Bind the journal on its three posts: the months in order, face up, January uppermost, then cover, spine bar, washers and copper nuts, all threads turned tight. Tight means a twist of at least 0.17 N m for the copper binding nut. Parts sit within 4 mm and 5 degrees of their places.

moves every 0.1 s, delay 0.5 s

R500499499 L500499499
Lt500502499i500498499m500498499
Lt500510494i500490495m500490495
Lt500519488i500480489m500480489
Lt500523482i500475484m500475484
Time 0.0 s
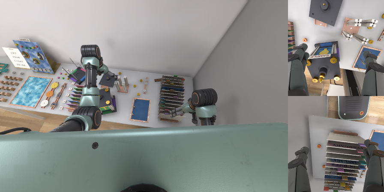C564 R558656297500600500400500495126t500425646i512574647m488574647e567623222 L433654356500600500600500505126t500575645i512426647m488426647e436615279

Lt500519485i500480486m500480486
Lt500511490
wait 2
R500499500t500501500i500499500m500499500 L501499499t500499501i500500499m500500499
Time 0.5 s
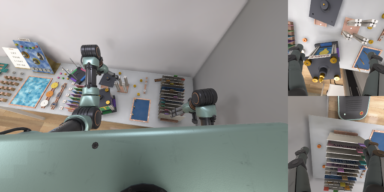C564 R558656297500600500400500495126t500425646i512574647m488574647e567623222 L433654356500600500600500505126t500587638i512414641m488414641e436615279

R498499506502502500500t500509500i500491500m500491500 L505497500500499497500t500491508i500510506m500510506
R497498515504505501500t500512500i500488500m500488500 L510495502499498494500t500488510i500513508m500513508
R495496529507508502500t500511500i500489500m500489500 L517492504498497490500t500488510i500513509m500513509
R493495541509512503500t500508499i500490499m500490499 L525490505496496486500t500487510i500512508m500512508
R492494549508515504500t500507500i500489500m500489500 L529488505495496483500t500494505i500506504m500506504
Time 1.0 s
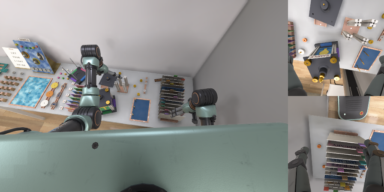C564 R558656297500600500400500495126t500425646i512574647m488574647e567623222 L433654356500600500600500505126t500602626i512398629m488398629e436615279

R492495551506516504500t500506500i500489500m500489500 L527488505496496484500t500494504i500506504m500506504
R492496551504518504500t500506500i500488500m500488500 L520491503496497487500t500496502i500504502m500504502
R492496550501519504500t500507500i500489500m500489500 L514494501497498491500t500487506i500510505m500510505
R493497547499518503500t500507500i500489500m500489500 L506496499t500496501i500503501m500503501
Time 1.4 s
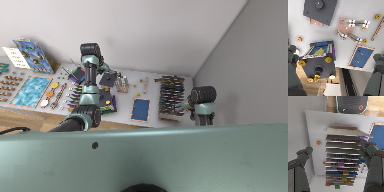C564 R557655304499600506400499502109t500436646i512562647m488562647e566625227 L437653357508600499599492508126t500592635i512409636m488409636e436614281

R493497544497518503500t500508500i500488500m500488500 Lt500490504i500508503m500508503
R491497541496518503500t500509500i500488500m500488500 Lt500501499i500500501m500500501
R490497540495519502500t500509500i500488500m500488500 L500499499t500494503i500505503m500505503
R487498538495518501500t500509500i500488500m500488500 Lt500507497i500495498m500495498
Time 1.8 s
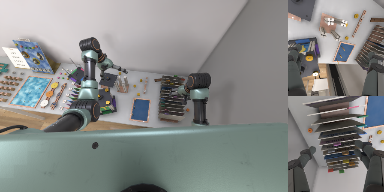C564 R553654326496599515404492526090t500444646i512550647m488550647e561627244 L449648359531595493594471515126t500584641i512417641m488417641e435610285

R485498536495518501500t500509500i500488500m500488500 Li500496498m500496498
R481497534495518501500t500512500i500487500m500487500 Lt500507497
R476497532495518500500t500512500i500487500m500487500
R470498530496517498500t500512500i500489500m500489500
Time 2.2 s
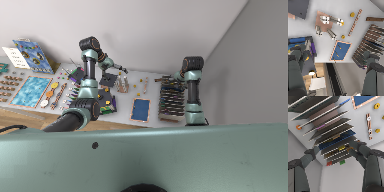C564 R549653347495599512415489552067t500452646i512537647m488537647e556623265 L451647359534594492593468516126t500575644i512424644m488424644e435610286

R468499527498516497500t500513500i500494500m500494500
R473499519499512498500t500513500i500496500m500496500
R481499512500507498500t500513500
R491499505501503499500t500507497i500493497m500493497
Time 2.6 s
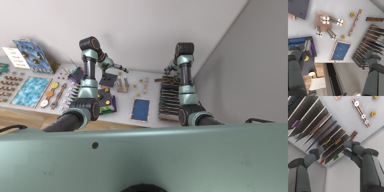C564 R543652363495600504433494574043t500463646i512523647m488523647e550615283 L451647359534594492593468516126t500580642i512420643m488420643e435610285

R498499500501501500500t500504499i500499499m500499499
Rt500502500
hold
hold
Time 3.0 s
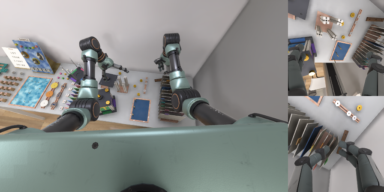C564 R530652374499600499452500588018t500478646i512514647m488514647e542604296 L451648359534594492593468516126t500582642i512420643m488420643e436610285

Ri500501501m500501501
R501499498
hold
R501498498 L501498498
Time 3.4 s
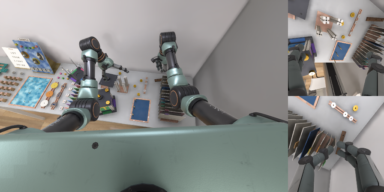C564 R527652376500600500455500589007t500486645i512510646m488510646e539602298 L451647359534594492593468516126t500582642i512420643m488420643e435610285

hold
hold
hold
B499502497
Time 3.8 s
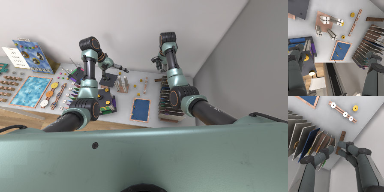C564 R528652376500600500455500589008t500487646i512512647m488512647e540602297 L451648359534594492593468516126t500582642i512420643m488420643e435610285

B494509487
B488519474
B483529461
L496498495 B479537450
B475543440
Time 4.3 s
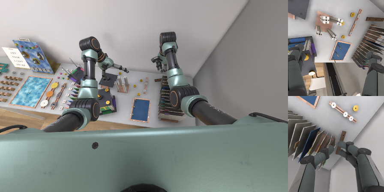C564 R528652376500600500455500589008t500487646i512512647m488512647e540602297 L451647359534594492593468516126t500582642i512420643m488420643e435610285

B473549433
B471552428
B471554425
B471554426
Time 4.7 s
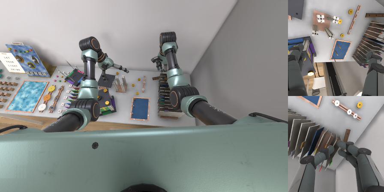C565 R527652375500600500455500589008t500487646i512512647m488512647e538602296 L451647358534594492593468516126t500582642i512420643m488420643e434610284

B473550431
B474545437
B478538446
B482531456
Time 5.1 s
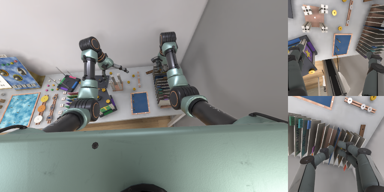C564 R527652376500600500455500589008t500487646i512512647m488512647e539602298 L451647359534594492593468516126t500582642i512420643m488420643e435610286

B487522469
B493512482
hold
hold
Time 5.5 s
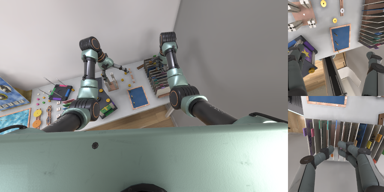C564 R528652377500600500455500589008t500487646i512512647m488512647e540602298 L451647359534594492593467516126t500582642i512420643m488420643e436610286

hold
hold
hold
hold
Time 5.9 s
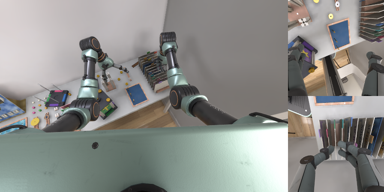C564 R528652377500600500455500589008t500487646i512512647m488512647e541602299 L452647359534594492593467516126t500582642i512420643m488420643e436610287

hold
hold
hold
hold
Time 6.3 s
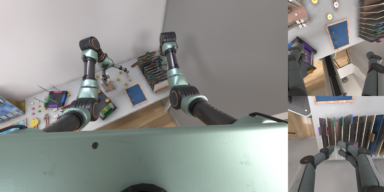C564 R527652376500600500455500589008t500487646i512512647m488512647e539602297 L451647358534594492593468516126t500582642i512420643m488420643e435610285

R501504499
R501511498
R502519499
R504524500500501500500
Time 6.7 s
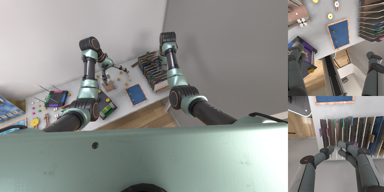C564 R528652376500600500455500589008t500487646i512512647m488512647e540602298 L451647359534594492593468516126t500582642i512420643m488420643e436610285

R504521500
R503514499
R501507499
hold
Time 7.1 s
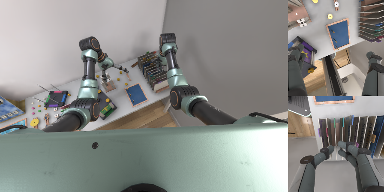C564 R528655376500600500455500589008t500487646i512512647m488512647e540602297 L451647359534594492593468516126t500582642i512420643m488420643e435610285

R500498498
hold
hold
R500504499
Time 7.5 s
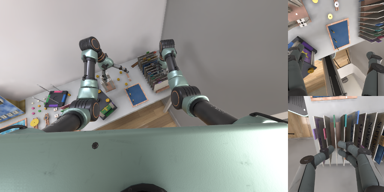C564 R529664376500600500456501590008t500487646i512512647m488512647e541602297 L451647359534594492593468516126t500582642i512420643m488420643e435610285

R500510498
R500514498501501500500
R500517498t500504500i500495500m500495500
R500515498t500505500
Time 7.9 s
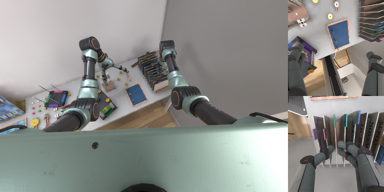C564 R529664376500600500456500590008t500487646i512512647m488512647e541603297 L451647359534594492593468516126t500582642i512420643m488420643e435610285

R500509499t500505500i500494500m500494500
R500504499t500505500i500495500m500495500
Rt500509496i500493497m500493497
Rt500518490i500486493m500486493
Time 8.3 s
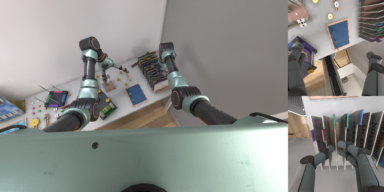C564 R529668376500600500456500590008t500487646i512512647m488512647e542603297 L451647359534594492593468516126t500582642i512420643m488420643e435610285

Rt500525484i500480489m500480489
Ri500481489
Rt500524485i500480489m500480489
R501498498
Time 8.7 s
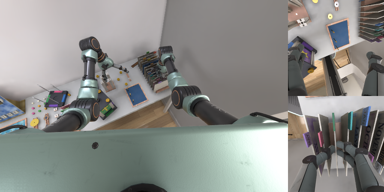C564 R529673377500600501456499590000t500491646i512508647m488508647e542602298 L451647359534594492593468516126t500582642i512420643m488420643e435610285

R501495498
R500488499
R500479499
R500468498
R500458498
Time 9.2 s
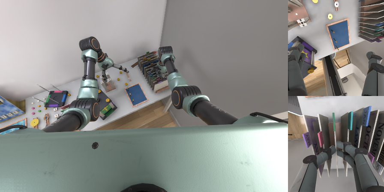C564 R529673376500600501456499590000t500493645i512507646m488507646e542602298 L451647359534594492593468516126t500582642i512420643m488420643e435610285

R501450499
R501447499
R499448498500499501500
R497454497501497504500
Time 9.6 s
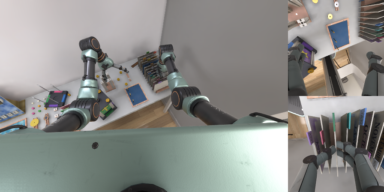C564 R529669376500600501456499590000t500493645i512507646m488507646e542603297 L451647359534594492593468516126t500582642i512420643m488420643e435610285

R494466496502493507500
R490479494503490509500
R487488493505488511500
R486494492506488512500
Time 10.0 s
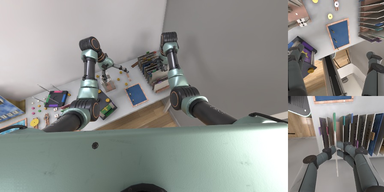C564 R529649376500600501456499590000t500493645i512507646m488507646e540602297 L451647359534594492593468516126t500582642i512420643m488420643e435610285

R486497491507488513500
R486499490508488513500
R486501489508488513500 L503498500500501499500
R486501488509488513500 L507495502501503498500
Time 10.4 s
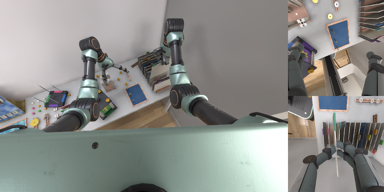C564 R526634375490599504448492585000t500493645i512507646m488507646e540602298 L451647359534594492593468516126t500582642i512420643m488420643e435610285

R487501487509489513500 L513492507501505495500
R487502486510489513500 L521488512501508492500
R487502486511489512500 L527485514502511490500
R488502485511490512500 L529484514503512489500
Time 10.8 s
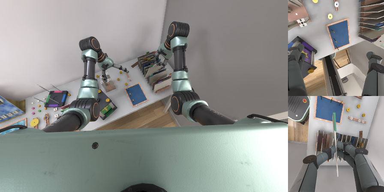C564 R519632372471595511437472573000t500493645i512507646m488507646e542608292 L451647359534594492593468516126t500582642i512420643m488420643e435610285

R488502484511491513500 L532484513503512488500
R489502483512491512500 L536486510503511488500
R489502482513491512500 L538491506503511489500
R490503481512492512500 L540495503503510490500
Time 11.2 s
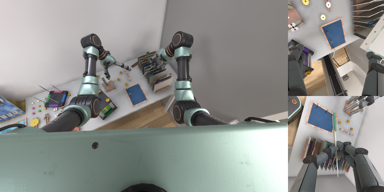C564 R512633367451585516433451556000t500493645i512507646m488507646e545614284 L457644362540591490592460508126t500582642i512420643m488420643e437607290

R492502483510494510500 L536498501503508492500
R495500488507496507500 L525500500502505495500
R497500492505498504500 L515501499501503497500
R498500497502499502500
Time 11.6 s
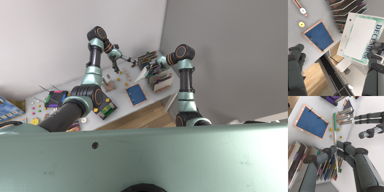C564 R506634360434571522437431536000t500493645i512507646m488507646e548620273 L471638368553583485583445490126t500582642i512420643m488420643e441599297

L500499499
hold
hold
hold
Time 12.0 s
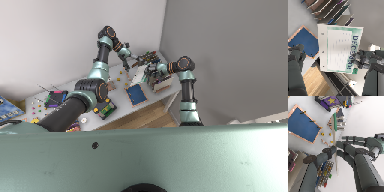C564 R502635354422558524446418519000t500493645i512507646m488507646e551624263 L486637370560577481574437478126t500582642i512420643m488420643e446594301

hold
L500498497
hold
hold
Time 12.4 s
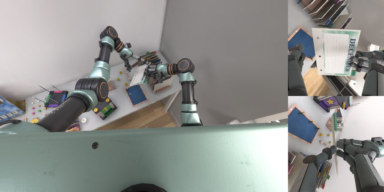C564 R502635354421556525447417517000t500493645i512507646m488507646e552624262 L488638370561577480573436477126t500582642i512420643m488420643e447594301

hold
B502496497
B508485489
R502499499 B515471479
L506500501500500500500 B520461471
L509501503 B522457468
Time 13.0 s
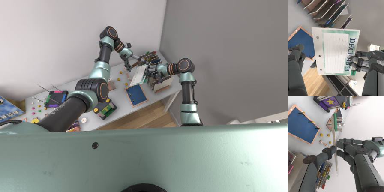C564 R502635354421556525447417517000t500493645i512507646m488507646e551624262 L488637369561577480573436477126t500582642i512420643m488420643e447594301

R506500501 B520462471
B513475482
B505490492
hold
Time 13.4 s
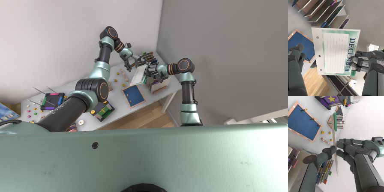C564 R503634354421556525446417517000t500493645i512507646m488507646e555624264 L489637370562576481573435477126t500582642i512420643m488420643e451594303

Rt500523487m500479489
hold
hold
hold
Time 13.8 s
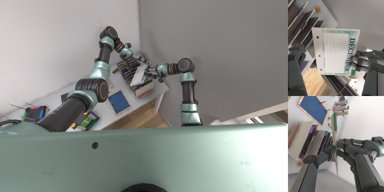C565 R501635352420555524448417518000t500493645i512507646m488507646e547624259 L486638368561577480574436478126t500582642i512420643m488420643e443594298

hold
hold
hold
hold
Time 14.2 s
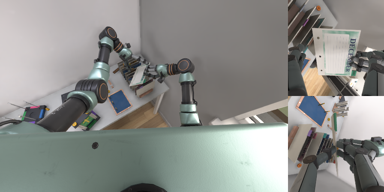C564 R503634354421556525446417517000t500493645i512507646m488507646e554624264 L488637370562576481573435477126t500582642i512420643m488420643e449594302

R499499499 L501502498
L506506499
L509509498
L510511496
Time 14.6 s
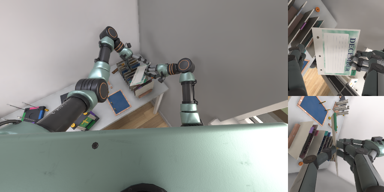C564 R502635353421556525447417517000t500493645i512507646m488507646e551624261 L487638369561577480573436478126t500582642i512420643m488420643e446594300

L509511495
L507509495t500495503i500504502m500504502
L505506497500499500500t500494504i500505503m500505503
L503503498
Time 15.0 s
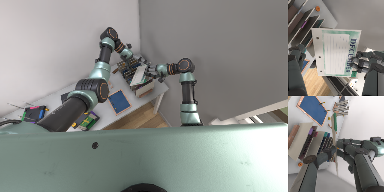C564 R502635354421556525447417517000t500493645i512507646m488507646e552624262 L489639369562576481573435477126t500582642i512420643m488420643e448594301

L501501498t500496502i500504503m500504503
Lt500497500i500505501m500505501
Lt500497500i500506501m500506501
L500498498t500498500i500506500m500506500
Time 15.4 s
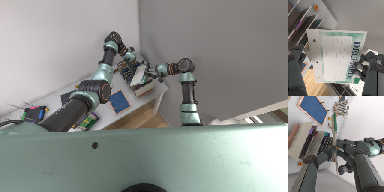C564 R502635354421556525447417517000t500493645i512507646m488507646e552624262 L492644368561576480573435477126t500581642i512420643m488420643e449595300

Lt500497500i500505500m500505500
Lt500495500i500505500m500505500
Li500500501m500500501
Lt500497501i500503501m500503501
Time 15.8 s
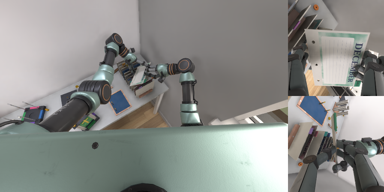C564 R502635354421556525447417517000t500493645i512507646m488507646e552624262 L493645368562576481573435478126t500575646i512425646m488425646e450595300

Lt500491504i500509503m500509503
Lt500484505i500516503m500516503
Rt500518491i500484493m500484492 Lt500483504
R499500499t500506497i500495498m500494498 L499499499t500482504i500515503m500515503
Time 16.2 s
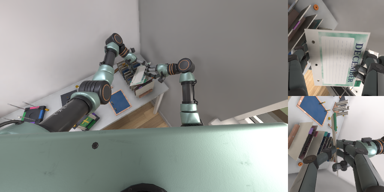C564 R502635354421556525447417517000t500493645i512507646m488507646e552624262 L493645368562576481573435478122t500571645i512432646m488432646e450595300

Rt500499500i500501500m500501500 L499500499
R501498498t500498500i500502500m500502500
R504496498t500501500i500500499m500500499 L499499498
R507495499499501499500t500500499i500500499m500501499 L495502497500498502500
R509496501498502498500t500498499i500503499m500503499 L489506496499496505500
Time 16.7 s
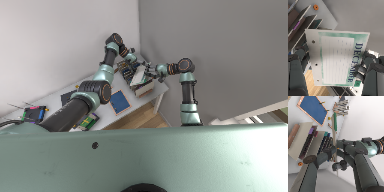C564 R502635354421556525447417517000t500493645i512507646m488507647e552624262 L493645368562576481573435478120t500570646i512433647m488433647e450595300

R508501504496503497500i500503500m500504500 L482509494498493508500
R505506507494504496500t500497500 L476512491497490510500
R504509510493505496500t500498501i500502501 L473513489497488512500
R503511512493505495500 L472513488497488513500
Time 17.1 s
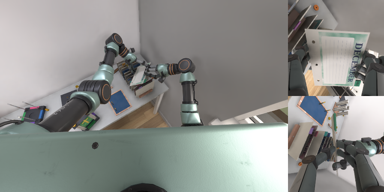C564 R503634353421556525447417517001t500490646i512509647m488509647e552624262 L493645368562576481573435478120t500570646i512433647m488433647e450595300

R505513514491507493500 L471514486497487513500
R506515515490508492500 L471514486497486513500
R507516516489509491500 L471514485498486513500
R508516516488510490500 L470514484498486513500
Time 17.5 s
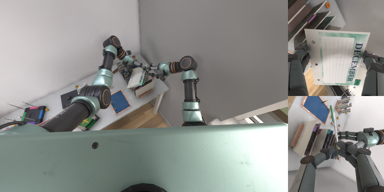C564 R506635356424561525444421524005t500489645i512511646m488512646e554623265 L485650366555582485582443488120t500570646i512433647m488433647e448600295

R508514515489510490500 L470514482499486513500
R508513514489510490500 L470514482499486513500
R509511513489510489500 L470516481499486512500
R509510512490510488500 L470519480500486512500
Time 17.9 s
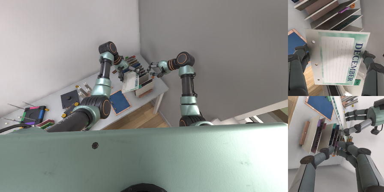C564 R509642362433570523441430540007t500487646i512512647m488512646e552621271 L473656361541591490591460507120t500570646i512433647m488433647e447608287

R509508510491510488500 L470521479501486512500
R509506509491511489500 L472522479501487512500
R510504509492511488500 L478524483501490510500
R510502508492510488500 L484526487500492507500
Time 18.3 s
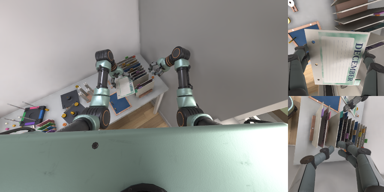C564 R512649369447583518439448560007t500487646i512512647m488512646e549617280 L459663354524597496593478528120t500570646i512433647m488433647e446615277

R511500507492510487500 L491526492
R511498506493510487500 L497524497500499501500
R510496505495509487500 L500518499
R510495505496509487500 L500511499
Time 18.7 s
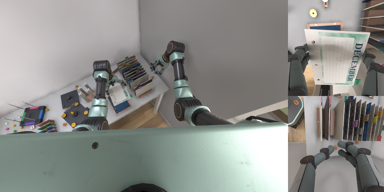C564 R517653374465593512443469576007t500487646i512512647m488512646e545611289 L446672346507600500588494548120t500570646i512433647m488433647e445621266

R508495503497507490500 L500504499
R505496500498504494500
R503497499499502497500
R501498499
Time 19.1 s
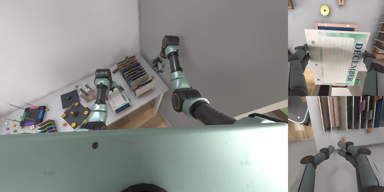C564 R522654378484599504451489586008t500487646i512512647m488512646e542604296 L441684342500600500584500554120t500570646i512433647m488433647e443622263

hold
hold
hold
hold
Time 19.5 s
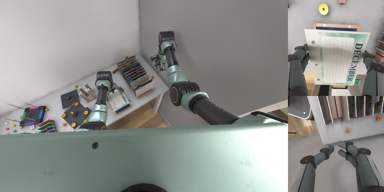C564 R526653379499600500459500591008t500487646i512512647m488512646e540599300 L441687342500600500584500554120t500570646i512433647m488433647e443622263

L501499499
L501499500
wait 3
L500499499500499500500
L499499499499499499500
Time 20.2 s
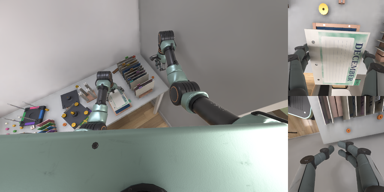C564 R526653379500600500460500592008t500487646i512512647m488512646e539599301 L441687342500600500584500554120t500570646i512433647m488433647e443622263

L498501499
L499503499500499499500
L500504499
L501504499500500500500
L501504499
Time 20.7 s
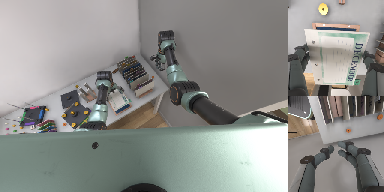C564 R526653379500600500460500592008t500487646i512512647m488512646e539599301 L441687343500600500584500554120t500570646i512433647m488433647e443622263

L501504499
L500504499
L500504499
L500504499
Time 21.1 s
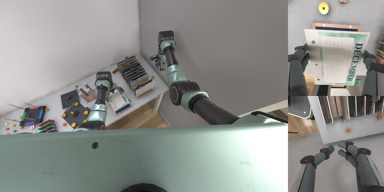C564 R526653379500600500460500592008t500487646i512512647m488512646e539599301 L441689343502600499583499555120t500570646i512433647m488433647e442622263

L500504499
L500504499
L500504499
L500504499
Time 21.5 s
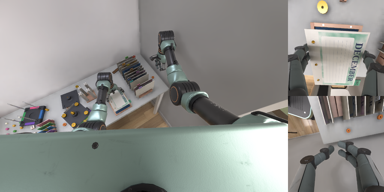C564 R526653379500600500460500592008t500487646i512512647m488512646e539599301 L441691343501600499584499555120t500570646i512433647m488433647e442622264

L500504499
L500504499
L501504499
L501504499
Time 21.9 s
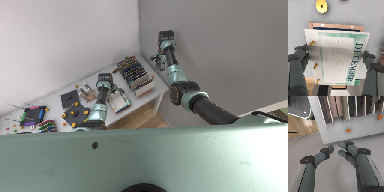C564 R526653379500600500460500592008t500487646i512512647m488512646e539599301 L441694343501600499584499555120t500570646i512433647m488433647e442622264

L500504499
L500504499
L500504499
L500504499t500491503i500507502m500507502
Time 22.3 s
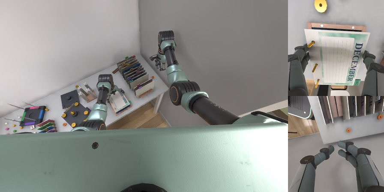C564 R526653379500600500460500592008t500487646i512512647m488512646e539599301 L441696343501600499584499555120t500570646i512433647m488433647e442621265

L500504499t500499500i500500501m500500501
L501503499t500501500i500498500m500498500
Lt500503500i500498500m500498500
Lt500504500i500497500m500497500
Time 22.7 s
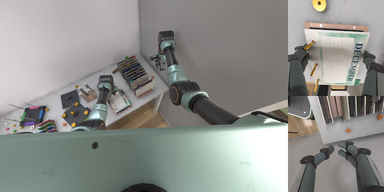C564 R526653379500600500460500592008t500487646i512512647m488512646e539599301 L441698343501600499584499555120t500570646i512433647m488433647e442621265

L500498499t500504499i500495499m500495499
Lt500502499
L500495498
L500488499m500498500
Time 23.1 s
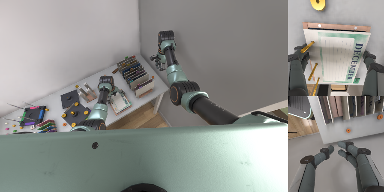C564 R526653379500600500460500592008t500487646i512512647m488512646e539599301 L441700343501600499584499555124t500572646i512431647m488431647e442621266

L500476499i500499500
L501463498
L504457494502500499500t500506497i500494497m500495497
L507457488504500497500
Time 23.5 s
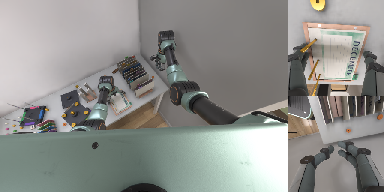C564 R526653379500600500460500592008t500487646i512512647m488512646e539599301 L441700343502600499584499555126t500576645i512426646m488427646e442621266

L508466485504500496500i500495497
L508478486504500497500
L506488489503500498500
hold
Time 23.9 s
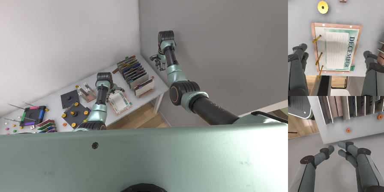C564 R526653379500600500460500592008t500487646i512512647m488512646e539599301 L441688342502600500583499555126t500576645i512425646m488425646e442622263

hold
hold
hold
B501500501
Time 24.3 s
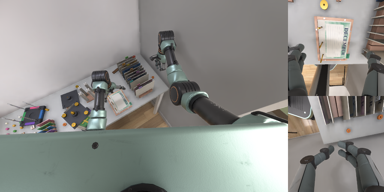C564 R526653380500600500460500592008t500487646i512512647m488512646e539599301 L444675337506600506583491555126t500582642i512420643m488420643e444624255

B507506511
B518515528
B528524543
B531527548
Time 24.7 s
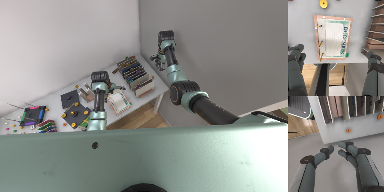C564 R526653380500600500460500592008t500487646i512512647m488512646e539598301 L445675337507600507583491555126t500582642i512420643m488420643e445625253

B527524542
B518515528
hold
hold
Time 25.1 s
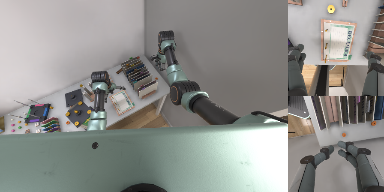C564 R525652381499600500460499592008t500487646i512512647m488512646e539599301 L443674338506600507583491555126t500582642i512420643m488420643e443625256

hold
hold
hold
hold
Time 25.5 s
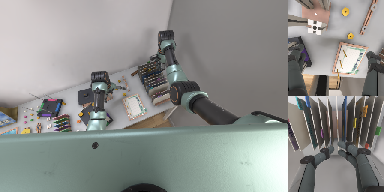C565 R527653378501600499460502592008t500487646i512512647m488512646e544598297 L446676335508600506583490555126t500582642i512420643m488420643e449624249

hold
hold
hold
hold
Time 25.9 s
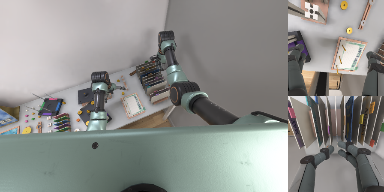C564 R525652380500600500460500592008t500487646i512512647m488512646e537599303 L444674338506600507583491555126t500582642i512420643m488420643e443625255

R502504498
R501511499 L499500501
R503518497
R505522496
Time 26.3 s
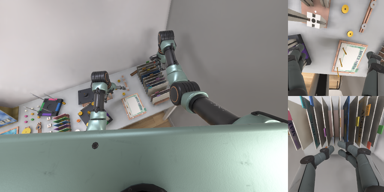C564 R526653379500600500460501592008t500487646i512512647m488512646e540599300 L445675336507600507583491555126t500582642i512420643m488420643e445625253

R505519495
R504513495501500501500
R502506497
hold
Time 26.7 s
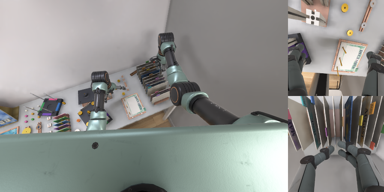C564 R526656379500600500460500592008t500487646i512512647m488512646e540599301 L445675337507600507583491555126t500582642i512420643m488420643e444625253

hold
hold
hold
hold
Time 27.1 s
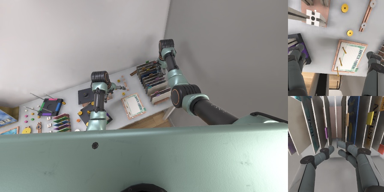C564 R528664378500600500460500592008t500487646i512512647m488512646e541601299 L444675337507600507583491555126t500582642i512420643m488420643e444625253

R500498498
hold
hold
hold
R499504500
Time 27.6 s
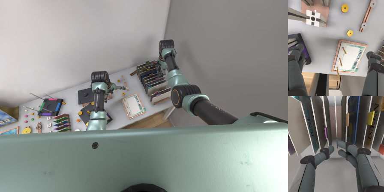C564 R528664378500600500460499592008t500487646i512512647m488512646e541601299 L445675337507600507583491555126t500582642i512420643m488420643e444625253

R498509500500500499500
R498514500
R498517500t500504500i500495500m500496500
R499516500t500505500
R500511499t500505500i500494500m500495500
Rt500505500i500495500m500495500
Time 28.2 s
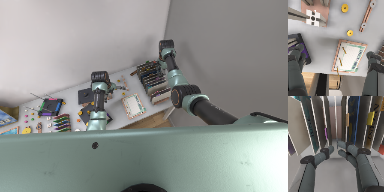C564 R528665378499600500460500592008t500487646i512512647m488512646e541601299 L445675337507600507583491555126t500582642i512420643m488420643e444625253

R501501498t500500499i500499499m500495500
Rt500510495i500492496m500494497
Rt500519489i500485492m500487493
Rt500527484i500480489m500482490
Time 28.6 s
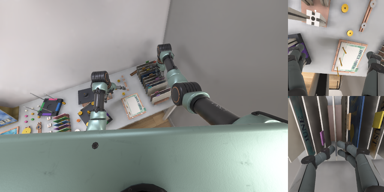C564 R527672379500600500460500592003t500490646i512509647m488510646e541599301 L445675337507600507583491555126t500582642i512420643m488420643e444625253

R500497498t500525485
R500493498
R500484498i500480490
R500474499
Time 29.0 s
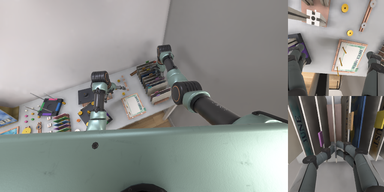C564 R527673379500600500460500592000t500491646i512507647m488507647e541599302 L445675337507600507583491555126t500582642i512420643m488420643e444625254

R500464499
R500456499
R500449499
R500448498499501500500
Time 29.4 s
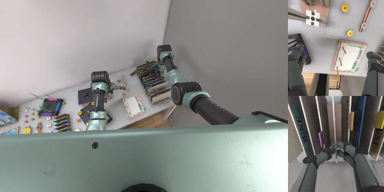C564 R527672378500600500460500592000t500493645i512507646m488507646e541599301 L445675337507600507583491555126t500582642i512420643m488420643e444625253

R497453498499503501500
R494460498498505502500
R489474497496509503500
R484485496495514505500 L501498500
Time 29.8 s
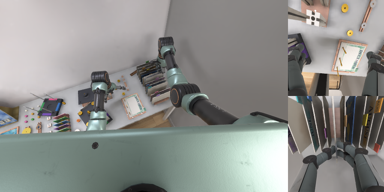C564 R527658379500600501460500592000t500493645i512507646m488507646e540600299 L445675337507600507583491555126t500582642i512420643m488420643e444625253

R482494495494516506500 L502495503502500498500
R482497494494517505500 L505491507504500496500
R481498494493517505500 L509485513507499492500
R481499493493517505500 L512480518510498489500
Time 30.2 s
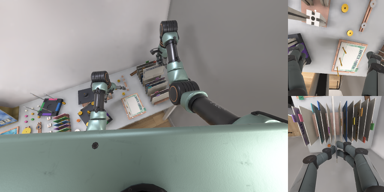C564 R526638378499600499464500593000t500493645i512507646m488507646e538597302 L445675337507600507583491555126t500582642i512420643m488420643e444625253

R481499493493517504500 L514477521511498487500
R481499492492517504500 L515476522511499487500
R482499493492516504500 L514475521511498486500
R483500493491516503500 L514477520511497486500
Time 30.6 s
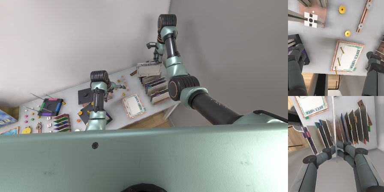C564 R518634376491599492486507599000t500493645i512507646m488507646e537594304 L446673339510599509583487555126t500582642i512420643m488420643e444625254

R483500492491516503500 L513477520511497486500
R484499491490516503500 L512477519511497485500
R484499490490516502500 L511477517510497485500
R484499491490516501500t500523486m500481490 L510478516510497485500
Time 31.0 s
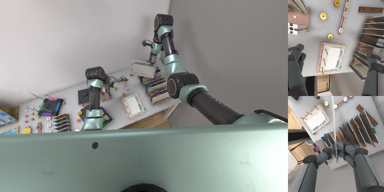C564 R509634374481597484511518598000t500493645i512507646m488507646e536591306 L452664348526593525577464553126t500582642i512420643m488420643e440624255

R484500491489515501500 L509478515509497485500
R485499491489515501500 L507481513508497487500
R486499490489514500500 L505485510506498490500
R487499491490513500500 L504490505504498493500
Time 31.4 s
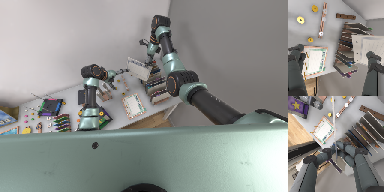C564 R501634371473593476532532589000t500493645i512507646m488507646e535589307 L458654358544580540565441548126t500582642i512420643m488420643e436624256

R491499493492510500500
R495499494495506500500 L501498499501500499500
R498499497498503500500
R500500498499501500500
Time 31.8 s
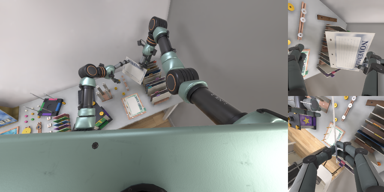C564 R494635367465588468551546573000t500493645i512507646m488507646e534587308 L462645365557563552548423541126t500582642i512420643m488420643e432624256

hold
hold
hold
hold
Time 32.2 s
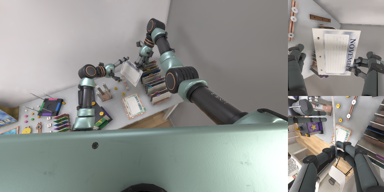C564 R489634364461584463561554558000t500493645i512507646m488507646e533585308 L463642367560557556542418539126t500582642i512420643m488420643e431624256

hold
R502499497
hold
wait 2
B497498495
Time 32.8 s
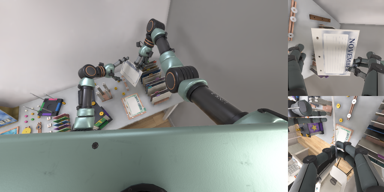C564 R489635364460584463562554557000t500493645i512507646m488507646e533585309 L463642367560557556542418539126t500582642i512420643m488420643e431624256

B487492481
B475485464
B468481453
B467481452
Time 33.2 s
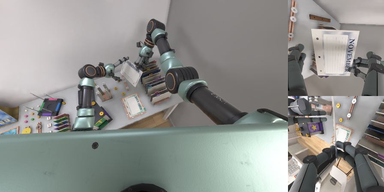C564 R489635364460584463562554557000t500493645i512507646m488507646e533586308 L463642367560557555542418539126t500582642i512420643m488420643e431624256

B474485462
B487492482
hold
hold
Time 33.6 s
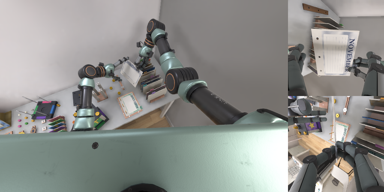C565 R490635363461584462562554557000t500493645i512507646m488507646e533586308 L464643366561557555542418539126t500582642i512420643m488420643e432624254

hold
hold
hold
hold
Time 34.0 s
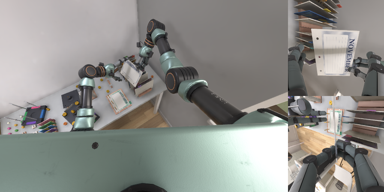C564 R488634366460584464561554557000t500493645i512507646m488507646e530586312 L462641369560557556543418538126t500582642i512420643m488420643e428624260

hold
hold
hold
L501502502
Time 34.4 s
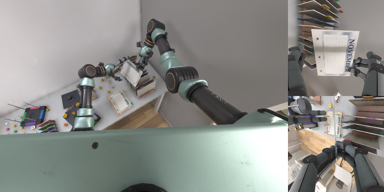C565 R490635363461584463562554557000t500493645i512507646m488507646e535585307 L463643366560557555542418539126t500582642i512420643m488420643e432624255

L506504501
L510506503499500501500
L512508506
L511509507
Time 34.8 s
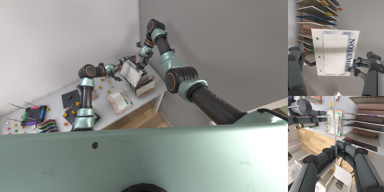C564 R489635364460584463562554557000t500493645i512507646m488507646e533585309 L463642367560557556542418539126t500582642i512420643m488420643e431624257

L508508506t500492503i500504502m500505502
Rt500523487m500481489 L505505504t500491503m500506503
L503502502i500504503
Lt500499501i500504502
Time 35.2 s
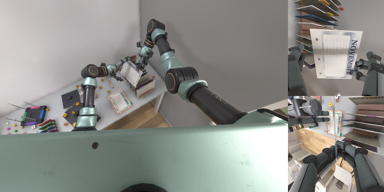C564 R489635364460584463562554557000t500493645i512507646m488507646e533586308 L465645369560558555542419540126t500582642i512420643m488420643e433624257

Li500504502m500503501
Li500506502m500507501
Lt500497501i500504501
Lt500496500i500506500m500505500
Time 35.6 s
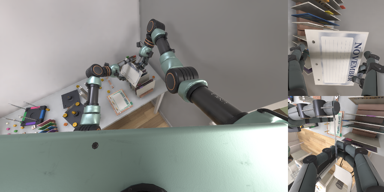C564 R489635364460584463562554557000t500493645i512507646m488507646e533585308 L468648371560558555543419540126t500575644i512422644m488424645e437623260

Lt500494500m500499500
Li500504500
Lt500498501i500502501m500503501
Lt500492503i500508503m500510502
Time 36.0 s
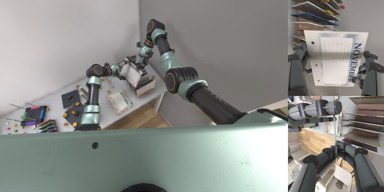C564 R489635364460584463562554557000t500493645i512507646m488507646e533586308 L469648372560558555543419540126t500575645i512427647m488429647e437623260

Lt500485505i500513504m500515503
Rt500517491i500485493m500485492 Lt500482505i500515504m500514503
R500500497t500506497i500495498m500495498 L500500498t500481504i500515503m500514503
Rt500499500i500501500m500501500 L500501498
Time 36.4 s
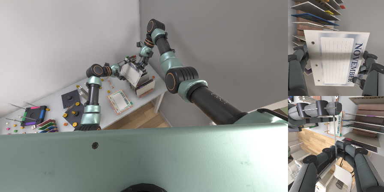C564 R489635364460584463562554557000t500493645i512506646m488507646e533586308 L469648372560558555543419540123t500571645i512431646m488429647e437623260

R501497499t500498500i500502500m500502500
R504492502t500500499i500500499m500500499
R509489505502499500500t500499500i500500499m500501500 L499502497499500502500
R512488507503496500500t500498500i500502500m500502500 L497506494497501505500
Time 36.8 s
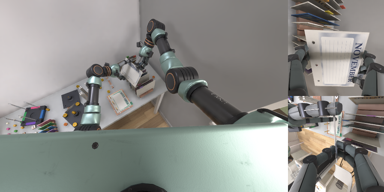C564 R489635364460584463562554557000t500493645i512507646m488507646e533586308 L468648372560558555543419540120t500570646i512432647m488433647e437623260

R514494508506492500500t500498500m500503500 L495510490495502509500
R515502507509489501500i500503500m500502500 L494512488493504512500
R515509505511487501500t500499500 L492513487491504514500
R515512505512486500500t500499500m500501501 L490514486490504515500
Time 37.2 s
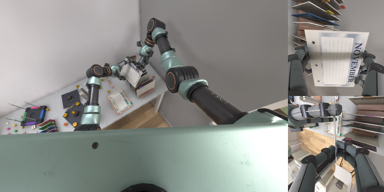C564 R490633365461584463562554557001t500490645i512509647m488509646e534585309 L468649371560559555543419540120t500570646i512433647m488433647e437623260

R516513505512485499500 L488514484490504515500
R516513505512484499500t500499500 L487515483490504515500
R516512504511484499500 L486515483490503515500
R516512504511484498500 L484515482489503515500
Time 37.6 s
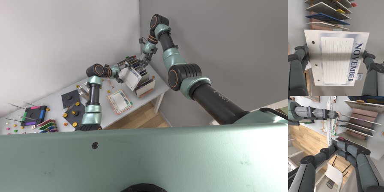C564 R496633369464587467553548570005t500488645i512511647m488511646e535583310 L466654367552571547555430545120t500569646i512433647m488433647e438623260

R517512504510484497500 L484515481488503514500
R517511504509484497500 L484516481488502514500
R517510504509483497500 L483519481489502514500
R517509504509483496500 L483521481489502514500
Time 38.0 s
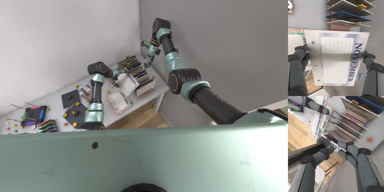C564 R503639372471593476535533588007t500488645i512512646m488512647e536588308 L460662360537587532572451550120t500569646i512433647m488433647e441622262

R517509503508483496500 L484523482490501512500
R518509502508483496500 L486524485492501510500
R518508503507483495500 L488524488495501506500
R518507502507482494500 L492522492
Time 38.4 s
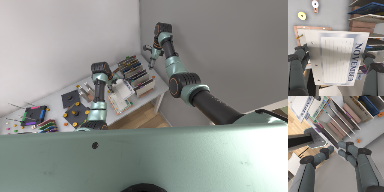C564 R510645375480597484512519597008t500487645i512512646m488512647e538591306 L452669352517597515581477554120t500569646i512433647m488433647e444622264

R517506502506483494500 L494517495
R516506501505484495500 L497511497
R512503501504488496500 L499504498
R508502500502493497500
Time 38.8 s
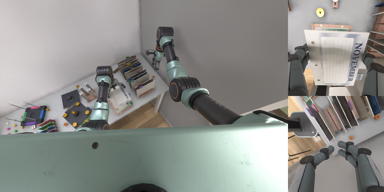C564 R518649377489599492488507599008t500487645i512512646m488512647e539595303 L445680345502600501584498554120t500569646i512433647m488433647e446621264

R504500500
hold
hold
hold
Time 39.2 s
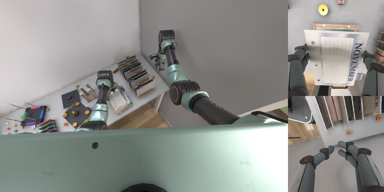C564 R525652379498600498464501593008t500487645i512512646m488512647e540598301 L443687343501600500585499553120t500569646i512433647m488433647e444622263

R500499498500499500500 L500499499
L499500500499499500500
L499502500
L500503500
L500504499
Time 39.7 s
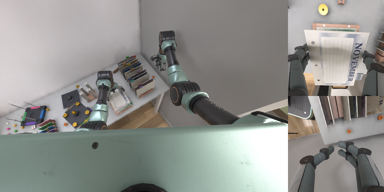C564 R527653379500600499460500592008t500487645i512512646m488512647e540599300 L442687343501600500585499553120t500569646i512433647m488433647e444622263

L500504499t500483504m500515503
L500504499
L500504499
L500504499
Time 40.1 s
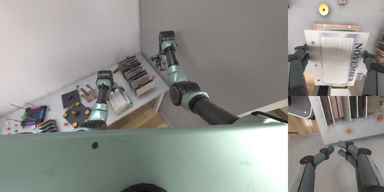C564 R527653379500600499459501591008t500487645i512512646m488512647e540599300 L442688343501600499584500554120t500569646i512433647m488433647e443622264

L500505499
L500505499
L500504499
L501504499
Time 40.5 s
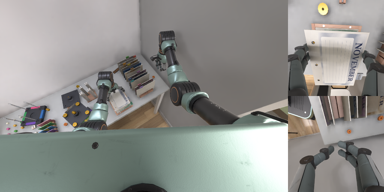C564 R527653379500600499460501591008t500487645i512512646m488512647e540599300 L442690344501600499584500554120t500570646i512433647m488433647e443622264

L501504499
L500504499
L500504499
L500504499
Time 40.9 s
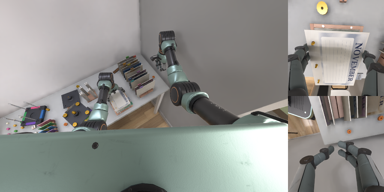C564 R527653379500600499460501591008t500487645i512512646m488512647e540599300 L442692344501600499584500554120t500570646i512433647m488433647e443621265

L500504499
L500504499
L500504499
L500504499
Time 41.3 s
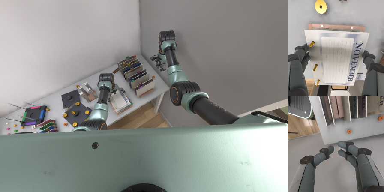C564 R527653379500600499460501591008t500487645i512512646m488512647e540599300 L442695344501600499584500554120t500570646i512433647m488433647e443621265

L501504499
L501504499t500491502i500507502m500507502
L500504499t500501500i500500501m500500501
L500503499t500502500i500498500m500498500
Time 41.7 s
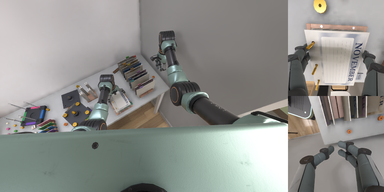C564 R527653379500600499460501591008t500487645i512512646m488512647e540599300 L442697343501600499584500554120t500570646i512433647m488433647e443621266

Lt500503500i500498500m500497500
Lt500503500i500497500m500497500
Lt500503499i500495499m500495499
hold
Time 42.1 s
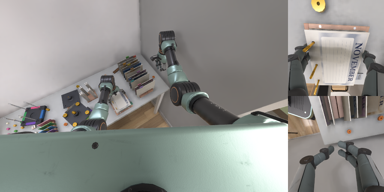C564 R527653379500600499460501591008t500487645i512512646m488512647e540599300 L442700343501600499584500554120t500570646i512433647m488433647e443621266

Lm500497499
hold
L500499498i500499500
hold
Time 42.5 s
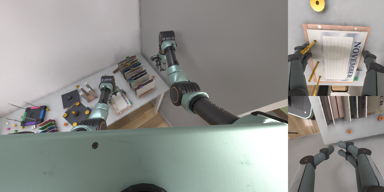C564 R527653379500600499460501591008t500487645i512512646m488512647e540599300 L442701344501600499584500554126t500574646i512430647m488430647e442621267

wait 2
L500492499
L500483499
L501471499
L501462500t500503499i500497499m500497499
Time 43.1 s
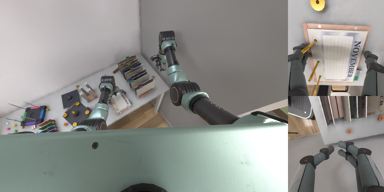C564 R527653379500600499460501591008t500487645i512512646m488512647e540599300 L442701343501600499584500554126t500576645i512425646m488426646e443621266

L500456502502499498500t500506497i500494497m500494497
L499454504503498496500t500505497
L498454507505497494500i500496497
L498455510508497493500
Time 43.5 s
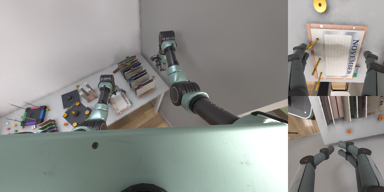C564 R527653379500600499460501591008t500487645i512512646m488512647e540599300 L442696343501600499584500554126t500576645i512425646m488426646e443621265

L499457509508498492500
L500460506507499492500
L501470503506499494500
L501479501504500496500
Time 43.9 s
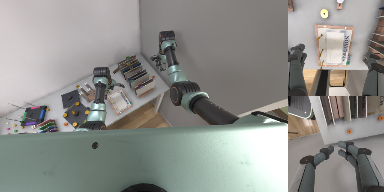C564 R527653379500600499460501591008t500487645i512512646m488512647e540599301 L442677345505600503583494556126t500581642i512420644m488421644e442622263

L501489500502500498500
hold
hold
hold
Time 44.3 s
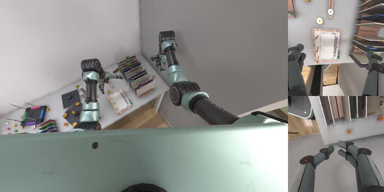C564 R527653379500600499460501591008t500487645i512512646m488512647e540599300 L442659349516598515580478557126t500582641i512419643m488420643e437622263

B501503505
B504512519
B508524537
B511532548
B511532547
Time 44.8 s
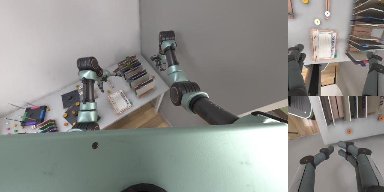C564 R527653379500600499460501591008t500487645i512512646m488512647e540599300 L442655350518597518579475556126t500582642i512419643m488420643e435622263

B508525536
B504512517
hold
hold
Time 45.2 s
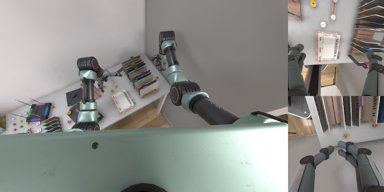C564 R525653379499600499460500591008t500487645i512512646m488512647e536599301 L441655350517597518579475556126t500582641i512419643m488420643e432622264

hold
hold
hold
hold
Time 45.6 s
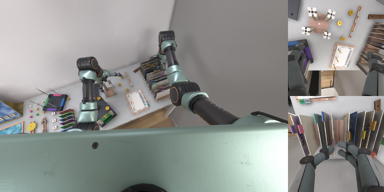C565 R529653378501600499460502591008t500487645i512512646m488512647e545599299 L444657349519596518579474556126t500582642i512419643m488420643e440622261

hold
hold
hold
R503504498
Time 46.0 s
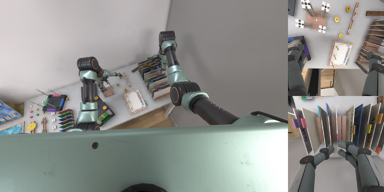C564 R526653379499600499460500591008t500487645i512512646m488512647e537599301 L441655350517597518579475556126t500582642i512419643m488420643e432622263

R501511499
R501519499
R503524498
R504521497
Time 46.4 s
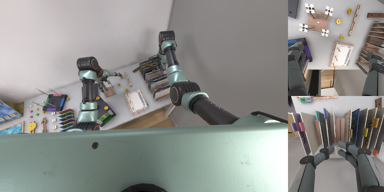C564 R527653379500600499460501591008t500487645i512512646m488512647e540599300 L442656349518597518579475556126t500582642i512419643m488420643e436622262

R503514497501501501500
R502506498
R501501498
hold
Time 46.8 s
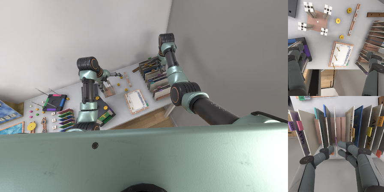C564 R527657379500600499460501591008t500487645i512512646m488512647e540599300 L442656350518597518579475556126t500582642i512419643m488420643e435622263

hold
hold
hold
R500499499
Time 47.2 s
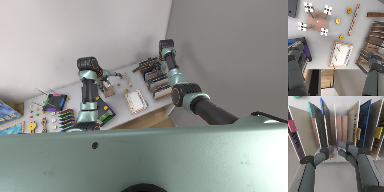C564 R528665379499600500460500592008t500487645i512512646m488512647e541600300 L442655350518597518579475556126t500582642i512419643m488420643e435622263

R499499499
L500499499
hold
hold
R500504499500499499500
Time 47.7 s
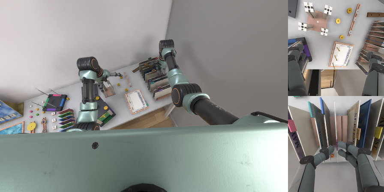C564 R528665378499600500460500592008t500487645i512512646m488512647e542601300 L442655350518597518579475556126t500582642i512419643m488420643e435622263

R499509499
R498514499
R499517499t500503500i500496500m500495500
R500515499t500504500
R501510499i500496500m500495499
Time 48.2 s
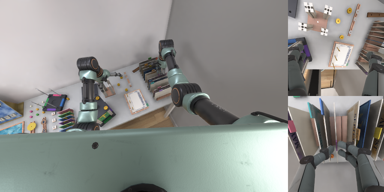C564 R528665379499600500460500592008t500487645i512512646m488512647e541600300 L442656350518597518579475556126t500582642i512419643m488420643e435622263

Rt500504500i500495500m500495499
Rt500499500i500495500m500499500
R500499498t500508496i500494497m500493497
Rt500518490i500488493m500486493
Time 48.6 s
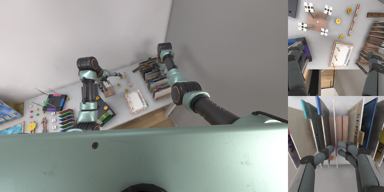C564 R527671379500600500460500591007t500488645i512512646m488511647e541599301 L442655350518597518579475556126t500582642i512419643m488420643e435622263

Rt500526485i500483490m500481490
Rt500524486
R500497499
R500495498i500483491
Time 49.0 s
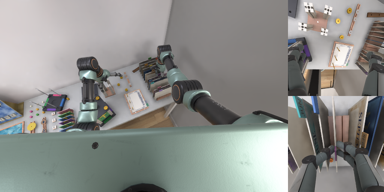C564 R527674379500600500460500591000t500490646i512507647m488507647e542598302 L442655350518597518579475556126t500582642i512419643m488420643e435622263

R501488498
R501480498
R500469498
R500458498
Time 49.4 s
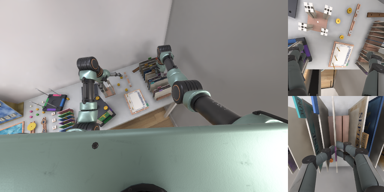C564 R527674379500600500460500591000t500492644i512506646m488506646e541598302 L442656350518597518579475556126t500582642i512419643m488420643e435622263

R500450499
R500447499
R499449499499502500500
R495456498498504501500
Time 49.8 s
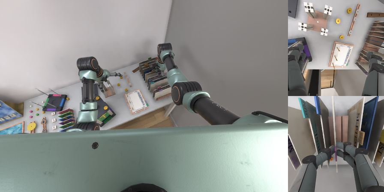C564 R527669379500600500460500591000t500492644i512506646m488506646e541599301 L442655350518597518579475556126t500582642i512419643m488420643e435622263

R490466497497507503500
R485480495495512505500
R482490494494515506500
R480494493493517506500
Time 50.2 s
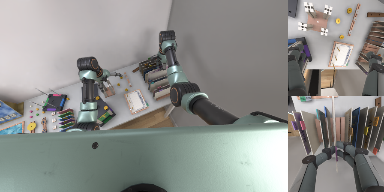C564 R527649379500600500460500591000t500493644i512506646m488506646e540599300 L442655350518597518579475556126t500582642i512419643m488420643e435622263

R480496492492517506500
R480497492492517506500
R481498492492516505500
R481499491491516505500
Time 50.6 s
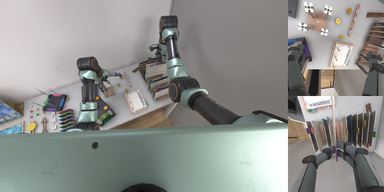C564 R523635378496600496470502595000t500493644i512506646m488506646e538595303 L442656350518597518579475556126t500582642i512419643m488420643e435622263

R482500490490516504500 L503498500501500499500
R482501490489517504500 L507496501503500497500
R483502490490516503500 L513493503505499494500
R483503490489516503500 L520490506508499490500
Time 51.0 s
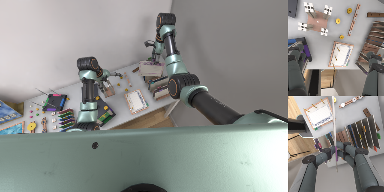C564 R514633375485598487494512599000t500493644i512506646m488506646e537592305 L442655350518597518579475556126t500582642i512419643m488420643e435622263

R483502490489515502500 L524487507510499487500
R484502490488515502500 L526486508511498486500
R484502490488515501500 L526486507511497485500
R486502490488515501500 L525486506511497485500
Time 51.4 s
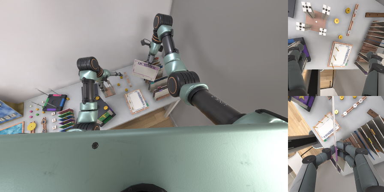C564 R505634371475594478517527595000t500493644i512506646m488506646e536590307 L443655350520596520578472556126t500582642i512419643m488420643e435622262

R485502489488515501500 L523487505510497485500
R486502489488514500500 L521488504509497485500
R489501491489511500500 L516490503507497487500
R492500493492507500500 L511492502505497491500
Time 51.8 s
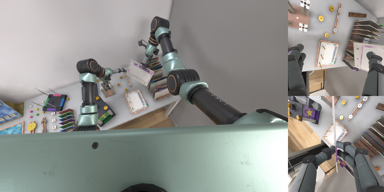C564 R497635367466589469537543582000t500493644i512506646m488506646e535588308 L453650354535587533570452552126t500582642i512419643m488420643e436624259

R496500495496504500500 L506495500503498495500
R499499497498502500500
hold
hold
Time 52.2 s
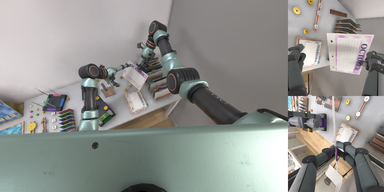C564 R490636363458582461553557563000t500493644i512506646m488506646e534586308 L464644357551572547555430546126t500582642i512419643m488420643e437625253

hold
hold
R501499498
L500499499
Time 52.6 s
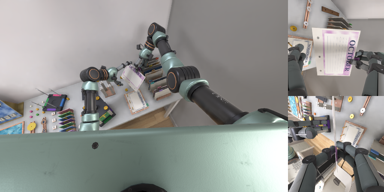C564 R488637362455579458558562553000t500493644i512506646m488506646e534585309 L467642358556564552547423544126t500582642i512419643m488420643e438625251

hold
R501499497
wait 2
B500500499
B497493489
B493481472
B488470457
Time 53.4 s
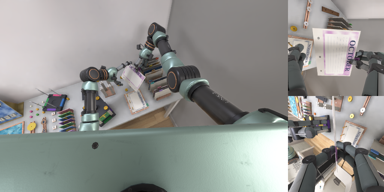C564 R488637362455579458558562553000t500493644i512506646m488506646e535585309 L467642358556564552547424544126t500582642i512419643m488420643e438625251

B486466451
B488471457
L501499498 B493481473
hold
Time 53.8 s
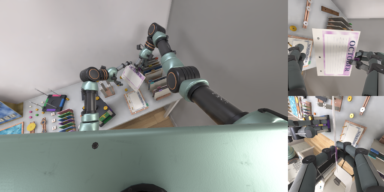C564 R488637361456579458558561553000t500493644i512506646m488506646e536585309 L467642358556564552547423544126t500582642i512419643m488420643e439625250

hold
hold
hold
hold
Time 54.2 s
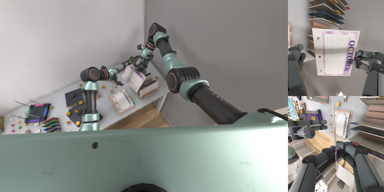C564 R488637361455578458557562553000t500493644i512506646m488506646e532586309 L466642358556565552548424544126t500582642i512419643m488420643e436625250

hold
hold
hold
R496499499
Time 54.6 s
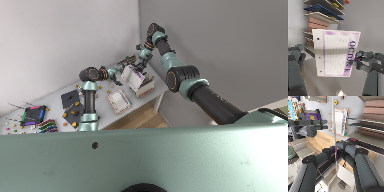C564 R488637361456579457558561553000t500493644i512506646m488506646e536585309 L467643358556564552547423544126t500582642i512419643m488420643e439625251

hold
L501500500
Rt500522487i500482490m500481490 L505502501500500501500
L509504503
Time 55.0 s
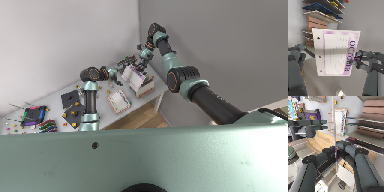C564 R488637362455579458558562553000t500493644i512506646m488506646e533586309 L466642358556565552547424544126t500582642i512419643m488420643e436625251

L510507505499501502500
R501499498 L509509506
L508509506
L506507505t500493504i500505503m500506503
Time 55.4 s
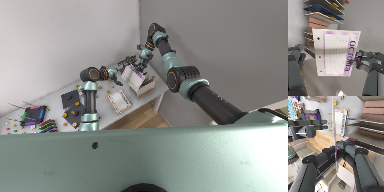C564 R488637362455579458558562553000t500493644i512506646m488506646e535585309 L467643358556564552547423544126t500582642i512419643m488420643e438625251

L505503503500500501500
L503501500i500505503
L501500499i500505502m500504501
Li500505501m500504501
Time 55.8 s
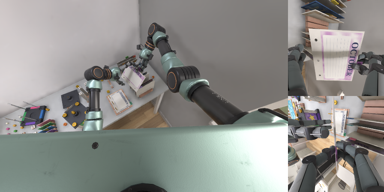C564 R488637362455579458558562553000t500492644i512506646m488506646e534585309 L470646361555566551549425544126t500582642i512419643m488420643e442625253

L500499499t500499500i500505501m500506501
Lt500497500i500506500m500506500
Lt500497500i500505500m500505500
Lt500495500i500505500m500505500
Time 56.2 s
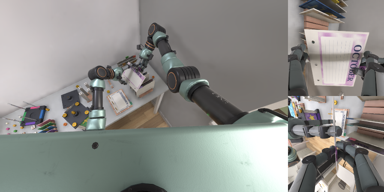C564 R488637361455579458558562553000t500492644i512506646m488506646e535585309 L472648363555567550550425545126t500575645i512423645m488425646e444624255

Lt500498501i500501501m500502501
Lt500492503i500506502m500507502
Lt500485504i500512503m500512503
Lt500482504i500515503m500515503
Lt500482504i500515503m500516503
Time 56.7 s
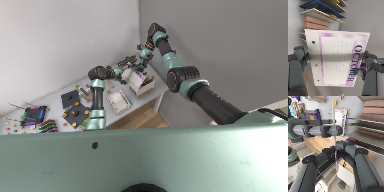C564 R488637362455579458558562553000t500492644i512506646m488506646e535585309 L472648363555567550550426545123t500572645i512432646m488432646e444624255

Li500515503
L501499499
L502499499
hold
hold
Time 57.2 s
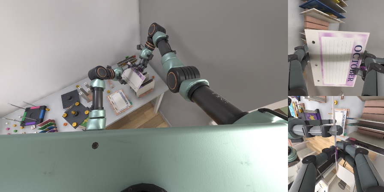C564 R488637362455579458558562553000t500493644i512506646m488506646e535585309 L472648363555567551550425545120t500570646i512433647m488433647e444624255

R499500497t500517491i500485493m500485493 L500500498
Rt500507497i500494498m500494498
R501497498t500499500i500501500m500501500
R504493501t500498500i500502500m500502500 L500499499
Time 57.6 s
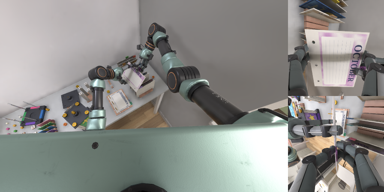C564 R488637362455579458558562553000t500493644i512506646m488506646e535585309 L472648363555567551550425545120t500570646i512433647m488433647e445624255

R508490505501499500500t500497500i500503500m500503500 L497503497498501502500
R512488508503498500500t500501499i500499499m500499499 L494508495497501505500
R514493509506495500500t500499499i500500499m500501499 L490512494495502509500
R515500508509491500500t500501500i500501500m500502500 L487516492492503513500
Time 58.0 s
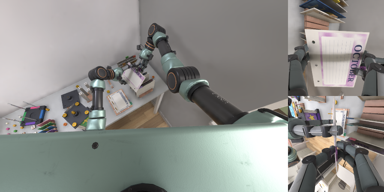C564 R488637361455579458558562553000t500492644i512507646m488507646e535586309 L472649362555567551550425545120t500570646i512433647m488433647e444624254

R514506506511488500500t500498501 L484518490490503515500
R513510505512487500500t500498501i500502501m500503501 L483519489490503515500
R513512505512487500500i500502501 L482519488489504515500
R513512505512486500500 L481519487489504515500
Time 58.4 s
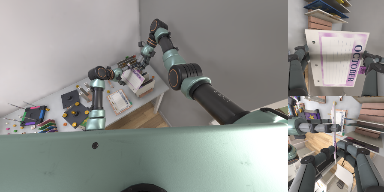C564 R492634364456580459557560557002t500490644i512509646m488509646e536583310 L470651361552571548553429546120t500570646i512433647m488434647e444624255

R514511505512486499500t500499501 L480519486489503516500
R514510504512486498500i500501500 L480520485488503515500
R514510504511486498500 L479520485488503514500
R514509504510485498500 L479521485489503514500
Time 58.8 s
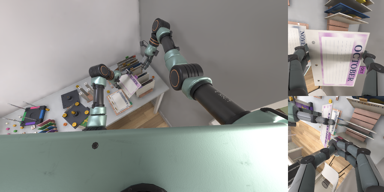C564 R497637368463586465545549574005t500489645i512510646m488511646e537584311 L463660357537586534569450552120t500570646i512433647m488434647e445624258

R514509504510485497500 L481523485490503513500
R515508505510485497500 L483524486491502511500
R515508504509485496500 L486523489495501506500
R516507504509485496500 L490522492498500503500
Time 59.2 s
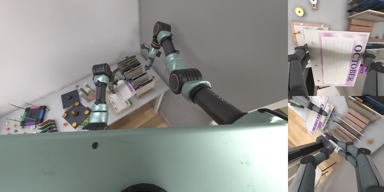C564 R503643371471592474528534590007t500487646i512512647m488512647e537588308 L453670351518597516580476555120t500570646i512433647m488434647e446622261

R515506503509484496500 L494517495
R516506503508484495500 L497510497
R516505504507485495500 L499504498
R517505504507485495500
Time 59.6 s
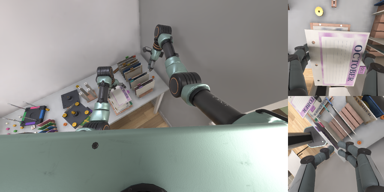C564 R510647374479596482507520598007t500487646i512512647m488512647e538591306 L445680345501600501584498554120t500570646i512433647m488434647e446622264

R517504504507485494500
R514503502505486494500
R510502501504489496500
R507501500503493497500
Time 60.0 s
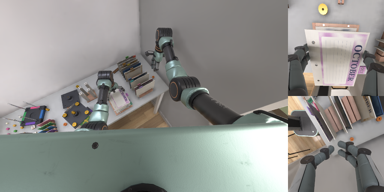C564 R517650377489599490485508598007t500487646i512512647m488512647e538595304 L442687343500600500584500554120t500570646i512433647m488434647e444622263

hold
R501499499
R500499499500500500500
hold
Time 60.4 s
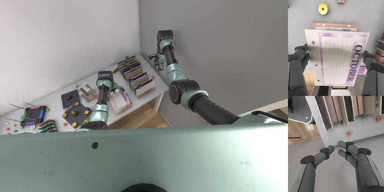C564 R523652379498600498464501593007t500487646i512512647m488512647e539597302 L442687343500600501584500554120t500570646i512433647m488434647e444622263

L500499499
L498500500
L497501500500499499500
L498503500
L499504499
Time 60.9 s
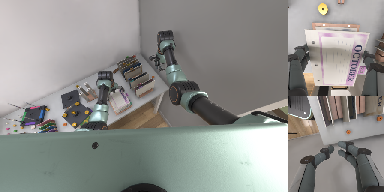C564 R525653379500600500460500592007t500487646i512512647m488512647e539598301 L442687343500600501584500554120t500570646i512433647m488434647e444622263

L500504499
L500504499
L500504499
L501504499
L501504499
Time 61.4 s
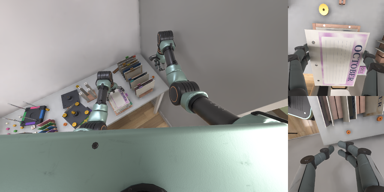C564 R525653379500600500460500592007t500487646i512512647m488512647e539598301 L442688343501600500584499555120t500570646i512433647m488434647e443622263

L500504499
L500504499
L500504499
L500504499
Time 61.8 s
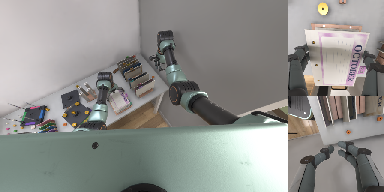C564 R525653379500600500460500592007t500487646i512512647m488512647e539598301 L441691343501600500584499555120t500570646i512433647m488434647e443622264

L500504499
L501504499
L501504499
L500504499
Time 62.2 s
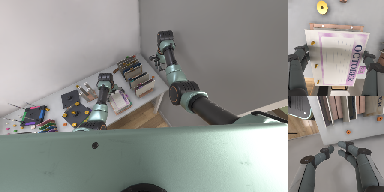C564 R525653379500600500460500592007t500487646i512512647m488512647e539598301 L441693343501600500584499554120t500570646i512433647m488434647e443622264

L500504499
L500504499
L500504499
L500504499
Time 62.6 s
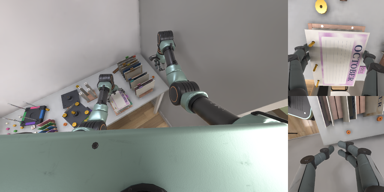C564 R525653379500600500460500592007t500487646i512512647m488512647e539598301 L441695343501600500584499554120t500570646i512433647m488434647e443622264

L500504499t500487503i500511502m500512502
L500504499t500496501i500504501m500504501
L501503499t500501500i500499500m500499500
L501501499t500502500i500497500m500497500
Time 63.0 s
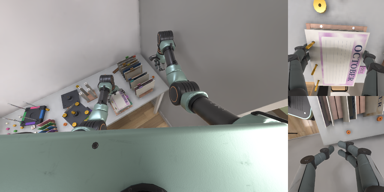C564 R525653379500600500460500592007t500487646i512512647m488512647e539598301 L441697343501600500584499554120t500570646i512433647m488434647e442621265

Lt500502500i500496500m500496500
L500499499t500503500i500496500m500496500
Li500495500m500494500
Lm500496500
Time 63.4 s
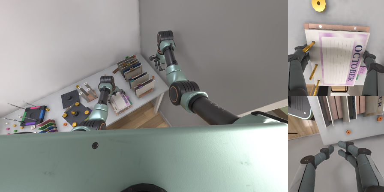C564 R525653379500600500460500592007t500487646i512512647m488512647e539598301 L441700343501600500584499554121t500571646i512434647m488434647e442621266

L500498499
L500491499
L500482499
L501469499
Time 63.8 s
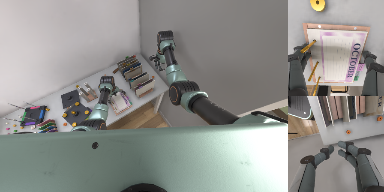C564 R525653379500600500460500592007t500487646i512512647m488512647e539598301 L441700343501600500584499554126t500575645i512428647m488429646e442621266

L501458499501500499500t500503498i500497498m500497498
L500453500503498497500t500505496i500494496m500494496
L499450502505497494500m500495497
L500450502508496491500m500496498
L501449501510496489500t500502499
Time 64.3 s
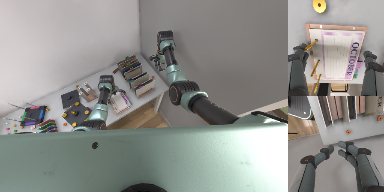C564 R525653379500600500460500592007t500487646i512512647m488512647e539598301 L441697343501600501584499555126t500576645i512425647m488425646e442621265

L503452498510497489500
L505454495509498490500
L505465494506500492500
L504478496504501495500
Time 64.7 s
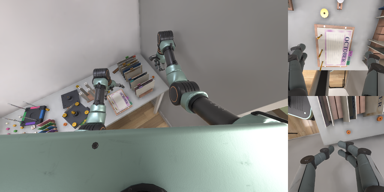C564 R525653379500600500460500592007t500487646i512512647m488512647e539598301 L441677344505600505582493556126t500580643i512421644m488421644e441623261

R501499499 L502489498502500498500
hold
hold
hold
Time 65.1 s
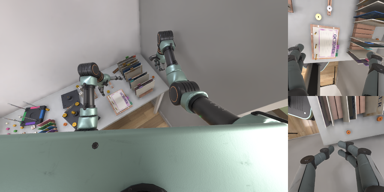C564 R525653379500600500460500592007t500487646i512512647m488512647e539598301 L443656344520596521577472558126t500582641i512419643m488419643e435624256

B501500501
B506507508
B515519522
B524531535
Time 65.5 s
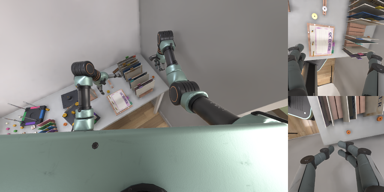C564 R525653379500600500460500592007t500487646i512512647m488512647e539598301 L444650343524594524576466556126t500582642i512419643m488419643e432624255

B529537542
B529537542
B523528532
B513517519
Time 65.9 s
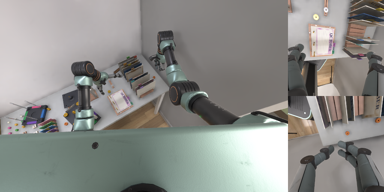C564 R524653380499600500460500592007t500487646i512512647m488512647e538598301 L443650344523594524576467556126t500582642i512419643m488419643e431624256

hold
hold
hold
hold
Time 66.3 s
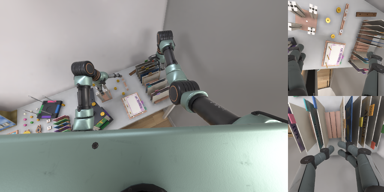C565 R525653379501600499460501592007t500487646i512512647m488512647e544598297 L445652343524594524575466556126t500582642i512419643m488419643e436624253

hold
hold
hold
hold
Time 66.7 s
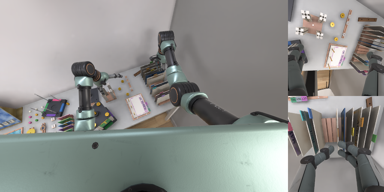C564 R525652379500600500460500592007t500487646i512512647m488512647e538599301 L445650343524594524576466556126t500582642i512419643m488419643e432625255

hold
hold
R500504500
R498511501
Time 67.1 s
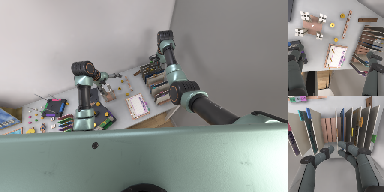C564 R525653379500600499460501592007t500487646i512512647m488512647e540598300 L444651343524594524575466556126t500582642i512419643m488419643e433624254

R497518500
R498522499
R499519498
R500513498
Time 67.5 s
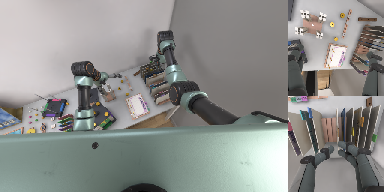C564 R525653380500600500460500592007t500487646i512512647m488512647e538599301 L444650344524594524576466556126t500582642i512419643m488419643e432624255

R500506499
hold
hold
hold
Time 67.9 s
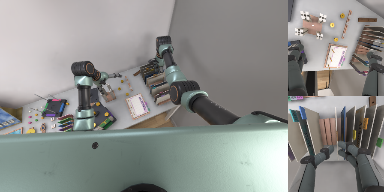C564 R524662379500600499460501592007t500487646i512512647m488512647e539598301 L444651343524594524576466556126t500582642i512419643m488419643e433624255

hold
hold
R499503499501500500500
R498509500
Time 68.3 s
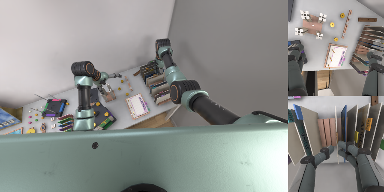C564 R524664380500600499460500592007t500487646i512512647m488512647e539597302 L444651344524594524576466556126t500582642i512419643m488419643e432624255

R499515500
R500517500t500505500i500496500m500496500
R500514499t500506500i500495500m500495500
R500509499i500495500m500495500
R500504499t500504500i500495500m500495500
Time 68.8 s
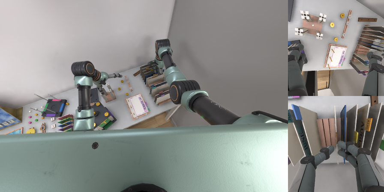C564 R523666380500600500460500592007t500487646i512512647m488512647e539597302 L444651344524594524576466556126t500582642i512419643m488419643e432624255

Rt500506497i500496498m500496498
Rt500516492i500490495m500489495
Rt500524485i500483491m500482490
R501500498t500525484i500481490m500481489
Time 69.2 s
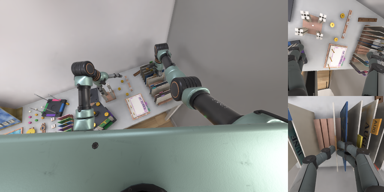C564 R523672380500600500460500592001t500491646i512509647m488509647e539595304 L444651343524594524576466556126t500582642i512419643m488419643e432624255

R501497497t500525484m500480489
R501493498t500525485m500481490
R500484498t500524485
R500475497i500481490
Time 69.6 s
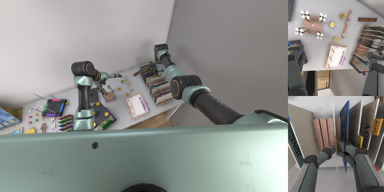C564 R523673381500600501460500592000t500493646i512507646m488507647e540593305 L444651344524594524576466556126t500582642i512419643m488419643e432624255

R500462497
R501453497
R501448497
R501447497
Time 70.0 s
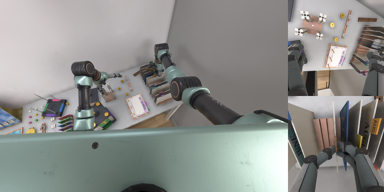C564 R523671381500600500460500592000t500493645i512507646m488507646e540595304 L444651344524594524576466556126t500582642i512419643m488419643e432624255

R498453497499502501500
R494459497498506503500
R488472495496510505500
R484484494494514506500
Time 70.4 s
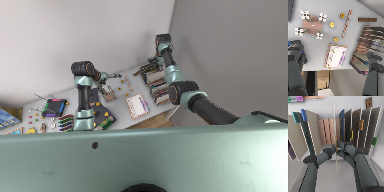C564 R523654380500600501460499592000t500493645i512507646m488507646e538598301 L444650344524594524576466556126t500582642i512419643m488419643e432624255

R482492493493516506500
R482494492492517506500
R482496492492517506500
R482497492492517505500
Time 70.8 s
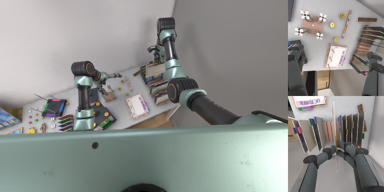C564 R521636379497600499466500594000t500493645i512507646m488507646e536596302 L444651344524594524576466556126t500582642i512419643m488419643e432624255

R483498491491516505500
R484498491490516505500 L501498499
R483498491490516504500 L504497502502500498500
R484499491490516503500 L508495505503500496500
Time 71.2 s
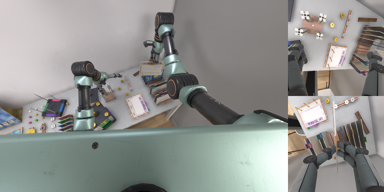C564 R513632376487599490488508599000t500493645i512507646m488507646e536592305 L444651344524594524576466556126t500582642i512419643m488419643e432624255

R484498490489516503500 L514492508505499493500
R485498490489516503500 L520488512508499490500
R486498490489515502500 L523486513509499489500
R486499490488515502500 L523486514509498488500
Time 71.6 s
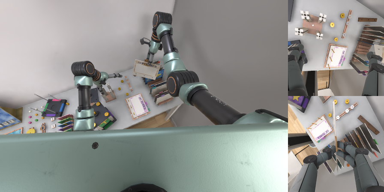C564 R505632373477595481512523597000t500493645i512507646m488507646e535589307 L444650344524594524575466556126t500582642i512419643m488419643e433624255

R486499490487515501500 L523486514509498487500
R486499490487514501500 L521486513509498487500
R486498490487513501500 L520486512508498487500
R489498491489512500500 L517488510507497488500
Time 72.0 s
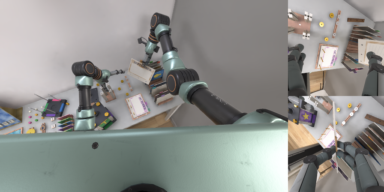C564 R497631369468590472533538586000t500493645i512507646m488507646e535588307 L451647349535588533570452553126t500582642i512419643m488419643e433624255

R492498493492510500500 L512491507506498491500
R495499494494506500500 L508494504504499494500
R498499496497503500500 L504496501502499497500
R500498498499501500500
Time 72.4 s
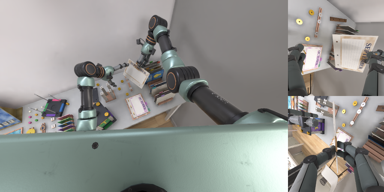C564 R491631365459583463550554568000t500493645i512507646m488507646e534585309 L461640355549575545558433547126t500582642i512419643m488419643e435625254

hold
hold
L501499499
hold
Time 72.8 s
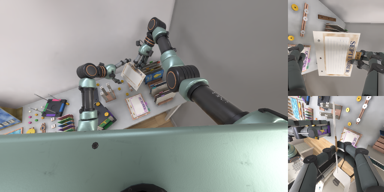C564 R487631363455579459558561554000t500493645i512507646m488507646e534584309 L466637359556565551548424544126t500582642i512419643m488419643e436625253

B497497496
B489488485
B479476470
B471468460
B468465457
B472469463
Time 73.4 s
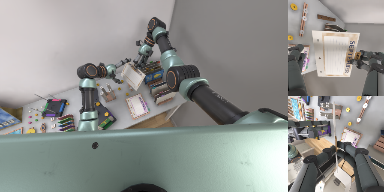C564 R487631363455579458558561554000t500493645i512507646m488507646e534584309 L466637359556565552547424544126t500582642i512419643m488419643e437625253

B481479475
B492492489
hold
hold
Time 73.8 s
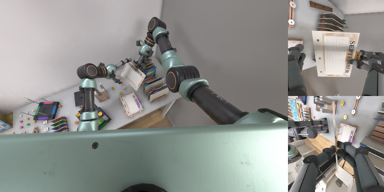C565 R489631362455579458558561554000t500493645i512507646m488507646e537585307 L468637358556564552547423544126t500582642i512419643m488419643e440625251

hold
hold
hold
hold
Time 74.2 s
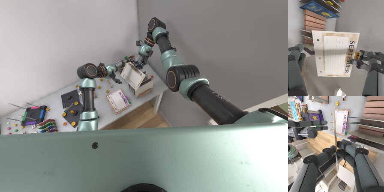C564 R485630364454579459557562554000t500493645i512507646m488507646e529584312 L464636360555565552548424544126t500582642i512419643m488419643e432625256

hold
hold
hold
L502502501
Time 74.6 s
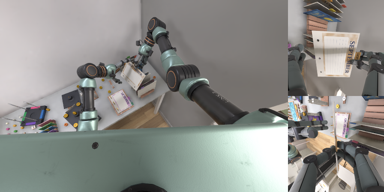C565 R488631362455579458558561553000t500493645i512507646m488507646e536584308 L467638358556565552547424544126t500582642i512419643m488419643e439625252

L506503501
L509506504500500501500
L510509506
L509509507499500501500
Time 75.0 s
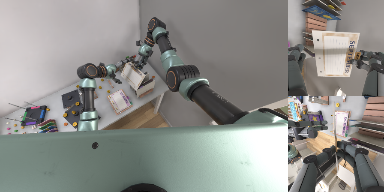C564 R487631363455579459558561554000t500493645i512507646m488507646e534584310 L466637359556565552547424544126t500582642i512419643m488419643e436625253

L507508506t500494504i500504502m500506503
L505505504t500493504i500504503
L503503501m500506503
Lt500496502i500504503m500505502
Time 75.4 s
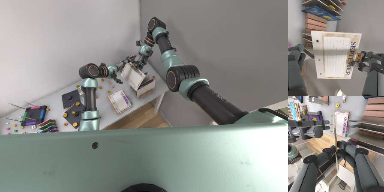C564 R487631363455579458558561554000t500493645i512507646m488507646e534584309 L468639360556565552548424544126t500582642i512419643m488419643e439625254

Li500507502m500505501
L501498499t500498500i500508501
Lt500497500m500505500
Lt500497500i500504500m500505500
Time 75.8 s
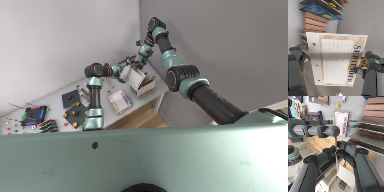C564 R487631363455579458558561554000t500493645i512507646m488507646e534584309 L471643363555566551548425545126t500578644i512421644m488423645e443624256

Lt500496500i500499500m500505500
Lt500498500i500501500m500501500
Lt500494502i500506502m500505502
Lt500488504i500512503m500511503
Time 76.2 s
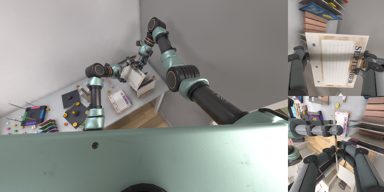C564 R487631363455579458558561554000t500493645i512507646m488507646e534584309 L471643363555566551548425545126t500574646i512429647m488429647e443624256

Lt500482505i500515503m500516504
Rt500518491i500485493m500485493 L500499499
R500500497t500506497i500495498m500495498 L500500498t500482504m500516503
Rt500499500i500501500m500501500 L499501498m500515503
R501497499t500498500i500502500m500502500
R504493502t500500499i500500499m500500499 L500500499
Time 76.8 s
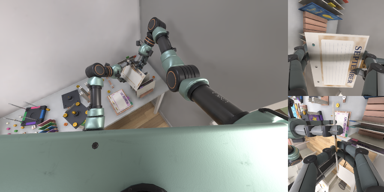C564 R487631363455579458558561554000t500494645i512507646m488507646e534584309 L471643364555566551549425545121t500570646i512432647m488432647e443624256

R509490505502499500500t500500499i500500499m500500499 L498504498499500503500
R513490508504497500500t500498500i500502500m500502500 L495509496497501505500
R516496509507493500500t500497500i500502500 L491515494494502509500
R516505508510490500500t500497500 L487519493492502513500
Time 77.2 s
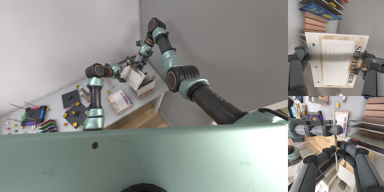C564 R487631362455579458558561554000t500492645i512508646m488508646e534585309 L471644363555566551548425545120t500570647i512433647m488433647e443624256

R515512507512488500500t500498500 L485521492490503515500
R515515506513487500500t500498500 L483523490489503515500
R515516506514486499500m500501500 L482524489489503515500
R515515505513486498500 L481523488489504515500
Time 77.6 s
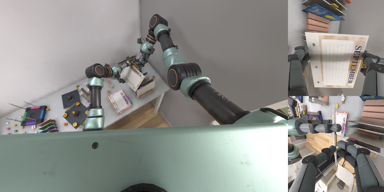C564 R490628365456580460557560557001t500491645i512510646m488509646e535582311 L470646363553569549551427546120t500570647i512433647m488433647e443624256

R516515505513485498500 L480524486488504516500
R517514505512485497500 L480524485488503515500
R518513505511484497500 L481524484488503515500
R518512505511484497500 L481524484488504514500
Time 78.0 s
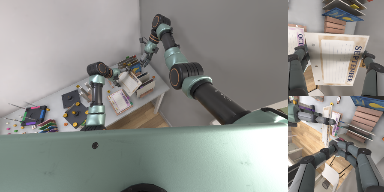C564 R497633369462586467545549575006t500488645i512512646m488511646e537583311 L463656359539585536567447552120t500570647i512433647m488433647e444623260

R518512504511484496500 L482524485489503512500
R518511504510484495500 L483525486491502510500
R517510504509484495500 L486524489495501507500
R518510504509484494500 L490523492498501504500
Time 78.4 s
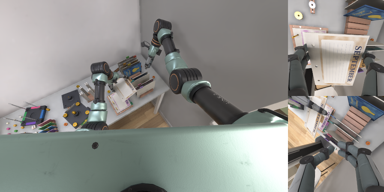C564 R504640373471593476528532590007t500487645i512512646m488512646e537588308 L454667353520596519578472556120t500570647i512433647m488433647e445622263

R519509504508483494500 L494518495
R519508503507483494500 L497511497500500500500
R518507503507484494500 L499504498
R517506502506485494500
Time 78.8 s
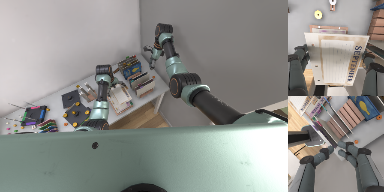C564 R511646376481597485506516598007t500487645i512512646m488512646e538592306 L445678347503600502584496554120t500570647i512433647m488433647e445621265

R512504501504489495500
R508502500503493497500
R504500500
R501499499500499499500
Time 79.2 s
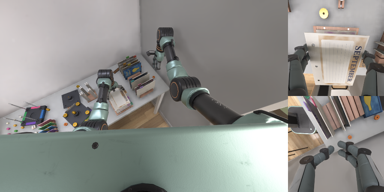C564 R520650378492599493482505598007t500487645i512512646m488512646e539595303 L442687345500600500584500554120t500570647i512433647m488433647e444621265

hold
R500499498
hold
hold
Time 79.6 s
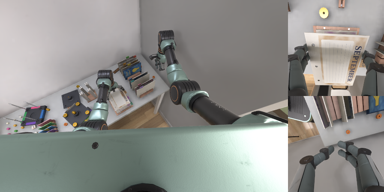C564 R525653380499600500465500594007t500487645i512512646m488512646e539598301 L442687345500600500584500554120t500570647i512433647m488433647e444621265

hold
R501499498
hold
hold
hold
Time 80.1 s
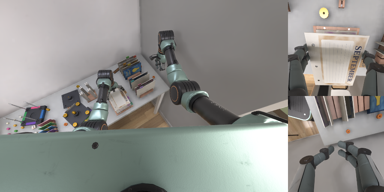C564 R526653380500600499464501593007t500487645i512512646m488512646e539598301 L442687345500600500584500554120t500570647i512433647m488433647e444621265

L500500499499500499500
L500501499497499496500
L499502499497499496500
R500499499 L499503499
L501504498
L501504498
L501504498
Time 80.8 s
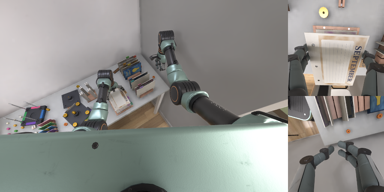C564 R526653380500600499465501594007t500487645i512512646m488512646e539598301 L442687345501600499584500554120t500570647i512433647m488433647e443621265

L500504499
L500505499
L500505500
L500504499
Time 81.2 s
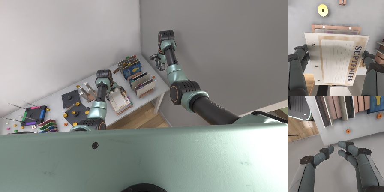C564 R526653380500600499465501594007t500487645i512512646m488512646e540598301 L442689344504600497584498555120t500570647i512433647m488433647e442621267

L500504499
L500504499
L500503499
L500504499t500483503m500515503
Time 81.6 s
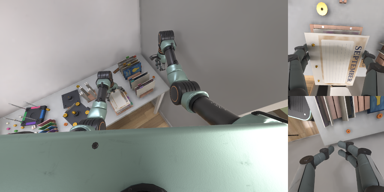C564 R526653380500600499465501594007t500487645i512512646m488512646e539598301 L442692344504600497584499555120t500570647i512433647m488433647e442621267

L500504499
L501504499
L501504499
L501504499
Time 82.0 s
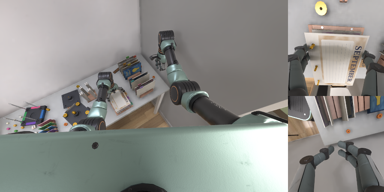C564 R526653380500600499465501594007t500487645i512512646m488512646e539598301 L442694344504600497584499555120t500570647i512433647m488433647e441620268

L500504499
L500504499
L500504499
L500504499t500491503i500507502m500508502
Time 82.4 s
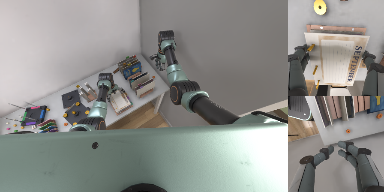C564 R526653380500600499465501594007t500487645i512512646m488512646e539598301 L442697344504600497584499555120t500570646i512433647m488433647e441620268

L500504499t500500501i500500501m500500501
L500503499t500502500i500499500m500498500
Lt500502500i500497500m500497500
Lt500503500i500497500m500497500
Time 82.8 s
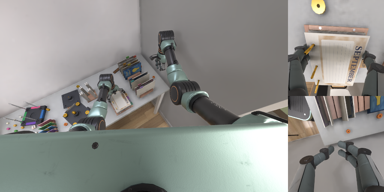C564 R526653380500600499465501594007t500487645i512512646m488512646e539598301 L442699344504600497584498555120t500570646i512433647m488433647e441620269

Lt500504499i500494499m500495499
Lt500503499i500494499
Li500495499
L500495499m500498500
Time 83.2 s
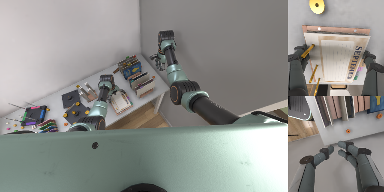C564 R526653380500600499465501594007t500487645i512512646m488512646e539598301 L442701344504600497584499555124t500573646i512431647m488431647e441620269

L500488499i500501500
L500477499
L501465499
L499458499501499499500t500507496i500493496m500493496
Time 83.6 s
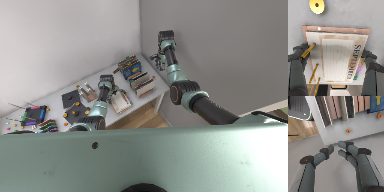C564 R526653380500600499465501594007t500487645i512512646m488512646e539598301 L442701344504600497584499555126t500576645i512425646m488427646e441620269

L495456499503497497500t500514491i500485491m500486491
L491457499506496495500i500486491
L488458498509495493500m500491493
L490459494511495491500
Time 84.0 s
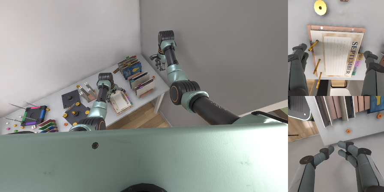C564 R526653380500600499465501594007t500487645i512512646m488512646e539598301 L442694344504600497584498555126t500577645i512425646m488425646e441620268

L493458491511497491500
L496463491509499492500
L499474493506500494500
L501485495503500497500
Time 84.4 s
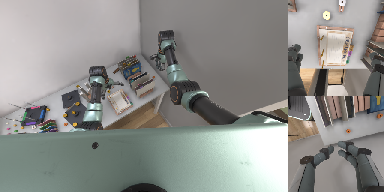C564 R526653380500600499465501594007t500487645i512512646m488512646e539598301 L439675344509599505581490558126t500589637i512413639m488413639e439622263

L501494498501500499500
L501498499
R501499499
hold
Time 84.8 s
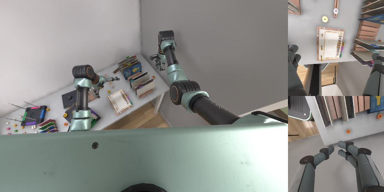C564 R526653380500600499465501594007t500487645i512512646m488512646e540598301 L437659342520596520576472558126t500591636i512411637m488411637e428624254

B503501503
B513506511
B526513523
R497501503500500500500 B537519534
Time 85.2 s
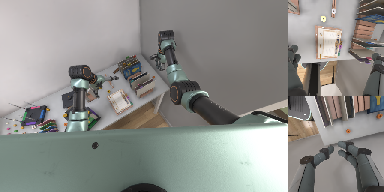C564 R526653380500600499465501594007t500487645i512512646m488512646e539598301 L437656341522595521576469558126t500591636i512411637m488411637e425624252

B546524542
B549526543
B547525542
B539520536
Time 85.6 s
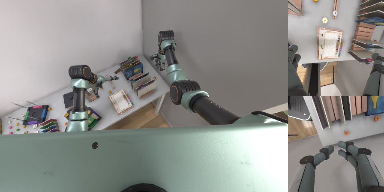C564 R525652381500600500465500594007t500487645i512512646m488512646e539598302 L436656342522595522576469558126t500591636i512411637m488411637e425624254

B529515528
B517509516
hold
hold
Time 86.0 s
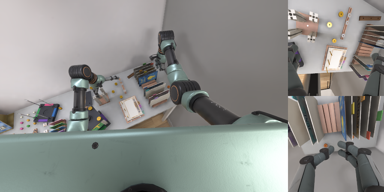C565 R526653380500600499465501593007t500487645i512512646m488512646e542598297 L437657341522595521576470558126t500591636i512410637m488411637e428624250

hold
hold
hold
hold
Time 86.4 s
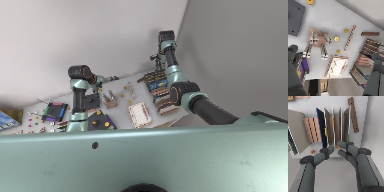C565 R527653378500600499465501594007t500487645i512512646m488512646e541599299 L438657340522595521576469558126t500591636i512410637m488411637e427624250

hold
hold
hold
hold
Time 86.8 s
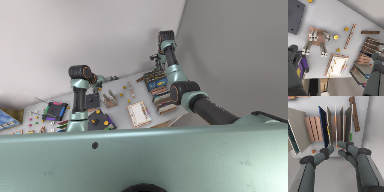C564 R526653380500600500465500593007t500487645i512512646m488512646e539599302 L437656342522595522576470558126t500591636i512410637m488411637e425624253

R501504499
R500511499
R501518498
R502523497
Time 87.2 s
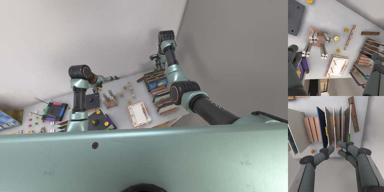C564 R526653380500600500465500594007t500487645i512512646m488512646e540598301 L437656341522595521576469558126t500591636i512410637m488411637e426624252

R502519497
R501513497501501500500
hold
R500501498
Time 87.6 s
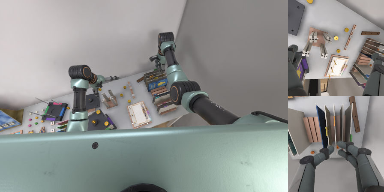C564 R526656380500600500465500593007t500487645i512512646m488512646e540598301 L437656341522595521576470558126t500591636i512410637m488411637e425624252

hold
hold
R501498499
hold
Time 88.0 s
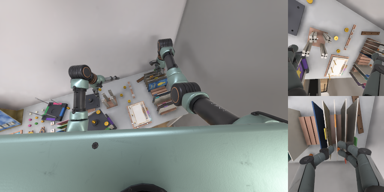C564 R526664379500600500465500594007t500487645i512512646m488512646e540599300 L437656341522595521576469558126t500591636i512410637m488411637e425624252

hold
R500498500
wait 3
R500504498
R500510498
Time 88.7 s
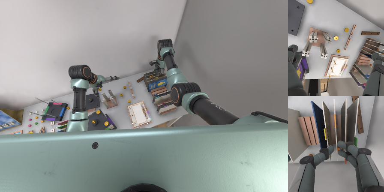C564 R526664379500600500465500594007t500487645i512512646m488512646e540600300 L437656341522595521576469558126t500591636i512410637m488411637e425624252

R500515499
R500517499t500503500i500496500m500496500
R501515499
R501511499t500504500i500496500m500496500
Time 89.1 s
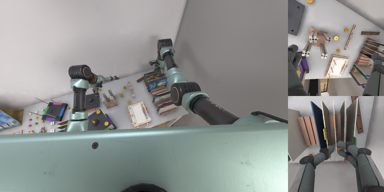C564 R526664379500600500465500594007t500487645i512512646m488512646e540599301 L437656341522595521576469558126t500591636i512410637m488411637e425624252

Rt500504500i500495500m500495500
R500500498t500499500i500498500m500498500
Rt500508496i500493497m500493497
Rt500517490i500487493m500487493
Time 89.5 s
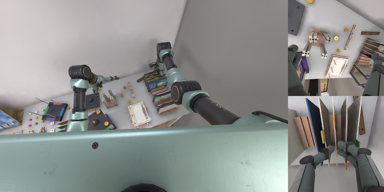C564 R526670379500600500465500594007t500488645i512511646m488511646e541598302 L437656341522595521576469558126t500591636i512410637m488411637e425624252

Rt500524486i500482490m500482490
hold
hold
R500499498
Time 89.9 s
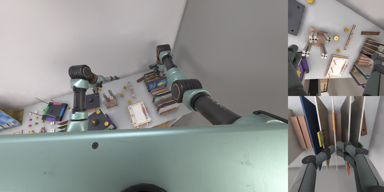C564 R526673380500600500465500594000t500490645i512508647m488508647e541597303 L437656341522595521576469558126t500591636i512410637m488411637e425624252

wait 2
R501496498
R501492498
R501484498
R500475498
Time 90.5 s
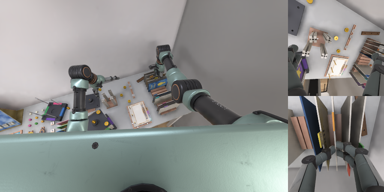C564 R526674379500600500465500594000t500492644i512506646m488506646e541597303 L437656341522595521576469558126t500591636i512410637m488411637e425624252

R500463499
R501454499499499500500
R501447499
R500446498499501500500
R497452497499503501500
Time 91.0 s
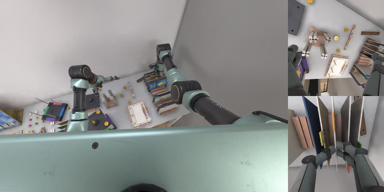C564 R526670379500600500465500594000t500492644i512506646m488506646e541598301 L437656341522595521576470558126t500591636i512410637m488411637e425624252

R493461496497505503500
R487473494495510505500
R482484492494514506500
R480493490492515507500
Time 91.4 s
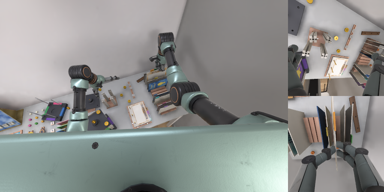C564 R526652379500600500465500594000t500492644i512506646m488506646e539599301 L437656341522595521576469558126t500591636i512410637m488411637e425624252

R479495490491516507500
R480498490491516507500
R480499489491515506500
R481500488490515505500
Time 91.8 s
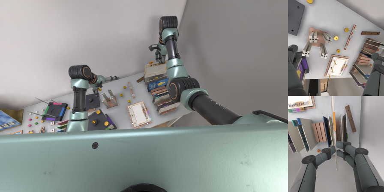C564 R522635378495600496473502596000t500492644i512506646m488506646e538595303 L437656341522595521576469558126t500591636i512410637m488411637e425624252

R481502488489515505500
R482503488489515505500
R482502489489515504500 L502499500
R483503488488515503500 L506496502502500498500
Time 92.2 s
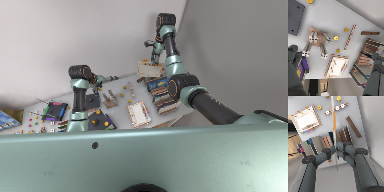C564 R513633374484598486496513599000t500492644i512506646m488506646e537593305 L437656341522595521576469558126t500591636i512410637m488411637e425624252

R483503488487515503500 L512492505504499495500
R484503488487514503500 L522487509506499492500
R484502488487514502500 L531483513509499489500
R485503487487513501500 L535481516510498487500
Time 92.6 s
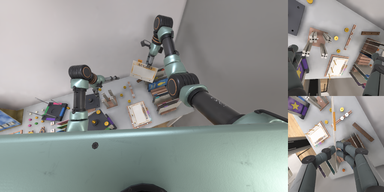C564 R504634369472593476516529594000t500492644i512506646m488506646e536591305 L437656341522595521576469558126t500591636i512410637m488411637e425624252

R485503487486513501500 L536480516510497485500
R486503488486513501500 L534479515510497485500
R488503489487511500500 L529481513509497487500
R491502491490508500500 L522486509507498490500
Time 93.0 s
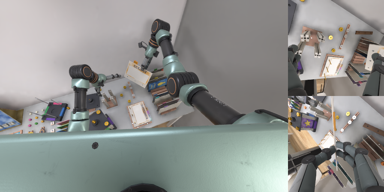C564 R496636364462586466535548581000t500492644i512506646m488506646e536590306 L443653344528592527573461557126t500591636i512410637m488411637e428624253

R494500494494505500500 L514491505505498493500
R497499496497503500500 L507495502
hold
hold
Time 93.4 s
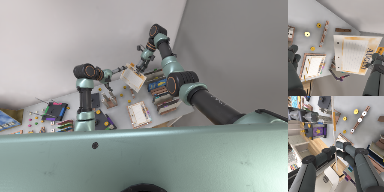C564 R489637359454578457548563561000t500492644i512506646m488506646e535589306 L457645352545580541561440552126t500591636i512410637m488411637e434625253

hold
hold
B499500499
B492496493
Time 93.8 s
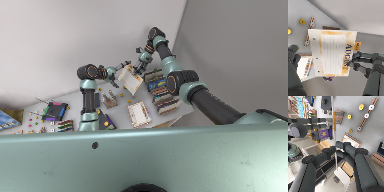C564 R485638357450573453554569549000t500492644i512506646m488506646e535589307 L464641355552571548552430548126t500591636i512410637m488411637e438625252

B480491483
B466485471
B455481463
B449478458
B449477457
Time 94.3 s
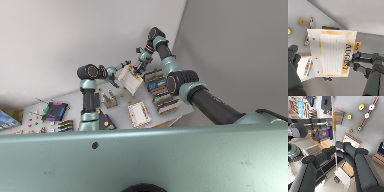C564 R485638357450573453554569549000t500492644i512506646m488506646e535589307 L464641355552571548552430548126t500591636i512410637m488411637e438625252

R500499498 B454480461
B463484468
B475490478
B490496490
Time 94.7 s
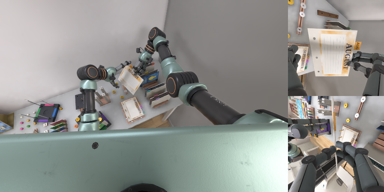C565 R486638356450573453554569549000t500492644i512506646m488506646e532590308 L465641354552571548552430548126t500591636i512410637m488411637e437625251

hold
hold
hold
hold
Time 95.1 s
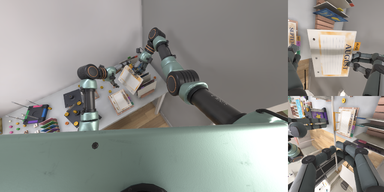C564 R485638358450573453553569549000t500492644i512506646m488506646e532589311 L464640357551571548552430548126t500591636i512410637m488411637e435625255

hold
hold
hold
hold
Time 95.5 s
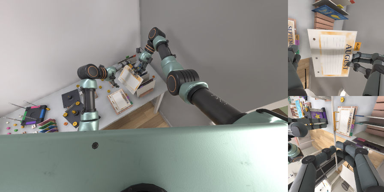C564 R486638357450573453554569549000t500492644i512506646m488506646e536588307 L465641356552571548552430549126t500591636i512410637m488411637e438625252

hold
L502502501
L505504502499500501500
L507507504498500502500
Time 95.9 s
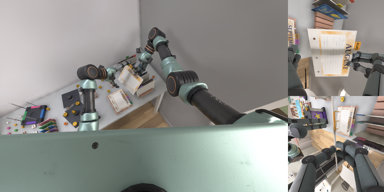C564 R485638357450573453553569549000t500492644i512506646m488506646e534589307 L464640355552571548552430548126t500591636i512410637m488411637e437625252

L508509506498500502500
L508509506
L507508505499500501500t500494504i500504503m500503502
R500499498 L505505503t500493505i500505504m500504503
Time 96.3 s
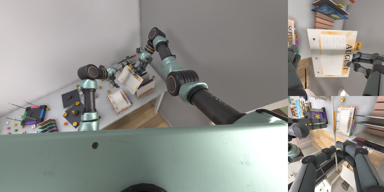C564 R486638357450573453554569549000t500492644i512506646m488506646e535589307 L465642356552571548552430549126t500591636i512410637m488411637e438625252

L503503501
Lt500494504i500505504m500503503
Lt500494504i500506504m500503503
Rt500521488i500482490m500482490 L500499499i500507504m500504503
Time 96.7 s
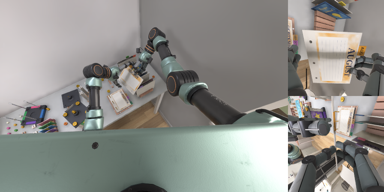C564 R485638357450573453554569549000t500492644i512506646m488506646e535589307 L468646359550573546554432550126t500591636i512410637m488411637e442624255

Lt500495503i500507504m500506504
Lt500498501i500507504m500507504
Lt500501499i500501500m500506503
Lt500500499i500503501m500502500
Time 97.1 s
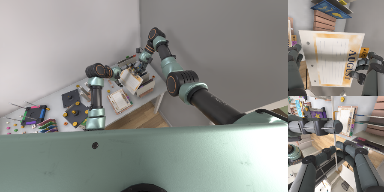C564 R485638357450573453554569549000t500492644i512506646m488506646e535589307 L469647360550574545554433551126t500583641i512416641m488415640e444624256

Lt500492503i500507503m500505502
Lt500485506i500512505m500509504
Lt500480507i500516506m500513505
Rt500516492i500486493m500487494
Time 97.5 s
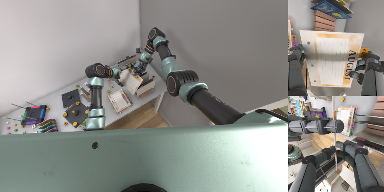C564 R485638357450573453554569549000t500492644i512506646m488506645e535589307 L469647360550574545554433551126t500580643i512420644m488420644e444624256

R500499497t500506498i500495498m500495498 L500500498m500513505
Rt500499500i500501500m500501500 L499501498i500516506
R501498499t500498500i500502500m500502500
R504495502t500500499i500499499m500500499
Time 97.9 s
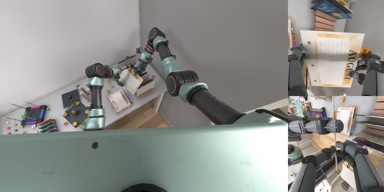C564 R486638357450573453554569549000t500492644i512506646m488506645e535589307 L469647360550574545554433551126t500579643i512422644m488422644e444624256

R509495505503498500500t500500499i500500499m500500499 L497503497499500502500
R513497508507495500500 L494507496498500505500
R515503508510493500500t500499500i500503500m500503500 L490513495495502508500
R516508509513490500500t500498501i500503501m500504501 L487517495492503511500
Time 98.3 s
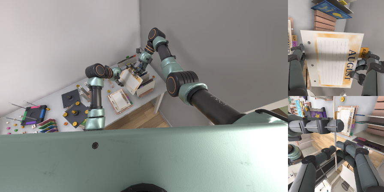C564 R485638356450573453554569549000t500491644i512508646m488507646e535589306 L469648359550574545554432551126t500578644i512422645m488422644e444624256

R516511508514489499500t500497501i500503501 L484519494491503514500
R516511508514488498500t500498502i500502501 L483521492490504515500
R516511508514487498500t500498501 L482522491490504514500
R517509509513487498500 L482520490490504514500
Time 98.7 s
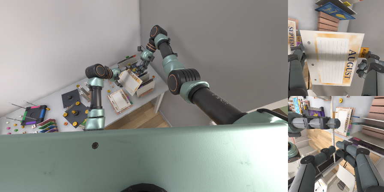C564 R489637360452576455551565556000t500490644i512508645m488508645e536588308 L466650358546577543557437552126t500578644i512422645m488422644e444624255

R518509508513487497500 L481521489489504514500
R518509508513487497500 L481521488489504514500
R518508508512486497500 L481522487489504513500
R519507508511486496500 L482522488489504512500
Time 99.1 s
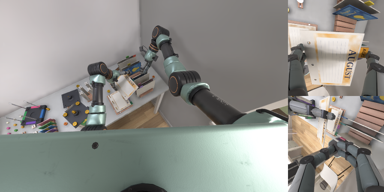C564 R496643364460585464540551576006t500488645i512511646m488511646e537590307 L459660355531590529571457556126t500578644i512422645m488422644e444623260

R519506508511486495500 L485523490491503510500
R519505508510485495500 L490523492494502507500
R520504508510485495500 L495523495497501504500
R520504507509485494500 L499522498
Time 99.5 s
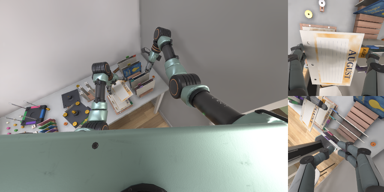C564 R504647369470592475525533591007t500487645i512511646m488511646e538592306 L450670350513598512581482556126t500578644i512422645m488422644e445622264

R520504507509485493500 L500518499
R520502507509485493500 L500511499
R519501507507485493500 L500504499
R519501506506486493500
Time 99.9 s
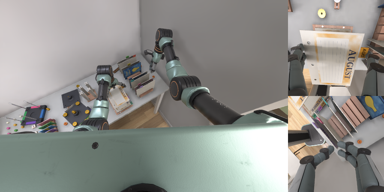C564 R513650374481597484505517598007t500487645i512511646m488511646e539594304 L444681346501600499584500554126t500578644i512422645m488422644e445621266

R514500504505490495500
R509500502503493497500
R504499500 Lt500481506i500516505m500512504
R502499499501499499500
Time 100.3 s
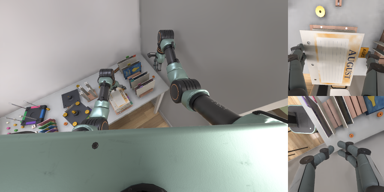C564 R522652378493600494483505598007t500487645i512511646m488511646e540597302 L444688346500600499584500554126t500578644i512422645m488422644e445620267

hold
hold
hold
L502498498499500500500
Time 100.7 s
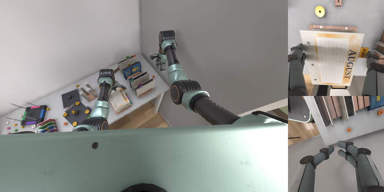C564 R527653380500600499470501595007t500487645i512511646m488511646e540598302 L443688346500600499584500554126t500578644i512422645m488422644e444620267

L502498497498500500500
L502500498
L501502499
L500503499
L500504499
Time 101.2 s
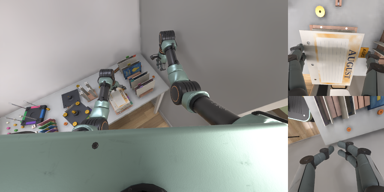C564 R527653380500600500469500595007t500487645i512511646m488511646e540598301 L444688346500600499584500554126t500578644i512422644m488422644e444620267

L500504499
L500504499
L500504499
L500504499
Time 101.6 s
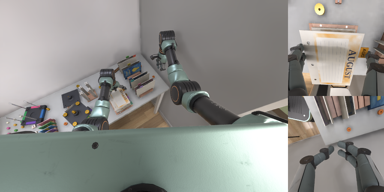C564 R527653380500600500469500595007t500487645i512511646m488511646e540598301 L444688346500600497584501554126t500578644i512422644m488422644e445620268

L500504499
L500504499
L500504499
L500503499
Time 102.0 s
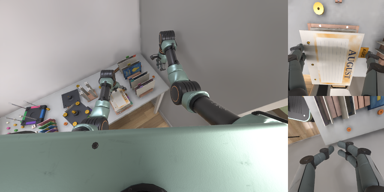C564 R527653380500600500469500595007t500487645i512511646m488511646e540598301 L444691346500600497584501554126t500578644i512422644m488422644e445620268

L500504499
L500504499
L500504499
L501504499t500486505i500512505m500508503
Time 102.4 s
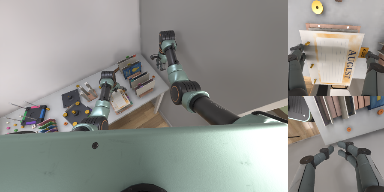C564 R527653380500600500469500595007t500487645i512511646m488511646e540598301 L444693346500600497584501554126t500578644i512422644m488422644e444620269

L501504498t500495502i500504502m500503501
L500503499t500501500i500499500m500499500
L500502499t500502499i500498499m500498499
Lt500503498i500497498m500497498
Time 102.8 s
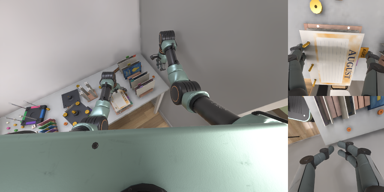C564 R527653380500600500469500595007t500487645i512511646m488511646e540598301 L444695346500600497584501554126t500578644i512422644m488422644e444620269

Lt500504497i500496497m500496497
Lt500506496
Li500498498
hold
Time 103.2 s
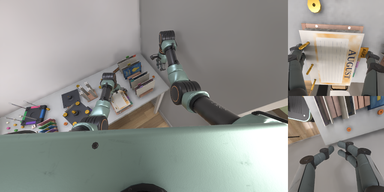C564 R527653380500600500469500595007t500487645i512511646m488511646e540598301 L444697346500600497584501554126t500578644i512420644m488420643e444619270

L500498499t500501500
L500492499
L500484499
L500473499
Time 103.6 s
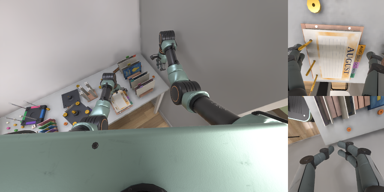C564 R527653380500600500469500595007t500487645i512511646m488511646e540598301 L444698346500600498584501554126t500583641i512417641m488417641e444619270

L500464499500500499500t500496502i500504502m500504502
L500458502500502496500t500494503i500503501m500503501
L499455505500504493500t500497502i500503502m500503502
L498456508501506490500t500496502
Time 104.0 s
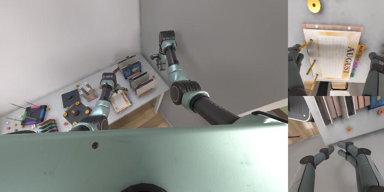C564 R527653380500600500469500595007t500487645i512511646m488511646e540598301 L444697346500600498584501554126t500586639i512416641m488416641e444619269

L497457510501507488500t500491504i500506503m500506503
L497459508501509488500t500501500i500501501m500501501
L498462505502509490500t500503499
L499470502502507492500
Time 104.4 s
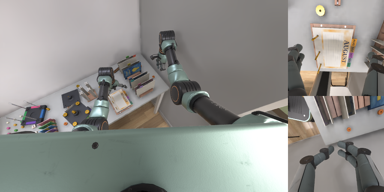C564 R527653380500600500469500595007t500487645i512511646m488511646e540598301 L444682347503600498585499553126t500583641i512418641m488418641e444620268

L500481500501505495500
L501491499
hold
L500499500
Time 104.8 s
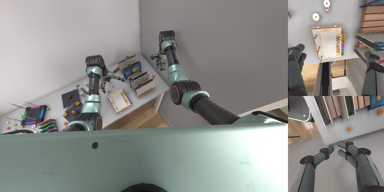C564 R527653380500600500469500595007t500487645i512511646m488511646e540598301 L444664350518598499589484544126t500577644i512422644m488422644e437618272

hold
hold
hold
B503502503
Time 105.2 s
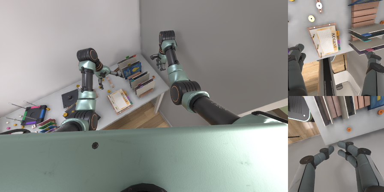C564 R527653380500600500469500595007t500487645i512511646m488511646e540598301 L443655351526597499590476536126t500582642i512420643m488420643e433617274

B512507512
R499499499 B524515525
B536524536
B543529543
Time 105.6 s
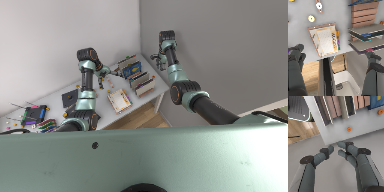C564 R527653380500600500469500595007t500487645i512511646m488511646e540598301 L443655351526597499590476536126t500582642i512420643m488420643e433617275

B548533549
B548533550
B543529545
B536524538
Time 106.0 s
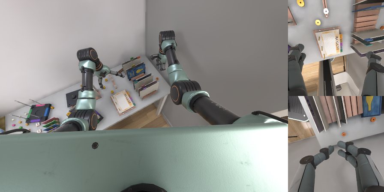C564 R526652381500600500469500595007t500487645i512511646m488511646e540598302 L442654353525597499590477536126t500582642i512420643m488420643e432617277

B526517528
B514509515
hold
hold
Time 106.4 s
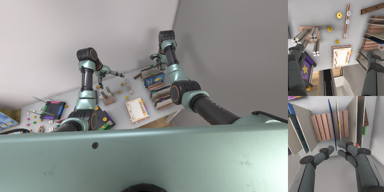C565 R528653379501600499469501595007t500487645i512511646m488511646e544598296 L444656351526596498590476536126t500582642i512420643m488420643e436617271

hold
hold
hold
hold
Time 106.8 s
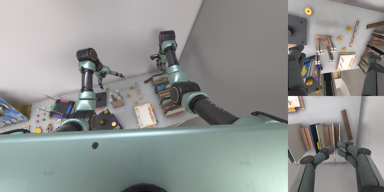C565 R528653379501600499469501595007t500487645i512511646m488511646e542599299 L444655350527596498590476536126t500582642i512420643m488420643e435617272

hold
hold
hold
hold
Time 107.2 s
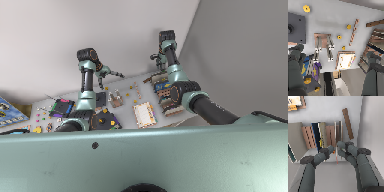C564 R527653380500600500469500595007t500487645i512511646m488511646e539599302 L443655352526597499590476536126t500582642i512420643m488420643e432617275

R501504498
R500510498
R501518497
R502523496
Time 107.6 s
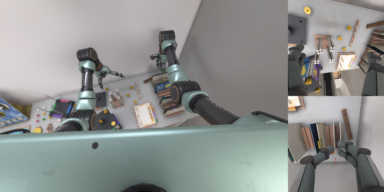C564 R527653380501600500469500595007t500487645i512511646m488511646e540598301 L443655351526597499590476536126t500582642i512420643m488420643e433617274

R502520495
R501513496501501501500
R501506497
R501501498500500500500
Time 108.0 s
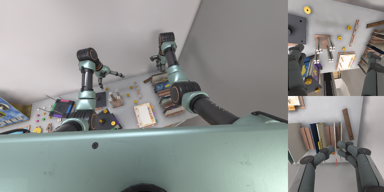C564 R527656380500600500469500595007t500487645i512511646m488511646e540599301 L443655351526597499590476536126t500582642i512420643m488420643e433617275

hold
hold
R499504499
R499510499
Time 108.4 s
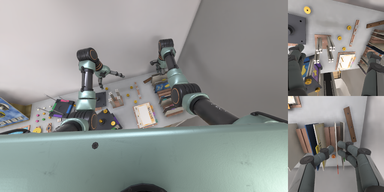C564 R528664378500600500470500595007t500487645i512511646m488511646e541600300 L443655351526597499590476536126t500582642i512420643m488420643e432617275

R499515500
R500517500t500504500i500496500m500497500
R500514500i500495500m500496500
R500509499t500504500
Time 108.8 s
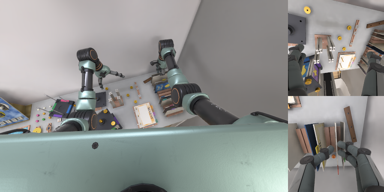C564 R528664378500600500470500595007t500487645i512511646m488511646e541600299 L443655351526597499590476536126t500582642i512420643m488420643e433617274

R501504498i500495500m500496500
Rt500499500i500501500m500497501
Rt500509496i500494497m500495498
Rt500519490i500487493m500488494
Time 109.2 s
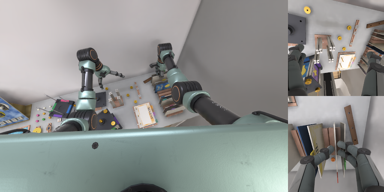C564 R527672379500600500470500595005t500489645i512510647m488510646e541599301 L443655351526597499590476536126t500582642i512420643m488420643e433617275

Rt500526485i500481490m500483490
R500497498
R500493498m500483490
R500485498
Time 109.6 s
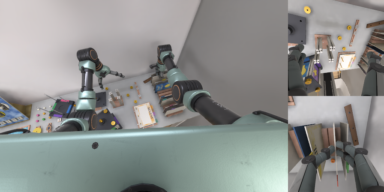C564 R527673379500600500470500595001t500489646i512507647m488507647e542598302 L443655352526597499590476536126t500582642i512420643m488420643e433617275

R501475498
R501464497
R501454497
R501449497
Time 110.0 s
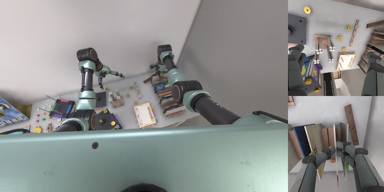C564 R527673379500600500470500595000t500492644i512506646m488506646e542598302 L443655352526597499590476536126t500582642i512420643m488420643e432617275

R501447497500499500500
R499451496500497502500
R497458495500495504500
R495470493501492506500
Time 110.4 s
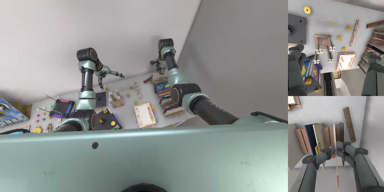C564 R527661379500600500470500595000t500492644i512506646m488506645e541600300 L443655351526597499590476536126t500582642i512420643m488420643e432617274

R492479491503488509500
R491489488503486510500
R491493488504486511500
R490495488505485511500
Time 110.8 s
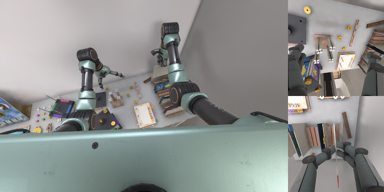C564 R527640378498600501467499594000t500492644i512506646m488506645e539600300 L443655351526597499590476536126t500582642i512420643m488420643e433617275

R490496487505485511500 L501499499
R491498487506486510500 L506497501500502498500
R491499486507485511500 L512494504501504495500
R491500486507485510500t500522487m500482490 L522491508502506492500
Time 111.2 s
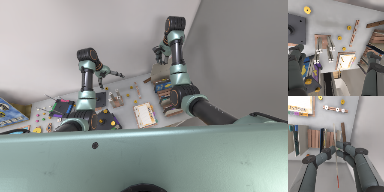C564 R523632374484599503452489587000t500492644i512506646m488506645e540602298 L443655351526597499590476536126t500582642i512420643m488420643e432617275

R491500485507486510500 L531488511503509489500
R492500484508486510500 L537485512503510486500
R492500483509486510500 L539485512503511485500
R491500482509486509500 L540484511504511485500
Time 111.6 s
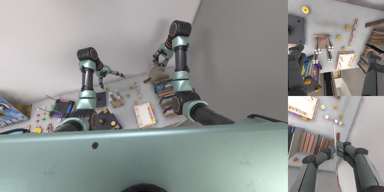C564 R518630369468594507437473573000t500492644i512506646m488506645e543607293 L445654352528596498590474534126t500582642i512420643m488420643e433617275

R492500481510486509500 L539484510504510485500
R492500481510487509500 L539485510505509485500
R492501480510487509500 L539485509505509484500
R493500480510487509500 L537485507505509485500
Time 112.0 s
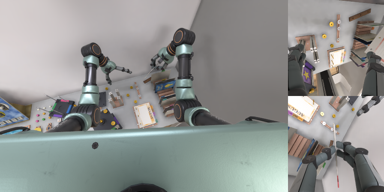C564 R514631363452587508428455553000t500492644i512506646m488506645e545612286 L459649357544590497588457521126t500582642i512420643m488420643e436614280

R494500481510488508500 L534486506504508486500
R495500486508491506500 L526489505503506490500
R496500490505495504500 L516492503503503493500
R498499495502497502500 L507496500
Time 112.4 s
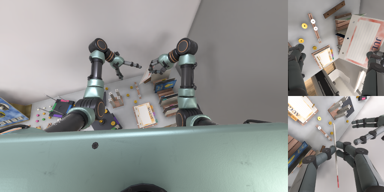C564 R510631355439579510426439530000t500492644i512506646m488506645e548618278 L477643363563578494578437505126t500582642i512420643m488420643e441610286

L501498498500500499500
L500499499
hold
hold
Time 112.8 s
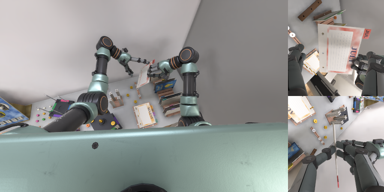C564 R507631348430571509430429510000t500492644i512506646m488506645e550621270 L490637366575566490565425493126t500582642i512420643m488420643e445605291

R500499498
hold
L499499498
L498499498
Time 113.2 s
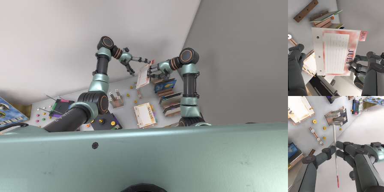C564 R507631348429570509431428509000t500492644i512506646m488506645e551622269 L491637366576564490564423492126t500582642i512420643m488420643e445605291

hold
hold
hold
B497498497
B488492488
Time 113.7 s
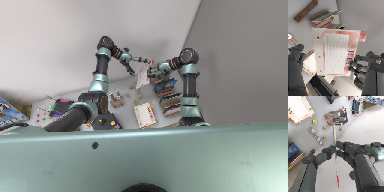C564 R507631347429570509431429509000t500492644i512506646m488506645e551622269 L491637366576564490564423492126t500582642i512420643m488420643e445605291

B476484475
B464477464
L507495493 B454472455
B451470452
B452470452
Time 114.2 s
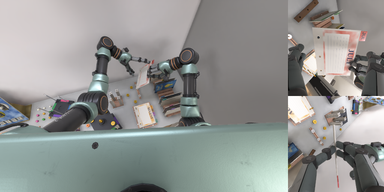C564 R507631347429570508431429509000t500492644i512506646m488506645e551622269 L491637365576564490564423492126t500582642i512420643m488420643e445605291

B456473456
B463478462
B474484473
B487492486
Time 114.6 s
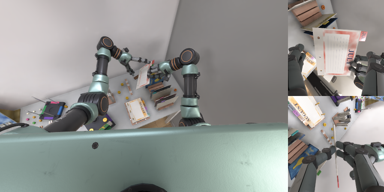C565 R508631346429570508430429509000t500492644i512506646m488506645e552622267 L492637364576564490564423493126t500582642i512420643m488420643e447605289

hold
Rt500522488m500481490
hold
hold
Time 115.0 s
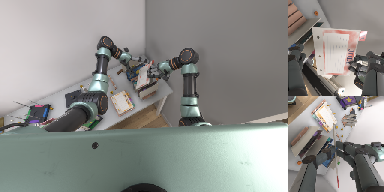C564 R506631348429570509431428509000t500492644i512506646m488506645e549622271 L490637366576565490564424492126t500582642i512420643m488420643e444605293

hold
hold
hold
hold
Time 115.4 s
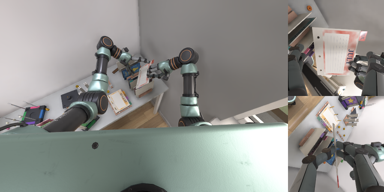C564 R506631348429570509431428509000t500492644i512506646m488506645e550622270 L490637366576564490564423492126t500582642i512420643m488420643e444605292

hold
L500500500
L503501498
L506503497501500501500
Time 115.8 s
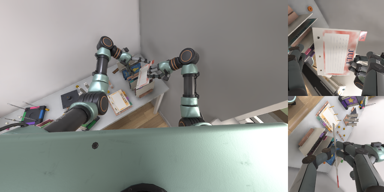C564 R507631347429570509431428509000t500492644i512506646m488506645e551622269 L491637366576564491564423492126t500582642i512420643m488420643e445605291

L510506497501500502500
L513509497501501502500
L512510497
L509507498t500494503i500504502m500504502
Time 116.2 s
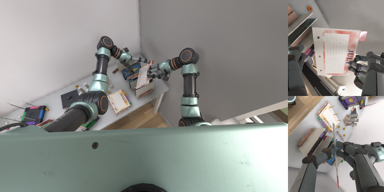C564 R507631348429570508431429509000t500492644i512506646m488506645e551622269 L491637366576564490564423493126t500582642i512420643m488420643e445605291

L506505498t500493504i500505503m500505503
L503502498t500493503i500505503m500505503
L501501498i500505502m500505502
Lt500497500i500505501m500505501
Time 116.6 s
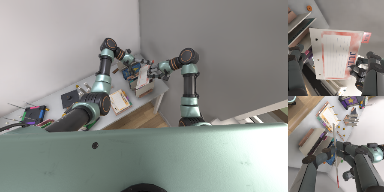C564 R507631348429570509431429509000t500492644i512506646m488506645e551622269 L495640365575566491565425491126t500582642i512420643m488420643e448605291

Lt500499500i500505501m500505501
Rm500481489 Lt500499500i500506500m500506500
Lt500496500i500505500m500505500
Lt500495500i500505500m500505500
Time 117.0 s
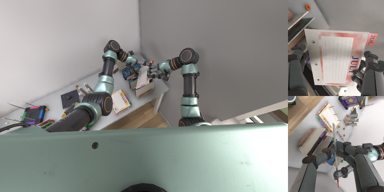C564 R507631347429570509431429509000t500492644i512506646m488506645e551622269 L498643365574566490565425491126t500576645i512423645m488423645e450605290

L500498498t500497500i500501500m500501500
Lt500495503i500506502m500506502
Lt500488504i500511503m500511503
Lt500482505i500516504m500516504
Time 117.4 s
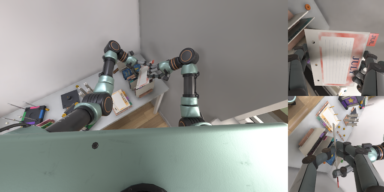C564 R507631347429570509431428509000t500492644i512506646m488506645e551622269 L498643365574566490565425491126t500573646i512430647m488430647e450605290

Rt500517492i500486493m500485492 L500499499i500514503
R499500499t500506498i500495498m500495498 L499500499t500482504i500515503m500515503
R498501499t500499500i500501500m500501500
R500498498t500498500i500502500m500502500 L499500499
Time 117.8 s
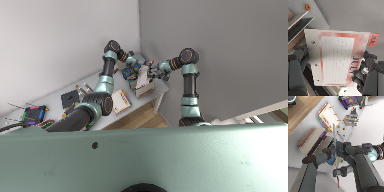C564 R507631347429570508431428509000t500492644i512506646m488506645e551622269 L498643365574566491566425491122t500571645i512432646m488432646e450605290

R504495499t500501500i500499500m500499500
R507495502498502499500t500500499i500500499m500500499 L495502498500498503500
R509498506496505497500t500499499i500501500m500501500 L490505496499497505500
R509504512494509495500t500499499i500503500m500502500 L484510494497495508500
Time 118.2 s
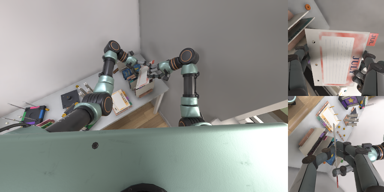C564 R507631348429570509431428509000t500491645i512506646m488506646e551622269 L498643365574566490565425491120t500570646i512433647m488433647e450605290

R507510517492511494500t500498501i500504501m500504501 L478512493496493511500
R506514519490512493500 L474514491495491514500
R506515520490513492500t500498501m500503501 L472514490495490515500
R506514518491513492500 L472514489496490514500
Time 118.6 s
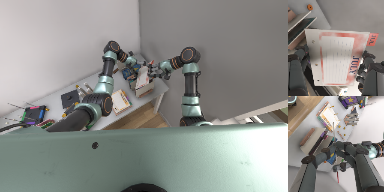C564 R509630348430571509430429512000t500490645i512507646m488507645e552622270 L496644365573568491568427492120t500570646i512434647m488434647e450605290

R506514517491513492500i500501500 L471515488496490515500
R506513516492513492500 L471514487496490515500
R507513515492513491500 L470514487496489514500
R507513514492513490500 L469515487497489514500
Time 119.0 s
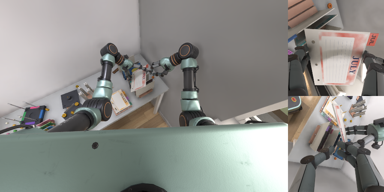C564 R512635356439578510427439532005t500488645i512511646m488510646e552619276 L486651362561579494580440505120t500570646i512434647m488434647e449609286

R507512514492513490500 L468515487497489515500
R507510513493513490500 L468515486498489515500
R508509512493513489500 L468516485498489515500
R508509510494513489500 L468520484499489514500
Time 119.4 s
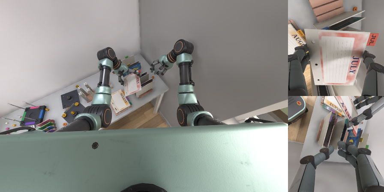C564 R515642364450586509429454554007t500487646i512512646m488511646e549616282 L473657357543590497588459522120t500570646i512434647m488434647e448613280

R508508510495512489500 L470524485499489513500
R508506509495512488500 L474529486499491512500
R509504509495512488500 L478531488500493509500
R509503508496511488500 L484529491500496505500
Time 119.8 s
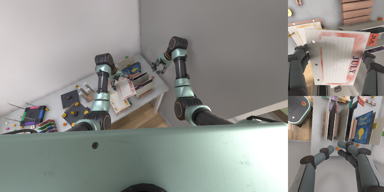C564 R519648371466594506436472572008t500487646i512512647m488511646e546611288 L459665351522597499590480538120t500570646i512434647m488434647e447617273

R508502507497510488500 L490525493500498503500
R506501504498508491500 L495517495
R505500502499505494500 L497511496
R503499500500503497500
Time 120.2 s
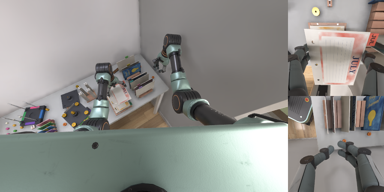C564 R523652375483599503447489584008t500487646i512512647m488511646e543606294 L446676346504600500586497552120t500570646i512434647m488434647e446621267

L500500499
hold
hold
hold
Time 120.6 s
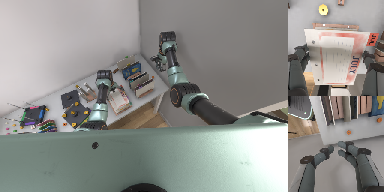C564 R527653378499600499459500591008t500487646i512512647m488511646e540600299 L442686343500600500584500554120t500570646i512434647m488434647e444622263

hold
hold
L501498500
hold
L501499499
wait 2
L500499498500500499500
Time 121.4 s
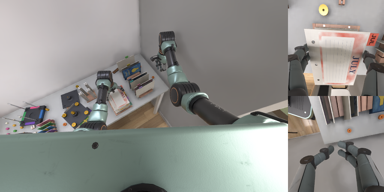C564 R527653379500600500460501592008t500487646i512512647m488511646e540600300 L441687343500600500584500554120t500570646i512434647m488434647e443622263

L499500497500500498500
L498501497500500498500
L499503497
L500505498
L501505499
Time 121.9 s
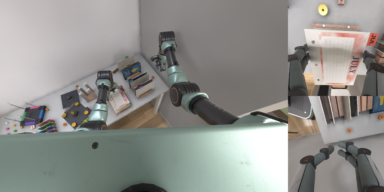C564 R527653379500600500460501592008t500487646i512512647m488511646e540600300 L442687343500600500584500554120t500570646i512434647m488434647e443622264

L501503500
L501503499
L500504499
L500504499
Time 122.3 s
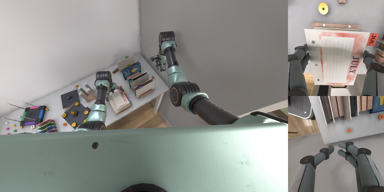C564 R527653379500600500460501592008t500487646i512512647m488511646e540600300 L441688343503600500584498554120t500570646i512434647m488434647e442622263

L500504499
L500504499
L500504499
L500504499
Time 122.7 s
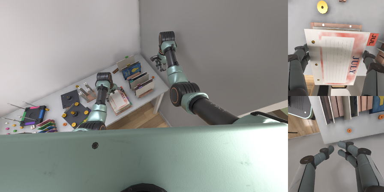C564 R527653379500600500460501592008t500487646i512512647m488511646e540600300 L441691342503600500584498554120t500570646i512434647m488434647e442622263

L500504499
L500504499
L501504499
L501504499
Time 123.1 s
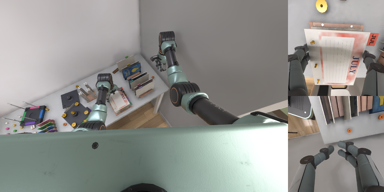C564 R527653379500600500460501592008t500487646i512512647m488511646e540600300 L441693342503600500584498554120t500570646i512434647m488434647e442622264

L500504499t500491502i500508502m500507502
L500504499t500499500i500500501m500500501
L500502499t500501500i500498500m500498500
Lt500502500i500497500m500497500
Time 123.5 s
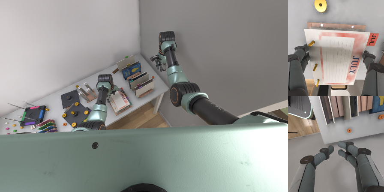C564 R527653379500600500460501592008t500487646i512512647m488511646e540600300 L441695343503600500584498554120t500570646i512434647m488434647e442622264

Lt500504500i500497500m500497500
Lt500505499i500494499m500495499
Lt500503499m500496499
hold
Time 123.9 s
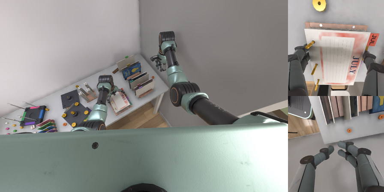C564 R527653379500600500460501592008t500487646i512512647m488511646e540600300 L441698343503600500584498554121t500571646i512433647m488433647e441622265

L500495499t500499500m500498500
L500488499
L501476499500500499500
L501464500500501499500
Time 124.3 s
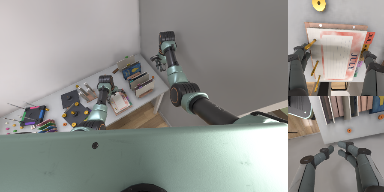C564 R527653379500600500460501592008t500487646i512512647m488511646e540600300 L441698343503600500584498554126t500576645i512427646m488428647e441622265

L501456506500503498500t500506497i500494497m500495497
L503454513499506495500
L504454519499510493500m500495497
L504454523499513491500
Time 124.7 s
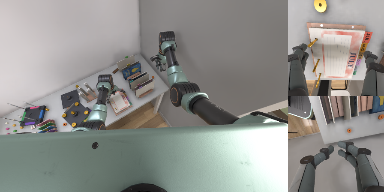C564 R527653379500600499460501592008t500487646i512512647m488511646e540600300 L441694343503600500584498554126t500576645i512425646m488425646e442622264

L504456523499514490500
L503456520500515491500
L502462515501513492500
L502474509500508494500
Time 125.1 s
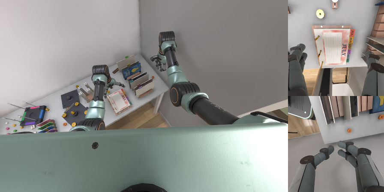C564 R527653379500600500460500592008t500487646i512512647m488511646e540600300 L442676347508600499587493548126t500580643i512421644m488421644e441621266

L501484504500504497500
L501493501
hold
hold
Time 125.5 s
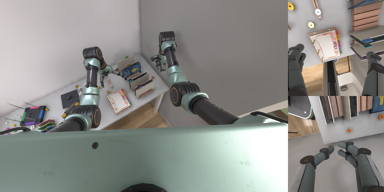C564 R527653378500600499460501592008t500487646i512512647m488511646e540600300 L444657356521598496594481529126t500582642i512420643m488420643e436615279

hold
hold
hold
L500499498
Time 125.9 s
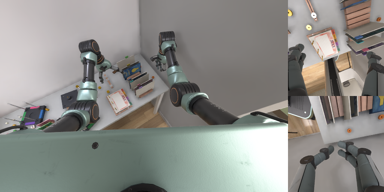C564 R527653378500600500460501592008t500487646i512512647m488511646e540600300 L444651358525597494595477523126t500582642i512420643m488420643e434611283

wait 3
B498503505
B492513519
L499499498 B485525536
B480532546
B480532545
B485525535
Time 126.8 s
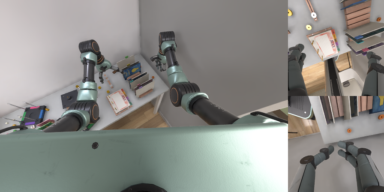C564 R527653378500600500460501592008t500487646i512512647m488511646e540600300 L444651358525597494595477524126t500582642i512420643m488420643e434612283

B494511516
L511499503500501501500
R515504505
hold
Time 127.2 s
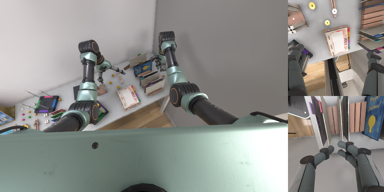C565 R526653378500600499460500592008t500487646i512512647m488511646e542600299 L444652357524597494595478524126t500582642i512420643m488420643e436612284

L496499497
hold
hold
hold
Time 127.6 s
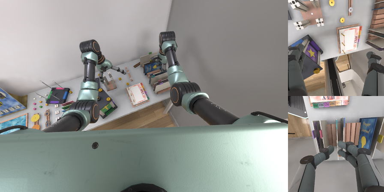C564 R529653379501600500460501592008t500487646i512512647m488511646e542600301 L446652359525597495595477523126t500582642i512420643m488420643e437611285

hold
hold
R502505500 L502499500
R499510499
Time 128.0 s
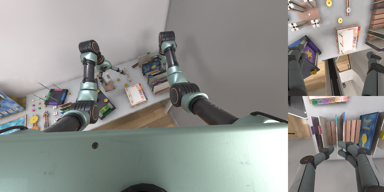C564 R527653378500600500460500592008t500487646i512512647m488511646e540600300 L444652358525597495595477523126t500582642i512420643m488420643e435612283

R498517499 L498499497
R499522500
R501520501
R502514501501500501500
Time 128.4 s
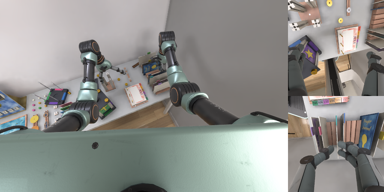C564 R527653378500600499460501592008t500487646i512512647m488511646e539600300 L444652358525597494595477523126t500582642i512420643m488420643e434612283

R502506500
R501502498
hold
hold
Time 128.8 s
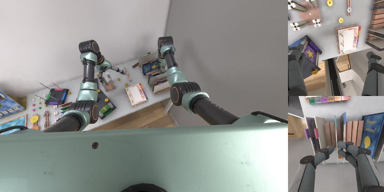C564 R527662379500600499460501592008t500487646i512512647m488511646e541599301 L444652358525597495595477523126t500582642i512420643m488420643e435612283

hold
hold
R499503498
R497508498
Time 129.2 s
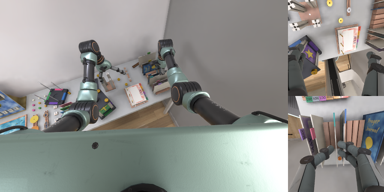C564 R527665379499600500460500592008t500487646i512512647m488511646e541599301 L444652358525597495595477523126t500582642i512420643m488420643e434612283

R496513497
R497516497500499499500t500504500i500496500m500496500
R499514497t500505500i500495500m500495500
R500509498500500500500t500505500
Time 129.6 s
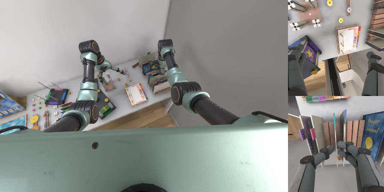C564 R527665380500600500460500592008t500487646i512512647m488511646e541599301 L444652358525597494595477523126t500582642i512420643m488420643e434612283

R501504499t500505500i500495500m500495500
Rt500505497i500497498m500497498
Rt500515492i500490495m500490495
Rt500523486i500483491m500483491
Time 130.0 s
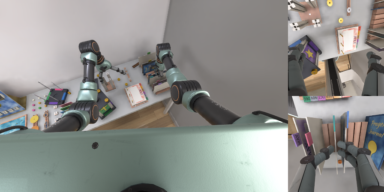C564 R525671379500600500459501591005t500488646i512511647m488510647e540598302 L444652358525597495595477523126t500582642i512420643m488420643e434612283

Rt500524485i500481490m500481490
hold
R501498498
R501496498t500523486
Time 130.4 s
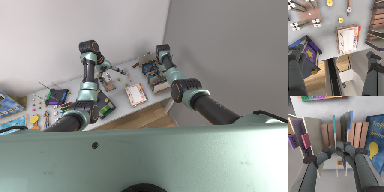C564 R525673379500600500459500591000t500491646i512507647m488507647e541597303 L444652358525597495595477523126t500582642i512420643m488420643e434612283

R501489498
R500479498
R500469498
R500459497
R501451497
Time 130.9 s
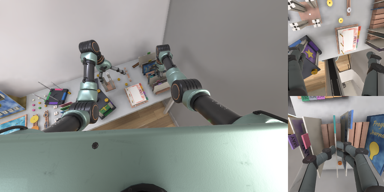C564 R525673379500600500459500591000t500493644i512507646m488507646e541597303 L444652358525597495595477523126t500582642i512420643m488420643e434612283

R501447498
R499450498500499501500
R497453497501497503500
R495465496502494505500
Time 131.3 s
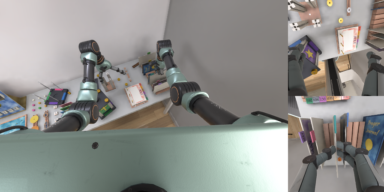C564 R525663379500600500460500591000t500493644i512507646m488507646e540599300 L444652358525597494595477523126t500582642i512420643m488420643e434612283

R491476495503491509500
R487486493503489511500
R486492493505488512500
R486495492506488513500
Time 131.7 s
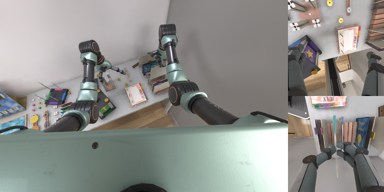C564 R525642379499600501458499591000t500493644i512507646m488507646e538599300 L444652358525597494595477523126t500582642i512420643m488420643e434612283

R486497492507488514500
R486499491507488513500
R486501490508488513500
R487502490509489513500 L503498500500501499500
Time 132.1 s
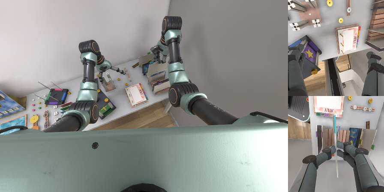C564 R520632377485599504447488584000t500493644i512507646m488507646e538600299 L444652358525597494595477523126t500582642i512420643m488420643e434612283

R487503489509490513500 L508496504500503498500
R487504488510490513500 L517493509501506495500
R488504488511490513500 L526489514502510492500
R489504488511491512500 L533487517502512490500
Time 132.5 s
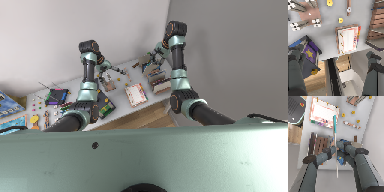C564 R513632373464593510437468571000t500493644i512507646m488507646e541605294 L444652358525597494595477523126t500582642i512420643m488420643e434612283

R490504486511492512500 L537486517502513489500
R490504485512492512500 L538485516503514489500
R490504484513493513500 L539485514503514488500
R492504484513493513500 L540485512503514488500
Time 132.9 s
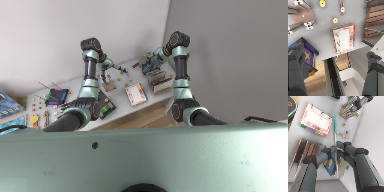C564 R507633369445582516435446554000t500493644i512507646m488507646e544612286 L450650361530595493595472516126t500582642i512420643m488420643e436610286

R493504484512494512500 L538485509503513489500
R495503486510496509500 L532487507503510491500
R497502489508497507500 L523491504503507494500
R498500494505498504500 L512495501502504497500
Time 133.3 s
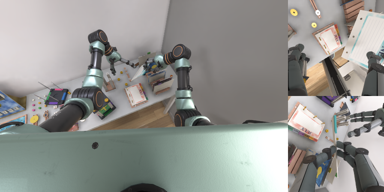C564 R501635364429567521441427535000t500493644i512507646m488507646e546618276 L466644369543590489590456496126t500582642i512420643m488420643e441602295

L504497499
L500499498500500499500
L499499498
hold
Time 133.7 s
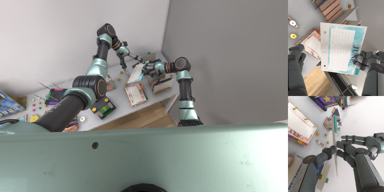C564 R498636358418551525452414518000t500493644i512507646m488507646e550623266 L481638374553583483580444479126t500582642i512420643m488420643e445592303

hold
hold
R499499498 L498499498
hold
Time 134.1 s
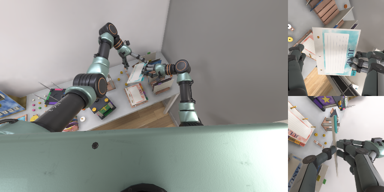C564 R498637357417549526453413514000t500493644i512507646m488507646e551623264 L484638374555582483578442476126t500582642i512420643m488420643e447590304

hold
R499499499
Rt500522487m500481490 L500498498
B500500499
B504493489
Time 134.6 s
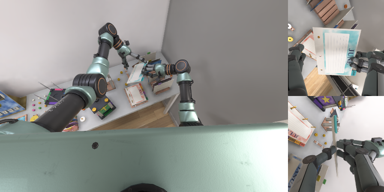C564 R498637357417549526453413515000t500493644i512507646m488507646e550623264 L483638374555582483578443476126t500582642i512420643m488420643e446590304

B511480472
B517469458
B519465452
B516471459
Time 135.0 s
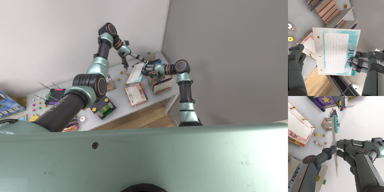C564 R498637357417549526453413515000t500493644i512507646m488507646e550623264 L483638374555582483578443476126t500582642i512420643m488420643e446590304

B510482475
R492496492
hold
hold
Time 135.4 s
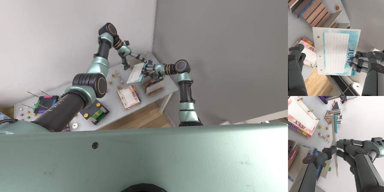C564 R499637358417549526453413515000t500493644i512507646m488507646e550624265 L484638374555581483578442476126t500582642i512420643m488420643e446590303

hold
hold
hold
hold
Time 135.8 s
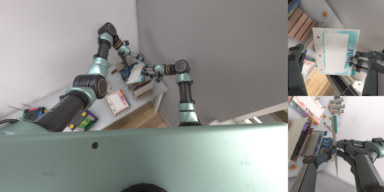C565 R496637356416548525454412515000t500493644i512507646m488507646e547623261 L481638373554582483579443476126t500582642i512420643m488420643e443590302

hold
hold
hold
L501502498
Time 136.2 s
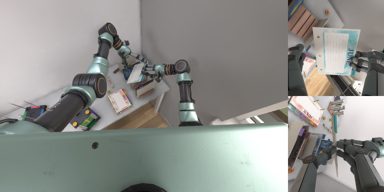C564 R498637357417549526453413515000t500493644i512507646m488507646e551623264 L483638374555582483578442476126t500582642i512420643m488420643e447590304

L506506499
L509510499
L510513497500500499500
L509512496
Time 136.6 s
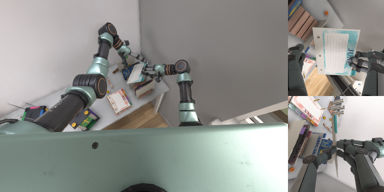C564 R498637357417549526453413515000t500493644i512507646m488507646e551624264 L483637374555582483578442476126t500582642i512420643m488420643e447590304

L507510495t500492504i500505503m500505503
L504506497t500491503i500506503m500506503
L503504497t500492503i500506503m500506503
L502501498t500498501i500506502m500506502
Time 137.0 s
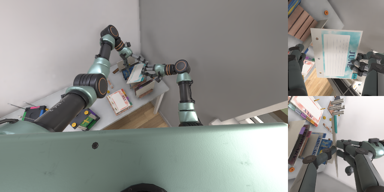C564 R498637357417549526453413515000t500493644i512507646m488507646e550623263 L485641373555582483578442476126t500582642i512420643m488420643e447590304

Lt500502500i500505501
Lt500501500i500505500m500505500
Lt500497500i500505500m500505500
Lt500495500i500505500m500505500
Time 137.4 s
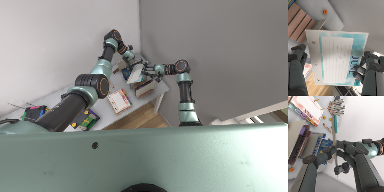C564 R498637357417549526453413515000t500493644i512507646m488507646e550624264 L488646373556581483578442476126t500575645i512424645m488424645e448590304

R500499499 Lt500495500i500501500m500502500
Li500501500
Lt500494503i500506502m500506502
Lt500488504i500513503m500512503
Lt500482505i500517504m500516504
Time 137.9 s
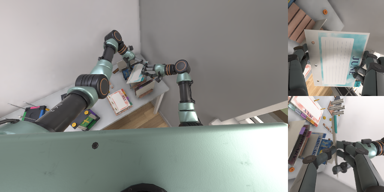C564 R498637357417549526453413515000t500493644i512507646m488507646e550623264 L488646373556581483578442476125t500573646i512431646m488431646e449590303

Li500515503m500515503
Lt500482504i500515503m500515503
L501498498
hold
hold
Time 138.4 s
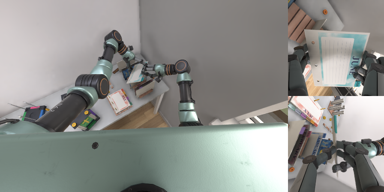C564 R498637357417549526453413515000t500493644i512507646m488507646e550623264 L488646373556581483578442476121t500570646i512432647m488432647e449590303

L501499498
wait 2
R498500499t500511495i500490496m500490496 L500499499
Rt500501500i500499500m500499500 L499500499
R501498499t500498500i500501500m500501500
R504496498t500500499 L499499498
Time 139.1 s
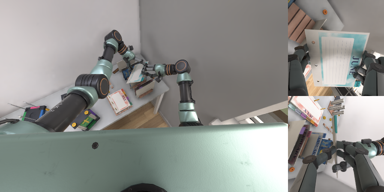C564 R498637357417549526453413515000t500493644i512507646m488506646e550623264 L489646373556581483578442476120t500570646i512433647m488433647e449590303

R507496498499500499500t500500499i500501499m500501499 L495501497499498502500
R509497499498501498500t500499499i500502499m500502499 L490505495499496504500
R509501503497502496500m500503500 L483508492498493507500
R506506506495503495500t500498501i500503501 L478511490497490510500
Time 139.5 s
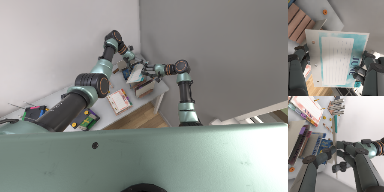C564 R498637357417549526453413515000t500492645i512507646m488507646e550623264 L489646373556581483577442476120t500570646i512433647m488433647e448589304

R504509507494503494500t500498501 L476513488497488511500
R504511508493503494500t500498501m500502501 L475513486498487511500
R506513511492505492500 L474513483498487512500
R508515512491506490500i500501500 L473514482498486512500
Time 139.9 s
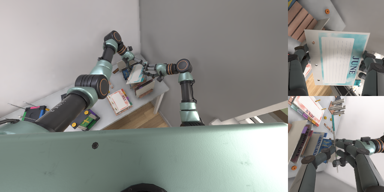C564 R500636357417550525452414516001t500491644i512509646m488508646e552623264 L486647372554582483580443479120t500570646i512433647m488433647e448591303

R509515512490506489500 L474513482498486512500
R510516513489507488500 L473513481498486512500
R511515513489508487500 L472513480499486511500
R512512512490508488500 L473514478500486511500
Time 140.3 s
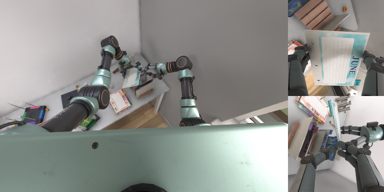C564 R503640361423559524446420526006t500488645i512511646m488511646e552622268 L476653368543589489590456496120t500570646i512433647m488433647e447601295

R512510510490508488500 L473516477500486511500
R513508509490508487500 L474519476500485511500
R513506509491509486500 L474522476500485511500
R514505509491509486500 L475524476500486511500
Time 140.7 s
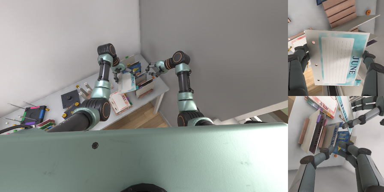C564 R507648367436574520438434543007t500487645i512512647m488512647e549619276 L464660361528596494595473517120t500570646i512433647m488433647e447610285

R515503507492509486500 L479526480501489509500
R515500506493509486500 L486526486501492506500
R515498506493509486500 L493525492
R515496506494509486500 L498523497500499501500
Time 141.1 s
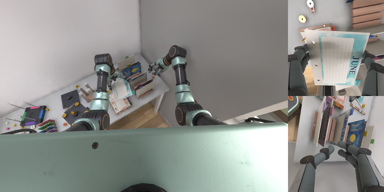C564 R513653372453587514433454559007t500487645i512512647m488512647e547614284 L452667351513599498592488537120t500570646i512433647m488433647e446618273

R515495505495509487500 L500518499
R514494504495508488500 L501510499
R511494502497506490500 L501504499
R507494501498504493500
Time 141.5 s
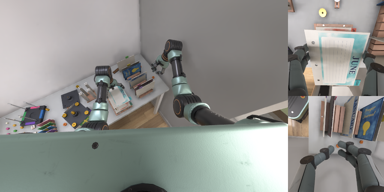C564 R520655375474596508435476573007t500487645i512512647m488512647e544609292 L443679343501600500585499553120t500570646i512433647m488433647e445622263

R504497499499502497500
hold
hold
hold
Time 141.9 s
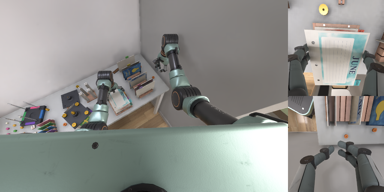C564 R527654378494600501443495582007t500487645i512512647m488512647e542602298 L442687343500600500584500554120t500570646i512433647m488433647e444622263

hold
hold
R501499499 L500499500
R502499499
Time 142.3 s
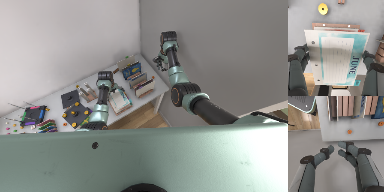C564 R529653378500600500446500584007t500487645i512512647m488512647e541600300 L442687343500600500584500554120t500570646i512433647m488433647e444622263

hold
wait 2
L499499499
L497499499500499498500
L497501499
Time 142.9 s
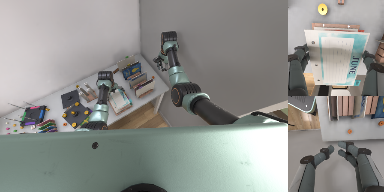C564 R529653379500600500446500584007t500487645i512512647m488512647e541600300 L442687343500600500584500554120t500570646i512433647m488433647e444622263

L498503499
L500504499
L501503499
L501503499
L500504499
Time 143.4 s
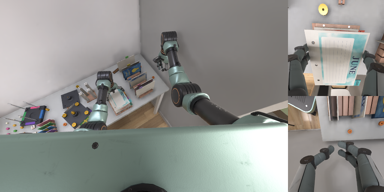C564 R529653379500600500446500584007t500487645i512512647m488512647e541600300 L441688343501600500584499554120t500570646i512433647m488433647e443622263

L500504499
L500504499
L500504499
L500504499
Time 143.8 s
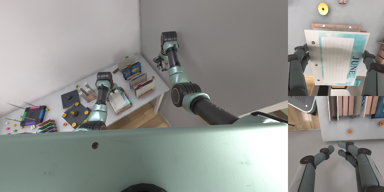C564 R529653378500600500446500584007t500487645i512512647m488512647e541600300 L441690343501600500584499554120t500570646i512433647m488433647e443622263

L500504499
L501503499
L501503499
L500504499
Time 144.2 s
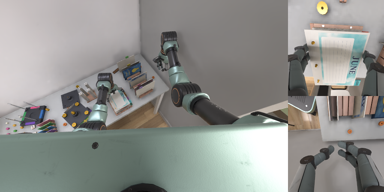C564 R529653378500600500446500584007t500487645i512512647m488512647e541600300 L441692343501600500584499554120t500570646i512433647m488433647e442622264

L500504499
L500504499
L500504499t500491502i500508502m500508502
L500504499t500499500i500500501m500500501
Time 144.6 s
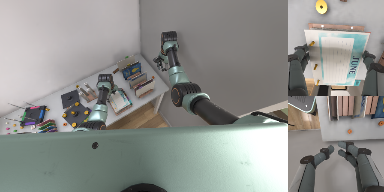C564 R529653378500600500446500584007t500487645i512512647m488512647e541600300 L441694343501600500584499554120t500570646i512433647m488433647e442622264

L500503499t500501500i500498500m500498500
Lt500502500i500497500m500497500
Lt500504500i500497500m500497500
Lt500505499i500495499m500494499
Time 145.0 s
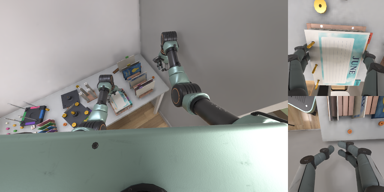C564 R529653378500600500446500584007t500487645i512512647m488512647e541600300 L441696343501600500584499554120t500570646i512433647m488433647e442622264

Lt500503499
Lt500501500
L501495498i500498500m500499500
L501487498
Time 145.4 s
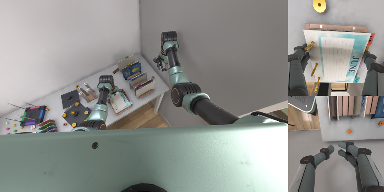C564 R529653378500600500446500584007t500487645i512512647m488512647e541600300 L441698343501600500584499554126t500573646i512430647m488430647e442621265

L501475500500501499500
L501463502
L503456506499504497500t500505497i500495497m500495497
L507456512499508494500
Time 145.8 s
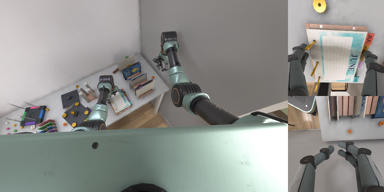C564 R529653378500600500446500584007t500487645i512512647m488512647e541600300 L441698343501600500584499554126t500576645i512426646m488425646e442621265

L509458518499511492500t500505497
L510462521499513491500
L508470518500511492500
L506479511500508494500
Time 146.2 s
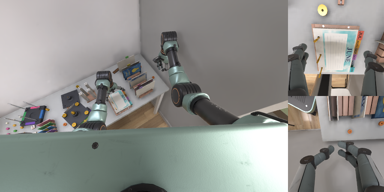C564 R529653379500600500446500584007t500487645i512512647m488512647e541600300 L442685344503600500585498553126t500576645i512425646m488425646e442622264

L503487505500505496500
hold
L501498499
hold
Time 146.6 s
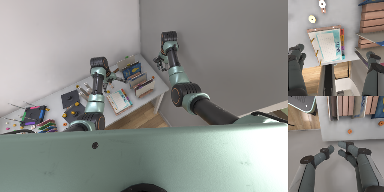C564 R529653379500600500446500584007t500487645i512512647m488512647e541600300 L446668352514599497592488538126t500582642i512420643m488420643e441618272

hold
B498503500
B492512500
B482525499
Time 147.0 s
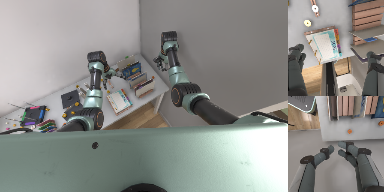C564 R529653378500600500446500584007t500487645i512512647m488512647e541600299 L447664354519598496593483532126t500582642i512420643m488420643e439616277

B475536499
B470543499
B469544500
B470542500
B477533499
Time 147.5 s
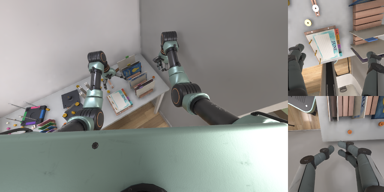C565 R529653378499600499446500584007t500487645i512512647m488512647e539600298 L447664354519598496593484532126t500582642i512420643m488420643e437616275

B485522499
B494508500
hold
hold
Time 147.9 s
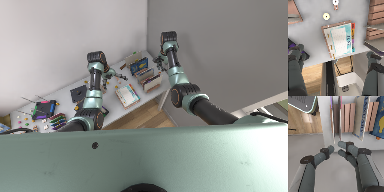C564 R529653378500600500446500584007t500487645i512512647m488512647e541601299 L447664354519598497593483532126t500582642i512420643m488420643e439616277

hold
hold
hold
hold
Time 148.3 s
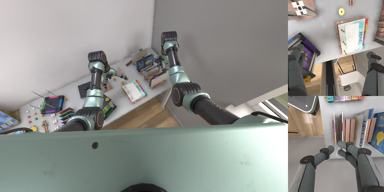C564 R531653379501600500446500584007t500487645i512512647m488512647e544600302 L449664355519598497593483532126t500582642i512420643m488420643e442616279

hold
hold
hold
R501504499
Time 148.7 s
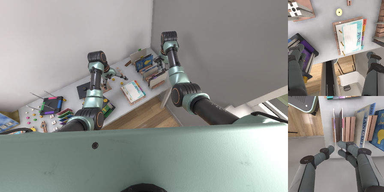C564 R529653378500600500446500584007t500487645i512512647m488512647e540600299 L447664354519598496593483532126t500582642i512420643m488420643e438616276

R501510498
R502518498
R503522499
R504520500
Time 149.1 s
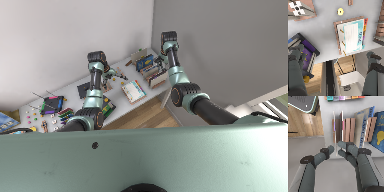C564 R529653379500600500446500584007t500487645i512512647m488512647e541600300 L447664354519598496593483532126t500582642i512420643m488420643e439616277

R503513500
R502506499
hold
R500499498
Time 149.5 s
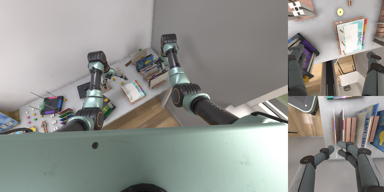C564 R530658378500600500446500584007t500487645i512512647m488512647e542601300 L447664354519598497593483532126t500582642i512420643m488420643e439616277

hold
hold
hold
R500498499
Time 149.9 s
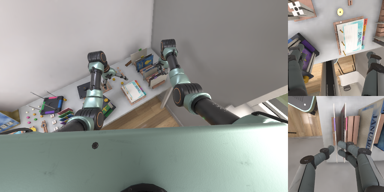C564 R531664379500600500446500584007t500487645i512512647m488512647e543600300 L447664354519598496593483532126t500582642i512420643m488420643e439616277

R499498499
hold
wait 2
R497500496
R492502493
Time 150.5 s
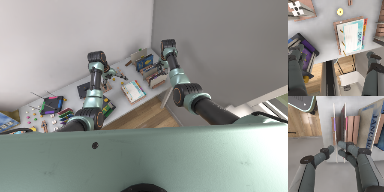C564 R531664379500600500446500584007t500487645i512512647m488512647e543601300 L447664354519598496593483532126t500582642i512420643m488420643e439616277

R487504490
R483505488
R481506486
R483506487
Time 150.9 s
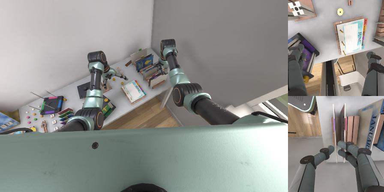C564 R530664379500600500446500584007t500487645i512512647m488512647e543600300 L447664354519598496593483532126t500582642i512420643m488420643e439616277

R488510491
R494512495t500504500i500496500m500496500
R498512496i500496500m500496500
R499515496499500500500t500505500m500496501
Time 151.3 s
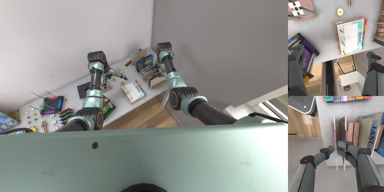C564 R524667375500600500446500584007t500487645i512512647m488512647e539603297 L447664354519598496593483532126t500582642i512420643m488420643e439616277

R499516495t500499500i500502501m500496501
Rt500505498i500499500m500498499
Rt500515492i500492496m500491495
Rt500524487i500486493m500485491
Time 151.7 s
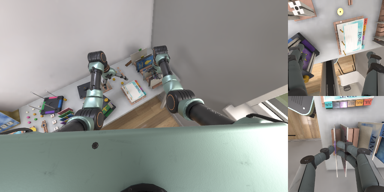C564 R520669373500600501446499584003t500489645i512509646m488509646e536604295 L447664354519598497593483532126t500582642i512420643m488420643e439616278

R501515493t500520489i500488494m500487493
R500512493t500506498i500497499m500496499
R500508494t500498501i500502501m500502501
R500502496t500496501i500503501m500503501
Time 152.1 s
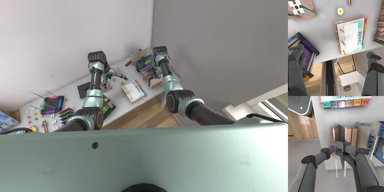C564 R520670375499600504446496584000t500489646i512506645m488506646e536604296 L447664355519598497593483532126t500582642i512420643m488420643e439616279

R503497497t500496500i500503500m500503500
R510491503
R518486510t500499500i500502500m500502500
R521488512i500502501m500503501
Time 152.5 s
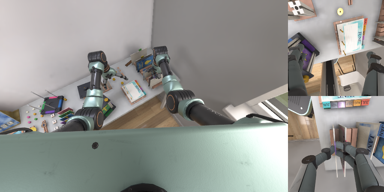C564 R519669374499600503446497584000t500491645i512506645m488506645e536604295 L447664355519598497593483532126t500582642i512420643m488420643e439616278

R518494509i500502501m500503501
R510496505i500503502
R503498501i500502501
R500499499m500501500
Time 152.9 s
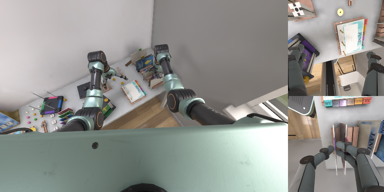C564 R523667374500600500446500584005t500486646i512508645m488508646e537604295 L447664354519598496593483532126t500582642i512420643m488420643e439616277

Ri500501500
hold
hold
hold
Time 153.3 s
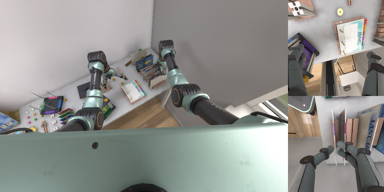C564 R528665378500600500446500584007t500486646i512511646m488511647e541601299 L447664354519598497593483532126t500582642i512420643m488420643e439616277

R501503496
R501508495
R501513495
R500516496t500505500i500496500m500496500
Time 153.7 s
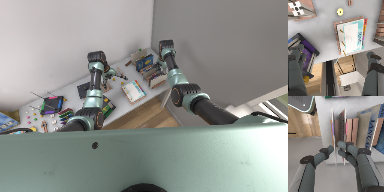C564 R528665378500600500446500584008t500486646i512512646m488512647e541601300 L447664354519598497593483532126t500582642i512420643m488420643e439616277

R500514497t500506500i500495500m500495500
R500509498t500506500
R500504499t500505500i500495500m500495500
Rt500505497i500497498m500496498
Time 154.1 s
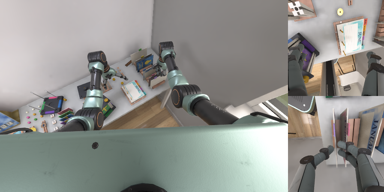C564 R528668377500600500446500584008t500486646i512512646m488512647e541601299 L447664354519598496593483532126t500582642i512420643m488420643e439616277

R501500498t500515492i500490495m500489495
Rt500523486i500483491m500482491
Rt500525485i500481491m500481490
R500497498i500481491m500481490
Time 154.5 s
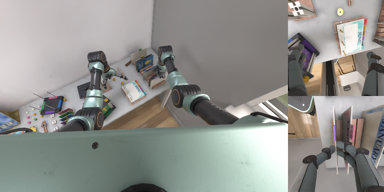C564 R528673377500600500446500584000t500491646i512508647m488508647e542601299 L447664354519598496593483532126t500582642i512420643m488420643e439616277

R500493498
R500485499
R500477499
R500467498
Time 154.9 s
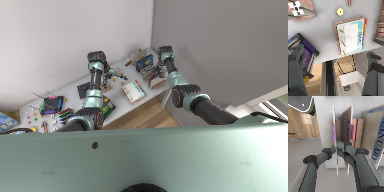C564 R528673377500600500446500584000t500493645i512507646m488507646e542601299 L447664354519598496593483532126t500582642i512420643m488420643e439616277

R500458498
R501452499
R500450500
R499453499500499501500
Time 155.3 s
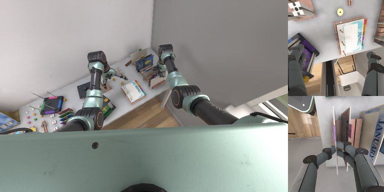C564 R528669377500600500446500584000t500493645i512507646m488507646e542602298 L447664354519598496593483532126t500582642i512420643m488420643e439616277

R497458498500498503500
R493468497502495506500
R489479495503492509500
R487489493504490511500
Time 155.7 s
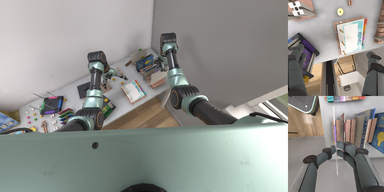C564 R528651377500600500446500584000t500493645i512507646m488507646e540602298 L447664354519598496593483532126t500582642i512420643m488420643e439616277

R486493493505489513500
R485497492506490514500
R485499492507490513500 L501498499
R485500491507490513500 L504494502500502498500
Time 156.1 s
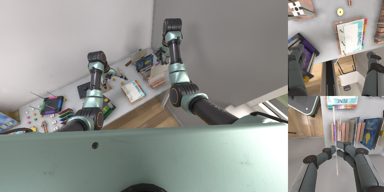C564 R526635376493600503441494581000t500493645i512507646m488507646e539600299 L447664354519598496593483532126t500582642i512420643m488420643e439616277

R485501490507490513500 L507488505500505496500
R485502489508491514500 L512480511501508494500
R485503488509491514500 L517473515501511492500
R486503487510492513500 L520468518501513490500
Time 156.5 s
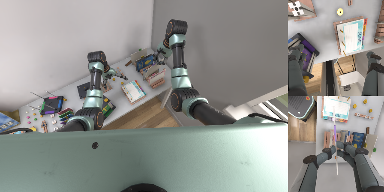C564 R519633374473596508432476570000t500493645i512507646m488507646e541604295 L447664354519598496593483532126t500582642i512420643m488420643e439616277

R487503487510492513500 L520467518502514489500
R488503486510493513500 L521468516502514489500
R488503484510493513500 L524468514502514489500
R489503483511494513500 L529474511503514489500
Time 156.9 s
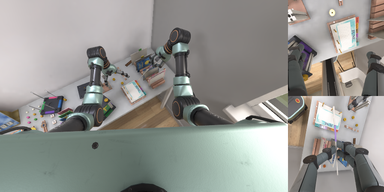C564 R511633370453587513430454555000t500493645i512507646m488507646e544610289 L452658358526597495594476524126t500582642i512420643m488420643e439614281

R490503484511495513500 L533482508503514489500
R491503483511495513500 L539490505503513489500
R493503484510496512500 L539496503503512490500
R495502487508497509500 L531500500503509493500
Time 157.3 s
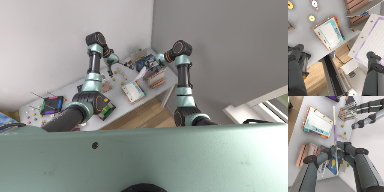C564 R505635364436574519436434539000t500493645i512507646m488507646e546617279 L461644366539591490592461503126t500582642i512420643m488420643e440605291

R497501491506498506500 L521501499502505495500
R498500496503499503500 L510501498501502497500
R499499498
hold
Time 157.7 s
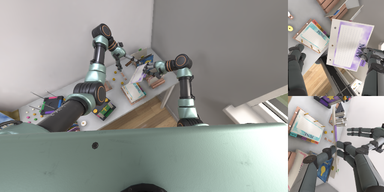C564 R500636358421557524447418522000t500493645i512507646m488507646e549622268 L476637370551585485583447483126t500582642i512420643m488420643e444597299

L499499499
B500499500
B505493500
B513481501
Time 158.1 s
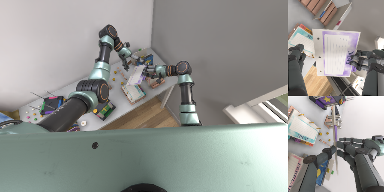C564 R499637355417549526453413515000t500493645i512507646m488507646e551624262 L484638370555582483578442476126t500582642i512420643m488420643e447595300

R502500501500500501500 B522468502
B529459502
B532455501
B530457501
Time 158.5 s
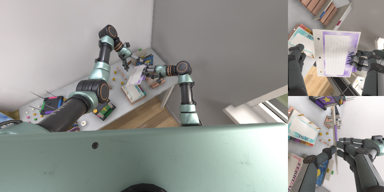C564 R499636355417549526453413515000t500493645i512507646m488507646e551624262 L484638370555582483578442476126t500582642i512420643m488420643e448595300

B526463502
B518475502
Rt500523487i500481490m500481490 B508488501
hold
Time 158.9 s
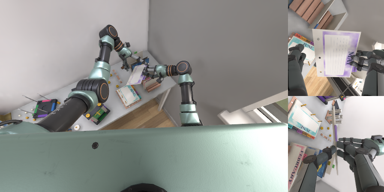C564 R500636356417549526454413515000t500493645i512507646m488507646e550624261 L485638371555582483578442476126t500582642i512420643m488420643e446594300

hold
hold
hold
hold
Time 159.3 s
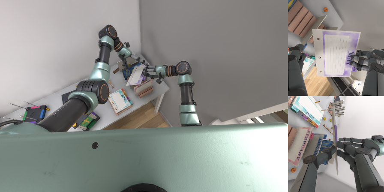C565 R498637354416548526454412515000t500493645i512507646m488507646e548624259 L483638369555582482578443476126t500582642i512420643m488420643e444595297

hold
hold
hold
hold
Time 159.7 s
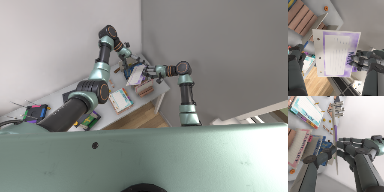C564 R500636355417549526454413515000t500493645i512507646m488507646e553624262 L484638370555582483578442476126t500582642i512420643m488420643e449595301

L501501498
L505505498500501501500
L508509498
L509511497501501501500
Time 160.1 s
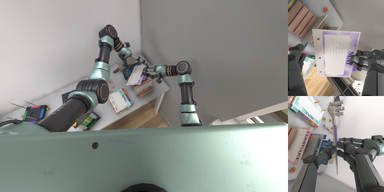C564 R499637355416548526454413515000t500493645i512507646m488507646e551624261 L484638370555582483578442476126t500582642i512420643m488420643e447595300

L508511496
L506509496500500501500t500491504i500505503m500504503
L504505497m500505503
L503503498t500492503i500505503m500506503
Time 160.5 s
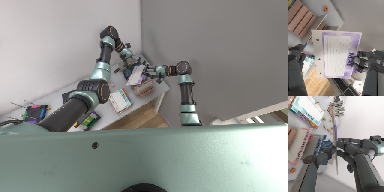C564 R499636355417549526454413515000t500493645i512507646m488507646e551624262 L485640370554582482578443475126t500582642i512420643m488420643e448595300

Lt500498501i500506502m500508502
Li500506501m500507501
Lm500506501
Lt500498500i500505500m500504500
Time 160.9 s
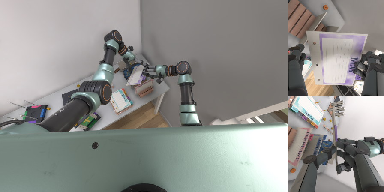C564 R499636355417549526454413515000t500493645i512507646m488507646e551624262 L489644369553583482579444475126t500578644i512421644m488421644e450595300

Lt500496500i500504500m500499500
Lt500496500i500505500m500499500
Lt500499500i500501500m500501500
Lt500494503i500505502m500507502
Lt500487504i500511503m500512503
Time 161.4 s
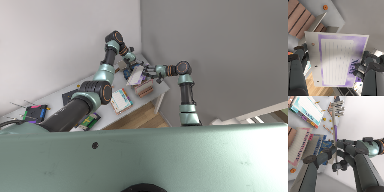C564 R499636355417548526454413515000t500493645i512507646m488507646e551624261 L489645369553583482579444475126t500574646i512430647m488430647e451595299

Lt500482505i500516504m500515503
hold
Lt500483504
L499499498
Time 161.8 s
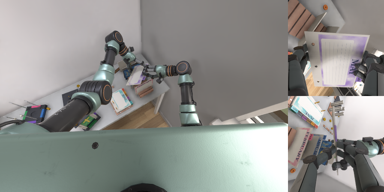C564 R499636355417548526454413515000t500493645i512507646m488507646e551624262 L489645369553583482579444475124t500572645i512431646m488431647e451595299

L499499497
hold
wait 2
R499500500t500512494i500490495m500490495 L499499498
Rt500501500i500499500m500499500 L498500499
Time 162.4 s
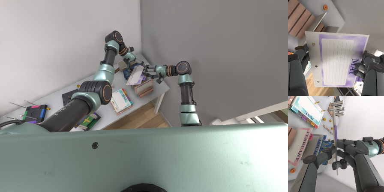C564 R499636355417548526454413515000t500493645i512507646m488507646e551624261 L489645369553583482579444475120t500570647i512433647m488433647e450595299

R501498499t500498500i500501500m500501500
R504496498t500500499 L499499498
R508495498499500499500t500499499i500501499m500501499 L495501497500499501500
R510496498498501499500t500498499i500503499m500503499 L490505496500496503500
R508499501497502498500t500497500i500503500m500503500 L484509494499493506500
R504503503497502497500 L479511492498489509500
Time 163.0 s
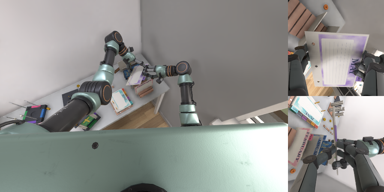C564 R499637355416548526454413515000t500492645i512507646m488507646e551624262 L488645369553583482579444475120t500570647i512433647m488433647e450595299

R502505505496502497500t500498501 L475514490497487511500
R501506505495503497500 L474515488497486511500
R502507506495503496500m500501500 L474514487497486511500
R503508506495503496500 L474514485498486511500
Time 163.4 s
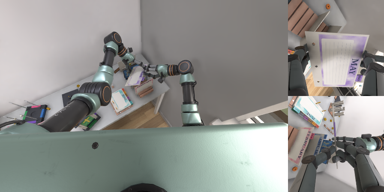C564 R502635355417550526453413517001t500490645i512509646m488509646e554624262 L486647368552584483581445477120t500570647i512433647m488433647e450597298

R504509508494504495500 L474514484499486511500
R505511511492505494500 L474514484499486511500
R506514513489507492500 L473514483499485511500
R507515514488508490500 L473515483499486510500
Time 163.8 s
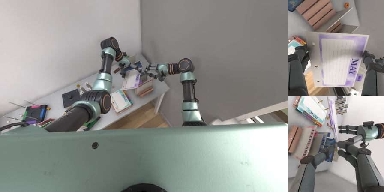C564 R503638357420555526450417524006t500488645i512511646m488511646e554623264 L476653365542590489591458495120t500570647i512433647m488433647e448605291

R508514515488509489500 L472517481499486511500
R508513513489509490500 L473518480500486511500
R509512512489509489500 L473521478500485511500
R510510511489509489500 L475522479501486510500
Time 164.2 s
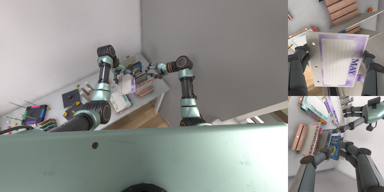C564 R505643362426563524446423535007t500487646i512511646m488512646e552622269 L464660358528596494595473517120t500570647i512433647m488433647e447612282

R511508510489510489500 L479524483501489508500
R511507510490510489500 L486525489501492506500
R511505510491510488500 L493526493
R511503508492510488500 L498523497500499501500
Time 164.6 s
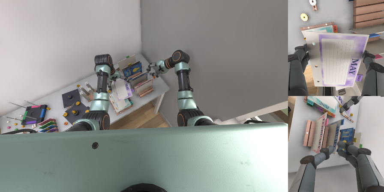C564 R509650368439577520442440555007t500487646i512511646m488512646e549618277 L452667351513599498592489537120t500570647i512433647m488433647e446618272

R512501507492511487500 L499517499
R512499506492511487500 L500510499
R512496506493510487500 L500504499
R513495505494510487500
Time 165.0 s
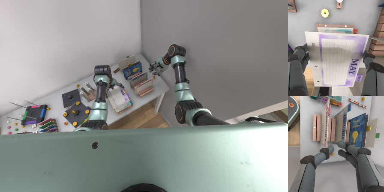C564 R514654373456589514442460571007t500487646i512511646m488512646e547613286 L442678344501600500585499553120t500570647i512433647m488433647e444622264

R513494505495510487500
R512493504496510488500
R509493503497507491500
R506495501498504494500
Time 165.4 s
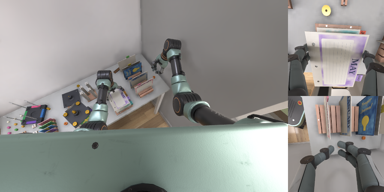C564 R519656377475597508449480584007t500487646i512511646m488512646e543607293 L442687343500600500584500554120t500570647i512433647m488433647e444622263

R503497499499502497500
hold
hold
hold
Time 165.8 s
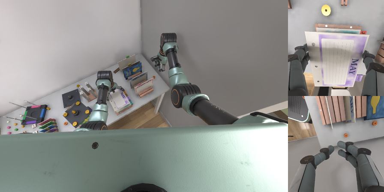C564 R525654379495600502461496592007t500487646i512511646m488512646e541601299 L442687343500600500584500554120t500570647i512433647m488433647e444622263

hold
hold
L501499500
hold
hold
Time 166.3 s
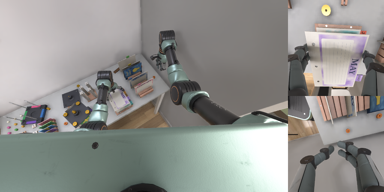C564 R527653380500600500464500593007t500487646i512511646m488512646e540598301 L442687343500600500584500554120t500570647i512433647m488433647e444622263

hold
L501499500
L501501502500500499500
L501502503500500498500
L500503502
L500504500
L500504499
L500504498
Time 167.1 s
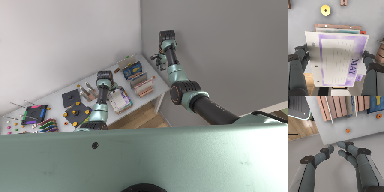C564 R527653380500600500464500593007t500487646i512511646m488512646e540598301 L442687343500600500584500554120t500570647i512433647m488433647e444622264

L501504498
L501504499
L500504499
L500504499
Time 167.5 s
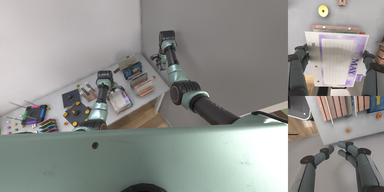C564 R527653380500600500464500593007t500487646i512511646m488512646e540598301 L442689345502600500584498554120t500570647i512433647m488433647e443621265

L500504499
L500504499
L500504499
L500504499
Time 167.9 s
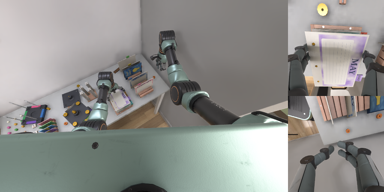C564 R527653380500600500464500593007t500487646i512511646m488512646e540599301 L442691345502600500584498554120t500570647i512433647m488433647e443621265

L500504499
L501504499
L501504499
L500504499t500489503i500510502m500509502
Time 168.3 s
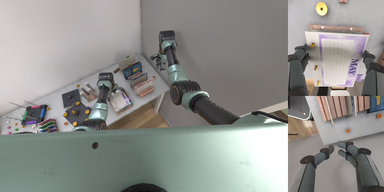C564 R527653380500600500464500593007t500487646i512511646m488512646e540598301 L442693344502600500584498554120t500570647i512433647m488433647e443621265

L500504499t500498501i500502501m500502501
L500503499t500501500i500499500m500499500
L501501499t500502500i500498500m500498500
Lt500503499i500497500m500497500
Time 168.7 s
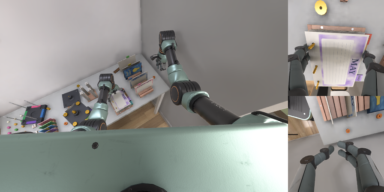C564 R527653380500600500464500593007t500487646i512511646m488512646e540598301 L442696344502600500584498554120t500570647i512433647m488433647e442621266

Lt500503499i500496500m500496500
L500499499
Li500498500m500498500
L500497499i500498500m500498500
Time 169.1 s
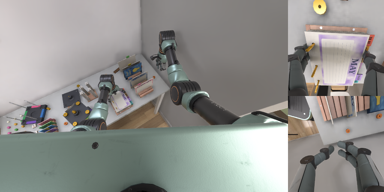C564 R527653380500600500464500593007t500487646i512511646m488512646e540599301 L442698345502600500584498554123t500572646i512432647m488432647e442621267

L500491499
L500482499m500499499
L500471499
L500462501500501499500t500505498i500495497m500495497
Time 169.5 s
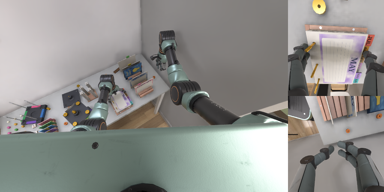C564 R527653380500600500464500593007t500487646i512511646m488512646e540598301 L442698345502600500584498554126t500575645i512427647m488427647e442621267

L500457504500503497500t500506497i500494497m500493497
L499456508499505495500i500494496m500494497
L499457512499508493500i500497498
L498456515499511491500
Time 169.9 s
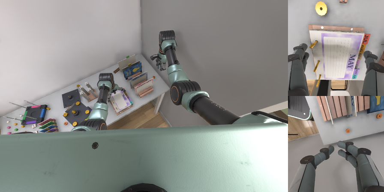C564 R527653380500600500464500593007t500487646i512511646m488512646e540598301 L442693345502600500584498554126t500576645i512426647m488426647e443621266

L498457513499512491500
L498461510499510492500
L499472506499507494500
L500482503500505496500
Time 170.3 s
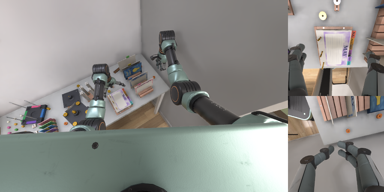C564 R527653380500600500464500593007t500487646i512511646m488512646e540598301 L442675348507600500587494549126t500581642i512420644m488420644e441621267

L500491500
hold
hold
hold
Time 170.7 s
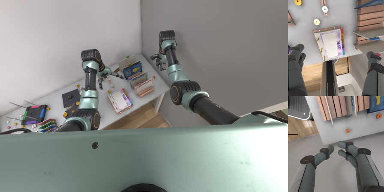C564 R527653380500600500464500593007t500487646i512511646m488512646e540598301 L441658353519598497592483535126t500582642i512420643m488419643e435616275

hold
B502501501
B508508509
B519518521
B529529532
L493503504 B536536539
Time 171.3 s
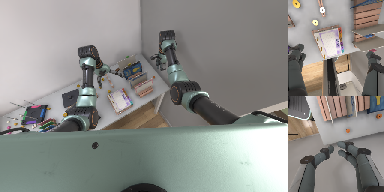C564 R527653380500600500464500593007t500487646i512511646m488512646e540599301 L441655353521598496593481532126t500582642i512420643m488419643e433615278

B539539543
B537536541
B531530534
B521521524
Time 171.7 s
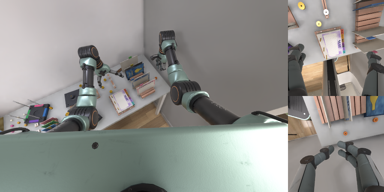C564 R526652381499600500464499593007t500487646i512511646m488512646e537599303 L440654354521598496593482532126t500582642i512420643m488419643e430615280

B510510512
hold
hold
hold
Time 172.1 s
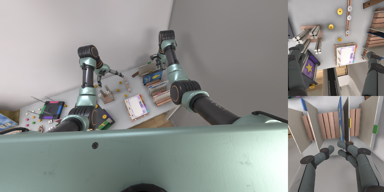C565 R528653379501600499464501593007t500487646i512511646m488512646e542598299 L442655353522597495593481532126t500582642i512420643m488419643e435615276

hold
hold
hold
hold
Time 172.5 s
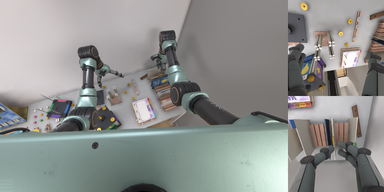C564 R528653379501600500464500593007t500487646i512511646m488512646e542599299 L443655352522597496593481532126t500582642i512420643m488419643e435615276

hold
hold
R502504497
R501511498
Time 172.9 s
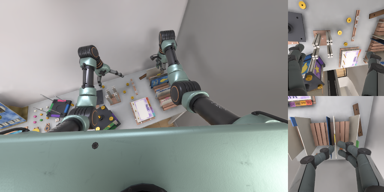C564 R527653380500600500464500593007t500487646i512511646m488512646e540598301 L441655354521598496593481532126t500582642i512420643m488419643e433615278

R501519496
R502524495
R502521495
R502514496
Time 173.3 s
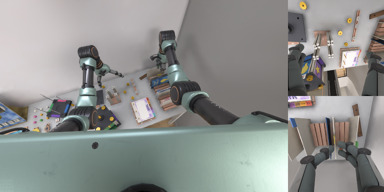C564 R527653380500600500464500593007t500487646i512511646m488512646e540599301 L441655353521598496593481532126t500582642i512420643m488419643e433615278

hold
R501501498
R500499499
hold
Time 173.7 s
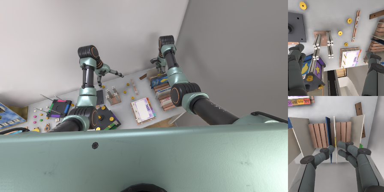C564 R528661379500600500464500593007t500487646i512511646m488512646e541600300 L441655353521598496593481532126t500582642i512420643m488419643e434615278

R500499499
R499503499
R499508499
R499514499
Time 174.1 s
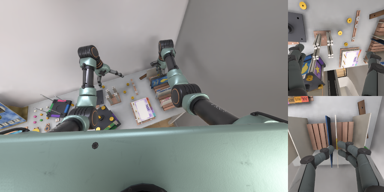C564 R528665378500600500464500593007t500487646i512511646m488512646e541601299 L441655353521598496593481532126t500582642i512420643m488419643e433615278

R499517499501500501500t500505500i500497501m500497501
R500514499i500496501m500496501
R500509499t500505500i500495500m500496500
R500503499t500505500i500494500m500494500
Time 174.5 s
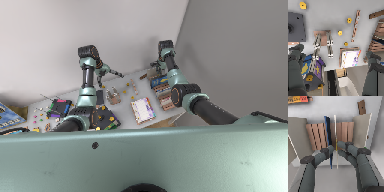C564 R528666378500600500464500593007t500487646i512511646m488512646e541600299 L441655353521598496593481532126t500582642i512420643m488419643e433615278

Rt500506498i500495498m500496498
Rt500515492i500488494m500489495
Rt500523485i500482489m500482490
Rt500525484i500480489m500481490
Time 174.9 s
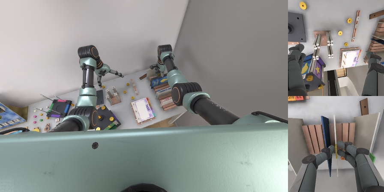C564 R527673378499600500464499593002t500491646i512509647m488510647e542600300 L441655353521598496593481532126t500582642i512420643m488419643e433615278

Ri500479490m500480490
R501498498
R501495498
R501489499i500479489
R500480499
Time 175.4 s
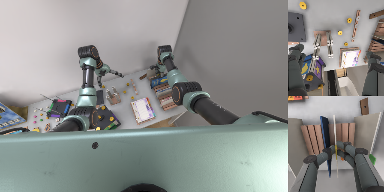C564 R527674379499600501464499593000t500493645i512507647m488507646e542599301 L441655353521598496593481532126t500582642i512420643m488419643e433615278

R500471498
R500460498
R501453498
R501448499
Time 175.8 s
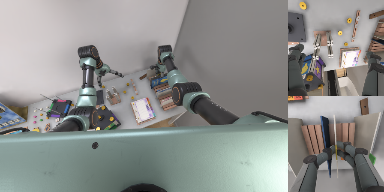C564 R527673378499600501464499593000t500493645i512507647m488507646e542600300 L441655353521598496593481532126t500582642i512420643m488419643e433615278

R500450498
R498453498500498502500
R495464496501495505500
R492475494503492508500
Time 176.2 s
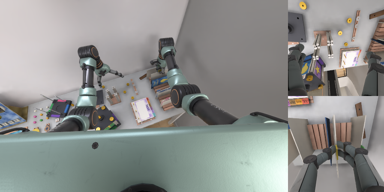C564 R527659378499600501464499593000t500494645i512507647m488507646e541601299 L441655353521598496593481532126t500582642i512420643m488419643e433615278

R490485492504489510500
R488491492505488511500
R488495491506488512500
R488497490507487512500
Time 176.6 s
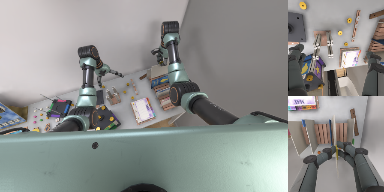C564 R527638378497600501462498593000t500494645i512507647m488507646e539599300 L441655353521598496593481532126t500582642i512420643m488419643e433615278

R488499490507488512500 L503498501500501499500
R488500490508488511500 L508496503500503497500
R487501488509488511500 L516493507501506495500
R487501487509489512500 L526489512501510492500
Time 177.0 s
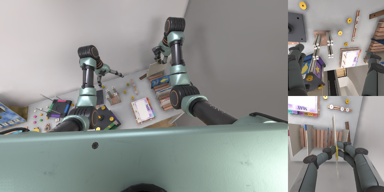C564 R521632375481598507449484585000t500494645i512507647m488507646e540602298 L441655353521598496593481532126t500582642i512420643m488419643e433615278

R489502486510489512500 L532486515501512489500
R490502486510489511500 L536485516502513488500
R490502485511490511500 L537485514503513488500
R489502484511490511500 L537485513503513488500
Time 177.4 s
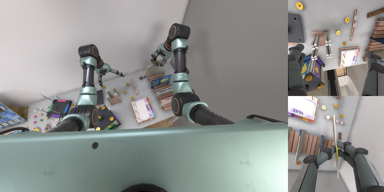C564 R515632371463592512438466571000t500494645i512507647m488507646e542608292 L444654355524597495593478529126t500582642i512420643m488419643e434614279

R490502483512490511500 L537485511503513487500
R490502482512491511500 L538485510503514487500
R491503482512492510500 L537486508503513488500
R492502482512492510500 L537485507504512488500
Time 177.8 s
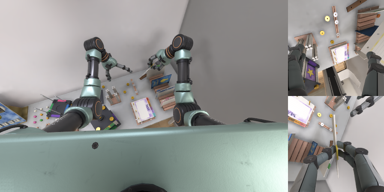C564 R509633366445582518436445553000t500494645i512507647m488507646e545615283 L458648362538592491592463511126t500582642i512420643m488419643e438609287

R494502483511494509500 L531487505503510490500
R496501488508496506500 L521491503502506493500
R497500493504497503500 L511495500501503496500
L504497499
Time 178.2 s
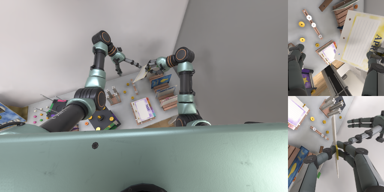C564 R504634359430568522440427533000t500494645i512507647m488507646e548620272 L475642367552584485584446491126t500582642i512420643m488419643e443602295

hold
L499499499501500500500
R500499498
L500499498
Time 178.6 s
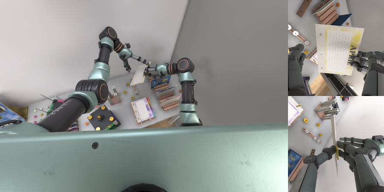C564 R502635353421556525446417517000t500494645i512507647m488507646e550624262 L487638369561577481574436478126t500582642i512420643m488419643e447595300

B497498497
R500499499 B489490488
B477480475
B466471464
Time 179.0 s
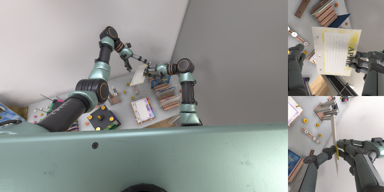C564 R502635353421556525447417517000t500494645i512507647m488507646e551624262 L488637369561577481573436477126t500582642i512420643m488419643e447594300

B460466458
B457463455
B461467459
B469474467
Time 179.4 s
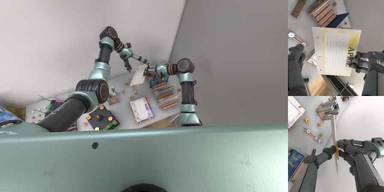C565 R503635352421557524446418517000t500494645i512507647m488507646e552624261 L489638369562576481573435478126t500582642i512420643m488419643e448594299

B480484479
B492494490
hold
hold
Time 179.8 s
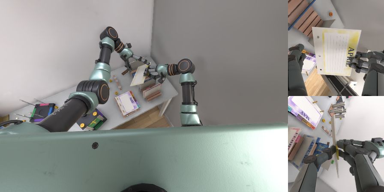C564 R501634353421556525447417517000t500494645i512507647m488507646e547624265 L487637369561577481574436477126t500582642i512420643m488419643e442595302

hold
hold
hold
hold
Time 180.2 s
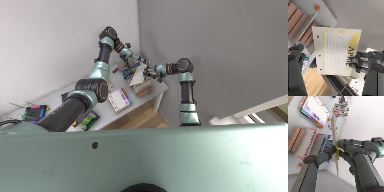C564 R501634354421556525447417516000t500494645i512507647m488507646e549624264 L487637370561577481574436477126t500582642i512420643m488419643e445594303

hold
hold
hold
L502502498
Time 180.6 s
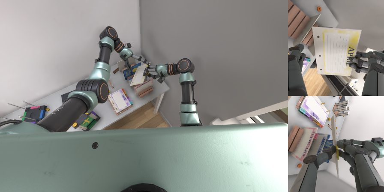C564 R502635353421556525446417517000t500494645i512507647m488507646e551624261 L488637369561577481573436477126t500582642i512420643m488419643e447595300

L505504497500500499500
L508508496501500498500
L509511496501500498500
L509511496
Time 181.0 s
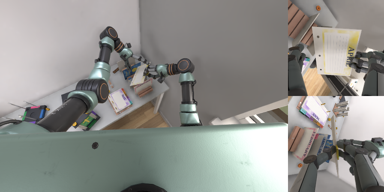C564 R502635353421556525446417517000t500494645i512507647m488507646e551624262 L488638369561577481573436477126t500582642i512420643m488419643e447594301

L507508498t500491504i500504503m500504503
L505505498t500490504i500505503m500505503
L503503497t500492503i500506503m500506503
Lt500498501i500508502m500507502
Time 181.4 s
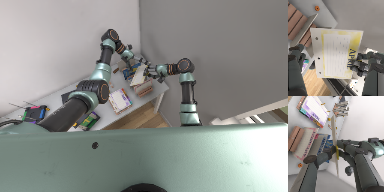C564 R502635353421556525447417517000t500494645i512507647m488507646e551624262 L490641369563576481572435477126t500582642i512420643m488419643e448595300

L500499498t500501500i500507501m500506501
Li500506501m500505501
L500499499t500498500i500505500m500505500
Lt500495500i500504500m500505500
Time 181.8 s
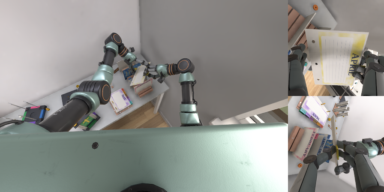C564 R502635353421556525447417517000t500494645i512507647m488507646e551624262 L493644368563575481572434477126t500574645i512423645m488422645e449595299

Li500499500m500505500
Rt500523486i500478488 Lt500498501i500502501m500502501
Lt500492503i500508502m500507502
Lt500485505i500514503m500513504
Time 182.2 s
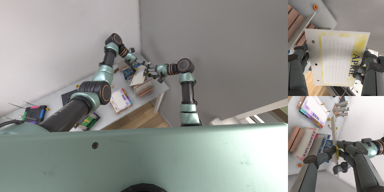C564 R502635353421556525447417517000t500494645i512507647m488507646e551624262 L493645368563575481572434477126t500574646i512431647m488430647e450596299

Lt500482505i500514503m500515504
Lt500481504i500514503m500516503
hold
hold
L500499497t500483504
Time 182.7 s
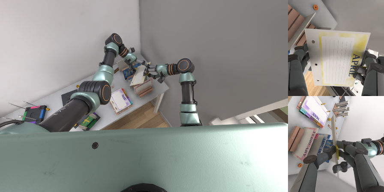C564 R502635353421556525447417517000t500494645i512507647m488507646e551624262 L493645368563576481572434477122t500571646i512433647m488432647e450595299

hold
hold
R499500499t500518490i500483491m500485493 L499499498
Rt500506497i500494497m500495498 L498500499
R501498499t500499500i500501500m500501500
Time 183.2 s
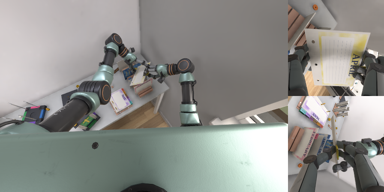C564 R502635353421556525447417517000t500494645i512507647m488507646e551624262 L493645368563575481572434477120t500570646i512433647m488433647e449595299

R504495498t500498500i500502500m500502500 L499499498
R510491497499501499500t500497500i500503500m500503500 L495502497500499502500
R515490498498502499500t500501500i500500499m500500499 L489506496499496504500
R516497505495504497500t500498500i500503500m500502500 L482510494498493508500
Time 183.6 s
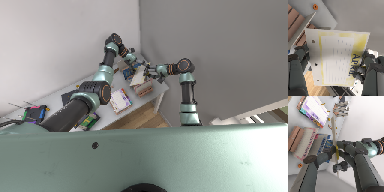C564 R502635353421556525447417517000t500493645i512507647m488507646e551624262 L493645368563575481572434477120t500570646i512433647m488433647e449596299

R513506512491507495500 L477512491497490511500
R510513517489509494500t500497500 L474514489496488512500
R508517519488510493500 L472515488496487513500
R506518518488510492500m500501500 L472514487497487514500
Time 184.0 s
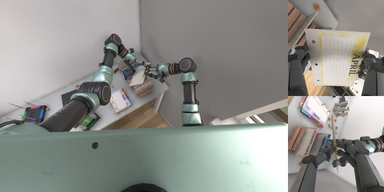C564 R505633352422557525446418518003t500490645i512509647m488510647e553624262 L491646368562577482573436479120t500570646i512433647m488434647e449596299

R507517517487511491500t500499500 L471515486498487514500
R508515516488511491500 L472514486498487513500
R508514515489511492500 L471514485498486513500
R508513514489511491500 L470514483498486513500
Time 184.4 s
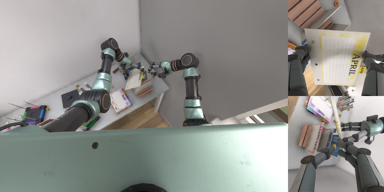C564 R510637359429566525443425535006t500488645i512512647m488511647e556623267 L481652364551585487585448494120t500570646i512433647m488434647e448603293

R508512513489511490500 L470515482499486513500
R508511512490511490500 L471516482499486512500
R508509511490512490500 L471518481500486512500
R509508510490512490500 L470521480500486513500
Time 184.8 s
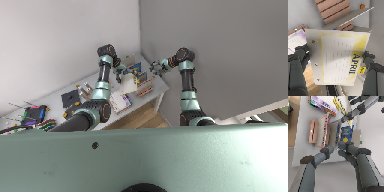C564 R514645367441578521442441557008t500487645i512512647m488512647e552619276 L468659359535593493593466514120t500570646i512433647m488434647e447610285

R509506509491511490500 L471522480500486512500
R509504508492511489500 L476524484501488510500
R509502507492511488500 L484525488501492507500
R510501506493512488500 L491525492500496504500
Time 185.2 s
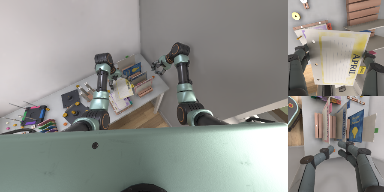C564 R518651373457589516446460574008t500487645i512512647m488512647e549615284 L455666352518598497592484535120t500570646i512433647m488434647e446616275

R509499506494511488500 L497523497500498502500
R509498505494510488500 L499518499
R509496504495510489500 L500511499
R508496502496508491500 L500505499
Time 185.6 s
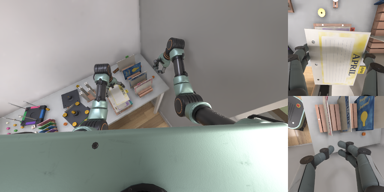C564 R522654377474596509456479587008t500487645i512512647m488512647e546609292 L443677345502600500585498552120t500571646i512433647m488434647e444621266

R505496500498505494500
hold
R501499499500500499500
hold
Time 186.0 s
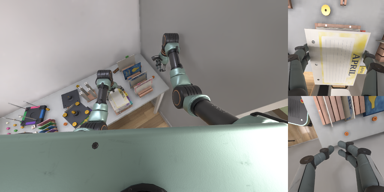C564 R527654380492600502468496595008t500487645i512512647m488512647e543602298 L441686343500600499584501555120t500571646i512433647m488434647e444622264

R500499499
hold
hold
hold
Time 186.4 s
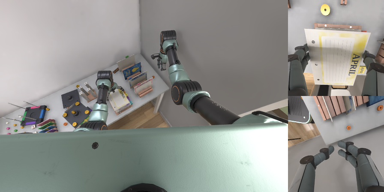C564 R529653380500600500475500597008t500487645i512512647m488512647e541599301 L441687343500600500584501554120t500571646i512433647m488434647e443622264

L501498500
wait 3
L501500499500500499500
L501501499499500498500
L501502499
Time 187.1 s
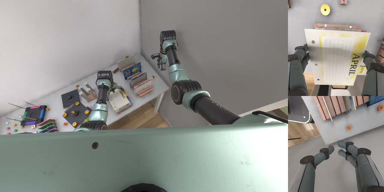C564 R529653380500600500474500597008t500487645i512512647m488512647e541598302 L441687343500600500584501554120t500571646i512433647m488434647e444622264

L501503499500499499500
L501504499
L500504499500500500500
L500504499
L500504499
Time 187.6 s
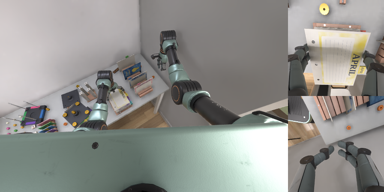C564 R529653380500600500474500597008t500487645i512512647m488512647e541598302 L442688344501600499584500554120t500571646i512433647m488434647e443622264

L500504499
L500504499
L500504499
L500504499
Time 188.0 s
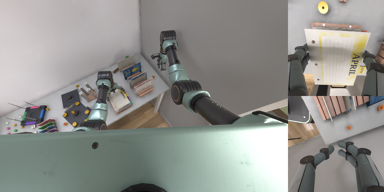C564 R529653380500600500474500597008t500487645i512512647m488512647e541598301 L442690344502600499583499555120t500571646i512433647m488434647e443621265

L500504499
L501504499
L501503499
L500503499
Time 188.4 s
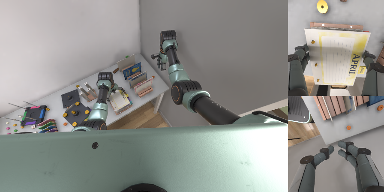C564 R529653380500600500474500597008t500487645i512512647m488512647e541598301 L442692344502600499584499555120t500571646i512433647m488434647e443621265

L500504499
L500504499
L500504499t500491502i500507501m500508502
L500504499t500501500i500501500m500500501
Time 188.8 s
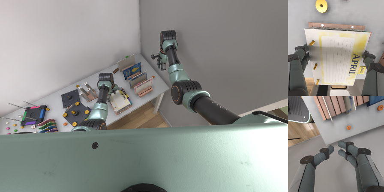C564 R529653380500600500474500597008t500487645i512512647m488512647e541598301 L442694344502600499584499555120t500571646i512433647m488434647e442621266

L501503499t500502500i500498500m500498500
Lt500502500i500497500m500497500
Lt500503500i500496501m500497500
Lt500504499i500495500m500494499
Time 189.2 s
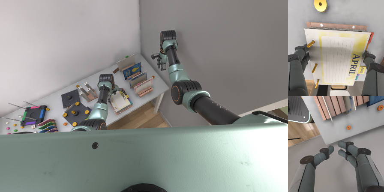C564 R529653380500600500474500597008t500487645i512512647m488512647e541598301 L442696344502600499584499555120t500570646i512433647m488434647e442621266

Lt500504499
Lt500502499
L500495499t500499500i500499500
L500488499t500499500
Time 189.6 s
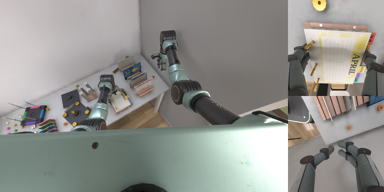C564 R529653380500600500474500597008t500487645i512512647m488512647e541598302 L442698344502600499584499555125t500573646i512431647m488431647e442621266

L500477499
L501464500500501499500
L501457503500502497500t500505497i500494496m500494497
L502457507500504494500
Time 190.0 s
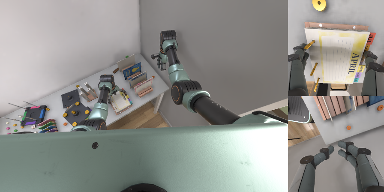C564 R529653380500600500474500597008t500487645i512512647m488512647e541598301 L442698344502600499584499555126t500577645i512426647m488426646e442621266

L503458511501507490500t500505497
L504459514501510487500
L504460513501511487500
L504462511502511488500
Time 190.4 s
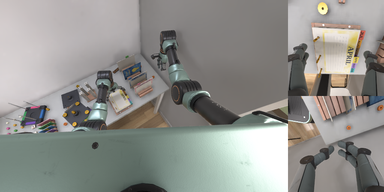C564 R529653380500600500474500597008t500487645i512512647m488512647e541598302 L442686344503600499584498554126t500576645i512425647m488425646e443622265

L504468508502509490500
L502476505502507493500
L502486502501504495500
hold
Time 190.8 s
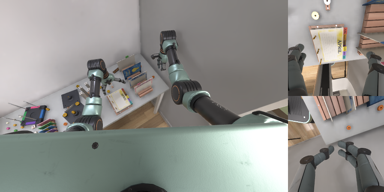C564 R529653380500600500474500597008t500487645i512512647m488512647e541598302 L444668349518598499588484544126t500582642i512420643m488420643e438620269

L500499499
hold
hold
B503501503
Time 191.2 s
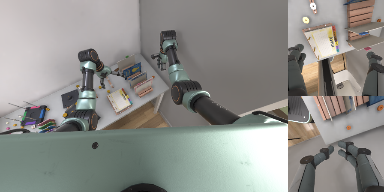C564 R529653380500600500474500597008t500487645i512512647m488512647e541598301 L445656353531595499590471532126t500582641i512419643m488420643e433617275

B511503511
B522506522
B534510532
B543513541
B549516548
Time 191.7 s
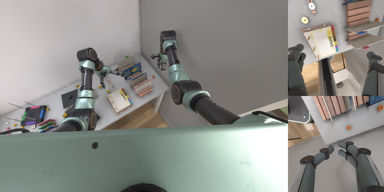C564 R529653380500600500474500597008t500487645i512512647m488512647e541598301 L445655353532595499590470532126t500582641i512419643m488420643e432616275

B551516551
B550516549
B546515546
B539513539
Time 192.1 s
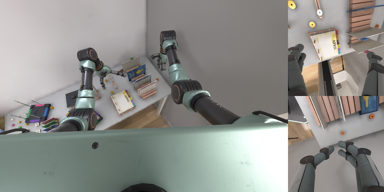C564 R528653382500600500474500597008t500487645i512512647m488512647e540598304 L445655354531595499590470532126t500582641i512419643m488420643e431616278

B531509531
B520506521
B508502509
hold
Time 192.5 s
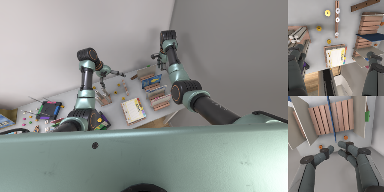C565 R529653380500600499474501597008t500487645i512512647m488512647e541598300 L446656353532595499590470532126t500582641i512419643m488420643e432616274

hold
hold
hold
hold
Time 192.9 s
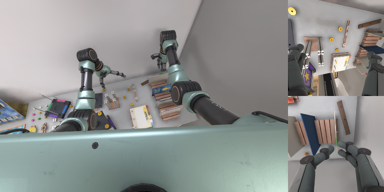C565 R529653379501600499474501597008t500487645i512512647m488512647e542599299 L446656352532595499590470532126t500582641i512419643m488420643e433616273

hold
hold
hold
hold
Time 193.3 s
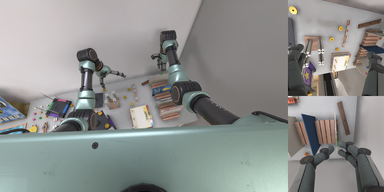C564 R528653380500600500474500597008t500487645i512512647m488512647e540599302 L445655353532595499590470532126t500582641i512419643m488420643e431617276

R500504497
R499512498
R498521497
R498524496
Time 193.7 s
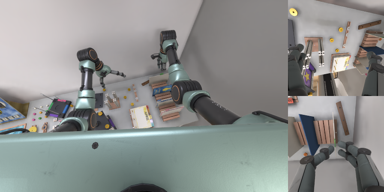C564 R529653380500600499474501597008t500487645i512512647m488512647e541598301 L446656353532595499590470532126t500582641i512419643m488420643e432616275

R499522495
R499514496
R500506497
hold
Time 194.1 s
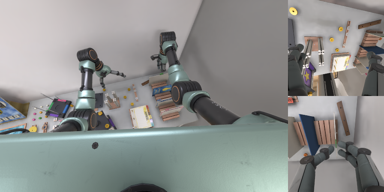C564 R528656380500600500474500597008t500487645i512512647m488512647e541599301 L445656353532595499590470532126t500582641i512419643m488420643e432616276

hold
hold
R499503500501500500500
R498509500
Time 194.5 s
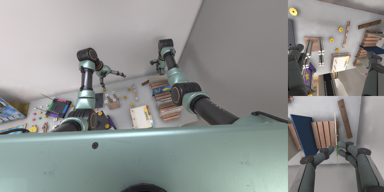C564 R528665379500600499474501597008t500487645i512512647m488512647e541600300 L446656353532595499590470532126t500582641i512419643m488420643e432616275

R498514500
R499517500t500504500i500495500m500496500
R500514499t500505500i500494500m500495500
R500510498m500495500
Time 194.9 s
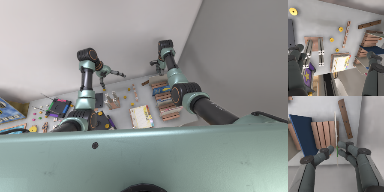C564 R527666379500600500474500597008t500487645i512512647m488512647e541600300 L446656353532595499590470532126t500582641i512419643m488420643e432616275

Rt500499500i500495500m500495500
Rt500505497i500496498m500497498
Rt500515492i500489494m500490495
Rt500525486i500483490m500484491
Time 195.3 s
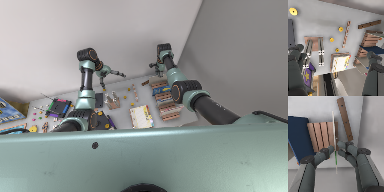C564 R527673379500600500474500597005t500489645i512510647m488511647e541598302 L446656353532595499590470532126t500582641i512419643m488420643e432616275

Rt500525486i500482490m500483491
R500496499
R500493499
R500484499
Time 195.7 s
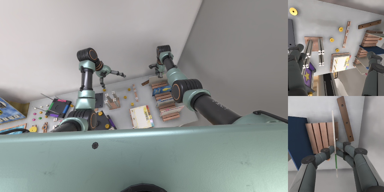C564 R526674379500600500474500597000t500490645i512506647m488507646e541597303 L445656353532595499590470532126t500582641i512419643m488420643e432616276

R500474498
R501464496
R501457496
R501450497
R501449496500499501500
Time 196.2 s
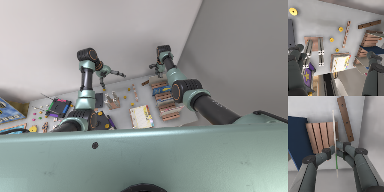C564 R527674379500600500474500597000t500492644i512506646m488506646e541597302 L445656353532595499590470532126t500582641i512419643m488420643e432616275

R500451496500498501500
R498457495500497502500
R495469494501493505500
R492482492502489508500
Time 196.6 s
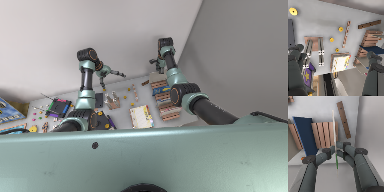C564 R527659379500600501474499597000t500492644i512506646m488506646e540600299 L446656353532595499590470532126t500582641i512419643m488420643e432616275

R490490490503487510500
R489494490503486511500
R489497489504485511500
R489499489505486511500
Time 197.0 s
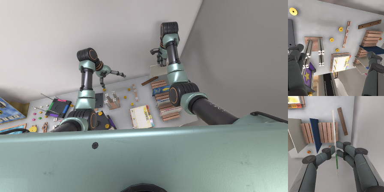C564 R526639378498600501472498596000t500492644i512506646m488506646e539599300 L445656353532595499590470532126t500582641i512419643m488420643e432616275

R489499488506486511500
R489499488506486511500
R489500487506486510500
R490500487507486510500 L502498499
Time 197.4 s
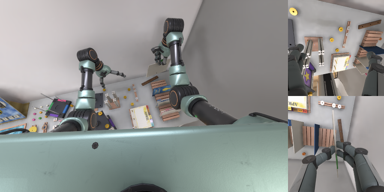C564 R521633374484599504455489589000t500492644i512506646m488506646e540602297 L446656353532595499590470532126t500582641i512419643m488420643e432616275

R490500486508486510500 L506496501501502498500
R490500486508487510500 L513493503501504496500
R490500485509487510500 L523489505502507492500
R491500484509487510500 L532484508503509489500
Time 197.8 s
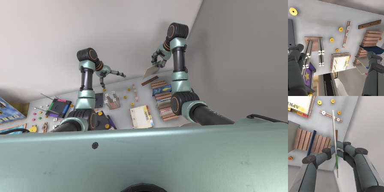C564 R516633370467594506440474576000t500492644i512506646m488506646e542608292 L446656353532595499590470532126t500582641i512419643m488420643e432616275

R492500484509488509500 L538482509504510487500
R491500483510488510500 L541481509504512486500
R491500482511488510500 L540481508504512486500
R492500482511488510500 L539480507505511486500
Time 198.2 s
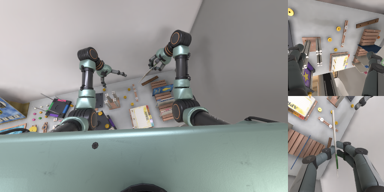C564 R511633364451587508431456558000t500492644i512506646m488506646e544613286 L448654354535594498590467529126t500582642i512419643m488420643e433616277

R493500482511489509500 L538481505505510486500
R493500483510490508500 L535483504505510487500
R495500487508493506500 L525487503504507491500
R497500491505495504500 L516491501502504494500
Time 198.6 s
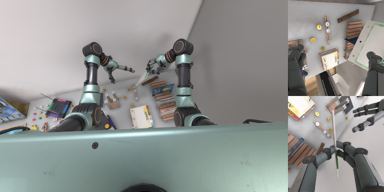C564 R506633358438578510430439537000t500492644i512506646m488506646e546618278 L464647358551586496586450513126t500582642i512419643m488420643e438613282

R498499495502497503500 L508495500501502497500
hold
R500500499500500500500
hold
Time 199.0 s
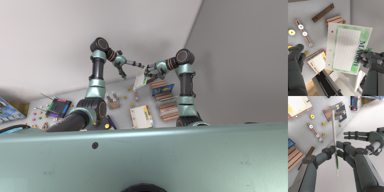C564 R503634350426567510435426514000t500492644i512506646m488506646e548622269 L481639361566574492574433496126t500582642i512419643m488420643e443609287

hold
hold
L499500498
hold
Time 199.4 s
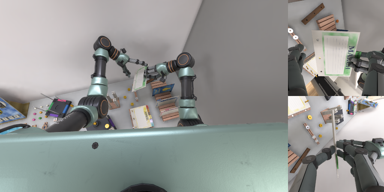C564 R502634348423563509438422508000t500492644i512506646m488506646e550622267 L486637362570571491570429491126t500582642i512419643m488420643e445608288

hold
hold
B497499497
B486497487
B472493473
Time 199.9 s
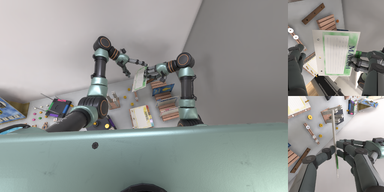C564 R502634348423563510437422508000t500492644i512506646m488506646e550622267 L485637362570571491570430491126t500582642i512419643m488420643e445608288

B458490459
B449488450
B444487446
B444487445
B447488448
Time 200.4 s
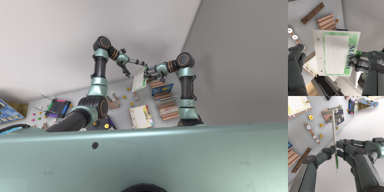C565 R502634348423563509437423508000t500492644i512506646m488506646e550622265 L486638361570571491570429492126t500582642i512419643m488420643e445608286

B456490456
L495501503 B466492466
B480496480
hold
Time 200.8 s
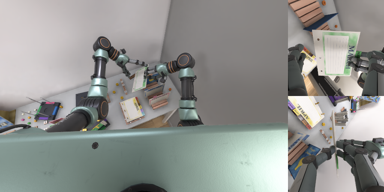C564 R501633347423563510438422507000t500492644i512506646m488506646e549623266 L485637361570571491570430491126t500582642i512419643m488420643e444609287

hold
hold
hold
Rt500522487i500481490m500482490
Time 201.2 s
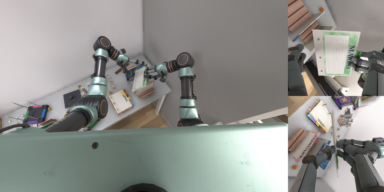C564 R501634349423563510438422508000t500492644i512506646m488506646e549622269 L485637363570571491571430491126t500582642i512419643m488420643e444608290

hold
hold
hold
hold
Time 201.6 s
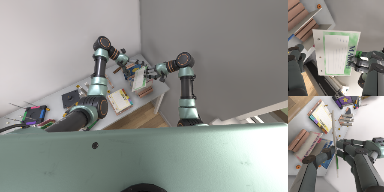C564 R502634349423563509437422508000t500492644i512506646m488506646e550622267 L485638362570571491570429492126t500582642i512419643m488420643e445608288

hold
L503501499
L506504497
L510508497501499501500
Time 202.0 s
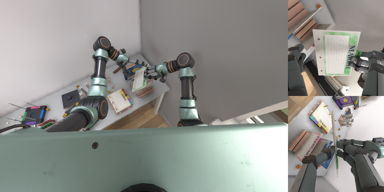C564 R502634348423563510437422507000t500492644i512506646m488506646e549623267 L485637362570571491570430491126t500582642i512419643m488420643e444608288

L512510498
L512510499
L509509499t500494503i500504502m500505502
L506505499t500493504i500504503m500506503
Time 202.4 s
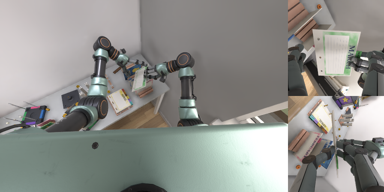C564 R502634348423563510437422508000t500492644i512506646m488506646e550622267 L486638362570571491570429491126t500582642i512419643m488420643e445608287

L504503498i500504503
Li500504503
Li500507502m500503501
Lt500498500i500508501m500507501
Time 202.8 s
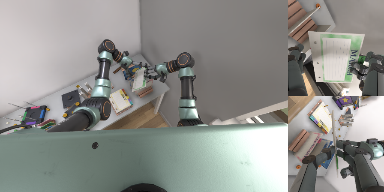C564 R502634348423563510437422508000t500492644i512506646m488506646e549622267 L490642362569572492571430491126t500582642i512419643m488420643e448609287

Lt500497500
Lt500497500i500504500m500505500
Lt500495500i500505500m500499500
Li500502500
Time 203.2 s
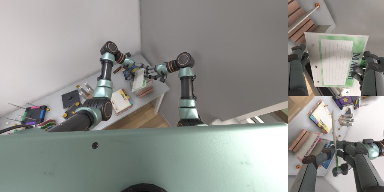C564 R502634348423563510437422508000t500492644i512506646m488506646e550622267 L492644361569572492571430491126t500576645i512423646m488425646e449609286

Lt500497501i500502501m500504501
Lt500491503i500508502m500510502
Lt500484505i500515504m500515503
Rt500517491i500486492m500486493 Lt500482505i500516504m500514503
R499500499t500506498i500495498m500495498 L499500498t500481504i500516503m500515503
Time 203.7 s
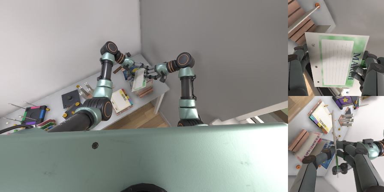C564 R502634348423563510437422508000t500492644i512506646m488506646e550622267 L492644361569572492571430491123t500572645i512432647m488431646e449609286

Rt500499500i500501500m500501500
R501498498t500498500i500502500m500502500 L499500499
R504494498t500497500i500503500m500503500 L499500499500500501500t500482503
R510490499499501499500t500496500i500504500m500504500 L495502498500498503500
R515488501498502499500t500498500i500503500m500502500 L491506497499497505500
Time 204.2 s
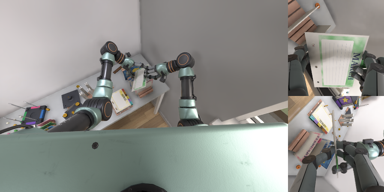C564 R502634348423563510437422508000t500492644i512506646m488506646e550622267 L492644361569572492571430491120t500570646i512433647m488433647e449609286

R516494507496504497500t500500499m500502500 L484510495497494508500
R514503514494507494500t500501500i500501500 L479513494495491511500
R509511519492510492500i500501500 L475516492495489513500
R506516522490512492500t500499501m500501501 L473516492495489514500
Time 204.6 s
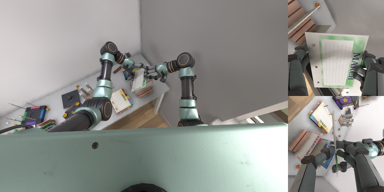C564 R502633348423563510437422508002t500489645i512508646m488508646e550623267 L492645361569572492571430492119t500570646i512433647m488433647e449609286

R505517522490512491500 L472516490495489515500
R506516520491511490500 L471516490496488515500
R506516518491511490500 L471517489497488515500
R506515516491512489500 L471517489497488515500
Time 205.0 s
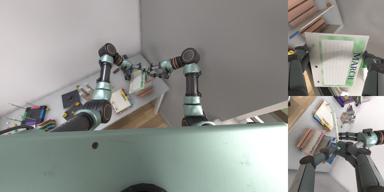C564 R508632352427567511434426516006t500488645i512511646m488511646e554621271 L485649360561579495579439501119t500570646i512433647m488433647e448611284

R506514515491512489500 L470518488497488514500
R507513515492512489500 L468520487497488515500
R507512514493511488500 L468523487498489515500
R507511513493511487500 L469526487499489515500
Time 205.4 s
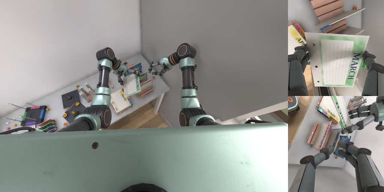C564 R512639361439578511430440538008t500487645i512512646m488512647e552618279 L473657356543590498589458520119t500570646i512433647m488433647e448615278

R508509512493511487500 L471529486499489513500
R508507510494510487500 L476529488499492510500
R508505509494510486500 L482528490500495507500
R509503509495510486500 L488525492
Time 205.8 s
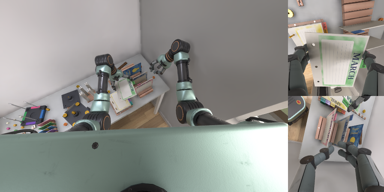C564 R515647369454588509430458558008t500487645i512512646m488512647e548613286 L459666352522597500590479538119t500570646i512433647m488433647e447618272

R508501508496510486500 L493517495500499501500
R508500506497509487500 L497510497
R507499503498506490500 L499504498
R505498502499504493500
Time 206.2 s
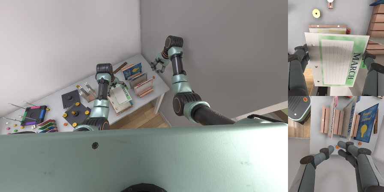C564 R519651375473596505435478572008t500487645i512512646m488512647e543607293 L446678347504600500586497552119t500570646i512433647m488433647e445621267

hold
hold
hold
hold
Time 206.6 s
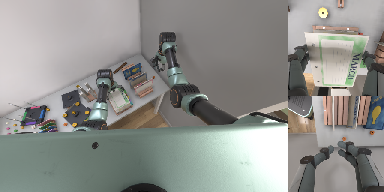C564 R523653378494600501443496582008t500487645i512512646m488512647e540600299 L442687344501600500584500554119t500570646i512433647m488433647e444621265

hold
hold
L501499500
hold
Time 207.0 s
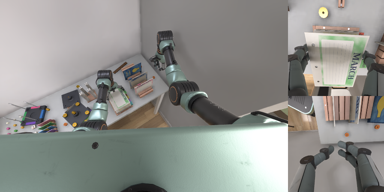C564 R524653379500600500446500584008t500487645i512512646m488512647e538598301 L442687344501600500585500553119t500570646i512433647m488433647e443621265

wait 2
L500499498
L499501497500499499500
L499503497
L500504498500499499500
L500504499
L500504499
L500504499
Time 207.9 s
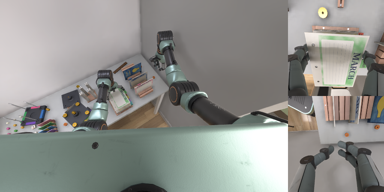C564 R524653379500600500446500584008t500487645i512512646m488512647e538598301 L442687344501600500585500553119t500570646i512433647m488433647e443621265

L500504499
L500504499
L501504499
L501504499
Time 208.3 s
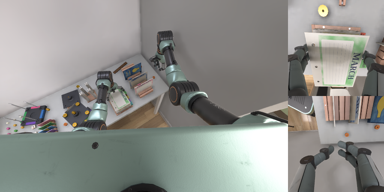C564 R524653379500600500446500584008t500487645i512512646m488512647e538598301 L442689344502600500584498555119t500570646i512433647m488433647e443622265

L501504499
L500504499
L500504499
L500504499
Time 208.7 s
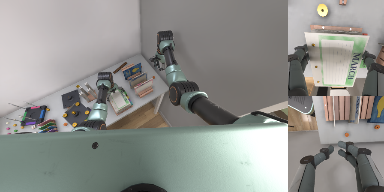C564 R524653379500600500446500584008t500487645i512512646m488512647e538598301 L442692344502600500584498555119t500570646i512433647m488433647e442621265

L500504499
L500504500t500491503i500507502m500507502
L500504500t500501500i500501500m500501500
L501503499t500502500i500499500m500499500
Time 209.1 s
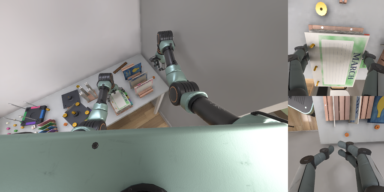C564 R524653379500600500446500584008t500487645i512512646m488512647e538598301 L442694344502600500584498555119t500570646i512433647m488433647e442621265

Lt500502500i500497500m500497500
Lt500502500i500496500m500496500
L500499499t500504500i500494500m500494500
Lt500503500
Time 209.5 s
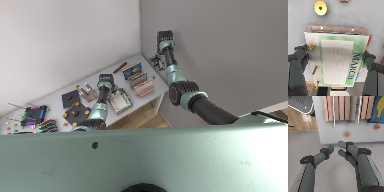C564 R524653379500600500446500584008t500487645i512512646m488512647e538598301 L442696344502600500584498555120t500570646i512433647m488433647e442621266

hold
L500495499
L500488499
L501478499
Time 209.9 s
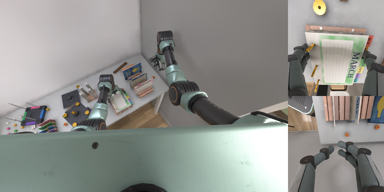C564 R524653379500600500446500584008t500487645i512512646m488512647e538598301 L442697344502600500584498555126t500573645i512430647m488430647e442621266

L501466500
L501458503502499498500t500507495i500492495m500493495
L502455507505498495500t500514490i500485490m500486490
L503455510507497493500
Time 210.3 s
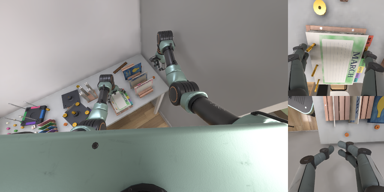C564 R524653379500600500446500584008t500487645i512512646m488512647e538598301 L442697344502600500584498555126t500576645i512425646m488425646e442621266

L504455513509496491500
L505456512510497490500i500496497
L506456510510498490500m500498499
L507464506508499491500
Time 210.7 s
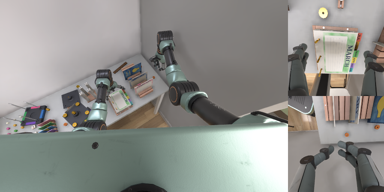C564 R524653379500600500446500584008t500487645i512512646m488512647e538598301 L442683345503600501583497555126t500577645i512424646m488424646e442622264

L505474503506500494500
L503485501503500497500
L501494500
hold
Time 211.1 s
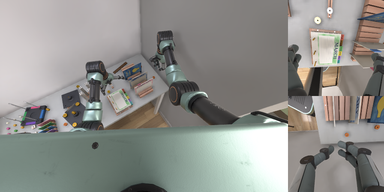C564 R524653379500600500446500584008t500487645i512512646m488512647e538598301 L444664351515598515579479557126t500590636i512411637m488412637e439622263

hold
hold
hold
B498504500
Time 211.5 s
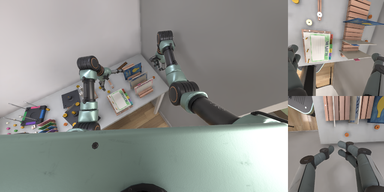C564 R524653379500600500446500584008t500487645i512512646m488512647e538598301 L446652353524594524576467556126t500591635i512410637m488411637e436622263

B492514500
B484528500
B477539500
B474544500
B475543500
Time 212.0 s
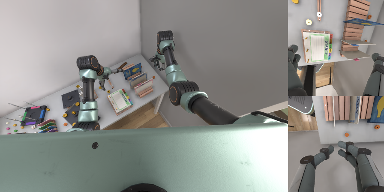C564 R524653379500600500446500584008t500487645i512512646m488512647e538598301 L446652353524594524576466556126t500591635i512410637m488411637e436622263

B480535500
L505499503500500500500 B488520500
hold
hold
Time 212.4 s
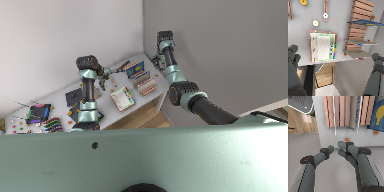C565 R523653378499600499446500584008t500487645i512512646m488512647e536599298 L445652352523594523576467556126t500591635i512410637m488411637e433622261

hold
hold
hold
hold
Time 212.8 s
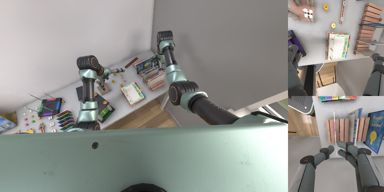C564 R526652380501600500446500584008t500487645i512512646m488512647e542598303 L448652354525594524576465556126t500591635i512410637m488411637e439622266

hold
R502500500
hold
hold
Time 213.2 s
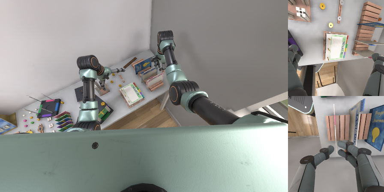C565 R524653379499600499446500584008t500487645i512512646m488512647e536598299 L446652353524594524576467556126t500591635i512410637m488411637e434622262

R500504498
R499511497
R500520497
R502526499
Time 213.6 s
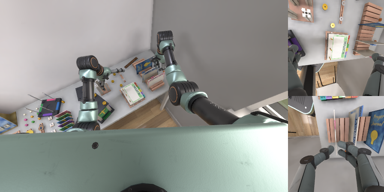C564 R524652379500600500446500584008t500487645i512512646m488512647e539598301 L446652353524594524576466556126t500591635i512410637m488411637e436622264

R502523499
R501515499
R500506499
R500501498
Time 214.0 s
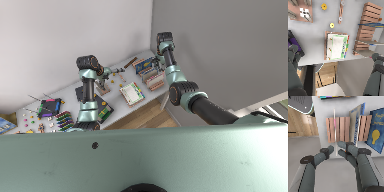C564 R524655379500600500446500584008t500487645i512512646m488512647e538599300 L446652353524594524576466556126t500591635i512410637m488411637e436622263

hold
hold
R500504498
R499510498
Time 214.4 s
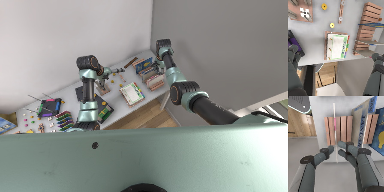C564 R524665379500600500446500584008t500487645i512512646m488512647e539598301 L446652353524594524576466556126t500591635i512410637m488411637e435622263

R498514498
R499516497t500504500i500496500m500495500
R499514498t500505500i500495500m500494500
R500509498t500505500
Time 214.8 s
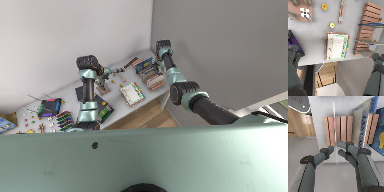C564 R525666379500600500446500584008t500487645i512512646m488512647e540599301 L446652353524594524576466556126t500591635i512410637m488411637e436622263

R501503499t500505500i500495500m500495500
R501501498t500505498i500497499m500496498
Rt500514492i500490495m500488494
Rt500523486i500483491m500481490
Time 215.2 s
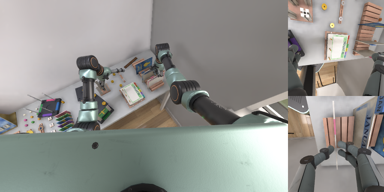C564 R524672379500600500446500584007t500487646i512511646m488511647e540598302 L446652353524594524576466556126t500591635i512410637m488411637e436622263

Rt500524485i500481490m500480489
Rt500524485m500480489
R501498498t500524486
R501495498
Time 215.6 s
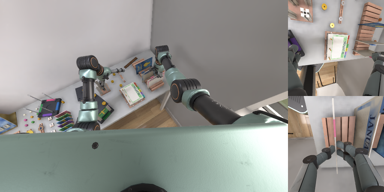C564 R524674379500600500446500584000t500491646i512508647m488507648e540596303 L446652353524594524576466556126t500591635i512410637m488411637e436622264

R500488499
R500479498
R500469498
R501458497
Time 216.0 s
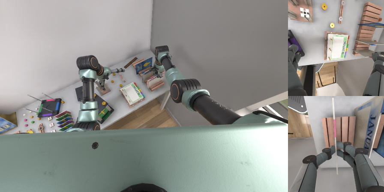C564 R524675379500600500446500584000t500493645i512506646m488506646e540597303 L446652353524594524576466556126t500591635i512410637m488411637e436622263

R501450497
R501445497
R500449497499502500500
R498455497499504501500
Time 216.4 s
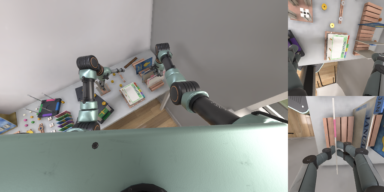C564 R524668378500600500446500584000t500493645i512507646m488506646e539598301 L446652353524594524576466556126t500591635i512410637m488411637e436622263

R493467497497507503500
R487480497495512504500
R484491495494515505500
R483496494494517506500
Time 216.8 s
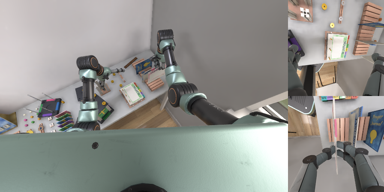C564 R524647378500600500446500584000t500493645i512507646m488506646e538600299 L446652353524594524576466556126t500591635i512410637m488411637e436622263

R483499494493517505500
R483500494492517505500
R483500493492517505500
R484500493492517504500
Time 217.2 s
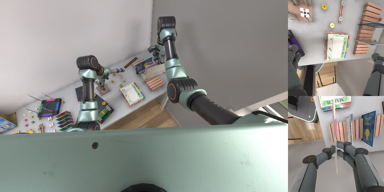C564 R520635377495600495459502591000t500493645i512507646m488506646e536596302 L446652353524594524576466556126t500591635i512410637m488411637e436622263

R484500492492517504500
R484500492491517504500
R485501492490516503500 L502498499501500499500
R485500492490516502500 L506496500502500497500
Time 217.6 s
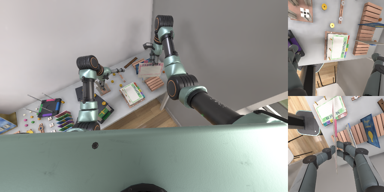C564 R512635374485598487483510598000t500493645i512507646m488506646e536592304 L446652353524594524576466556126t500591635i512410637m488411637e436622263

R485500491489517502500 L511494502504499495500
R486500491489516502500 L517491504507499492500
R487500491489516501500 L522489505509499489500
R487500491489515501500 L523488505509499488500
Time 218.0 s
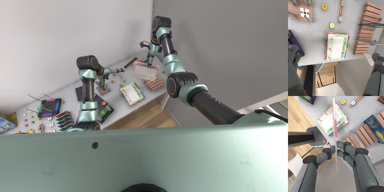C564 R504636371476595479507523597000t500493645i512507646m488506646e535591306 L446652353524594524576466556126t500591635i512410637m488411637e436622263

R487501490488515501500 L523487505509498487500
R487501491488515500500 L521488504509497486500
R488500491488515499500 L520489504509497487500
R489500491488513499500 L518489503508497488500
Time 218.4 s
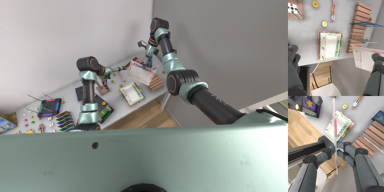C564 R497636368468590471529539587000t500493645i512507646m488506646e535588307 L452649355533589531572455553126t500591635i512410637m488411637e436623261

R490500492490511500500 L515490502506498489500
R494499494493508500500 L510494500504498492500
R497499495496505500500 L505496500
L502498499501500499500
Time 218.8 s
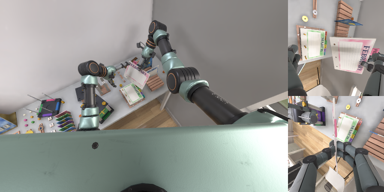C564 R491637365460584463547553570000t500493645i512507646m488506646e535586308 L462644358548576544559435548126t500591635i512410637m488411637e438624257

L501499499
R500499498500500500500
hold
hold
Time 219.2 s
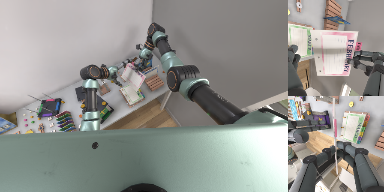C564 R487637362455579458557561554000t500493645i512507646m488506646e534584309 L468641359556565552548424544126t500591635i512410637m488411637e439625253

B502497500
B507486500
B515471500
L506499502500500500500 B521459499
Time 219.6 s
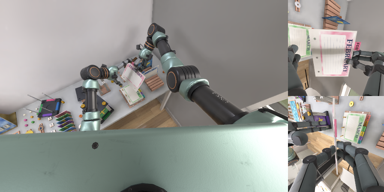C564 R487637362455579458558562553000t500493645i512507646m488506646e534585309 L468641359556565552547424544126t500591635i512410637m488411637e439625252

L509500503 B524455499
R507500502 B523456499
R500498498500500500500 B519465499
Rt500523487i500481490 B511479499
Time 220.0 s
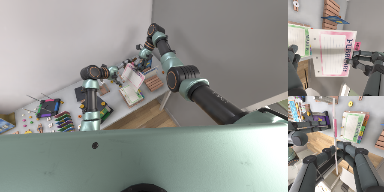C564 R488637363455579459558561553000t500493645i512507646m488506646e536585310 L469641360557564552547423544126t500591635i512410637m488411637e440625253

hold
hold
hold
hold
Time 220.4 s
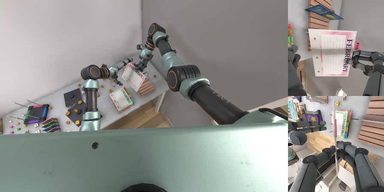C565 R486638362454578458558562553000t500493645i512507646m488506646e530584307 L467641359556565552547424544126t500591635i512410637m488411637e435625250

hold
hold
L503499500
hold
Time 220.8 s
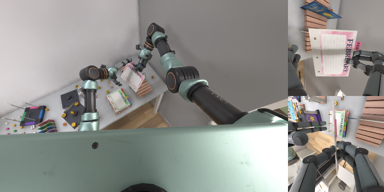C564 R487637362455579458558561553000t500493645i512507646m488506646e535585309 L467641359556564552547423544126t500591635i512410637m488411637e439625252

hold
hold
L503501501
L506504504499500501500
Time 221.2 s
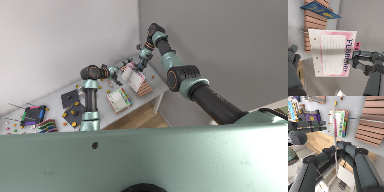C564 R487637362455579458558562553000t500493645i512507646m488506646e534584309 L468641359556564552547423544126t500591635i512410637m488411637e438625252

L509507507498500502500
L511509508498501502500
R501498498 L510509507
L507507505t500497503i500504503m500504503
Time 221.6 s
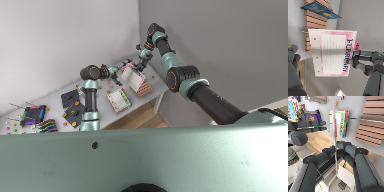C564 R487637362455579458558562553000t500493645i512507646m488506646e535585310 L468641360556564552547423544126t500591635i512410637m488411637e439625253

L505504503t500496503i500505504m500505504
L503502501t500495504m500505504
L502501500t500494504i500505504m500505504
Lt500495504i500506504m500506504
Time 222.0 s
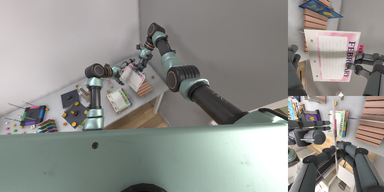C564 R487637362455579458558562553000t500493645i512507646m488506646e534585309 L471645363556567550549426545126t500591635i512410637m488411637e442624255

Lt500494504i500507504m500507504
Lt500495503i500507504m500508504
Lt500494503i500507503m500507503
Lt500499500i500501501m500502501
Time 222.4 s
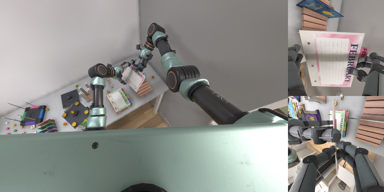C564 R487637362455579458558562553000t500493645i512507646m488506646e534585309 L473647364556567550549426545126t500587639i512415640m488415640e445624257

Lt500493503i500505502m500506502
Lt500486505i500510504m500510504
Lt500482507i500514505m500514505
Lt500483506
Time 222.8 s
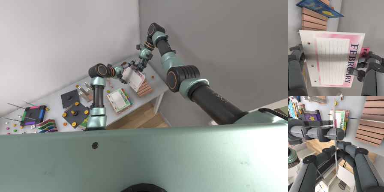C564 R487637362455579458558562553000t500493645i512507646m488506646e534585309 L473647364555567550549426545126t500581642i512421644m488421644e445624257

Rt500518491i500485493m500485493 Lt500482506i500515505m500515505
R500500497t500506497i500495498m500495498 L500500499
Rt500499500i500501500m500501500 L499501498
R501497499t500498500i500502500m500502500
R504494501t500500499i500500499m500500499 L500500499499500501500
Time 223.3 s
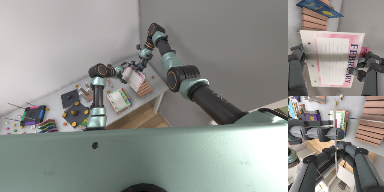C564 R487637362455579458558562553000t500493645i512507646m488506646e534585309 L473647364555567550549425545126t500579643i512422644m488422644e445624257

R509492505503498500500t500500499i500500499m500501499 L497503497498500503500
R513494507505495500500t500498500i500502500m500502500 L494507495497501505500
R515500507509491500500m500504500 L489512492494502509500
R515506506512489500500 L485516491492503513500
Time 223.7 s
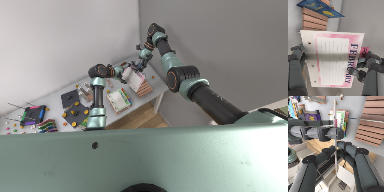C564 R487637362455579458558562553000t500491645i512508647m488508647e534585309 L473647364556567550549425545126t500579643i512423645m488423645e445624257

R515510506513487500500t500498500 L481518489491504515500
R516512506513486500500i500501500 L480519488490504516500
R516511506513485500500t500499500 L479519487489504516500
R516511505513485499500i500501500 L478520485489504516500
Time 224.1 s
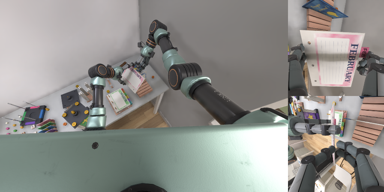C564 R491635365457581460555559559002t500490645i512509646m488509646e535583311 L471650363552572546554430547126t500579643i512423645m488423645e445624257

R516510505512485498500 L477520485489503515500
R517509504511484497500 L476521484488503515500
R518508505511484497500 L475522483488503515500
R518508505511484497500 L476523483488503514500
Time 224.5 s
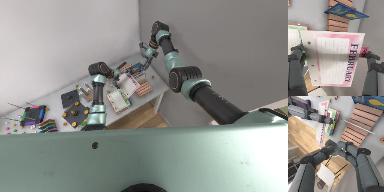C564 R498640369464588468541545579007t500488645i512511646m488512646e537586309 L462659358536587532570451552126t500579643i512423645m488423645e445623260

R518508505510484496500 L481524486490502512500
R519507505510483496500 L486526489493502509500
R519507504509483496500 L492527493496501505500
R519506503509484495500 L497524496
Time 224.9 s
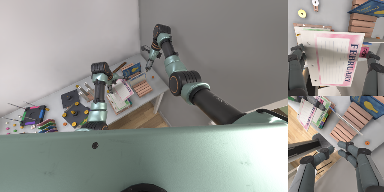C564 R505645372473593477521529593007t500487645i512512646m488512646e537590307 L451669351517597515581478555126t500579643i512423645m488423645e445622263

R519505503508483494500 L499518498500500501500
R519504503507483494500 L500511499
R519503503507484494500 L500505499
R518503503506485494500
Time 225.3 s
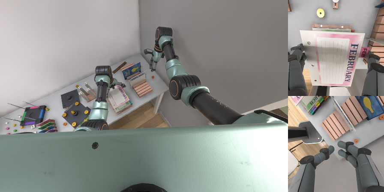C564 R513649375482597486499514599007t500487645i512512646m488512646e538593305 L443680346502600501584498554126t500579643i512423645m488423645e444621265

R514501502504488495500
R509500500503492497500
hold
hold
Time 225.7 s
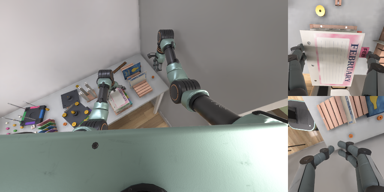C564 R522652377493600494475504597007t500487645i512512646m488512646e539597302 L443687345501600500584499554126t500579643i512423645m488423645e444621265

R500499499500500499500
hold
hold
R500499498 Li500513504
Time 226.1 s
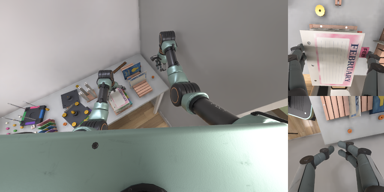C564 R527653379499600500460500592007t500487645i512512646m488512646e540600300 L443688345500600501584499554126t500579643i512423645m488423645e444621265

L501499499499500500500
L501500500499499500500
L501501500
L500502499
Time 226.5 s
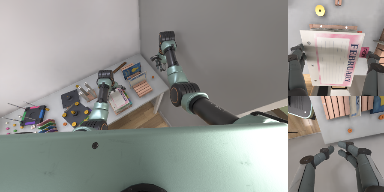C564 R527653379500600500460501591007t500487645i512512646m488512646e540600300 L443688345501600501584499554126t500579643i512423645m488423645e444621265

L500503499
L500504499
L500503499
L500503499
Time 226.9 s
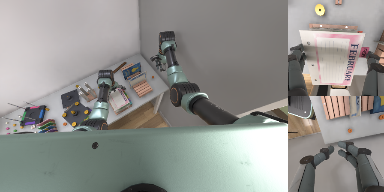C564 R527653379500600500460500592007t500487645i512512646m488512646e540600300 L443688345501600500584500554126t500579643i512423644m488423645e444621266

L500504499
L500504499
L500503499
L500503499t500486505i500510504m500511504
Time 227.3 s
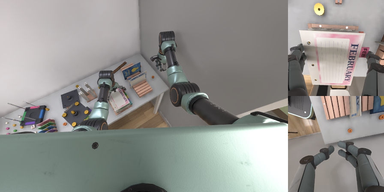C564 R527653378500600500460501592007t500487645i512512646m488512646e540600300 L443690345501600500584500554126t500579643i512423644m488423645e444621266

L500503499t500496502i500503502m500504502
L500503499t500501500i500499500m500499500
L501502499t500502499i500498499m500498499
Lt500503498i500497498m500497498
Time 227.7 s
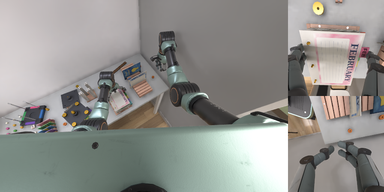C564 R527653378500600500460501592007t500487645i512512646m488512646e540600300 L443692345501600500584500554126t500579643i512423644m488423645e444621266

Lt500504497i500496497m500496497
Lt500505496i500495496m500496497
Lt500503498i500498498
Li500499499m500498499
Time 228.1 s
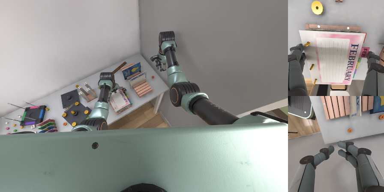C564 R527653378500600500460501592007t500487645i512512646m488512646e540600300 L443694345501600500584500554126t500581643i512421644m488421644e443621267

L500497498
L500491498i500499500
L500483499
L500472501501500499500
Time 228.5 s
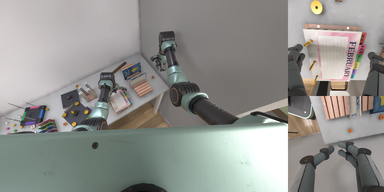C564 R527653378500600500460501592007t500487645i512512646m488512646e540600300 L443694345501600500584500554126t500585639i512417641m488418642e444621267

L500463502502499497500t500496502i500504502m500503502
L499459505504497495500i500502501
L499460508507496493500t500499501i500500501m500501501
L500460509509497491500t500499501i500501501m500502501
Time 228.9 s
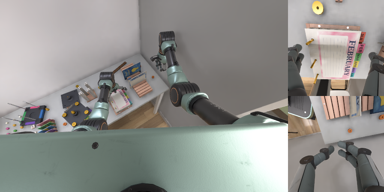C564 R527653378500600500460501592007t500487645i512512646m488512646e540600300 L443692345501600500584500554126t500586639i512416640m488416641e444621266

L502458508509497489500t500492504i500506503m500507503
L503459505509498490500t500499500i500503501m500502501
L504463503508499491500t500500501
L504473501506500493500t500503499m500497499
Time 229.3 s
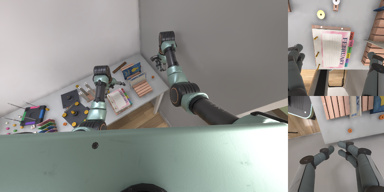C564 R527653378500600500460501592007t500487645i512512646m488512646e539600300 L443676347506600505582492557126t500583641i512418641m488418642e443621265

L502483500504500496500i500499500m500498499
L501492500
hold
hold
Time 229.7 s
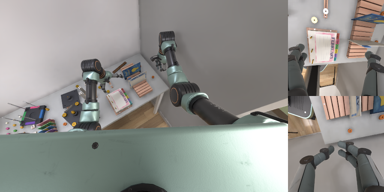C564 R527653378500600500460501592007t500487645i512512646m488512646e540600300 L444659351520596519577473557126t500579643i512421643m488422644e437622263

hold
B500501502
B501508514
B502518532
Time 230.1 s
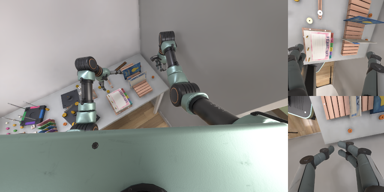C564 R527653379500600500460501592007t500487645i512512646m488512646e540600300 L445652352525594524576466556126t500582642i512419643m488420643e434622262

B502525546
L493501499 B502527549
B502523541
B502513522
hold
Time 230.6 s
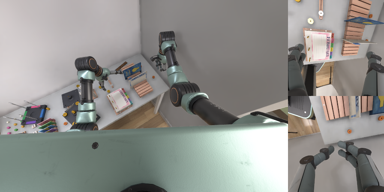C564 R526653379500600500460500592007t500487645i512512646m488512646e538600300 L444652352524594524576466556126t500582642i512419643m488420643e432622262

hold
hold
hold
hold
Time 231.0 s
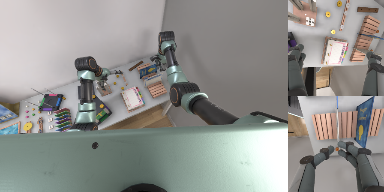C564 R528653378501600499460501591007t500487645i512512646m488512646e542600299 L446653352525594524576466556126t500582642i512419643m488419643e436622261

hold
hold
hold
hold
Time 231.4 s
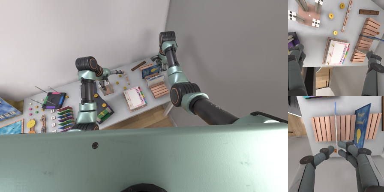C564 R527653379500600500460500592007t500487645i512512646m488512646e538600300 L445652352524594524576466556126t500582642i512419643m488419643e433622262

R502500499
R500505498
R498511498
R497519497
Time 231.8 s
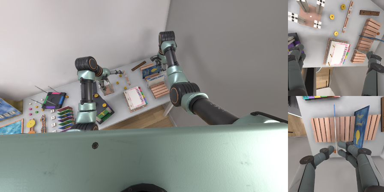C564 R527653378501600500460501592007t500487645i512512646m488512646e541600300 L445653352525594524576466556126t500582642i512419643m488419643e435622262

R498525497
R499523497
R500515498501500501500
R500507498
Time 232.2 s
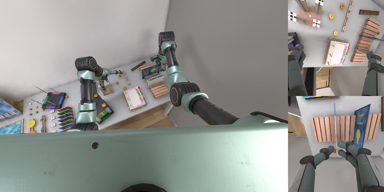C564 R527654378500600500460500592007t500487645i512512646m488512646e539600300 L445652352524594524576466556126t500582642i512419643m488419643e433622262

hold
hold
hold
hold
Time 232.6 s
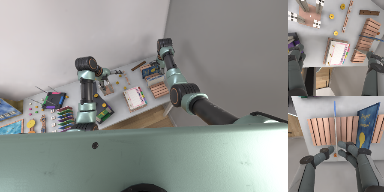C564 R526663378500600499460501592007t500487645i512512646m488512646e540600299 L445653352525594524576466556126t500582642i512419643m488419643e434622262

R500504499
R499509499
R498514499500501499500
R499516499t500503500i500496500m500496500
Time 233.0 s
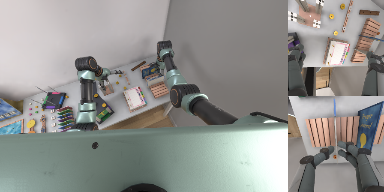C564 R526666378500600500460500592007t500487645i512512646m488512646e540601299 L445653352525594524576466556126t500582642i512419643m488419643e434622262

R499514499i500495500
R500509499t500504500m500496500
R501504498t500499500i500495500m500495500
Ri500496500
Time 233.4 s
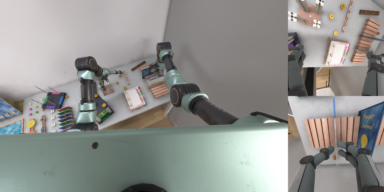C564 R525669378500600500460500592007t500487645i512512646m488512646e540600299 L445653352525594524576466556126t500582642i512419643m488419643e434622262

Rt500505498i500496498m500497498
Rt500516493i500491495m500492495
Rt500525487i500485491m500486492
R500497498t500524486i500482490m500483491
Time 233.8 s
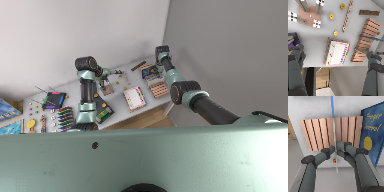C564 R525674378501600500461501592001t500490645i512508647m488508646e540598301 L445653352525594524576466556126t500582642i512419643m488419643e434622262

R500493498
R500485499m500482491
R501477498t500522487i500481490
R501466498
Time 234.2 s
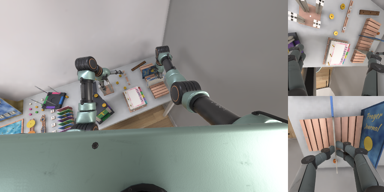C564 R525675378501600500461500592000t500491645i512506646m488506646e540598301 L445653352525594524576466556126t500582642i512419643m488419643e434622262

R500458497
R500452498
R500449497
R500452497499501501500
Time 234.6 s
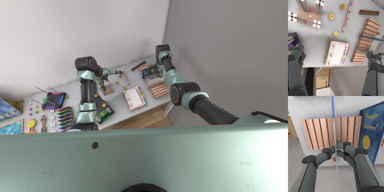C564 R525670378501600500461500592000t500492644i512506646m488506645e540599300 L445653352525594524576466556126t500582642i512419643m488419643e434622262

R498457497498503501500
R493469497497507503500
R487482496496510505500
R483492495495513505500
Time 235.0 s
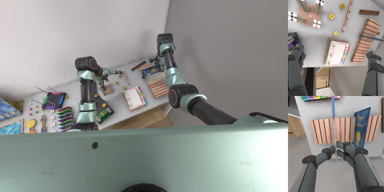C564 R525652377500600500461500592000t500492644i512506646m488506645e538601298 L445653352525594524576466556126t500582642i512419643m488419643e434622262

R481497495493515506500
R482500494492516506500
R483500494492516505500
R483500493493515505500
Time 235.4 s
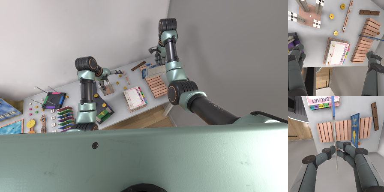C564 R523636376497600497467501595000t500492644i512506646m488506645e537598301 L445653352525594524576466556126t500582642i512419643m488419643e434622262

R483500493492515505500
R483500493491516504500
R484500492491515504500 L501499499
R484500491491515504500 L504497500502500498500
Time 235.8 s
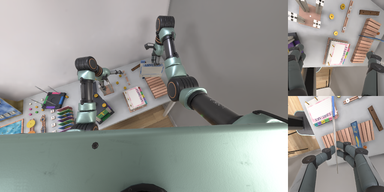C564 R514635374487599489489510599000t500492644i512506646m488506645e536594303 L445653352525594524576466556126t500582642i512419643m488419643e434622262

R484500492491515503500 L508495501503500496500
R485500492490514502500 L514493503505499493500
R485500491489514502500 L520491505508499490500
R486500491489515502500 L524489505509499488500
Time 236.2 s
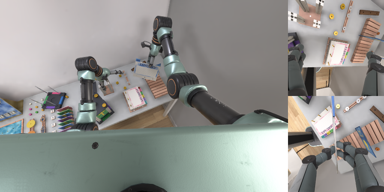C564 R506636372478595480511523597000t500492644i512506646m488506645e536591305 L445653352525594524576466556126t500582642i512419643m488419643e434622262

R486500491489514501500 L524489505509498488500
R487500490488513501500 L522489504509497487500
R487500490488513501500 L521489504509497487500
R488500491489513500500 L519490503508497488500
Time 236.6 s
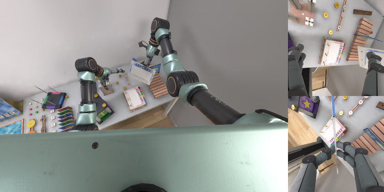C564 R499636368469591472531538587000t500492644i512506646m488506645e535589306 L450650353532590530572457554126t500582642i512419643m488419643e434623261

R488499492489512500500 L517491502507497488500
R492499493492509500500 L512493501506498491500
R496499495495506500500 L508495500504499494500
R498500496 L505497500
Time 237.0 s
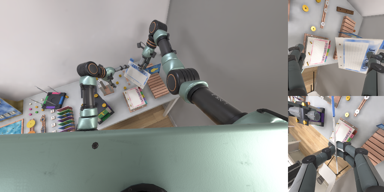C564 R492637365461585464547552571000t500492644i512506646m488506645e535587308 L460646356546578542561437549126t500582642i512419643m488419643e436624256

hold
hold
hold
hold
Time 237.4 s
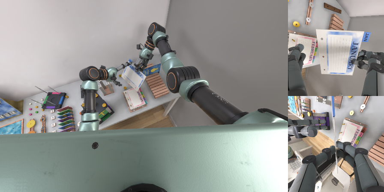C564 R488637362455579459557561555000t500492644i512506646m488506645e534585309 L466643358555566551549425544126t500582642i512419643m488419643e437625251

hold
R501498497 L500499498
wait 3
B500498495
B499491481
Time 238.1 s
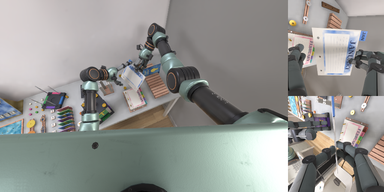C564 R487637362455579458558562553000t500492644i512506646m488506645e534586309 L467642358556564552547424544126t500582642i512419643m488419643e438625251

R502499498500500500500 B497482463
B496476452
B496476452
B497481462
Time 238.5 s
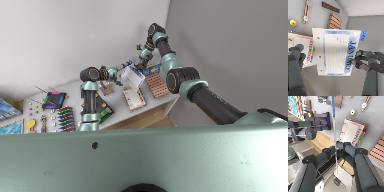C564 R487637361455579458558562553000t500492644i512506646m488506645e534586308 L467642358556564552547424544126t500582642i512419643m488419643e438625251

B498490480
hold
hold
hold
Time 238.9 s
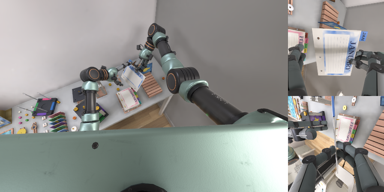C564 R488637361455579458558561553000t500492644i512506646m488506645e537586308 L468642358557564552547423544126t500582642i512419643m488419643e440625250

hold
hold
hold
hold
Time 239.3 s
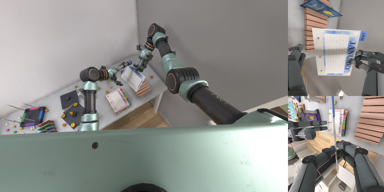C564 R486637361454578458558562553000t500492644i512506646m488506645e531586308 L465642358556565552548424544126t500582642i512419643m488419643e434625251

hold
hold
L501501501
L506504503500500501500
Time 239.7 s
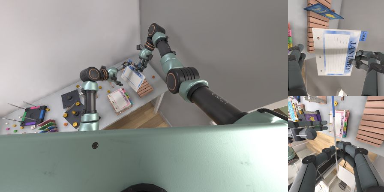C564 R488637361455579458558561553000t500492644i512506646m488506645e535586308 L467642358556564552547424544126t500582642i512419643m488419643e438625251

L510506505499500502500
L511508507499499503500
Ri500480489m500483492 L509508507
L507507505t500494503i500504502m500504502
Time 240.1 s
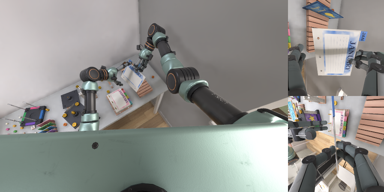C564 R487637361455579458558562553000t500492644i512506646m488506645e534586308 L467642358556564552547424544126t500582642i512419643m488419643e438625251

L504505503500500500500t500493504i500505503m500505503
L502502501t500494503i500505503
L502500500i500505502m500504502
Lt500498500i500505501m500505501
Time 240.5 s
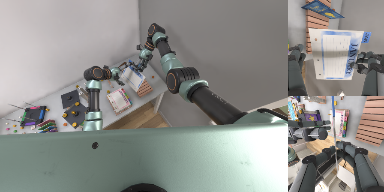C564 R487637361455579458558562553000t500492644i512506646m488506645e534586308 L470645361555566551549425545126t500582642i512419643m488419643e442625253

Li500505501m500505501
L500499499t500498500i500506501m500506501
Lt500497500i500506500m500506500
Lt500495500m500505500
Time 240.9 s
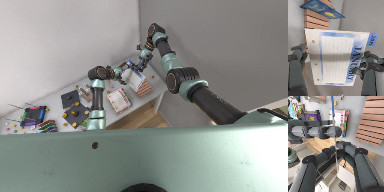C564 R487637361455579458558561553000t500492644i512506646m488506646e534586308 L472648363554567551549426545126t500576645i512423645m488423645e445624254

Li500499500m500499500
R501499498 Lt500497501i500503501m500503501
Lt500491504i500509503m500509503
Lt500485505i500516504m500516504
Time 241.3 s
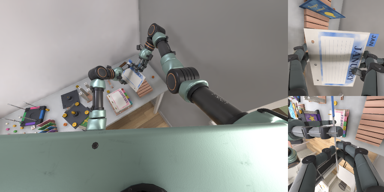C564 R487637361455579458558562553000t500492644i512506646m488506646e534586308 L472648363554567551549426545126t500573645i512430647m488430647e445624254

Lt500482504i500516503m500516503
hold
L501499499
Lt500482504
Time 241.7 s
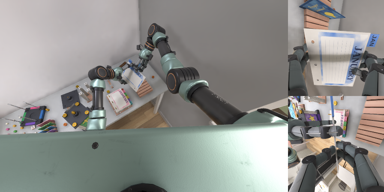C564 R487637361455579458558562553000t500492644i512506646m488507646e534586308 L472648363554567551549426545123t500571645i512431646m488431646e445624254

hold
hold
R500500497t500511495i500490495m500491496 L500500498
R499500497t500499500i500499500m500499500
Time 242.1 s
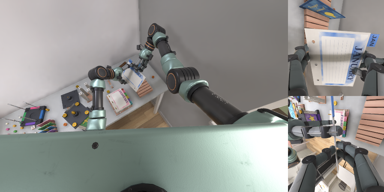C564 R488637361455579458558562553000t500492644i512506646m488506646e534586308 L472648363554567551549426545120t500570646i512434647m488433647e445624254

R501497499t500498500i500501500m500501500
R504494501t500500499 L500499499
R508493504502498500500t500500499i500501500m500502500 L498503497498501502500
R512494507505495500500t500499500i500501500 L494508495497501505500
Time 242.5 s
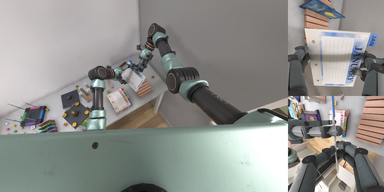C564 R488637361455579458558562553000t500492644i512506646m488506646e534586308 L472648363554567551549425545120t500570646i512434647m488433647e445624254

R515499508509492500500t500499500 L490513494494502510500
R516506507511490500500i500503500m500502500 L487517492492503513500
R516510507512488500500t500498501i500503500m500503500 L484519491491503514500
R516511507513486500500i500503500 L483520489490503515500
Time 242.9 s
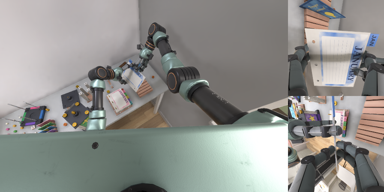C564 R488636362455579458558561554001t500490644i512508646m488508646e535586309 L472648362554567551549426545120t500570646i512434647m488434647e445625254

R516511506513486499500t500498501 L482519488489504515500
R516511505512486498500 L481520487488504514500
R517510505512486498500 L480520487489503514500
R518510506512485497500 L479521485488503515500
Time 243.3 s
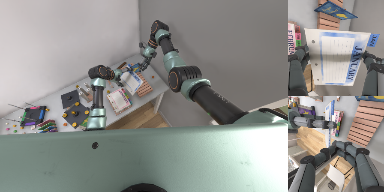C564 R495638366460584464550553568003t500489644i512509646m488510646e536585309 L467656359545579542562439550120t500570646i512434647m488433647e445624256

R518508506511485497500 L479520484488503515500
R518508505510485497500 L479520485489503514500
R518508506510484496500 L480522485490503512500
R518507505509484496500 L483522487491502510500
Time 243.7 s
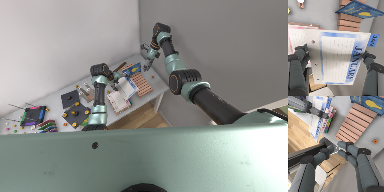C564 R502643370468591473534538586007t500488645i512512646m488512646e537588308 L458665354528593525575463554120t500570646i512434647m488433647e445623260

R519506505509484495500 L486523490494501506500
R519505505509484495500 L490522493498500503500
R518504504508484494500 L494517495
R519504503507484494500 L497510496
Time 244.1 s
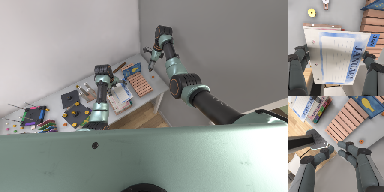C564 R510648373477596482514522597007t500487645i512512646m488512646e538592306 L448675347508599508583489555120t500570646i512434647m488433647e446622263

R519504504507484494500 L499504498
R517503503506486494500
R513501502504490495500
R509501501502493497500
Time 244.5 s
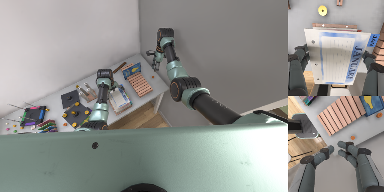C564 R518651377488599490490508599007t500487645i512512646m488512646e539595304 L442685343500600500584500554120t500570646i512434647m488433647e444622264

R504500500501496498500
R501499499
hold
hold
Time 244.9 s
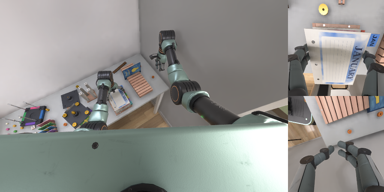C564 R526652379498600498469501595007t500487645i512512646m488512646e540598301 L442687343500600500584500554120t500570646i512434647m488433647e444622263

L500499499499500499500
L499500498497499497500
L498502499497498497500
L499504499
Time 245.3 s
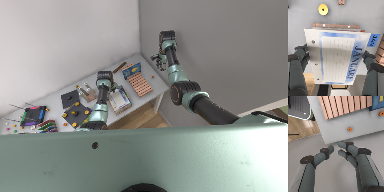C564 R528653379500600499464501593007t500487645i512512646m488512646e540599301 L442687343500600501584500554120t500570646i512434647m488433647e444622263

L500505499
L501504498
L501503499
L501504499
L500504499
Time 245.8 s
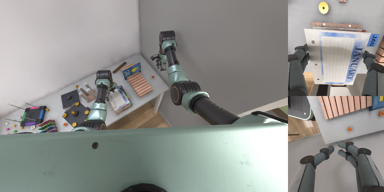C564 R528653379500600499464501593007t500487645i512512646m488512646e540599301 L441688343503600497583499556120t500570646i512434647m488433647e442621265

L500504499
L500505499t500491503i500507502m500507502
L500504499t500501500i500500501m500500501
L500502499t500501500i500498500m500498500
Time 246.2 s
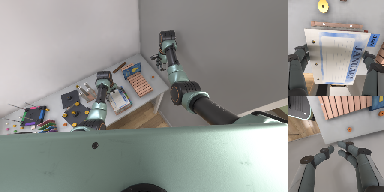C564 R528653379500600499464501593007t500487645i512512646m488512646e540599301 L442690343503600497583499556120t500570646i512434647m488433647e442621265

Lt500502500i500497500m500497500
Lt500503500i500497500m500497500
L500499499t500505499i500494499m500494499
Lt500503499
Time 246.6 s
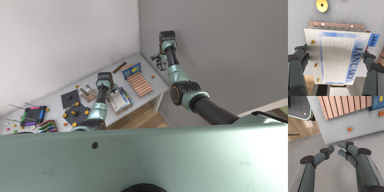C564 R528653379500600499464501593007t500487645i512512646m488512646e540599301 L442693343503600497583499556120t500571646i512434647m488433647e442621266

Lt500501500
L500496499
L500489499
L500480499
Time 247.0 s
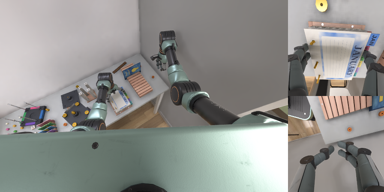C564 R528653379500600499464501593007t500487645i512512646m488512646e540599301 L442694343503600497583499556126t500574646i512430647m488430647e442621266

L501469500502500499500
L501462500504499497500t500505497i500494497m500494497
L501461500506497495500
L501459500508496493500
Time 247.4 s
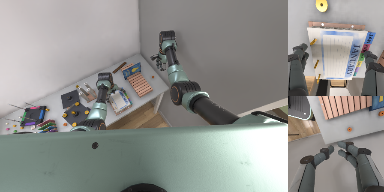C564 R528653379500600499464501593007t500487645i512512646m488512646e540599301 L442693343503600497583499556126t500577645i512426646m488425646e442621266

L503458498510497491500t500502498
L505458496510498490500
L506460493510499491500
L506468492508500493500
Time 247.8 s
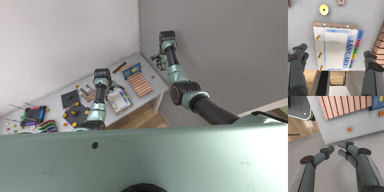C564 R528653379500600499464501593007t500487645i512512646m488512646e540599301 L442681343505600500583495556126t500577645i512425646m488425646e441622263

L505476494505501495500
L503487497503501497500
L501494499
hold
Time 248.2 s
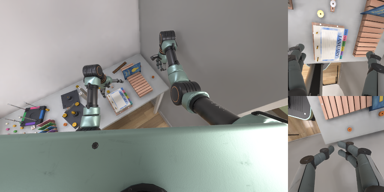C564 R528653379500600499464501593007t500487645i512512646m488512646e540599301 L443663344517597515578477558126t500581642i512420643m488420643e437624257

hold
hold
B504502504
B513509517
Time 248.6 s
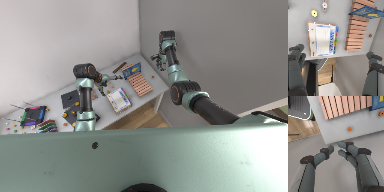C564 R528653380500600499464501593007t500487645i512512646m488512646e540599301 L445653342524594524576466555126t500582642i512420643m488420643e434625253

B526519535
B536526548
B540530554
B538528551
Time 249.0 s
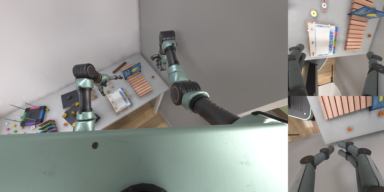C564 R528653380500600499464501593007t500487645i512512646m488512646e540599301 L445653342525594524576466555126t500582642i512420643m488420643e433625253

B530523541
B518513525
hold
hold
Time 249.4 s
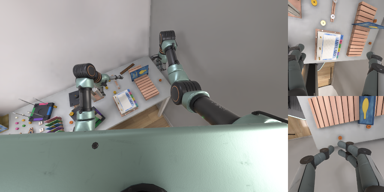C564 R526652381500600500464500593007t500487645i512512646m488512646e538598304 L444652343524594524576466555126t500582642i512420643m488420643e431625256

L506497496
hold
R496501504500500500500
hold
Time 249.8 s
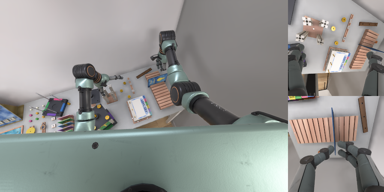C565 R529653378501600499464502593007t500487645i512512646m488512646e543599297 L446653340526594523576466555126t500582642i512420643m488420643e436625249

hold
hold
hold
hold
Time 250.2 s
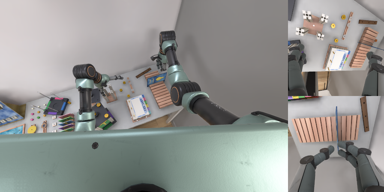C564 R527653380500600500464500593007t500487645i512512646m488512646e538599303 L445652342524594524576466555126t500582642i512420643m488420643e432625254

R501505499
R500512499
R500520498
R501525497
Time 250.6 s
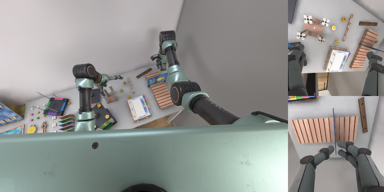C564 R528653379500600500464501593007t500487645i512512646m488512646e541599300 L445653341525594524576466555126t500582642i512420643m488420643e434625252

R502522496
R501515496
R501507498
R500502498
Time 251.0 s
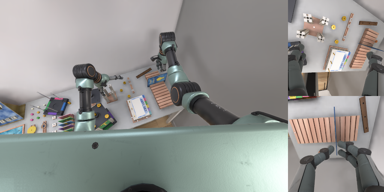C564 R528655379500600500464500593007t500487645i512512646m488512646e540599301 L445653342525594524576466555126t500582642i512420643m488420643e433625253

R500499499
hold
R500499499
R500503499
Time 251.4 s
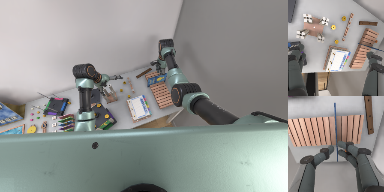C564 R528665379500600500464500593007t500487645i512512646m488512646e541600300 L445653342525594524576466555126t500582642i512420643m488420643e433625253

R499509500
R499514501501500501500
R499517500t500504500i500496500m500497500
R499515499i500495500m500496500
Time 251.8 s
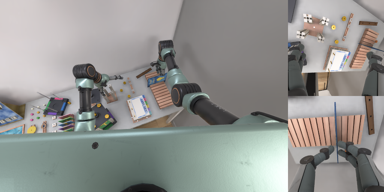C564 R528665378500600500464500593007t500487645i512512646m488512646e541600300 L445653342525594524576466555126t500582642i512420643m488420643e433625253

R500510499t500505500
Rt500499500i500495500m500496500
Rt500499500i500498500m500496500
Rt500502500i500499500m500500499
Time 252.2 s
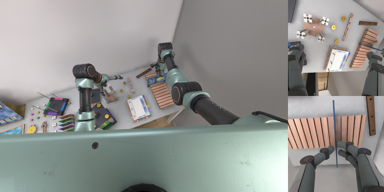C564 R527671379499600500464500593007t500487645i512512646m488512646e542599301 L445653342525594524576466555126t500582642i512420643m488420643e433625253

Rt500513495i500494497m500494497
Rt500522489i500487493m500488493
Rt500526484i500481489m500481490
R500499499t500524485
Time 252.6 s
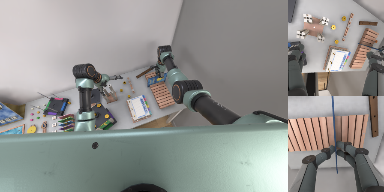C564 R527674379499600500465499594001t500489646i512507647m488508647e542598302 L445653342525594524576466555126t500582642i512420643m488420643e433625253

R500499500i500481490
Rm500482491
hold
Ri500481490
hold
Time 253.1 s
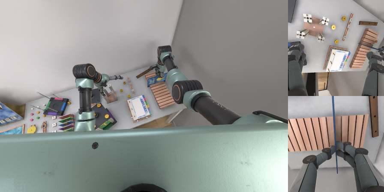C564 R527675379499600500465499593000t500492645i512507646m488507645e542598302 L445653342525594524576466555126t500582642i512420643m488420643e433625253

R500497500
R500495500
R500488500
R500478500
R500466498
R500459496
R501451497
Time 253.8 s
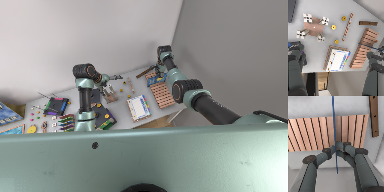C564 R527675379499600500465500594000t500492645i512506646m488506645e542597303 L445653342525594524576466555126t500582642i512420643m488420643e433625253

R501447497
R500449497499501500500
R497456496498503501500
R492467496497507503500
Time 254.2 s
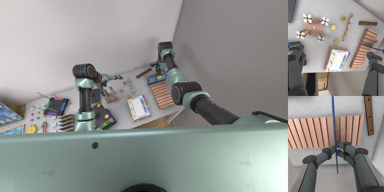C564 R527666379499600501464499593000t500493645i512506646m488507645e541600300 L445653341525594524576466555126t500582642i512420643m488420643e433625252

R486481495495511504500
R482491494494514506500
R480497494493515507500
R479500493492516506500
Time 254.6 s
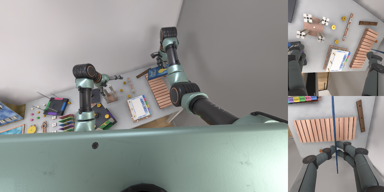C564 R527645379499600501465499594000t500493645i512506646m488507645e540599300 L445653342525594524576466555126t500582642i512420643m488420643e433625253

R479500493492516506500
R480500492491516506500
R480500491491516505500
R481500491490516504500 L502498500501500499500
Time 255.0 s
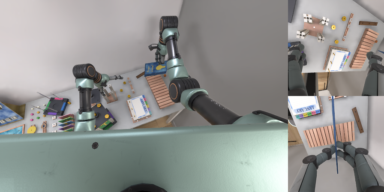C564 R521635377493600495479503598000t500493645i512506646m488507645e538596303 L445653342525594524576466555126t500582642i512420643m488420643e433625253

R481500490490516504500 L506497503502500497500
R481500490490516504500 L511494507504500495500
R482500490489515503500 L518491512507499492500
R483500490488515502500 L522490514509498489500
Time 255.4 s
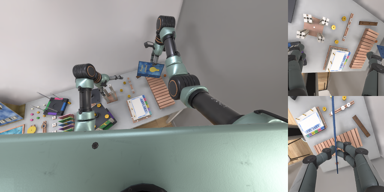C564 R512636374482597485502515599000t500493645i512506646m488507645e537592305 L445653342525594524576466555126t500582642i512420643m488420643e433625253

R484500490488515502500 L523490514509498487500
R484500489488515502500 L523489515509498487500
R484499490488514501500 L521489514508498487500
R485500490488514501500 L520489513508497487500
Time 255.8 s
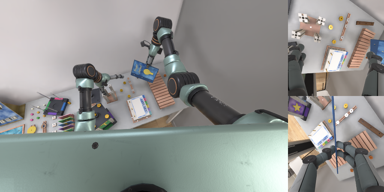C564 R503636370472593477524531592000t500493645i512506646m488507645e536591306 L448652343529592527575461554126t500582642i512420643m488420643e434625253

R486500490488513501500 L518490512508496488500
R489500490489510500500 L515492510507497490500
R492499493492507500500 L510494507505498492500
R496499495496504500500 L505496504
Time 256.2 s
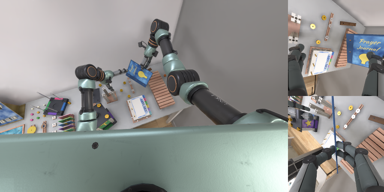C564 R495637366463587467543547577000t500493645i512506646m488507645e535588307 L458647351543581539565442550126t500582642i512420643m488420643e436625252

R499499497499502500500 L502497501501499498500
L501498499
hold
hold
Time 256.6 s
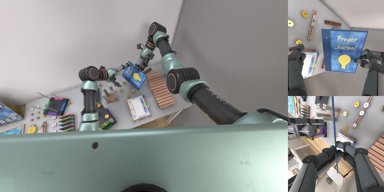C564 R489637362456580460556560558000t500493645i512506646m488507645e535586308 L466643357554568550551427545126t500582642i512420643m488420643e438625251

hold
B499500499
Rt500523486i500480489 B492495490
B480487474
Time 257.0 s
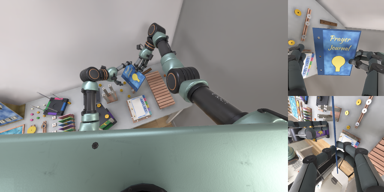C564 R487637362455579459558562554000t500493645i512506646m488507645e534586308 L467642358556564552547423544126t500582642i512420643m488420643e438625251

B467478458
B460474449
B458473447
B464477455
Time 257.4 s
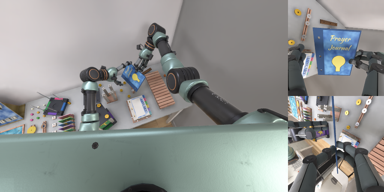C564 R488637362455579459558562554000t500493645i512506646m488507645e534586308 L467642358556564552547423544126t500582642i512420643m488420643e438625250

B476485469
B490494486
hold
hold
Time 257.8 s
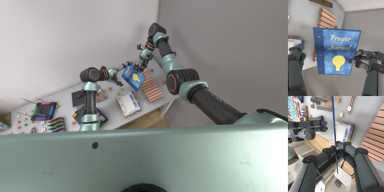C564 R488637361455579459558561554000t500493645i512506646m488507645e531587310 L468642357557564552547423544126t500582642i512420643m488420643e436625250

hold
hold
hold
hold
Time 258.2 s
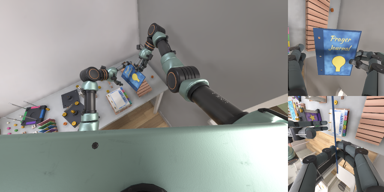C564 R486636363454579459557562554000t500493645i512506646m488507645e533585311 L466642359556564552547423544126t500582642i512420643m488420643e435626254

hold
hold
hold
L502501501
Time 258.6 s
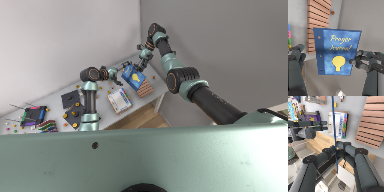C564 R488637361455579458558562554000t500493645i512506646m488507645e535586307 L467642357557564552547423544126t500582642i512420643m488420643e438625250

L506503502500500501500
L509506505500500502500
L510508507500500502500
L509508507500500502500
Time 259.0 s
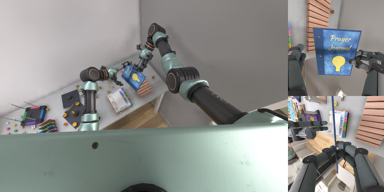C564 R488637362455579459558561554000t500493645i512506646m488507645e535586309 L467642358556564552547423544126t500582642i512420643m488420643e438625251

L508507506t500495503i500504502m500505502
L505505504t500494504i500505503m500505503
L503502502
Lt500496502i500505502m500503502
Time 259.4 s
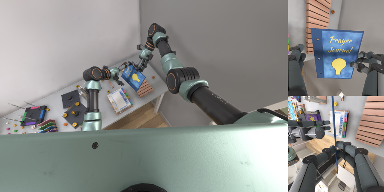C564 R487637362455579459558561554000t500493645i512506646m488507645e534586309 L469645360555565552548424544126t500582642i512420643m488420643e440625252

L501499499t500497501i500505501m500505501
Lt500497500i500505501m500506501
Lt500497500i500505500
Lt500497500i500505500m500505500
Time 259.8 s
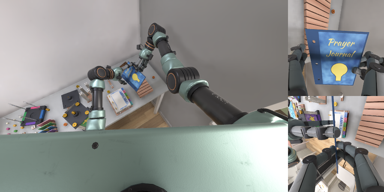C564 R487637362455579459558561554000t500493645i512506646m488507645e534586308 L472648363555566551549425544126t500578644i512423645m488423645e444625254

Lt500496500i500505500m500505500
Li500499500
Lt500495502i500505502m500503502
Ri500479489m500483492 Lt500488504i500510503m500508503
Lt500482505i500515503m500514504
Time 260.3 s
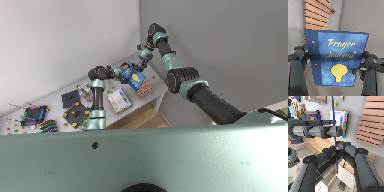C564 R487637362455579459558561554000t500493645i512506646m488507645e534586308 L472648363555566552549425544125t500572646i512430647m488430647e445624254

Rt500518490i500484492m500487494
R500500497t500506497i500494497m500495498 L500500498t500482504i500515503m500515503
Rt500499500i500501500m500501500 L499501498
R501497499t500498500i500502500m500502500 Li500514503
R504494501t500500499i500500499m500500499
R511496502502500500500t500499500i500501500m500501500 L498503497499500502500
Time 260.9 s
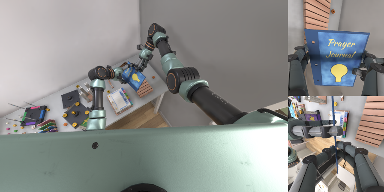C564 R488637362455579459558561554000t500493645i512506646m488507646e534586308 L472648363555566552549425544120t500570646i512433647m488432647e445624254

R517503502504499501500t500499500i500501500m500501500 L494508495497501505500
R524516498506498501500 L491513493494502509500
R530528494508497501500t500498500i500503500m500502500 L488516492492503513500
R533535489509497500500 L485519490490504515500
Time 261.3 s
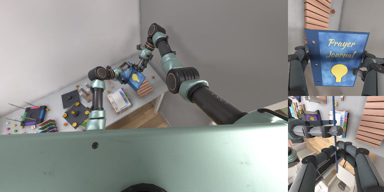C564 R488637362455579459558561554002t500490645i512509647m488509646e534586308 L472648363555566552549425544120t500570646i512433647m488433647e444625254

R534536486510496499500t500498500 L483520488489504515500
R534533483510495498500m500501501 L483519487489503515500
R535531480510495498500m500501501 L482520486488504515500
R537530477510494497500 L480520486488504515500
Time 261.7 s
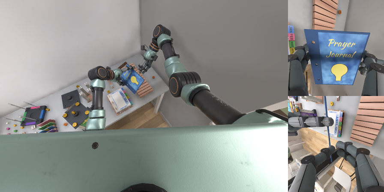C564 R496641362454581463556558559003t500489645i512509646m488510646e538591307 L469653361549574546557433548120t500570646i512433647m488433647e444624255

R537527475509493496500 L479520485488503515500
R537523473509492495500 L479520484488503515500
R536520471508492494500 L480520484488503514500
R535517468508491494500 L481522485489502512500
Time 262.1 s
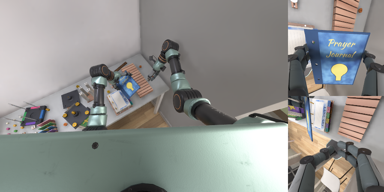C564 R510657357458586473553548570007t500487645i512512646m488511646e544605295 L461663356532590530572456553120t500570646i512433647m488433647e445623258

R536515467508490494500 L483522487492502510500
R535511465507489493500 L486522490495501507500
R535508463507487492500 L490522492
R534504462507486492500 L493517495499500501500
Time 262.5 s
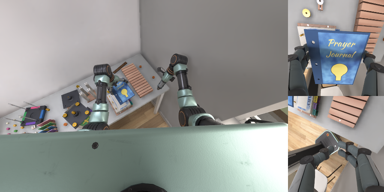C564 R527668346466592482547534582007t500487645i512512646m488512647e551617279 L451672349513599511582483555120t500570646i512433647m488433647e446622262

R531500462506486493500 L496510497
R529497461506485492500 L499505498
R526494462506484492500
R522492466505485493500
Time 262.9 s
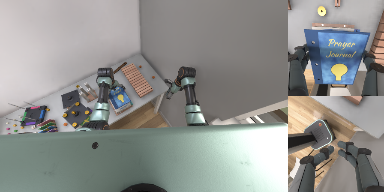C564 R543675332478597488536519591007t500487645i512512646m488512647e559624262 L444683344500600500584500554120t500570646i512433647m488433647e446622264

R518491469503486494500
R513492477502489496500
R508494485502493497500
R503497493501497498500
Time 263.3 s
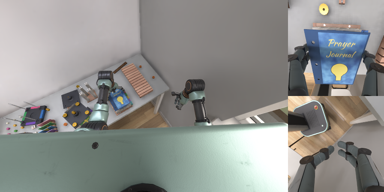C564 R557675316491599495516506599007t500487645i512512646m488512647e568626242 L442687343500600499584501554120t500570646i512433647m488433647e444622264

hold
hold
hold
L499499500499500498500
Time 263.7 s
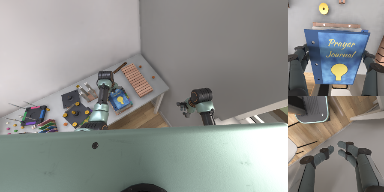C564 R564671305499600500497500600007t500487645i512512646m488512647e576623228 L442687343500600500584501554120t500570646i512433647m488433647e444622264

L497501500498499496500
L497502500
L498504499
L500505499
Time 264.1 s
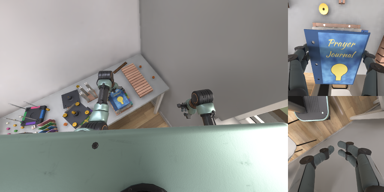C564 R565671304500600500495500600007t500487645i512512646m488512647e577622226 L442687343500600500584501554120t500570646i512433647m488433647e444622264

L500505499
L500504500
L500504499
L500504499
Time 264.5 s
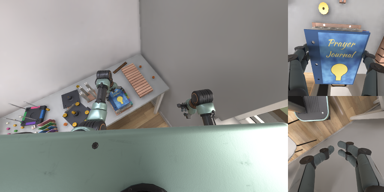C564 R565671304500600500495500600007t500487645i512512646m488512647e577622226 L442688343503600498584499554120t500570646i512433647m488433647e442621265

L500505499t500486503i500510502m500510502
L500505499t500495501i500503501m500503501
L500504499t500501500i500499500m500499500
Lt500502500i500498500m500498500
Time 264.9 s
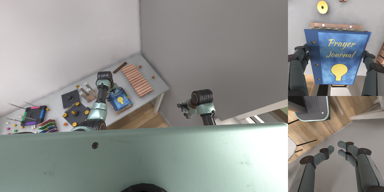C564 R565671304500600500495500600007t500487645i512512646m488512647e577622226 L442691344503600498584499554120t500570646i512433647m488433647e442621266

Lt500503500i500497500m500497500
Lt500504500i500496501m500496500
Li500495500m500496500
hold
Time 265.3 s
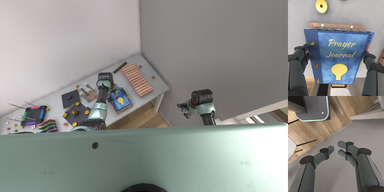C564 R565671304500600500495500600007t500487645i512512646m488512647e577622226 L442693343503600498584499554121t500571646i512432647m488432647e442621266

Lt500500499m500498499
L500497499
L500494499
L500491499
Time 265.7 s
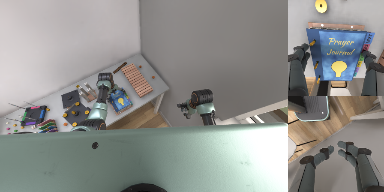C564 R565671304500600500495500600007t500487645i512512646m488512647e577622226 L442694343503600498584499554126t500575646i512427647m488428647e442621266

L500489499
L500489499
L499491499
hold
L500498499
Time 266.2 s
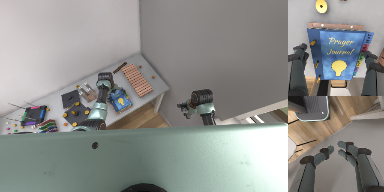C564 R565671304500600500495500600007t500487645i512512646m488512647e577622226 L442693343503600498584499554126t500575645i512425647m488425646e442621266

hold
hold
hold
hold
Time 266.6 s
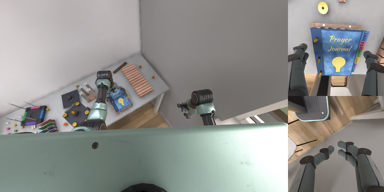C564 R565671304500600500495500600007t500487645i512512646m488512647e577622226 L442688344503600498584499554126t500576645i512425647m488425646e442621266

hold
Lt500500501i500501500m500501501
hold
Lt500499501
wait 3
R501501494 L496497498500501500500t500496500i500504500m500504500
R501503488 L491494497501503501500t500488500i500512500m500512500
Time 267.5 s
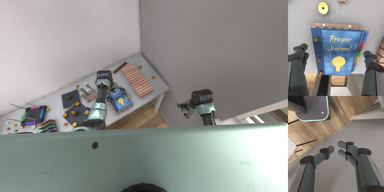C564 R565671304500600500495500600007t500487645i512512646m488512647e577622226 L442688344503600498584499554126t500576646i512426647m488426647e442621266

R502507480500499499500 L484490495502505502500
R504510473500499498500 L479487493502506502500t500490499i500511499m500510499
R505514463500499497500 L476485493501507501500t500493499i500511499m500510499
R505517457500499497500 L475484493500509501500t500494500i500511500m500511500
R506520455500499497500 L474484493500509500500t500494500i500512500m500512500
R507523456501499497500 L475484493500509500500t500494500i500513497m500512499
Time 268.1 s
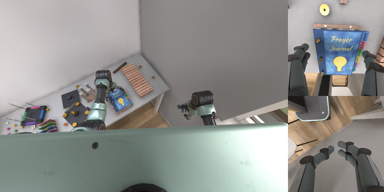C564 R565672301500600500495500600007t500487645i512512646m488512647e578621223 L440687343502600498585499553123t500570646i512431647m488431647e441622264

R506528461 L474484493500510500500t500493500i500512494m500512495
R505534467500500498500 L474485493500510500500t500492500i500513488m500512490
R504540475 L474486493500509500500t500491500i500513487m500513486
R503544481 L474487493500508500500t500491496i500511489m500511488
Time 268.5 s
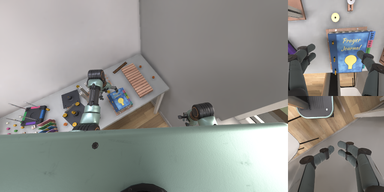C564 R567678287504600500494501600007t500487645i512512646m488512647e579616209 L430681341500600500590500543097t500559646i512445646m488444646e434623261

R503548486 L473488493500508500500t500491493i500508495m500510493
R502550489 L472489492500508500500t500491489i500502498m500503497
R502550489 L472490492500507500500t500488487i500503500m500504500
R503550489 L472491493500507500500t500489490m500502500
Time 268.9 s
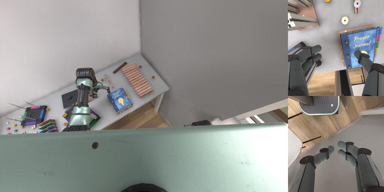C564 R570691271507600500493500600007t500487645i512512646m488512647e577608196 L419674338500600500596500529074t500552646i512461641m488460642e424622259

R503550489 L472492493500506500500t500491494
R502550489 L472493493500505500500t500502504i500503499m500503499
R502549489500499500500 L472494493500505500500t500506503i500500499m500501500
R503546490 L471495493500505500500t500498499i500499500
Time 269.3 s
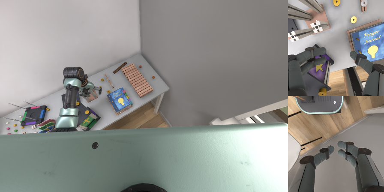C564 R572712264508600500493501600007t500487645i512512646m488512647e572610197 L407669335500600500599500517051t500540640i512472631m488472631e412620256

R503539491 L471496492500506500500t500493495i500498500m500498499
R502531492 L472496492500506500500t500498497i500499501m500499500
R501522493 L473496492500506500500t500498499
R501514495 L474497493500505500500
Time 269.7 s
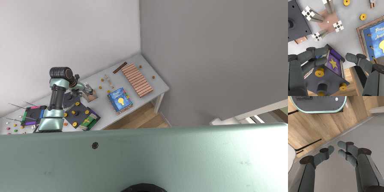C564 R573735259508600500493500600007t500487645i512512646m488512647e568617206 L395666332500600500600500508038t500529630i512474631m488474631e400615253

R501507497 L481498494500504500500
L488498495500503500500
L495498497
hold
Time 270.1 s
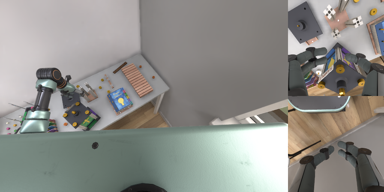C564 R574752256508600500492500600007t500487645i512512646m488512647e566623220 L382665329500600500600500499037t500528629i512474630m488474630e390609250

hold
hold
hold
R501500500
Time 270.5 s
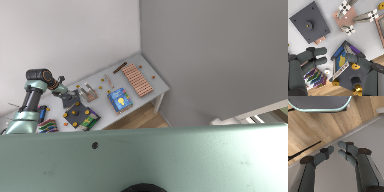C564 R574756255508600500492500600007t500487645i512512646m488512647e566624225 L373664327501600499600499493037t500528630i512473631m488474631e385605248

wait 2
R501500499
hold
B500500499
B502501493
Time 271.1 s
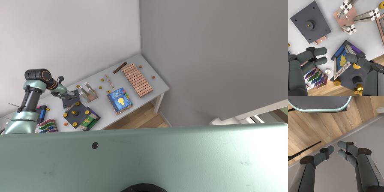C564 R574756255508600500492500600007t500487645i512512646m488512647e566624225 L373664327501600499600499492037t500528630i512473631m488474631e384604248

B506504482
B510508468
B514510456
B518512445
B521514438
B523516430
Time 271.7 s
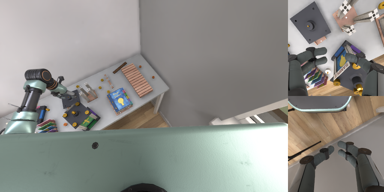C564 R574756255508600500492500600007t500487645i512512646m488512647e566624226 L373664327501600500600499492037t500528630i512473631m488474631e384604249

B524516426
B524516425
B524516426
B523515430
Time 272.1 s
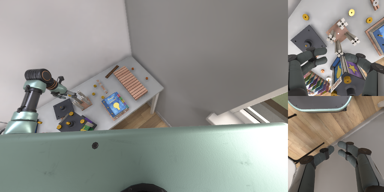C564 R574756255508600500492500600007t500487645i512512646m488512647e566624226 L373664327501600500600499492037t500528630i512473631m488474631e384604249

B522514434
B518512444
B515510453
B511508465
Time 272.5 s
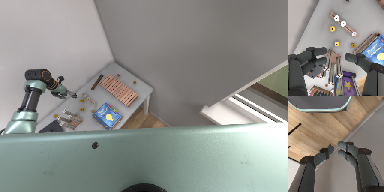C564 R575756255508600500492500600007t500487645i512512646m488512647e566624226 L373664327501600499600499492037t500528630i512473631m488474631e385604249

B507506476
B503503490
hold
hold
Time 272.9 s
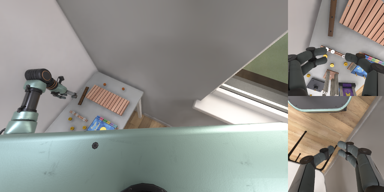C564 R575756255508600500492501600007t500487645i512512646m488512647e566624225 L373664326501600499600499492037t500528630i512473631m488474631e385604248

hold
hold
hold
hold
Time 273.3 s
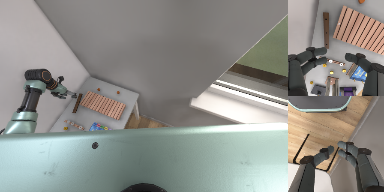C564 R574756254508600500492500600007t500487645i512512646m488512647e566624225 L373664326501600499600499492037t500528630i512473631m488474631e384604248

hold
hold
L498506498
L494515497
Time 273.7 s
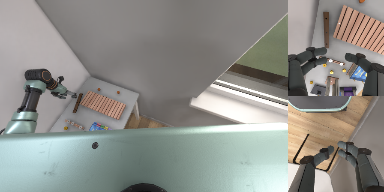C564 R574756255508600500492500600007t500487645i512512646m488512647e565624226 L373664327501600499600499492037t500528630i512473631m488474631e384604249

L489528495
L484539494501500501500
L482544493
L483541493
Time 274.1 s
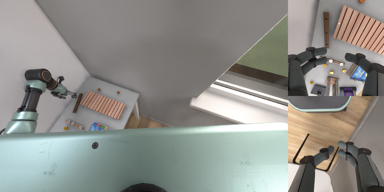C564 R574756255508600500492500600007t500487645i512512646m488512647e566624226 L373664327501600499600499492037t500528630i512473631m488474631e384604248

L487531495
L492520497
L496508498
hold
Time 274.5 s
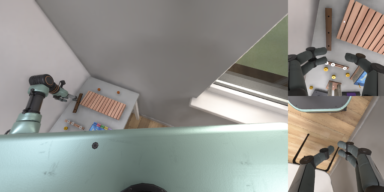C564 R574756255508600500492500600007t500487645i512512646m488512647e566624226 L368676325500600500600500492037t500528630i512473631m488474631e387607249

hold
hold
L500505499
L500513499
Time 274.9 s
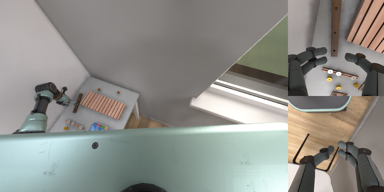C564 R574756255508600500492500600007t500487645i512512646m488512647e566624226 L362690323500600500600500492037t500528630i512473631m488474631e390609253

L500520498
L499524498
L499524499
L500520499
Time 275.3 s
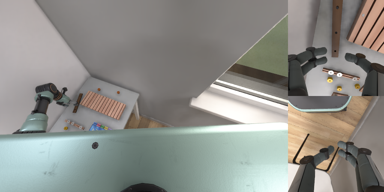C564 R574756255508600500492500600007t500487645i512512646m488512647e566624226 L361691323500600500600500492037t500528630i512473631m488474631e390609253

L501513499
L501507499
L500502499
hold
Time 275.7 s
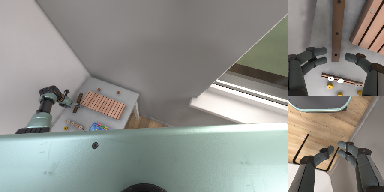C564 R574756255508600500492500600007t500487645i512512646m488512647e566624226 L361700322500600500600500492037t500528630i512473631m488474631e394610257

hold
hold
hold
hold
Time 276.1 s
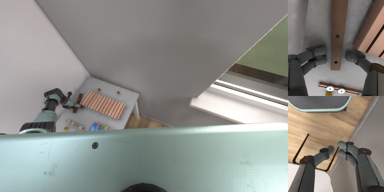C564 R574756255508600500492500600007t500487645i512512646m488512647e566624225 L361706322500600500600500492037t500528630i512473631m488474631e396610262

L501500499
hold
L501500499
hold
Li500501500
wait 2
Lt500495500i500505500m500505500
hold
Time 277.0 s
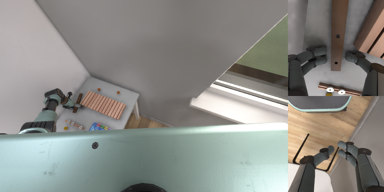C564 R574756255508600500492500600007t500487645i512512646m488512647e565624226 L361707322500600500600500492037t500528630i512474631m488474630e396610262

Li500505500
Lt500497500i500505500m500505500
Li500505500m500505500
L500500499t500498500i500505500
Lt500497500i500505500m500505500
Lt500501500i500500501m500505500
Li500499500m500502500
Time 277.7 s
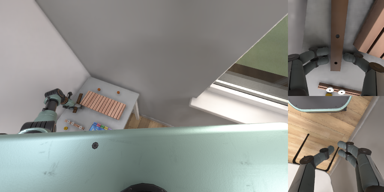C564 R574756255508600500492500600007t500487645i512512646m488512647e565624226 L361707322500600500600500492028t500523629i512479630m488478630e396610262

Lt500499499i500501499m500500499
Lt500496498i500502499m500500499
hold
Lt500496499i500503499m500502499
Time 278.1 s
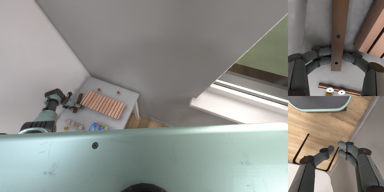C564 R574756255508600500492500600007t500487645i512512646m488512647e565624226 L361707322500600500600500492021t500522630i512483631m488483630e396610263

Lm500502500
hold
hold
L501497499
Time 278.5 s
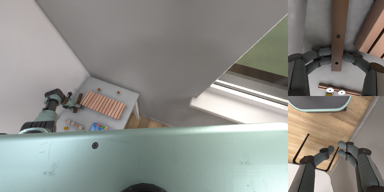C564 R574756255508600500492500600007t500487645i512512646m488512647e565624226 L361707322500600500600500492021t500522629i512483630m488483630e396610262

L501495499
L500489498500501500500
L501481497500503500500
L504475490500507500500
L508472484500512500500
L511475479500515500500
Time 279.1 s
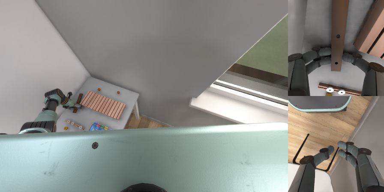C564 R574756255508600500492500600007t500487645i512512646m488512647e565624226 L361707322500600500600500492021t500521629i512483630m488483630e396610262

L513480477500517499500
L515484476500519499500
L516488477500519500500
L516492476500519500500
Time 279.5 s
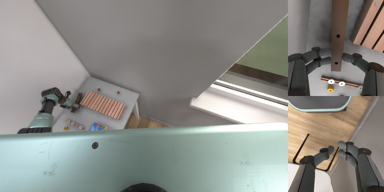C564 R574756255508600500492501600007t500487645i512512646m488512647e566624225 L362700320500600500599500487021t500521629i512483630m488483630e393610254

L517494476500519499500
L518495477500519499500
L519496476500519500500
L518497476500518500500
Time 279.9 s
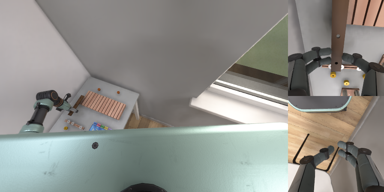C564 R574756255508600500492500600007t500487645i512512646m488512647e566624226 L367691311500600500593500463021t500521629i512483630m488483630e387608239

L519498476500518499500
L520499476500519499500
L520499477500519500500
L520499478500518500500m500503498
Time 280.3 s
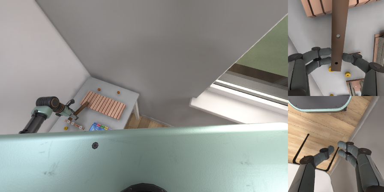C564 R574756255508600500492500600007t500487645i512512646m488512647e566624226 L374689301500600500578500437021t500521629i512483630m488483630e383603227

L521499478500518500500
L520500479500518500500
L519500480500519499500
L519500481499519499500
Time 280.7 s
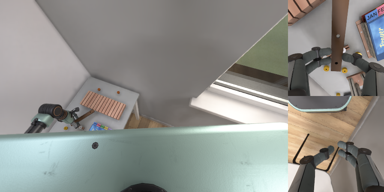C564 R574756255508600500492500600007t500487645i512512646m488512647e566624226 L382688291500600500557500418021t500521629i512483630m488483630e381599218

L518499483499518500500
L517499483500519500500
L516499484500519500500
L516500485500519500500
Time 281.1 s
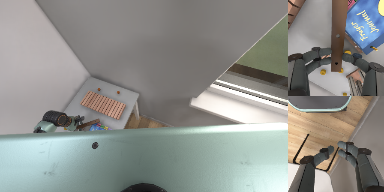C564 R574756255508600500492500600007t500487645i512512646m488512647e566624226 L391688282500600500532501405020t500521629i512483630m488484630e382596210

L515500486500518500500
L514500487500518500500
L512500488500516500500
L509500491500512500500
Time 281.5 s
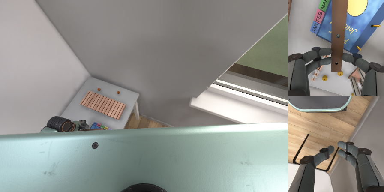C564 R574756255508600500492500600007t500487645i512512646m488512647e566624226 L399688274500600500504500400020t500521629i512483630m488484630e384595204

L506500494500508500500
hold
hold
hold
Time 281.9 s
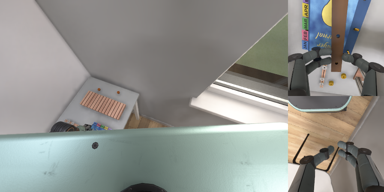C564 R574756255508600500492500600007t500487645i512512646m488512647e565624226 L405688268500600500476500403020t500521629i512483630m488484630e389595198

hold
hold
hold
L500500501
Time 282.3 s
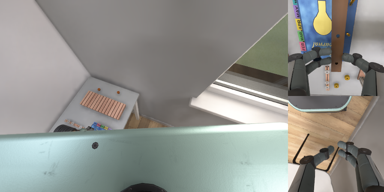C564 R574756255508600500492500600007t500487645i512512646m488512647e565624226 L408688265500600500463500407020t500521629i512483630m488484630e391595196

hold
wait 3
L500499498
L499500497i500503499m500502500
L499500496499500499500
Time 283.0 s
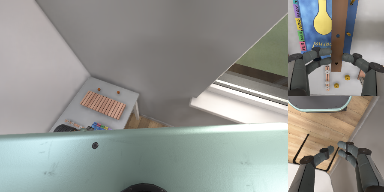C564 R574756255508600500492500600007t500487645i512512646m488512647e565624226 L408689265500600500464500407020t500521629i512483630m488484630e391596196

L499500495
L498501495
L498501495500500499500
L499500495
L499500495499500499500
L498501495
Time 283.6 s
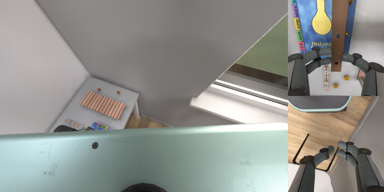C564 R574756255508600500492500600007t500487645i512512646m488512647e565624226 L407689264501600499464500407020t500521629i512483630m488483630e390595196

L498501495499499499500
L499501495
L499501496
L499502498
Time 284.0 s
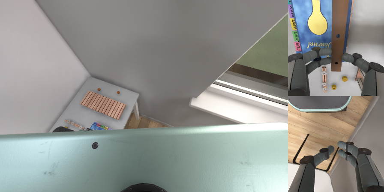C564 R574756255508600500492500600007t500487645i512512646m488512647e565624226 L406689262502600499464500407020t500521629i512483630m488483630e388592195

L500503499
L501504500
L501505500
L500505500
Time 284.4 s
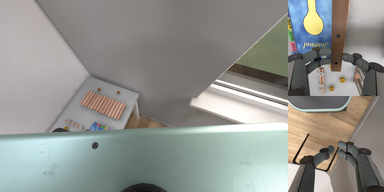C564 R574756255508600500492500600007t500487645i512512646m488512647e566624226 L406690260503600498464499407020t500521629i512483630m488483630e386590195

L500505500
L500504500
L501504500
L501505500
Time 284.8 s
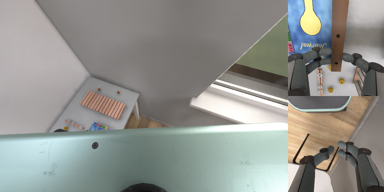C564 R574756255508600500492500600007t500487645i512512646m488512647e565624226 L405691259503600498464499407020t500521629i512483630m488483630e388591195

L500505500
L500504500
L501504500t500499500i500502500m500501500
L501503500t500499500i500501500m500501500
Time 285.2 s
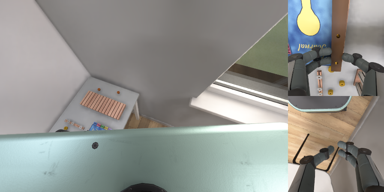C564 R574756255508600500492500600007t500487645i512512646m488512647e565624226 L405694259503600498464499407020t500521629i512483630m488483630e390593195

L500499500t500502500i500498500m500498501
Lt500503499i500497499m500497500
Lt500504500i500496500m500495500
Lt500504500i500494500m500494500
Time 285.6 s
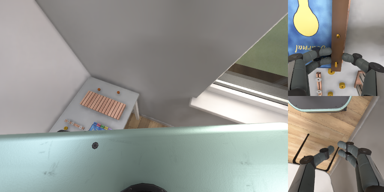C564 R574756255508600500492500600007t500487645i512512646m488512647e565624226 L405696259503600498464499407020t500521629i512483630m488483630e392595194

Lt500502500
hold
Lt500499500
L500498499
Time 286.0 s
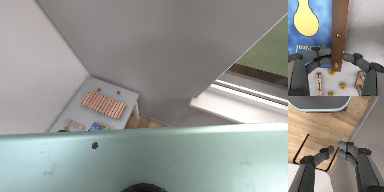C564 R574756255508600500492500600007t500487645i512512646m488512647e565624226 L405696259503600498464499407024t500523629i512482631m488482631e393596194

L500495499
L500491500
L500488501501500501500
L496487503501499502500
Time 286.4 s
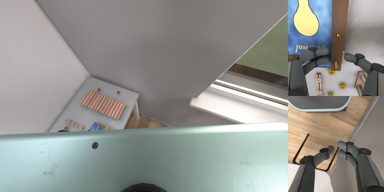C564 R574756255508600500492500600007t500487645i512512646m488512647e565624226 L405696259503600498464499407032t500526629i512477631m488477631e393596194

L489488507501498502500
L479493516501498502500
L472499523
L469503529
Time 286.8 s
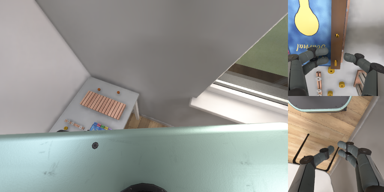C564 R574756255508600500492500600007t500487645i512512646m488512647e565624226 L405694259503600498464499407032t500525629i512476631m488476631e391594194

L469506533500501500500
L471508534
L475508532501501500500
L482506524
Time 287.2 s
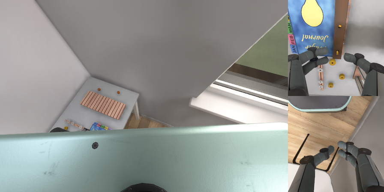C564 R574756255508600500492500600007t500487645i512512646m488512647e565624226 L400690263500600500466500406032t500525629i512476631m488476631e383589199

L488503515
L495501507
L499500502
hold
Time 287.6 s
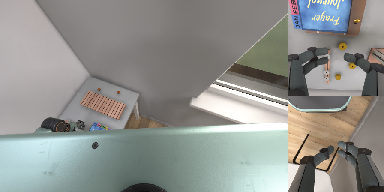C564 R574756255508600500492500600007t500487645i512512646m488512647e566624226 L387693276500600499466499406032t500525629i512476631m488476631e381593209

hold
L501503500
L502509501
L503514501
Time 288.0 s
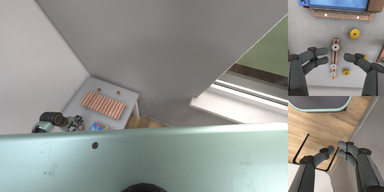C564 R574756255508600500492500600007t500487645i512512646m488512647e566624226 L381695284500600500465500406032t500525629i512476631m488476631e382598214

L502516501
L501514501
L501511500
L501507499
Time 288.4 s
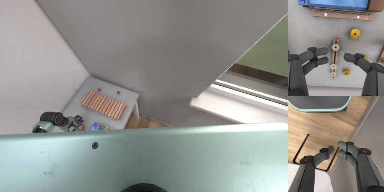C564 R574756255508600500492500600007t500487645i512512646m488512647e566624226 L380696284500600500465500406032t500525629i512476631m488476631e383599214

L501505499
hold
hold
Lt500495500i500504500m500504500
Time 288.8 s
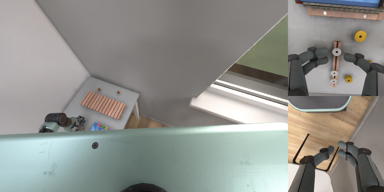C564 R574756255508600500492500600007t500487645i512512646m488512647e565624226 L381702284500600500465500406032t500525629i512476631m488476631e388605215

Li500505500m500505500
Lt500495500i500505500m500505500
Li500505500m500505500
Lt500498500i500505500m500505500
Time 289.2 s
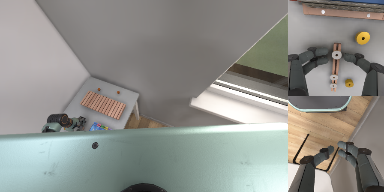C564 R574756255508600500492500600007t500487645i512512646m488512647e566624226 L381705284500600500465500406032t500525629i512476631m488476631e390607216

Lt500498500i500505500m500505500
Lt500497500i500505500m500505500
Lt500497500i500505500m500505500
Lt500496500i500505500m500505500
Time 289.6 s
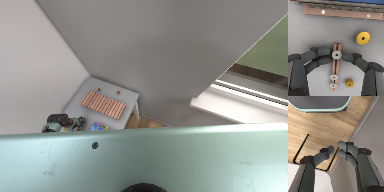C564 R574756255508600500492500600007t500487645i512512646m488512647e566624226 L381705284500600500465500406022t500520629i512481631m488481631e390607216

Lt500501500i500501500m500501500
Lt500499499i500502499m500501499
Lt500497498i500503498m500502498
L500500500i500502498
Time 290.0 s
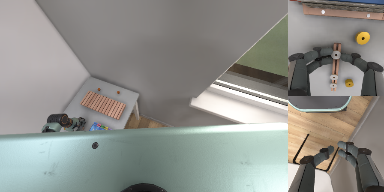C564 R574756255508600500492500600007t500487645i512512646m488512647e566624226 L381705284500600500465500406014t500518629i512486631m488486631e390607216

Li500503498m500503498
Lm500503499
hold
hold
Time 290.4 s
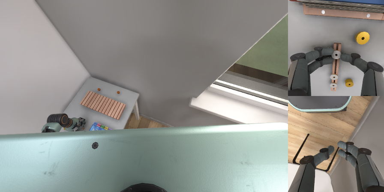C564 R574756255508600500492500600007t500487645i512512646m488512647e565624226 L381705284500600500465500406013t500518629i512487631m488487631e390606216

L501498500
L501496500
L501492498500502500500
L503488496500506500500
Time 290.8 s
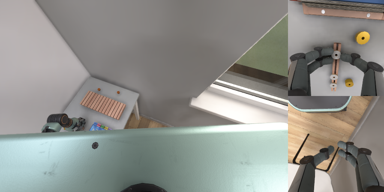C564 R574756255508600500492500600007t500487645i512512646m488512647e565624226 L381705284500600500465500406013t500517629i512487631m488487631e390607216

L507487493500511500500
L510488490500515500500
L512488487500517500500
L514488486500518500500
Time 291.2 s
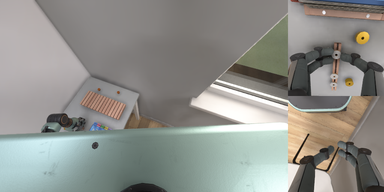C564 R574756255508600500492500600007t500487645i512512646m488512647e566624226 L381704284500600500465500406013t500518629i512487631m488488631e390606216

L515488485500519500500
L516487483500519500500
L517487481499519500500
L518488479499519500500
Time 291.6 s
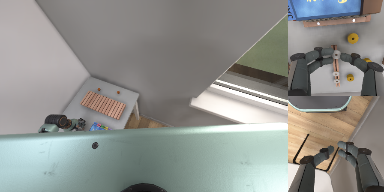C564 R574756255508600500492500600007t500487645i512512646m488512647e566624226 L384698281500600500449500414013t500518629i512487631m488488631e387602212

L518489478500518500500
L517491479500516500500
L515494483500513499500
L510497488500508499500
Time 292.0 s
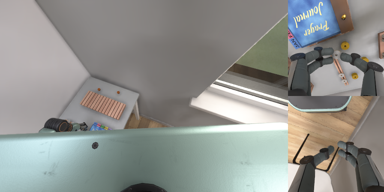C564 R574756255508600500492500600007t500487645i512512646m488512647e566624226 L391693274500600500427500432013t500518629i512487631m488488631e383596207

L505499494500504500500
hold
hold
hold
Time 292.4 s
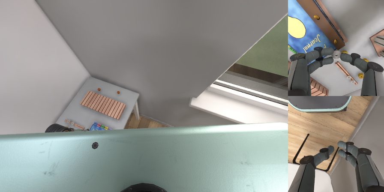C564 R574756255508600500492500600007t500487645i512512646m488512647e566624226 L398689265500600500411500453013t500518629i512487631m488488631e381589201

hold
L501500499
L502500497
L502501496
L503501496
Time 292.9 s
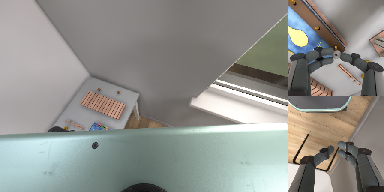C564 R574756255508600500492500600007t500487645i512512646m488512647e566624226 L400689263500600500409500458013t500518629i512487631m488488631e382587199

L503501496
L502502497
L501503498
L501503500
L501503500
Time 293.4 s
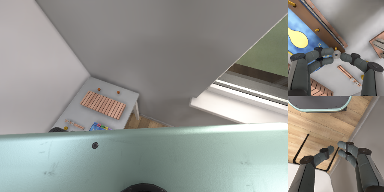C564 R574756255508600500492500600007t500487645i512512646m488512647e566624226 L401689262500600500409500458013t500518629i512487631m488488631e382587198

L500504500
L500505500
L501505500
L501504500
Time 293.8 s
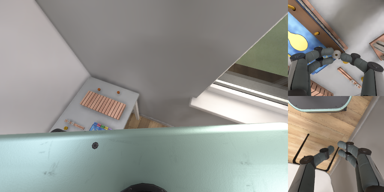C564 R574756255508600500492500600007t500487645i512512646m488512647e565624226 L401691261500600500409500458013t500518629i512487631m488488631e384588197

L500504500t500499500i500501500m500502499
L500503500t500499500i500501500m500501500
L500501500t500502500i500498500m500498500
Lt500503500i500497500m500497500
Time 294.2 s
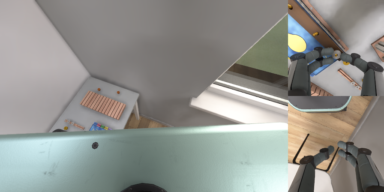C564 R574756255508600500492500600007t500487645i512512646m488512647e565624226 L401693261500600500409500458013t500518629i512487631m488488631e386591196

Lt500505500i500495500m500495500
Lt500503500i500494500m500493500
L501500500
hold
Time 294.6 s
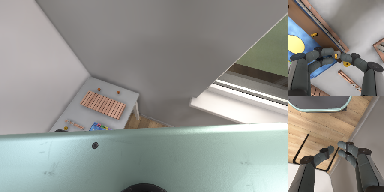C564 R574756255508600500492500600007t500487645i512512646m488512647e565624226 L401694261500600500409500458013t500518630i512487631m488488631e388593195

hold
L500497500t500499500
L500494500
L500490500
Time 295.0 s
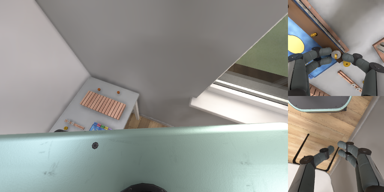C564 R574756255508600500492500600007t500487645i512512646m488512647e565624226 L401695261500600500409500458022t500522630i512482631m488482631e388593196

L500487501500499500500t500502500i500497500m500498500
L496488504500496500500
L491491508500493500500
L483496514500488500500m500499499
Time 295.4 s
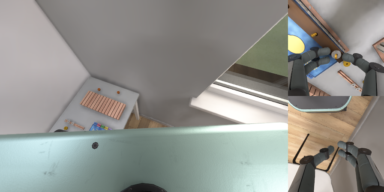C564 R574756255508600500492500600007t500487645i512512646m488512647e565624226 L401694261500600500409500458024t500522630i512480631m488480631e388592196

L476501520500484500500
L471504524500482500500
L469505527500482500500
L468505528500483500500
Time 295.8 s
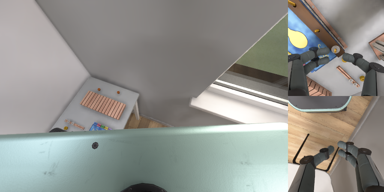C564 R574756255508600500492500600007t500487645i512512646m488512647e565624226 L400689262500600500411500455027t500523629i512478631m488478631e382587198

L466506529500482500500
L466506528500482500500
L468506526500482501500
L472505522500483501500
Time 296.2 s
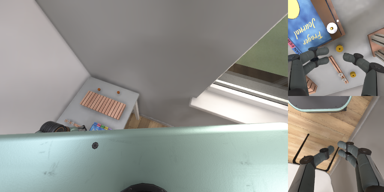C564 R574756255508600500492500600007t500487645i512512646m488512647e566624226 L389690271500600500424500435029t500523629i512478631m488478630e377586205

L477503517500485501500
L483502512500488500500
L490501507500492500500
hold
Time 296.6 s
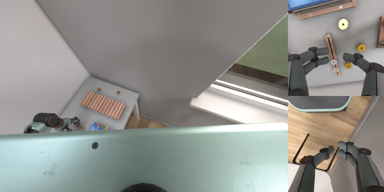C564 R574756255508600500492500600007t500487645i512512646m488512647e566624226 L374693283501600500445500417029t500523629i512478631m488478630e377592214

L499499500501499501500
hold
hold
hold
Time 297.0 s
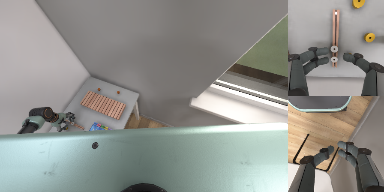C564 R574756255508600500492500600007t500487645i512512646m488512647e566624226 L364695290501600499463500407029t500523629i512478631m488478630e379598222

hold
L502503501
L503508501
L503513501
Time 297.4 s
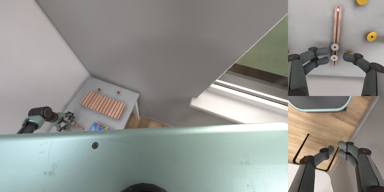C564 R574756255508600500492500600007t500487645i512512646m488512647e566624226 L364695290500600500465500406029t500523629i512478631m488478630e379598223

L502516501
L501515500
L501511500
L501507499
L501504500
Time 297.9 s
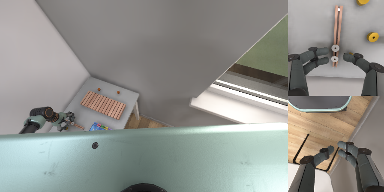C564 R574756255508600500492500600007t500487645i512512646m488512647e566624226 L364697291500600500465500406029t500523629i512478631m488478630e381600223

L500501500
hold
hold
Lt500495500i500505500m500504500
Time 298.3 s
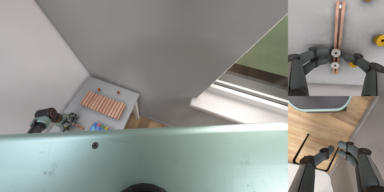C564 R574756255508600500492500600007t500487645i512512646m488512647e566624226 L364703291500600500465500406029t500523629i512478631m488478630e385605225

Lm500505500
Lt500495500i500505500
Lt500497500i500505500m500505500
Lt500498500i500505500m500505500
Lt500498500i500505500m500505500
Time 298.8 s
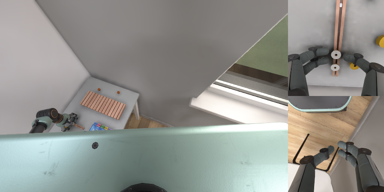C564 R574756255508600500492500600007t500487645i512512646m488512647e566624226 L364705291500600500465500406029t500523629i512478631m488478630e386606226

Lt500497500i500506500m500505500
Lt500499500i500503500m500505500
Lt500501500i500500499m500502500
Lt500499498i500502498m500501499
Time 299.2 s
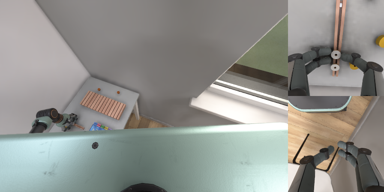C564 R574756255508600500492500600007t500487645i512512646m488512647e566624226 L364705291500600500465500406018t500518630i512483631m488482630e386606226

Lt500497498i500503498m500501499
Lm500501499
Lt500496499m500502499
hold
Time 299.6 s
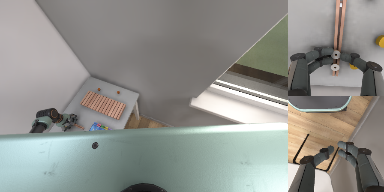C564 R574756255508600500492500600007t500487645i512512646m488512647e566624226 L364705291500600500465500406013t500517630i512487632m488487631e386606226

hold
L501498500
L501496499
L505491496500501500500
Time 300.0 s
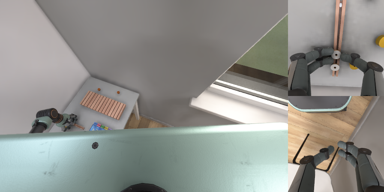C564 R574756255508600500492500600007t500487645i512512646m488512647e566624226 L364705291500600500465500406012t500517629i512487631m488488631e386606226

L512486493500503500500
L523483485500506500500
L532482478500508500500
L538481474500510500500
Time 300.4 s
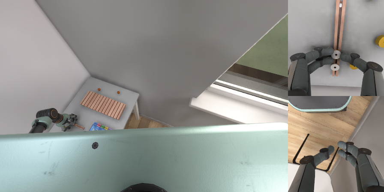C564 R574756255508600500492500600007t500487645i512512646m488512647e566624226 L364704291500600500465500406012t500517630i512487631m488488631e386606226

L541482472500511500500
L542483471500511500500
L541484471499511499500
L542487471499509499500
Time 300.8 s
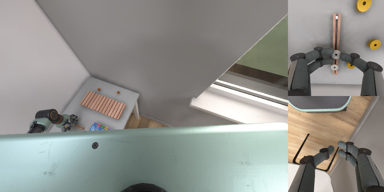C564 R574756255508600500492500600007t500487645i512512646m488512647e566624226 L370699287500600500461500408012t500517630i512487631m488488631e383601220

L542490471500507500500
L541495471500505500500
L537500473500504499500
L528502480
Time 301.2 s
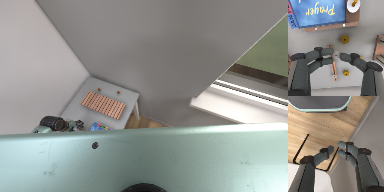C564 R574756255508600500492500600007t500487645i512512646m488512647e566624226 L387692276499600500447500415012t500517630i512487631m488488631e380592208

L518503487499501500500
L508502494499501500500
L502501499
hold
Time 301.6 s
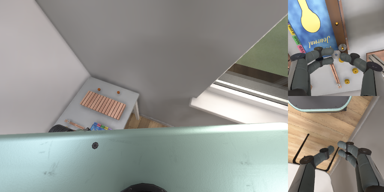C564 R574756255508600500492500600007t500487645i512512646m488512647e566624226 L405688263499600500437500422012t500517630i512487631m488488631e386591196

L500500500
hold
L501500499
L502500499
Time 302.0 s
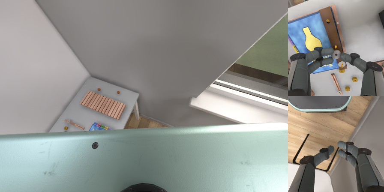C564 R574756255508600500492500600007t500487645i512512646m488512647e565624226 L413689257500600500435500424012t500517630i512487631m488488631e396594189

L503501498t500496498i500502500m500503498
L504501497
L504502497
L503502498
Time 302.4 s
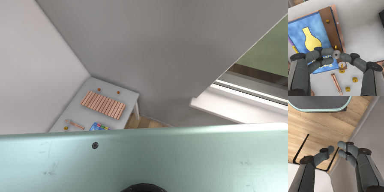C564 R574756255508600500492500600007t500487645i512512646m488512647e566624226 L413689257500600499435500424012t500517630i512487631m488488631e397594189

L502503499
L501503500
L500504500
L500504500
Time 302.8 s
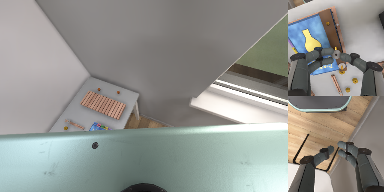C564 R574756255508600500492500600007t500487645i512512646m488512647e565624226 L414689256500600499435500424012t500516630i512487631m488488630e398595188

L501504500
L501504500
L500505500
L500504500t500497498
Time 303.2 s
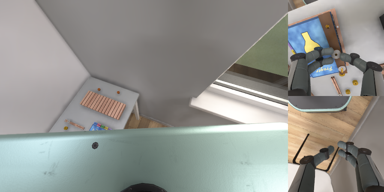C564 R574756255508600500492500600007t500487645i512512646m488512647e565624226 L415691255500600499435500424012t500516630i512487631m488488630e401596187

L500503500t500499500i500501500m500501500
L500503500t500501500i500499500m500499500
Lt500502500i500498500m500497500
Lt500504500i500496500m500496500
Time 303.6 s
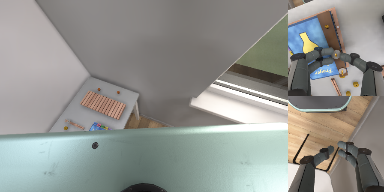C564 R574756255508600500492500600007t500487645i512512646m488512647e565624226 L415693255500600499435500424012t500516630i512487631m488488630e403597187

L500499500t500505500i500494500m500495500
Lt500506500i500492500m500494500
Lt500502500
Li500497500
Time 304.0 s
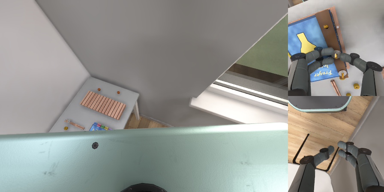C564 R574756255508600500492500600007t500487645i512512646m488512647e565624226 L415695255500600499435500424012t500516630i512487631m488488630e404598187

hold
Li500501500
L501498500
L501496501
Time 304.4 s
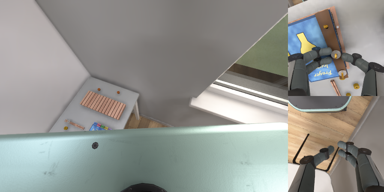C564 R574756255508600500492500600007t500487645i512512646m488512647e565624226 L415695255500600499435500424022t500521630i512482631m488483630e404598187

L500493501
L499489500501501500500i500499500m500499500
L495486502t500502500i500497500m500498500
L489487507500500500500
L478490515m500498500
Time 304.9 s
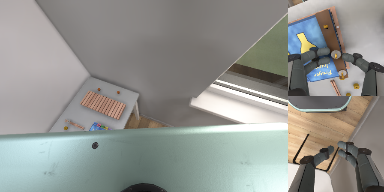C564 R574756255508600500492500600007t500487645i512512646m488512647e565624226 L415694255500600500435500424025t500522630i512480631m488480630e404598187

L467495521500501500500
L460498526
L459501527500501500500
L459503527
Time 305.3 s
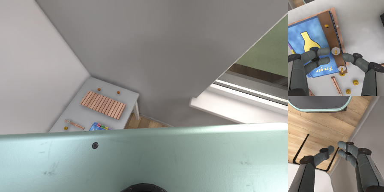C564 R574756255508600500492500600007t500487645i512512646m488512647e565624226 L414690256500600500435500424025t500522630i512479631m488479631e399595187

L460504526
L460505527
L460506527500499501500
L461506527500498501500
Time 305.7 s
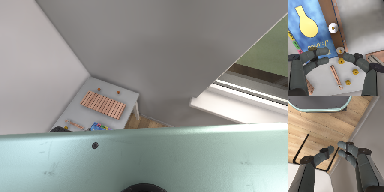C564 R574756255508600500492500600007t500487645i512512646m488512647e566624226 L401688264500600500434500425029t500523630i512477631m488478631e382588199

L460506527501498500500
L461506527
L462506526
L471505520
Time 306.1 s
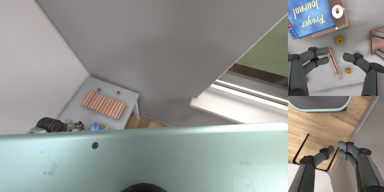C564 R574756255508600500492500600007t500487645i512512646m488512647e566624226 L383690276500600500433500425029t500523630i512477631m488477631e375587210

L480503514500501501500
L490501507
L496499502
hold
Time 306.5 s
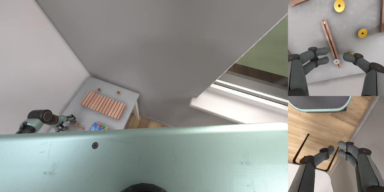C564 R574756255508600500492500600007t500487645i512512646m488512647e566624226 L365693288501600500435501424029t500523630i512477631m488477631e376594220

L501499499
hold
hold
L502505500
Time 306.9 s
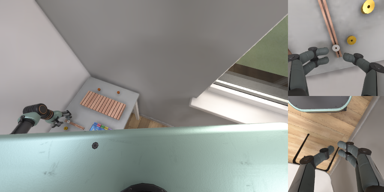C564 R574756255508600500492500600007t500487645i512512646m488512647e566624226 L356695294501600500435501424029t500523630i512477631m488477631e379599228

L502512500
L501518500
L501519500
L501514500
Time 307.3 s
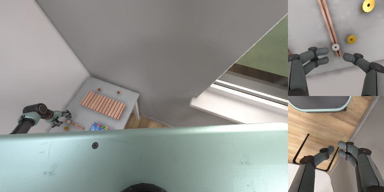C564 R574756255508600500492500600007t500487645i512512646m488512647e566624226 L355695294500600500435500424029t500523630i512477631m488477631e379599228

L501508499
L501503500
hold
hold
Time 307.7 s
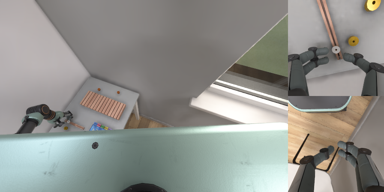C564 R574756255508600500492500600007t500487645i512512646m488512647e566624226 L356700294500600500435500424029t500523630i512477631m488477631e382603230

L501499499t500495500i500505500m500504500
Lt500494500m500505500
Li500506500m500505500
Lt500497500i500506500m500505500
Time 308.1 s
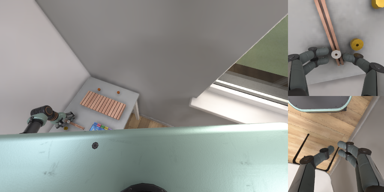C564 R574756255508600500492500600007t500487645i512512646m488512647e566624226 L356704294500600500435500424029t500523630i512477631m488477631e385606232

Lt500498500i500506500m500505500
Lt500498500i500506500m500505500
Lt500497500i500501499m500505500
Lt500496500m500505500
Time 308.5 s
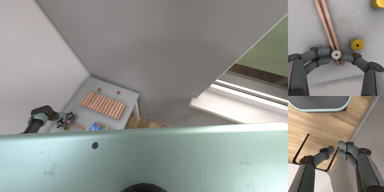C564 R574756255508600500492500600007t500487645i512512646m488512647e566624226 L356705294500600500435500424021t500519630i512481631m488481631e385606232

Lt500496500m500505500
L500499499t500500499i500503499m500501499
Lt500498497i500505498m500503497
Lt500499498
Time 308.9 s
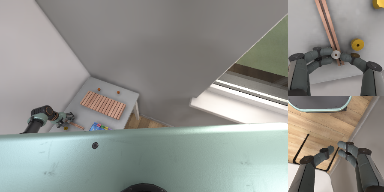C564 R574756255508600500492500600007t500487645i512512646m488512647e566624226 L356704294500600500435500424014t500517630i512485632m488486631e385606232

Li500503499m500501499
hold
hold
L501497500
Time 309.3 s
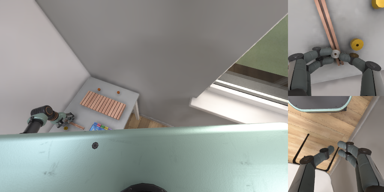C564 R574756255508600500492500600007t500487645i512512646m488512647e566624226 L356704294500600500435500424012t500515630i512485631m488488631e385606232

L501495499
L506491497500499500500
L513487493500498500500
L525484487500497500500
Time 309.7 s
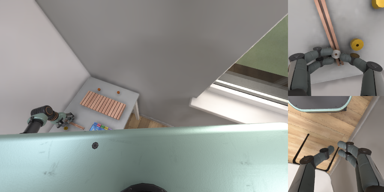C564 R574756255508600500492500600007t500487645i512512646m488512647e566624226 L356704294500600500435500424012t500516629i512486631m488488630e385606232

L535483481500496500500
L542484478500496500500
L545484476500497500500
L546485475500497500500m500501499
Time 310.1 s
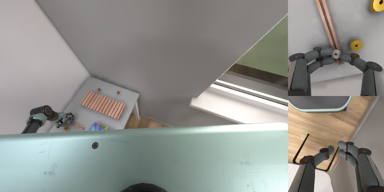C564 R574756255508600500492500600007t500487645i512512646m488512647e566624226 L357702294500600500435500424012t500516629i512486631m488488630e384605230

L546487475500497499500t500496498i500504499m500502499
L545488474499496499500
L544489473499494500500t500497498i500503499
L544491472500491500500
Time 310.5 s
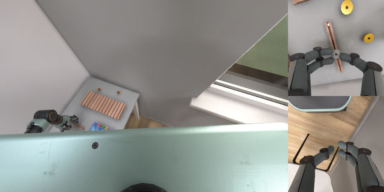C564 R574756255508600500492500600007t500487645i512512646m488512647e566624226 L373695286499600500440500420012t500516629i512486631m488488630e380598219

L544493471500489499500t500498499
L543496470500487499500
L543498470500485500500
L542501470500484500500m500501500
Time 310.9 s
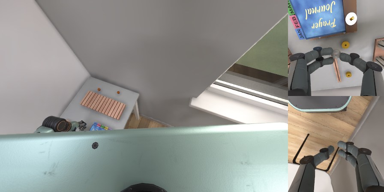C564 R574756255508600500492500600007t500487645i512512646m488512647e566624226 L392690275499600500444500417012t500516629i512486631m488488630e381593208

L537503473499485500500
L528503478499488500500
L517503486500492500500
L508502494
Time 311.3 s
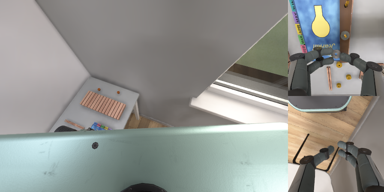C564 R574756255508600500492500600007t500487645i512512646m488512647e566624226 L411687262500600501460500408012t500516629i512486631m488488630e391594194

hold
L499500501500500499500
hold
hold
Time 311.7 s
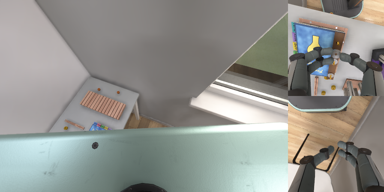C564 R574756256508600500492500600007t500487645i512512646m488512647e565624226 L425688252499600500479500402012t500516630i512486631m488488630e415598181

L501500500
hold
L502500500
L503501500
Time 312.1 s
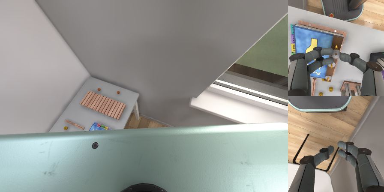C564 R574756255508600500492500600007t500487645i512512646m488512647e565624226 L426689251500600500481500402012t500516630i512486631m488488630e419597179

L504502499
L504502499
L504502499
L502503500
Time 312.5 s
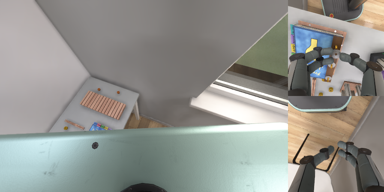C564 R574756255508600500492500600007t500487645i512512646m488512647e565624226 L426689250500600500481500402012t500516630i512486631m488488630e418597179

L500503501
L500503501
L500504500
L500505500
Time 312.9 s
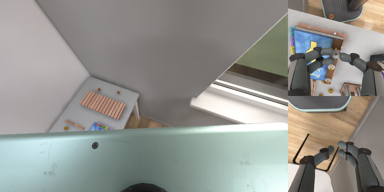C564 R574756255508600500492500600007t500487645i512512646m488512647e565624226 L428690250500600500481500402012t500516630i512486631m488488630e422598179

L500505500
L500504500
L500504500i500502499m500501499
L500504501t500499500i500501500
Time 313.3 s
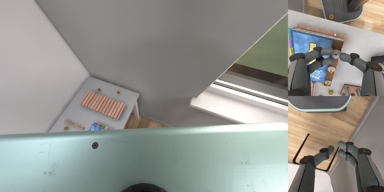C564 R574756255508600500492500600007t500487645i512512646m488512647e565624226 L429692250500600500481500402012t500516630i512486631m488488630e423599179

Lt500501500i500499500m500499500
L500501500t500502500i500498500m500498500
Lt500504500i500496500m500496500
L500500500t500505500i500495500m500495500
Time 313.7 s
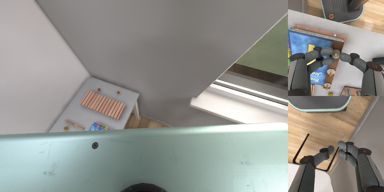C564 R574756255508600500492500600007t500487645i512512646m488512647e565624226 L428694250500600500481500402012t500516630i512486631m488488630e424599179

Li500493500m500493500
Lt500502500i500494500
hold
L500499500i500500499
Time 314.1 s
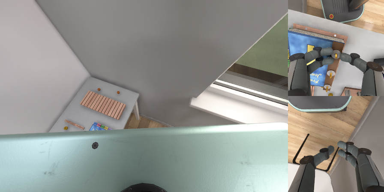C564 R574756255508600500492500600007t500487645i512512646m488512647e565624226 L428695250500600500481500402014t500517630i512485631m488487630e425600180

L500497500i500501500
L500494500
L500491501i500501500
L500489500
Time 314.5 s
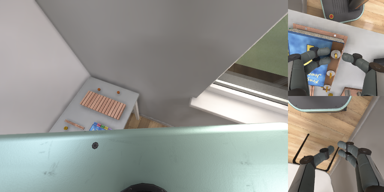C564 R574756255508600500492500600007t500487645i512512646m488512647e565624226 L429695250500600500481500402024t500521630i512479631m488481630e425600180

L500490500
L500492500
hold
hold
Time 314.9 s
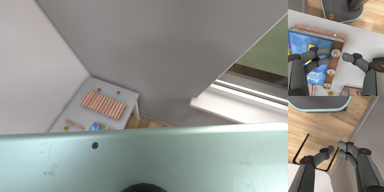C564 R574756255508600500492500600007t500487645i512512646m488512647e565624226 L429693250500600500481500402025t500521630i512479631m488480630e424599179

L500500500
Lt500502503i500498503m500497503
Lt500513511i500486512m500485512
Lt500534517i500466517m500465517
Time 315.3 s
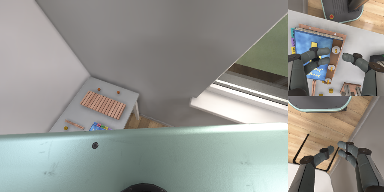C564 R574756255508600500492500600007t500487645i512512646m488512647e565624226 L429689250500600500481500402025t500521630i512480631m488480630e423598178

Lt500547513i500455513m500455513
Lt500540506i500460505m500460505
hold
Lt500510498i500489498
Lt500504499
Lt500501500i500500499m500501500
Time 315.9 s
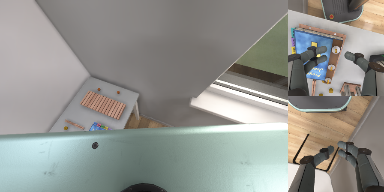C564 R574756255508600500492500600007t500487645i512512646m488512647e565624226 L429689250500600500481500402050t500533640i512467642m488466642e423598178

L500499502500498500500t500491500i500509500m500509500
L501499504500496500500t500488500i500512500m500512500
L502498508500492500500i500512500m500511500
L502497513500486500500t500492499i500511500m500511500
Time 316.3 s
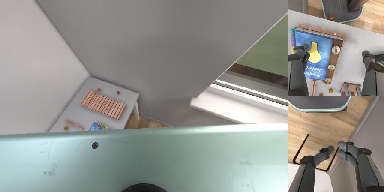C564 R574756255508600500492500600007t500487645i512512646m488512647e565624226 L429689250500600500481500402126t500573646i512427647m488427647e423598178

L503497516500483500500t500493500i500511500m500511500
L504497518500482500500t500494500i500512500m500511500
L504497520500482500500t500494500i500511500m500511500
L504497521499481500500t500493500i500511500m500511500
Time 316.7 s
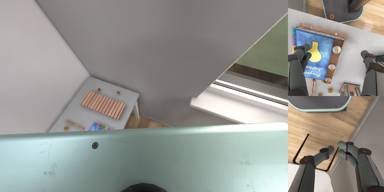C564 R574756255508600500492500600007t500487645i512512646m488512647e565624226 L429689251500600500484500401116t500567647i512434647m488434647e423598179

L504498522499481500500t500493500i500512500m500511500
L504498523500482500500t500492500i500512500m500511500
L504498525500482500500t500491500i500512500m500512500
L505498527500482500500t500491500i500512500m500512500
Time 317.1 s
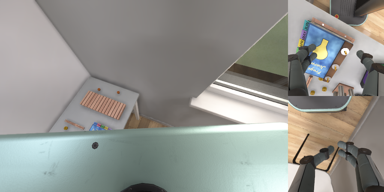C564 R574756255508600500492500600007t500487645i512512646m488512647e565624226 L430688257500600500508500400094t500558646i512447647m488447647e426603183

L506499530500481500500t500491500i500512500m500512500
L505499532500481500500t500491500i500511500m500512500
L505500534500482500500t500489500i500506500m500506500
L506500537500482500500t500488500i500504500m500505500
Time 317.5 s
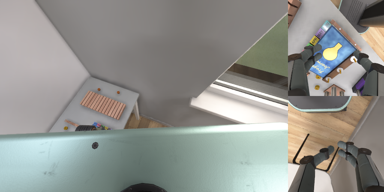C564 R574756255508600500492500600007t500487645i512512646m488512647e565624226 L432687267500600500536500407073t500550646i512461647m488460647e430610190

L506501537500482501500t500487500
L506501539501482501500t500498499i500503499m500503499
L505501539501482500500t500496498i500505498m500505498
L505502541500482500500t500497499i500501499m500501499
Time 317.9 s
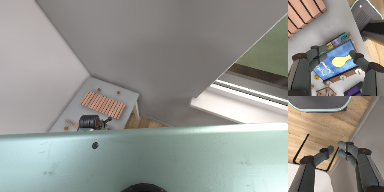C564 R574756255508600500492500600007t500487645i512512646m488512647e565624226 L434687280500600500560500420049t500540646i512474647m488473647e435618201

L505502540500483500500t500492499i500502500m500503500
L504502540500483500500t500493499i500502500m500502500
L504502540501482500500
L504502540501482500500t500501501i500497501m500497501
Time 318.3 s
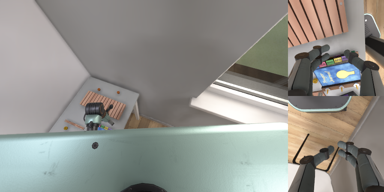C564 R574756255508600500492500600007t500487645i512512646m488512647e565624226 L436687296499600500580500440032t500527646i512478647m488478647e441624217

L504503538500481500500
L504503537500481500500
L503502536501481500500
L503502534501482500500
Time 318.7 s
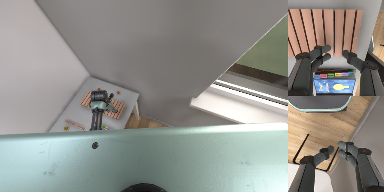C564 R574756255508600500492500600007t500487645i512512646m488512647e565624226 L438689314499600499593500463024t500522645i512481646m488481646e443627235

L502503533501482500500
L502503533501481500500
L502503531501482500500
L502503529500483500500
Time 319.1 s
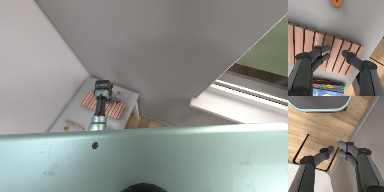C564 R574756255508600500492500600007t500487645i512512646m488512647e565624226 L440690331499600499600500491027t500523645i512478647m488479647e443625252

L502502522500486500500
L501501516501490500500
L501500507501495500500
L500499501
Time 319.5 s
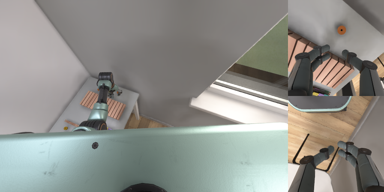C564 R574756255508600500492500600007t500487645i512512646m488512647e565624225 L441692346499600500598501519028t500523645i512478647m488478647e443621268

hold
L499499499500500500500
hold
hold
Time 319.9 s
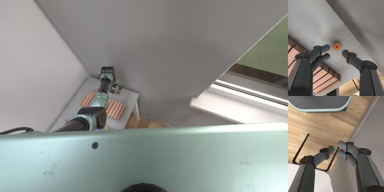C564 R574756255508600500492500600007t500487645i512512646m488512647e565624225 L442693357499600500592501539028t500523645i512478647m488478647e442614280

L501503498
L502509498
L502515498
L501518498
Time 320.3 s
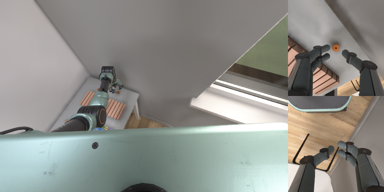C564 R574756255508600500492500600007t500487645i512512646m488512647e565624225 L442693357499600500591501541028t500523645i512478647m488478647e442614281

L501516499
L500510499
L500505499
hold
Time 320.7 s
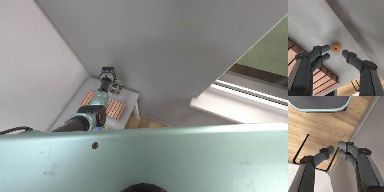C564 R574756255508600500492500600007t500487645i512512646m488512647e565624225 L442695357499600500591501541028t500523645i512478647m488478647e442614281

hold
Lt500499500i500501500m500501500
Lt500495500i500505500m500505500
hold
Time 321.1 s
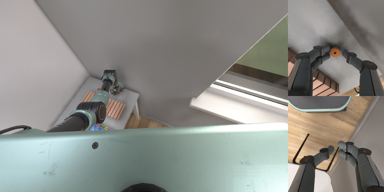C564 R574756255508600500492500600007t500487645i512512646m488512647e565624225 L443702357499600500591501541028t500523645i512478647m488478647e442612284

Lt500495500i500505500m500505500
Lt500495500i500505500m500505500
Lt500495500i500505500m500505500
Lt500497500i500505500m500506500
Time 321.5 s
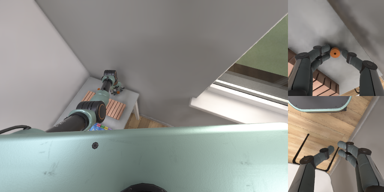C564 R574756255508600500492500600007t500487645i512512646m488512647e565624226 L443702357499600500591501541027t500523645i512478647m488478647e442611285

Lt500500499i500503500m500501500
Lt500495498i500503498m500504498
Lt500489496i500506497m500507497
Lt500486494i500508496m500509496
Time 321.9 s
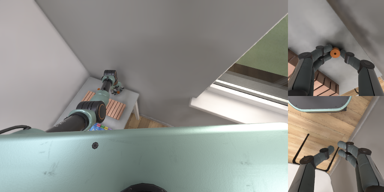C564 R574756255508600500492500600007t500487645i512512646m488512647e565624226 L443702357499600500591501541017t500517646i512484647m488483647e442611285

Lt500487495i500508497m500509497
hold
hold
L499498498
L499496497
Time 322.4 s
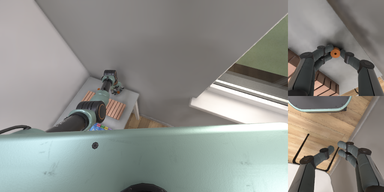C564 R574756255508600500492500600007t500487645i512512646m488512647e565624225 L443702357499600500591500541014t500517645i512486646m488484647e442611285

L497490494500499499500
L495484489500497499500
L491482477500495500500
L487481468500494500500
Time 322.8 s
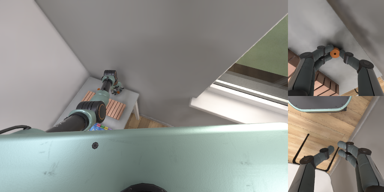C564 R574756255508600500492500600007t500487645i512512646m488512647e565624225 L443703357499600500591501541013t500515645i512486646m488485646e442611285

L483482459500493500500
L481484455500491500500
L481487452500491500500
L481490452500491500500
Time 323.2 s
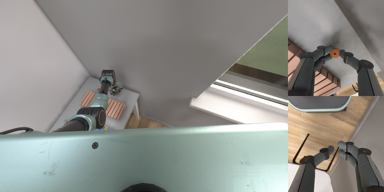C564 R574756255508600500492500600007t500487645i512512646m488512647e565624225 L441698353500600500590500544013t500515645i512486646m488484647e441615279

L481492451500492500500
L480494450499492500500
L480495450499493499500
L481495451500494499500
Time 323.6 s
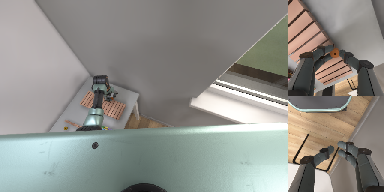C564 R574756255508600500492500600007t500487645i512512646m488512647e565624225 L434691336500600500584500554013t500515645i512486646m488484647e438624259

L480496451500495500500
L480497452499495500500
L480497451499495500500
L480497451500495500500
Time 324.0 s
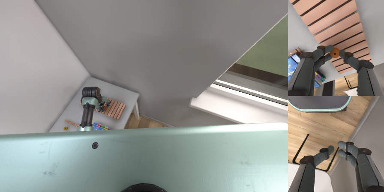C564 R574756255508600500492500600007t500487645i512512646m488512647e565624226 L426688315500600500577500564013t500515645i512486646m488484647e430626238

L480497452500495500500
L480497452500494500500
L482498454500493500500
L483498456499492500500
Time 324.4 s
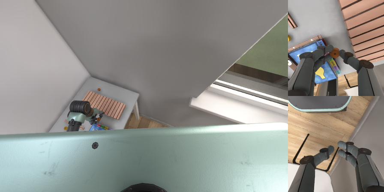C564 R574756255508600500492500600007t500487645i512512646m488512647e565624226 L417686294501600500571500570013t500515645i512486646m488484647e415620217

L487499464499493500500
L492499478500496500500
L496499488500497500500
Lt500489496m500510496
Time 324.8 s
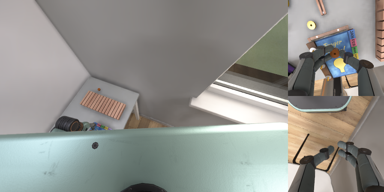C564 R574756255508600500492500600007t500487645i512512646m488512647e566624226 L409685273500600501565499576013t500515645i512486646m488484647e395602201

hold
hold
L500500500
L499500500
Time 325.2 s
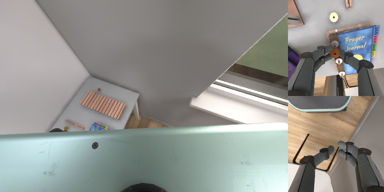C564 R574756255508600500492500600007t500487645i512512646m488512647e566624226 L404685259500600500559500581013t500515645i512486646m488484647e380583198

L499500501
L498500502
L498500504500501500500
L497500504
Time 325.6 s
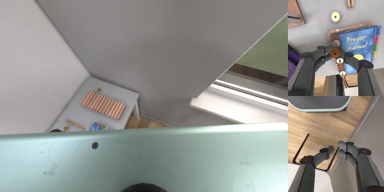C564 R574756255508600500492500600007t500487645i512512646m488512647e565624226 L404685259501600500558500582013t500515645i512486646m488485646e379582198

L497501503
L498501503500500501500
L499501503
L499502502
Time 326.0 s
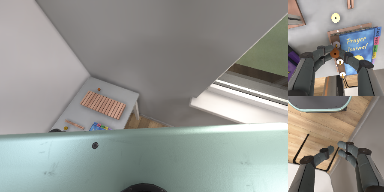C564 R574756255508600500492500600007t500487645i512512646m488512647e566624226 L403685259500600500558500581013t500515645i512486646m488485646e378582198

L500503501
L501504500
L501504500
L500504500
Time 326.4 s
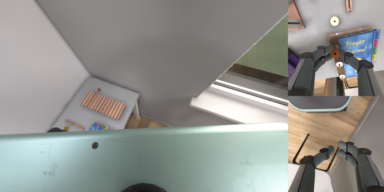C564 R574756255508600500492500600007t500487645i512512646m488512647e566624226 L401686261500600500559500581013t500515645i512486646m488485646e379583199

L500504500
L500504500
L500502500
L500499500
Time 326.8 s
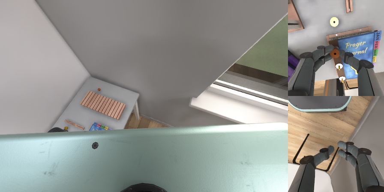C564 R574756255508600500492500600007t500487645i512512646m488512647e565624226 L401688261500600500559500581013t500515645i512486646m488485646e381585198

hold
hold
hold
hold
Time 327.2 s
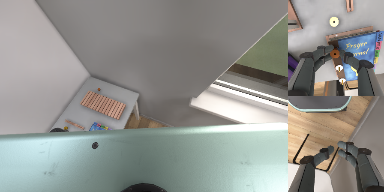C564 R574756255508600500492500600007t500487645i512512646m488512647e565624226 L401689261500600500559500581013t500515645i512487646m488485646e383588197

hold
L500500500500523500500
L501500500500546500500
L501500499500555500500
L501500499500556500500
L501500499500556500500
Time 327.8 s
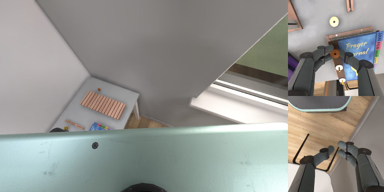C564 R574756255508600500492500600007t500487645i512512646m488512647e565624226 L401689261500600500559500581013t500515645i512487646m488485646e383588197

L501500499500555500500
L500500499500555500500
L500500499500555500500
L500500499500556500500
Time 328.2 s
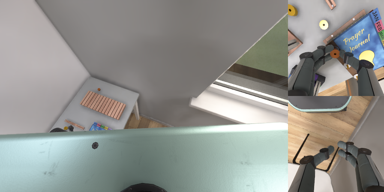C564 R574756255508600500492500600007t500487645i512512646m488512647e565624226 L401689261500600500592500539013t500516645i512487646m488485646e383588197

L500500499500556500500
L499500499500556500500
L499500499500555500500
L499500499500554500500
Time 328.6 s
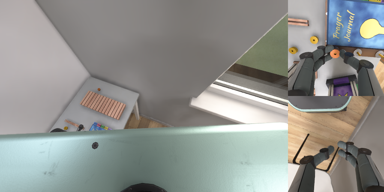C564 R574756255508600500492500600007t500487645i512512646m488512647e565624226 L402689261500600500591500458013t500516645i512487646m488485646e383588197

L499500499499556500500
L499500500499557500500
L499500500500556500500
L499500500500556500500
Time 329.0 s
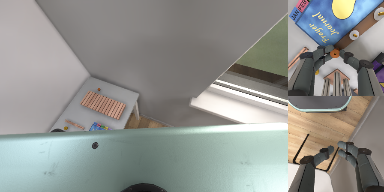C564 R574756255508600500492500600007t500487645i512512646m488512647e565624226 L401689260500600500530500405013t500515645i512487646m488485646e383587197

L499500500500555500500
L499500501500555500500
L499500501500555500500
L499500501500556500500
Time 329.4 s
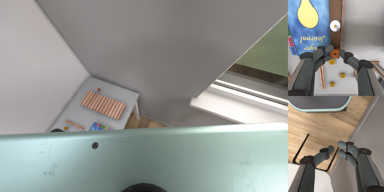C564 R574756255508600500492500600007t500487645i512512646m488512647e565624226 L401689260500600500451499413013t500515645i512487646m488485646e382587197

L500500501500556500500
L500500501500555500500
L500500501500556500500
L500500501500555500500
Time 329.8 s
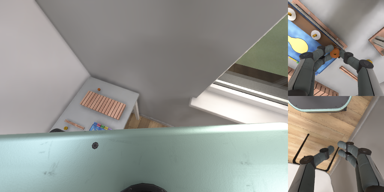C564 R574756255508600500492500600007t500487645i512512646m488512647e565624226 L400689260500600500402500478013t500515645i512487646m488485646e382587197

L501500501500554500500t500491497i500506498m500507498
L501500501500553500500t500497499i500502499m500502499
L501500500500549500500t500501500i500499500m500499500
L501500500500531500500t500502500i500498500m500498500
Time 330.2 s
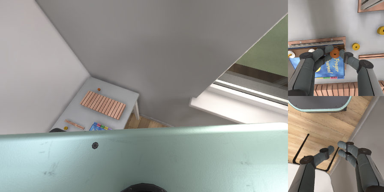C564 R574756255508600500492500600007t500487645i512512646m488512647e565624226 L400689261500600500418500558013t500515645i512487646m488485646e382587198

Lt500503500i500497500m500497500
Lt500504500i500496500m500496500
Lt500505500i500494500m500495500
hold
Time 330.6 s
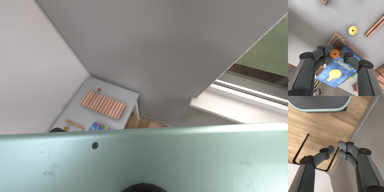C564 R574756255508600500492500600007t500487645i512512646m488512647e565624226 L401689261500600500486500599013t500515645i512486646m488484646e383588198

L500499500500496500500m500499500
L500499500500477499500
L500499499500457499500
L500499499500447500500
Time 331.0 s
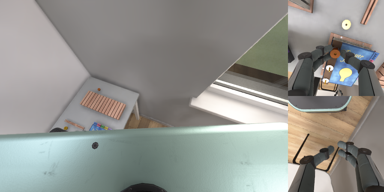C564 R574756255508600500492500600007t500487645i512512646m488512647e565624226 L401690261499600500513500599019t500519646i512483646m488481646e383588197

L500500499500444500500
L500500499500445500500
L500499499499445500500
L501499499499445500500
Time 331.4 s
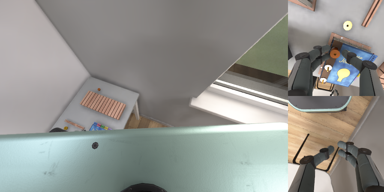C564 R574756255508600500492500600007t500487645i512512646m488512647e565624226 L401689261500600500498500600027t500523646i512479646m488478646e382587198

L501499499500445500500
L501499499500444501500
L501499500500444500500
L502500500500445500500
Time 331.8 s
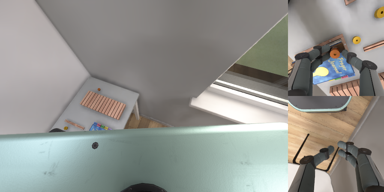C564 R574756255508600500492500600007t500487645i512512646m488512647e566624226 L400690261500600500426500568027t500523646i512478646m488479646e382586198

L501500499499444500500
L502499499499444500500
L502499500500444500500
L502499500500446500500
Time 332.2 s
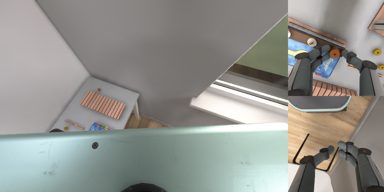C564 R574756255508600500492500600007t500487645i512512646m488512647e566624226 L401689260500600500400500491027t500523646i512478646m488479646e382586197

L501499500500445500500
L501499501500444500500
L501500501500444500500
L501500501499445500500
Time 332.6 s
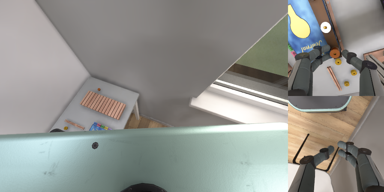C564 R574756255508600500492500600007t500487645i512512646m488512647e565624226 L401689260500600500440500420027t500523646i512478646m488479646e382587197

L501499501499445500500
L501499501500446500500
L500499501500446501500
L500499501500445501500
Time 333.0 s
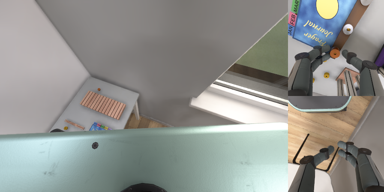C564 R574756255508600500492500600007t500487645i512512646m488512647e565624226 L401689260500600500518500402027t500523646i512478646m488479646e382587197

L500499501500445500500
L500500501500445500500
L500500501500444500500
L500499501500445500500
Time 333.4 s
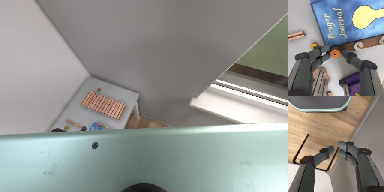C564 R574756255508600500492500600007t500487645i512512646m488512647e565624226 L402689261501600500585499447027t500523646i512478646m488479646e383587197

L499499500499449500500t500495500i500503500m500504500
L500500500499463500500i500504500
L500500500500481500500t500495500m500504500
L500499499500492500500t500495500i500504500m500505500
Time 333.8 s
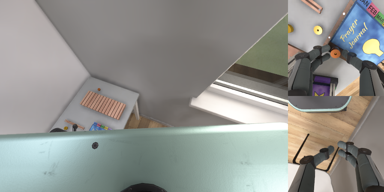C564 R574756255508600500492500600007t500487645i512512646m488512647e565624226 L401689261500600500596500527027t500523646i512478646m488479646e383588197

Lt500495500i500504500
L501499500t500499499i500504500m500505500
Lt500500499i500504500m500499500
L501500500500504500500t500497499i500500499m500502499
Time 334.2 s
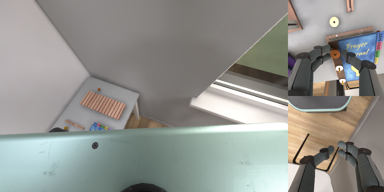C564 R574756255508600500492500600007t500487645i512512646m488512647e566624226 L401690261500600500555500583022t500520646i512480646m488481646e383588198

L501500500501523500500t500491498i500502499m500505498
L502499500501544500500t500487496i500505498m500509497
L501499499500554500500t500491497i500504499m500506498
L501499499500555500500t500492497i500505499m500507498
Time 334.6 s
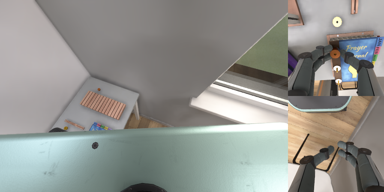C564 R574756255508600500492500600007t500487645i512512646m488512647e565624226 L401689261500600500549500587017t500517646i512484646m488483647e382587198

L501499499500556500500t500491497
L500499499500555500500t500490496i500506498m500508497
L500499499501555500500t500491496i500505498
L500500499501556500500
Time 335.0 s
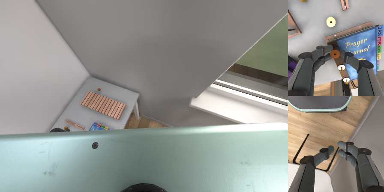C564 R574756255508600500492500600007t500487645i512512646m488512647e565624226 L401689261500600500575499566014t500516646i512485646m488484647e383588197

L500499499500555500500t500489496i500506498
L500499499500554500500
L500499499500555500500t500491497i500504499m500506498
L500499500500556500500
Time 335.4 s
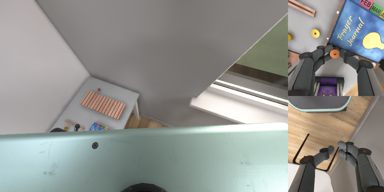C564 R574756255508600500492500600007t500487645i512512646m488512647e565624226 L402689261500600500599500489014t500516646i512486646m488484647e383588197

L499499500501555500500m500507498
L499499500501555500500i500505498
L499499500500555500500
L499499500500555500500t500490496i500506498m500508497
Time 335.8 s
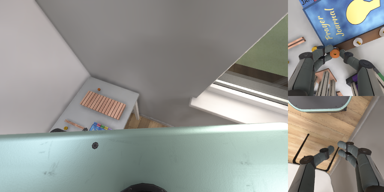C564 R574756255508600500492500600007t500487645i512512646m488512647e565624226 L402690260500600500559500420013t500515646i512486646m488484646e383588197

L500500501500556500500
L500499501500555500500t500489496i500507498m500509497
L500499501500555500500
L500499501500556500500t500489495i500507497
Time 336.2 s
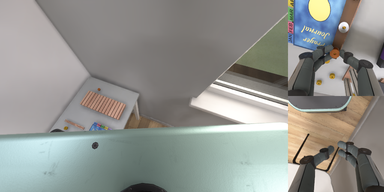C564 R574756255508600500492500600007t500487645i512512646m488512647e565624226 L401690260500600500480500402013t500515646i512485646m488484647e383587197

L500499501500556500500
L501499501500555500500t500488495m500510496
L501499501500555500500
L501499501501554500500
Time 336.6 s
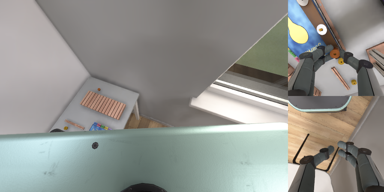C564 R574756255508600500492500600007t500487645i512512646m488512647e566624226 L401690260500600500415500448013t500515646i512486646m488484646e382587197

L501499501501555500500
L501499500500556500500
L501499500500556500500
L501499500500553500500t500491497i500506498m500507498
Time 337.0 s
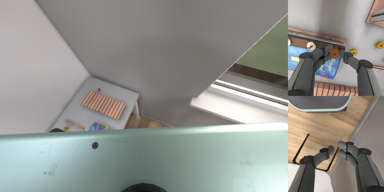C564 R574756255508600500492500600007t500487645i512512646m488512647e566624226 L400690261500600500404500529013t500515645i512486646m488484647e382587197

L501499500500538500500t500497499i500502499m500503499
L501499500500520500500t500501500i500499500m500499500
L500499500500508500500t500502500i500498500m500498500
Lt500503500i500497500m500497500
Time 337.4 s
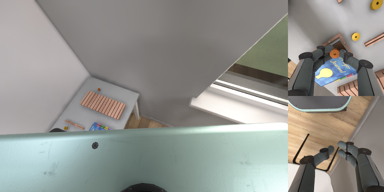C564 R574756255508600500492500600007t500487645i512512646m488512647e566624226 L401690261500600500456500590013t500515645i512486646m488484646e382587198

Lt500504500i500496500m500496500
Lt500505499i500495500m500495499
Lm500496500
Lt500502500m500499500
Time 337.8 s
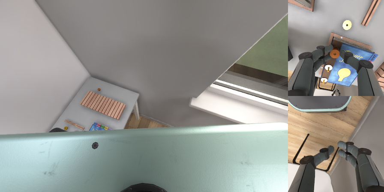C564 R574756255508600500492500600007t500487645i512512646m488512647e565624226 L401690261500600500511500599015t500516646i512485646m488484647e383588198

L501500500500493500500t500501500
L501500499500473500500
L500499499500454500500i500499501
L500499499500446501500
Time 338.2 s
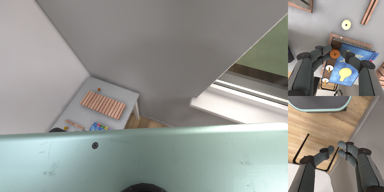C564 R574756255508600500492500600007t500487645i512512646m488512647e565624226 L401690261500600500513500599023t500520646i512481646m488480647e382587198

L500499499500444501500
L500499499500444500500
L500499499500445500500
L501500499500445500500
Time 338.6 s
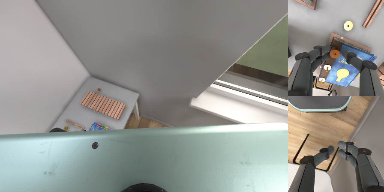C564 R574756255508600500492500600007t500487645i512512646m488512647e566624226 L401690261500600500495500600027t500522645i512479646m488478647e383588198

L501499499500444500500
L501499499500444500500
L501499500500444500500
L502500500500445500500
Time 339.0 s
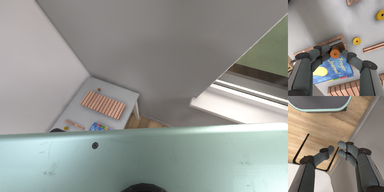C564 R574756255508600500492500600007t500487645i512512646m488512647e565624226 L400690261500600500423500564027t500523645i512478647m488479647e382587197

L502499500500444500500
L501499499500444500500
L501499500500444500500
L502500500500445500500
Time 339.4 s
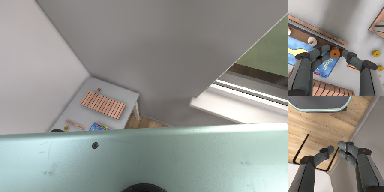C564 R574756255508600500492500600007t500487645i512512646m488512647e565624226 L401690260500600500401500487027t500523645i512478647m488479647e382587197

L502499501500444499500
L501499501500446499500
L501500501500445500500
L501500501499445500500
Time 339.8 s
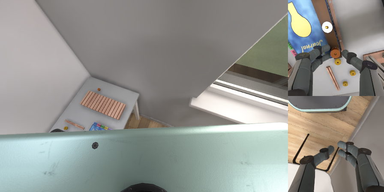C564 R574756255508600500492500600007t500487645i512512646m488512647e565624226 L401690260500600500443500418027t500523645i512478647m488479647e383587197

L501499501499444500500
L501499501500444500500
L501499501500445501500
L500499500500445500500
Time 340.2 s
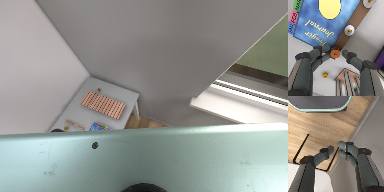C564 R574756255508600500492500600007t500487645i512512646m488512647e565624226 L401690260500600500522500403027t500523645i512478647m488479647e383587197

L500499501500444500500
L500500500500445500500
L500500501500445500500
L499499500499444500500
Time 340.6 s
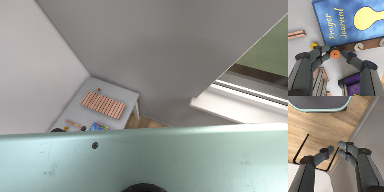C564 R574756255508600500492500600007t500487645i512512646m488512647e565624226 L402690261500600500587500450027t500523645i512478647m488479647e383588197

L499499500499451500500t500495500i500506500m500505500
L500499500500467500500
L500499500500483500500i500506500m500505500
L500499500500494501500t500495500i500506500m500505500
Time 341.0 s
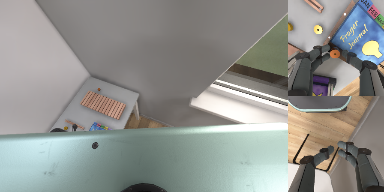C564 R574756255508600500492500600007t500487645i512512646m488512647e566624226 L402690261500600500595500530027t500523645i512478647m488479647e383588197

Lt500500501i500506500m500502500
L501500500500500500500i500506500m500500499
Lt500496498i500503498m500504498
Lt500491496i500506497m500507498
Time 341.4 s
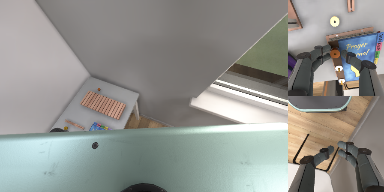C564 R574756255508600500492500600007t500487645i512512646m488512647e566624226 L401690261500600500554500584021t500519645i512481647m488481647e383588197

Lt500486494i500508496m500510497
L501499500500507500500t500491496i500506497m500507498
L502499500500528500500t500492497i500506498
L502499500500546500500
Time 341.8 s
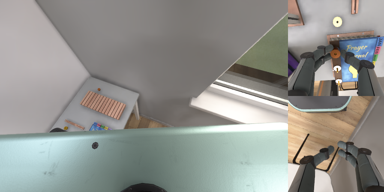C564 R574756255508600500492500600007t500487645i512512646m488512647e565624226 L401690261500600500549500587017t500519646i512486648m488483647e383588197

L502499500500553500500
L502499499501555500500
L502499499501555500500
L502499499500555500500
L501499499500555500500t500491497m500507498
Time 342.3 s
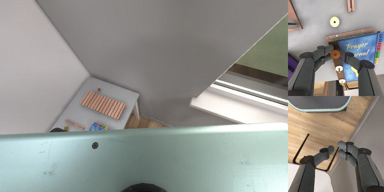C564 R574756255508600500492500600007t500487645i512512646m488512647e566624226 L401690261500600500565500576015t500517645i512486646m488484646e383588197

L501499498500556500500
L501499498500556500500
L500499498500556500500
L500499499500555500500t500491496i500507497m500508497
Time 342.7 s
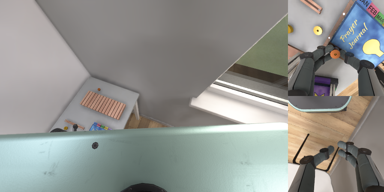C564 R574756255508600500492500600007t500487645i512512646m488512647e566624226 L402690261500600500600500506015t500517645i512486647m488484646e384588197

L499499499500555500500t500490496
L499499499500555500500t500489496i500508497m500509497
L499499499500555500500
L499499500500555500500
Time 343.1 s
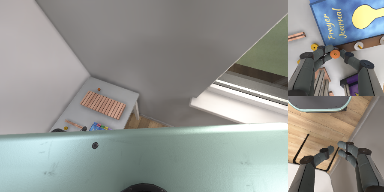C564 R574756255508600500492500600007t500487645i512512646m488512647e565624226 L402690261500600500571500430014t500516645i512486647m488484647e384588196

L499499500500556500500
L499499501500555500500
L499499501500556500500t500491497i500506498m500507498
L499499501500555500500t500492497
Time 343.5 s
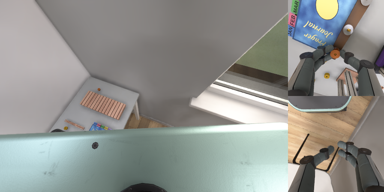C564 R574756255508600500492500600007t500487645i512512646m488512647e565624226 L401690260500600500496500400014t500516645i512486646m488484646e383587197

L499499501501556500500t500490496i500507497m500508497
L500499502501556500500t500489495i500508497m500509497
L500499502500555500500m500510497
L501499502500556500500
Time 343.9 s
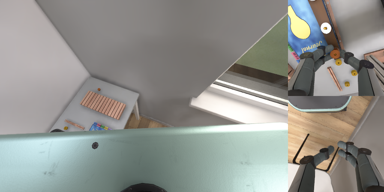C564 R574756255508600500492500600007t500487645i512512646m488512647e565624226 L401690260500600500424500435014t500516645i512486646m488484646e383587197

L501499502500557500500
L501499502501555500500
L502499502501556500500
L502499501500556501500
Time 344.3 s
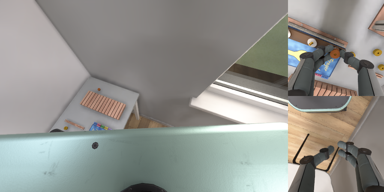C564 R574756255508600500492500600007t500487645i512512646m488512647e565624226 L401690260500600500401500512014t500516645i512486647m488484646e382587197

L502499501500549500500t500493497i500505498m500506498
L502499500500533500500t500498500i500501500m500501500
L501499500500518500500t500501500i500499500m500499500
Lt500502500i500497500m500497500
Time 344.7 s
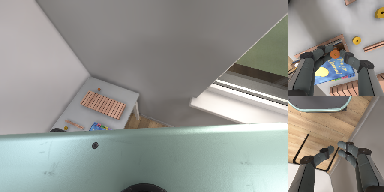C564 R574756255508600500492500600007t500487645i512512646m488512647e566624226 L401690261501600500442500581014t500516645i512486647m488484647e382587198

Lt500503500i500497500m500496500
Lt500504500i500496500m500496500
hold
Lt500502500i500496500
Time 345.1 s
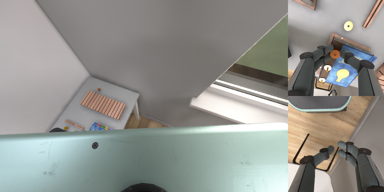C564 R574756255508600500492500600007t500487645i512512646m488512647e566624226 L401690261500600500507500600015t500517645i512486647m488484647e383588197

L501499500500494500500
L500499499500473500500
L500499499500454500500
L500500499500445501500
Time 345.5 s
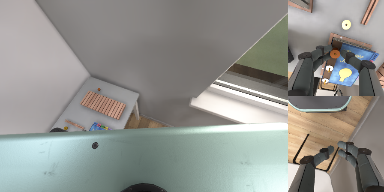C564 R574756255508600500492500600007t500487645i512512646m488512647e565624226 L401690261500600500513500599022t500520646i512483647m488480647e383588198

L500500499500444501500t500501500
L500499499500445500500
L500499499500445500500
L501499499500445500500
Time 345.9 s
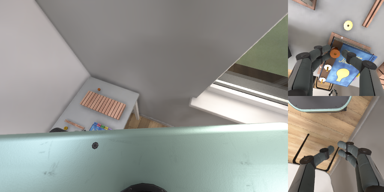C564 R574756255508600500492500600007t500487645i512512646m488512647e565624226 L401690261500600500496500600026t500522646i512479647m488478647e383588198

L501499499500445500500
L501499499500444500500
L501499499500444500500
L501500500500444500500
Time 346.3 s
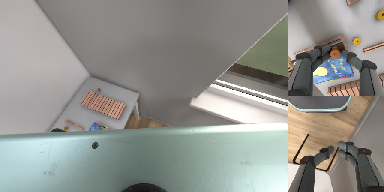C564 R574756255508600500492500600007t500487645i512512646m488512647e565624226 L401690261500600500424500565027t500522646i512479647m488478647e383587197

L501500500500446500500
L502499500500445500500
L502499500500445500500
L502499500500444500500
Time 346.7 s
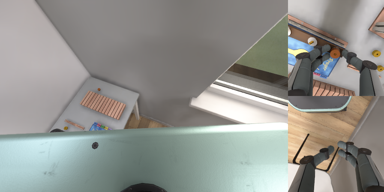C564 R574756255508600500492500600007t500487645i512512646m488512647e566624226 L401690260500600500401500488027t500523646i512479647m488478647e382587197

L502499500500445500500
L501499501500446500500
L501500501500445500500
L501500501500445500500
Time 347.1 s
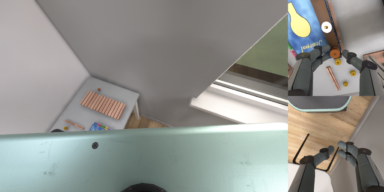C564 R574756255508600500492500600007t500487645i512512646m488512647e566624226 L401690260500600500442500418027t500523646i512479647m488478647e383587197

L501499501500444500500
L501499501500445500500
L501499501500445500500
L500500501500445500500
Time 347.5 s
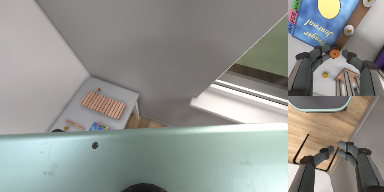C564 R574756255508600500492500600007t500487645i512512646m488512647e565624226 L401690260500600500522500402027t500523646i512479647m488478647e384588196

L500500501500445500500
L500499500500444500500
L500499500500445500500
L499499500500446500500
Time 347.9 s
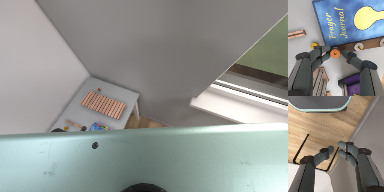C564 R574756255508600500492500600007t500487645i512512646m488512647e565624226 L402690261500600500587500451027t500523646i512479647m488478647e384588197

L499499500500450500500t500495500i500506500m500506500
L500500500500467500500
L500500500500483500500t500495500
Lt500495500i500506500m500506500
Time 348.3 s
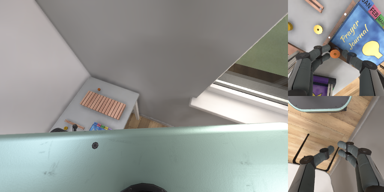C564 R574756255508600500492500600007t500487645i512512646m488512647e565624226 L402690261500600500595500532027t500523646i512479647m488478647e384588197

Lt500495500i500506500m500506500
L501499500500500500500t500500499i500506500m500501500
Lt500496498i500503498m500504498
Lt500491497i500506497m500507497
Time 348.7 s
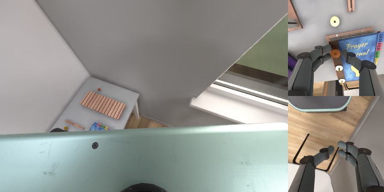C564 R574756255508600500492500600007t500487645i512512646m488512647e566624226 L401690261500600500554500584021t500520646i512482647m488482647e383588197

Lt500489497m500508497
L501499501500507500500t500487495i500508496m500509496
L501499500500527500500t500481491i500514494m500515494
L501499500500546500500t500480490i500516493m500517493
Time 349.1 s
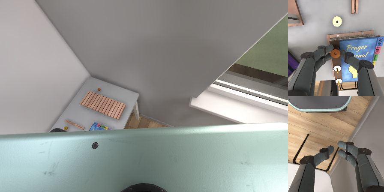C564 R574756255508600500492500600007t500487645i512512646m488512647e565624226 L401690261500600500549500587015t500518646i512486648m488484648e383588197

L501499500500555500500t500480490i500516493
L501499499501556500500m500517493
L501499499501555500500
L501499499500555501500
L501499499500555500500
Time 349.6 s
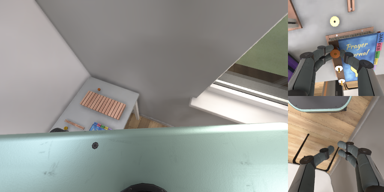C564 R574756255508600500492500600007t500487645i512512646m488512647e565624226 L401690261500600500563500577013t500516645i512487646m488486647e383588197

L501499499500556500500
L501499499500556500500
L501499499500555500500
L500499499500556500500
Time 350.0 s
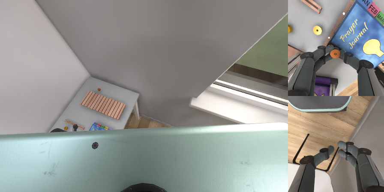C564 R574756255508600500492500600007t500487645i512512646m488512647e565624226 L402690261500600500600500506012t500515645i512487646m488486647e384588197

L500499499500556500500
L500499499500555500500
L500499499500555500500
L500499499500556500500t500478489i500518492m500519492
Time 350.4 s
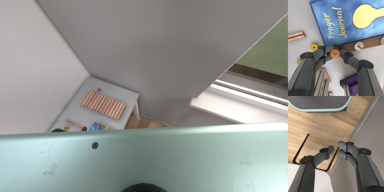C564 R574756255508600500492500600007t500487645i512512646m488512647e566624226 L402690261500600500572500430012t500515645i512487646m488486647e384588196

L500499499500555500500t500476488i500520491m500521491
L500499500500555500500t500473485i500522489m500523489
L500498500500557500500i500523489
L500498500500557500500
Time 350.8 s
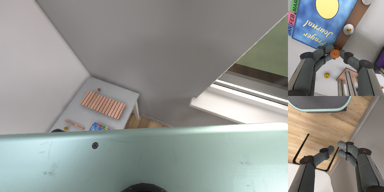C564 R574756255508600500492500600007t500487645i512512646m488512647e566624226 L401690260500600500497500400012t500515645i512487646m488486647e384588196

L500499500500551501500
L500498500500537501500
L500498500500525500500
L500499500500520500500
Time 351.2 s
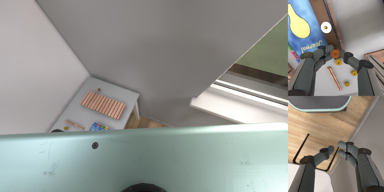C564 R574756255508600500492500600007t500487645i512512646m488512647e566624226 L401690260500600501425501434011t500515645i512487646m488486647e383587197

L501499500500496500500
hold
hold
hold
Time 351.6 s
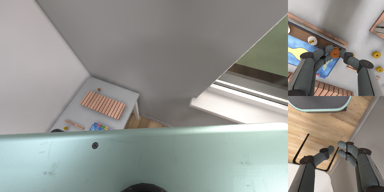C564 R574756255508600500492500600007t500487645i512512646m488512647e566624226 L401690260500600500400500500011t500515645i512487646m488486647e383587197

hold
Lt500479490i500517493m500517493
Lt500493497i500506498m500506498
Lt500501500i500499500m500499500
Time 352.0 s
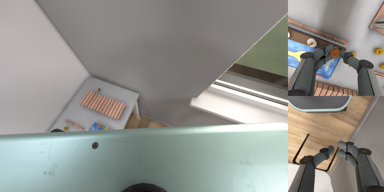C564 R574756255508600500492500600007t500487645i512512646m488512647e566624226 L401690260500600500400500504011t500515645i512487646m488486647e383587197

Lt500502500i500498500m500498500
Lt500503500i500497500m500497500
Lt500503500i500496500m500496500
Lt500506500i500493500m500494500
Lt500504500
Lt500502500i500496500
Lm500499500
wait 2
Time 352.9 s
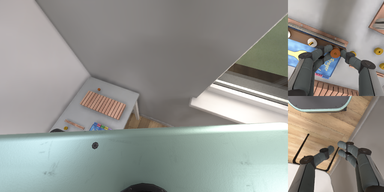C564 R574756255508600500492500600007t500487645i512512646m488512647e565624226 L401690260500600500400500504020t500520645i512483647m488482647e383587197

L500497500
L500494500
L501489500
L501486502500499500500t500501500
L501488507499495501500
L501491514499491501500
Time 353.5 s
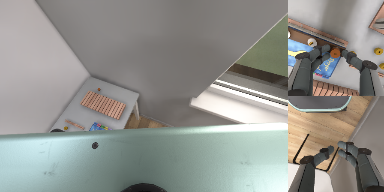C564 R574756255508600500492500600007t500487645i512512646m488512647e565624226 L401690260500600500400500504027t500523645i512478647m488478647e383587197

L502495522500487500500
L502498528500483500500
L502500530500481500500
L502500530500481500500
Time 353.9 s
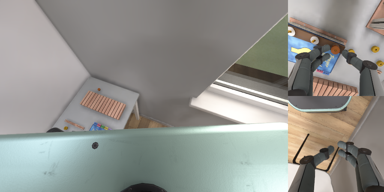C564 R574756255508600500492500600007t500487645i512512646m488512647e566624226 L401685261500600500400500503027t500523645i512478647m488478647e378582200

L502501530500481500500
L502501531500480500500
L502500530500480500500
L502500530500481501500
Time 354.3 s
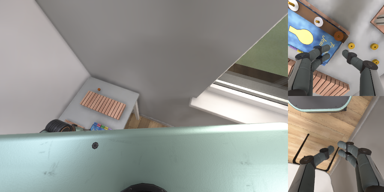C564 R574756255508600500492500600007t500487645i512512646m488512647e566624226 L401684271500600500402500481028t500523645i512478647m488478647e380589203

L501501531501481501500
L502501530501481500500
L502500530500481500500
L502500530500481500500
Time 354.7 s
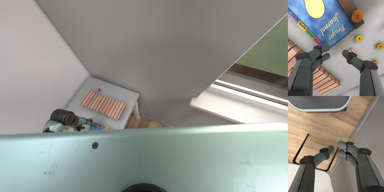C564 R574756255508600500492500600007t500487645i512512646m488512647e565624226 L402684285500600499412500453028t500523645i512478647m488478647e389602209

L501500530500481500500
L501500529500481501500
L502500530500480501500
L502501529501481500500
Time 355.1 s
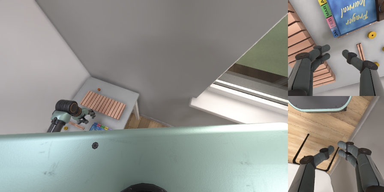C564 R574756255508600500492500600007t500487645i512512646m488512647e565624226 L402685298500600500429500430028t500523645i512478647m488478647e397612218

L502500530501481500500
L502500530500481500500
L501500530500481500500
L501500529500481501500
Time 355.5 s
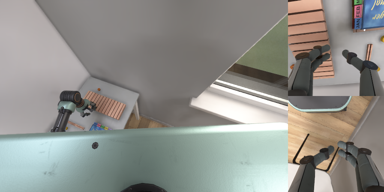C564 R574756255508600500492500600007t500487645i512512646m488512647e565624226 L403685311500600499453499412028t500523645i512478647m488478647e404618231

L501500529501481501500
L502500529501481500500
L502500530500480500500
L501500529500481500500
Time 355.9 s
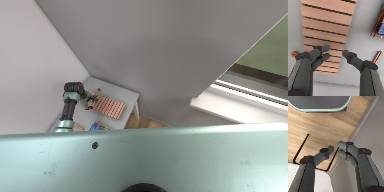C564 R574756255508600500492500600007t500487645i512512646m488512647e565624226 L403686324500600499480500402028t500523645i512478647m488478647e409621244

L502500528501482500500
L501500526501483501500
L501499519500487501500
L501498512500492500500
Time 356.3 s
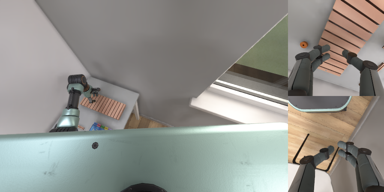C564 R574756255508600500492500600007t500487645i512512646m488512647e565624226 L404687338500600500509500400028t500523645i512478647m488478647e414620258

L501499505501496500500
hold
L500499498500500500500
hold
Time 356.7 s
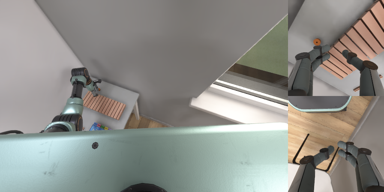C564 R574756255508600500492500600007t500487645i512512646m488512647e565624225 L404687349500600500535500406028t500523645i512478647m488478647e418616271

B501500500
B509502501
B522506501
B532509502
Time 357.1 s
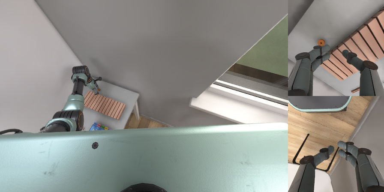C564 R574756255508600500492500600007t500487645i512512646m488512647e565624225 L404687352500600500540500408028t500523645i512478647m488478647e418615275

B531508502
B518505501
hold
hold
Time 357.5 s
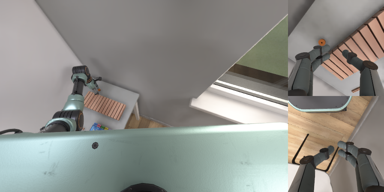C564 R574756256508600501492500600007t500487645i512512646m488512647e565624226 L404686353500600500540500408028t500523645i512478647m488478647e418615276

hold
hold
hold
hold
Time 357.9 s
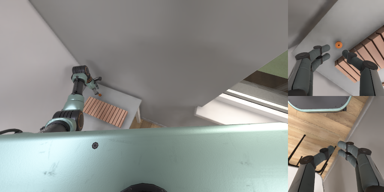C565 R575756252508600499492501600007t500487645i512512646m488512647e567624221 L405688350500600499540499408028t500523645i512478647m488478647e420614270

hold
hold
hold
R501499498 L501503496
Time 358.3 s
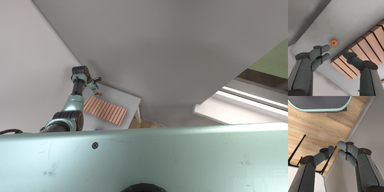C564 R574756256508600501492500600007t500487645i512512646m488512647e565624227 L404686353500600500540500408028t500523645i512478647m488478647e418615277

L500510498
R500500501 L500514499
L500512499
L500507498501499500500
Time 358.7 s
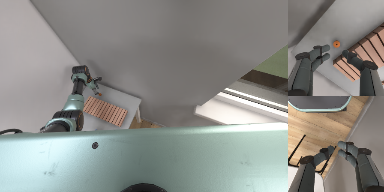C564 R574756254508600500492501600007t500487645i512512646m488512647e566624225 L404687352500600500540500408028t500523645i512478647m488478647e419614274

hold
hold
hold
L501505500
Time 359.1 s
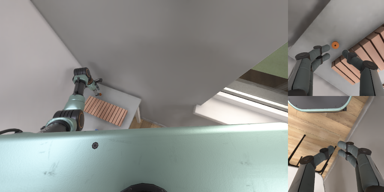C564 R574756255508600500492500600007t500487645i512512646m488512647e565624225 L404692351500600500540500408028t500523645i512478647m488478647e419614275

L501513501
L501518501
L501518500500501500500
L501514499
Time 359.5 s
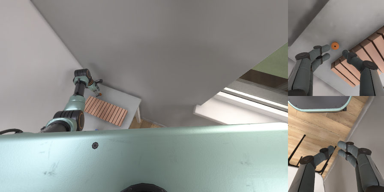C564 R574756255508600500492500600007t500487645i512512646m488512647e565624226 L404693351500600500541500409028t500523645i512478647m488478647e419615275

L500507499500500500500
L500503498
L500500499
hold
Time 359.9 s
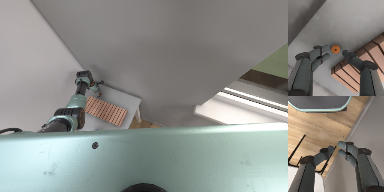C564 R574756255508600500492500600007t500487645i512512646m488512647e565624225 L404699351500600500541500409028t500523645i512478647m488478647e420613278

Lt500496500i500505500m500505500
Lt500495500m500506500
Li500506500
Lt500495500i500506500m500506500
Lt500495500i500506500m500506500
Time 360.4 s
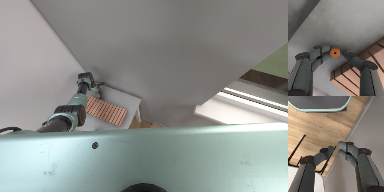C564 R574756255508600500492500600007t500487645i512512646m488512647e565624226 L404702351500600500540500408028t500523645i512478647m488478647e420612280

Lt500498500i500506500m500506500
Lt500498499i500502499m500502499
Lt500493497i500505497m500505497
Lt500488495i500507496m500508496
Lt500487495i500508496
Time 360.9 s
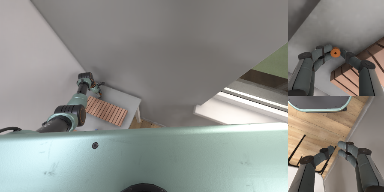C564 R574756255508600500492500600007t500487645i512512646m488512647e565624226 L404702351500600500540500408018t500519645i512484647m488484647e421612280

Li500508497m500508497
hold
Lt500489496m500509497
hold
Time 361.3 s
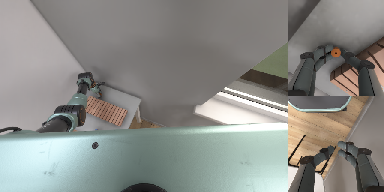C564 R574756255508600500492500600007t500487645i512512646m488512647e565624226 L404702351500600500540500408015t500518646i512486647m488486647e420612280

hold
hold
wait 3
L500497499
L500495499
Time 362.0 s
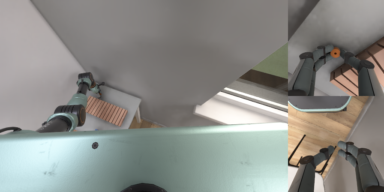C564 R574756255508600500492500600007t500487645i512512646m488512647e565624225 L404703351500600500540500408013t500516645i512486646m488486646e421612280

L501492498500498500500
L503489496500495500500
L506488492500491500500
L509488490500486500500
L511490488500483500500
L512491488500482500500
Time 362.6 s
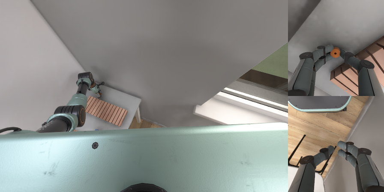C564 R574756255508600500492500600007t500487645i512512646m488512647e565624225 L405701351500600500541500409013t500516645i512486646m488486646e420612280

L512492488500483500500
L513492488500482500500
L512492488500482500500
L512491487500481500500
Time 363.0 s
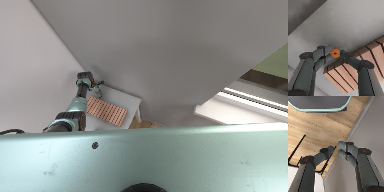C564 R574756255508600500492500600007t500487645i512512646m488512647e565624226 L407697348500600500555500417013t500516645i512486646m488486646e421616274

L512492488500482500500
L512492487500482499500
L512492488500482499500
L512491488499482500500
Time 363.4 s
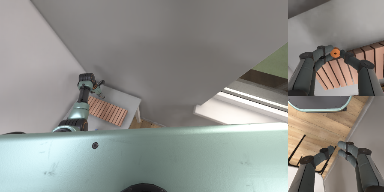C564 R574756255508600500492500600007t500487645i512512646m488512647e565624226 L413693344500600500576500435013t500516645i512486646m488486646e423619267

L512491488499482500500
L511492488500482500500
L512492488500482500500
L512492488500482500500
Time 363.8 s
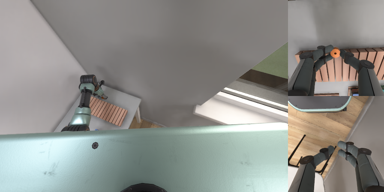C564 R574756255508600500492500600007t500487645i512512646m488512647e565624226 L418690338500600500591500458013t500516645i512486646m488486646e425622260

L512491487500482500500
L512492487500482500500
L512492488500482500500
L511492488500482500500
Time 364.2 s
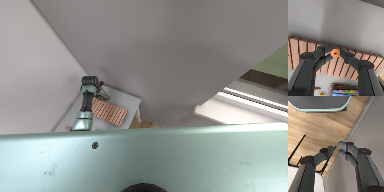C564 R574756255508600500492500600007t500487645i512512646m488512647e565624226 L423687334500600500599500484013t500516645i512486646m488486646e428624255

L512491488500482500500
L512492488499482500500
L511492488499483500500
L510493489500484500500
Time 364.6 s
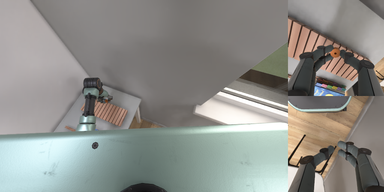C564 R574756255508600500492500600007t500487645i512512646m488512647e565624226 L428684329500600500599500512013t500516645i512486646m488486646e432625250

L508494492500488500500
L505496494500493500500
L502498497500497500500
hold
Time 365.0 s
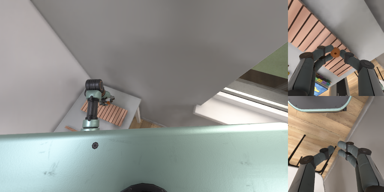C564 R574756255508600500492500600007t500487645i512512646m488512647e565624226 L433680324500600500592500538013t500516645i512486646m488486646e436626245

hold
hold
B494499503
B483498507
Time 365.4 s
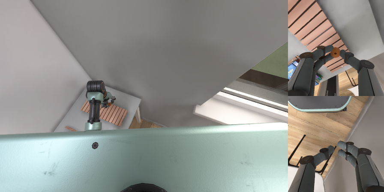C564 R574756255508600500492500600007t500487645i512512646m488512647e565624226 L436678321500600500585500552013t500516645i512486646m488486646e440627242

B471497512
B460496516
B450494521
L500498497 B442493524
B438492526
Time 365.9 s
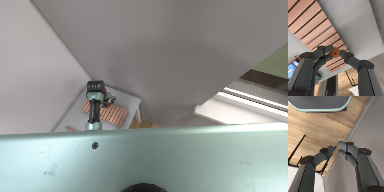C564 R574756255508600500492501600007t500487645i512512646m488512647e565624225 L436678320500600500585500552013t500516645i512486646m488486646e441627241

B437492526
B436491527
B440492525
B443492524
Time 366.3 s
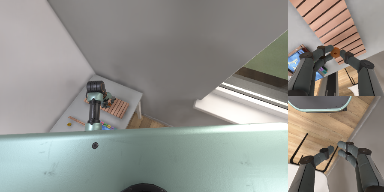C564 R574756254508600500492501600007t500487645i512512646m488512647e566624224 L437678320500600500585500552013t500516645i512486646m488486646e441626240

B450494521
B458495518
B468496514
B480497509
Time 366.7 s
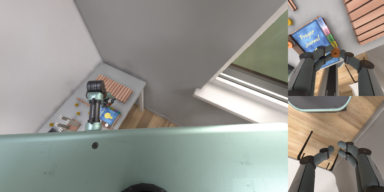C564 R574756256508600500492500600007t500487645i512512646m488512647e565624226 L436678321500600500585500552013t500516645i512486646m488486646e440627243

B492499504
hold
hold
hold
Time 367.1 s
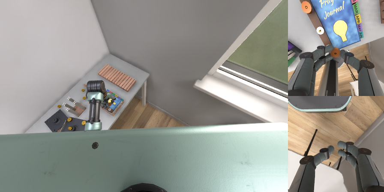C564 R574756256508600501492500600007t500487645i512512646m488512647e565624227 L436678322500600500585500552013t500516645i512486646m488486646e440627244

hold
hold
hold
hold
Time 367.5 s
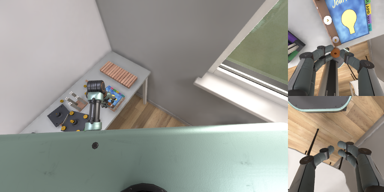C564 R574756256508600500492500600007t500487645i512512646m488512647e565624227 L436678322500600500585500552013t500516645i512486646m488486646e440627243

hold
L500503500
L500506500
L500510500
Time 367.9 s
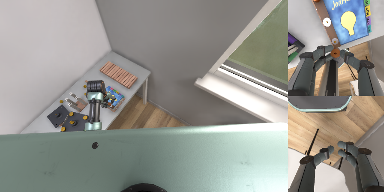C564 R574756255508600500492500600007t500487645i512512646m488512647e565624226 L436678321500600500585500552013t500516645i512486646m488486646e440627242

L500513500
L500511500
L500507500500499500500
L500503500i500507498
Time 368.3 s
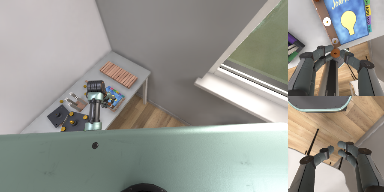C564 R574756255508600500492500600007t500487645i512512646m488512647e565624226 L436679321500600500585500552013t500516645i512486646m488486646e440627242

hold
hold
hold
hold
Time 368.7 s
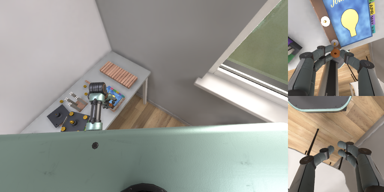C564 R574756255508600500492500600007t500487645i512512646m488512647e565624226 L436684321500600500585500552013t500516645i512486646m488486646e440627242

L499500500
L498500502
L496500503
L496501502
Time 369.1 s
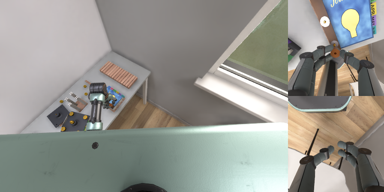C564 R574756255508600500492500600007t500487645i512512646m488512647e565624226 L436685322500600500585500553013t500516645i512486647m488486647e440627242

L496501501
L497501502501500500500
L497501502
L499502500
L500503499
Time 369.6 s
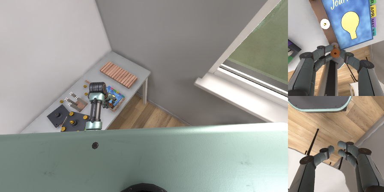C564 R574756255508600500492500600007t500487645i512512646m488512647e565624226 L435685323500600500585500553013t500516645i512486647m488486647e439626243

L500504499
L500499499
hold
hold
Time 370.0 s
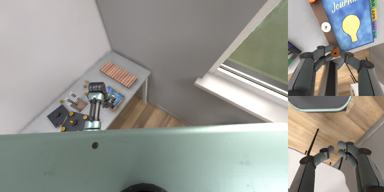C564 R574756255508600500492500600007t500487645i512512646m488512647e565624226 L434686324500600500585500553013t500516645i512486647m488486647e438626244

hold
hold
hold
L500497499
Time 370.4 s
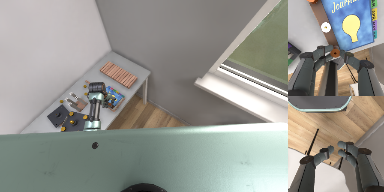C564 R574756255508600500492500600007t500487645i512512646m488512647e565624226 L434686324500600501585500553013t500516645i512486647m488486647e438626244

L500495499
L501495497
L503496494
L504497493
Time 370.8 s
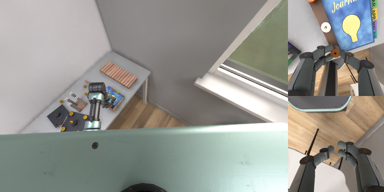C564 R574756255508600500492500600007t500487645i512512646m488512647e565624226 L434686324500600500585500553013t500516645i512486647m488486647e438626244

L503498494
hold
L500499499
hold
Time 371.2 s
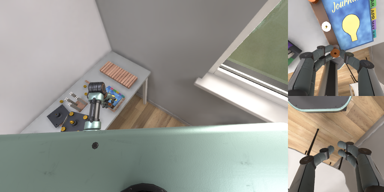C564 R574756255508600500492500600007t500487645i512512646m488512647e565624226 L435685323500600500585500553013t500516645i512486647m488486647e438626243

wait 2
L499500500
L498501502
L498501503
L498501504
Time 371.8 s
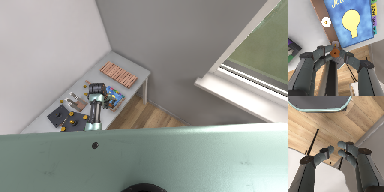C564 R574756255508600500492500600007t500487645i512512646m488512647e565624226 L436685321500600500585500553013t500516645i512486647m488486647e440627242

L497501503
L498502502
L499503501
L500503500
L500504499
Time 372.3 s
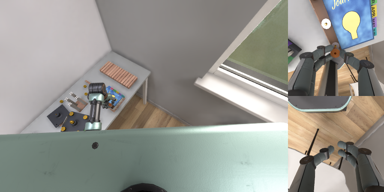C564 R574756255508600500492500600007t500487645i512512646m488512647e565624226 L435685322500600500585500553013t500516645i512486647m488486647e439627243

L500505499
L500505500
L500504500
L500503500
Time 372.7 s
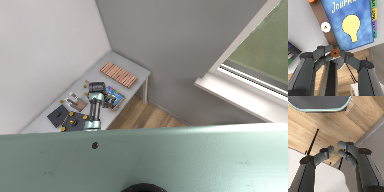C564 R574756255508600500492500600007t500487645i512512646m488512647e565624226 L434687324500600500585500553013t500516645i512486647m488486647e438626244

L500499499
hold
hold
hold
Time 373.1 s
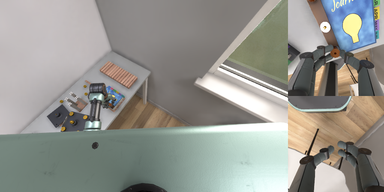C564 R574756255508600500492500600007t500487645i512512646m488512647e565624226 L434689324500600500585500553013t500516645i512486647m488486647e438626244

hold
hold
L500500500500523500500
L500500499500547500500
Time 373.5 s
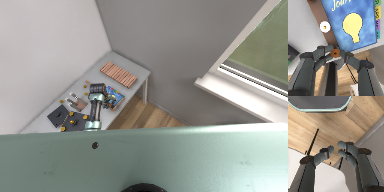C564 R574756255508600500492500600007t500487645i512512646m488512647e565624226 L434689324500600500585500553013t500516645i512486647m488486647e438626244

L500500499500554500500
L500500499500556500500
L499500499500555500500
L499500499500556500500
L499500499500555500500
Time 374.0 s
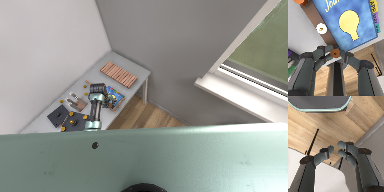C564 R574756255508600500492500600007t500487645i512512646m488512647e565624226 L434689323500600500595500532013t500516645i512486647m488486647e438626244

L499500500500556500500
L499500500500556499500
L499500500500556499500
L499500500501555500500
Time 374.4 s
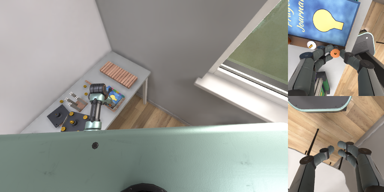C564 R574756255508600500492500600007t500487645i512512646m488512647e565624226 L434689323500600500588500452013t500516645i512486647m488486647e438626244

L499500500501556500500
L499500500500555500500
L499500500500555500500
L499500500501556500500
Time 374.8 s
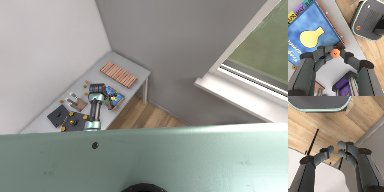C564 R574756255508600500492500600007t500487645i512512646m488512647e565624226 L434689323500600500524500403013t500516645i512486647m488486647e438626244

L499500500501555500500
L500500501500555501500
L500500501500555501500
L500500501500555500500
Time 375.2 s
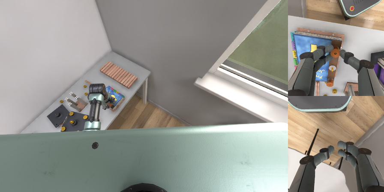C564 R574756255508600500492500600007t500487645i512512646m488512647e565624226 L434689323500600500444500417013t500516645i512486647m488487647e437626244

L500500501500554500500
L500500500501556500500
L500500500501556500500
L500500500500556500500
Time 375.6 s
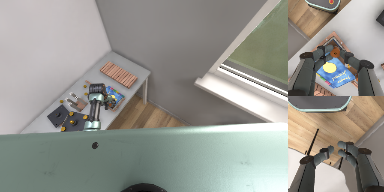C564 R574756255508600500492500600007t500487645i512512646m488512647e565624226 L434689323500600500401500486013t500516645i512486647m488487647e437626244

L501500500500552500500t500492497i500506498m500507497
L500500500500535500500t500497499i500502499m500502499
L500500500500516500500t500501500i500499500m500499500
Lt500502500i500498500m500498500
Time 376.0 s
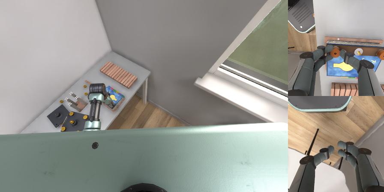C564 R574756255508600500492500600007t500487645i512512646m488512647e565624226 L434689324500600500422500563013t500516645i512486647m488487647e437626244

Lt500504500i500497500m500497500
Lt500505500i500496500m500496500
Lt500505500i500494500m500494500
Lt500503500
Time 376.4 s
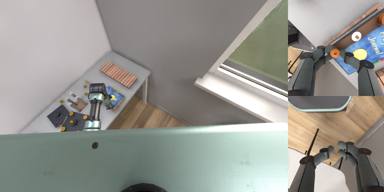C564 R574756255508600500492500600007t500487645i512512646m488512647e565624226 L434689324500600500474500597014t500516645i512485647m488486647e438626245

L500499499500496500500i500497500m500497500
L499499499500477500500
L499499498500457500500
L499499498500448500500
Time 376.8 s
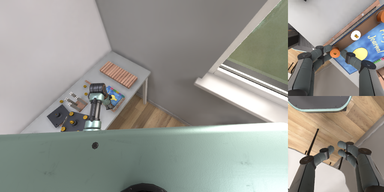C564 R574756255508600500492500600007t500487645i512512646m488512647e565624226 L434689324500600500476500597022t500521645i512482647m488482647e438626245

L499499498500445500500
L499499498500443500500
L500500498500445500500
L500500498500444500500
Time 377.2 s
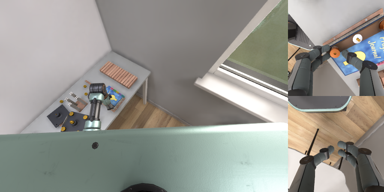C564 R574756255508600500492500600007t500487645i512512646m488512647e565624226 L434689324500600500454500589027t500523645i512478647m488478647e437626245

L500499499500444500500
L501499499500444500500
L501499499500445500500
L501499498500444500500
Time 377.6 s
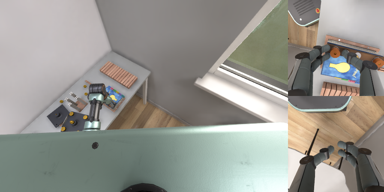C564 R574756255508600500492500600007t500487645i512512646m488512647e565624226 L433689323500600500404500527027t500523645i512478647m488478647e437626244

L501499499500445499500
L501500499500444499500
L501500499499444500500
L501499500499445500500
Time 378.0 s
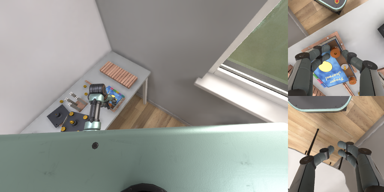C564 R574756255508600500492500600007t500487645i512512646m488512647e565624226 L434689323500600500415500447027t500523645i512478647m488478647e437626244

L501499500500445500500
L501499500500444500500
L501499500500445500500
L500499500500446500500
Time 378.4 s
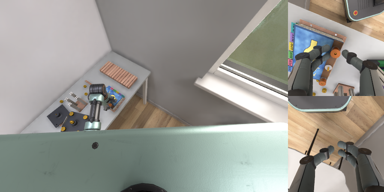C564 R574756255508600500492500600007t500487645i512512646m488512647e565624226 L434690323500600500483500402027t500523645i512478647m488478647e438626243

L500499500500445500500
L499499501500445500500
L499500501500446500500
L499500500500445500500
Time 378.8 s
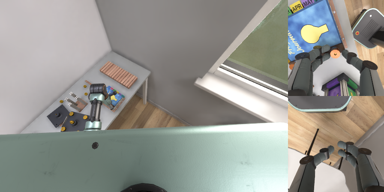C564 R574756255508600500492500600007t500487645i512512646m488512647e565624226 L435689323500600500562500421027t500523645i512478647m488478647e438626244

L499499500500444500500
L499499500500445500500
L499499500500445500500
L499499499500446500500
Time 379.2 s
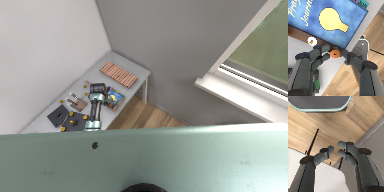C564 R574756255508600500492500600007t500487645i512512646m488512647e565624226 L434689324500600500600500491027t500523645i512478647m488478647e438626244

L499499499500448500500t500496500i500505500m500505500
L499499499500463500500i500506500
L500499499500481500500t500496500m500505500
L500499499500493500500t500496501i500506500m500506500
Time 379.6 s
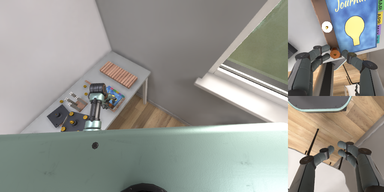C564 R574756255508600500492500600007t500487645i512512646m488512647e565624226 L434690324500600500573500568027t500523645i512478647m488478647e438626245

L500499499500498500500t500496501i500506500m500501500
Lt500495500i500501499
L500500500t500497498i500503498m500504498
L500500500500504500500t500494496i500506497m500508497
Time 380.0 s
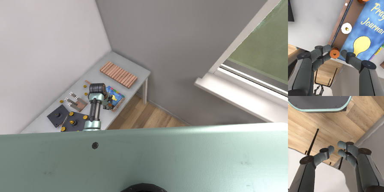C564 R574756255508600500492500600007t500487645i512512646m488512647e565624226 L434689324500600500518500598021t500520645i512482647m488482647e437626245

L501500499500523500500t500493496i500508497m500510497
L501499500500544500500m500509497
L501499500500553500500i500506498
L501499499501556500500t500492498
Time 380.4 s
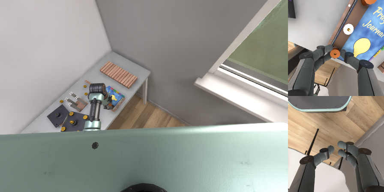C564 R574756255508600500492500600007t500487645i512512646m488512647e565624226 L434689324500600500514500599017t500517646i512484647m488482647e437626245

L501499499501556500500
L501499499500556500500
L501499499500555500500
L501499498500556500500
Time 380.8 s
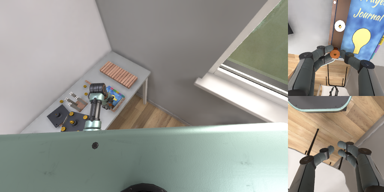C564 R574756255508600500492500600007t500487645i512512646m488512647e565624226 L434690324500600500555500584014t500517645i512486646m488484647e438626245

L500499498501556500500
L500499498501555500500
L499499498500556500500
L499499499500556500500
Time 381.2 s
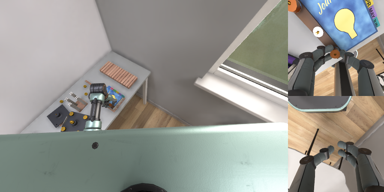C564 R574756255508600500492500600007t500487645i512512646m488512647e565624226 L434690324500600500599500516014t500517645i512486646m488484647e438626245

L499499499500555500500
L499499499500556500500t500491496i500504499
L499499499501555500500t500490496i500505499
L499499499501556500500m500508497
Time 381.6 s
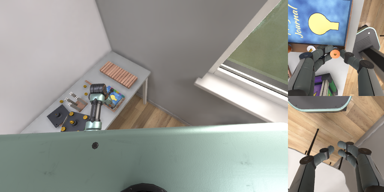C564 R574756255508600500492500600007t500487645i512512646m488512647e565624226 L435690323500600500578500438014t500517645i512486646m488484647e438626244

L499499499500557500500t500489495i500507498m500509497
L498499500500556500500
L499499500500555500500
L499499500501556500500
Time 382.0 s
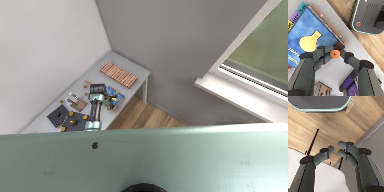C564 R574756255508600500492500600007t500487645i512512646m488512647e565624226 L434690323500600500508500400014t500517645i512486646m488484647e438626244

L499499500501556500500
L499499501500556500500
L499499501500555500500
L500499501501555500500
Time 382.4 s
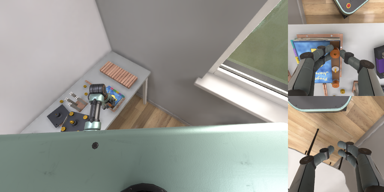C564 R574756255508600500492500600007t500487645i512512646m488512647e565624226 L434690323500600500431500427014t500516645i512486646m488485647e438626244

L500499501501556500500
L500499501500556500500
L500499501500554501500
L501499500501552500500t500492497i500505498m500507498
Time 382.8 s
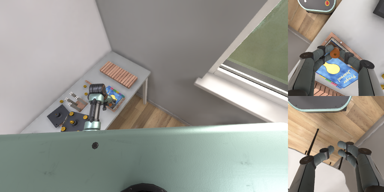C564 R574756255508600500492500600007t500487645i512512646m488512647e565624226 L434690323500600500400500502014t500516645i512487646m488485647e437626244

L501499500501537500500t500497499i500502499m500503499
L500499500500520500500t500501500i500499500m500499500
L500499500500508500500t500502500i500498500m500498500
L500499499t500504500i500497500m500497500
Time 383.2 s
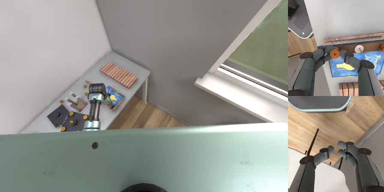C564 R574756255508600500492500600007t500487645i512512646m488512647e565624226 L433690324500600500435501576014t500516645i512486646m488484647e437626245

Lt500504500i500496500m500496500
Lt500503500
Lt500501500
Lt500501500i500497500
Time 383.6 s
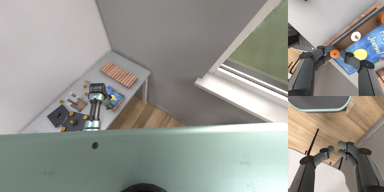C564 R574756255508600500492500600007t500487645i512512646m488512647e565624226 L434690324500600500475500597016t500517645i512485647m488483647e437626245

hold
L500500498
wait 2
Lt500501501
hold
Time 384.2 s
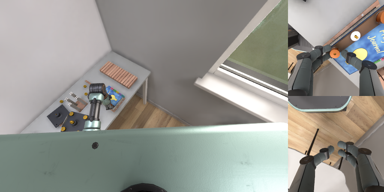C564 R574756255508600500492500600007t500487645i512512646m488512647e565624226 L434690324500600500476500597025t500521645i512480647m488479647e437626245

L500499499500488500500
L499499499500466500500
L499499499500450500500
L499499499500445500500
L500499498500445500500
L500499498500445500500
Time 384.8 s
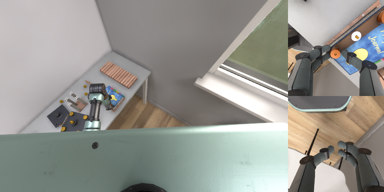C564 R574756255508600500492500600007t500487645i512512646m488512647e565624226 L434690324500600500476500597027t500522646i512479647m488479647e437626244

L500500498500445500500
L501500498500445500500
L501499498499445500500
L501499498500444500500
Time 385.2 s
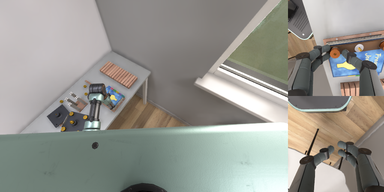C564 R574756255508600500492500600007t500487645i512512646m488512647e565624226 L433690323500600500422500563027t500523646i512479647m488479647e437626244

L501499499500445500500
L501499499500445499500
L501499499500445499500
L501500499500445500500
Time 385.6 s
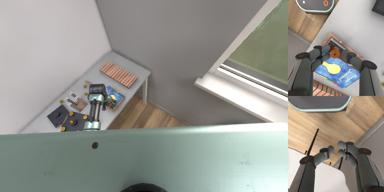C564 R574756255508600500492500600007t500487645i512512646m488512647e565624226 L433690323500600500401500486027t500523646i512479647m488479647e437626243

L501500500500445500500
L501499500500445500500
L501499500500446500500
L501499500500445500500
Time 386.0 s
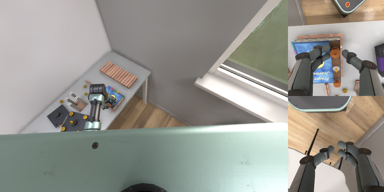C564 R574756255508600500492500600007t500487645i512512646m488512647e565624226 L434690323500600500444500417027t500523646i512479647m488479647e438626243

L500499500500444500500
L500499500500444500500
L500499500500444500500
L499499501500444500500
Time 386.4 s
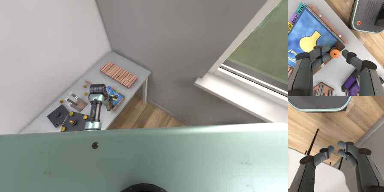C564 R574756255508600500492500600007t500487645i512512646m488512647e565624226 L434690323500600500524500403027t500523646i512479647m488479647e438626244

L499499501500444500500
L499500500500444500500
L499500500500446500500
L499499500500444500500
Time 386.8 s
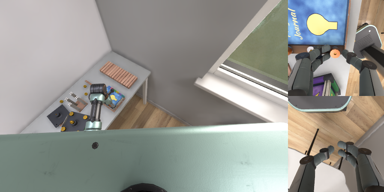C564 R574756255508600500492500600007t500487645i512512646m488512647e565624226 L435690323500600500587500451027t500523646i512479647m488479647e438626244

L499499500500444500500
L499499499500446500500
L499499499500454500500t500494500i500505500m500506500
L499499499500472500500
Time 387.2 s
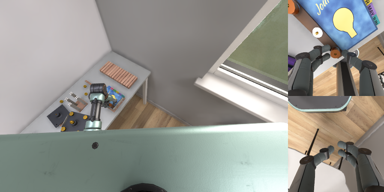C564 R574756255508600500492500600007t500487645i512512646m488512647e565624226 L434690324500600500595500532027t500523646i512479647m488479647e438626244

L500499499500487500500t500494500i500505500m500506500
L500499499t500494500i500506500m500502500
Lt500499499i500505500m500501499
Lt500499499i500506500
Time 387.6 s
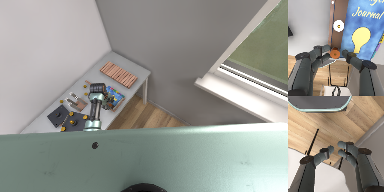C564 R574756255508600500492500600007t500487645i512512646m488512647e565624226 L434690324500600500540500592027t500523646i512479647m488479647e438626245

Lt500495498i500502499m500505498
L500499499501512500500t500490497i500505498m500508498
L501499500501534500500t500488496i500506497m500509497
L501499499500550500500
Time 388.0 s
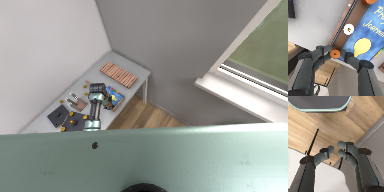C564 R574756255508600500492500600007t500487645i512512646m488512647e565624226 L434690324500600500514500599017t500517646i512484647m488482648e438626245

L501499499500555500500
L501499499500555500500m500509497
L501499498500555500500t500489496i500507497
L501499498501555500500
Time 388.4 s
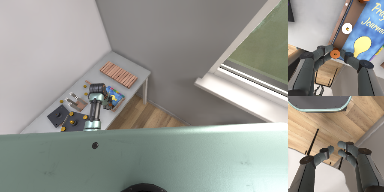C564 R574756255508600500492500600007t500487645i512512646m488512647e565624226 L434690324500600500528500596015t500516646i512486647m488483647e438626244

L501499498501555500500
L500499498500556500500
L500499498500555500500t500488495m500510497
L500499498500555500500i500508497
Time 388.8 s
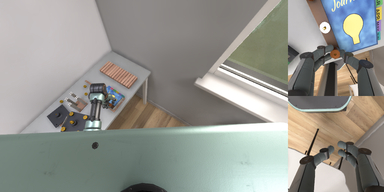C564 R574756255508600500492500600007t500487645i512512646m488512647e565624226 L434690324500600500589500545014t500516646i512486647m488483647e438626245

L499499498500555500500
L499499498500556500500
L499499498501556500500
L499499498501555500500t500487495i500509497m500511497
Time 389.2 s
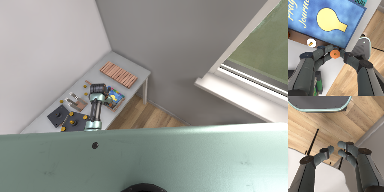C564 R574756255508600500492500600007t500487645i512512646m488512647e565624226 L435690323500600500594500465014t500516646i512486647m488483647e438626244

L498499498500555500500
L498499499500554500500m500511496
L498499499500556500500i500509496
L499499500500555500500
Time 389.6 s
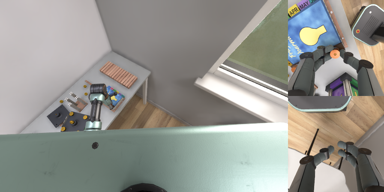C564 R574756255508600500492500600007t500487645i512512646m488512647e565624226 L434690323500600500537500407014t500516646i512486647m488483647e438626244

L499499500500555500500
L499499500500556500500
L499499500501556500500
L499499500501555500500
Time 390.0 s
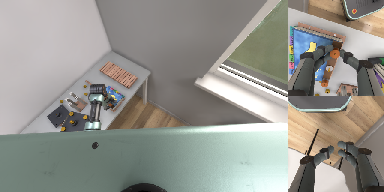C564 R574756255508600500492500600007t500487645i512512646m488512647e565624226 L434690323500600500456500410014t500515646i512486647m488483647e438626243

L499499501500556500500
L500499501500556500500
L500499501500556500500
L500499501501555500500
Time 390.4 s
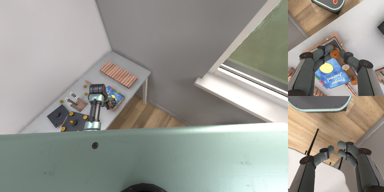C564 R574756255508600500492500600007t500487645i512512646m488512647e565624226 L434690323500600500404500471013t500515646i512486646m488483647e438626244

L501499500501556500500
L501499500500545500500t500493497i500505498m500506498
L501499500500528500500t500499500i500500501m500501500
L500499499500513500500t500502500i500498500m500498500
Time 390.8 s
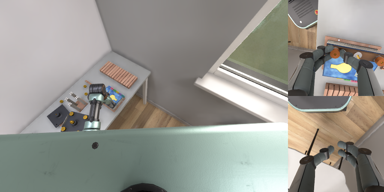C564 R574756255508600500492500600007t500487645i512512646m488512647e565624226 L433690323500600500414500551013t500515646i512486646m488483647e437626244

L500499499t500503500i500497500m500497500
L500499499500501500500t500504499i500497499m500496499
Lt500506500i500495500m500495500
Lt500504500m500498500
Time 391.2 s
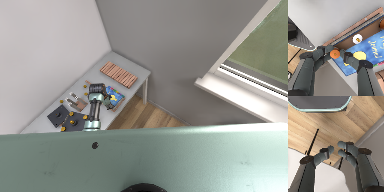C564 R574756255508600500492500600007t500487645i512512646m488512647e565624226 L434690324500600500469500595014t500516646i512486646m488483647e437626244

Li500496500m500499500
L500500499500488501500i500498500
L500499499500465501500
L500499498500450500500
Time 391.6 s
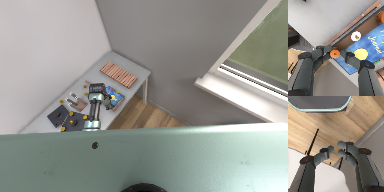C564 R574756255508600500492500600007t500487645i512512646m488512647e565624226 L434690324500600500476500597021t500519646i512483646m488480647e437626245

L500499498500446500500
L499499498500444500500
L500499498500444500500
L500500498500445500500
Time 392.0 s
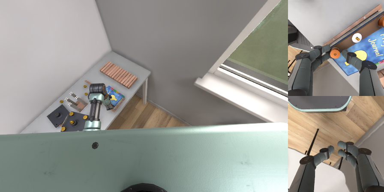C564 R574756255508600500492500600007t500487645i512512646m488512647e565624226 L434690324500600500463500593027t500522646i512479647m488478647e437626245

L501500498500444500500
L501499499500445500500
L501499499500446500500
L501499499500445500500
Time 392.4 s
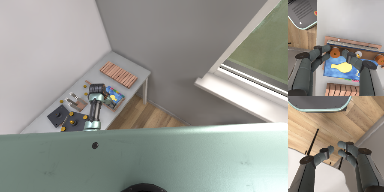C564 R574756255508600500492500600007t500487645i512512646m488512647e565624226 L433690323500600500407500536027t500523646i512479647m488478647e437626244

L501499499500444500500
L501499499500444500500
L501500499500445500500
L501500499500445500500
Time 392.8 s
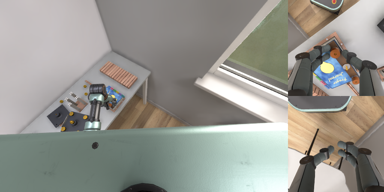C564 R574756255508600500492500600007t500487645i512512646m488512647e565624226 L434690323500600500410500456027t500523646i512479647m488478647e438626244

L501499500500444500500
L500499500501444500500
L500499500501445500500
L500499500500445500500
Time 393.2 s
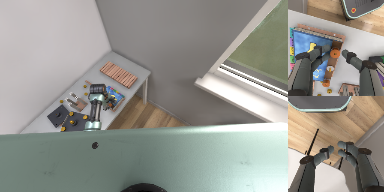C564 R574756255508600500492500600007t500487645i512512646m488512647e565624226 L434690323500600500472500404027t500523646i512479647m488478647e438626244

L500499501500444500500
L500500500500444500500
L500499500500445500500
L499499500500445500500
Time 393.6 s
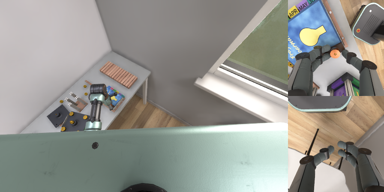C564 R574756255508600500492500600007t500487645i512512646m488512647e565624226 L434690323500600500552500414027t500523646i512479647m488478647e438626244

L499499500500445500500
L499499500500444500500
L499499500500445500500
L499499500500444500500
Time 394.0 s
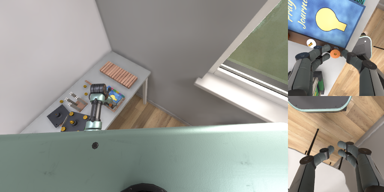C564 R574756255508600500492500600007t500487645i512512646m488512647e565624226 L435690323500600500598500481027t500523646i512479647m488478647e438626244

L499499500501445500500
L499499499501454500500t500494500i500505500m500506500
L499499498500472500500
L500499499500487500500t500494500i500505500
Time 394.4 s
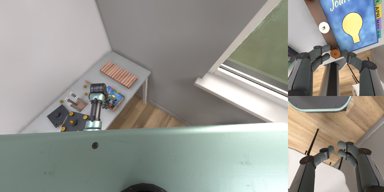C564 R574756255508600500492500600007t500487645i512512646m488512647e565624226 L434690324500600500580500560027t500523646i512479647m488478647e438626245

Lt500494500i500505500m500506500
Lt500499500i500505500m500501500
Lt500500499i500505500
Lt500494498i500503499m500505498
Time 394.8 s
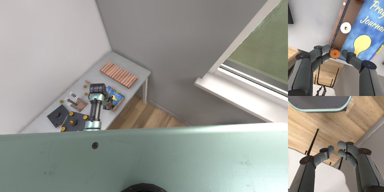C564 R574756255508600500492500600007t500487645i512512646m488512647e565624226 L434690324500600500521500598023t500520646i512481647m488480647e438626244

L500500499500512500500t500486494i500507496m500511496
L500500500500534500500t500479491i500512494m500516494
L501500499500550500500t500478489i500514493m500517493
L501499499500556500500t500479490i500514494
L500499498500555500500
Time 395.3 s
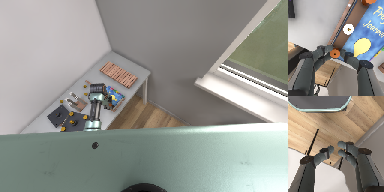C564 R574756255508600500492500600007t500487645i512512646m488512647e565624226 L434690324500600500514500599016t500517646i512485647m488483647e438626244

L500499498500556500500
L500499498500555500500t500478489i500514494m500518492
L500499498501555500500t500476487i500516493m500520491
L500499498501556500500t500480490i500513494m500517493
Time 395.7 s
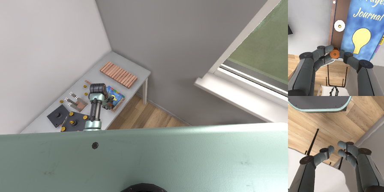C564 R574756255508600500492500600007t500487645i512512646m488512647e565624226 L434690324500600500555500584012t500515645i512487646m488485647e438626244

L500499498500556500500
L499499499500555500500i500513495
L499499499500556500500
L499499499500556500500t500478490i500514495m500518493
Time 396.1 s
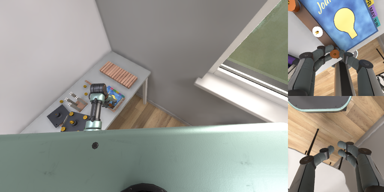C564 R574756255508600500492500600007t500487645i512512646m488512647e565624226 L434690324500600500599500516012t500515645i512487646m488485647e438626244

L499499499500556500500t500476488i500517493m500520492
L499499499501556500500t500473486i500519492m500522490
L499499499501556500500t500472485i500520491m500523490
L499499499500555500500
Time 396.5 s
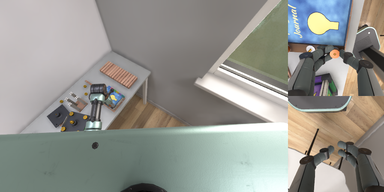C564 R574756255508600500492500600007t500487645i512512646m488512647e565624226 L435690323500600500579500439012t500515645i512487646m488485646e438626244

L499499500500555500500
L499499500500556500500t500477489i500515494m500519492
L499499500500556500500t500480490i500513494m500516493
L499499500500556500500t500478489i500515493m500518492
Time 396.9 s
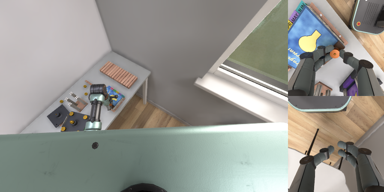C564 R574756255508600500492500600007t500487645i512512646m488512647e565624226 L434690323500600500507500400011t500514645i512487646m488485646e438626243

L500499500500555500500t500475487i500518492m500521491
L500499500500555500500t500472484i500521490m500522489
L500499500500557501500t500472485
L500499500500548501500m500522490
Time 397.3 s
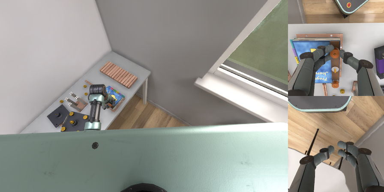C564 R574756255508600500492500600007t500487645i512512646m488512647e565624226 L434690323500600501432500427011t500514645i512487646m488485646e438627243

L500499499500533500500t500473485
L500499499500522500500
L500499499500520500500
L500499499500520500500
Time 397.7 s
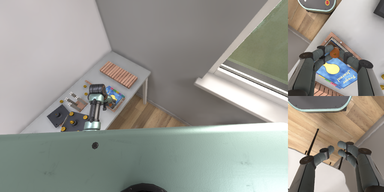C564 R574756255508600500492500600007t500487645i512512646m488512647e565624226 L434690323500600500400500501011t500514645i512486646m488486646e437626244

L500499499500493500500
hold
hold
hold
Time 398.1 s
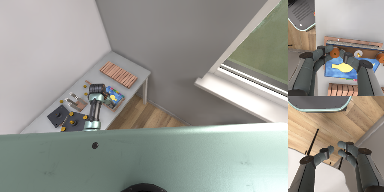C564 R574756255508600500492500600007t500487645i512512646m488512647e565624226 L433690323500600500415500552011t500514645i512486646m488486646e437626244

hold
Lt500484493i500512495m500513495
Lt500498500i500501500m500501500
Lt500501500i500499500m500499500
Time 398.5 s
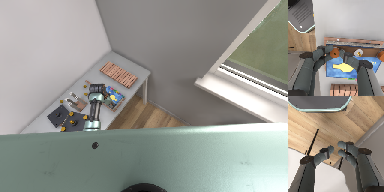C564 R574756255508600500492500600007t500487645i512512646m488512647e565624226 L433690323500600500415500553011t500514645i512487646m488486646e437626244

L500499499t500503500i500498500m500498500
Lt500503499i500497499m500497499
Lt500505500i500495500m500495500
Lt500505500i500494500m500494500
Lm500496500
Li500498500m500498500
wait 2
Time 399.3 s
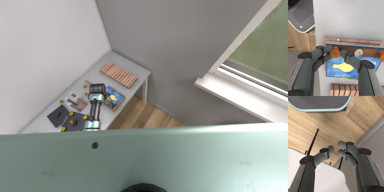C564 R574756255508600500492500600007t500487645i512512646m488512647e565624226 L433690323500600500415500553018t500518645i512483646m488483646e437626244

hold
L500497499
L500494499
L500490499
L500487496500499500500i500499500
L500487488500496500500
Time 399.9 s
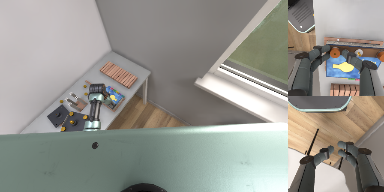C564 R574756255508600500492500600007t500487645i512512646m488512647e565624226 L433690323500600500415500553027t500522645i512479646m488478646e437626244

L500491478500492500500
L499496465500487500500
L498501455500484500500
L496505449500484500500
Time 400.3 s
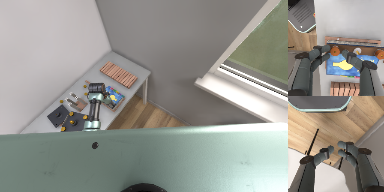C564 R574756255508600500492500600007t500487645i512512646m488512647e565624226 L433687323500600500415500553027t500522645i512479646m488478646e437626244

L495507447500486500500
L494507448500490500500
L494507448500493500500
L495504449
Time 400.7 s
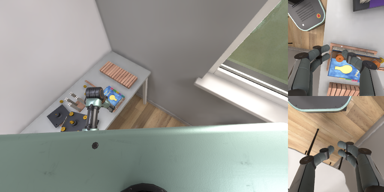C564 R574756255508600500492500600007t500487645i512512646m488512647e565624226 L433684312500600500408500540028t500523645i512478646m488478646e437627235

L495500448500498500500
L491496449500498500500
L485494451500497500500
L474494458500496500500
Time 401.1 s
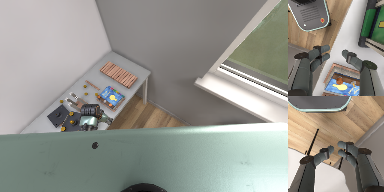C564 R574756255508600500492500600007t500487645i512512646m488512647e565624226 L431687290500600500402499522028t500523645i512478646m488478646e433623213

L465495466499494499500
L459498478499493499500
L457501488500493500500
L453503493500493500500
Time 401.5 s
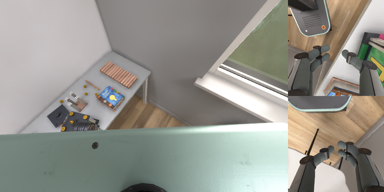C564 R574756256508600500492500600007t500487645i512512646m488512647e565624226 L428687267499600501402499518028t500523645i512478646m488478646e426611192

L450504497500493500500
L449505502500493501500
L447506506500494501500
L447507509500495500500
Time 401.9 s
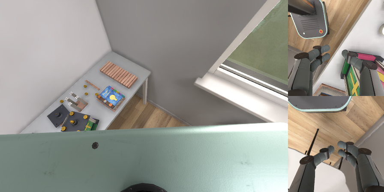C564 R574756256508600500492500600007t500487645i512512646m488512647e566624227 L413685255500600500400500510028t500523645i512478646m488478646e396591187

L450508510500495500500
L451508510500495501500
L453508510500495501500
L463506508500496500500
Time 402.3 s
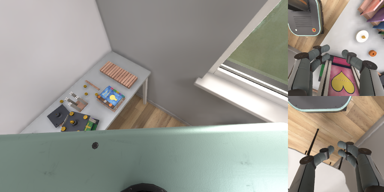C564 R574756256508600500492500600007t500487645i512512646m488512647e566624226 L391688253500600500400500499028t500523645i512478646m488478646e370571204

L477504505
L488502503
L497500501
hold
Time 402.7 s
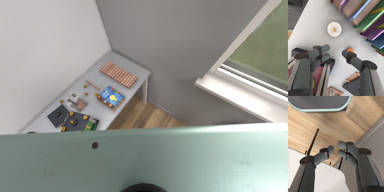C564 R574756255508600500492500600007t500487645i512512646m488512647e566624226 L369692257500600500400500491028t500523645i512478646m488478646e364565215

hold
hold
hold
hold
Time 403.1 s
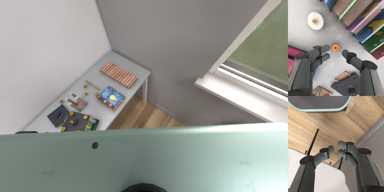C564 R574756255508600500492500600007t500487645i512512646m488512647e566624226 L359694260501600500401501489028t500523645i512478646m488478646e366570215

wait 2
L501505501500499500500
L500511502
L501516502
L501517501
L502514500
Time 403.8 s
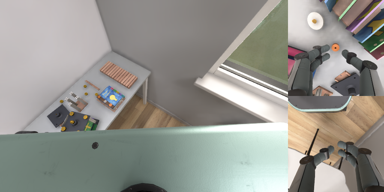C564 R574756255508600500492500600007t500487645i512512646m488512647e566624226 L359694260500600500401500489028t500523645i512478646m488478646e366570215

L501508500
hold
L501500500
Lt500501500
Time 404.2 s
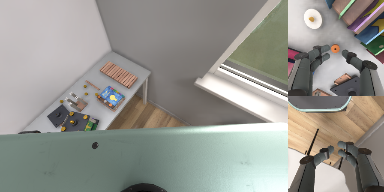C564 R574756255508600500492500600007t500487645i512512646m488512647e566624226 L359698260500600500401500488028t500523645i512478646m488478646e370578211

Lt500496500i500503500m500504500
Lt500495500i500504500m500505500
hold
Lt500495500i500504500m500505500
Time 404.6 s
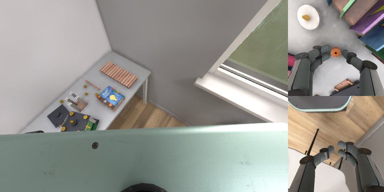C564 R574756255508600500492500600007t500487645i512512646m488512647e566624226 L359702260500600500401500488028t500522645i512478646m488478646e374585209

Lt500495500i500504500m500505500
Lt500495500i500504500m500505500
Lt500499500i500499500m500501500
Lt500495498i500503499m500503499
Lt500490496i500506498m500506497
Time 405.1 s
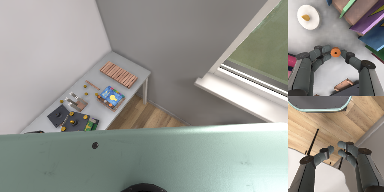C564 R574756255508600500492500600007t500487645i512512646m488512647e566624226 L360703260500600500401500488020t500519645i512481646m488482646e374585209

Lt500489495i500508497m500508496
Lt500492497i500506498m500506498
Lt500492497i500507498m500506498
hold
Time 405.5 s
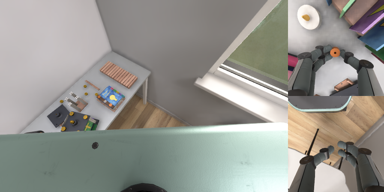C564 R574756256508600500492500600007t500487645i512512646m488512647e566624226 L359702261500600500401500488016t500517646i512482647m488485647e374585210

Lm500507498
hold
hold
L500497500i500507498
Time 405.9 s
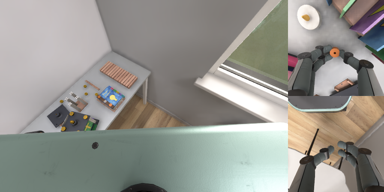C564 R574756255508600500492500600007t500487645i512512646m488512647e566624226 L360703260500600500401500488014t500515645i512483646m488485646e374585209

L500494501
L499489505500499501500
L496483512500498501500
L491476523500497500500
L489471533500496500500
L491468540500494500500
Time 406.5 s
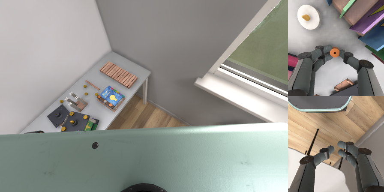C564 R574756255508600500492500600007t500487645i512512646m488512647e566624226 L359702260500600500401500488014t500515645i512483646m488485647e374585210

L496466543500492500500
L502467542500491500500
L508466543501490500500
L515469541501489500500t500491496i500508497m500508497
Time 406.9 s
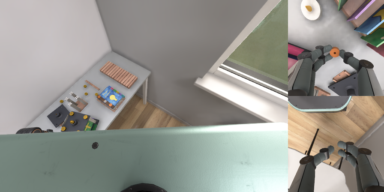C564 R574756256508600500492500600007t500487645i512512646m488512647e566624226 L357695266500600500401500485014t500515645i512483646m488485647e369578214

L521471540500487500500
L528475539500486500500t500490496
L532479537500485500500
L538485536500484500500i500508497m500509497
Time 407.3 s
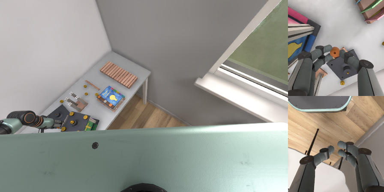C564 R574756255508600500492500600007t500487645i512512646m488512647e566624226 L355682284500600500403499474014t500515645i512483646m488485647e364572223

L541492534500484500500
L545499531500483500500i500509497
L546506527500482500500t500489496
L546513524500482500500
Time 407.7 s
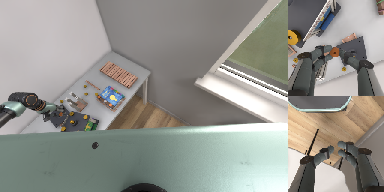C564 R574756255508600500492500600007t500487645i512512646m488512647e566624226 L363669302500600500410500456014t500515645i512483646m488485646e367580228

L547518521500482500500
L546522518501482501500
L546525516501481501500
L544524513500482500500
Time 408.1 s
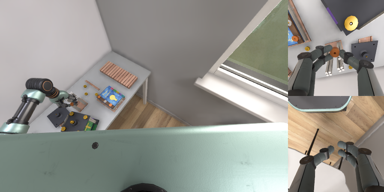C564 R574756255508600500492500600007t500487645i512512646m488512647e566624226 L380666317500600500424500435013t500515645i512483646m488486646e382603237

L540521510500484500500
L531517507501487500500
L519510503501492500500
L508504500
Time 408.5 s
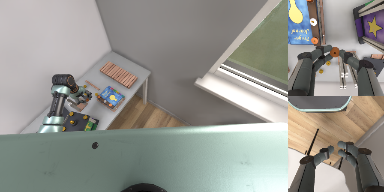C564 R574756255508600500492500600007t500487645i512512646m488512647e565624226 L400674327500600500444500417013t500515645i512484646m488486646e404618247

L502501499500499500500
L500499499
hold
hold
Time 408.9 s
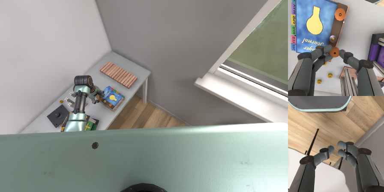C564 R574756255508600500492500600007t500487645i512512646m488512647e565624226 L416683332499600500466500406013t500515645i512484646m488486646e422624252

hold
hold
L499499498
hold
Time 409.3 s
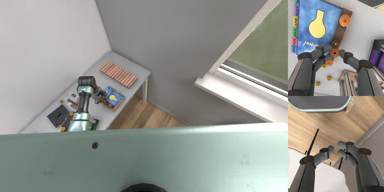C564 R574756255508600500492500600007t500487645i512512646m488512647e565624226 L419684332499600500469500405013t500515645i512484646m488486646e425624253

hold
hold
L501499499
L502500498
L503500498
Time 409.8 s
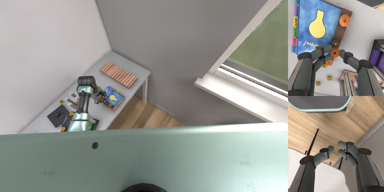C564 R574756255508600500492500600007t500487645i512512646m488512647e565624226 L418684332499600500469500405013t500515645i512484646m488486646e424624253

L504501497
L505501497
L505501497500500499500
L503502498
L502503498
L501504498
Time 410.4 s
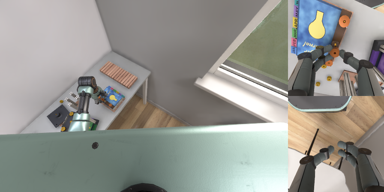C564 R574756255508600500492500600007t500487645i512512646m488512647e565624226 L419685332499600500469500405013t500515645i512484646m488486646e425624252

L500504499
L500504499
L500504499
L500504499
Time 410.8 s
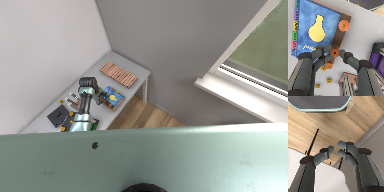C564 R574756255508600500492500600007t500487645i512512646m488512647e565624226 L421686331500600500469500405013t500515645i512484646m488486646e426624252

L500503499
hold
L500499499
hold
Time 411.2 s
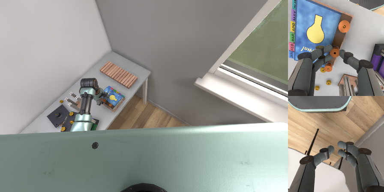C564 R574756255508600500492500600007t500487645i512512646m488512647e565624226 L421688331500600500469500405013t500515645i512484646m488486646e427624252

hold
hold
hold
hold
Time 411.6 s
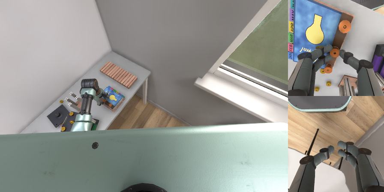C564 R574756255508600500492500600007t500487645i512512646m488512647e565624226 L421689331500600500469500405013t500515645i512484646m488486646e427625252

L499500499501523500500
L499500500501546500500
L499500500500555501500
L499500500500556501500
L500500500500555500500
L500500500500555500500
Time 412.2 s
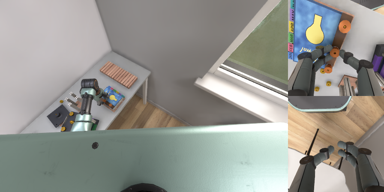C564 R574756255508600500492500600007t500487645i512512646m488512647e565624226 L421689331500600500466500406013t500515645i512484646m488486646e427625252

L500500500500554500500
L501500500500555500500
L501500500501556500500
L501500500501555500500
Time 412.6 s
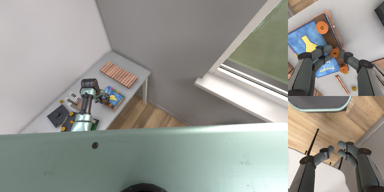C564 R574756255508600500492500600007t500487645i512512646m488512647e565624226 L421689331500600500408500461013t500515645i512484646m488486646e426624252

L501500500500555501500
L501500499500552501500t500492497i500506498m500507497
L501500499500537500500t500497499i500502499m500502499
L500500499500519500500t500501500i500499500m500499500
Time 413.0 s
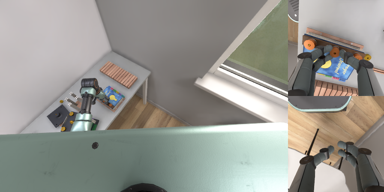C564 R574756255508600500492500600007t500487645i512512646m488512647e565624226 L421689332500600500409500541013t500515645i512484646m488486646e427624253

L500500499501508500500t500502500i500498500m500498500
Lt500503500i500497500m500497500
Lt500504500i500496500m500496500
Lt500505500i500495500m500494500
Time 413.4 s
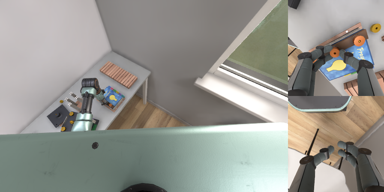C564 R574756255508600500492500600007t500487645i512512646m488512647e565624226 L421689332500600500464500593013t500515645i512484646m488486646e427624253

Li500498500m500496500
L500498499500496500500i500499501
L500498499500477500500
L499499498499456500500
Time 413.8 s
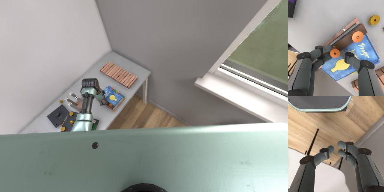C564 R574756255508600500492500600007t500487645i512512646m488512647e565624226 L422689332500600501475499597019t500518645i512481646m488483646e427624253

L499499498499446499500
L499499498500445500500
L499499498500445500500
L500499498500444500500
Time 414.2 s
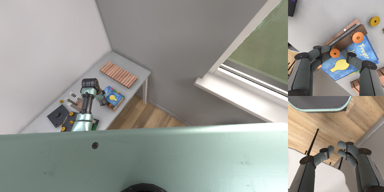C564 R574756255508600500492500600007t500487645i512512646m488512647e565624226 L422689332500600500469500595027t500522646i512478646m488479646e427624253

L500499498500446500500
L500499498500445500500
L500499498500444500500
L501499498499445500500
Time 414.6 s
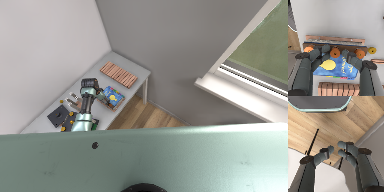C564 R574756255508600500492500600007t500487645i512512646m488512647e565624226 L421689332500600500410500544027t500522646i512478647m488479646e427624253

L501499498499445500500
L501499499500445500500
L502499500500445500500
L502499500500445500500
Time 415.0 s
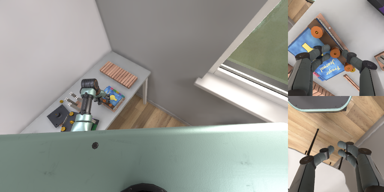C564 R574756255508600500492500600007t500487645i512512646m488512647e565624226 L421689331500600500407500464027t500522646i512478647m488479646e427625252

L501499500500444500500
L501499499500444500500
L501499500500444500500
L501500500500445500500
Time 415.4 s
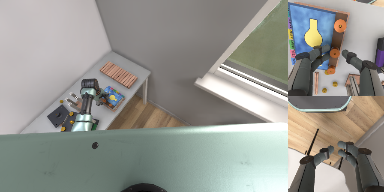C564 R574756255508600500492500600007t500487645i512512646m488512647e565624226 L422689331500600500464500407027t500522646i512478647m488479646e427625252

L500500500500444500500
L500499500500445500500
L500498500500446500500
L500499500500444500500
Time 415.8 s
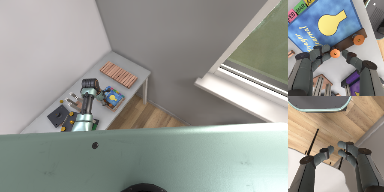C564 R574756255508600500492500600007t500487645i512512646m488512647e565624226 L422689331500600500545500411027t500522646i512478647m488479646e427625252

L499499500500444500500
L499499500500445500500
L499499500500445500500
L499499499500444500500
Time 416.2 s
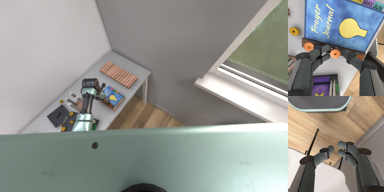C564 R574756255508600500492500600007t500487645i512512646m488512647e565624226 L422689332500600500596500472027t500522646i512478647m488479646e428625253

L499499499500445500500
L499499499500447500500t500496500i500505500m500503500
L499499499500463500500t500495500i500506500m500504500
L499499499500481500500t500495500m500504500
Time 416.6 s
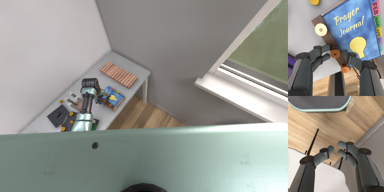C564 R574756255508600500492500600007t500487645i512512646m488512647e565624226 L422689332500600500585500553027t500522646i512478647m488479646e427624253

L500499499500492500500t500495500i500506500m500504500
Lt500495500i500506500m500504500
Lt500500499i500506500m500499500
Lt500497498i500503498m500502499
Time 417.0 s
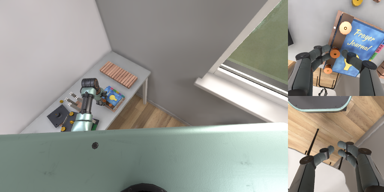C564 R574756255508600500492500600007t500487645i512512646m488512647e565624226 L421689332500600500523500597024t500521646i512480647m488480646e427624253

L500500499500504500500t500492497i500505497m500506498
L501500499500523500500t500488496i500507496m500508497
L501499500500543500500t500491497i500506498m500506498
L502499499500553500500i500505498
L502499498500555500500t500492497i500505498m500507498
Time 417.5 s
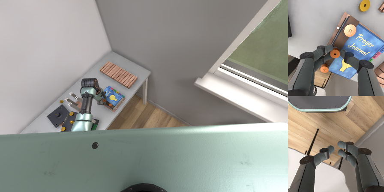C564 R574756255508600500492500600007t500487645i512512646m488512647e565624226 L421689332500600500512500599016t500517646i512485648m488482647e427624253

L502499498501556500500
L501499497501556500500t500490496i500506498m500508497
L501499497500555500500t500489496i500507498m500509497
L500499497500555500500
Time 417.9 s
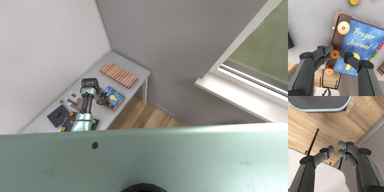C564 R574756255508600500492500600007t500487645i512512646m488512647e565624226 L421689332500600500544500590014t500516645i512487646m488483646e427624253

L500499497500555500500
L500499497500556500500
L499499497500555500500
L498499497501555500500
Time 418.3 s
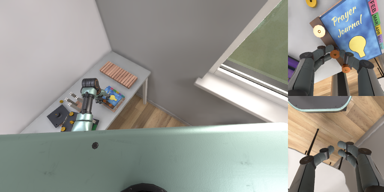C564 R574756255508600500492500600007t500487645i512512646m488512647e565624225 L422689332500600501596500528014t500516645i512487646m488483646e427624252

L498499497501556500500
L498499498500555500500
L497499498500555501500
L497499499501555501500
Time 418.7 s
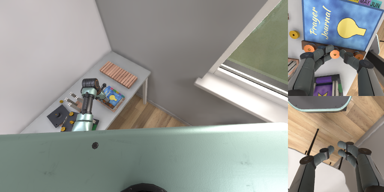C564 R574756255508600500492500600007t500487645i512512646m488512647e565624226 L422689332500600500585500448013t500516645i512487646m488483646e428625252

L497499499501556500500
L497499500500555500500
L498499500500555500500
L498499501501556500500
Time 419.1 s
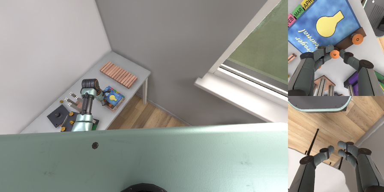C564 R574756255508600500492500600007t500487645i512512646m488512647e565624226 L422689331501600500519500402013t500515645i512487646m488483646e427625252

L498499501501555500500
L499499501501556500500
L499499501501556500500
L500499502501556500500
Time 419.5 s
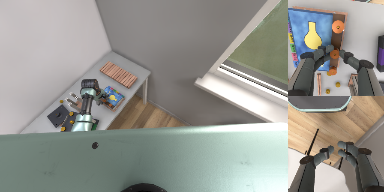C564 R574756255508600500492500600007t500487645i512512646m488512647e565624226 L422689331500600500441500420013t500515645i512487646m488483646e427625252

L500499501500556500500
L501499501500556500500
L501499501501555500500
L501499501501552500500t500492497i500504498m500507498
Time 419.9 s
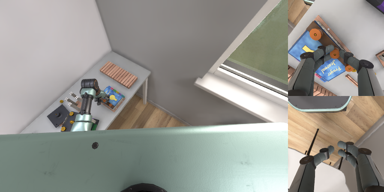C564 R574756255508600500492500600007t500487645i512512646m488512647e565624226 L421689331500600500401500490013t500515645i512487646m488483646e427624252

L502499500501537500500t500497499i500502499m500503499
L502499499500519500500t500501500i500499500m500499500
L501499499500508500500t500502500i500498500m500498500
Lt500503500i500497500m500496500
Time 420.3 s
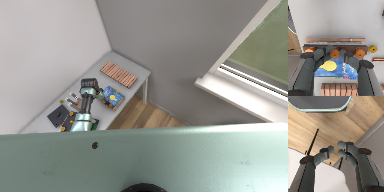C564 R574756255508600500492500600007t500487645i512512646m488512647e565624226 L421689332500600500426501567013t500515645i512487646m488483646e427624253

Lt500504500i500496500m500496500
Lt500505500i500493500m500496500
Li500492500m500499500
L500500499500496500500t500502500i500495500
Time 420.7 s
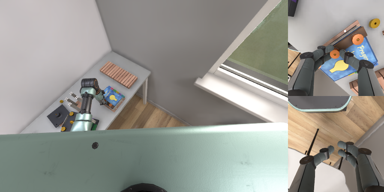C564 R574756255508600500492500600007t500487645i512512646m488512647e565624226 L421689332500600500472500596015t500516645i512487646m488482646e427624253

L500500498500477500500i500498500
L500499498500457500500i500501500
L499499498500446500500
L499499498500444500500
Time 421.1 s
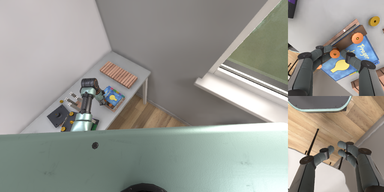C564 R574756255508600500492500600007t500487645i512512646m488512647e565624226 L421689332500600500474500597023t500521646i512482646m488478647e427624253

L500499498499444500500
L500499498499444500500
L501499498500445500500
L501499498500445500500
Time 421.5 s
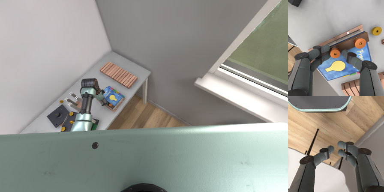C564 R574756255508600500492500600007t500487645i512512646m488512647e565624226 L421690332500600500444500583028t500523646i512478646m488478647e427624253

L501499499500445500500
L501499499500445500500
L501499499500444500500
L501499499500445500500
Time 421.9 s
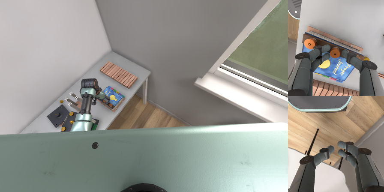C564 R574756255508600500492500600007t500487645i512512646m488512647e565624226 L421689331500600500401500514027t500523646i512479646m488478647e427624252

L501499499500446500500
L501499499500445500500
L501499499500445499500
L501499500500444499500
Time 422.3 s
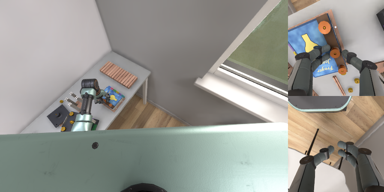C564 R574756255508600500492500600007t500487645i512512646m488512647e565624226 L421689331500600500423500436027t500523646i512479646m488478647e427625252

L501499500499444500500
L501499500499445500500
L501499500500446500500
L500499500500445500500
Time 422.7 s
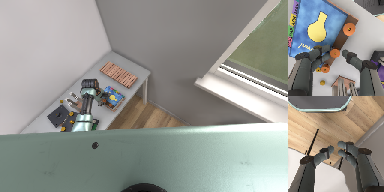C564 R574756255508600500492500600007t500487645i512512646m488512647e565624226 L422689331500600500494500400027t500523646i512479646m488478647e427625252

L500499500500444500500
L499499500500444500500
L499499500500444500500
L499499500500445500500
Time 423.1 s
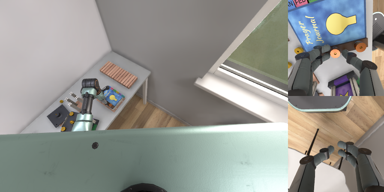C564 R574756255508600500492500600007t500487645i512512646m488512647e565624226 L422689331500600500570499429027t500523646i512479646m488478647e427625253

L499499500500445500500
L499499499499444500500
L499500499499445500500
L499500499500448500500t500496500i500504500m500504500
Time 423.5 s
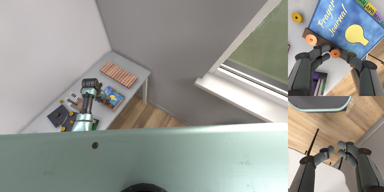C564 R574756255508600500492500600007t500487645i512512646m488512647e565624226 L422689332500600500600500504027t500523646i512479646m488478647e427624253

L499499499500464500500t500495500m500505500
L500499499500481500500t500495500i500505500
L500499499500492500500t500495500i500505500m500505500
Lt500495500i500505500m500501500
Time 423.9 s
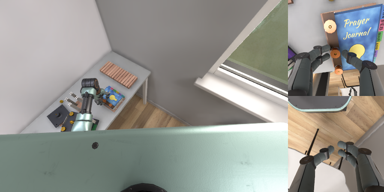C564 R574756255508600500492500600007t500487645i512512646m488512647e565624226 L422689332500600500565500576027t500523646i512479646m488478647e427624253

Lt500499500i500505500
Li500505500m500499500
L500499499500504500500t500496498i500502499m500504499
L500499499500523500500t500490497i500504498m500508498
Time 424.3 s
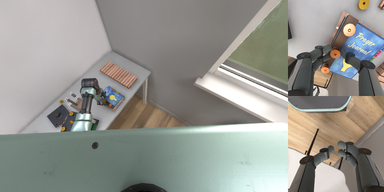C564 R574756255508600500492500600007t500487645i512512646m488512647e565624226 L421690332500600500514500599019t500518646i512482646m488482647e427624253

L501499500500544500500t500489496i500505497m500508497
L501499499501554500500
L501499499501555500500
L501499498501554500500t500491497
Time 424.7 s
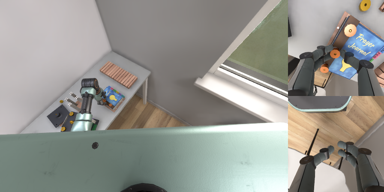C564 R574756255508600500492500600007t500487645i512512646m488512647e565624226 L421689332501600500512500599016t500517646i512486647m488482647e427624253

L501499498501555500500m500508498
L501499498500556500500
L500499498500555500500t500490496i500506498
L500499498501556500500
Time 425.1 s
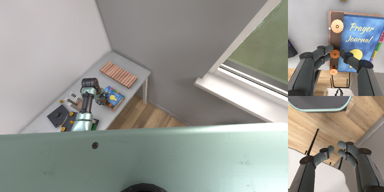C564 R574756255508600500492500600007t500487645i512512646m488512647e565624226 L422690332501600500562500578014t500516646i512486646m488483647e427624253

L500499498501555500500t500489496i500507498m500509497
L500499498501556500500
L499499498500555500500
L499499498500556500500t500489495i500507497
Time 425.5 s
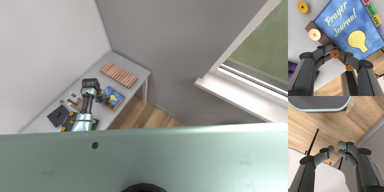C564 R574756255508600500492500600007t500487645i512512646m488512647e565624226 L422690332500600500600500508014t500516646i512486646m488483647e427624253

L499499498501556500500t500488495
L499499498501556500500i500508497m500510497
L498499499500555500500
L498499499500556500500
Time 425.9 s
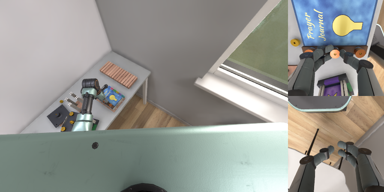C564 R574756255508600500492500600007t500487645i512512646m488512647e565624226 L422690331500600500573500432013t500515646i512487646m488484647e427625252

L499499499501556500500
L499499500501555500500
L499499500500555500500
L499499500500556500500
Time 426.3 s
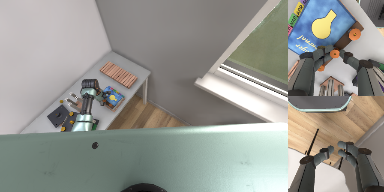C564 R574756255508600500492500600007t500487645i512512646m488512647e565624226 L422690331500600500499500400013t500515645i512486646m488484647e427625252

L499499500501555500500
L499499500501556500500
L500499500500555500500
L500499500500556500500
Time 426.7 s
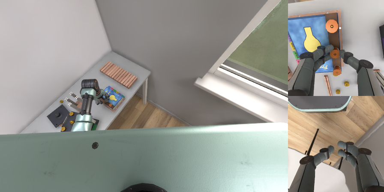C564 R574756255508600500492500600007t500487645i512512646m488512647e565624226 L421690331500600500426500433013t500515645i512487646m488484647e427625252

L500499500501556500500
L501499500501556500500
L501499500501552501500t500491497i500506498m500508497
L501499500500538500500t500497499i500502499m500503499
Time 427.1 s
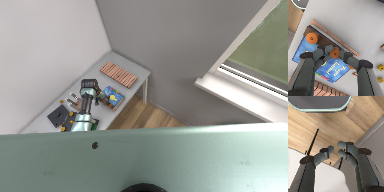C564 R574756255508600500492500600007t500487645i512512646m488512647e565624226 L421690331501600500400501510013t500515645i512486646m488484647e426624252

L500499499500521500500t500501500i500499500m500499500
L500499499500508500500t500502500i500498500m500498500
Lt500503500i500497500m500497500
Lt500504500i500496500m500496500
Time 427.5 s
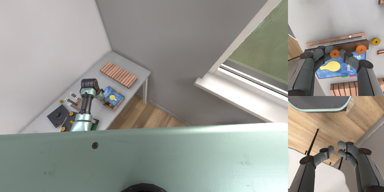C564 R574756255508600500492500600007t500487645i512512646m488512647e565624226 L421690332501600500440500580013t500515645i512487646m488484647e427624253

Lt500505500i500494500m500495500
Lm500498500
hold
L500499499500496500500
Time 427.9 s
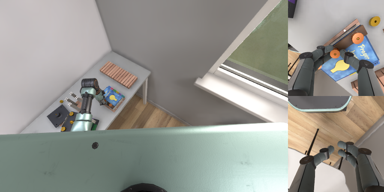C564 R574756255508600500492500600007t500487645i512512646m488512647e565624226 L421690332500600500474500597016t500517646i512485646m488482647e427624253

L500499499500477500500
L500499498500457500500
L499499498500447500500
L499499498500445500500
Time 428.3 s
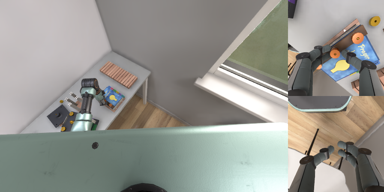C564 R574756255508600500492500600007t500487645i512512646m488512647e565624226 L421690332500600500474500597027t500522646i512479646m488478647e427624253

L500499498500444500500
L501499498500446500500
L501499498500446500500
L501499498500445500500
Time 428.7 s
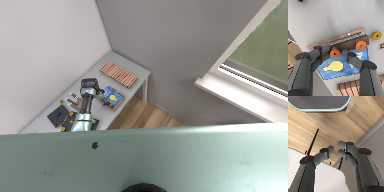C564 R574756255508600500492500600007t500487645i512512646m488512647e565624226 L421690332500600500436500577027t500523646i512479646m488478647e427624253

L501499498499444500500
L501499499499445500500
L501499499500446500500
L501499499500446500500
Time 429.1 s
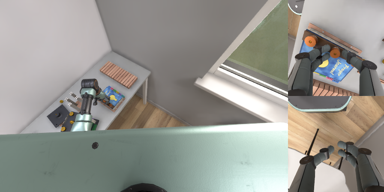C564 R574756255508600500492500600007t500487645i512512646m488512647e565624226 L421690331500600500400500504027t500523646i512479646m488478647e427624252

L501499499500444500500
L501499500500444500500
L501499499500444500500
L501499500500445500500
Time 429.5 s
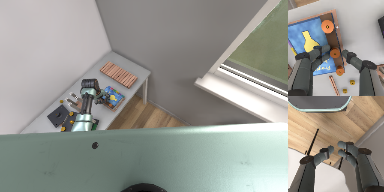C564 R574756255508600500492500600007t500487645i512512646m488512647e565624226 L421690331500600500429500429027t500523646i512479646m488478647e427625252

L501500500500444500500
L501499500500445500500
L501499500500444500500
L500499500500445500500
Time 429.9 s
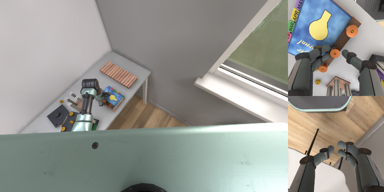C564 R574756255508600500492500600007t500487645i512512646m488512647e565624226 L422690331500600500505500400027t500523646i512479646m488478647e427625252

L500499500500446500500
L499499500500446500500
L499499500500445500500
L499499500500444500500
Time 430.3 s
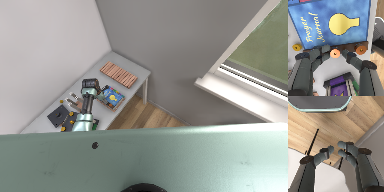C564 R574756255508600500492500600007t500487645i512512646m488512647e565624226 L422690331500600500577500437027t500523646i512479646m488478647e428625252

L499499500500444500500
L499499499500445500500
L499499499500445500500
L499499499500448500500t500495499i500504500m500505499
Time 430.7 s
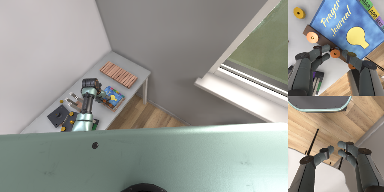C564 R574756255508600500492500600007t500487645i512512646m488512647e565624226 L422690332500600500599500513027t500523646i512479646m488478647e428624253

L499499499500463500500t500494499i500505500m500506499
L500500499500480500500t500494500
L500500499500492500500t500495500i500505500m500505500
L500499499t500501500i500505500m500499500
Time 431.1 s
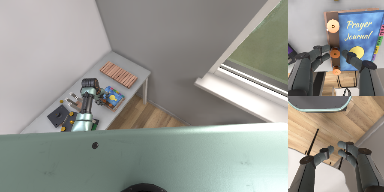C564 R574756255508600500492500600007t500487645i512512646m488512647e565624226 L422690332500600500556500583027t500523646i512479646m488478647e427624253

Li500505500m500499500
Lt500496499i500501499m500502499
L500499499500504500500t500491497i500504498m500506498
L501499499500523500500t500492498i500503498m500505499
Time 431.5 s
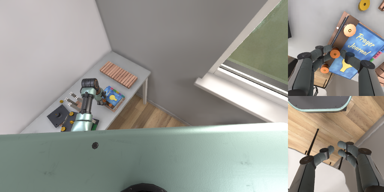C564 R574756255508600500492500600007t500487645i512512646m488512647e565624226 L421690332500600500513500599018t500518646i512483647m488483646e427624253

L501499499500543500500i500504499m500505499
L501499499500553500500t500493498i500504499m500505499
L501499498501556500500t500492497i500505498m500506498
L501499498501556500500
L501499498500555500500
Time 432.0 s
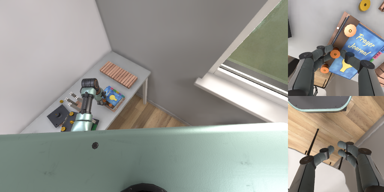C564 R574756255508600500492500600007t500487645i512512646m488512647e565624226 L421690332500600500515500599016t500517645i512485646m488483646e427624253

L501499498500556500500t500491497m500506498
L500499498501556500500
L500499498501555500500
L500499498500555500500
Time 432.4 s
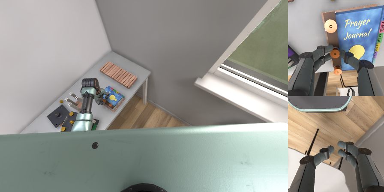C564 R574756255508600500492500600007t500487645i512512646m488512647e565624226 L422690332500600500577500564014t500516645i512486646m488484646e427624253

L499499498500555500500
L499499498501556500500
L499499498501556500500
L499499498500555500500t500490496i500506498m500508497
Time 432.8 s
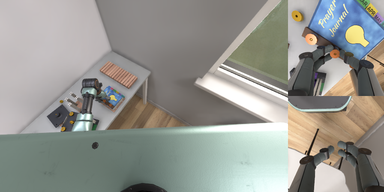C564 R574756255508600500492500600007t500487645i512512646m488512647e565624226 L422690332500600500599500486014t500516645i512486646m488484646e428624252

L499499499500555500500
L499499499501556500500
L499499499501556500500
L499499499500555500500t500492497i500505499m500506498
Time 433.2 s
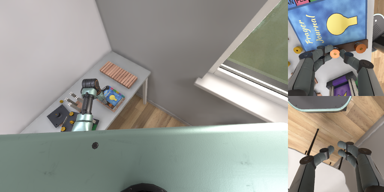C564 R574756255508600500492500600007t500487645i512512646m488512647e565624226 L422690331500600500557500418014t500516645i512486646m488484646e427625252

L499499500500556500500i500504499
L499499500501556500500
L499499500501555500500
L499499500500556500500
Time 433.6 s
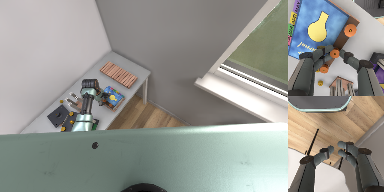C564 R574756255508600500492500600007t500487645i512512646m488512647e565624226 L422690331500600500478500403013t500515645i512486646m488484646e427625252

L500499500500555501500
L500499500501556500500
L500499500501556500500
L500499500500556500500
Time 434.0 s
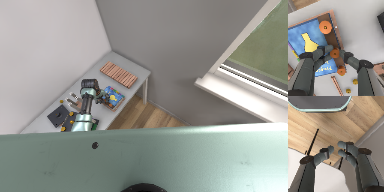C564 R574756255508600500492500600007t500487645i512512646m488512647e565624226 L421690331500600500413500450013t500515645i512486646m488484646e427625252

L500499500500555500500
L501499500500553500500t500494498i500503499m500505498
L500499499501537500500t500498499i500501499m500502499
L500499499501519500500t500501500i500499500m500499500
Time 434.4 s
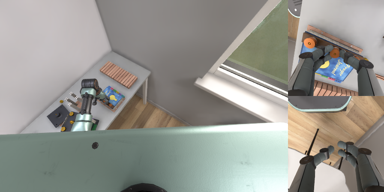C564 R574756255508600500492500600007t500487645i512512646m488512647e565624226 L421690331500600500405500530014t500515645i512486646m488484646e427624252

L500499499500508501500t500502500i500498500m500498500
Lt500503500i500496500m500497500
L500499499500500500500t500504500i500495500m500496500
Lt500505500m500495500
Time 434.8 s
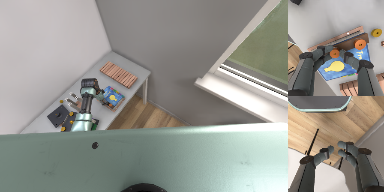C564 R574756255508600500492500600007t500487645i512512646m488512647e565624226 L421690332500600500458500591014t500515645i512486646m488484646e427624253

Li500497500m500497500
L500500499500496500500m500499500
L500500498500478500500i500499500
L500499498500458500500m500501500
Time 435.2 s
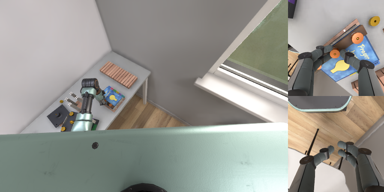C564 R574756255508600500492500600007t500487645i512512646m488512647e565624226 L421690332500600500474500597018t500518645i512484646m488482646e427624253

L500499498500449500500
L500499498500446500500
L500499498500447500500
L500499498500447500500
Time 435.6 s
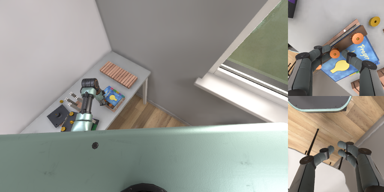C564 R574756255508600500492500600007t500487645i512512646m488512647e565624226 L421690332500600500472500596027t500522646i512479646m488478646e427624253

L500499498500447500500
L500499498500447500500
L501499498500447500500
L501499498500447500500
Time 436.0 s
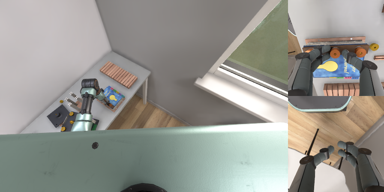C564 R574756255508600500492500600007t500487645i512512646m488512647e565624226 L421690332500600500417500555027t500523646i512479646m488479646e427624253

L501499499500446500500
L501499499500447499500
L501499500500448499500
L501499500500448500500
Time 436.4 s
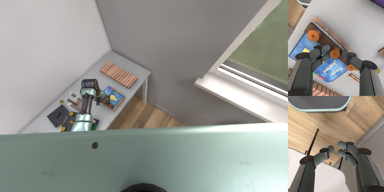C564 R574756255508600500492500600007t500487645i512512646m488512647e565624226 L421690331500600500402500479027t500523646i512479646m488479646e427625252

L501499500500447500500
L501499499500447500500
L501499499500447500500
L501499500500447500500
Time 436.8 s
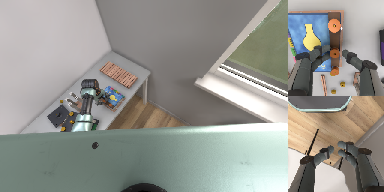C564 R574756255508600500492500600007t500487645i512512646m488512647e565624226 L421690331500600500448500415027t500523646i512479646m488479646e427625252

L501499500500446500500
L500499500500447500500
L500499500500447499500
L500499500500450499500
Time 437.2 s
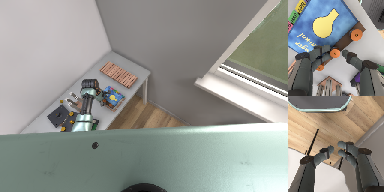C564 R574756255508600500492500600007t500487645i512512646m488512647e565624226 L422690331500600500524500403027t500523646i512479646m488479646e427625252

L500499500500469500500
hold
hold
hold
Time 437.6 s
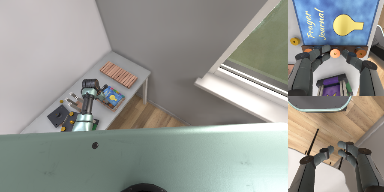C564 R574756255508600500492500600007t500487645i512512646m488512647e565624226 L422690331500600500586500449027t500523646i512479646m488479646e428625252

Lt500495500i500504500m500505500
hold
Lt500495500i500504500
Lt500495500i500504500m500505500
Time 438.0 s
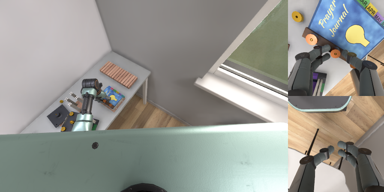C564 R574756255508600500492500600007t500487645i512512646m488512647e565624226 L422690332500600500600500495027t500523646i512479646m488479646e428625252

Lt500499500i500504500m500501500
Li500504500m500499500
Li500504500
Lt500493498i500503499m500506499
Lt500482492i500511495m500514495
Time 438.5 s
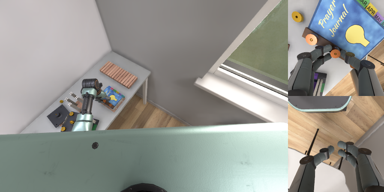C564 R574756255508600500492500600007t500487645i512512646m488512647e565624226 L422690332500600501600500495019t500518646i512483646m488482647e428625252

Lt500481492i500512495m500515495
Lt500480491i500513494m500515494
Lt500479490i500514494m500516493
Li500515494m500517493
Lt500479490
Lt500478489i500515493m500517493
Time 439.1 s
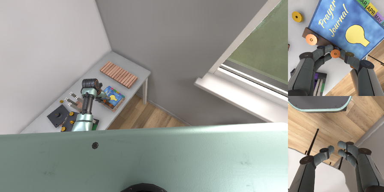C564 R574756255508600500492500600007t500487645i512512646m488512647e565624226 L422690332500600500600500495015t500517646i512486646m488484647e428625252

L500499499i500516493m500518493
Lt500477489
Lt500477488m500519492
Lt500476488i500517493
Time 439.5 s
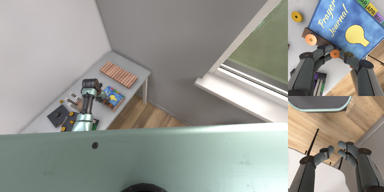C564 R574756255508600500492500600007t500487645i512512646m488512647e565624226 L422690332500600500600500495013t500515645i512487646m488484646e428625252

hold
Lt500475487i500518492m500520491
hold
hold
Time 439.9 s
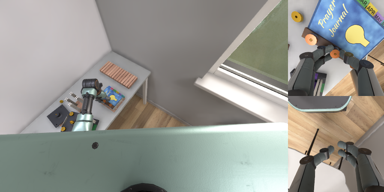C564 R574756255508600500492500600007t500487645i512512646m488512647e565624226 L422690332500600500600500495012t500515645i512487646m488484646e428625252

L500499499500523500500t500474486i500519491m500521491
L500499498500546500500t500473486m500522491
L499499498500554500500t500473485i500520491m500522490
L499499498500555500500
L499499498500555500500
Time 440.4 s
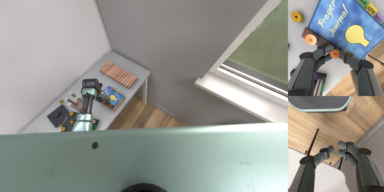C564 R574756255508600500492500600007t500487645i512512646m488512647e565624226 L422690332500600500600500495012t500515645i512487646m488485646e428625252

L499498498501556500500
L499498498501556500500
L499499498500555500500
L499499499500556500500
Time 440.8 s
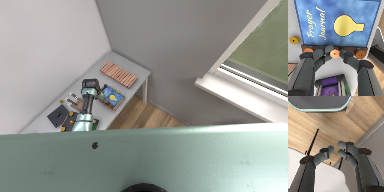C564 R574756255508600500492500600007t500487645i512512646m488512647e565624226 L422690331500600500577500436012t500515645i512487646m488485646e428625252

L499498499500555500500
L499498499500556500500
L499499499501554500500
L498498500501541500500
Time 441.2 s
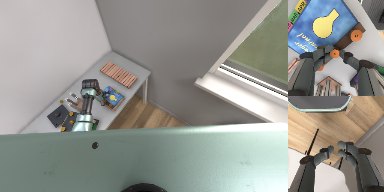C564 R574756255508600500492500600007t500487645i512512646m488512647e565624226 L422690331500600500504500400012t500515645i512487646m488485646e427625251

L498498501501527500500i500513494m500525489
L500500500500496500500
hold
L500499500
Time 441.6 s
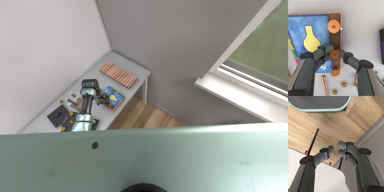C564 R574756255508600500492500600007t500487645i512512646m488512647e565624226 L422690330501600499430500428010t500514645i512491645m488484646e427625252

Li500510495m500526488
hold
Lt500479490i500508496m500522491
Lt500492497i500503499m500509498
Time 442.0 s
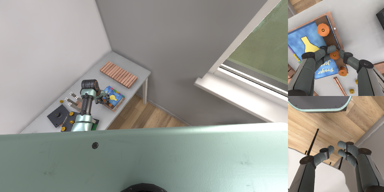C564 R574756255508600500492500600007t500487645i512512646m488512647e565624226 L422690330501600500417501444009t500514644i512493644m488483646e427625251

Lt500501500i500499500m500499500
Lt500502500i500498500m500498500
Lt500503500i500497500m500497500
Lt500503500i500496500m500496500
Lt500506500i500489501m500496499
Li500487502m500498500
Li500487502m500500499
Lt500501501i500493502m500501500
Li500499501
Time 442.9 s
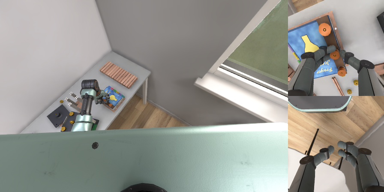C564 R574756255508600500492500600007t500487645i512512646m488512647e565624226 L422690330501600500418501443014t500517645i512491644m488480647e427625251

hold
hold
hold
L500497499
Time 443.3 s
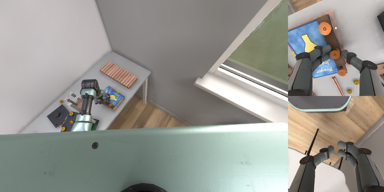C564 R574756255508600500492500600007t500487645i512512646m488512647e565624226 L422690331501600500418501443027t500522645i512479646m488477647e427625251

L500494499
L500489499
L500486498t500502500i500499500m500499500
L499486500500496501500
L498490500500492501500
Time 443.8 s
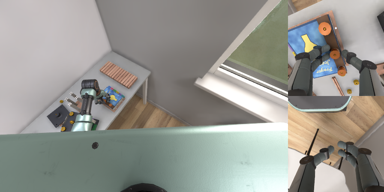C564 R574756255508600500492500600007t500487645i512512646m488512647e565624226 L422690330501600500418501443027t500522646i512478647m488478647e427625252

L498493502500487500500
L496496502500483500500
L495497503500482500500
L495498504500482500500
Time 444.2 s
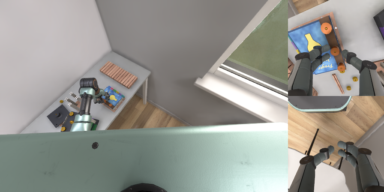C564 R574756255508600500492500600007t500487645i512512646m488512647e565624226 L421686330500600500418500442028t500523646i512478647m488478647e426625251

L495498504500482500500
L494498504500481500500
L492498505500481500500
L491499506500481500500
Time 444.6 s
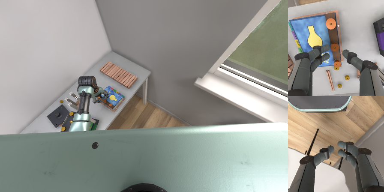C564 R574756255508600500492500600007t500487645i512512646m488512647e565624226 L420683332500600500432500426030t500524646i512477647m488477647e425624252

L492499505500482500500
L493498504500482500500
L493499504501481500500
L493499503501481500500
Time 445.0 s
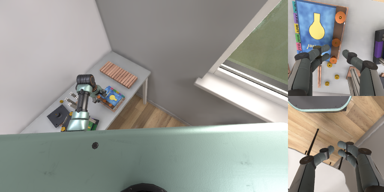C564 R574756255508600500492500600007t500487645i512512646m488512647e565624226 L417683334500600500456500410030t500524646i512477647m488477647e424624254

L494499502500482500500
L495500503500481500500
L496500503500482500500
L496500502500482500500
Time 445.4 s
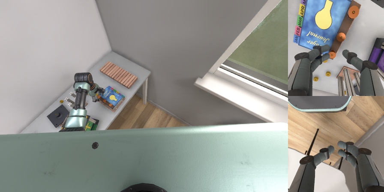C564 R574756255508600500492500600007t500487645i512512646m488512647e565624226 L414682336500600500482500402030t500524646i512477647m488477647e421622257

L497500501500482500500
L497500501500483500500
L497500500500488500500
L498500500500493500500
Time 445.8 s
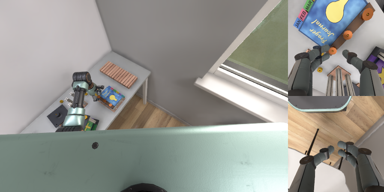C564 R574756255508600500492500600007t500487645i512512646m488512647e565624226 L411683338500600500511500401030t500524646i512477647m488477647e420621259

L499499500500496500500
hold
hold
hold
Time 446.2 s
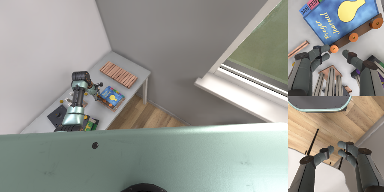C564 R574756255508600500492500600007t500487645i512512646m488512647e565624226 L410683339500600500536500407030t500524646i512477647m488477647e419621260

L501503499
L501507499
L501511500
L500512500
L500509499
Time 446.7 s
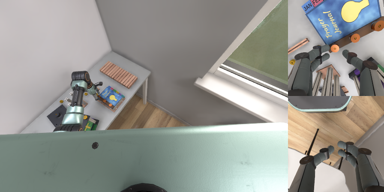C564 R574756255508600500492500600007t500487645i512512646m488512647e565624226 L409683339500600500541500409030t500524646i512477647m488477647e418621260

L501506499501500500500
L501503499
hold
hold
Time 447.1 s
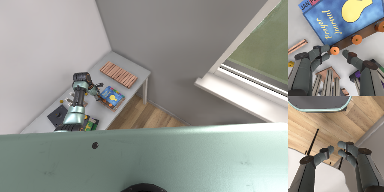C564 R574756255508600500492500600007t500487645i512512646m488512647e565624226 L410687339500600499541499409030t500524646i512477647m488477647e419621261

Lt500495500i500505500m500504500
Lt500494500i500506500m500505500
hold
Lt500494500i500506500m500505500
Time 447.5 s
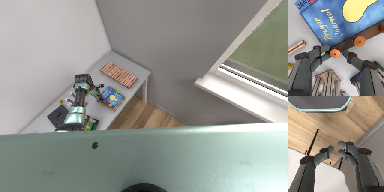C564 R574756255508600500492500600007t500487645i512512646m488512647e565624226 L410690339500600500541500409030t500524646i512477647m488477647e420621261

Lt500494500i500506500m500505500
Lt500494500i500506500m500501500
Lt500498499i500502499m500502499
Lt500488494i500509496m500510496
Lt500478489i500517492m500518493
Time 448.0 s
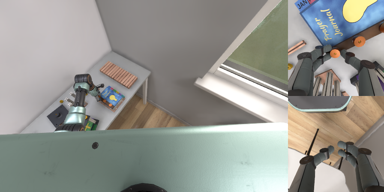C564 R574756255508600500492500600007t500487645i512512646m488512647e565624226 L410690339500600500541500409020t500519646i512482647m488481647e420621261

hold
hold
Lt500477488i500518492m500518492
Lt500475486i500520491m500520491
Lt500472484i500522489m500522490
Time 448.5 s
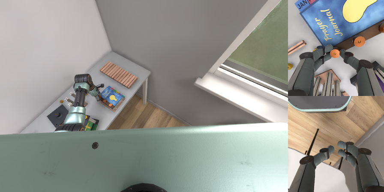C564 R574756255508600500492500600007t500487645i512512646m488512647e565624226 L410690339500600500541500409015t500516646i512485647m488482647e420621261

hold
Lt500473485i500522490
hold
hold
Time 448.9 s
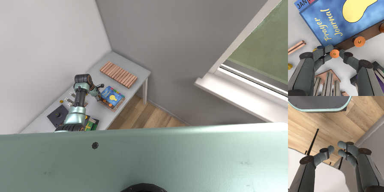C564 R574756255508600500492500600007t500487645i512512646m488512647e565624226 L410690339500600500541500409012t500514645i512486646m488484646e420621261

L500499499500504500500
L500498499500523500500
L499498499500544500500
L499499499500553500500
L499498499501556500500
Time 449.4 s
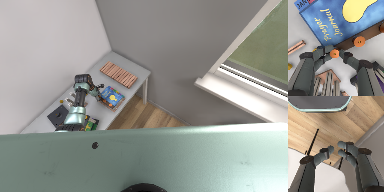C564 R574756255508600500492500600007t500487645i512512646m488512647e565624226 L410690339500600500541500409012t500514645i512486646m488484646e420621261

L499498499501556500500
L499498499500555501500
L500498499500556501500
L500498499500553500500
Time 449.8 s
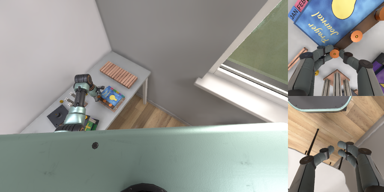C564 R574756255508600500492500600007t500487645i512512646m488512647e565624226 L410690339500600500508500400012t500514645i512486646m488484646e420621261

L500498499500540500500
L501499499500489500500
hold
hold
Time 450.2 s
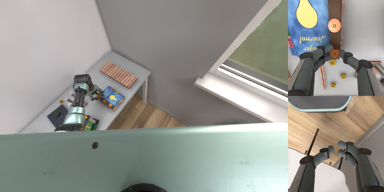C564 R574756255508600500492500600007t500487645i512512646m488512647e566624226 L409690339500600500432500427012t500514645i512486646m488484646e419621261

hold
hold
Lt500480490i500515493m500516494
L500498499t500494498i500505499m500505499
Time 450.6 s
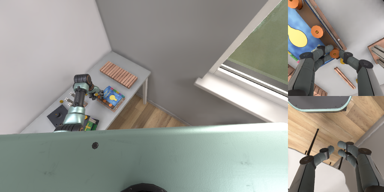C564 R574756255508600500492500600007t500487645i512512646m488512647e566624225 L409690339500600500409500458012t500514645i512486646m488484646e419621261

Lt500501500i500499500m500499500
Lt500502500i500498500m500498500
Lt500503500i500497500m500497500
Lt500504500i500495500m500496500
Lt500506500i500493500m500494500
Lt500504500i500495500m500496500
Lm500499500
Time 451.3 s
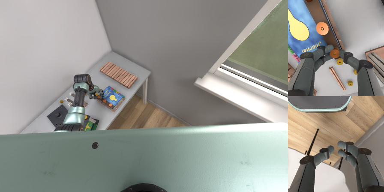C564 R574756255508600500492500600007t500487645i512512646m488512647e565624226 L409690339500600500413500450014t500515645i512486647m488483647e419621261

Lm500501500
hold
hold
L501497499
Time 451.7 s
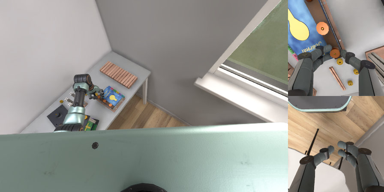C564 R574756255508600500492500600007t500487645i512512646m488512647e565624226 L409690339500600500413500450023t500520645i512481647m488479647e419621261

L501494499
L500490499
L500487499t500502500i500499500m500499500
L503487497500497500500
L507489494500494500500
L514492490500489500500i500499500m500499500
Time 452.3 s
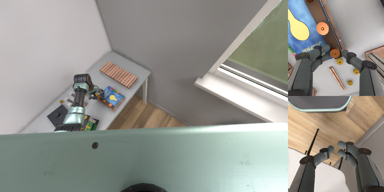C564 R574756255508600500492500600007t500487645i512512646m488512647e565624226 L409689339500600500413500450027t500522645i512478647m488478646e419621261

L520496487500486500500
L526498483500483500500
L529499481500483500500
L530499480500483500500
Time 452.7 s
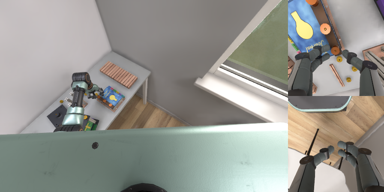C564 R574756255508600500492500600007t500487645i512512646m488512647e565624226 L410684339500600500415500447029t500524645i512478647m488478647e418621260

L528500481500483500500
L526501482500483500500
L522501485499485500500
L515500489499489500500
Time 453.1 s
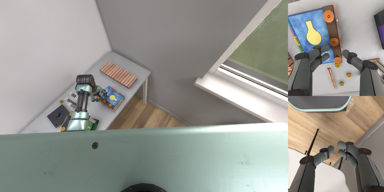C564 R574756255508600500492500600007t500487645i512512646m488512647e565624226 L419683333500600501429500430030t500524645i512477647m488477647e423623254

L509500493500493500500
L504500497
L501499499500499499500
L500499499
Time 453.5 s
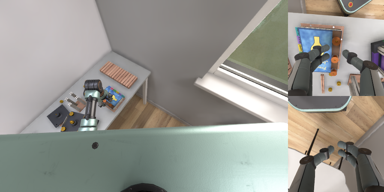C564 R574756255508600500492500600007t500487645i512512646m488512647e565624226 L431683325500600501449500414030t500524645i512477647m488477647e434626246

hold
L500500499
L500503499
L499507498
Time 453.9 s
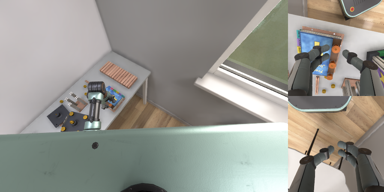C564 R574756255508600500492500600007t500487645i512512646m488512647e565624226 L434684323499600500457500410030t500524645i512477647m488477647e438626243

L499510498
L499512499
L499510499
L499506499
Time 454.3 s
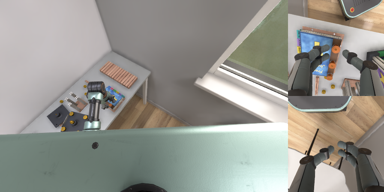C564 R574756255508600500492500600007t500487645i512512646m488512647e565624226 L434684323500600500457500410030t500524645i512477647m488477647e438626243

L500502499
hold
hold
Lt500496500i500505500m500504500
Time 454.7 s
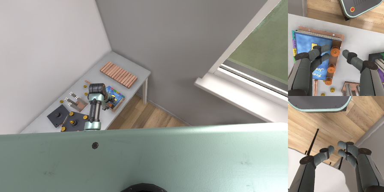C564 R574756255508600500492500600007t500487645i512512646m488512647e565624226 L434689323500600500457500410030t500524645i512477647m488477647e438626243

Lt500495500i500506500m500505500
Lt500495500
L500500499t500495500i500506500m500505500
Lt500495500i500506500m500505500
Lt500495500i500506500m500505500
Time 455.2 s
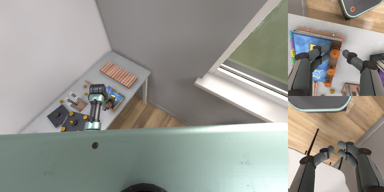C564 R574756255508600500492500600007t500487645i512512646m488512647e565624226 L434690323500600500457500410030t500524645i512477647m488477647e438626243

Lt500499500i500501500m500501500
Lt500489495i500508496m500508496
Lt500479489i500516492m500517493
Lt500472484i500523489m500523489
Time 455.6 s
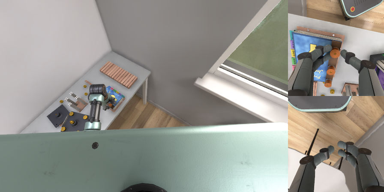C564 R574756255508600500492500600007t500487645i512512646m488512647e565624226 L434690323500600500457500410019t500519645i512483647m488482647e438626243

Li500521490m500522490
hold
Lt500474486
hold
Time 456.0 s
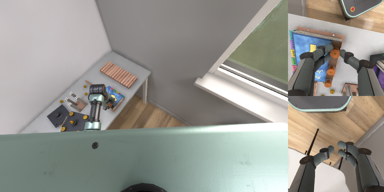C564 R574756255508600500492500600007t500487645i512512646m488512647e565624226 L434690322500600500457500410014t500516645i512486647m488484646e438626243

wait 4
L500499500500504500500
L499498500500523500500
L499498500500543500500
L499499500501552500500
L499498500501555500500
L499498500500556501500
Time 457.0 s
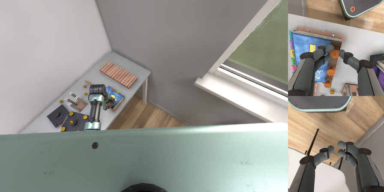C564 R574756255508600500492500600007t500487645i512512646m488512647e565624226 L434690322500600500456500410011t500514644i512487646m488485646e438627243

L500499500500553501500
L500499499500540500500
L500498499500526500500
L500499499500488500500
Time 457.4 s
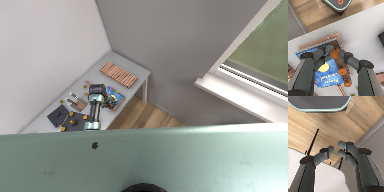C564 R574756255508600500492500600007t500487645i512512646m488512647e565624226 L434690323500600500411501454011t500514644i512487646m488486646e437626243

hold
hold
hold
hold
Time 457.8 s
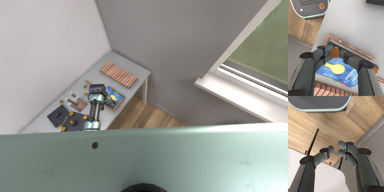C564 R574756255508600500492500600007t500487645i512512646m488512647e565624226 L433690323500600500402500519011t500514644i512486646m488486646e437626243

Lt500486494i500511496m500511496
Lt500501500i500501500m500501500
Lt500502500i500499500m500499500
L500499499t500503500i500497500m500498500
Lt500503500i500496500m500497500
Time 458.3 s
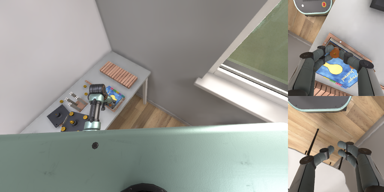C564 R574756255508600500492500600007t500487645i512512646m488512647e565624226 L433690323500600500400500505011t500514644i512487646m488486646e437626244

Lt500503500i500496500m500496500
hold
Li500497500
Lt500501500i500497500
Lt500502500m500499500
Lm500499500
hold
Lm500499500
Lt500501501
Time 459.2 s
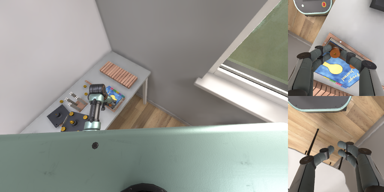C564 R574756255508600500492500600007t500487645i512512646m488512647e565624226 L433690323500600500400500504023t500520645i512481647m488480646e437626244

hold
L500498499
L500496499
L500492499
L500488499
L499487500500498500500t500501500i500498500m500498500
L498488501500495500500
L496490502500491500500
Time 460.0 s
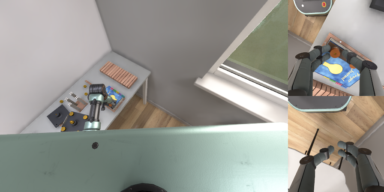C564 R574756255508600500492500600007t500487645i512512646m488512647e565624226 L433690323500600500400500504027t500523646i512479647m488479646e437626244

L494493504500487500500
L490495507500484500500
L486497509500482500500
L485499509500482500500
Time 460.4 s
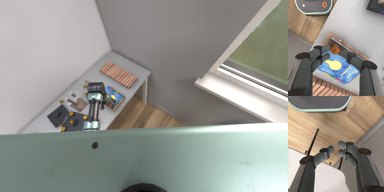C564 R574756255508600500492500600007t500487645i512512646m488512647e565624226 L433685323500600500400500502028t500523646i512478647m488478646e437626244

L486500508500482500500
L487501506500483500500
L490500505500483500500
L492500503500483500500
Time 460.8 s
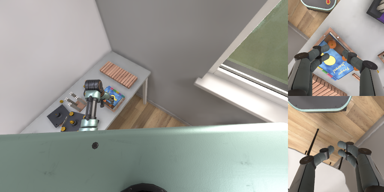C564 R574756255508600500492500600007t500487645i512512646m488512647e565624226 L430682326500600500402500482030t500524646i512477647m488477646e434626246

L494500502500483500500
L496500502500486500500
L497499501501491500500
L498499500501494500500
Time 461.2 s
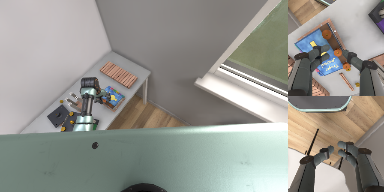C564 R574756255508600500492500600007t500487645i512512646m488512647e565624226 L424683329500600500410500456030t500524646i512477647m488477646e429625249

hold
hold
L500503500
L501507500
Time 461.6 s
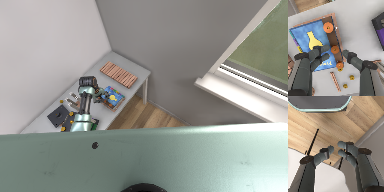C564 R574756255508600500492500600007t500487645i512512646m488512647e565624226 L422683331500600500422500437030t500524646i512477647m488477646e426625251

L501511499
L500512499
L500510499
L500506499
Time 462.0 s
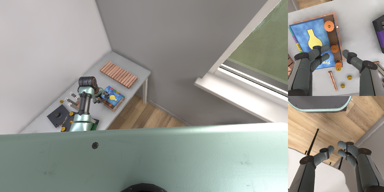C564 R574756255508600500492500600007t500487645i512512646m488512647e565624226 L421683331500600500425500434030t500524646i512477647m488477646e426625251

hold
L500500499
Lt500495500i500504500m500504500
Lt500494500i500505500m500505500
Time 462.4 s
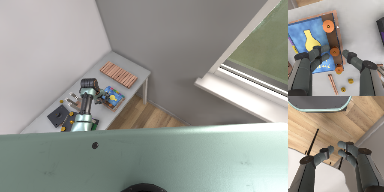C564 R574756255508600500492500600007t500487645i512512646m488512647e565624226 L421688331500600500425500434030t500524646i512477647m488477646e427625251

Li500505500
Lt500494500i500505500m500505500
Lt500494500i500505500m500505500
Lt500494500i500505500m500502500
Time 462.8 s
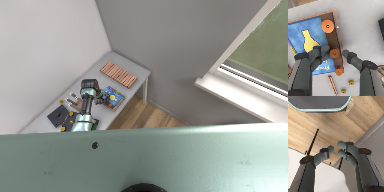C564 R574756255508600500492500600007t500487645i512512646m488512647e565624226 L421690331500600500425500434030t500524646i512477647m488477646e427625252

Lt500498499i500501500
Lt500488494i500509496m500509496
Lt500478489i500516493m500518493
Lm500517493
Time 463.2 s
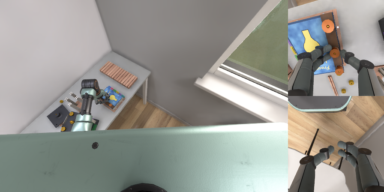C564 R574756255508600500492500600007t500487645i512512646m488512647e565624226 L421690331500600500425500434018t500517646i512483647m488482647e427625252

Lt500479489i500516493m500517493
Lt500476487i500518492m500519492
Lt500474486i500520491m500522491
Lt500473484i500521490m500523490
Lt500473485
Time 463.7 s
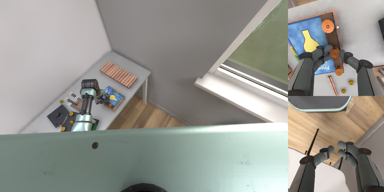C564 R574756255508600500492500600007t500487645i512512646m488512647e565624226 L421690331500600500425500434014t500514645i512485646m488483646e427625252

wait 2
L501499500
L500499500500504500500
L500499500500523500500
L500499500500543500500
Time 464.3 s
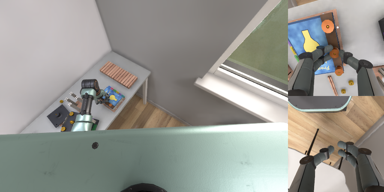C564 R574756255508600500492500600007t500487645i512512646m488512647e565624226 L421690331500600500425500434012t500514645i512485646m488483646e427625252

L500499500500546500500
L500499500500538500500
L500498501500530500500i500514494
L500498501500523500500
L501499501500512500500
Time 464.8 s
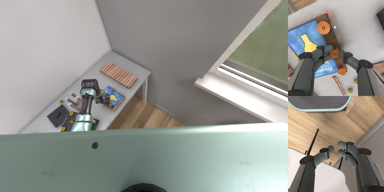C564 R574756255508600500492500600007t500487645i512512646m488512647e565624226 L421690331500600500412500453012t500514645i512485646m488483646e427625252

hold
hold
L501499500500514500500
L501499501500526500500
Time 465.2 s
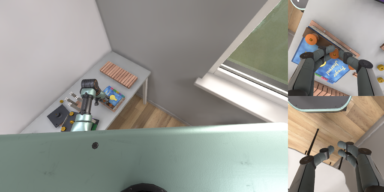C564 R574756255508600500492500600007t500487645i512512646m488512647e565624226 L421690331500600500400500504010t500514645i512489644m488483646e427624252

L501499500500525500500
L501499499500518500500
L501499498500510500500i500518492
hold
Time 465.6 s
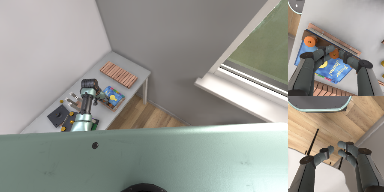C564 R574756255508600500492500600007t500487645i512512646m488512647e565624226 L421690331500600500401500513011t500514645i512489645m488483646e427624253

hold
L500499498500510500500
L500499498500517500500
L500499498500512500500
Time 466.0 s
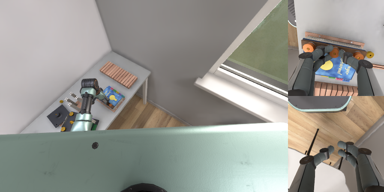C564 R574756255508600500492500600007t500487645i512512646m488512647e565624226 L421690332500600500410500544011t500513645i512486645m488485646e427624253

hold
hold
Lt500480489i500515494m500516493
Lt500493497i500505498m500506498
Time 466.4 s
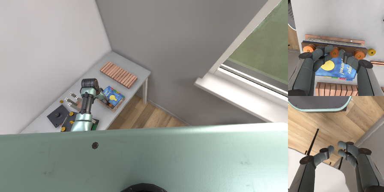C564 R574756255508600500492500600007t500487645i512512646m488512647e565624225 L421690332500600500415500553011t500513645i512486645m488485646e427624253

Lt500501500i500499500m500499500
Lt500502500i500498500m500498500
Lt500503500i500497500m500497500
Lt500503500i500496500m500496500
Lt500506500i500495501m500495500
L500499499m500495500
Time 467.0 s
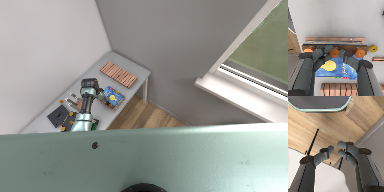C564 R574756255508600500492500600007t500487645i512512646m488512647e565624225 L421690332500600500419500559012t500514645i512485646m488485646e427624253

Lm500498500
hold
Lm500501500
hold
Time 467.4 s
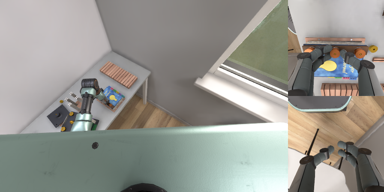C564 R574756255508600500492500600007t500487645i512512646m488512647e565624226 L421690332500600500419500559019t500518645i512483646m488481646e427624253

hold
L500497499
L500494499
L500490499
L500487499501500500500t500501500i500498500m500499500
L499487499501498500500
L497488500500494500500
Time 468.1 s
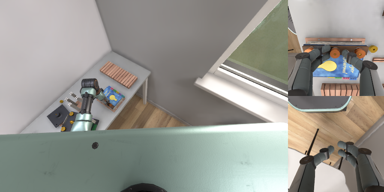C564 R574756255508600500492500600007t500487645i512512646m488512647e565624226 L421690331500600500419500559027t500523645i512479647m488478646e427624253

L495491503500489500500
L493494504500486500500
L491497504500484500500
L490498505500483500500
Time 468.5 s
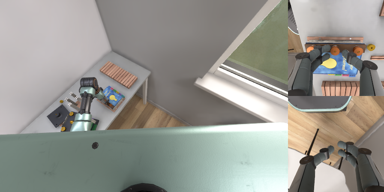C564 R574756255508600500492500600007t500487645i512512646m488512647e565624226 L421686332500600500419500559027t500523645i512479647m488478646e426624252

L489498506500482500500
L489499507500482500500
L489500506500483500500
L490500505500483500500
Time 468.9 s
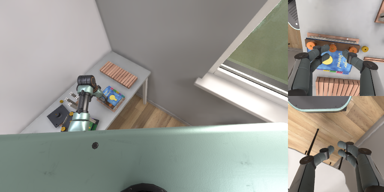C564 R574756255508600500492500600007t500487645i512512646m488512647e565624226 L419683333500600500411500546029t500524645i512477647m488477647e424624253

L491500505501483500500
L493500504501483500500
L494501503500483500500
L495501502500485500500
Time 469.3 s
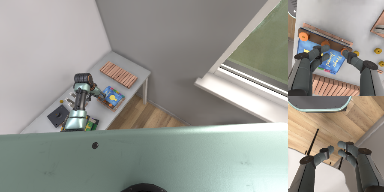C564 R574756255508600500492500600007t500487645i512512646m488512647e565624226 L414682336500600500402500521029t500524645i512477647m488477647e421622256

L497500502500489500500
L499499501500493500500
L500499500
hold
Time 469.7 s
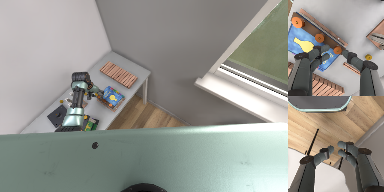C564 R574756255508600500492500600007t500487645i512512646m488512647e565624226 L410683338500600501400500495029t500524645i512477647m488477647e418621259

hold
L500503499
L500507499
L501510500
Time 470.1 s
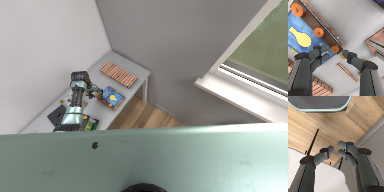C564 R574756255508600500492500600007t500487645i512512646m488512647e565624226 L409683339500600500402500478029t500524645i512477647m488477647e418621260

L501512499
L500510499
L500506499
hold
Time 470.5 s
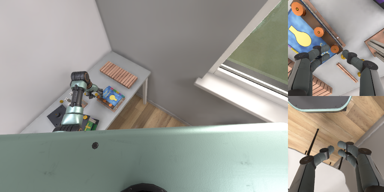C564 R574756255508600500492500600007t500487645i512512646m488512647e565624226 L409684339500600500403500477029t500524645i512477647m488477647e418621260

L500500499
Lt500496500i500504500m500504500
Li500505500m500505500
Lt500496500
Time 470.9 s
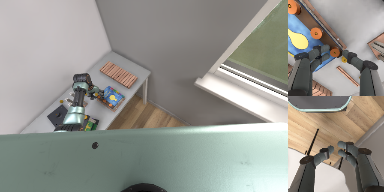C564 R574756255508600500492500600007t500487645i512512646m488512647e565624226 L409689339500600500403500478029t500524645i512477647m488477647e419621261

Lt500496500i500505500m500505500
Lt500496500i500505500m500505500
Lt500496500i500505500m500501500
Lt500496500i500501500
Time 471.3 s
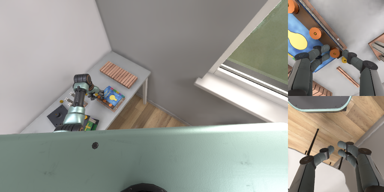C564 R574756255508600500492500600007t500487645i512512646m488512647e565624226 L409690339500600500403500478026t500522645i512478647m488479647e419621261

Lt500490496i500508497m500509497
Lt500481491i500515493m500517493
Lt500481491i500517493m500518493
Lt500481491m500519493
hold
L500499500i500512495
hold
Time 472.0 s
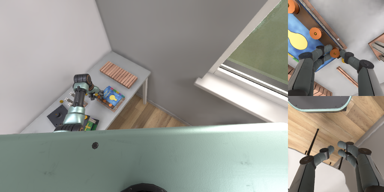C564 R574756255508600500492500600007t500487645i512512646m488512647e565624226 L409690339500600500403500478016t500516646i512484647m488482647e419621261

Lt500479489i500514494m500521491
Lt500476487i500516493m500523490
Lt500474485i500518492m500525489
hold
L500499500500501500500t500474486
L500499500500511501500i500516493
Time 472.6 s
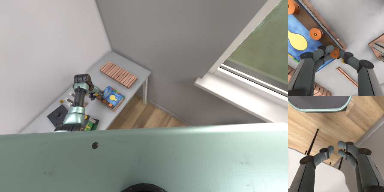C564 R574756255508600500492500600007t500487645i512512646m488512647e565624226 L409690339500600500403500478011t500514644i512489645m488484647e419621261

L500499501500522501500
L500499501500520500500
L500499500500513500500
L501499500500506500500
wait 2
L501499500501512500500
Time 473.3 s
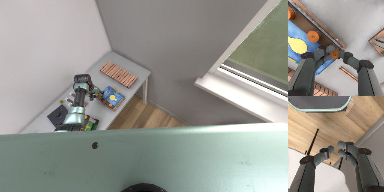C564 R574756255508600500492500600007t500487645i512512646m488512647e565624226 L409690339499600500400499493011t500514644i512490645m488484647e419621261

L500499500501521500500
L500499499500518500500
L500499499500510501500i500519491m500522489
L500499498500504501500
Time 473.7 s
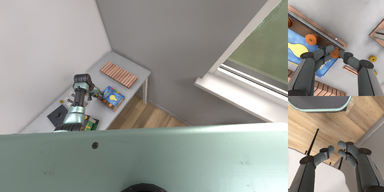C564 R574756255508600500492500600007t500487645i512512646m488512647e565624226 L409690340500600500400500504011t500514644i512488646m488484646e419621261

hold
L500499499500500500500
hold
hold
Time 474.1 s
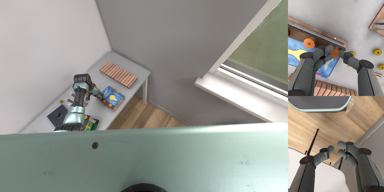C564 R574756255508600500492500600007t500487645i512512646m488512647e565624226 L409690340500600501403500525011t500514644i512487646m488486646e419620261

hold
hold
Lt500477488i500519492m500519491
Lt500489496i500509497m500509497
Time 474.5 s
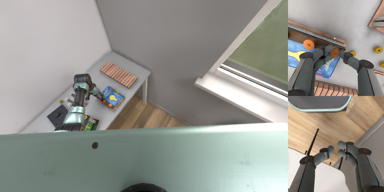C564 R574756255508600500492500600007t500487645i512512646m488512647e565624225 L409690340500600500404500527011t500514644i512486646m488486646e419621261

Lt500501500i500499500m500499500
Lt500502500i500498500m500498500
Lt500503500i500497500m500497500
Lt500503500i500497500m500497500
Lt500503500i500497500m500497500
Lt500502500i500497500
Li500498500m500498500
Li500499500
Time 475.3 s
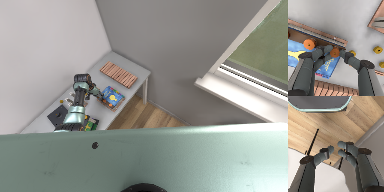C564 R574756255508600500492500600007t500487645i512512646m488512647e565624226 L409690340500600501404499527016t500517645i512484646m488484647e419621261

hold
Lt500501500i500499500m500499500
Lt500502500
Lt500502501m500499500
Lt500502501i500499500
hold
L500497499
L500495499
L501491499
L501487498t500501500i500498500m500499500
L504485495500497500500t500502500m500498500
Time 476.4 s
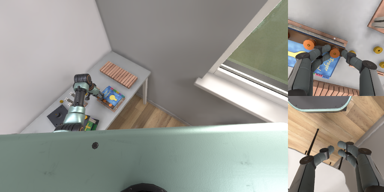C564 R574756255508600500492500600007t500487645i512512646m488512647e565624226 L409690340500600501404499528025t500522645i512479646m488479647e419621261

L509486492500493500500
L517489487500489500500
L525493482500485499500
L530496479500482499500
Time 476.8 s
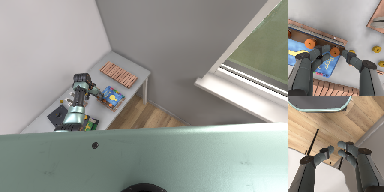C564 R574756255508600500492500600007t500487645i512512646m488512647e565624226 L409688340500600501404499528026t500522646i512479646m488479647e419621261

L531498478499482500500
L533501478499482500500
L531503480500483500500
L524503484500486500500
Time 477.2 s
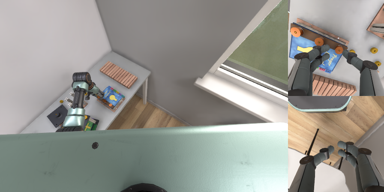C564 R574756255508600500492500600007t500487645i512512646m488512647e566624226 L413682337499600501402499518030t500524646i512477646m488477647e420622257

L515502489500491500500
L508501494500495500500
hold
hold
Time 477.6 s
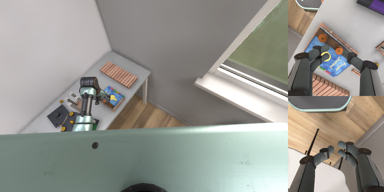C564 R574756255508600500492500600007t500487645i512512646m488512647e565624226 L426682328500600500400500491030t500524646i512477646m488477647e430625249

hold
hold
L500504499
L499508499
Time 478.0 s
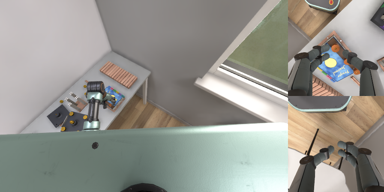C564 R574756255508600500492500600007t500487645i512512646m488512647e565624226 L434683323500600500403500476030t500524646i512477646m488477647e437626244

L499511498
L499512498
L499510499
L500507499
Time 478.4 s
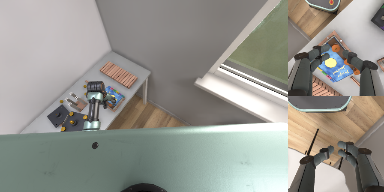C564 R574756255508600500492500600007t500487645i512512646m488512647e565624226 L434683323500600500403500476030t500524646i512477646m488477647e438626243

hold
L500500499
Lt500495500i500504500m500505500
Li500505500m500506500
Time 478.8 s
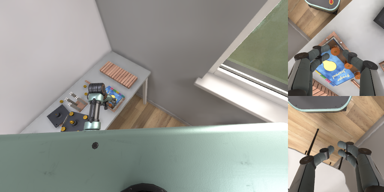C564 R574756255508600500492500600007t500487645i512512646m488512647e565624226 L434688323500600500403500476030t500524646i512477646m488477647e437626243

Lt500495500
Lt500495500i500505500m500506500
Lt500495500i500505500m500506500
Lt500495500i500505500m500503500
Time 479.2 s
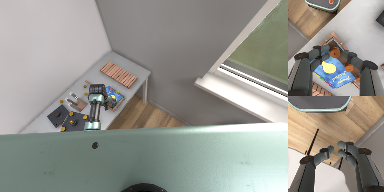C564 R574756255508600500492500600007t500487645i512512646m488512647e565624226 L433690323500600500403500476030t500524646i512477646m488477647e437626243

Lt500500499i500502500m500500499
Lt500488495i500507497m500510496
Lt500478489i500515493m500519492
Lt500476489i500517493m500520492
Lt500480490i500514494m500518493
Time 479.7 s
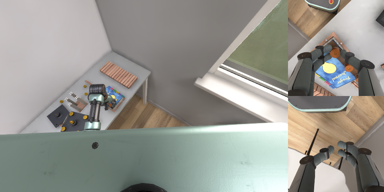C564 R574756255508600500492500600007t500487645i512512646m488512647e565624226 L433690323500600500403500476017t500518646i512484647m488484648e437626243

Lt500478489i500515494m500520492
Lt500475487i500516493m500522490
Lt500473485i500518492m500524489
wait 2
L500499500m500525489
hold
L500499500500501500500
L500499500500510500500
L500499500500519500500
L500499500500516500500t500475487i500516493m500522490
L500499499500508500500t500477488i500515493m500520491
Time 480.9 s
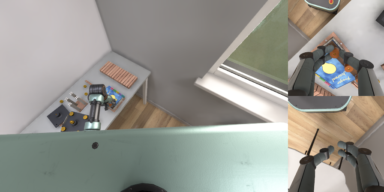C564 R574756255508600500492500600007t500487645i512512646m488512647e565624226 L433690323500600500403500476012t500515645i512487645m488484647e437626243

L500499499500503500500t500476488i500517493m500520491
Lt500473486i500519492m500522490
hold
Li500519491
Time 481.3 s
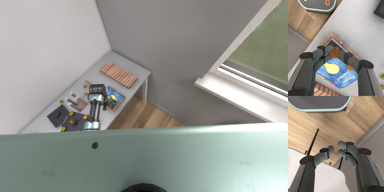C564 R574756255508600500492500600007t500487645i512512646m488512647e565624226 L434690323500600500400500494011t500515645i512487645m488486646e437626243

L500499498500502500500
L500499499500510500500
L500499499500518500500
L500499498500515501500
L500499498500507501500
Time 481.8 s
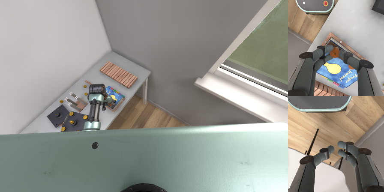C564 R574756255508600500492500600007t500487645i512512646m488512647e565624226 L433690323500600500400500498011t500514645i512486646m488486646e437626244

hold
hold
L500499499500500500500
hold
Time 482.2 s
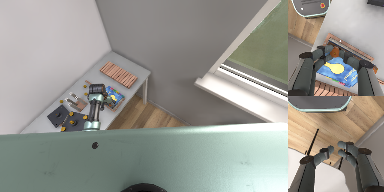C564 R574756255508600500492500600007t500487645i512512646m488512647e565624226 L433690323500600500401500515011t500514645i512486646m488487646e437626244

Lt500474486i500521490
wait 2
Lt500486494i500511496m500511496
Lt500499500i500501500m500501500
Lt500502500i500499500m500499500
L500499498t500503500i500498500m500497500
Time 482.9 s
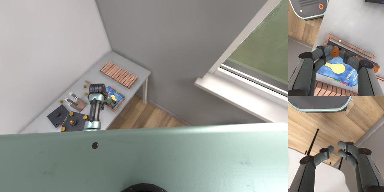C564 R574756255508600500492500600007t500487645i512512646m488512647e565624226 L433690323500600500401500517011t500514645i512485646m488487646e437626244

Lt500503500i500497500m500496500
Lt500504500i500495500m500494500
Lt500505500i500495500m500493499
Lt500503500i500497500m500494499
Lt500502500m500497500
Lm500500501
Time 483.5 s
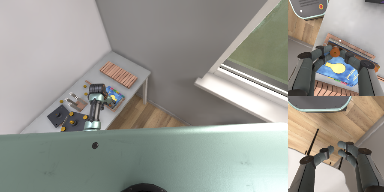C564 R574756255508600500492500600007t500487645i512512646m488512647e565624226 L433690323500600500402500518017t500518645i512483646m488484647e437626244

hold
Lm500501500
hold
hold
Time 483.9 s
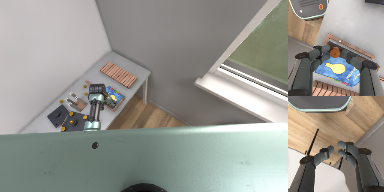C564 R574756255508600500492500600007t500487645i512512646m488512647e565624226 L433690323500600500402500518027t500522645i512478646m488478646e437626244

L500496499
L500491499t500505500i500495500m500495500
L500483499t500512500i500488500m500489500
L500475499i500489500m500489500
L500465499
L500459499
L499458499
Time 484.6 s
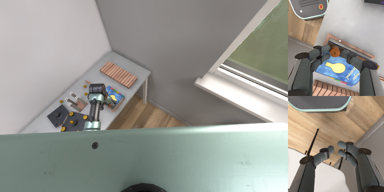C564 R574756255508600500492500600007t500487645i512512646m488512647e565624226 L433689323500600500402500518027t500522645i512478646m488478646e437626244

L499458500
L500467500
L500479499
L500490499
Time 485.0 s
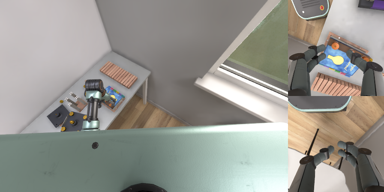C564 R574756255508600500492500600007t500487645i512512646m488512647e565624226 L433676323500600500402500518049t500534645i512468646m488468647e437626244

hold
hold
hold
hold
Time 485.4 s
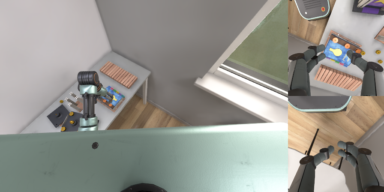C564 R574756255508600500492500600007t500487645i512512646m488512647e565624226 L433661323500600500402500518050t500534645i512467646m488467647e437626247

hold
hold
hold
hold
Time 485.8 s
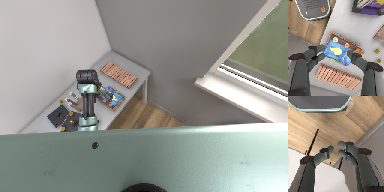C564 R574756255508600500492500600007t500487645i512512646m488512647e565624226 L433660323500600500402500518050t500534645i512467646m488467647e437626248

hold
hold
hold
hold
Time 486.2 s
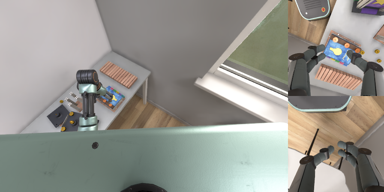C564 R574756255508600500492500600007t500487645i512512646m488512647e565624226 L433660323500600500402500518050t500534645i512467646m488467647e437626248

done
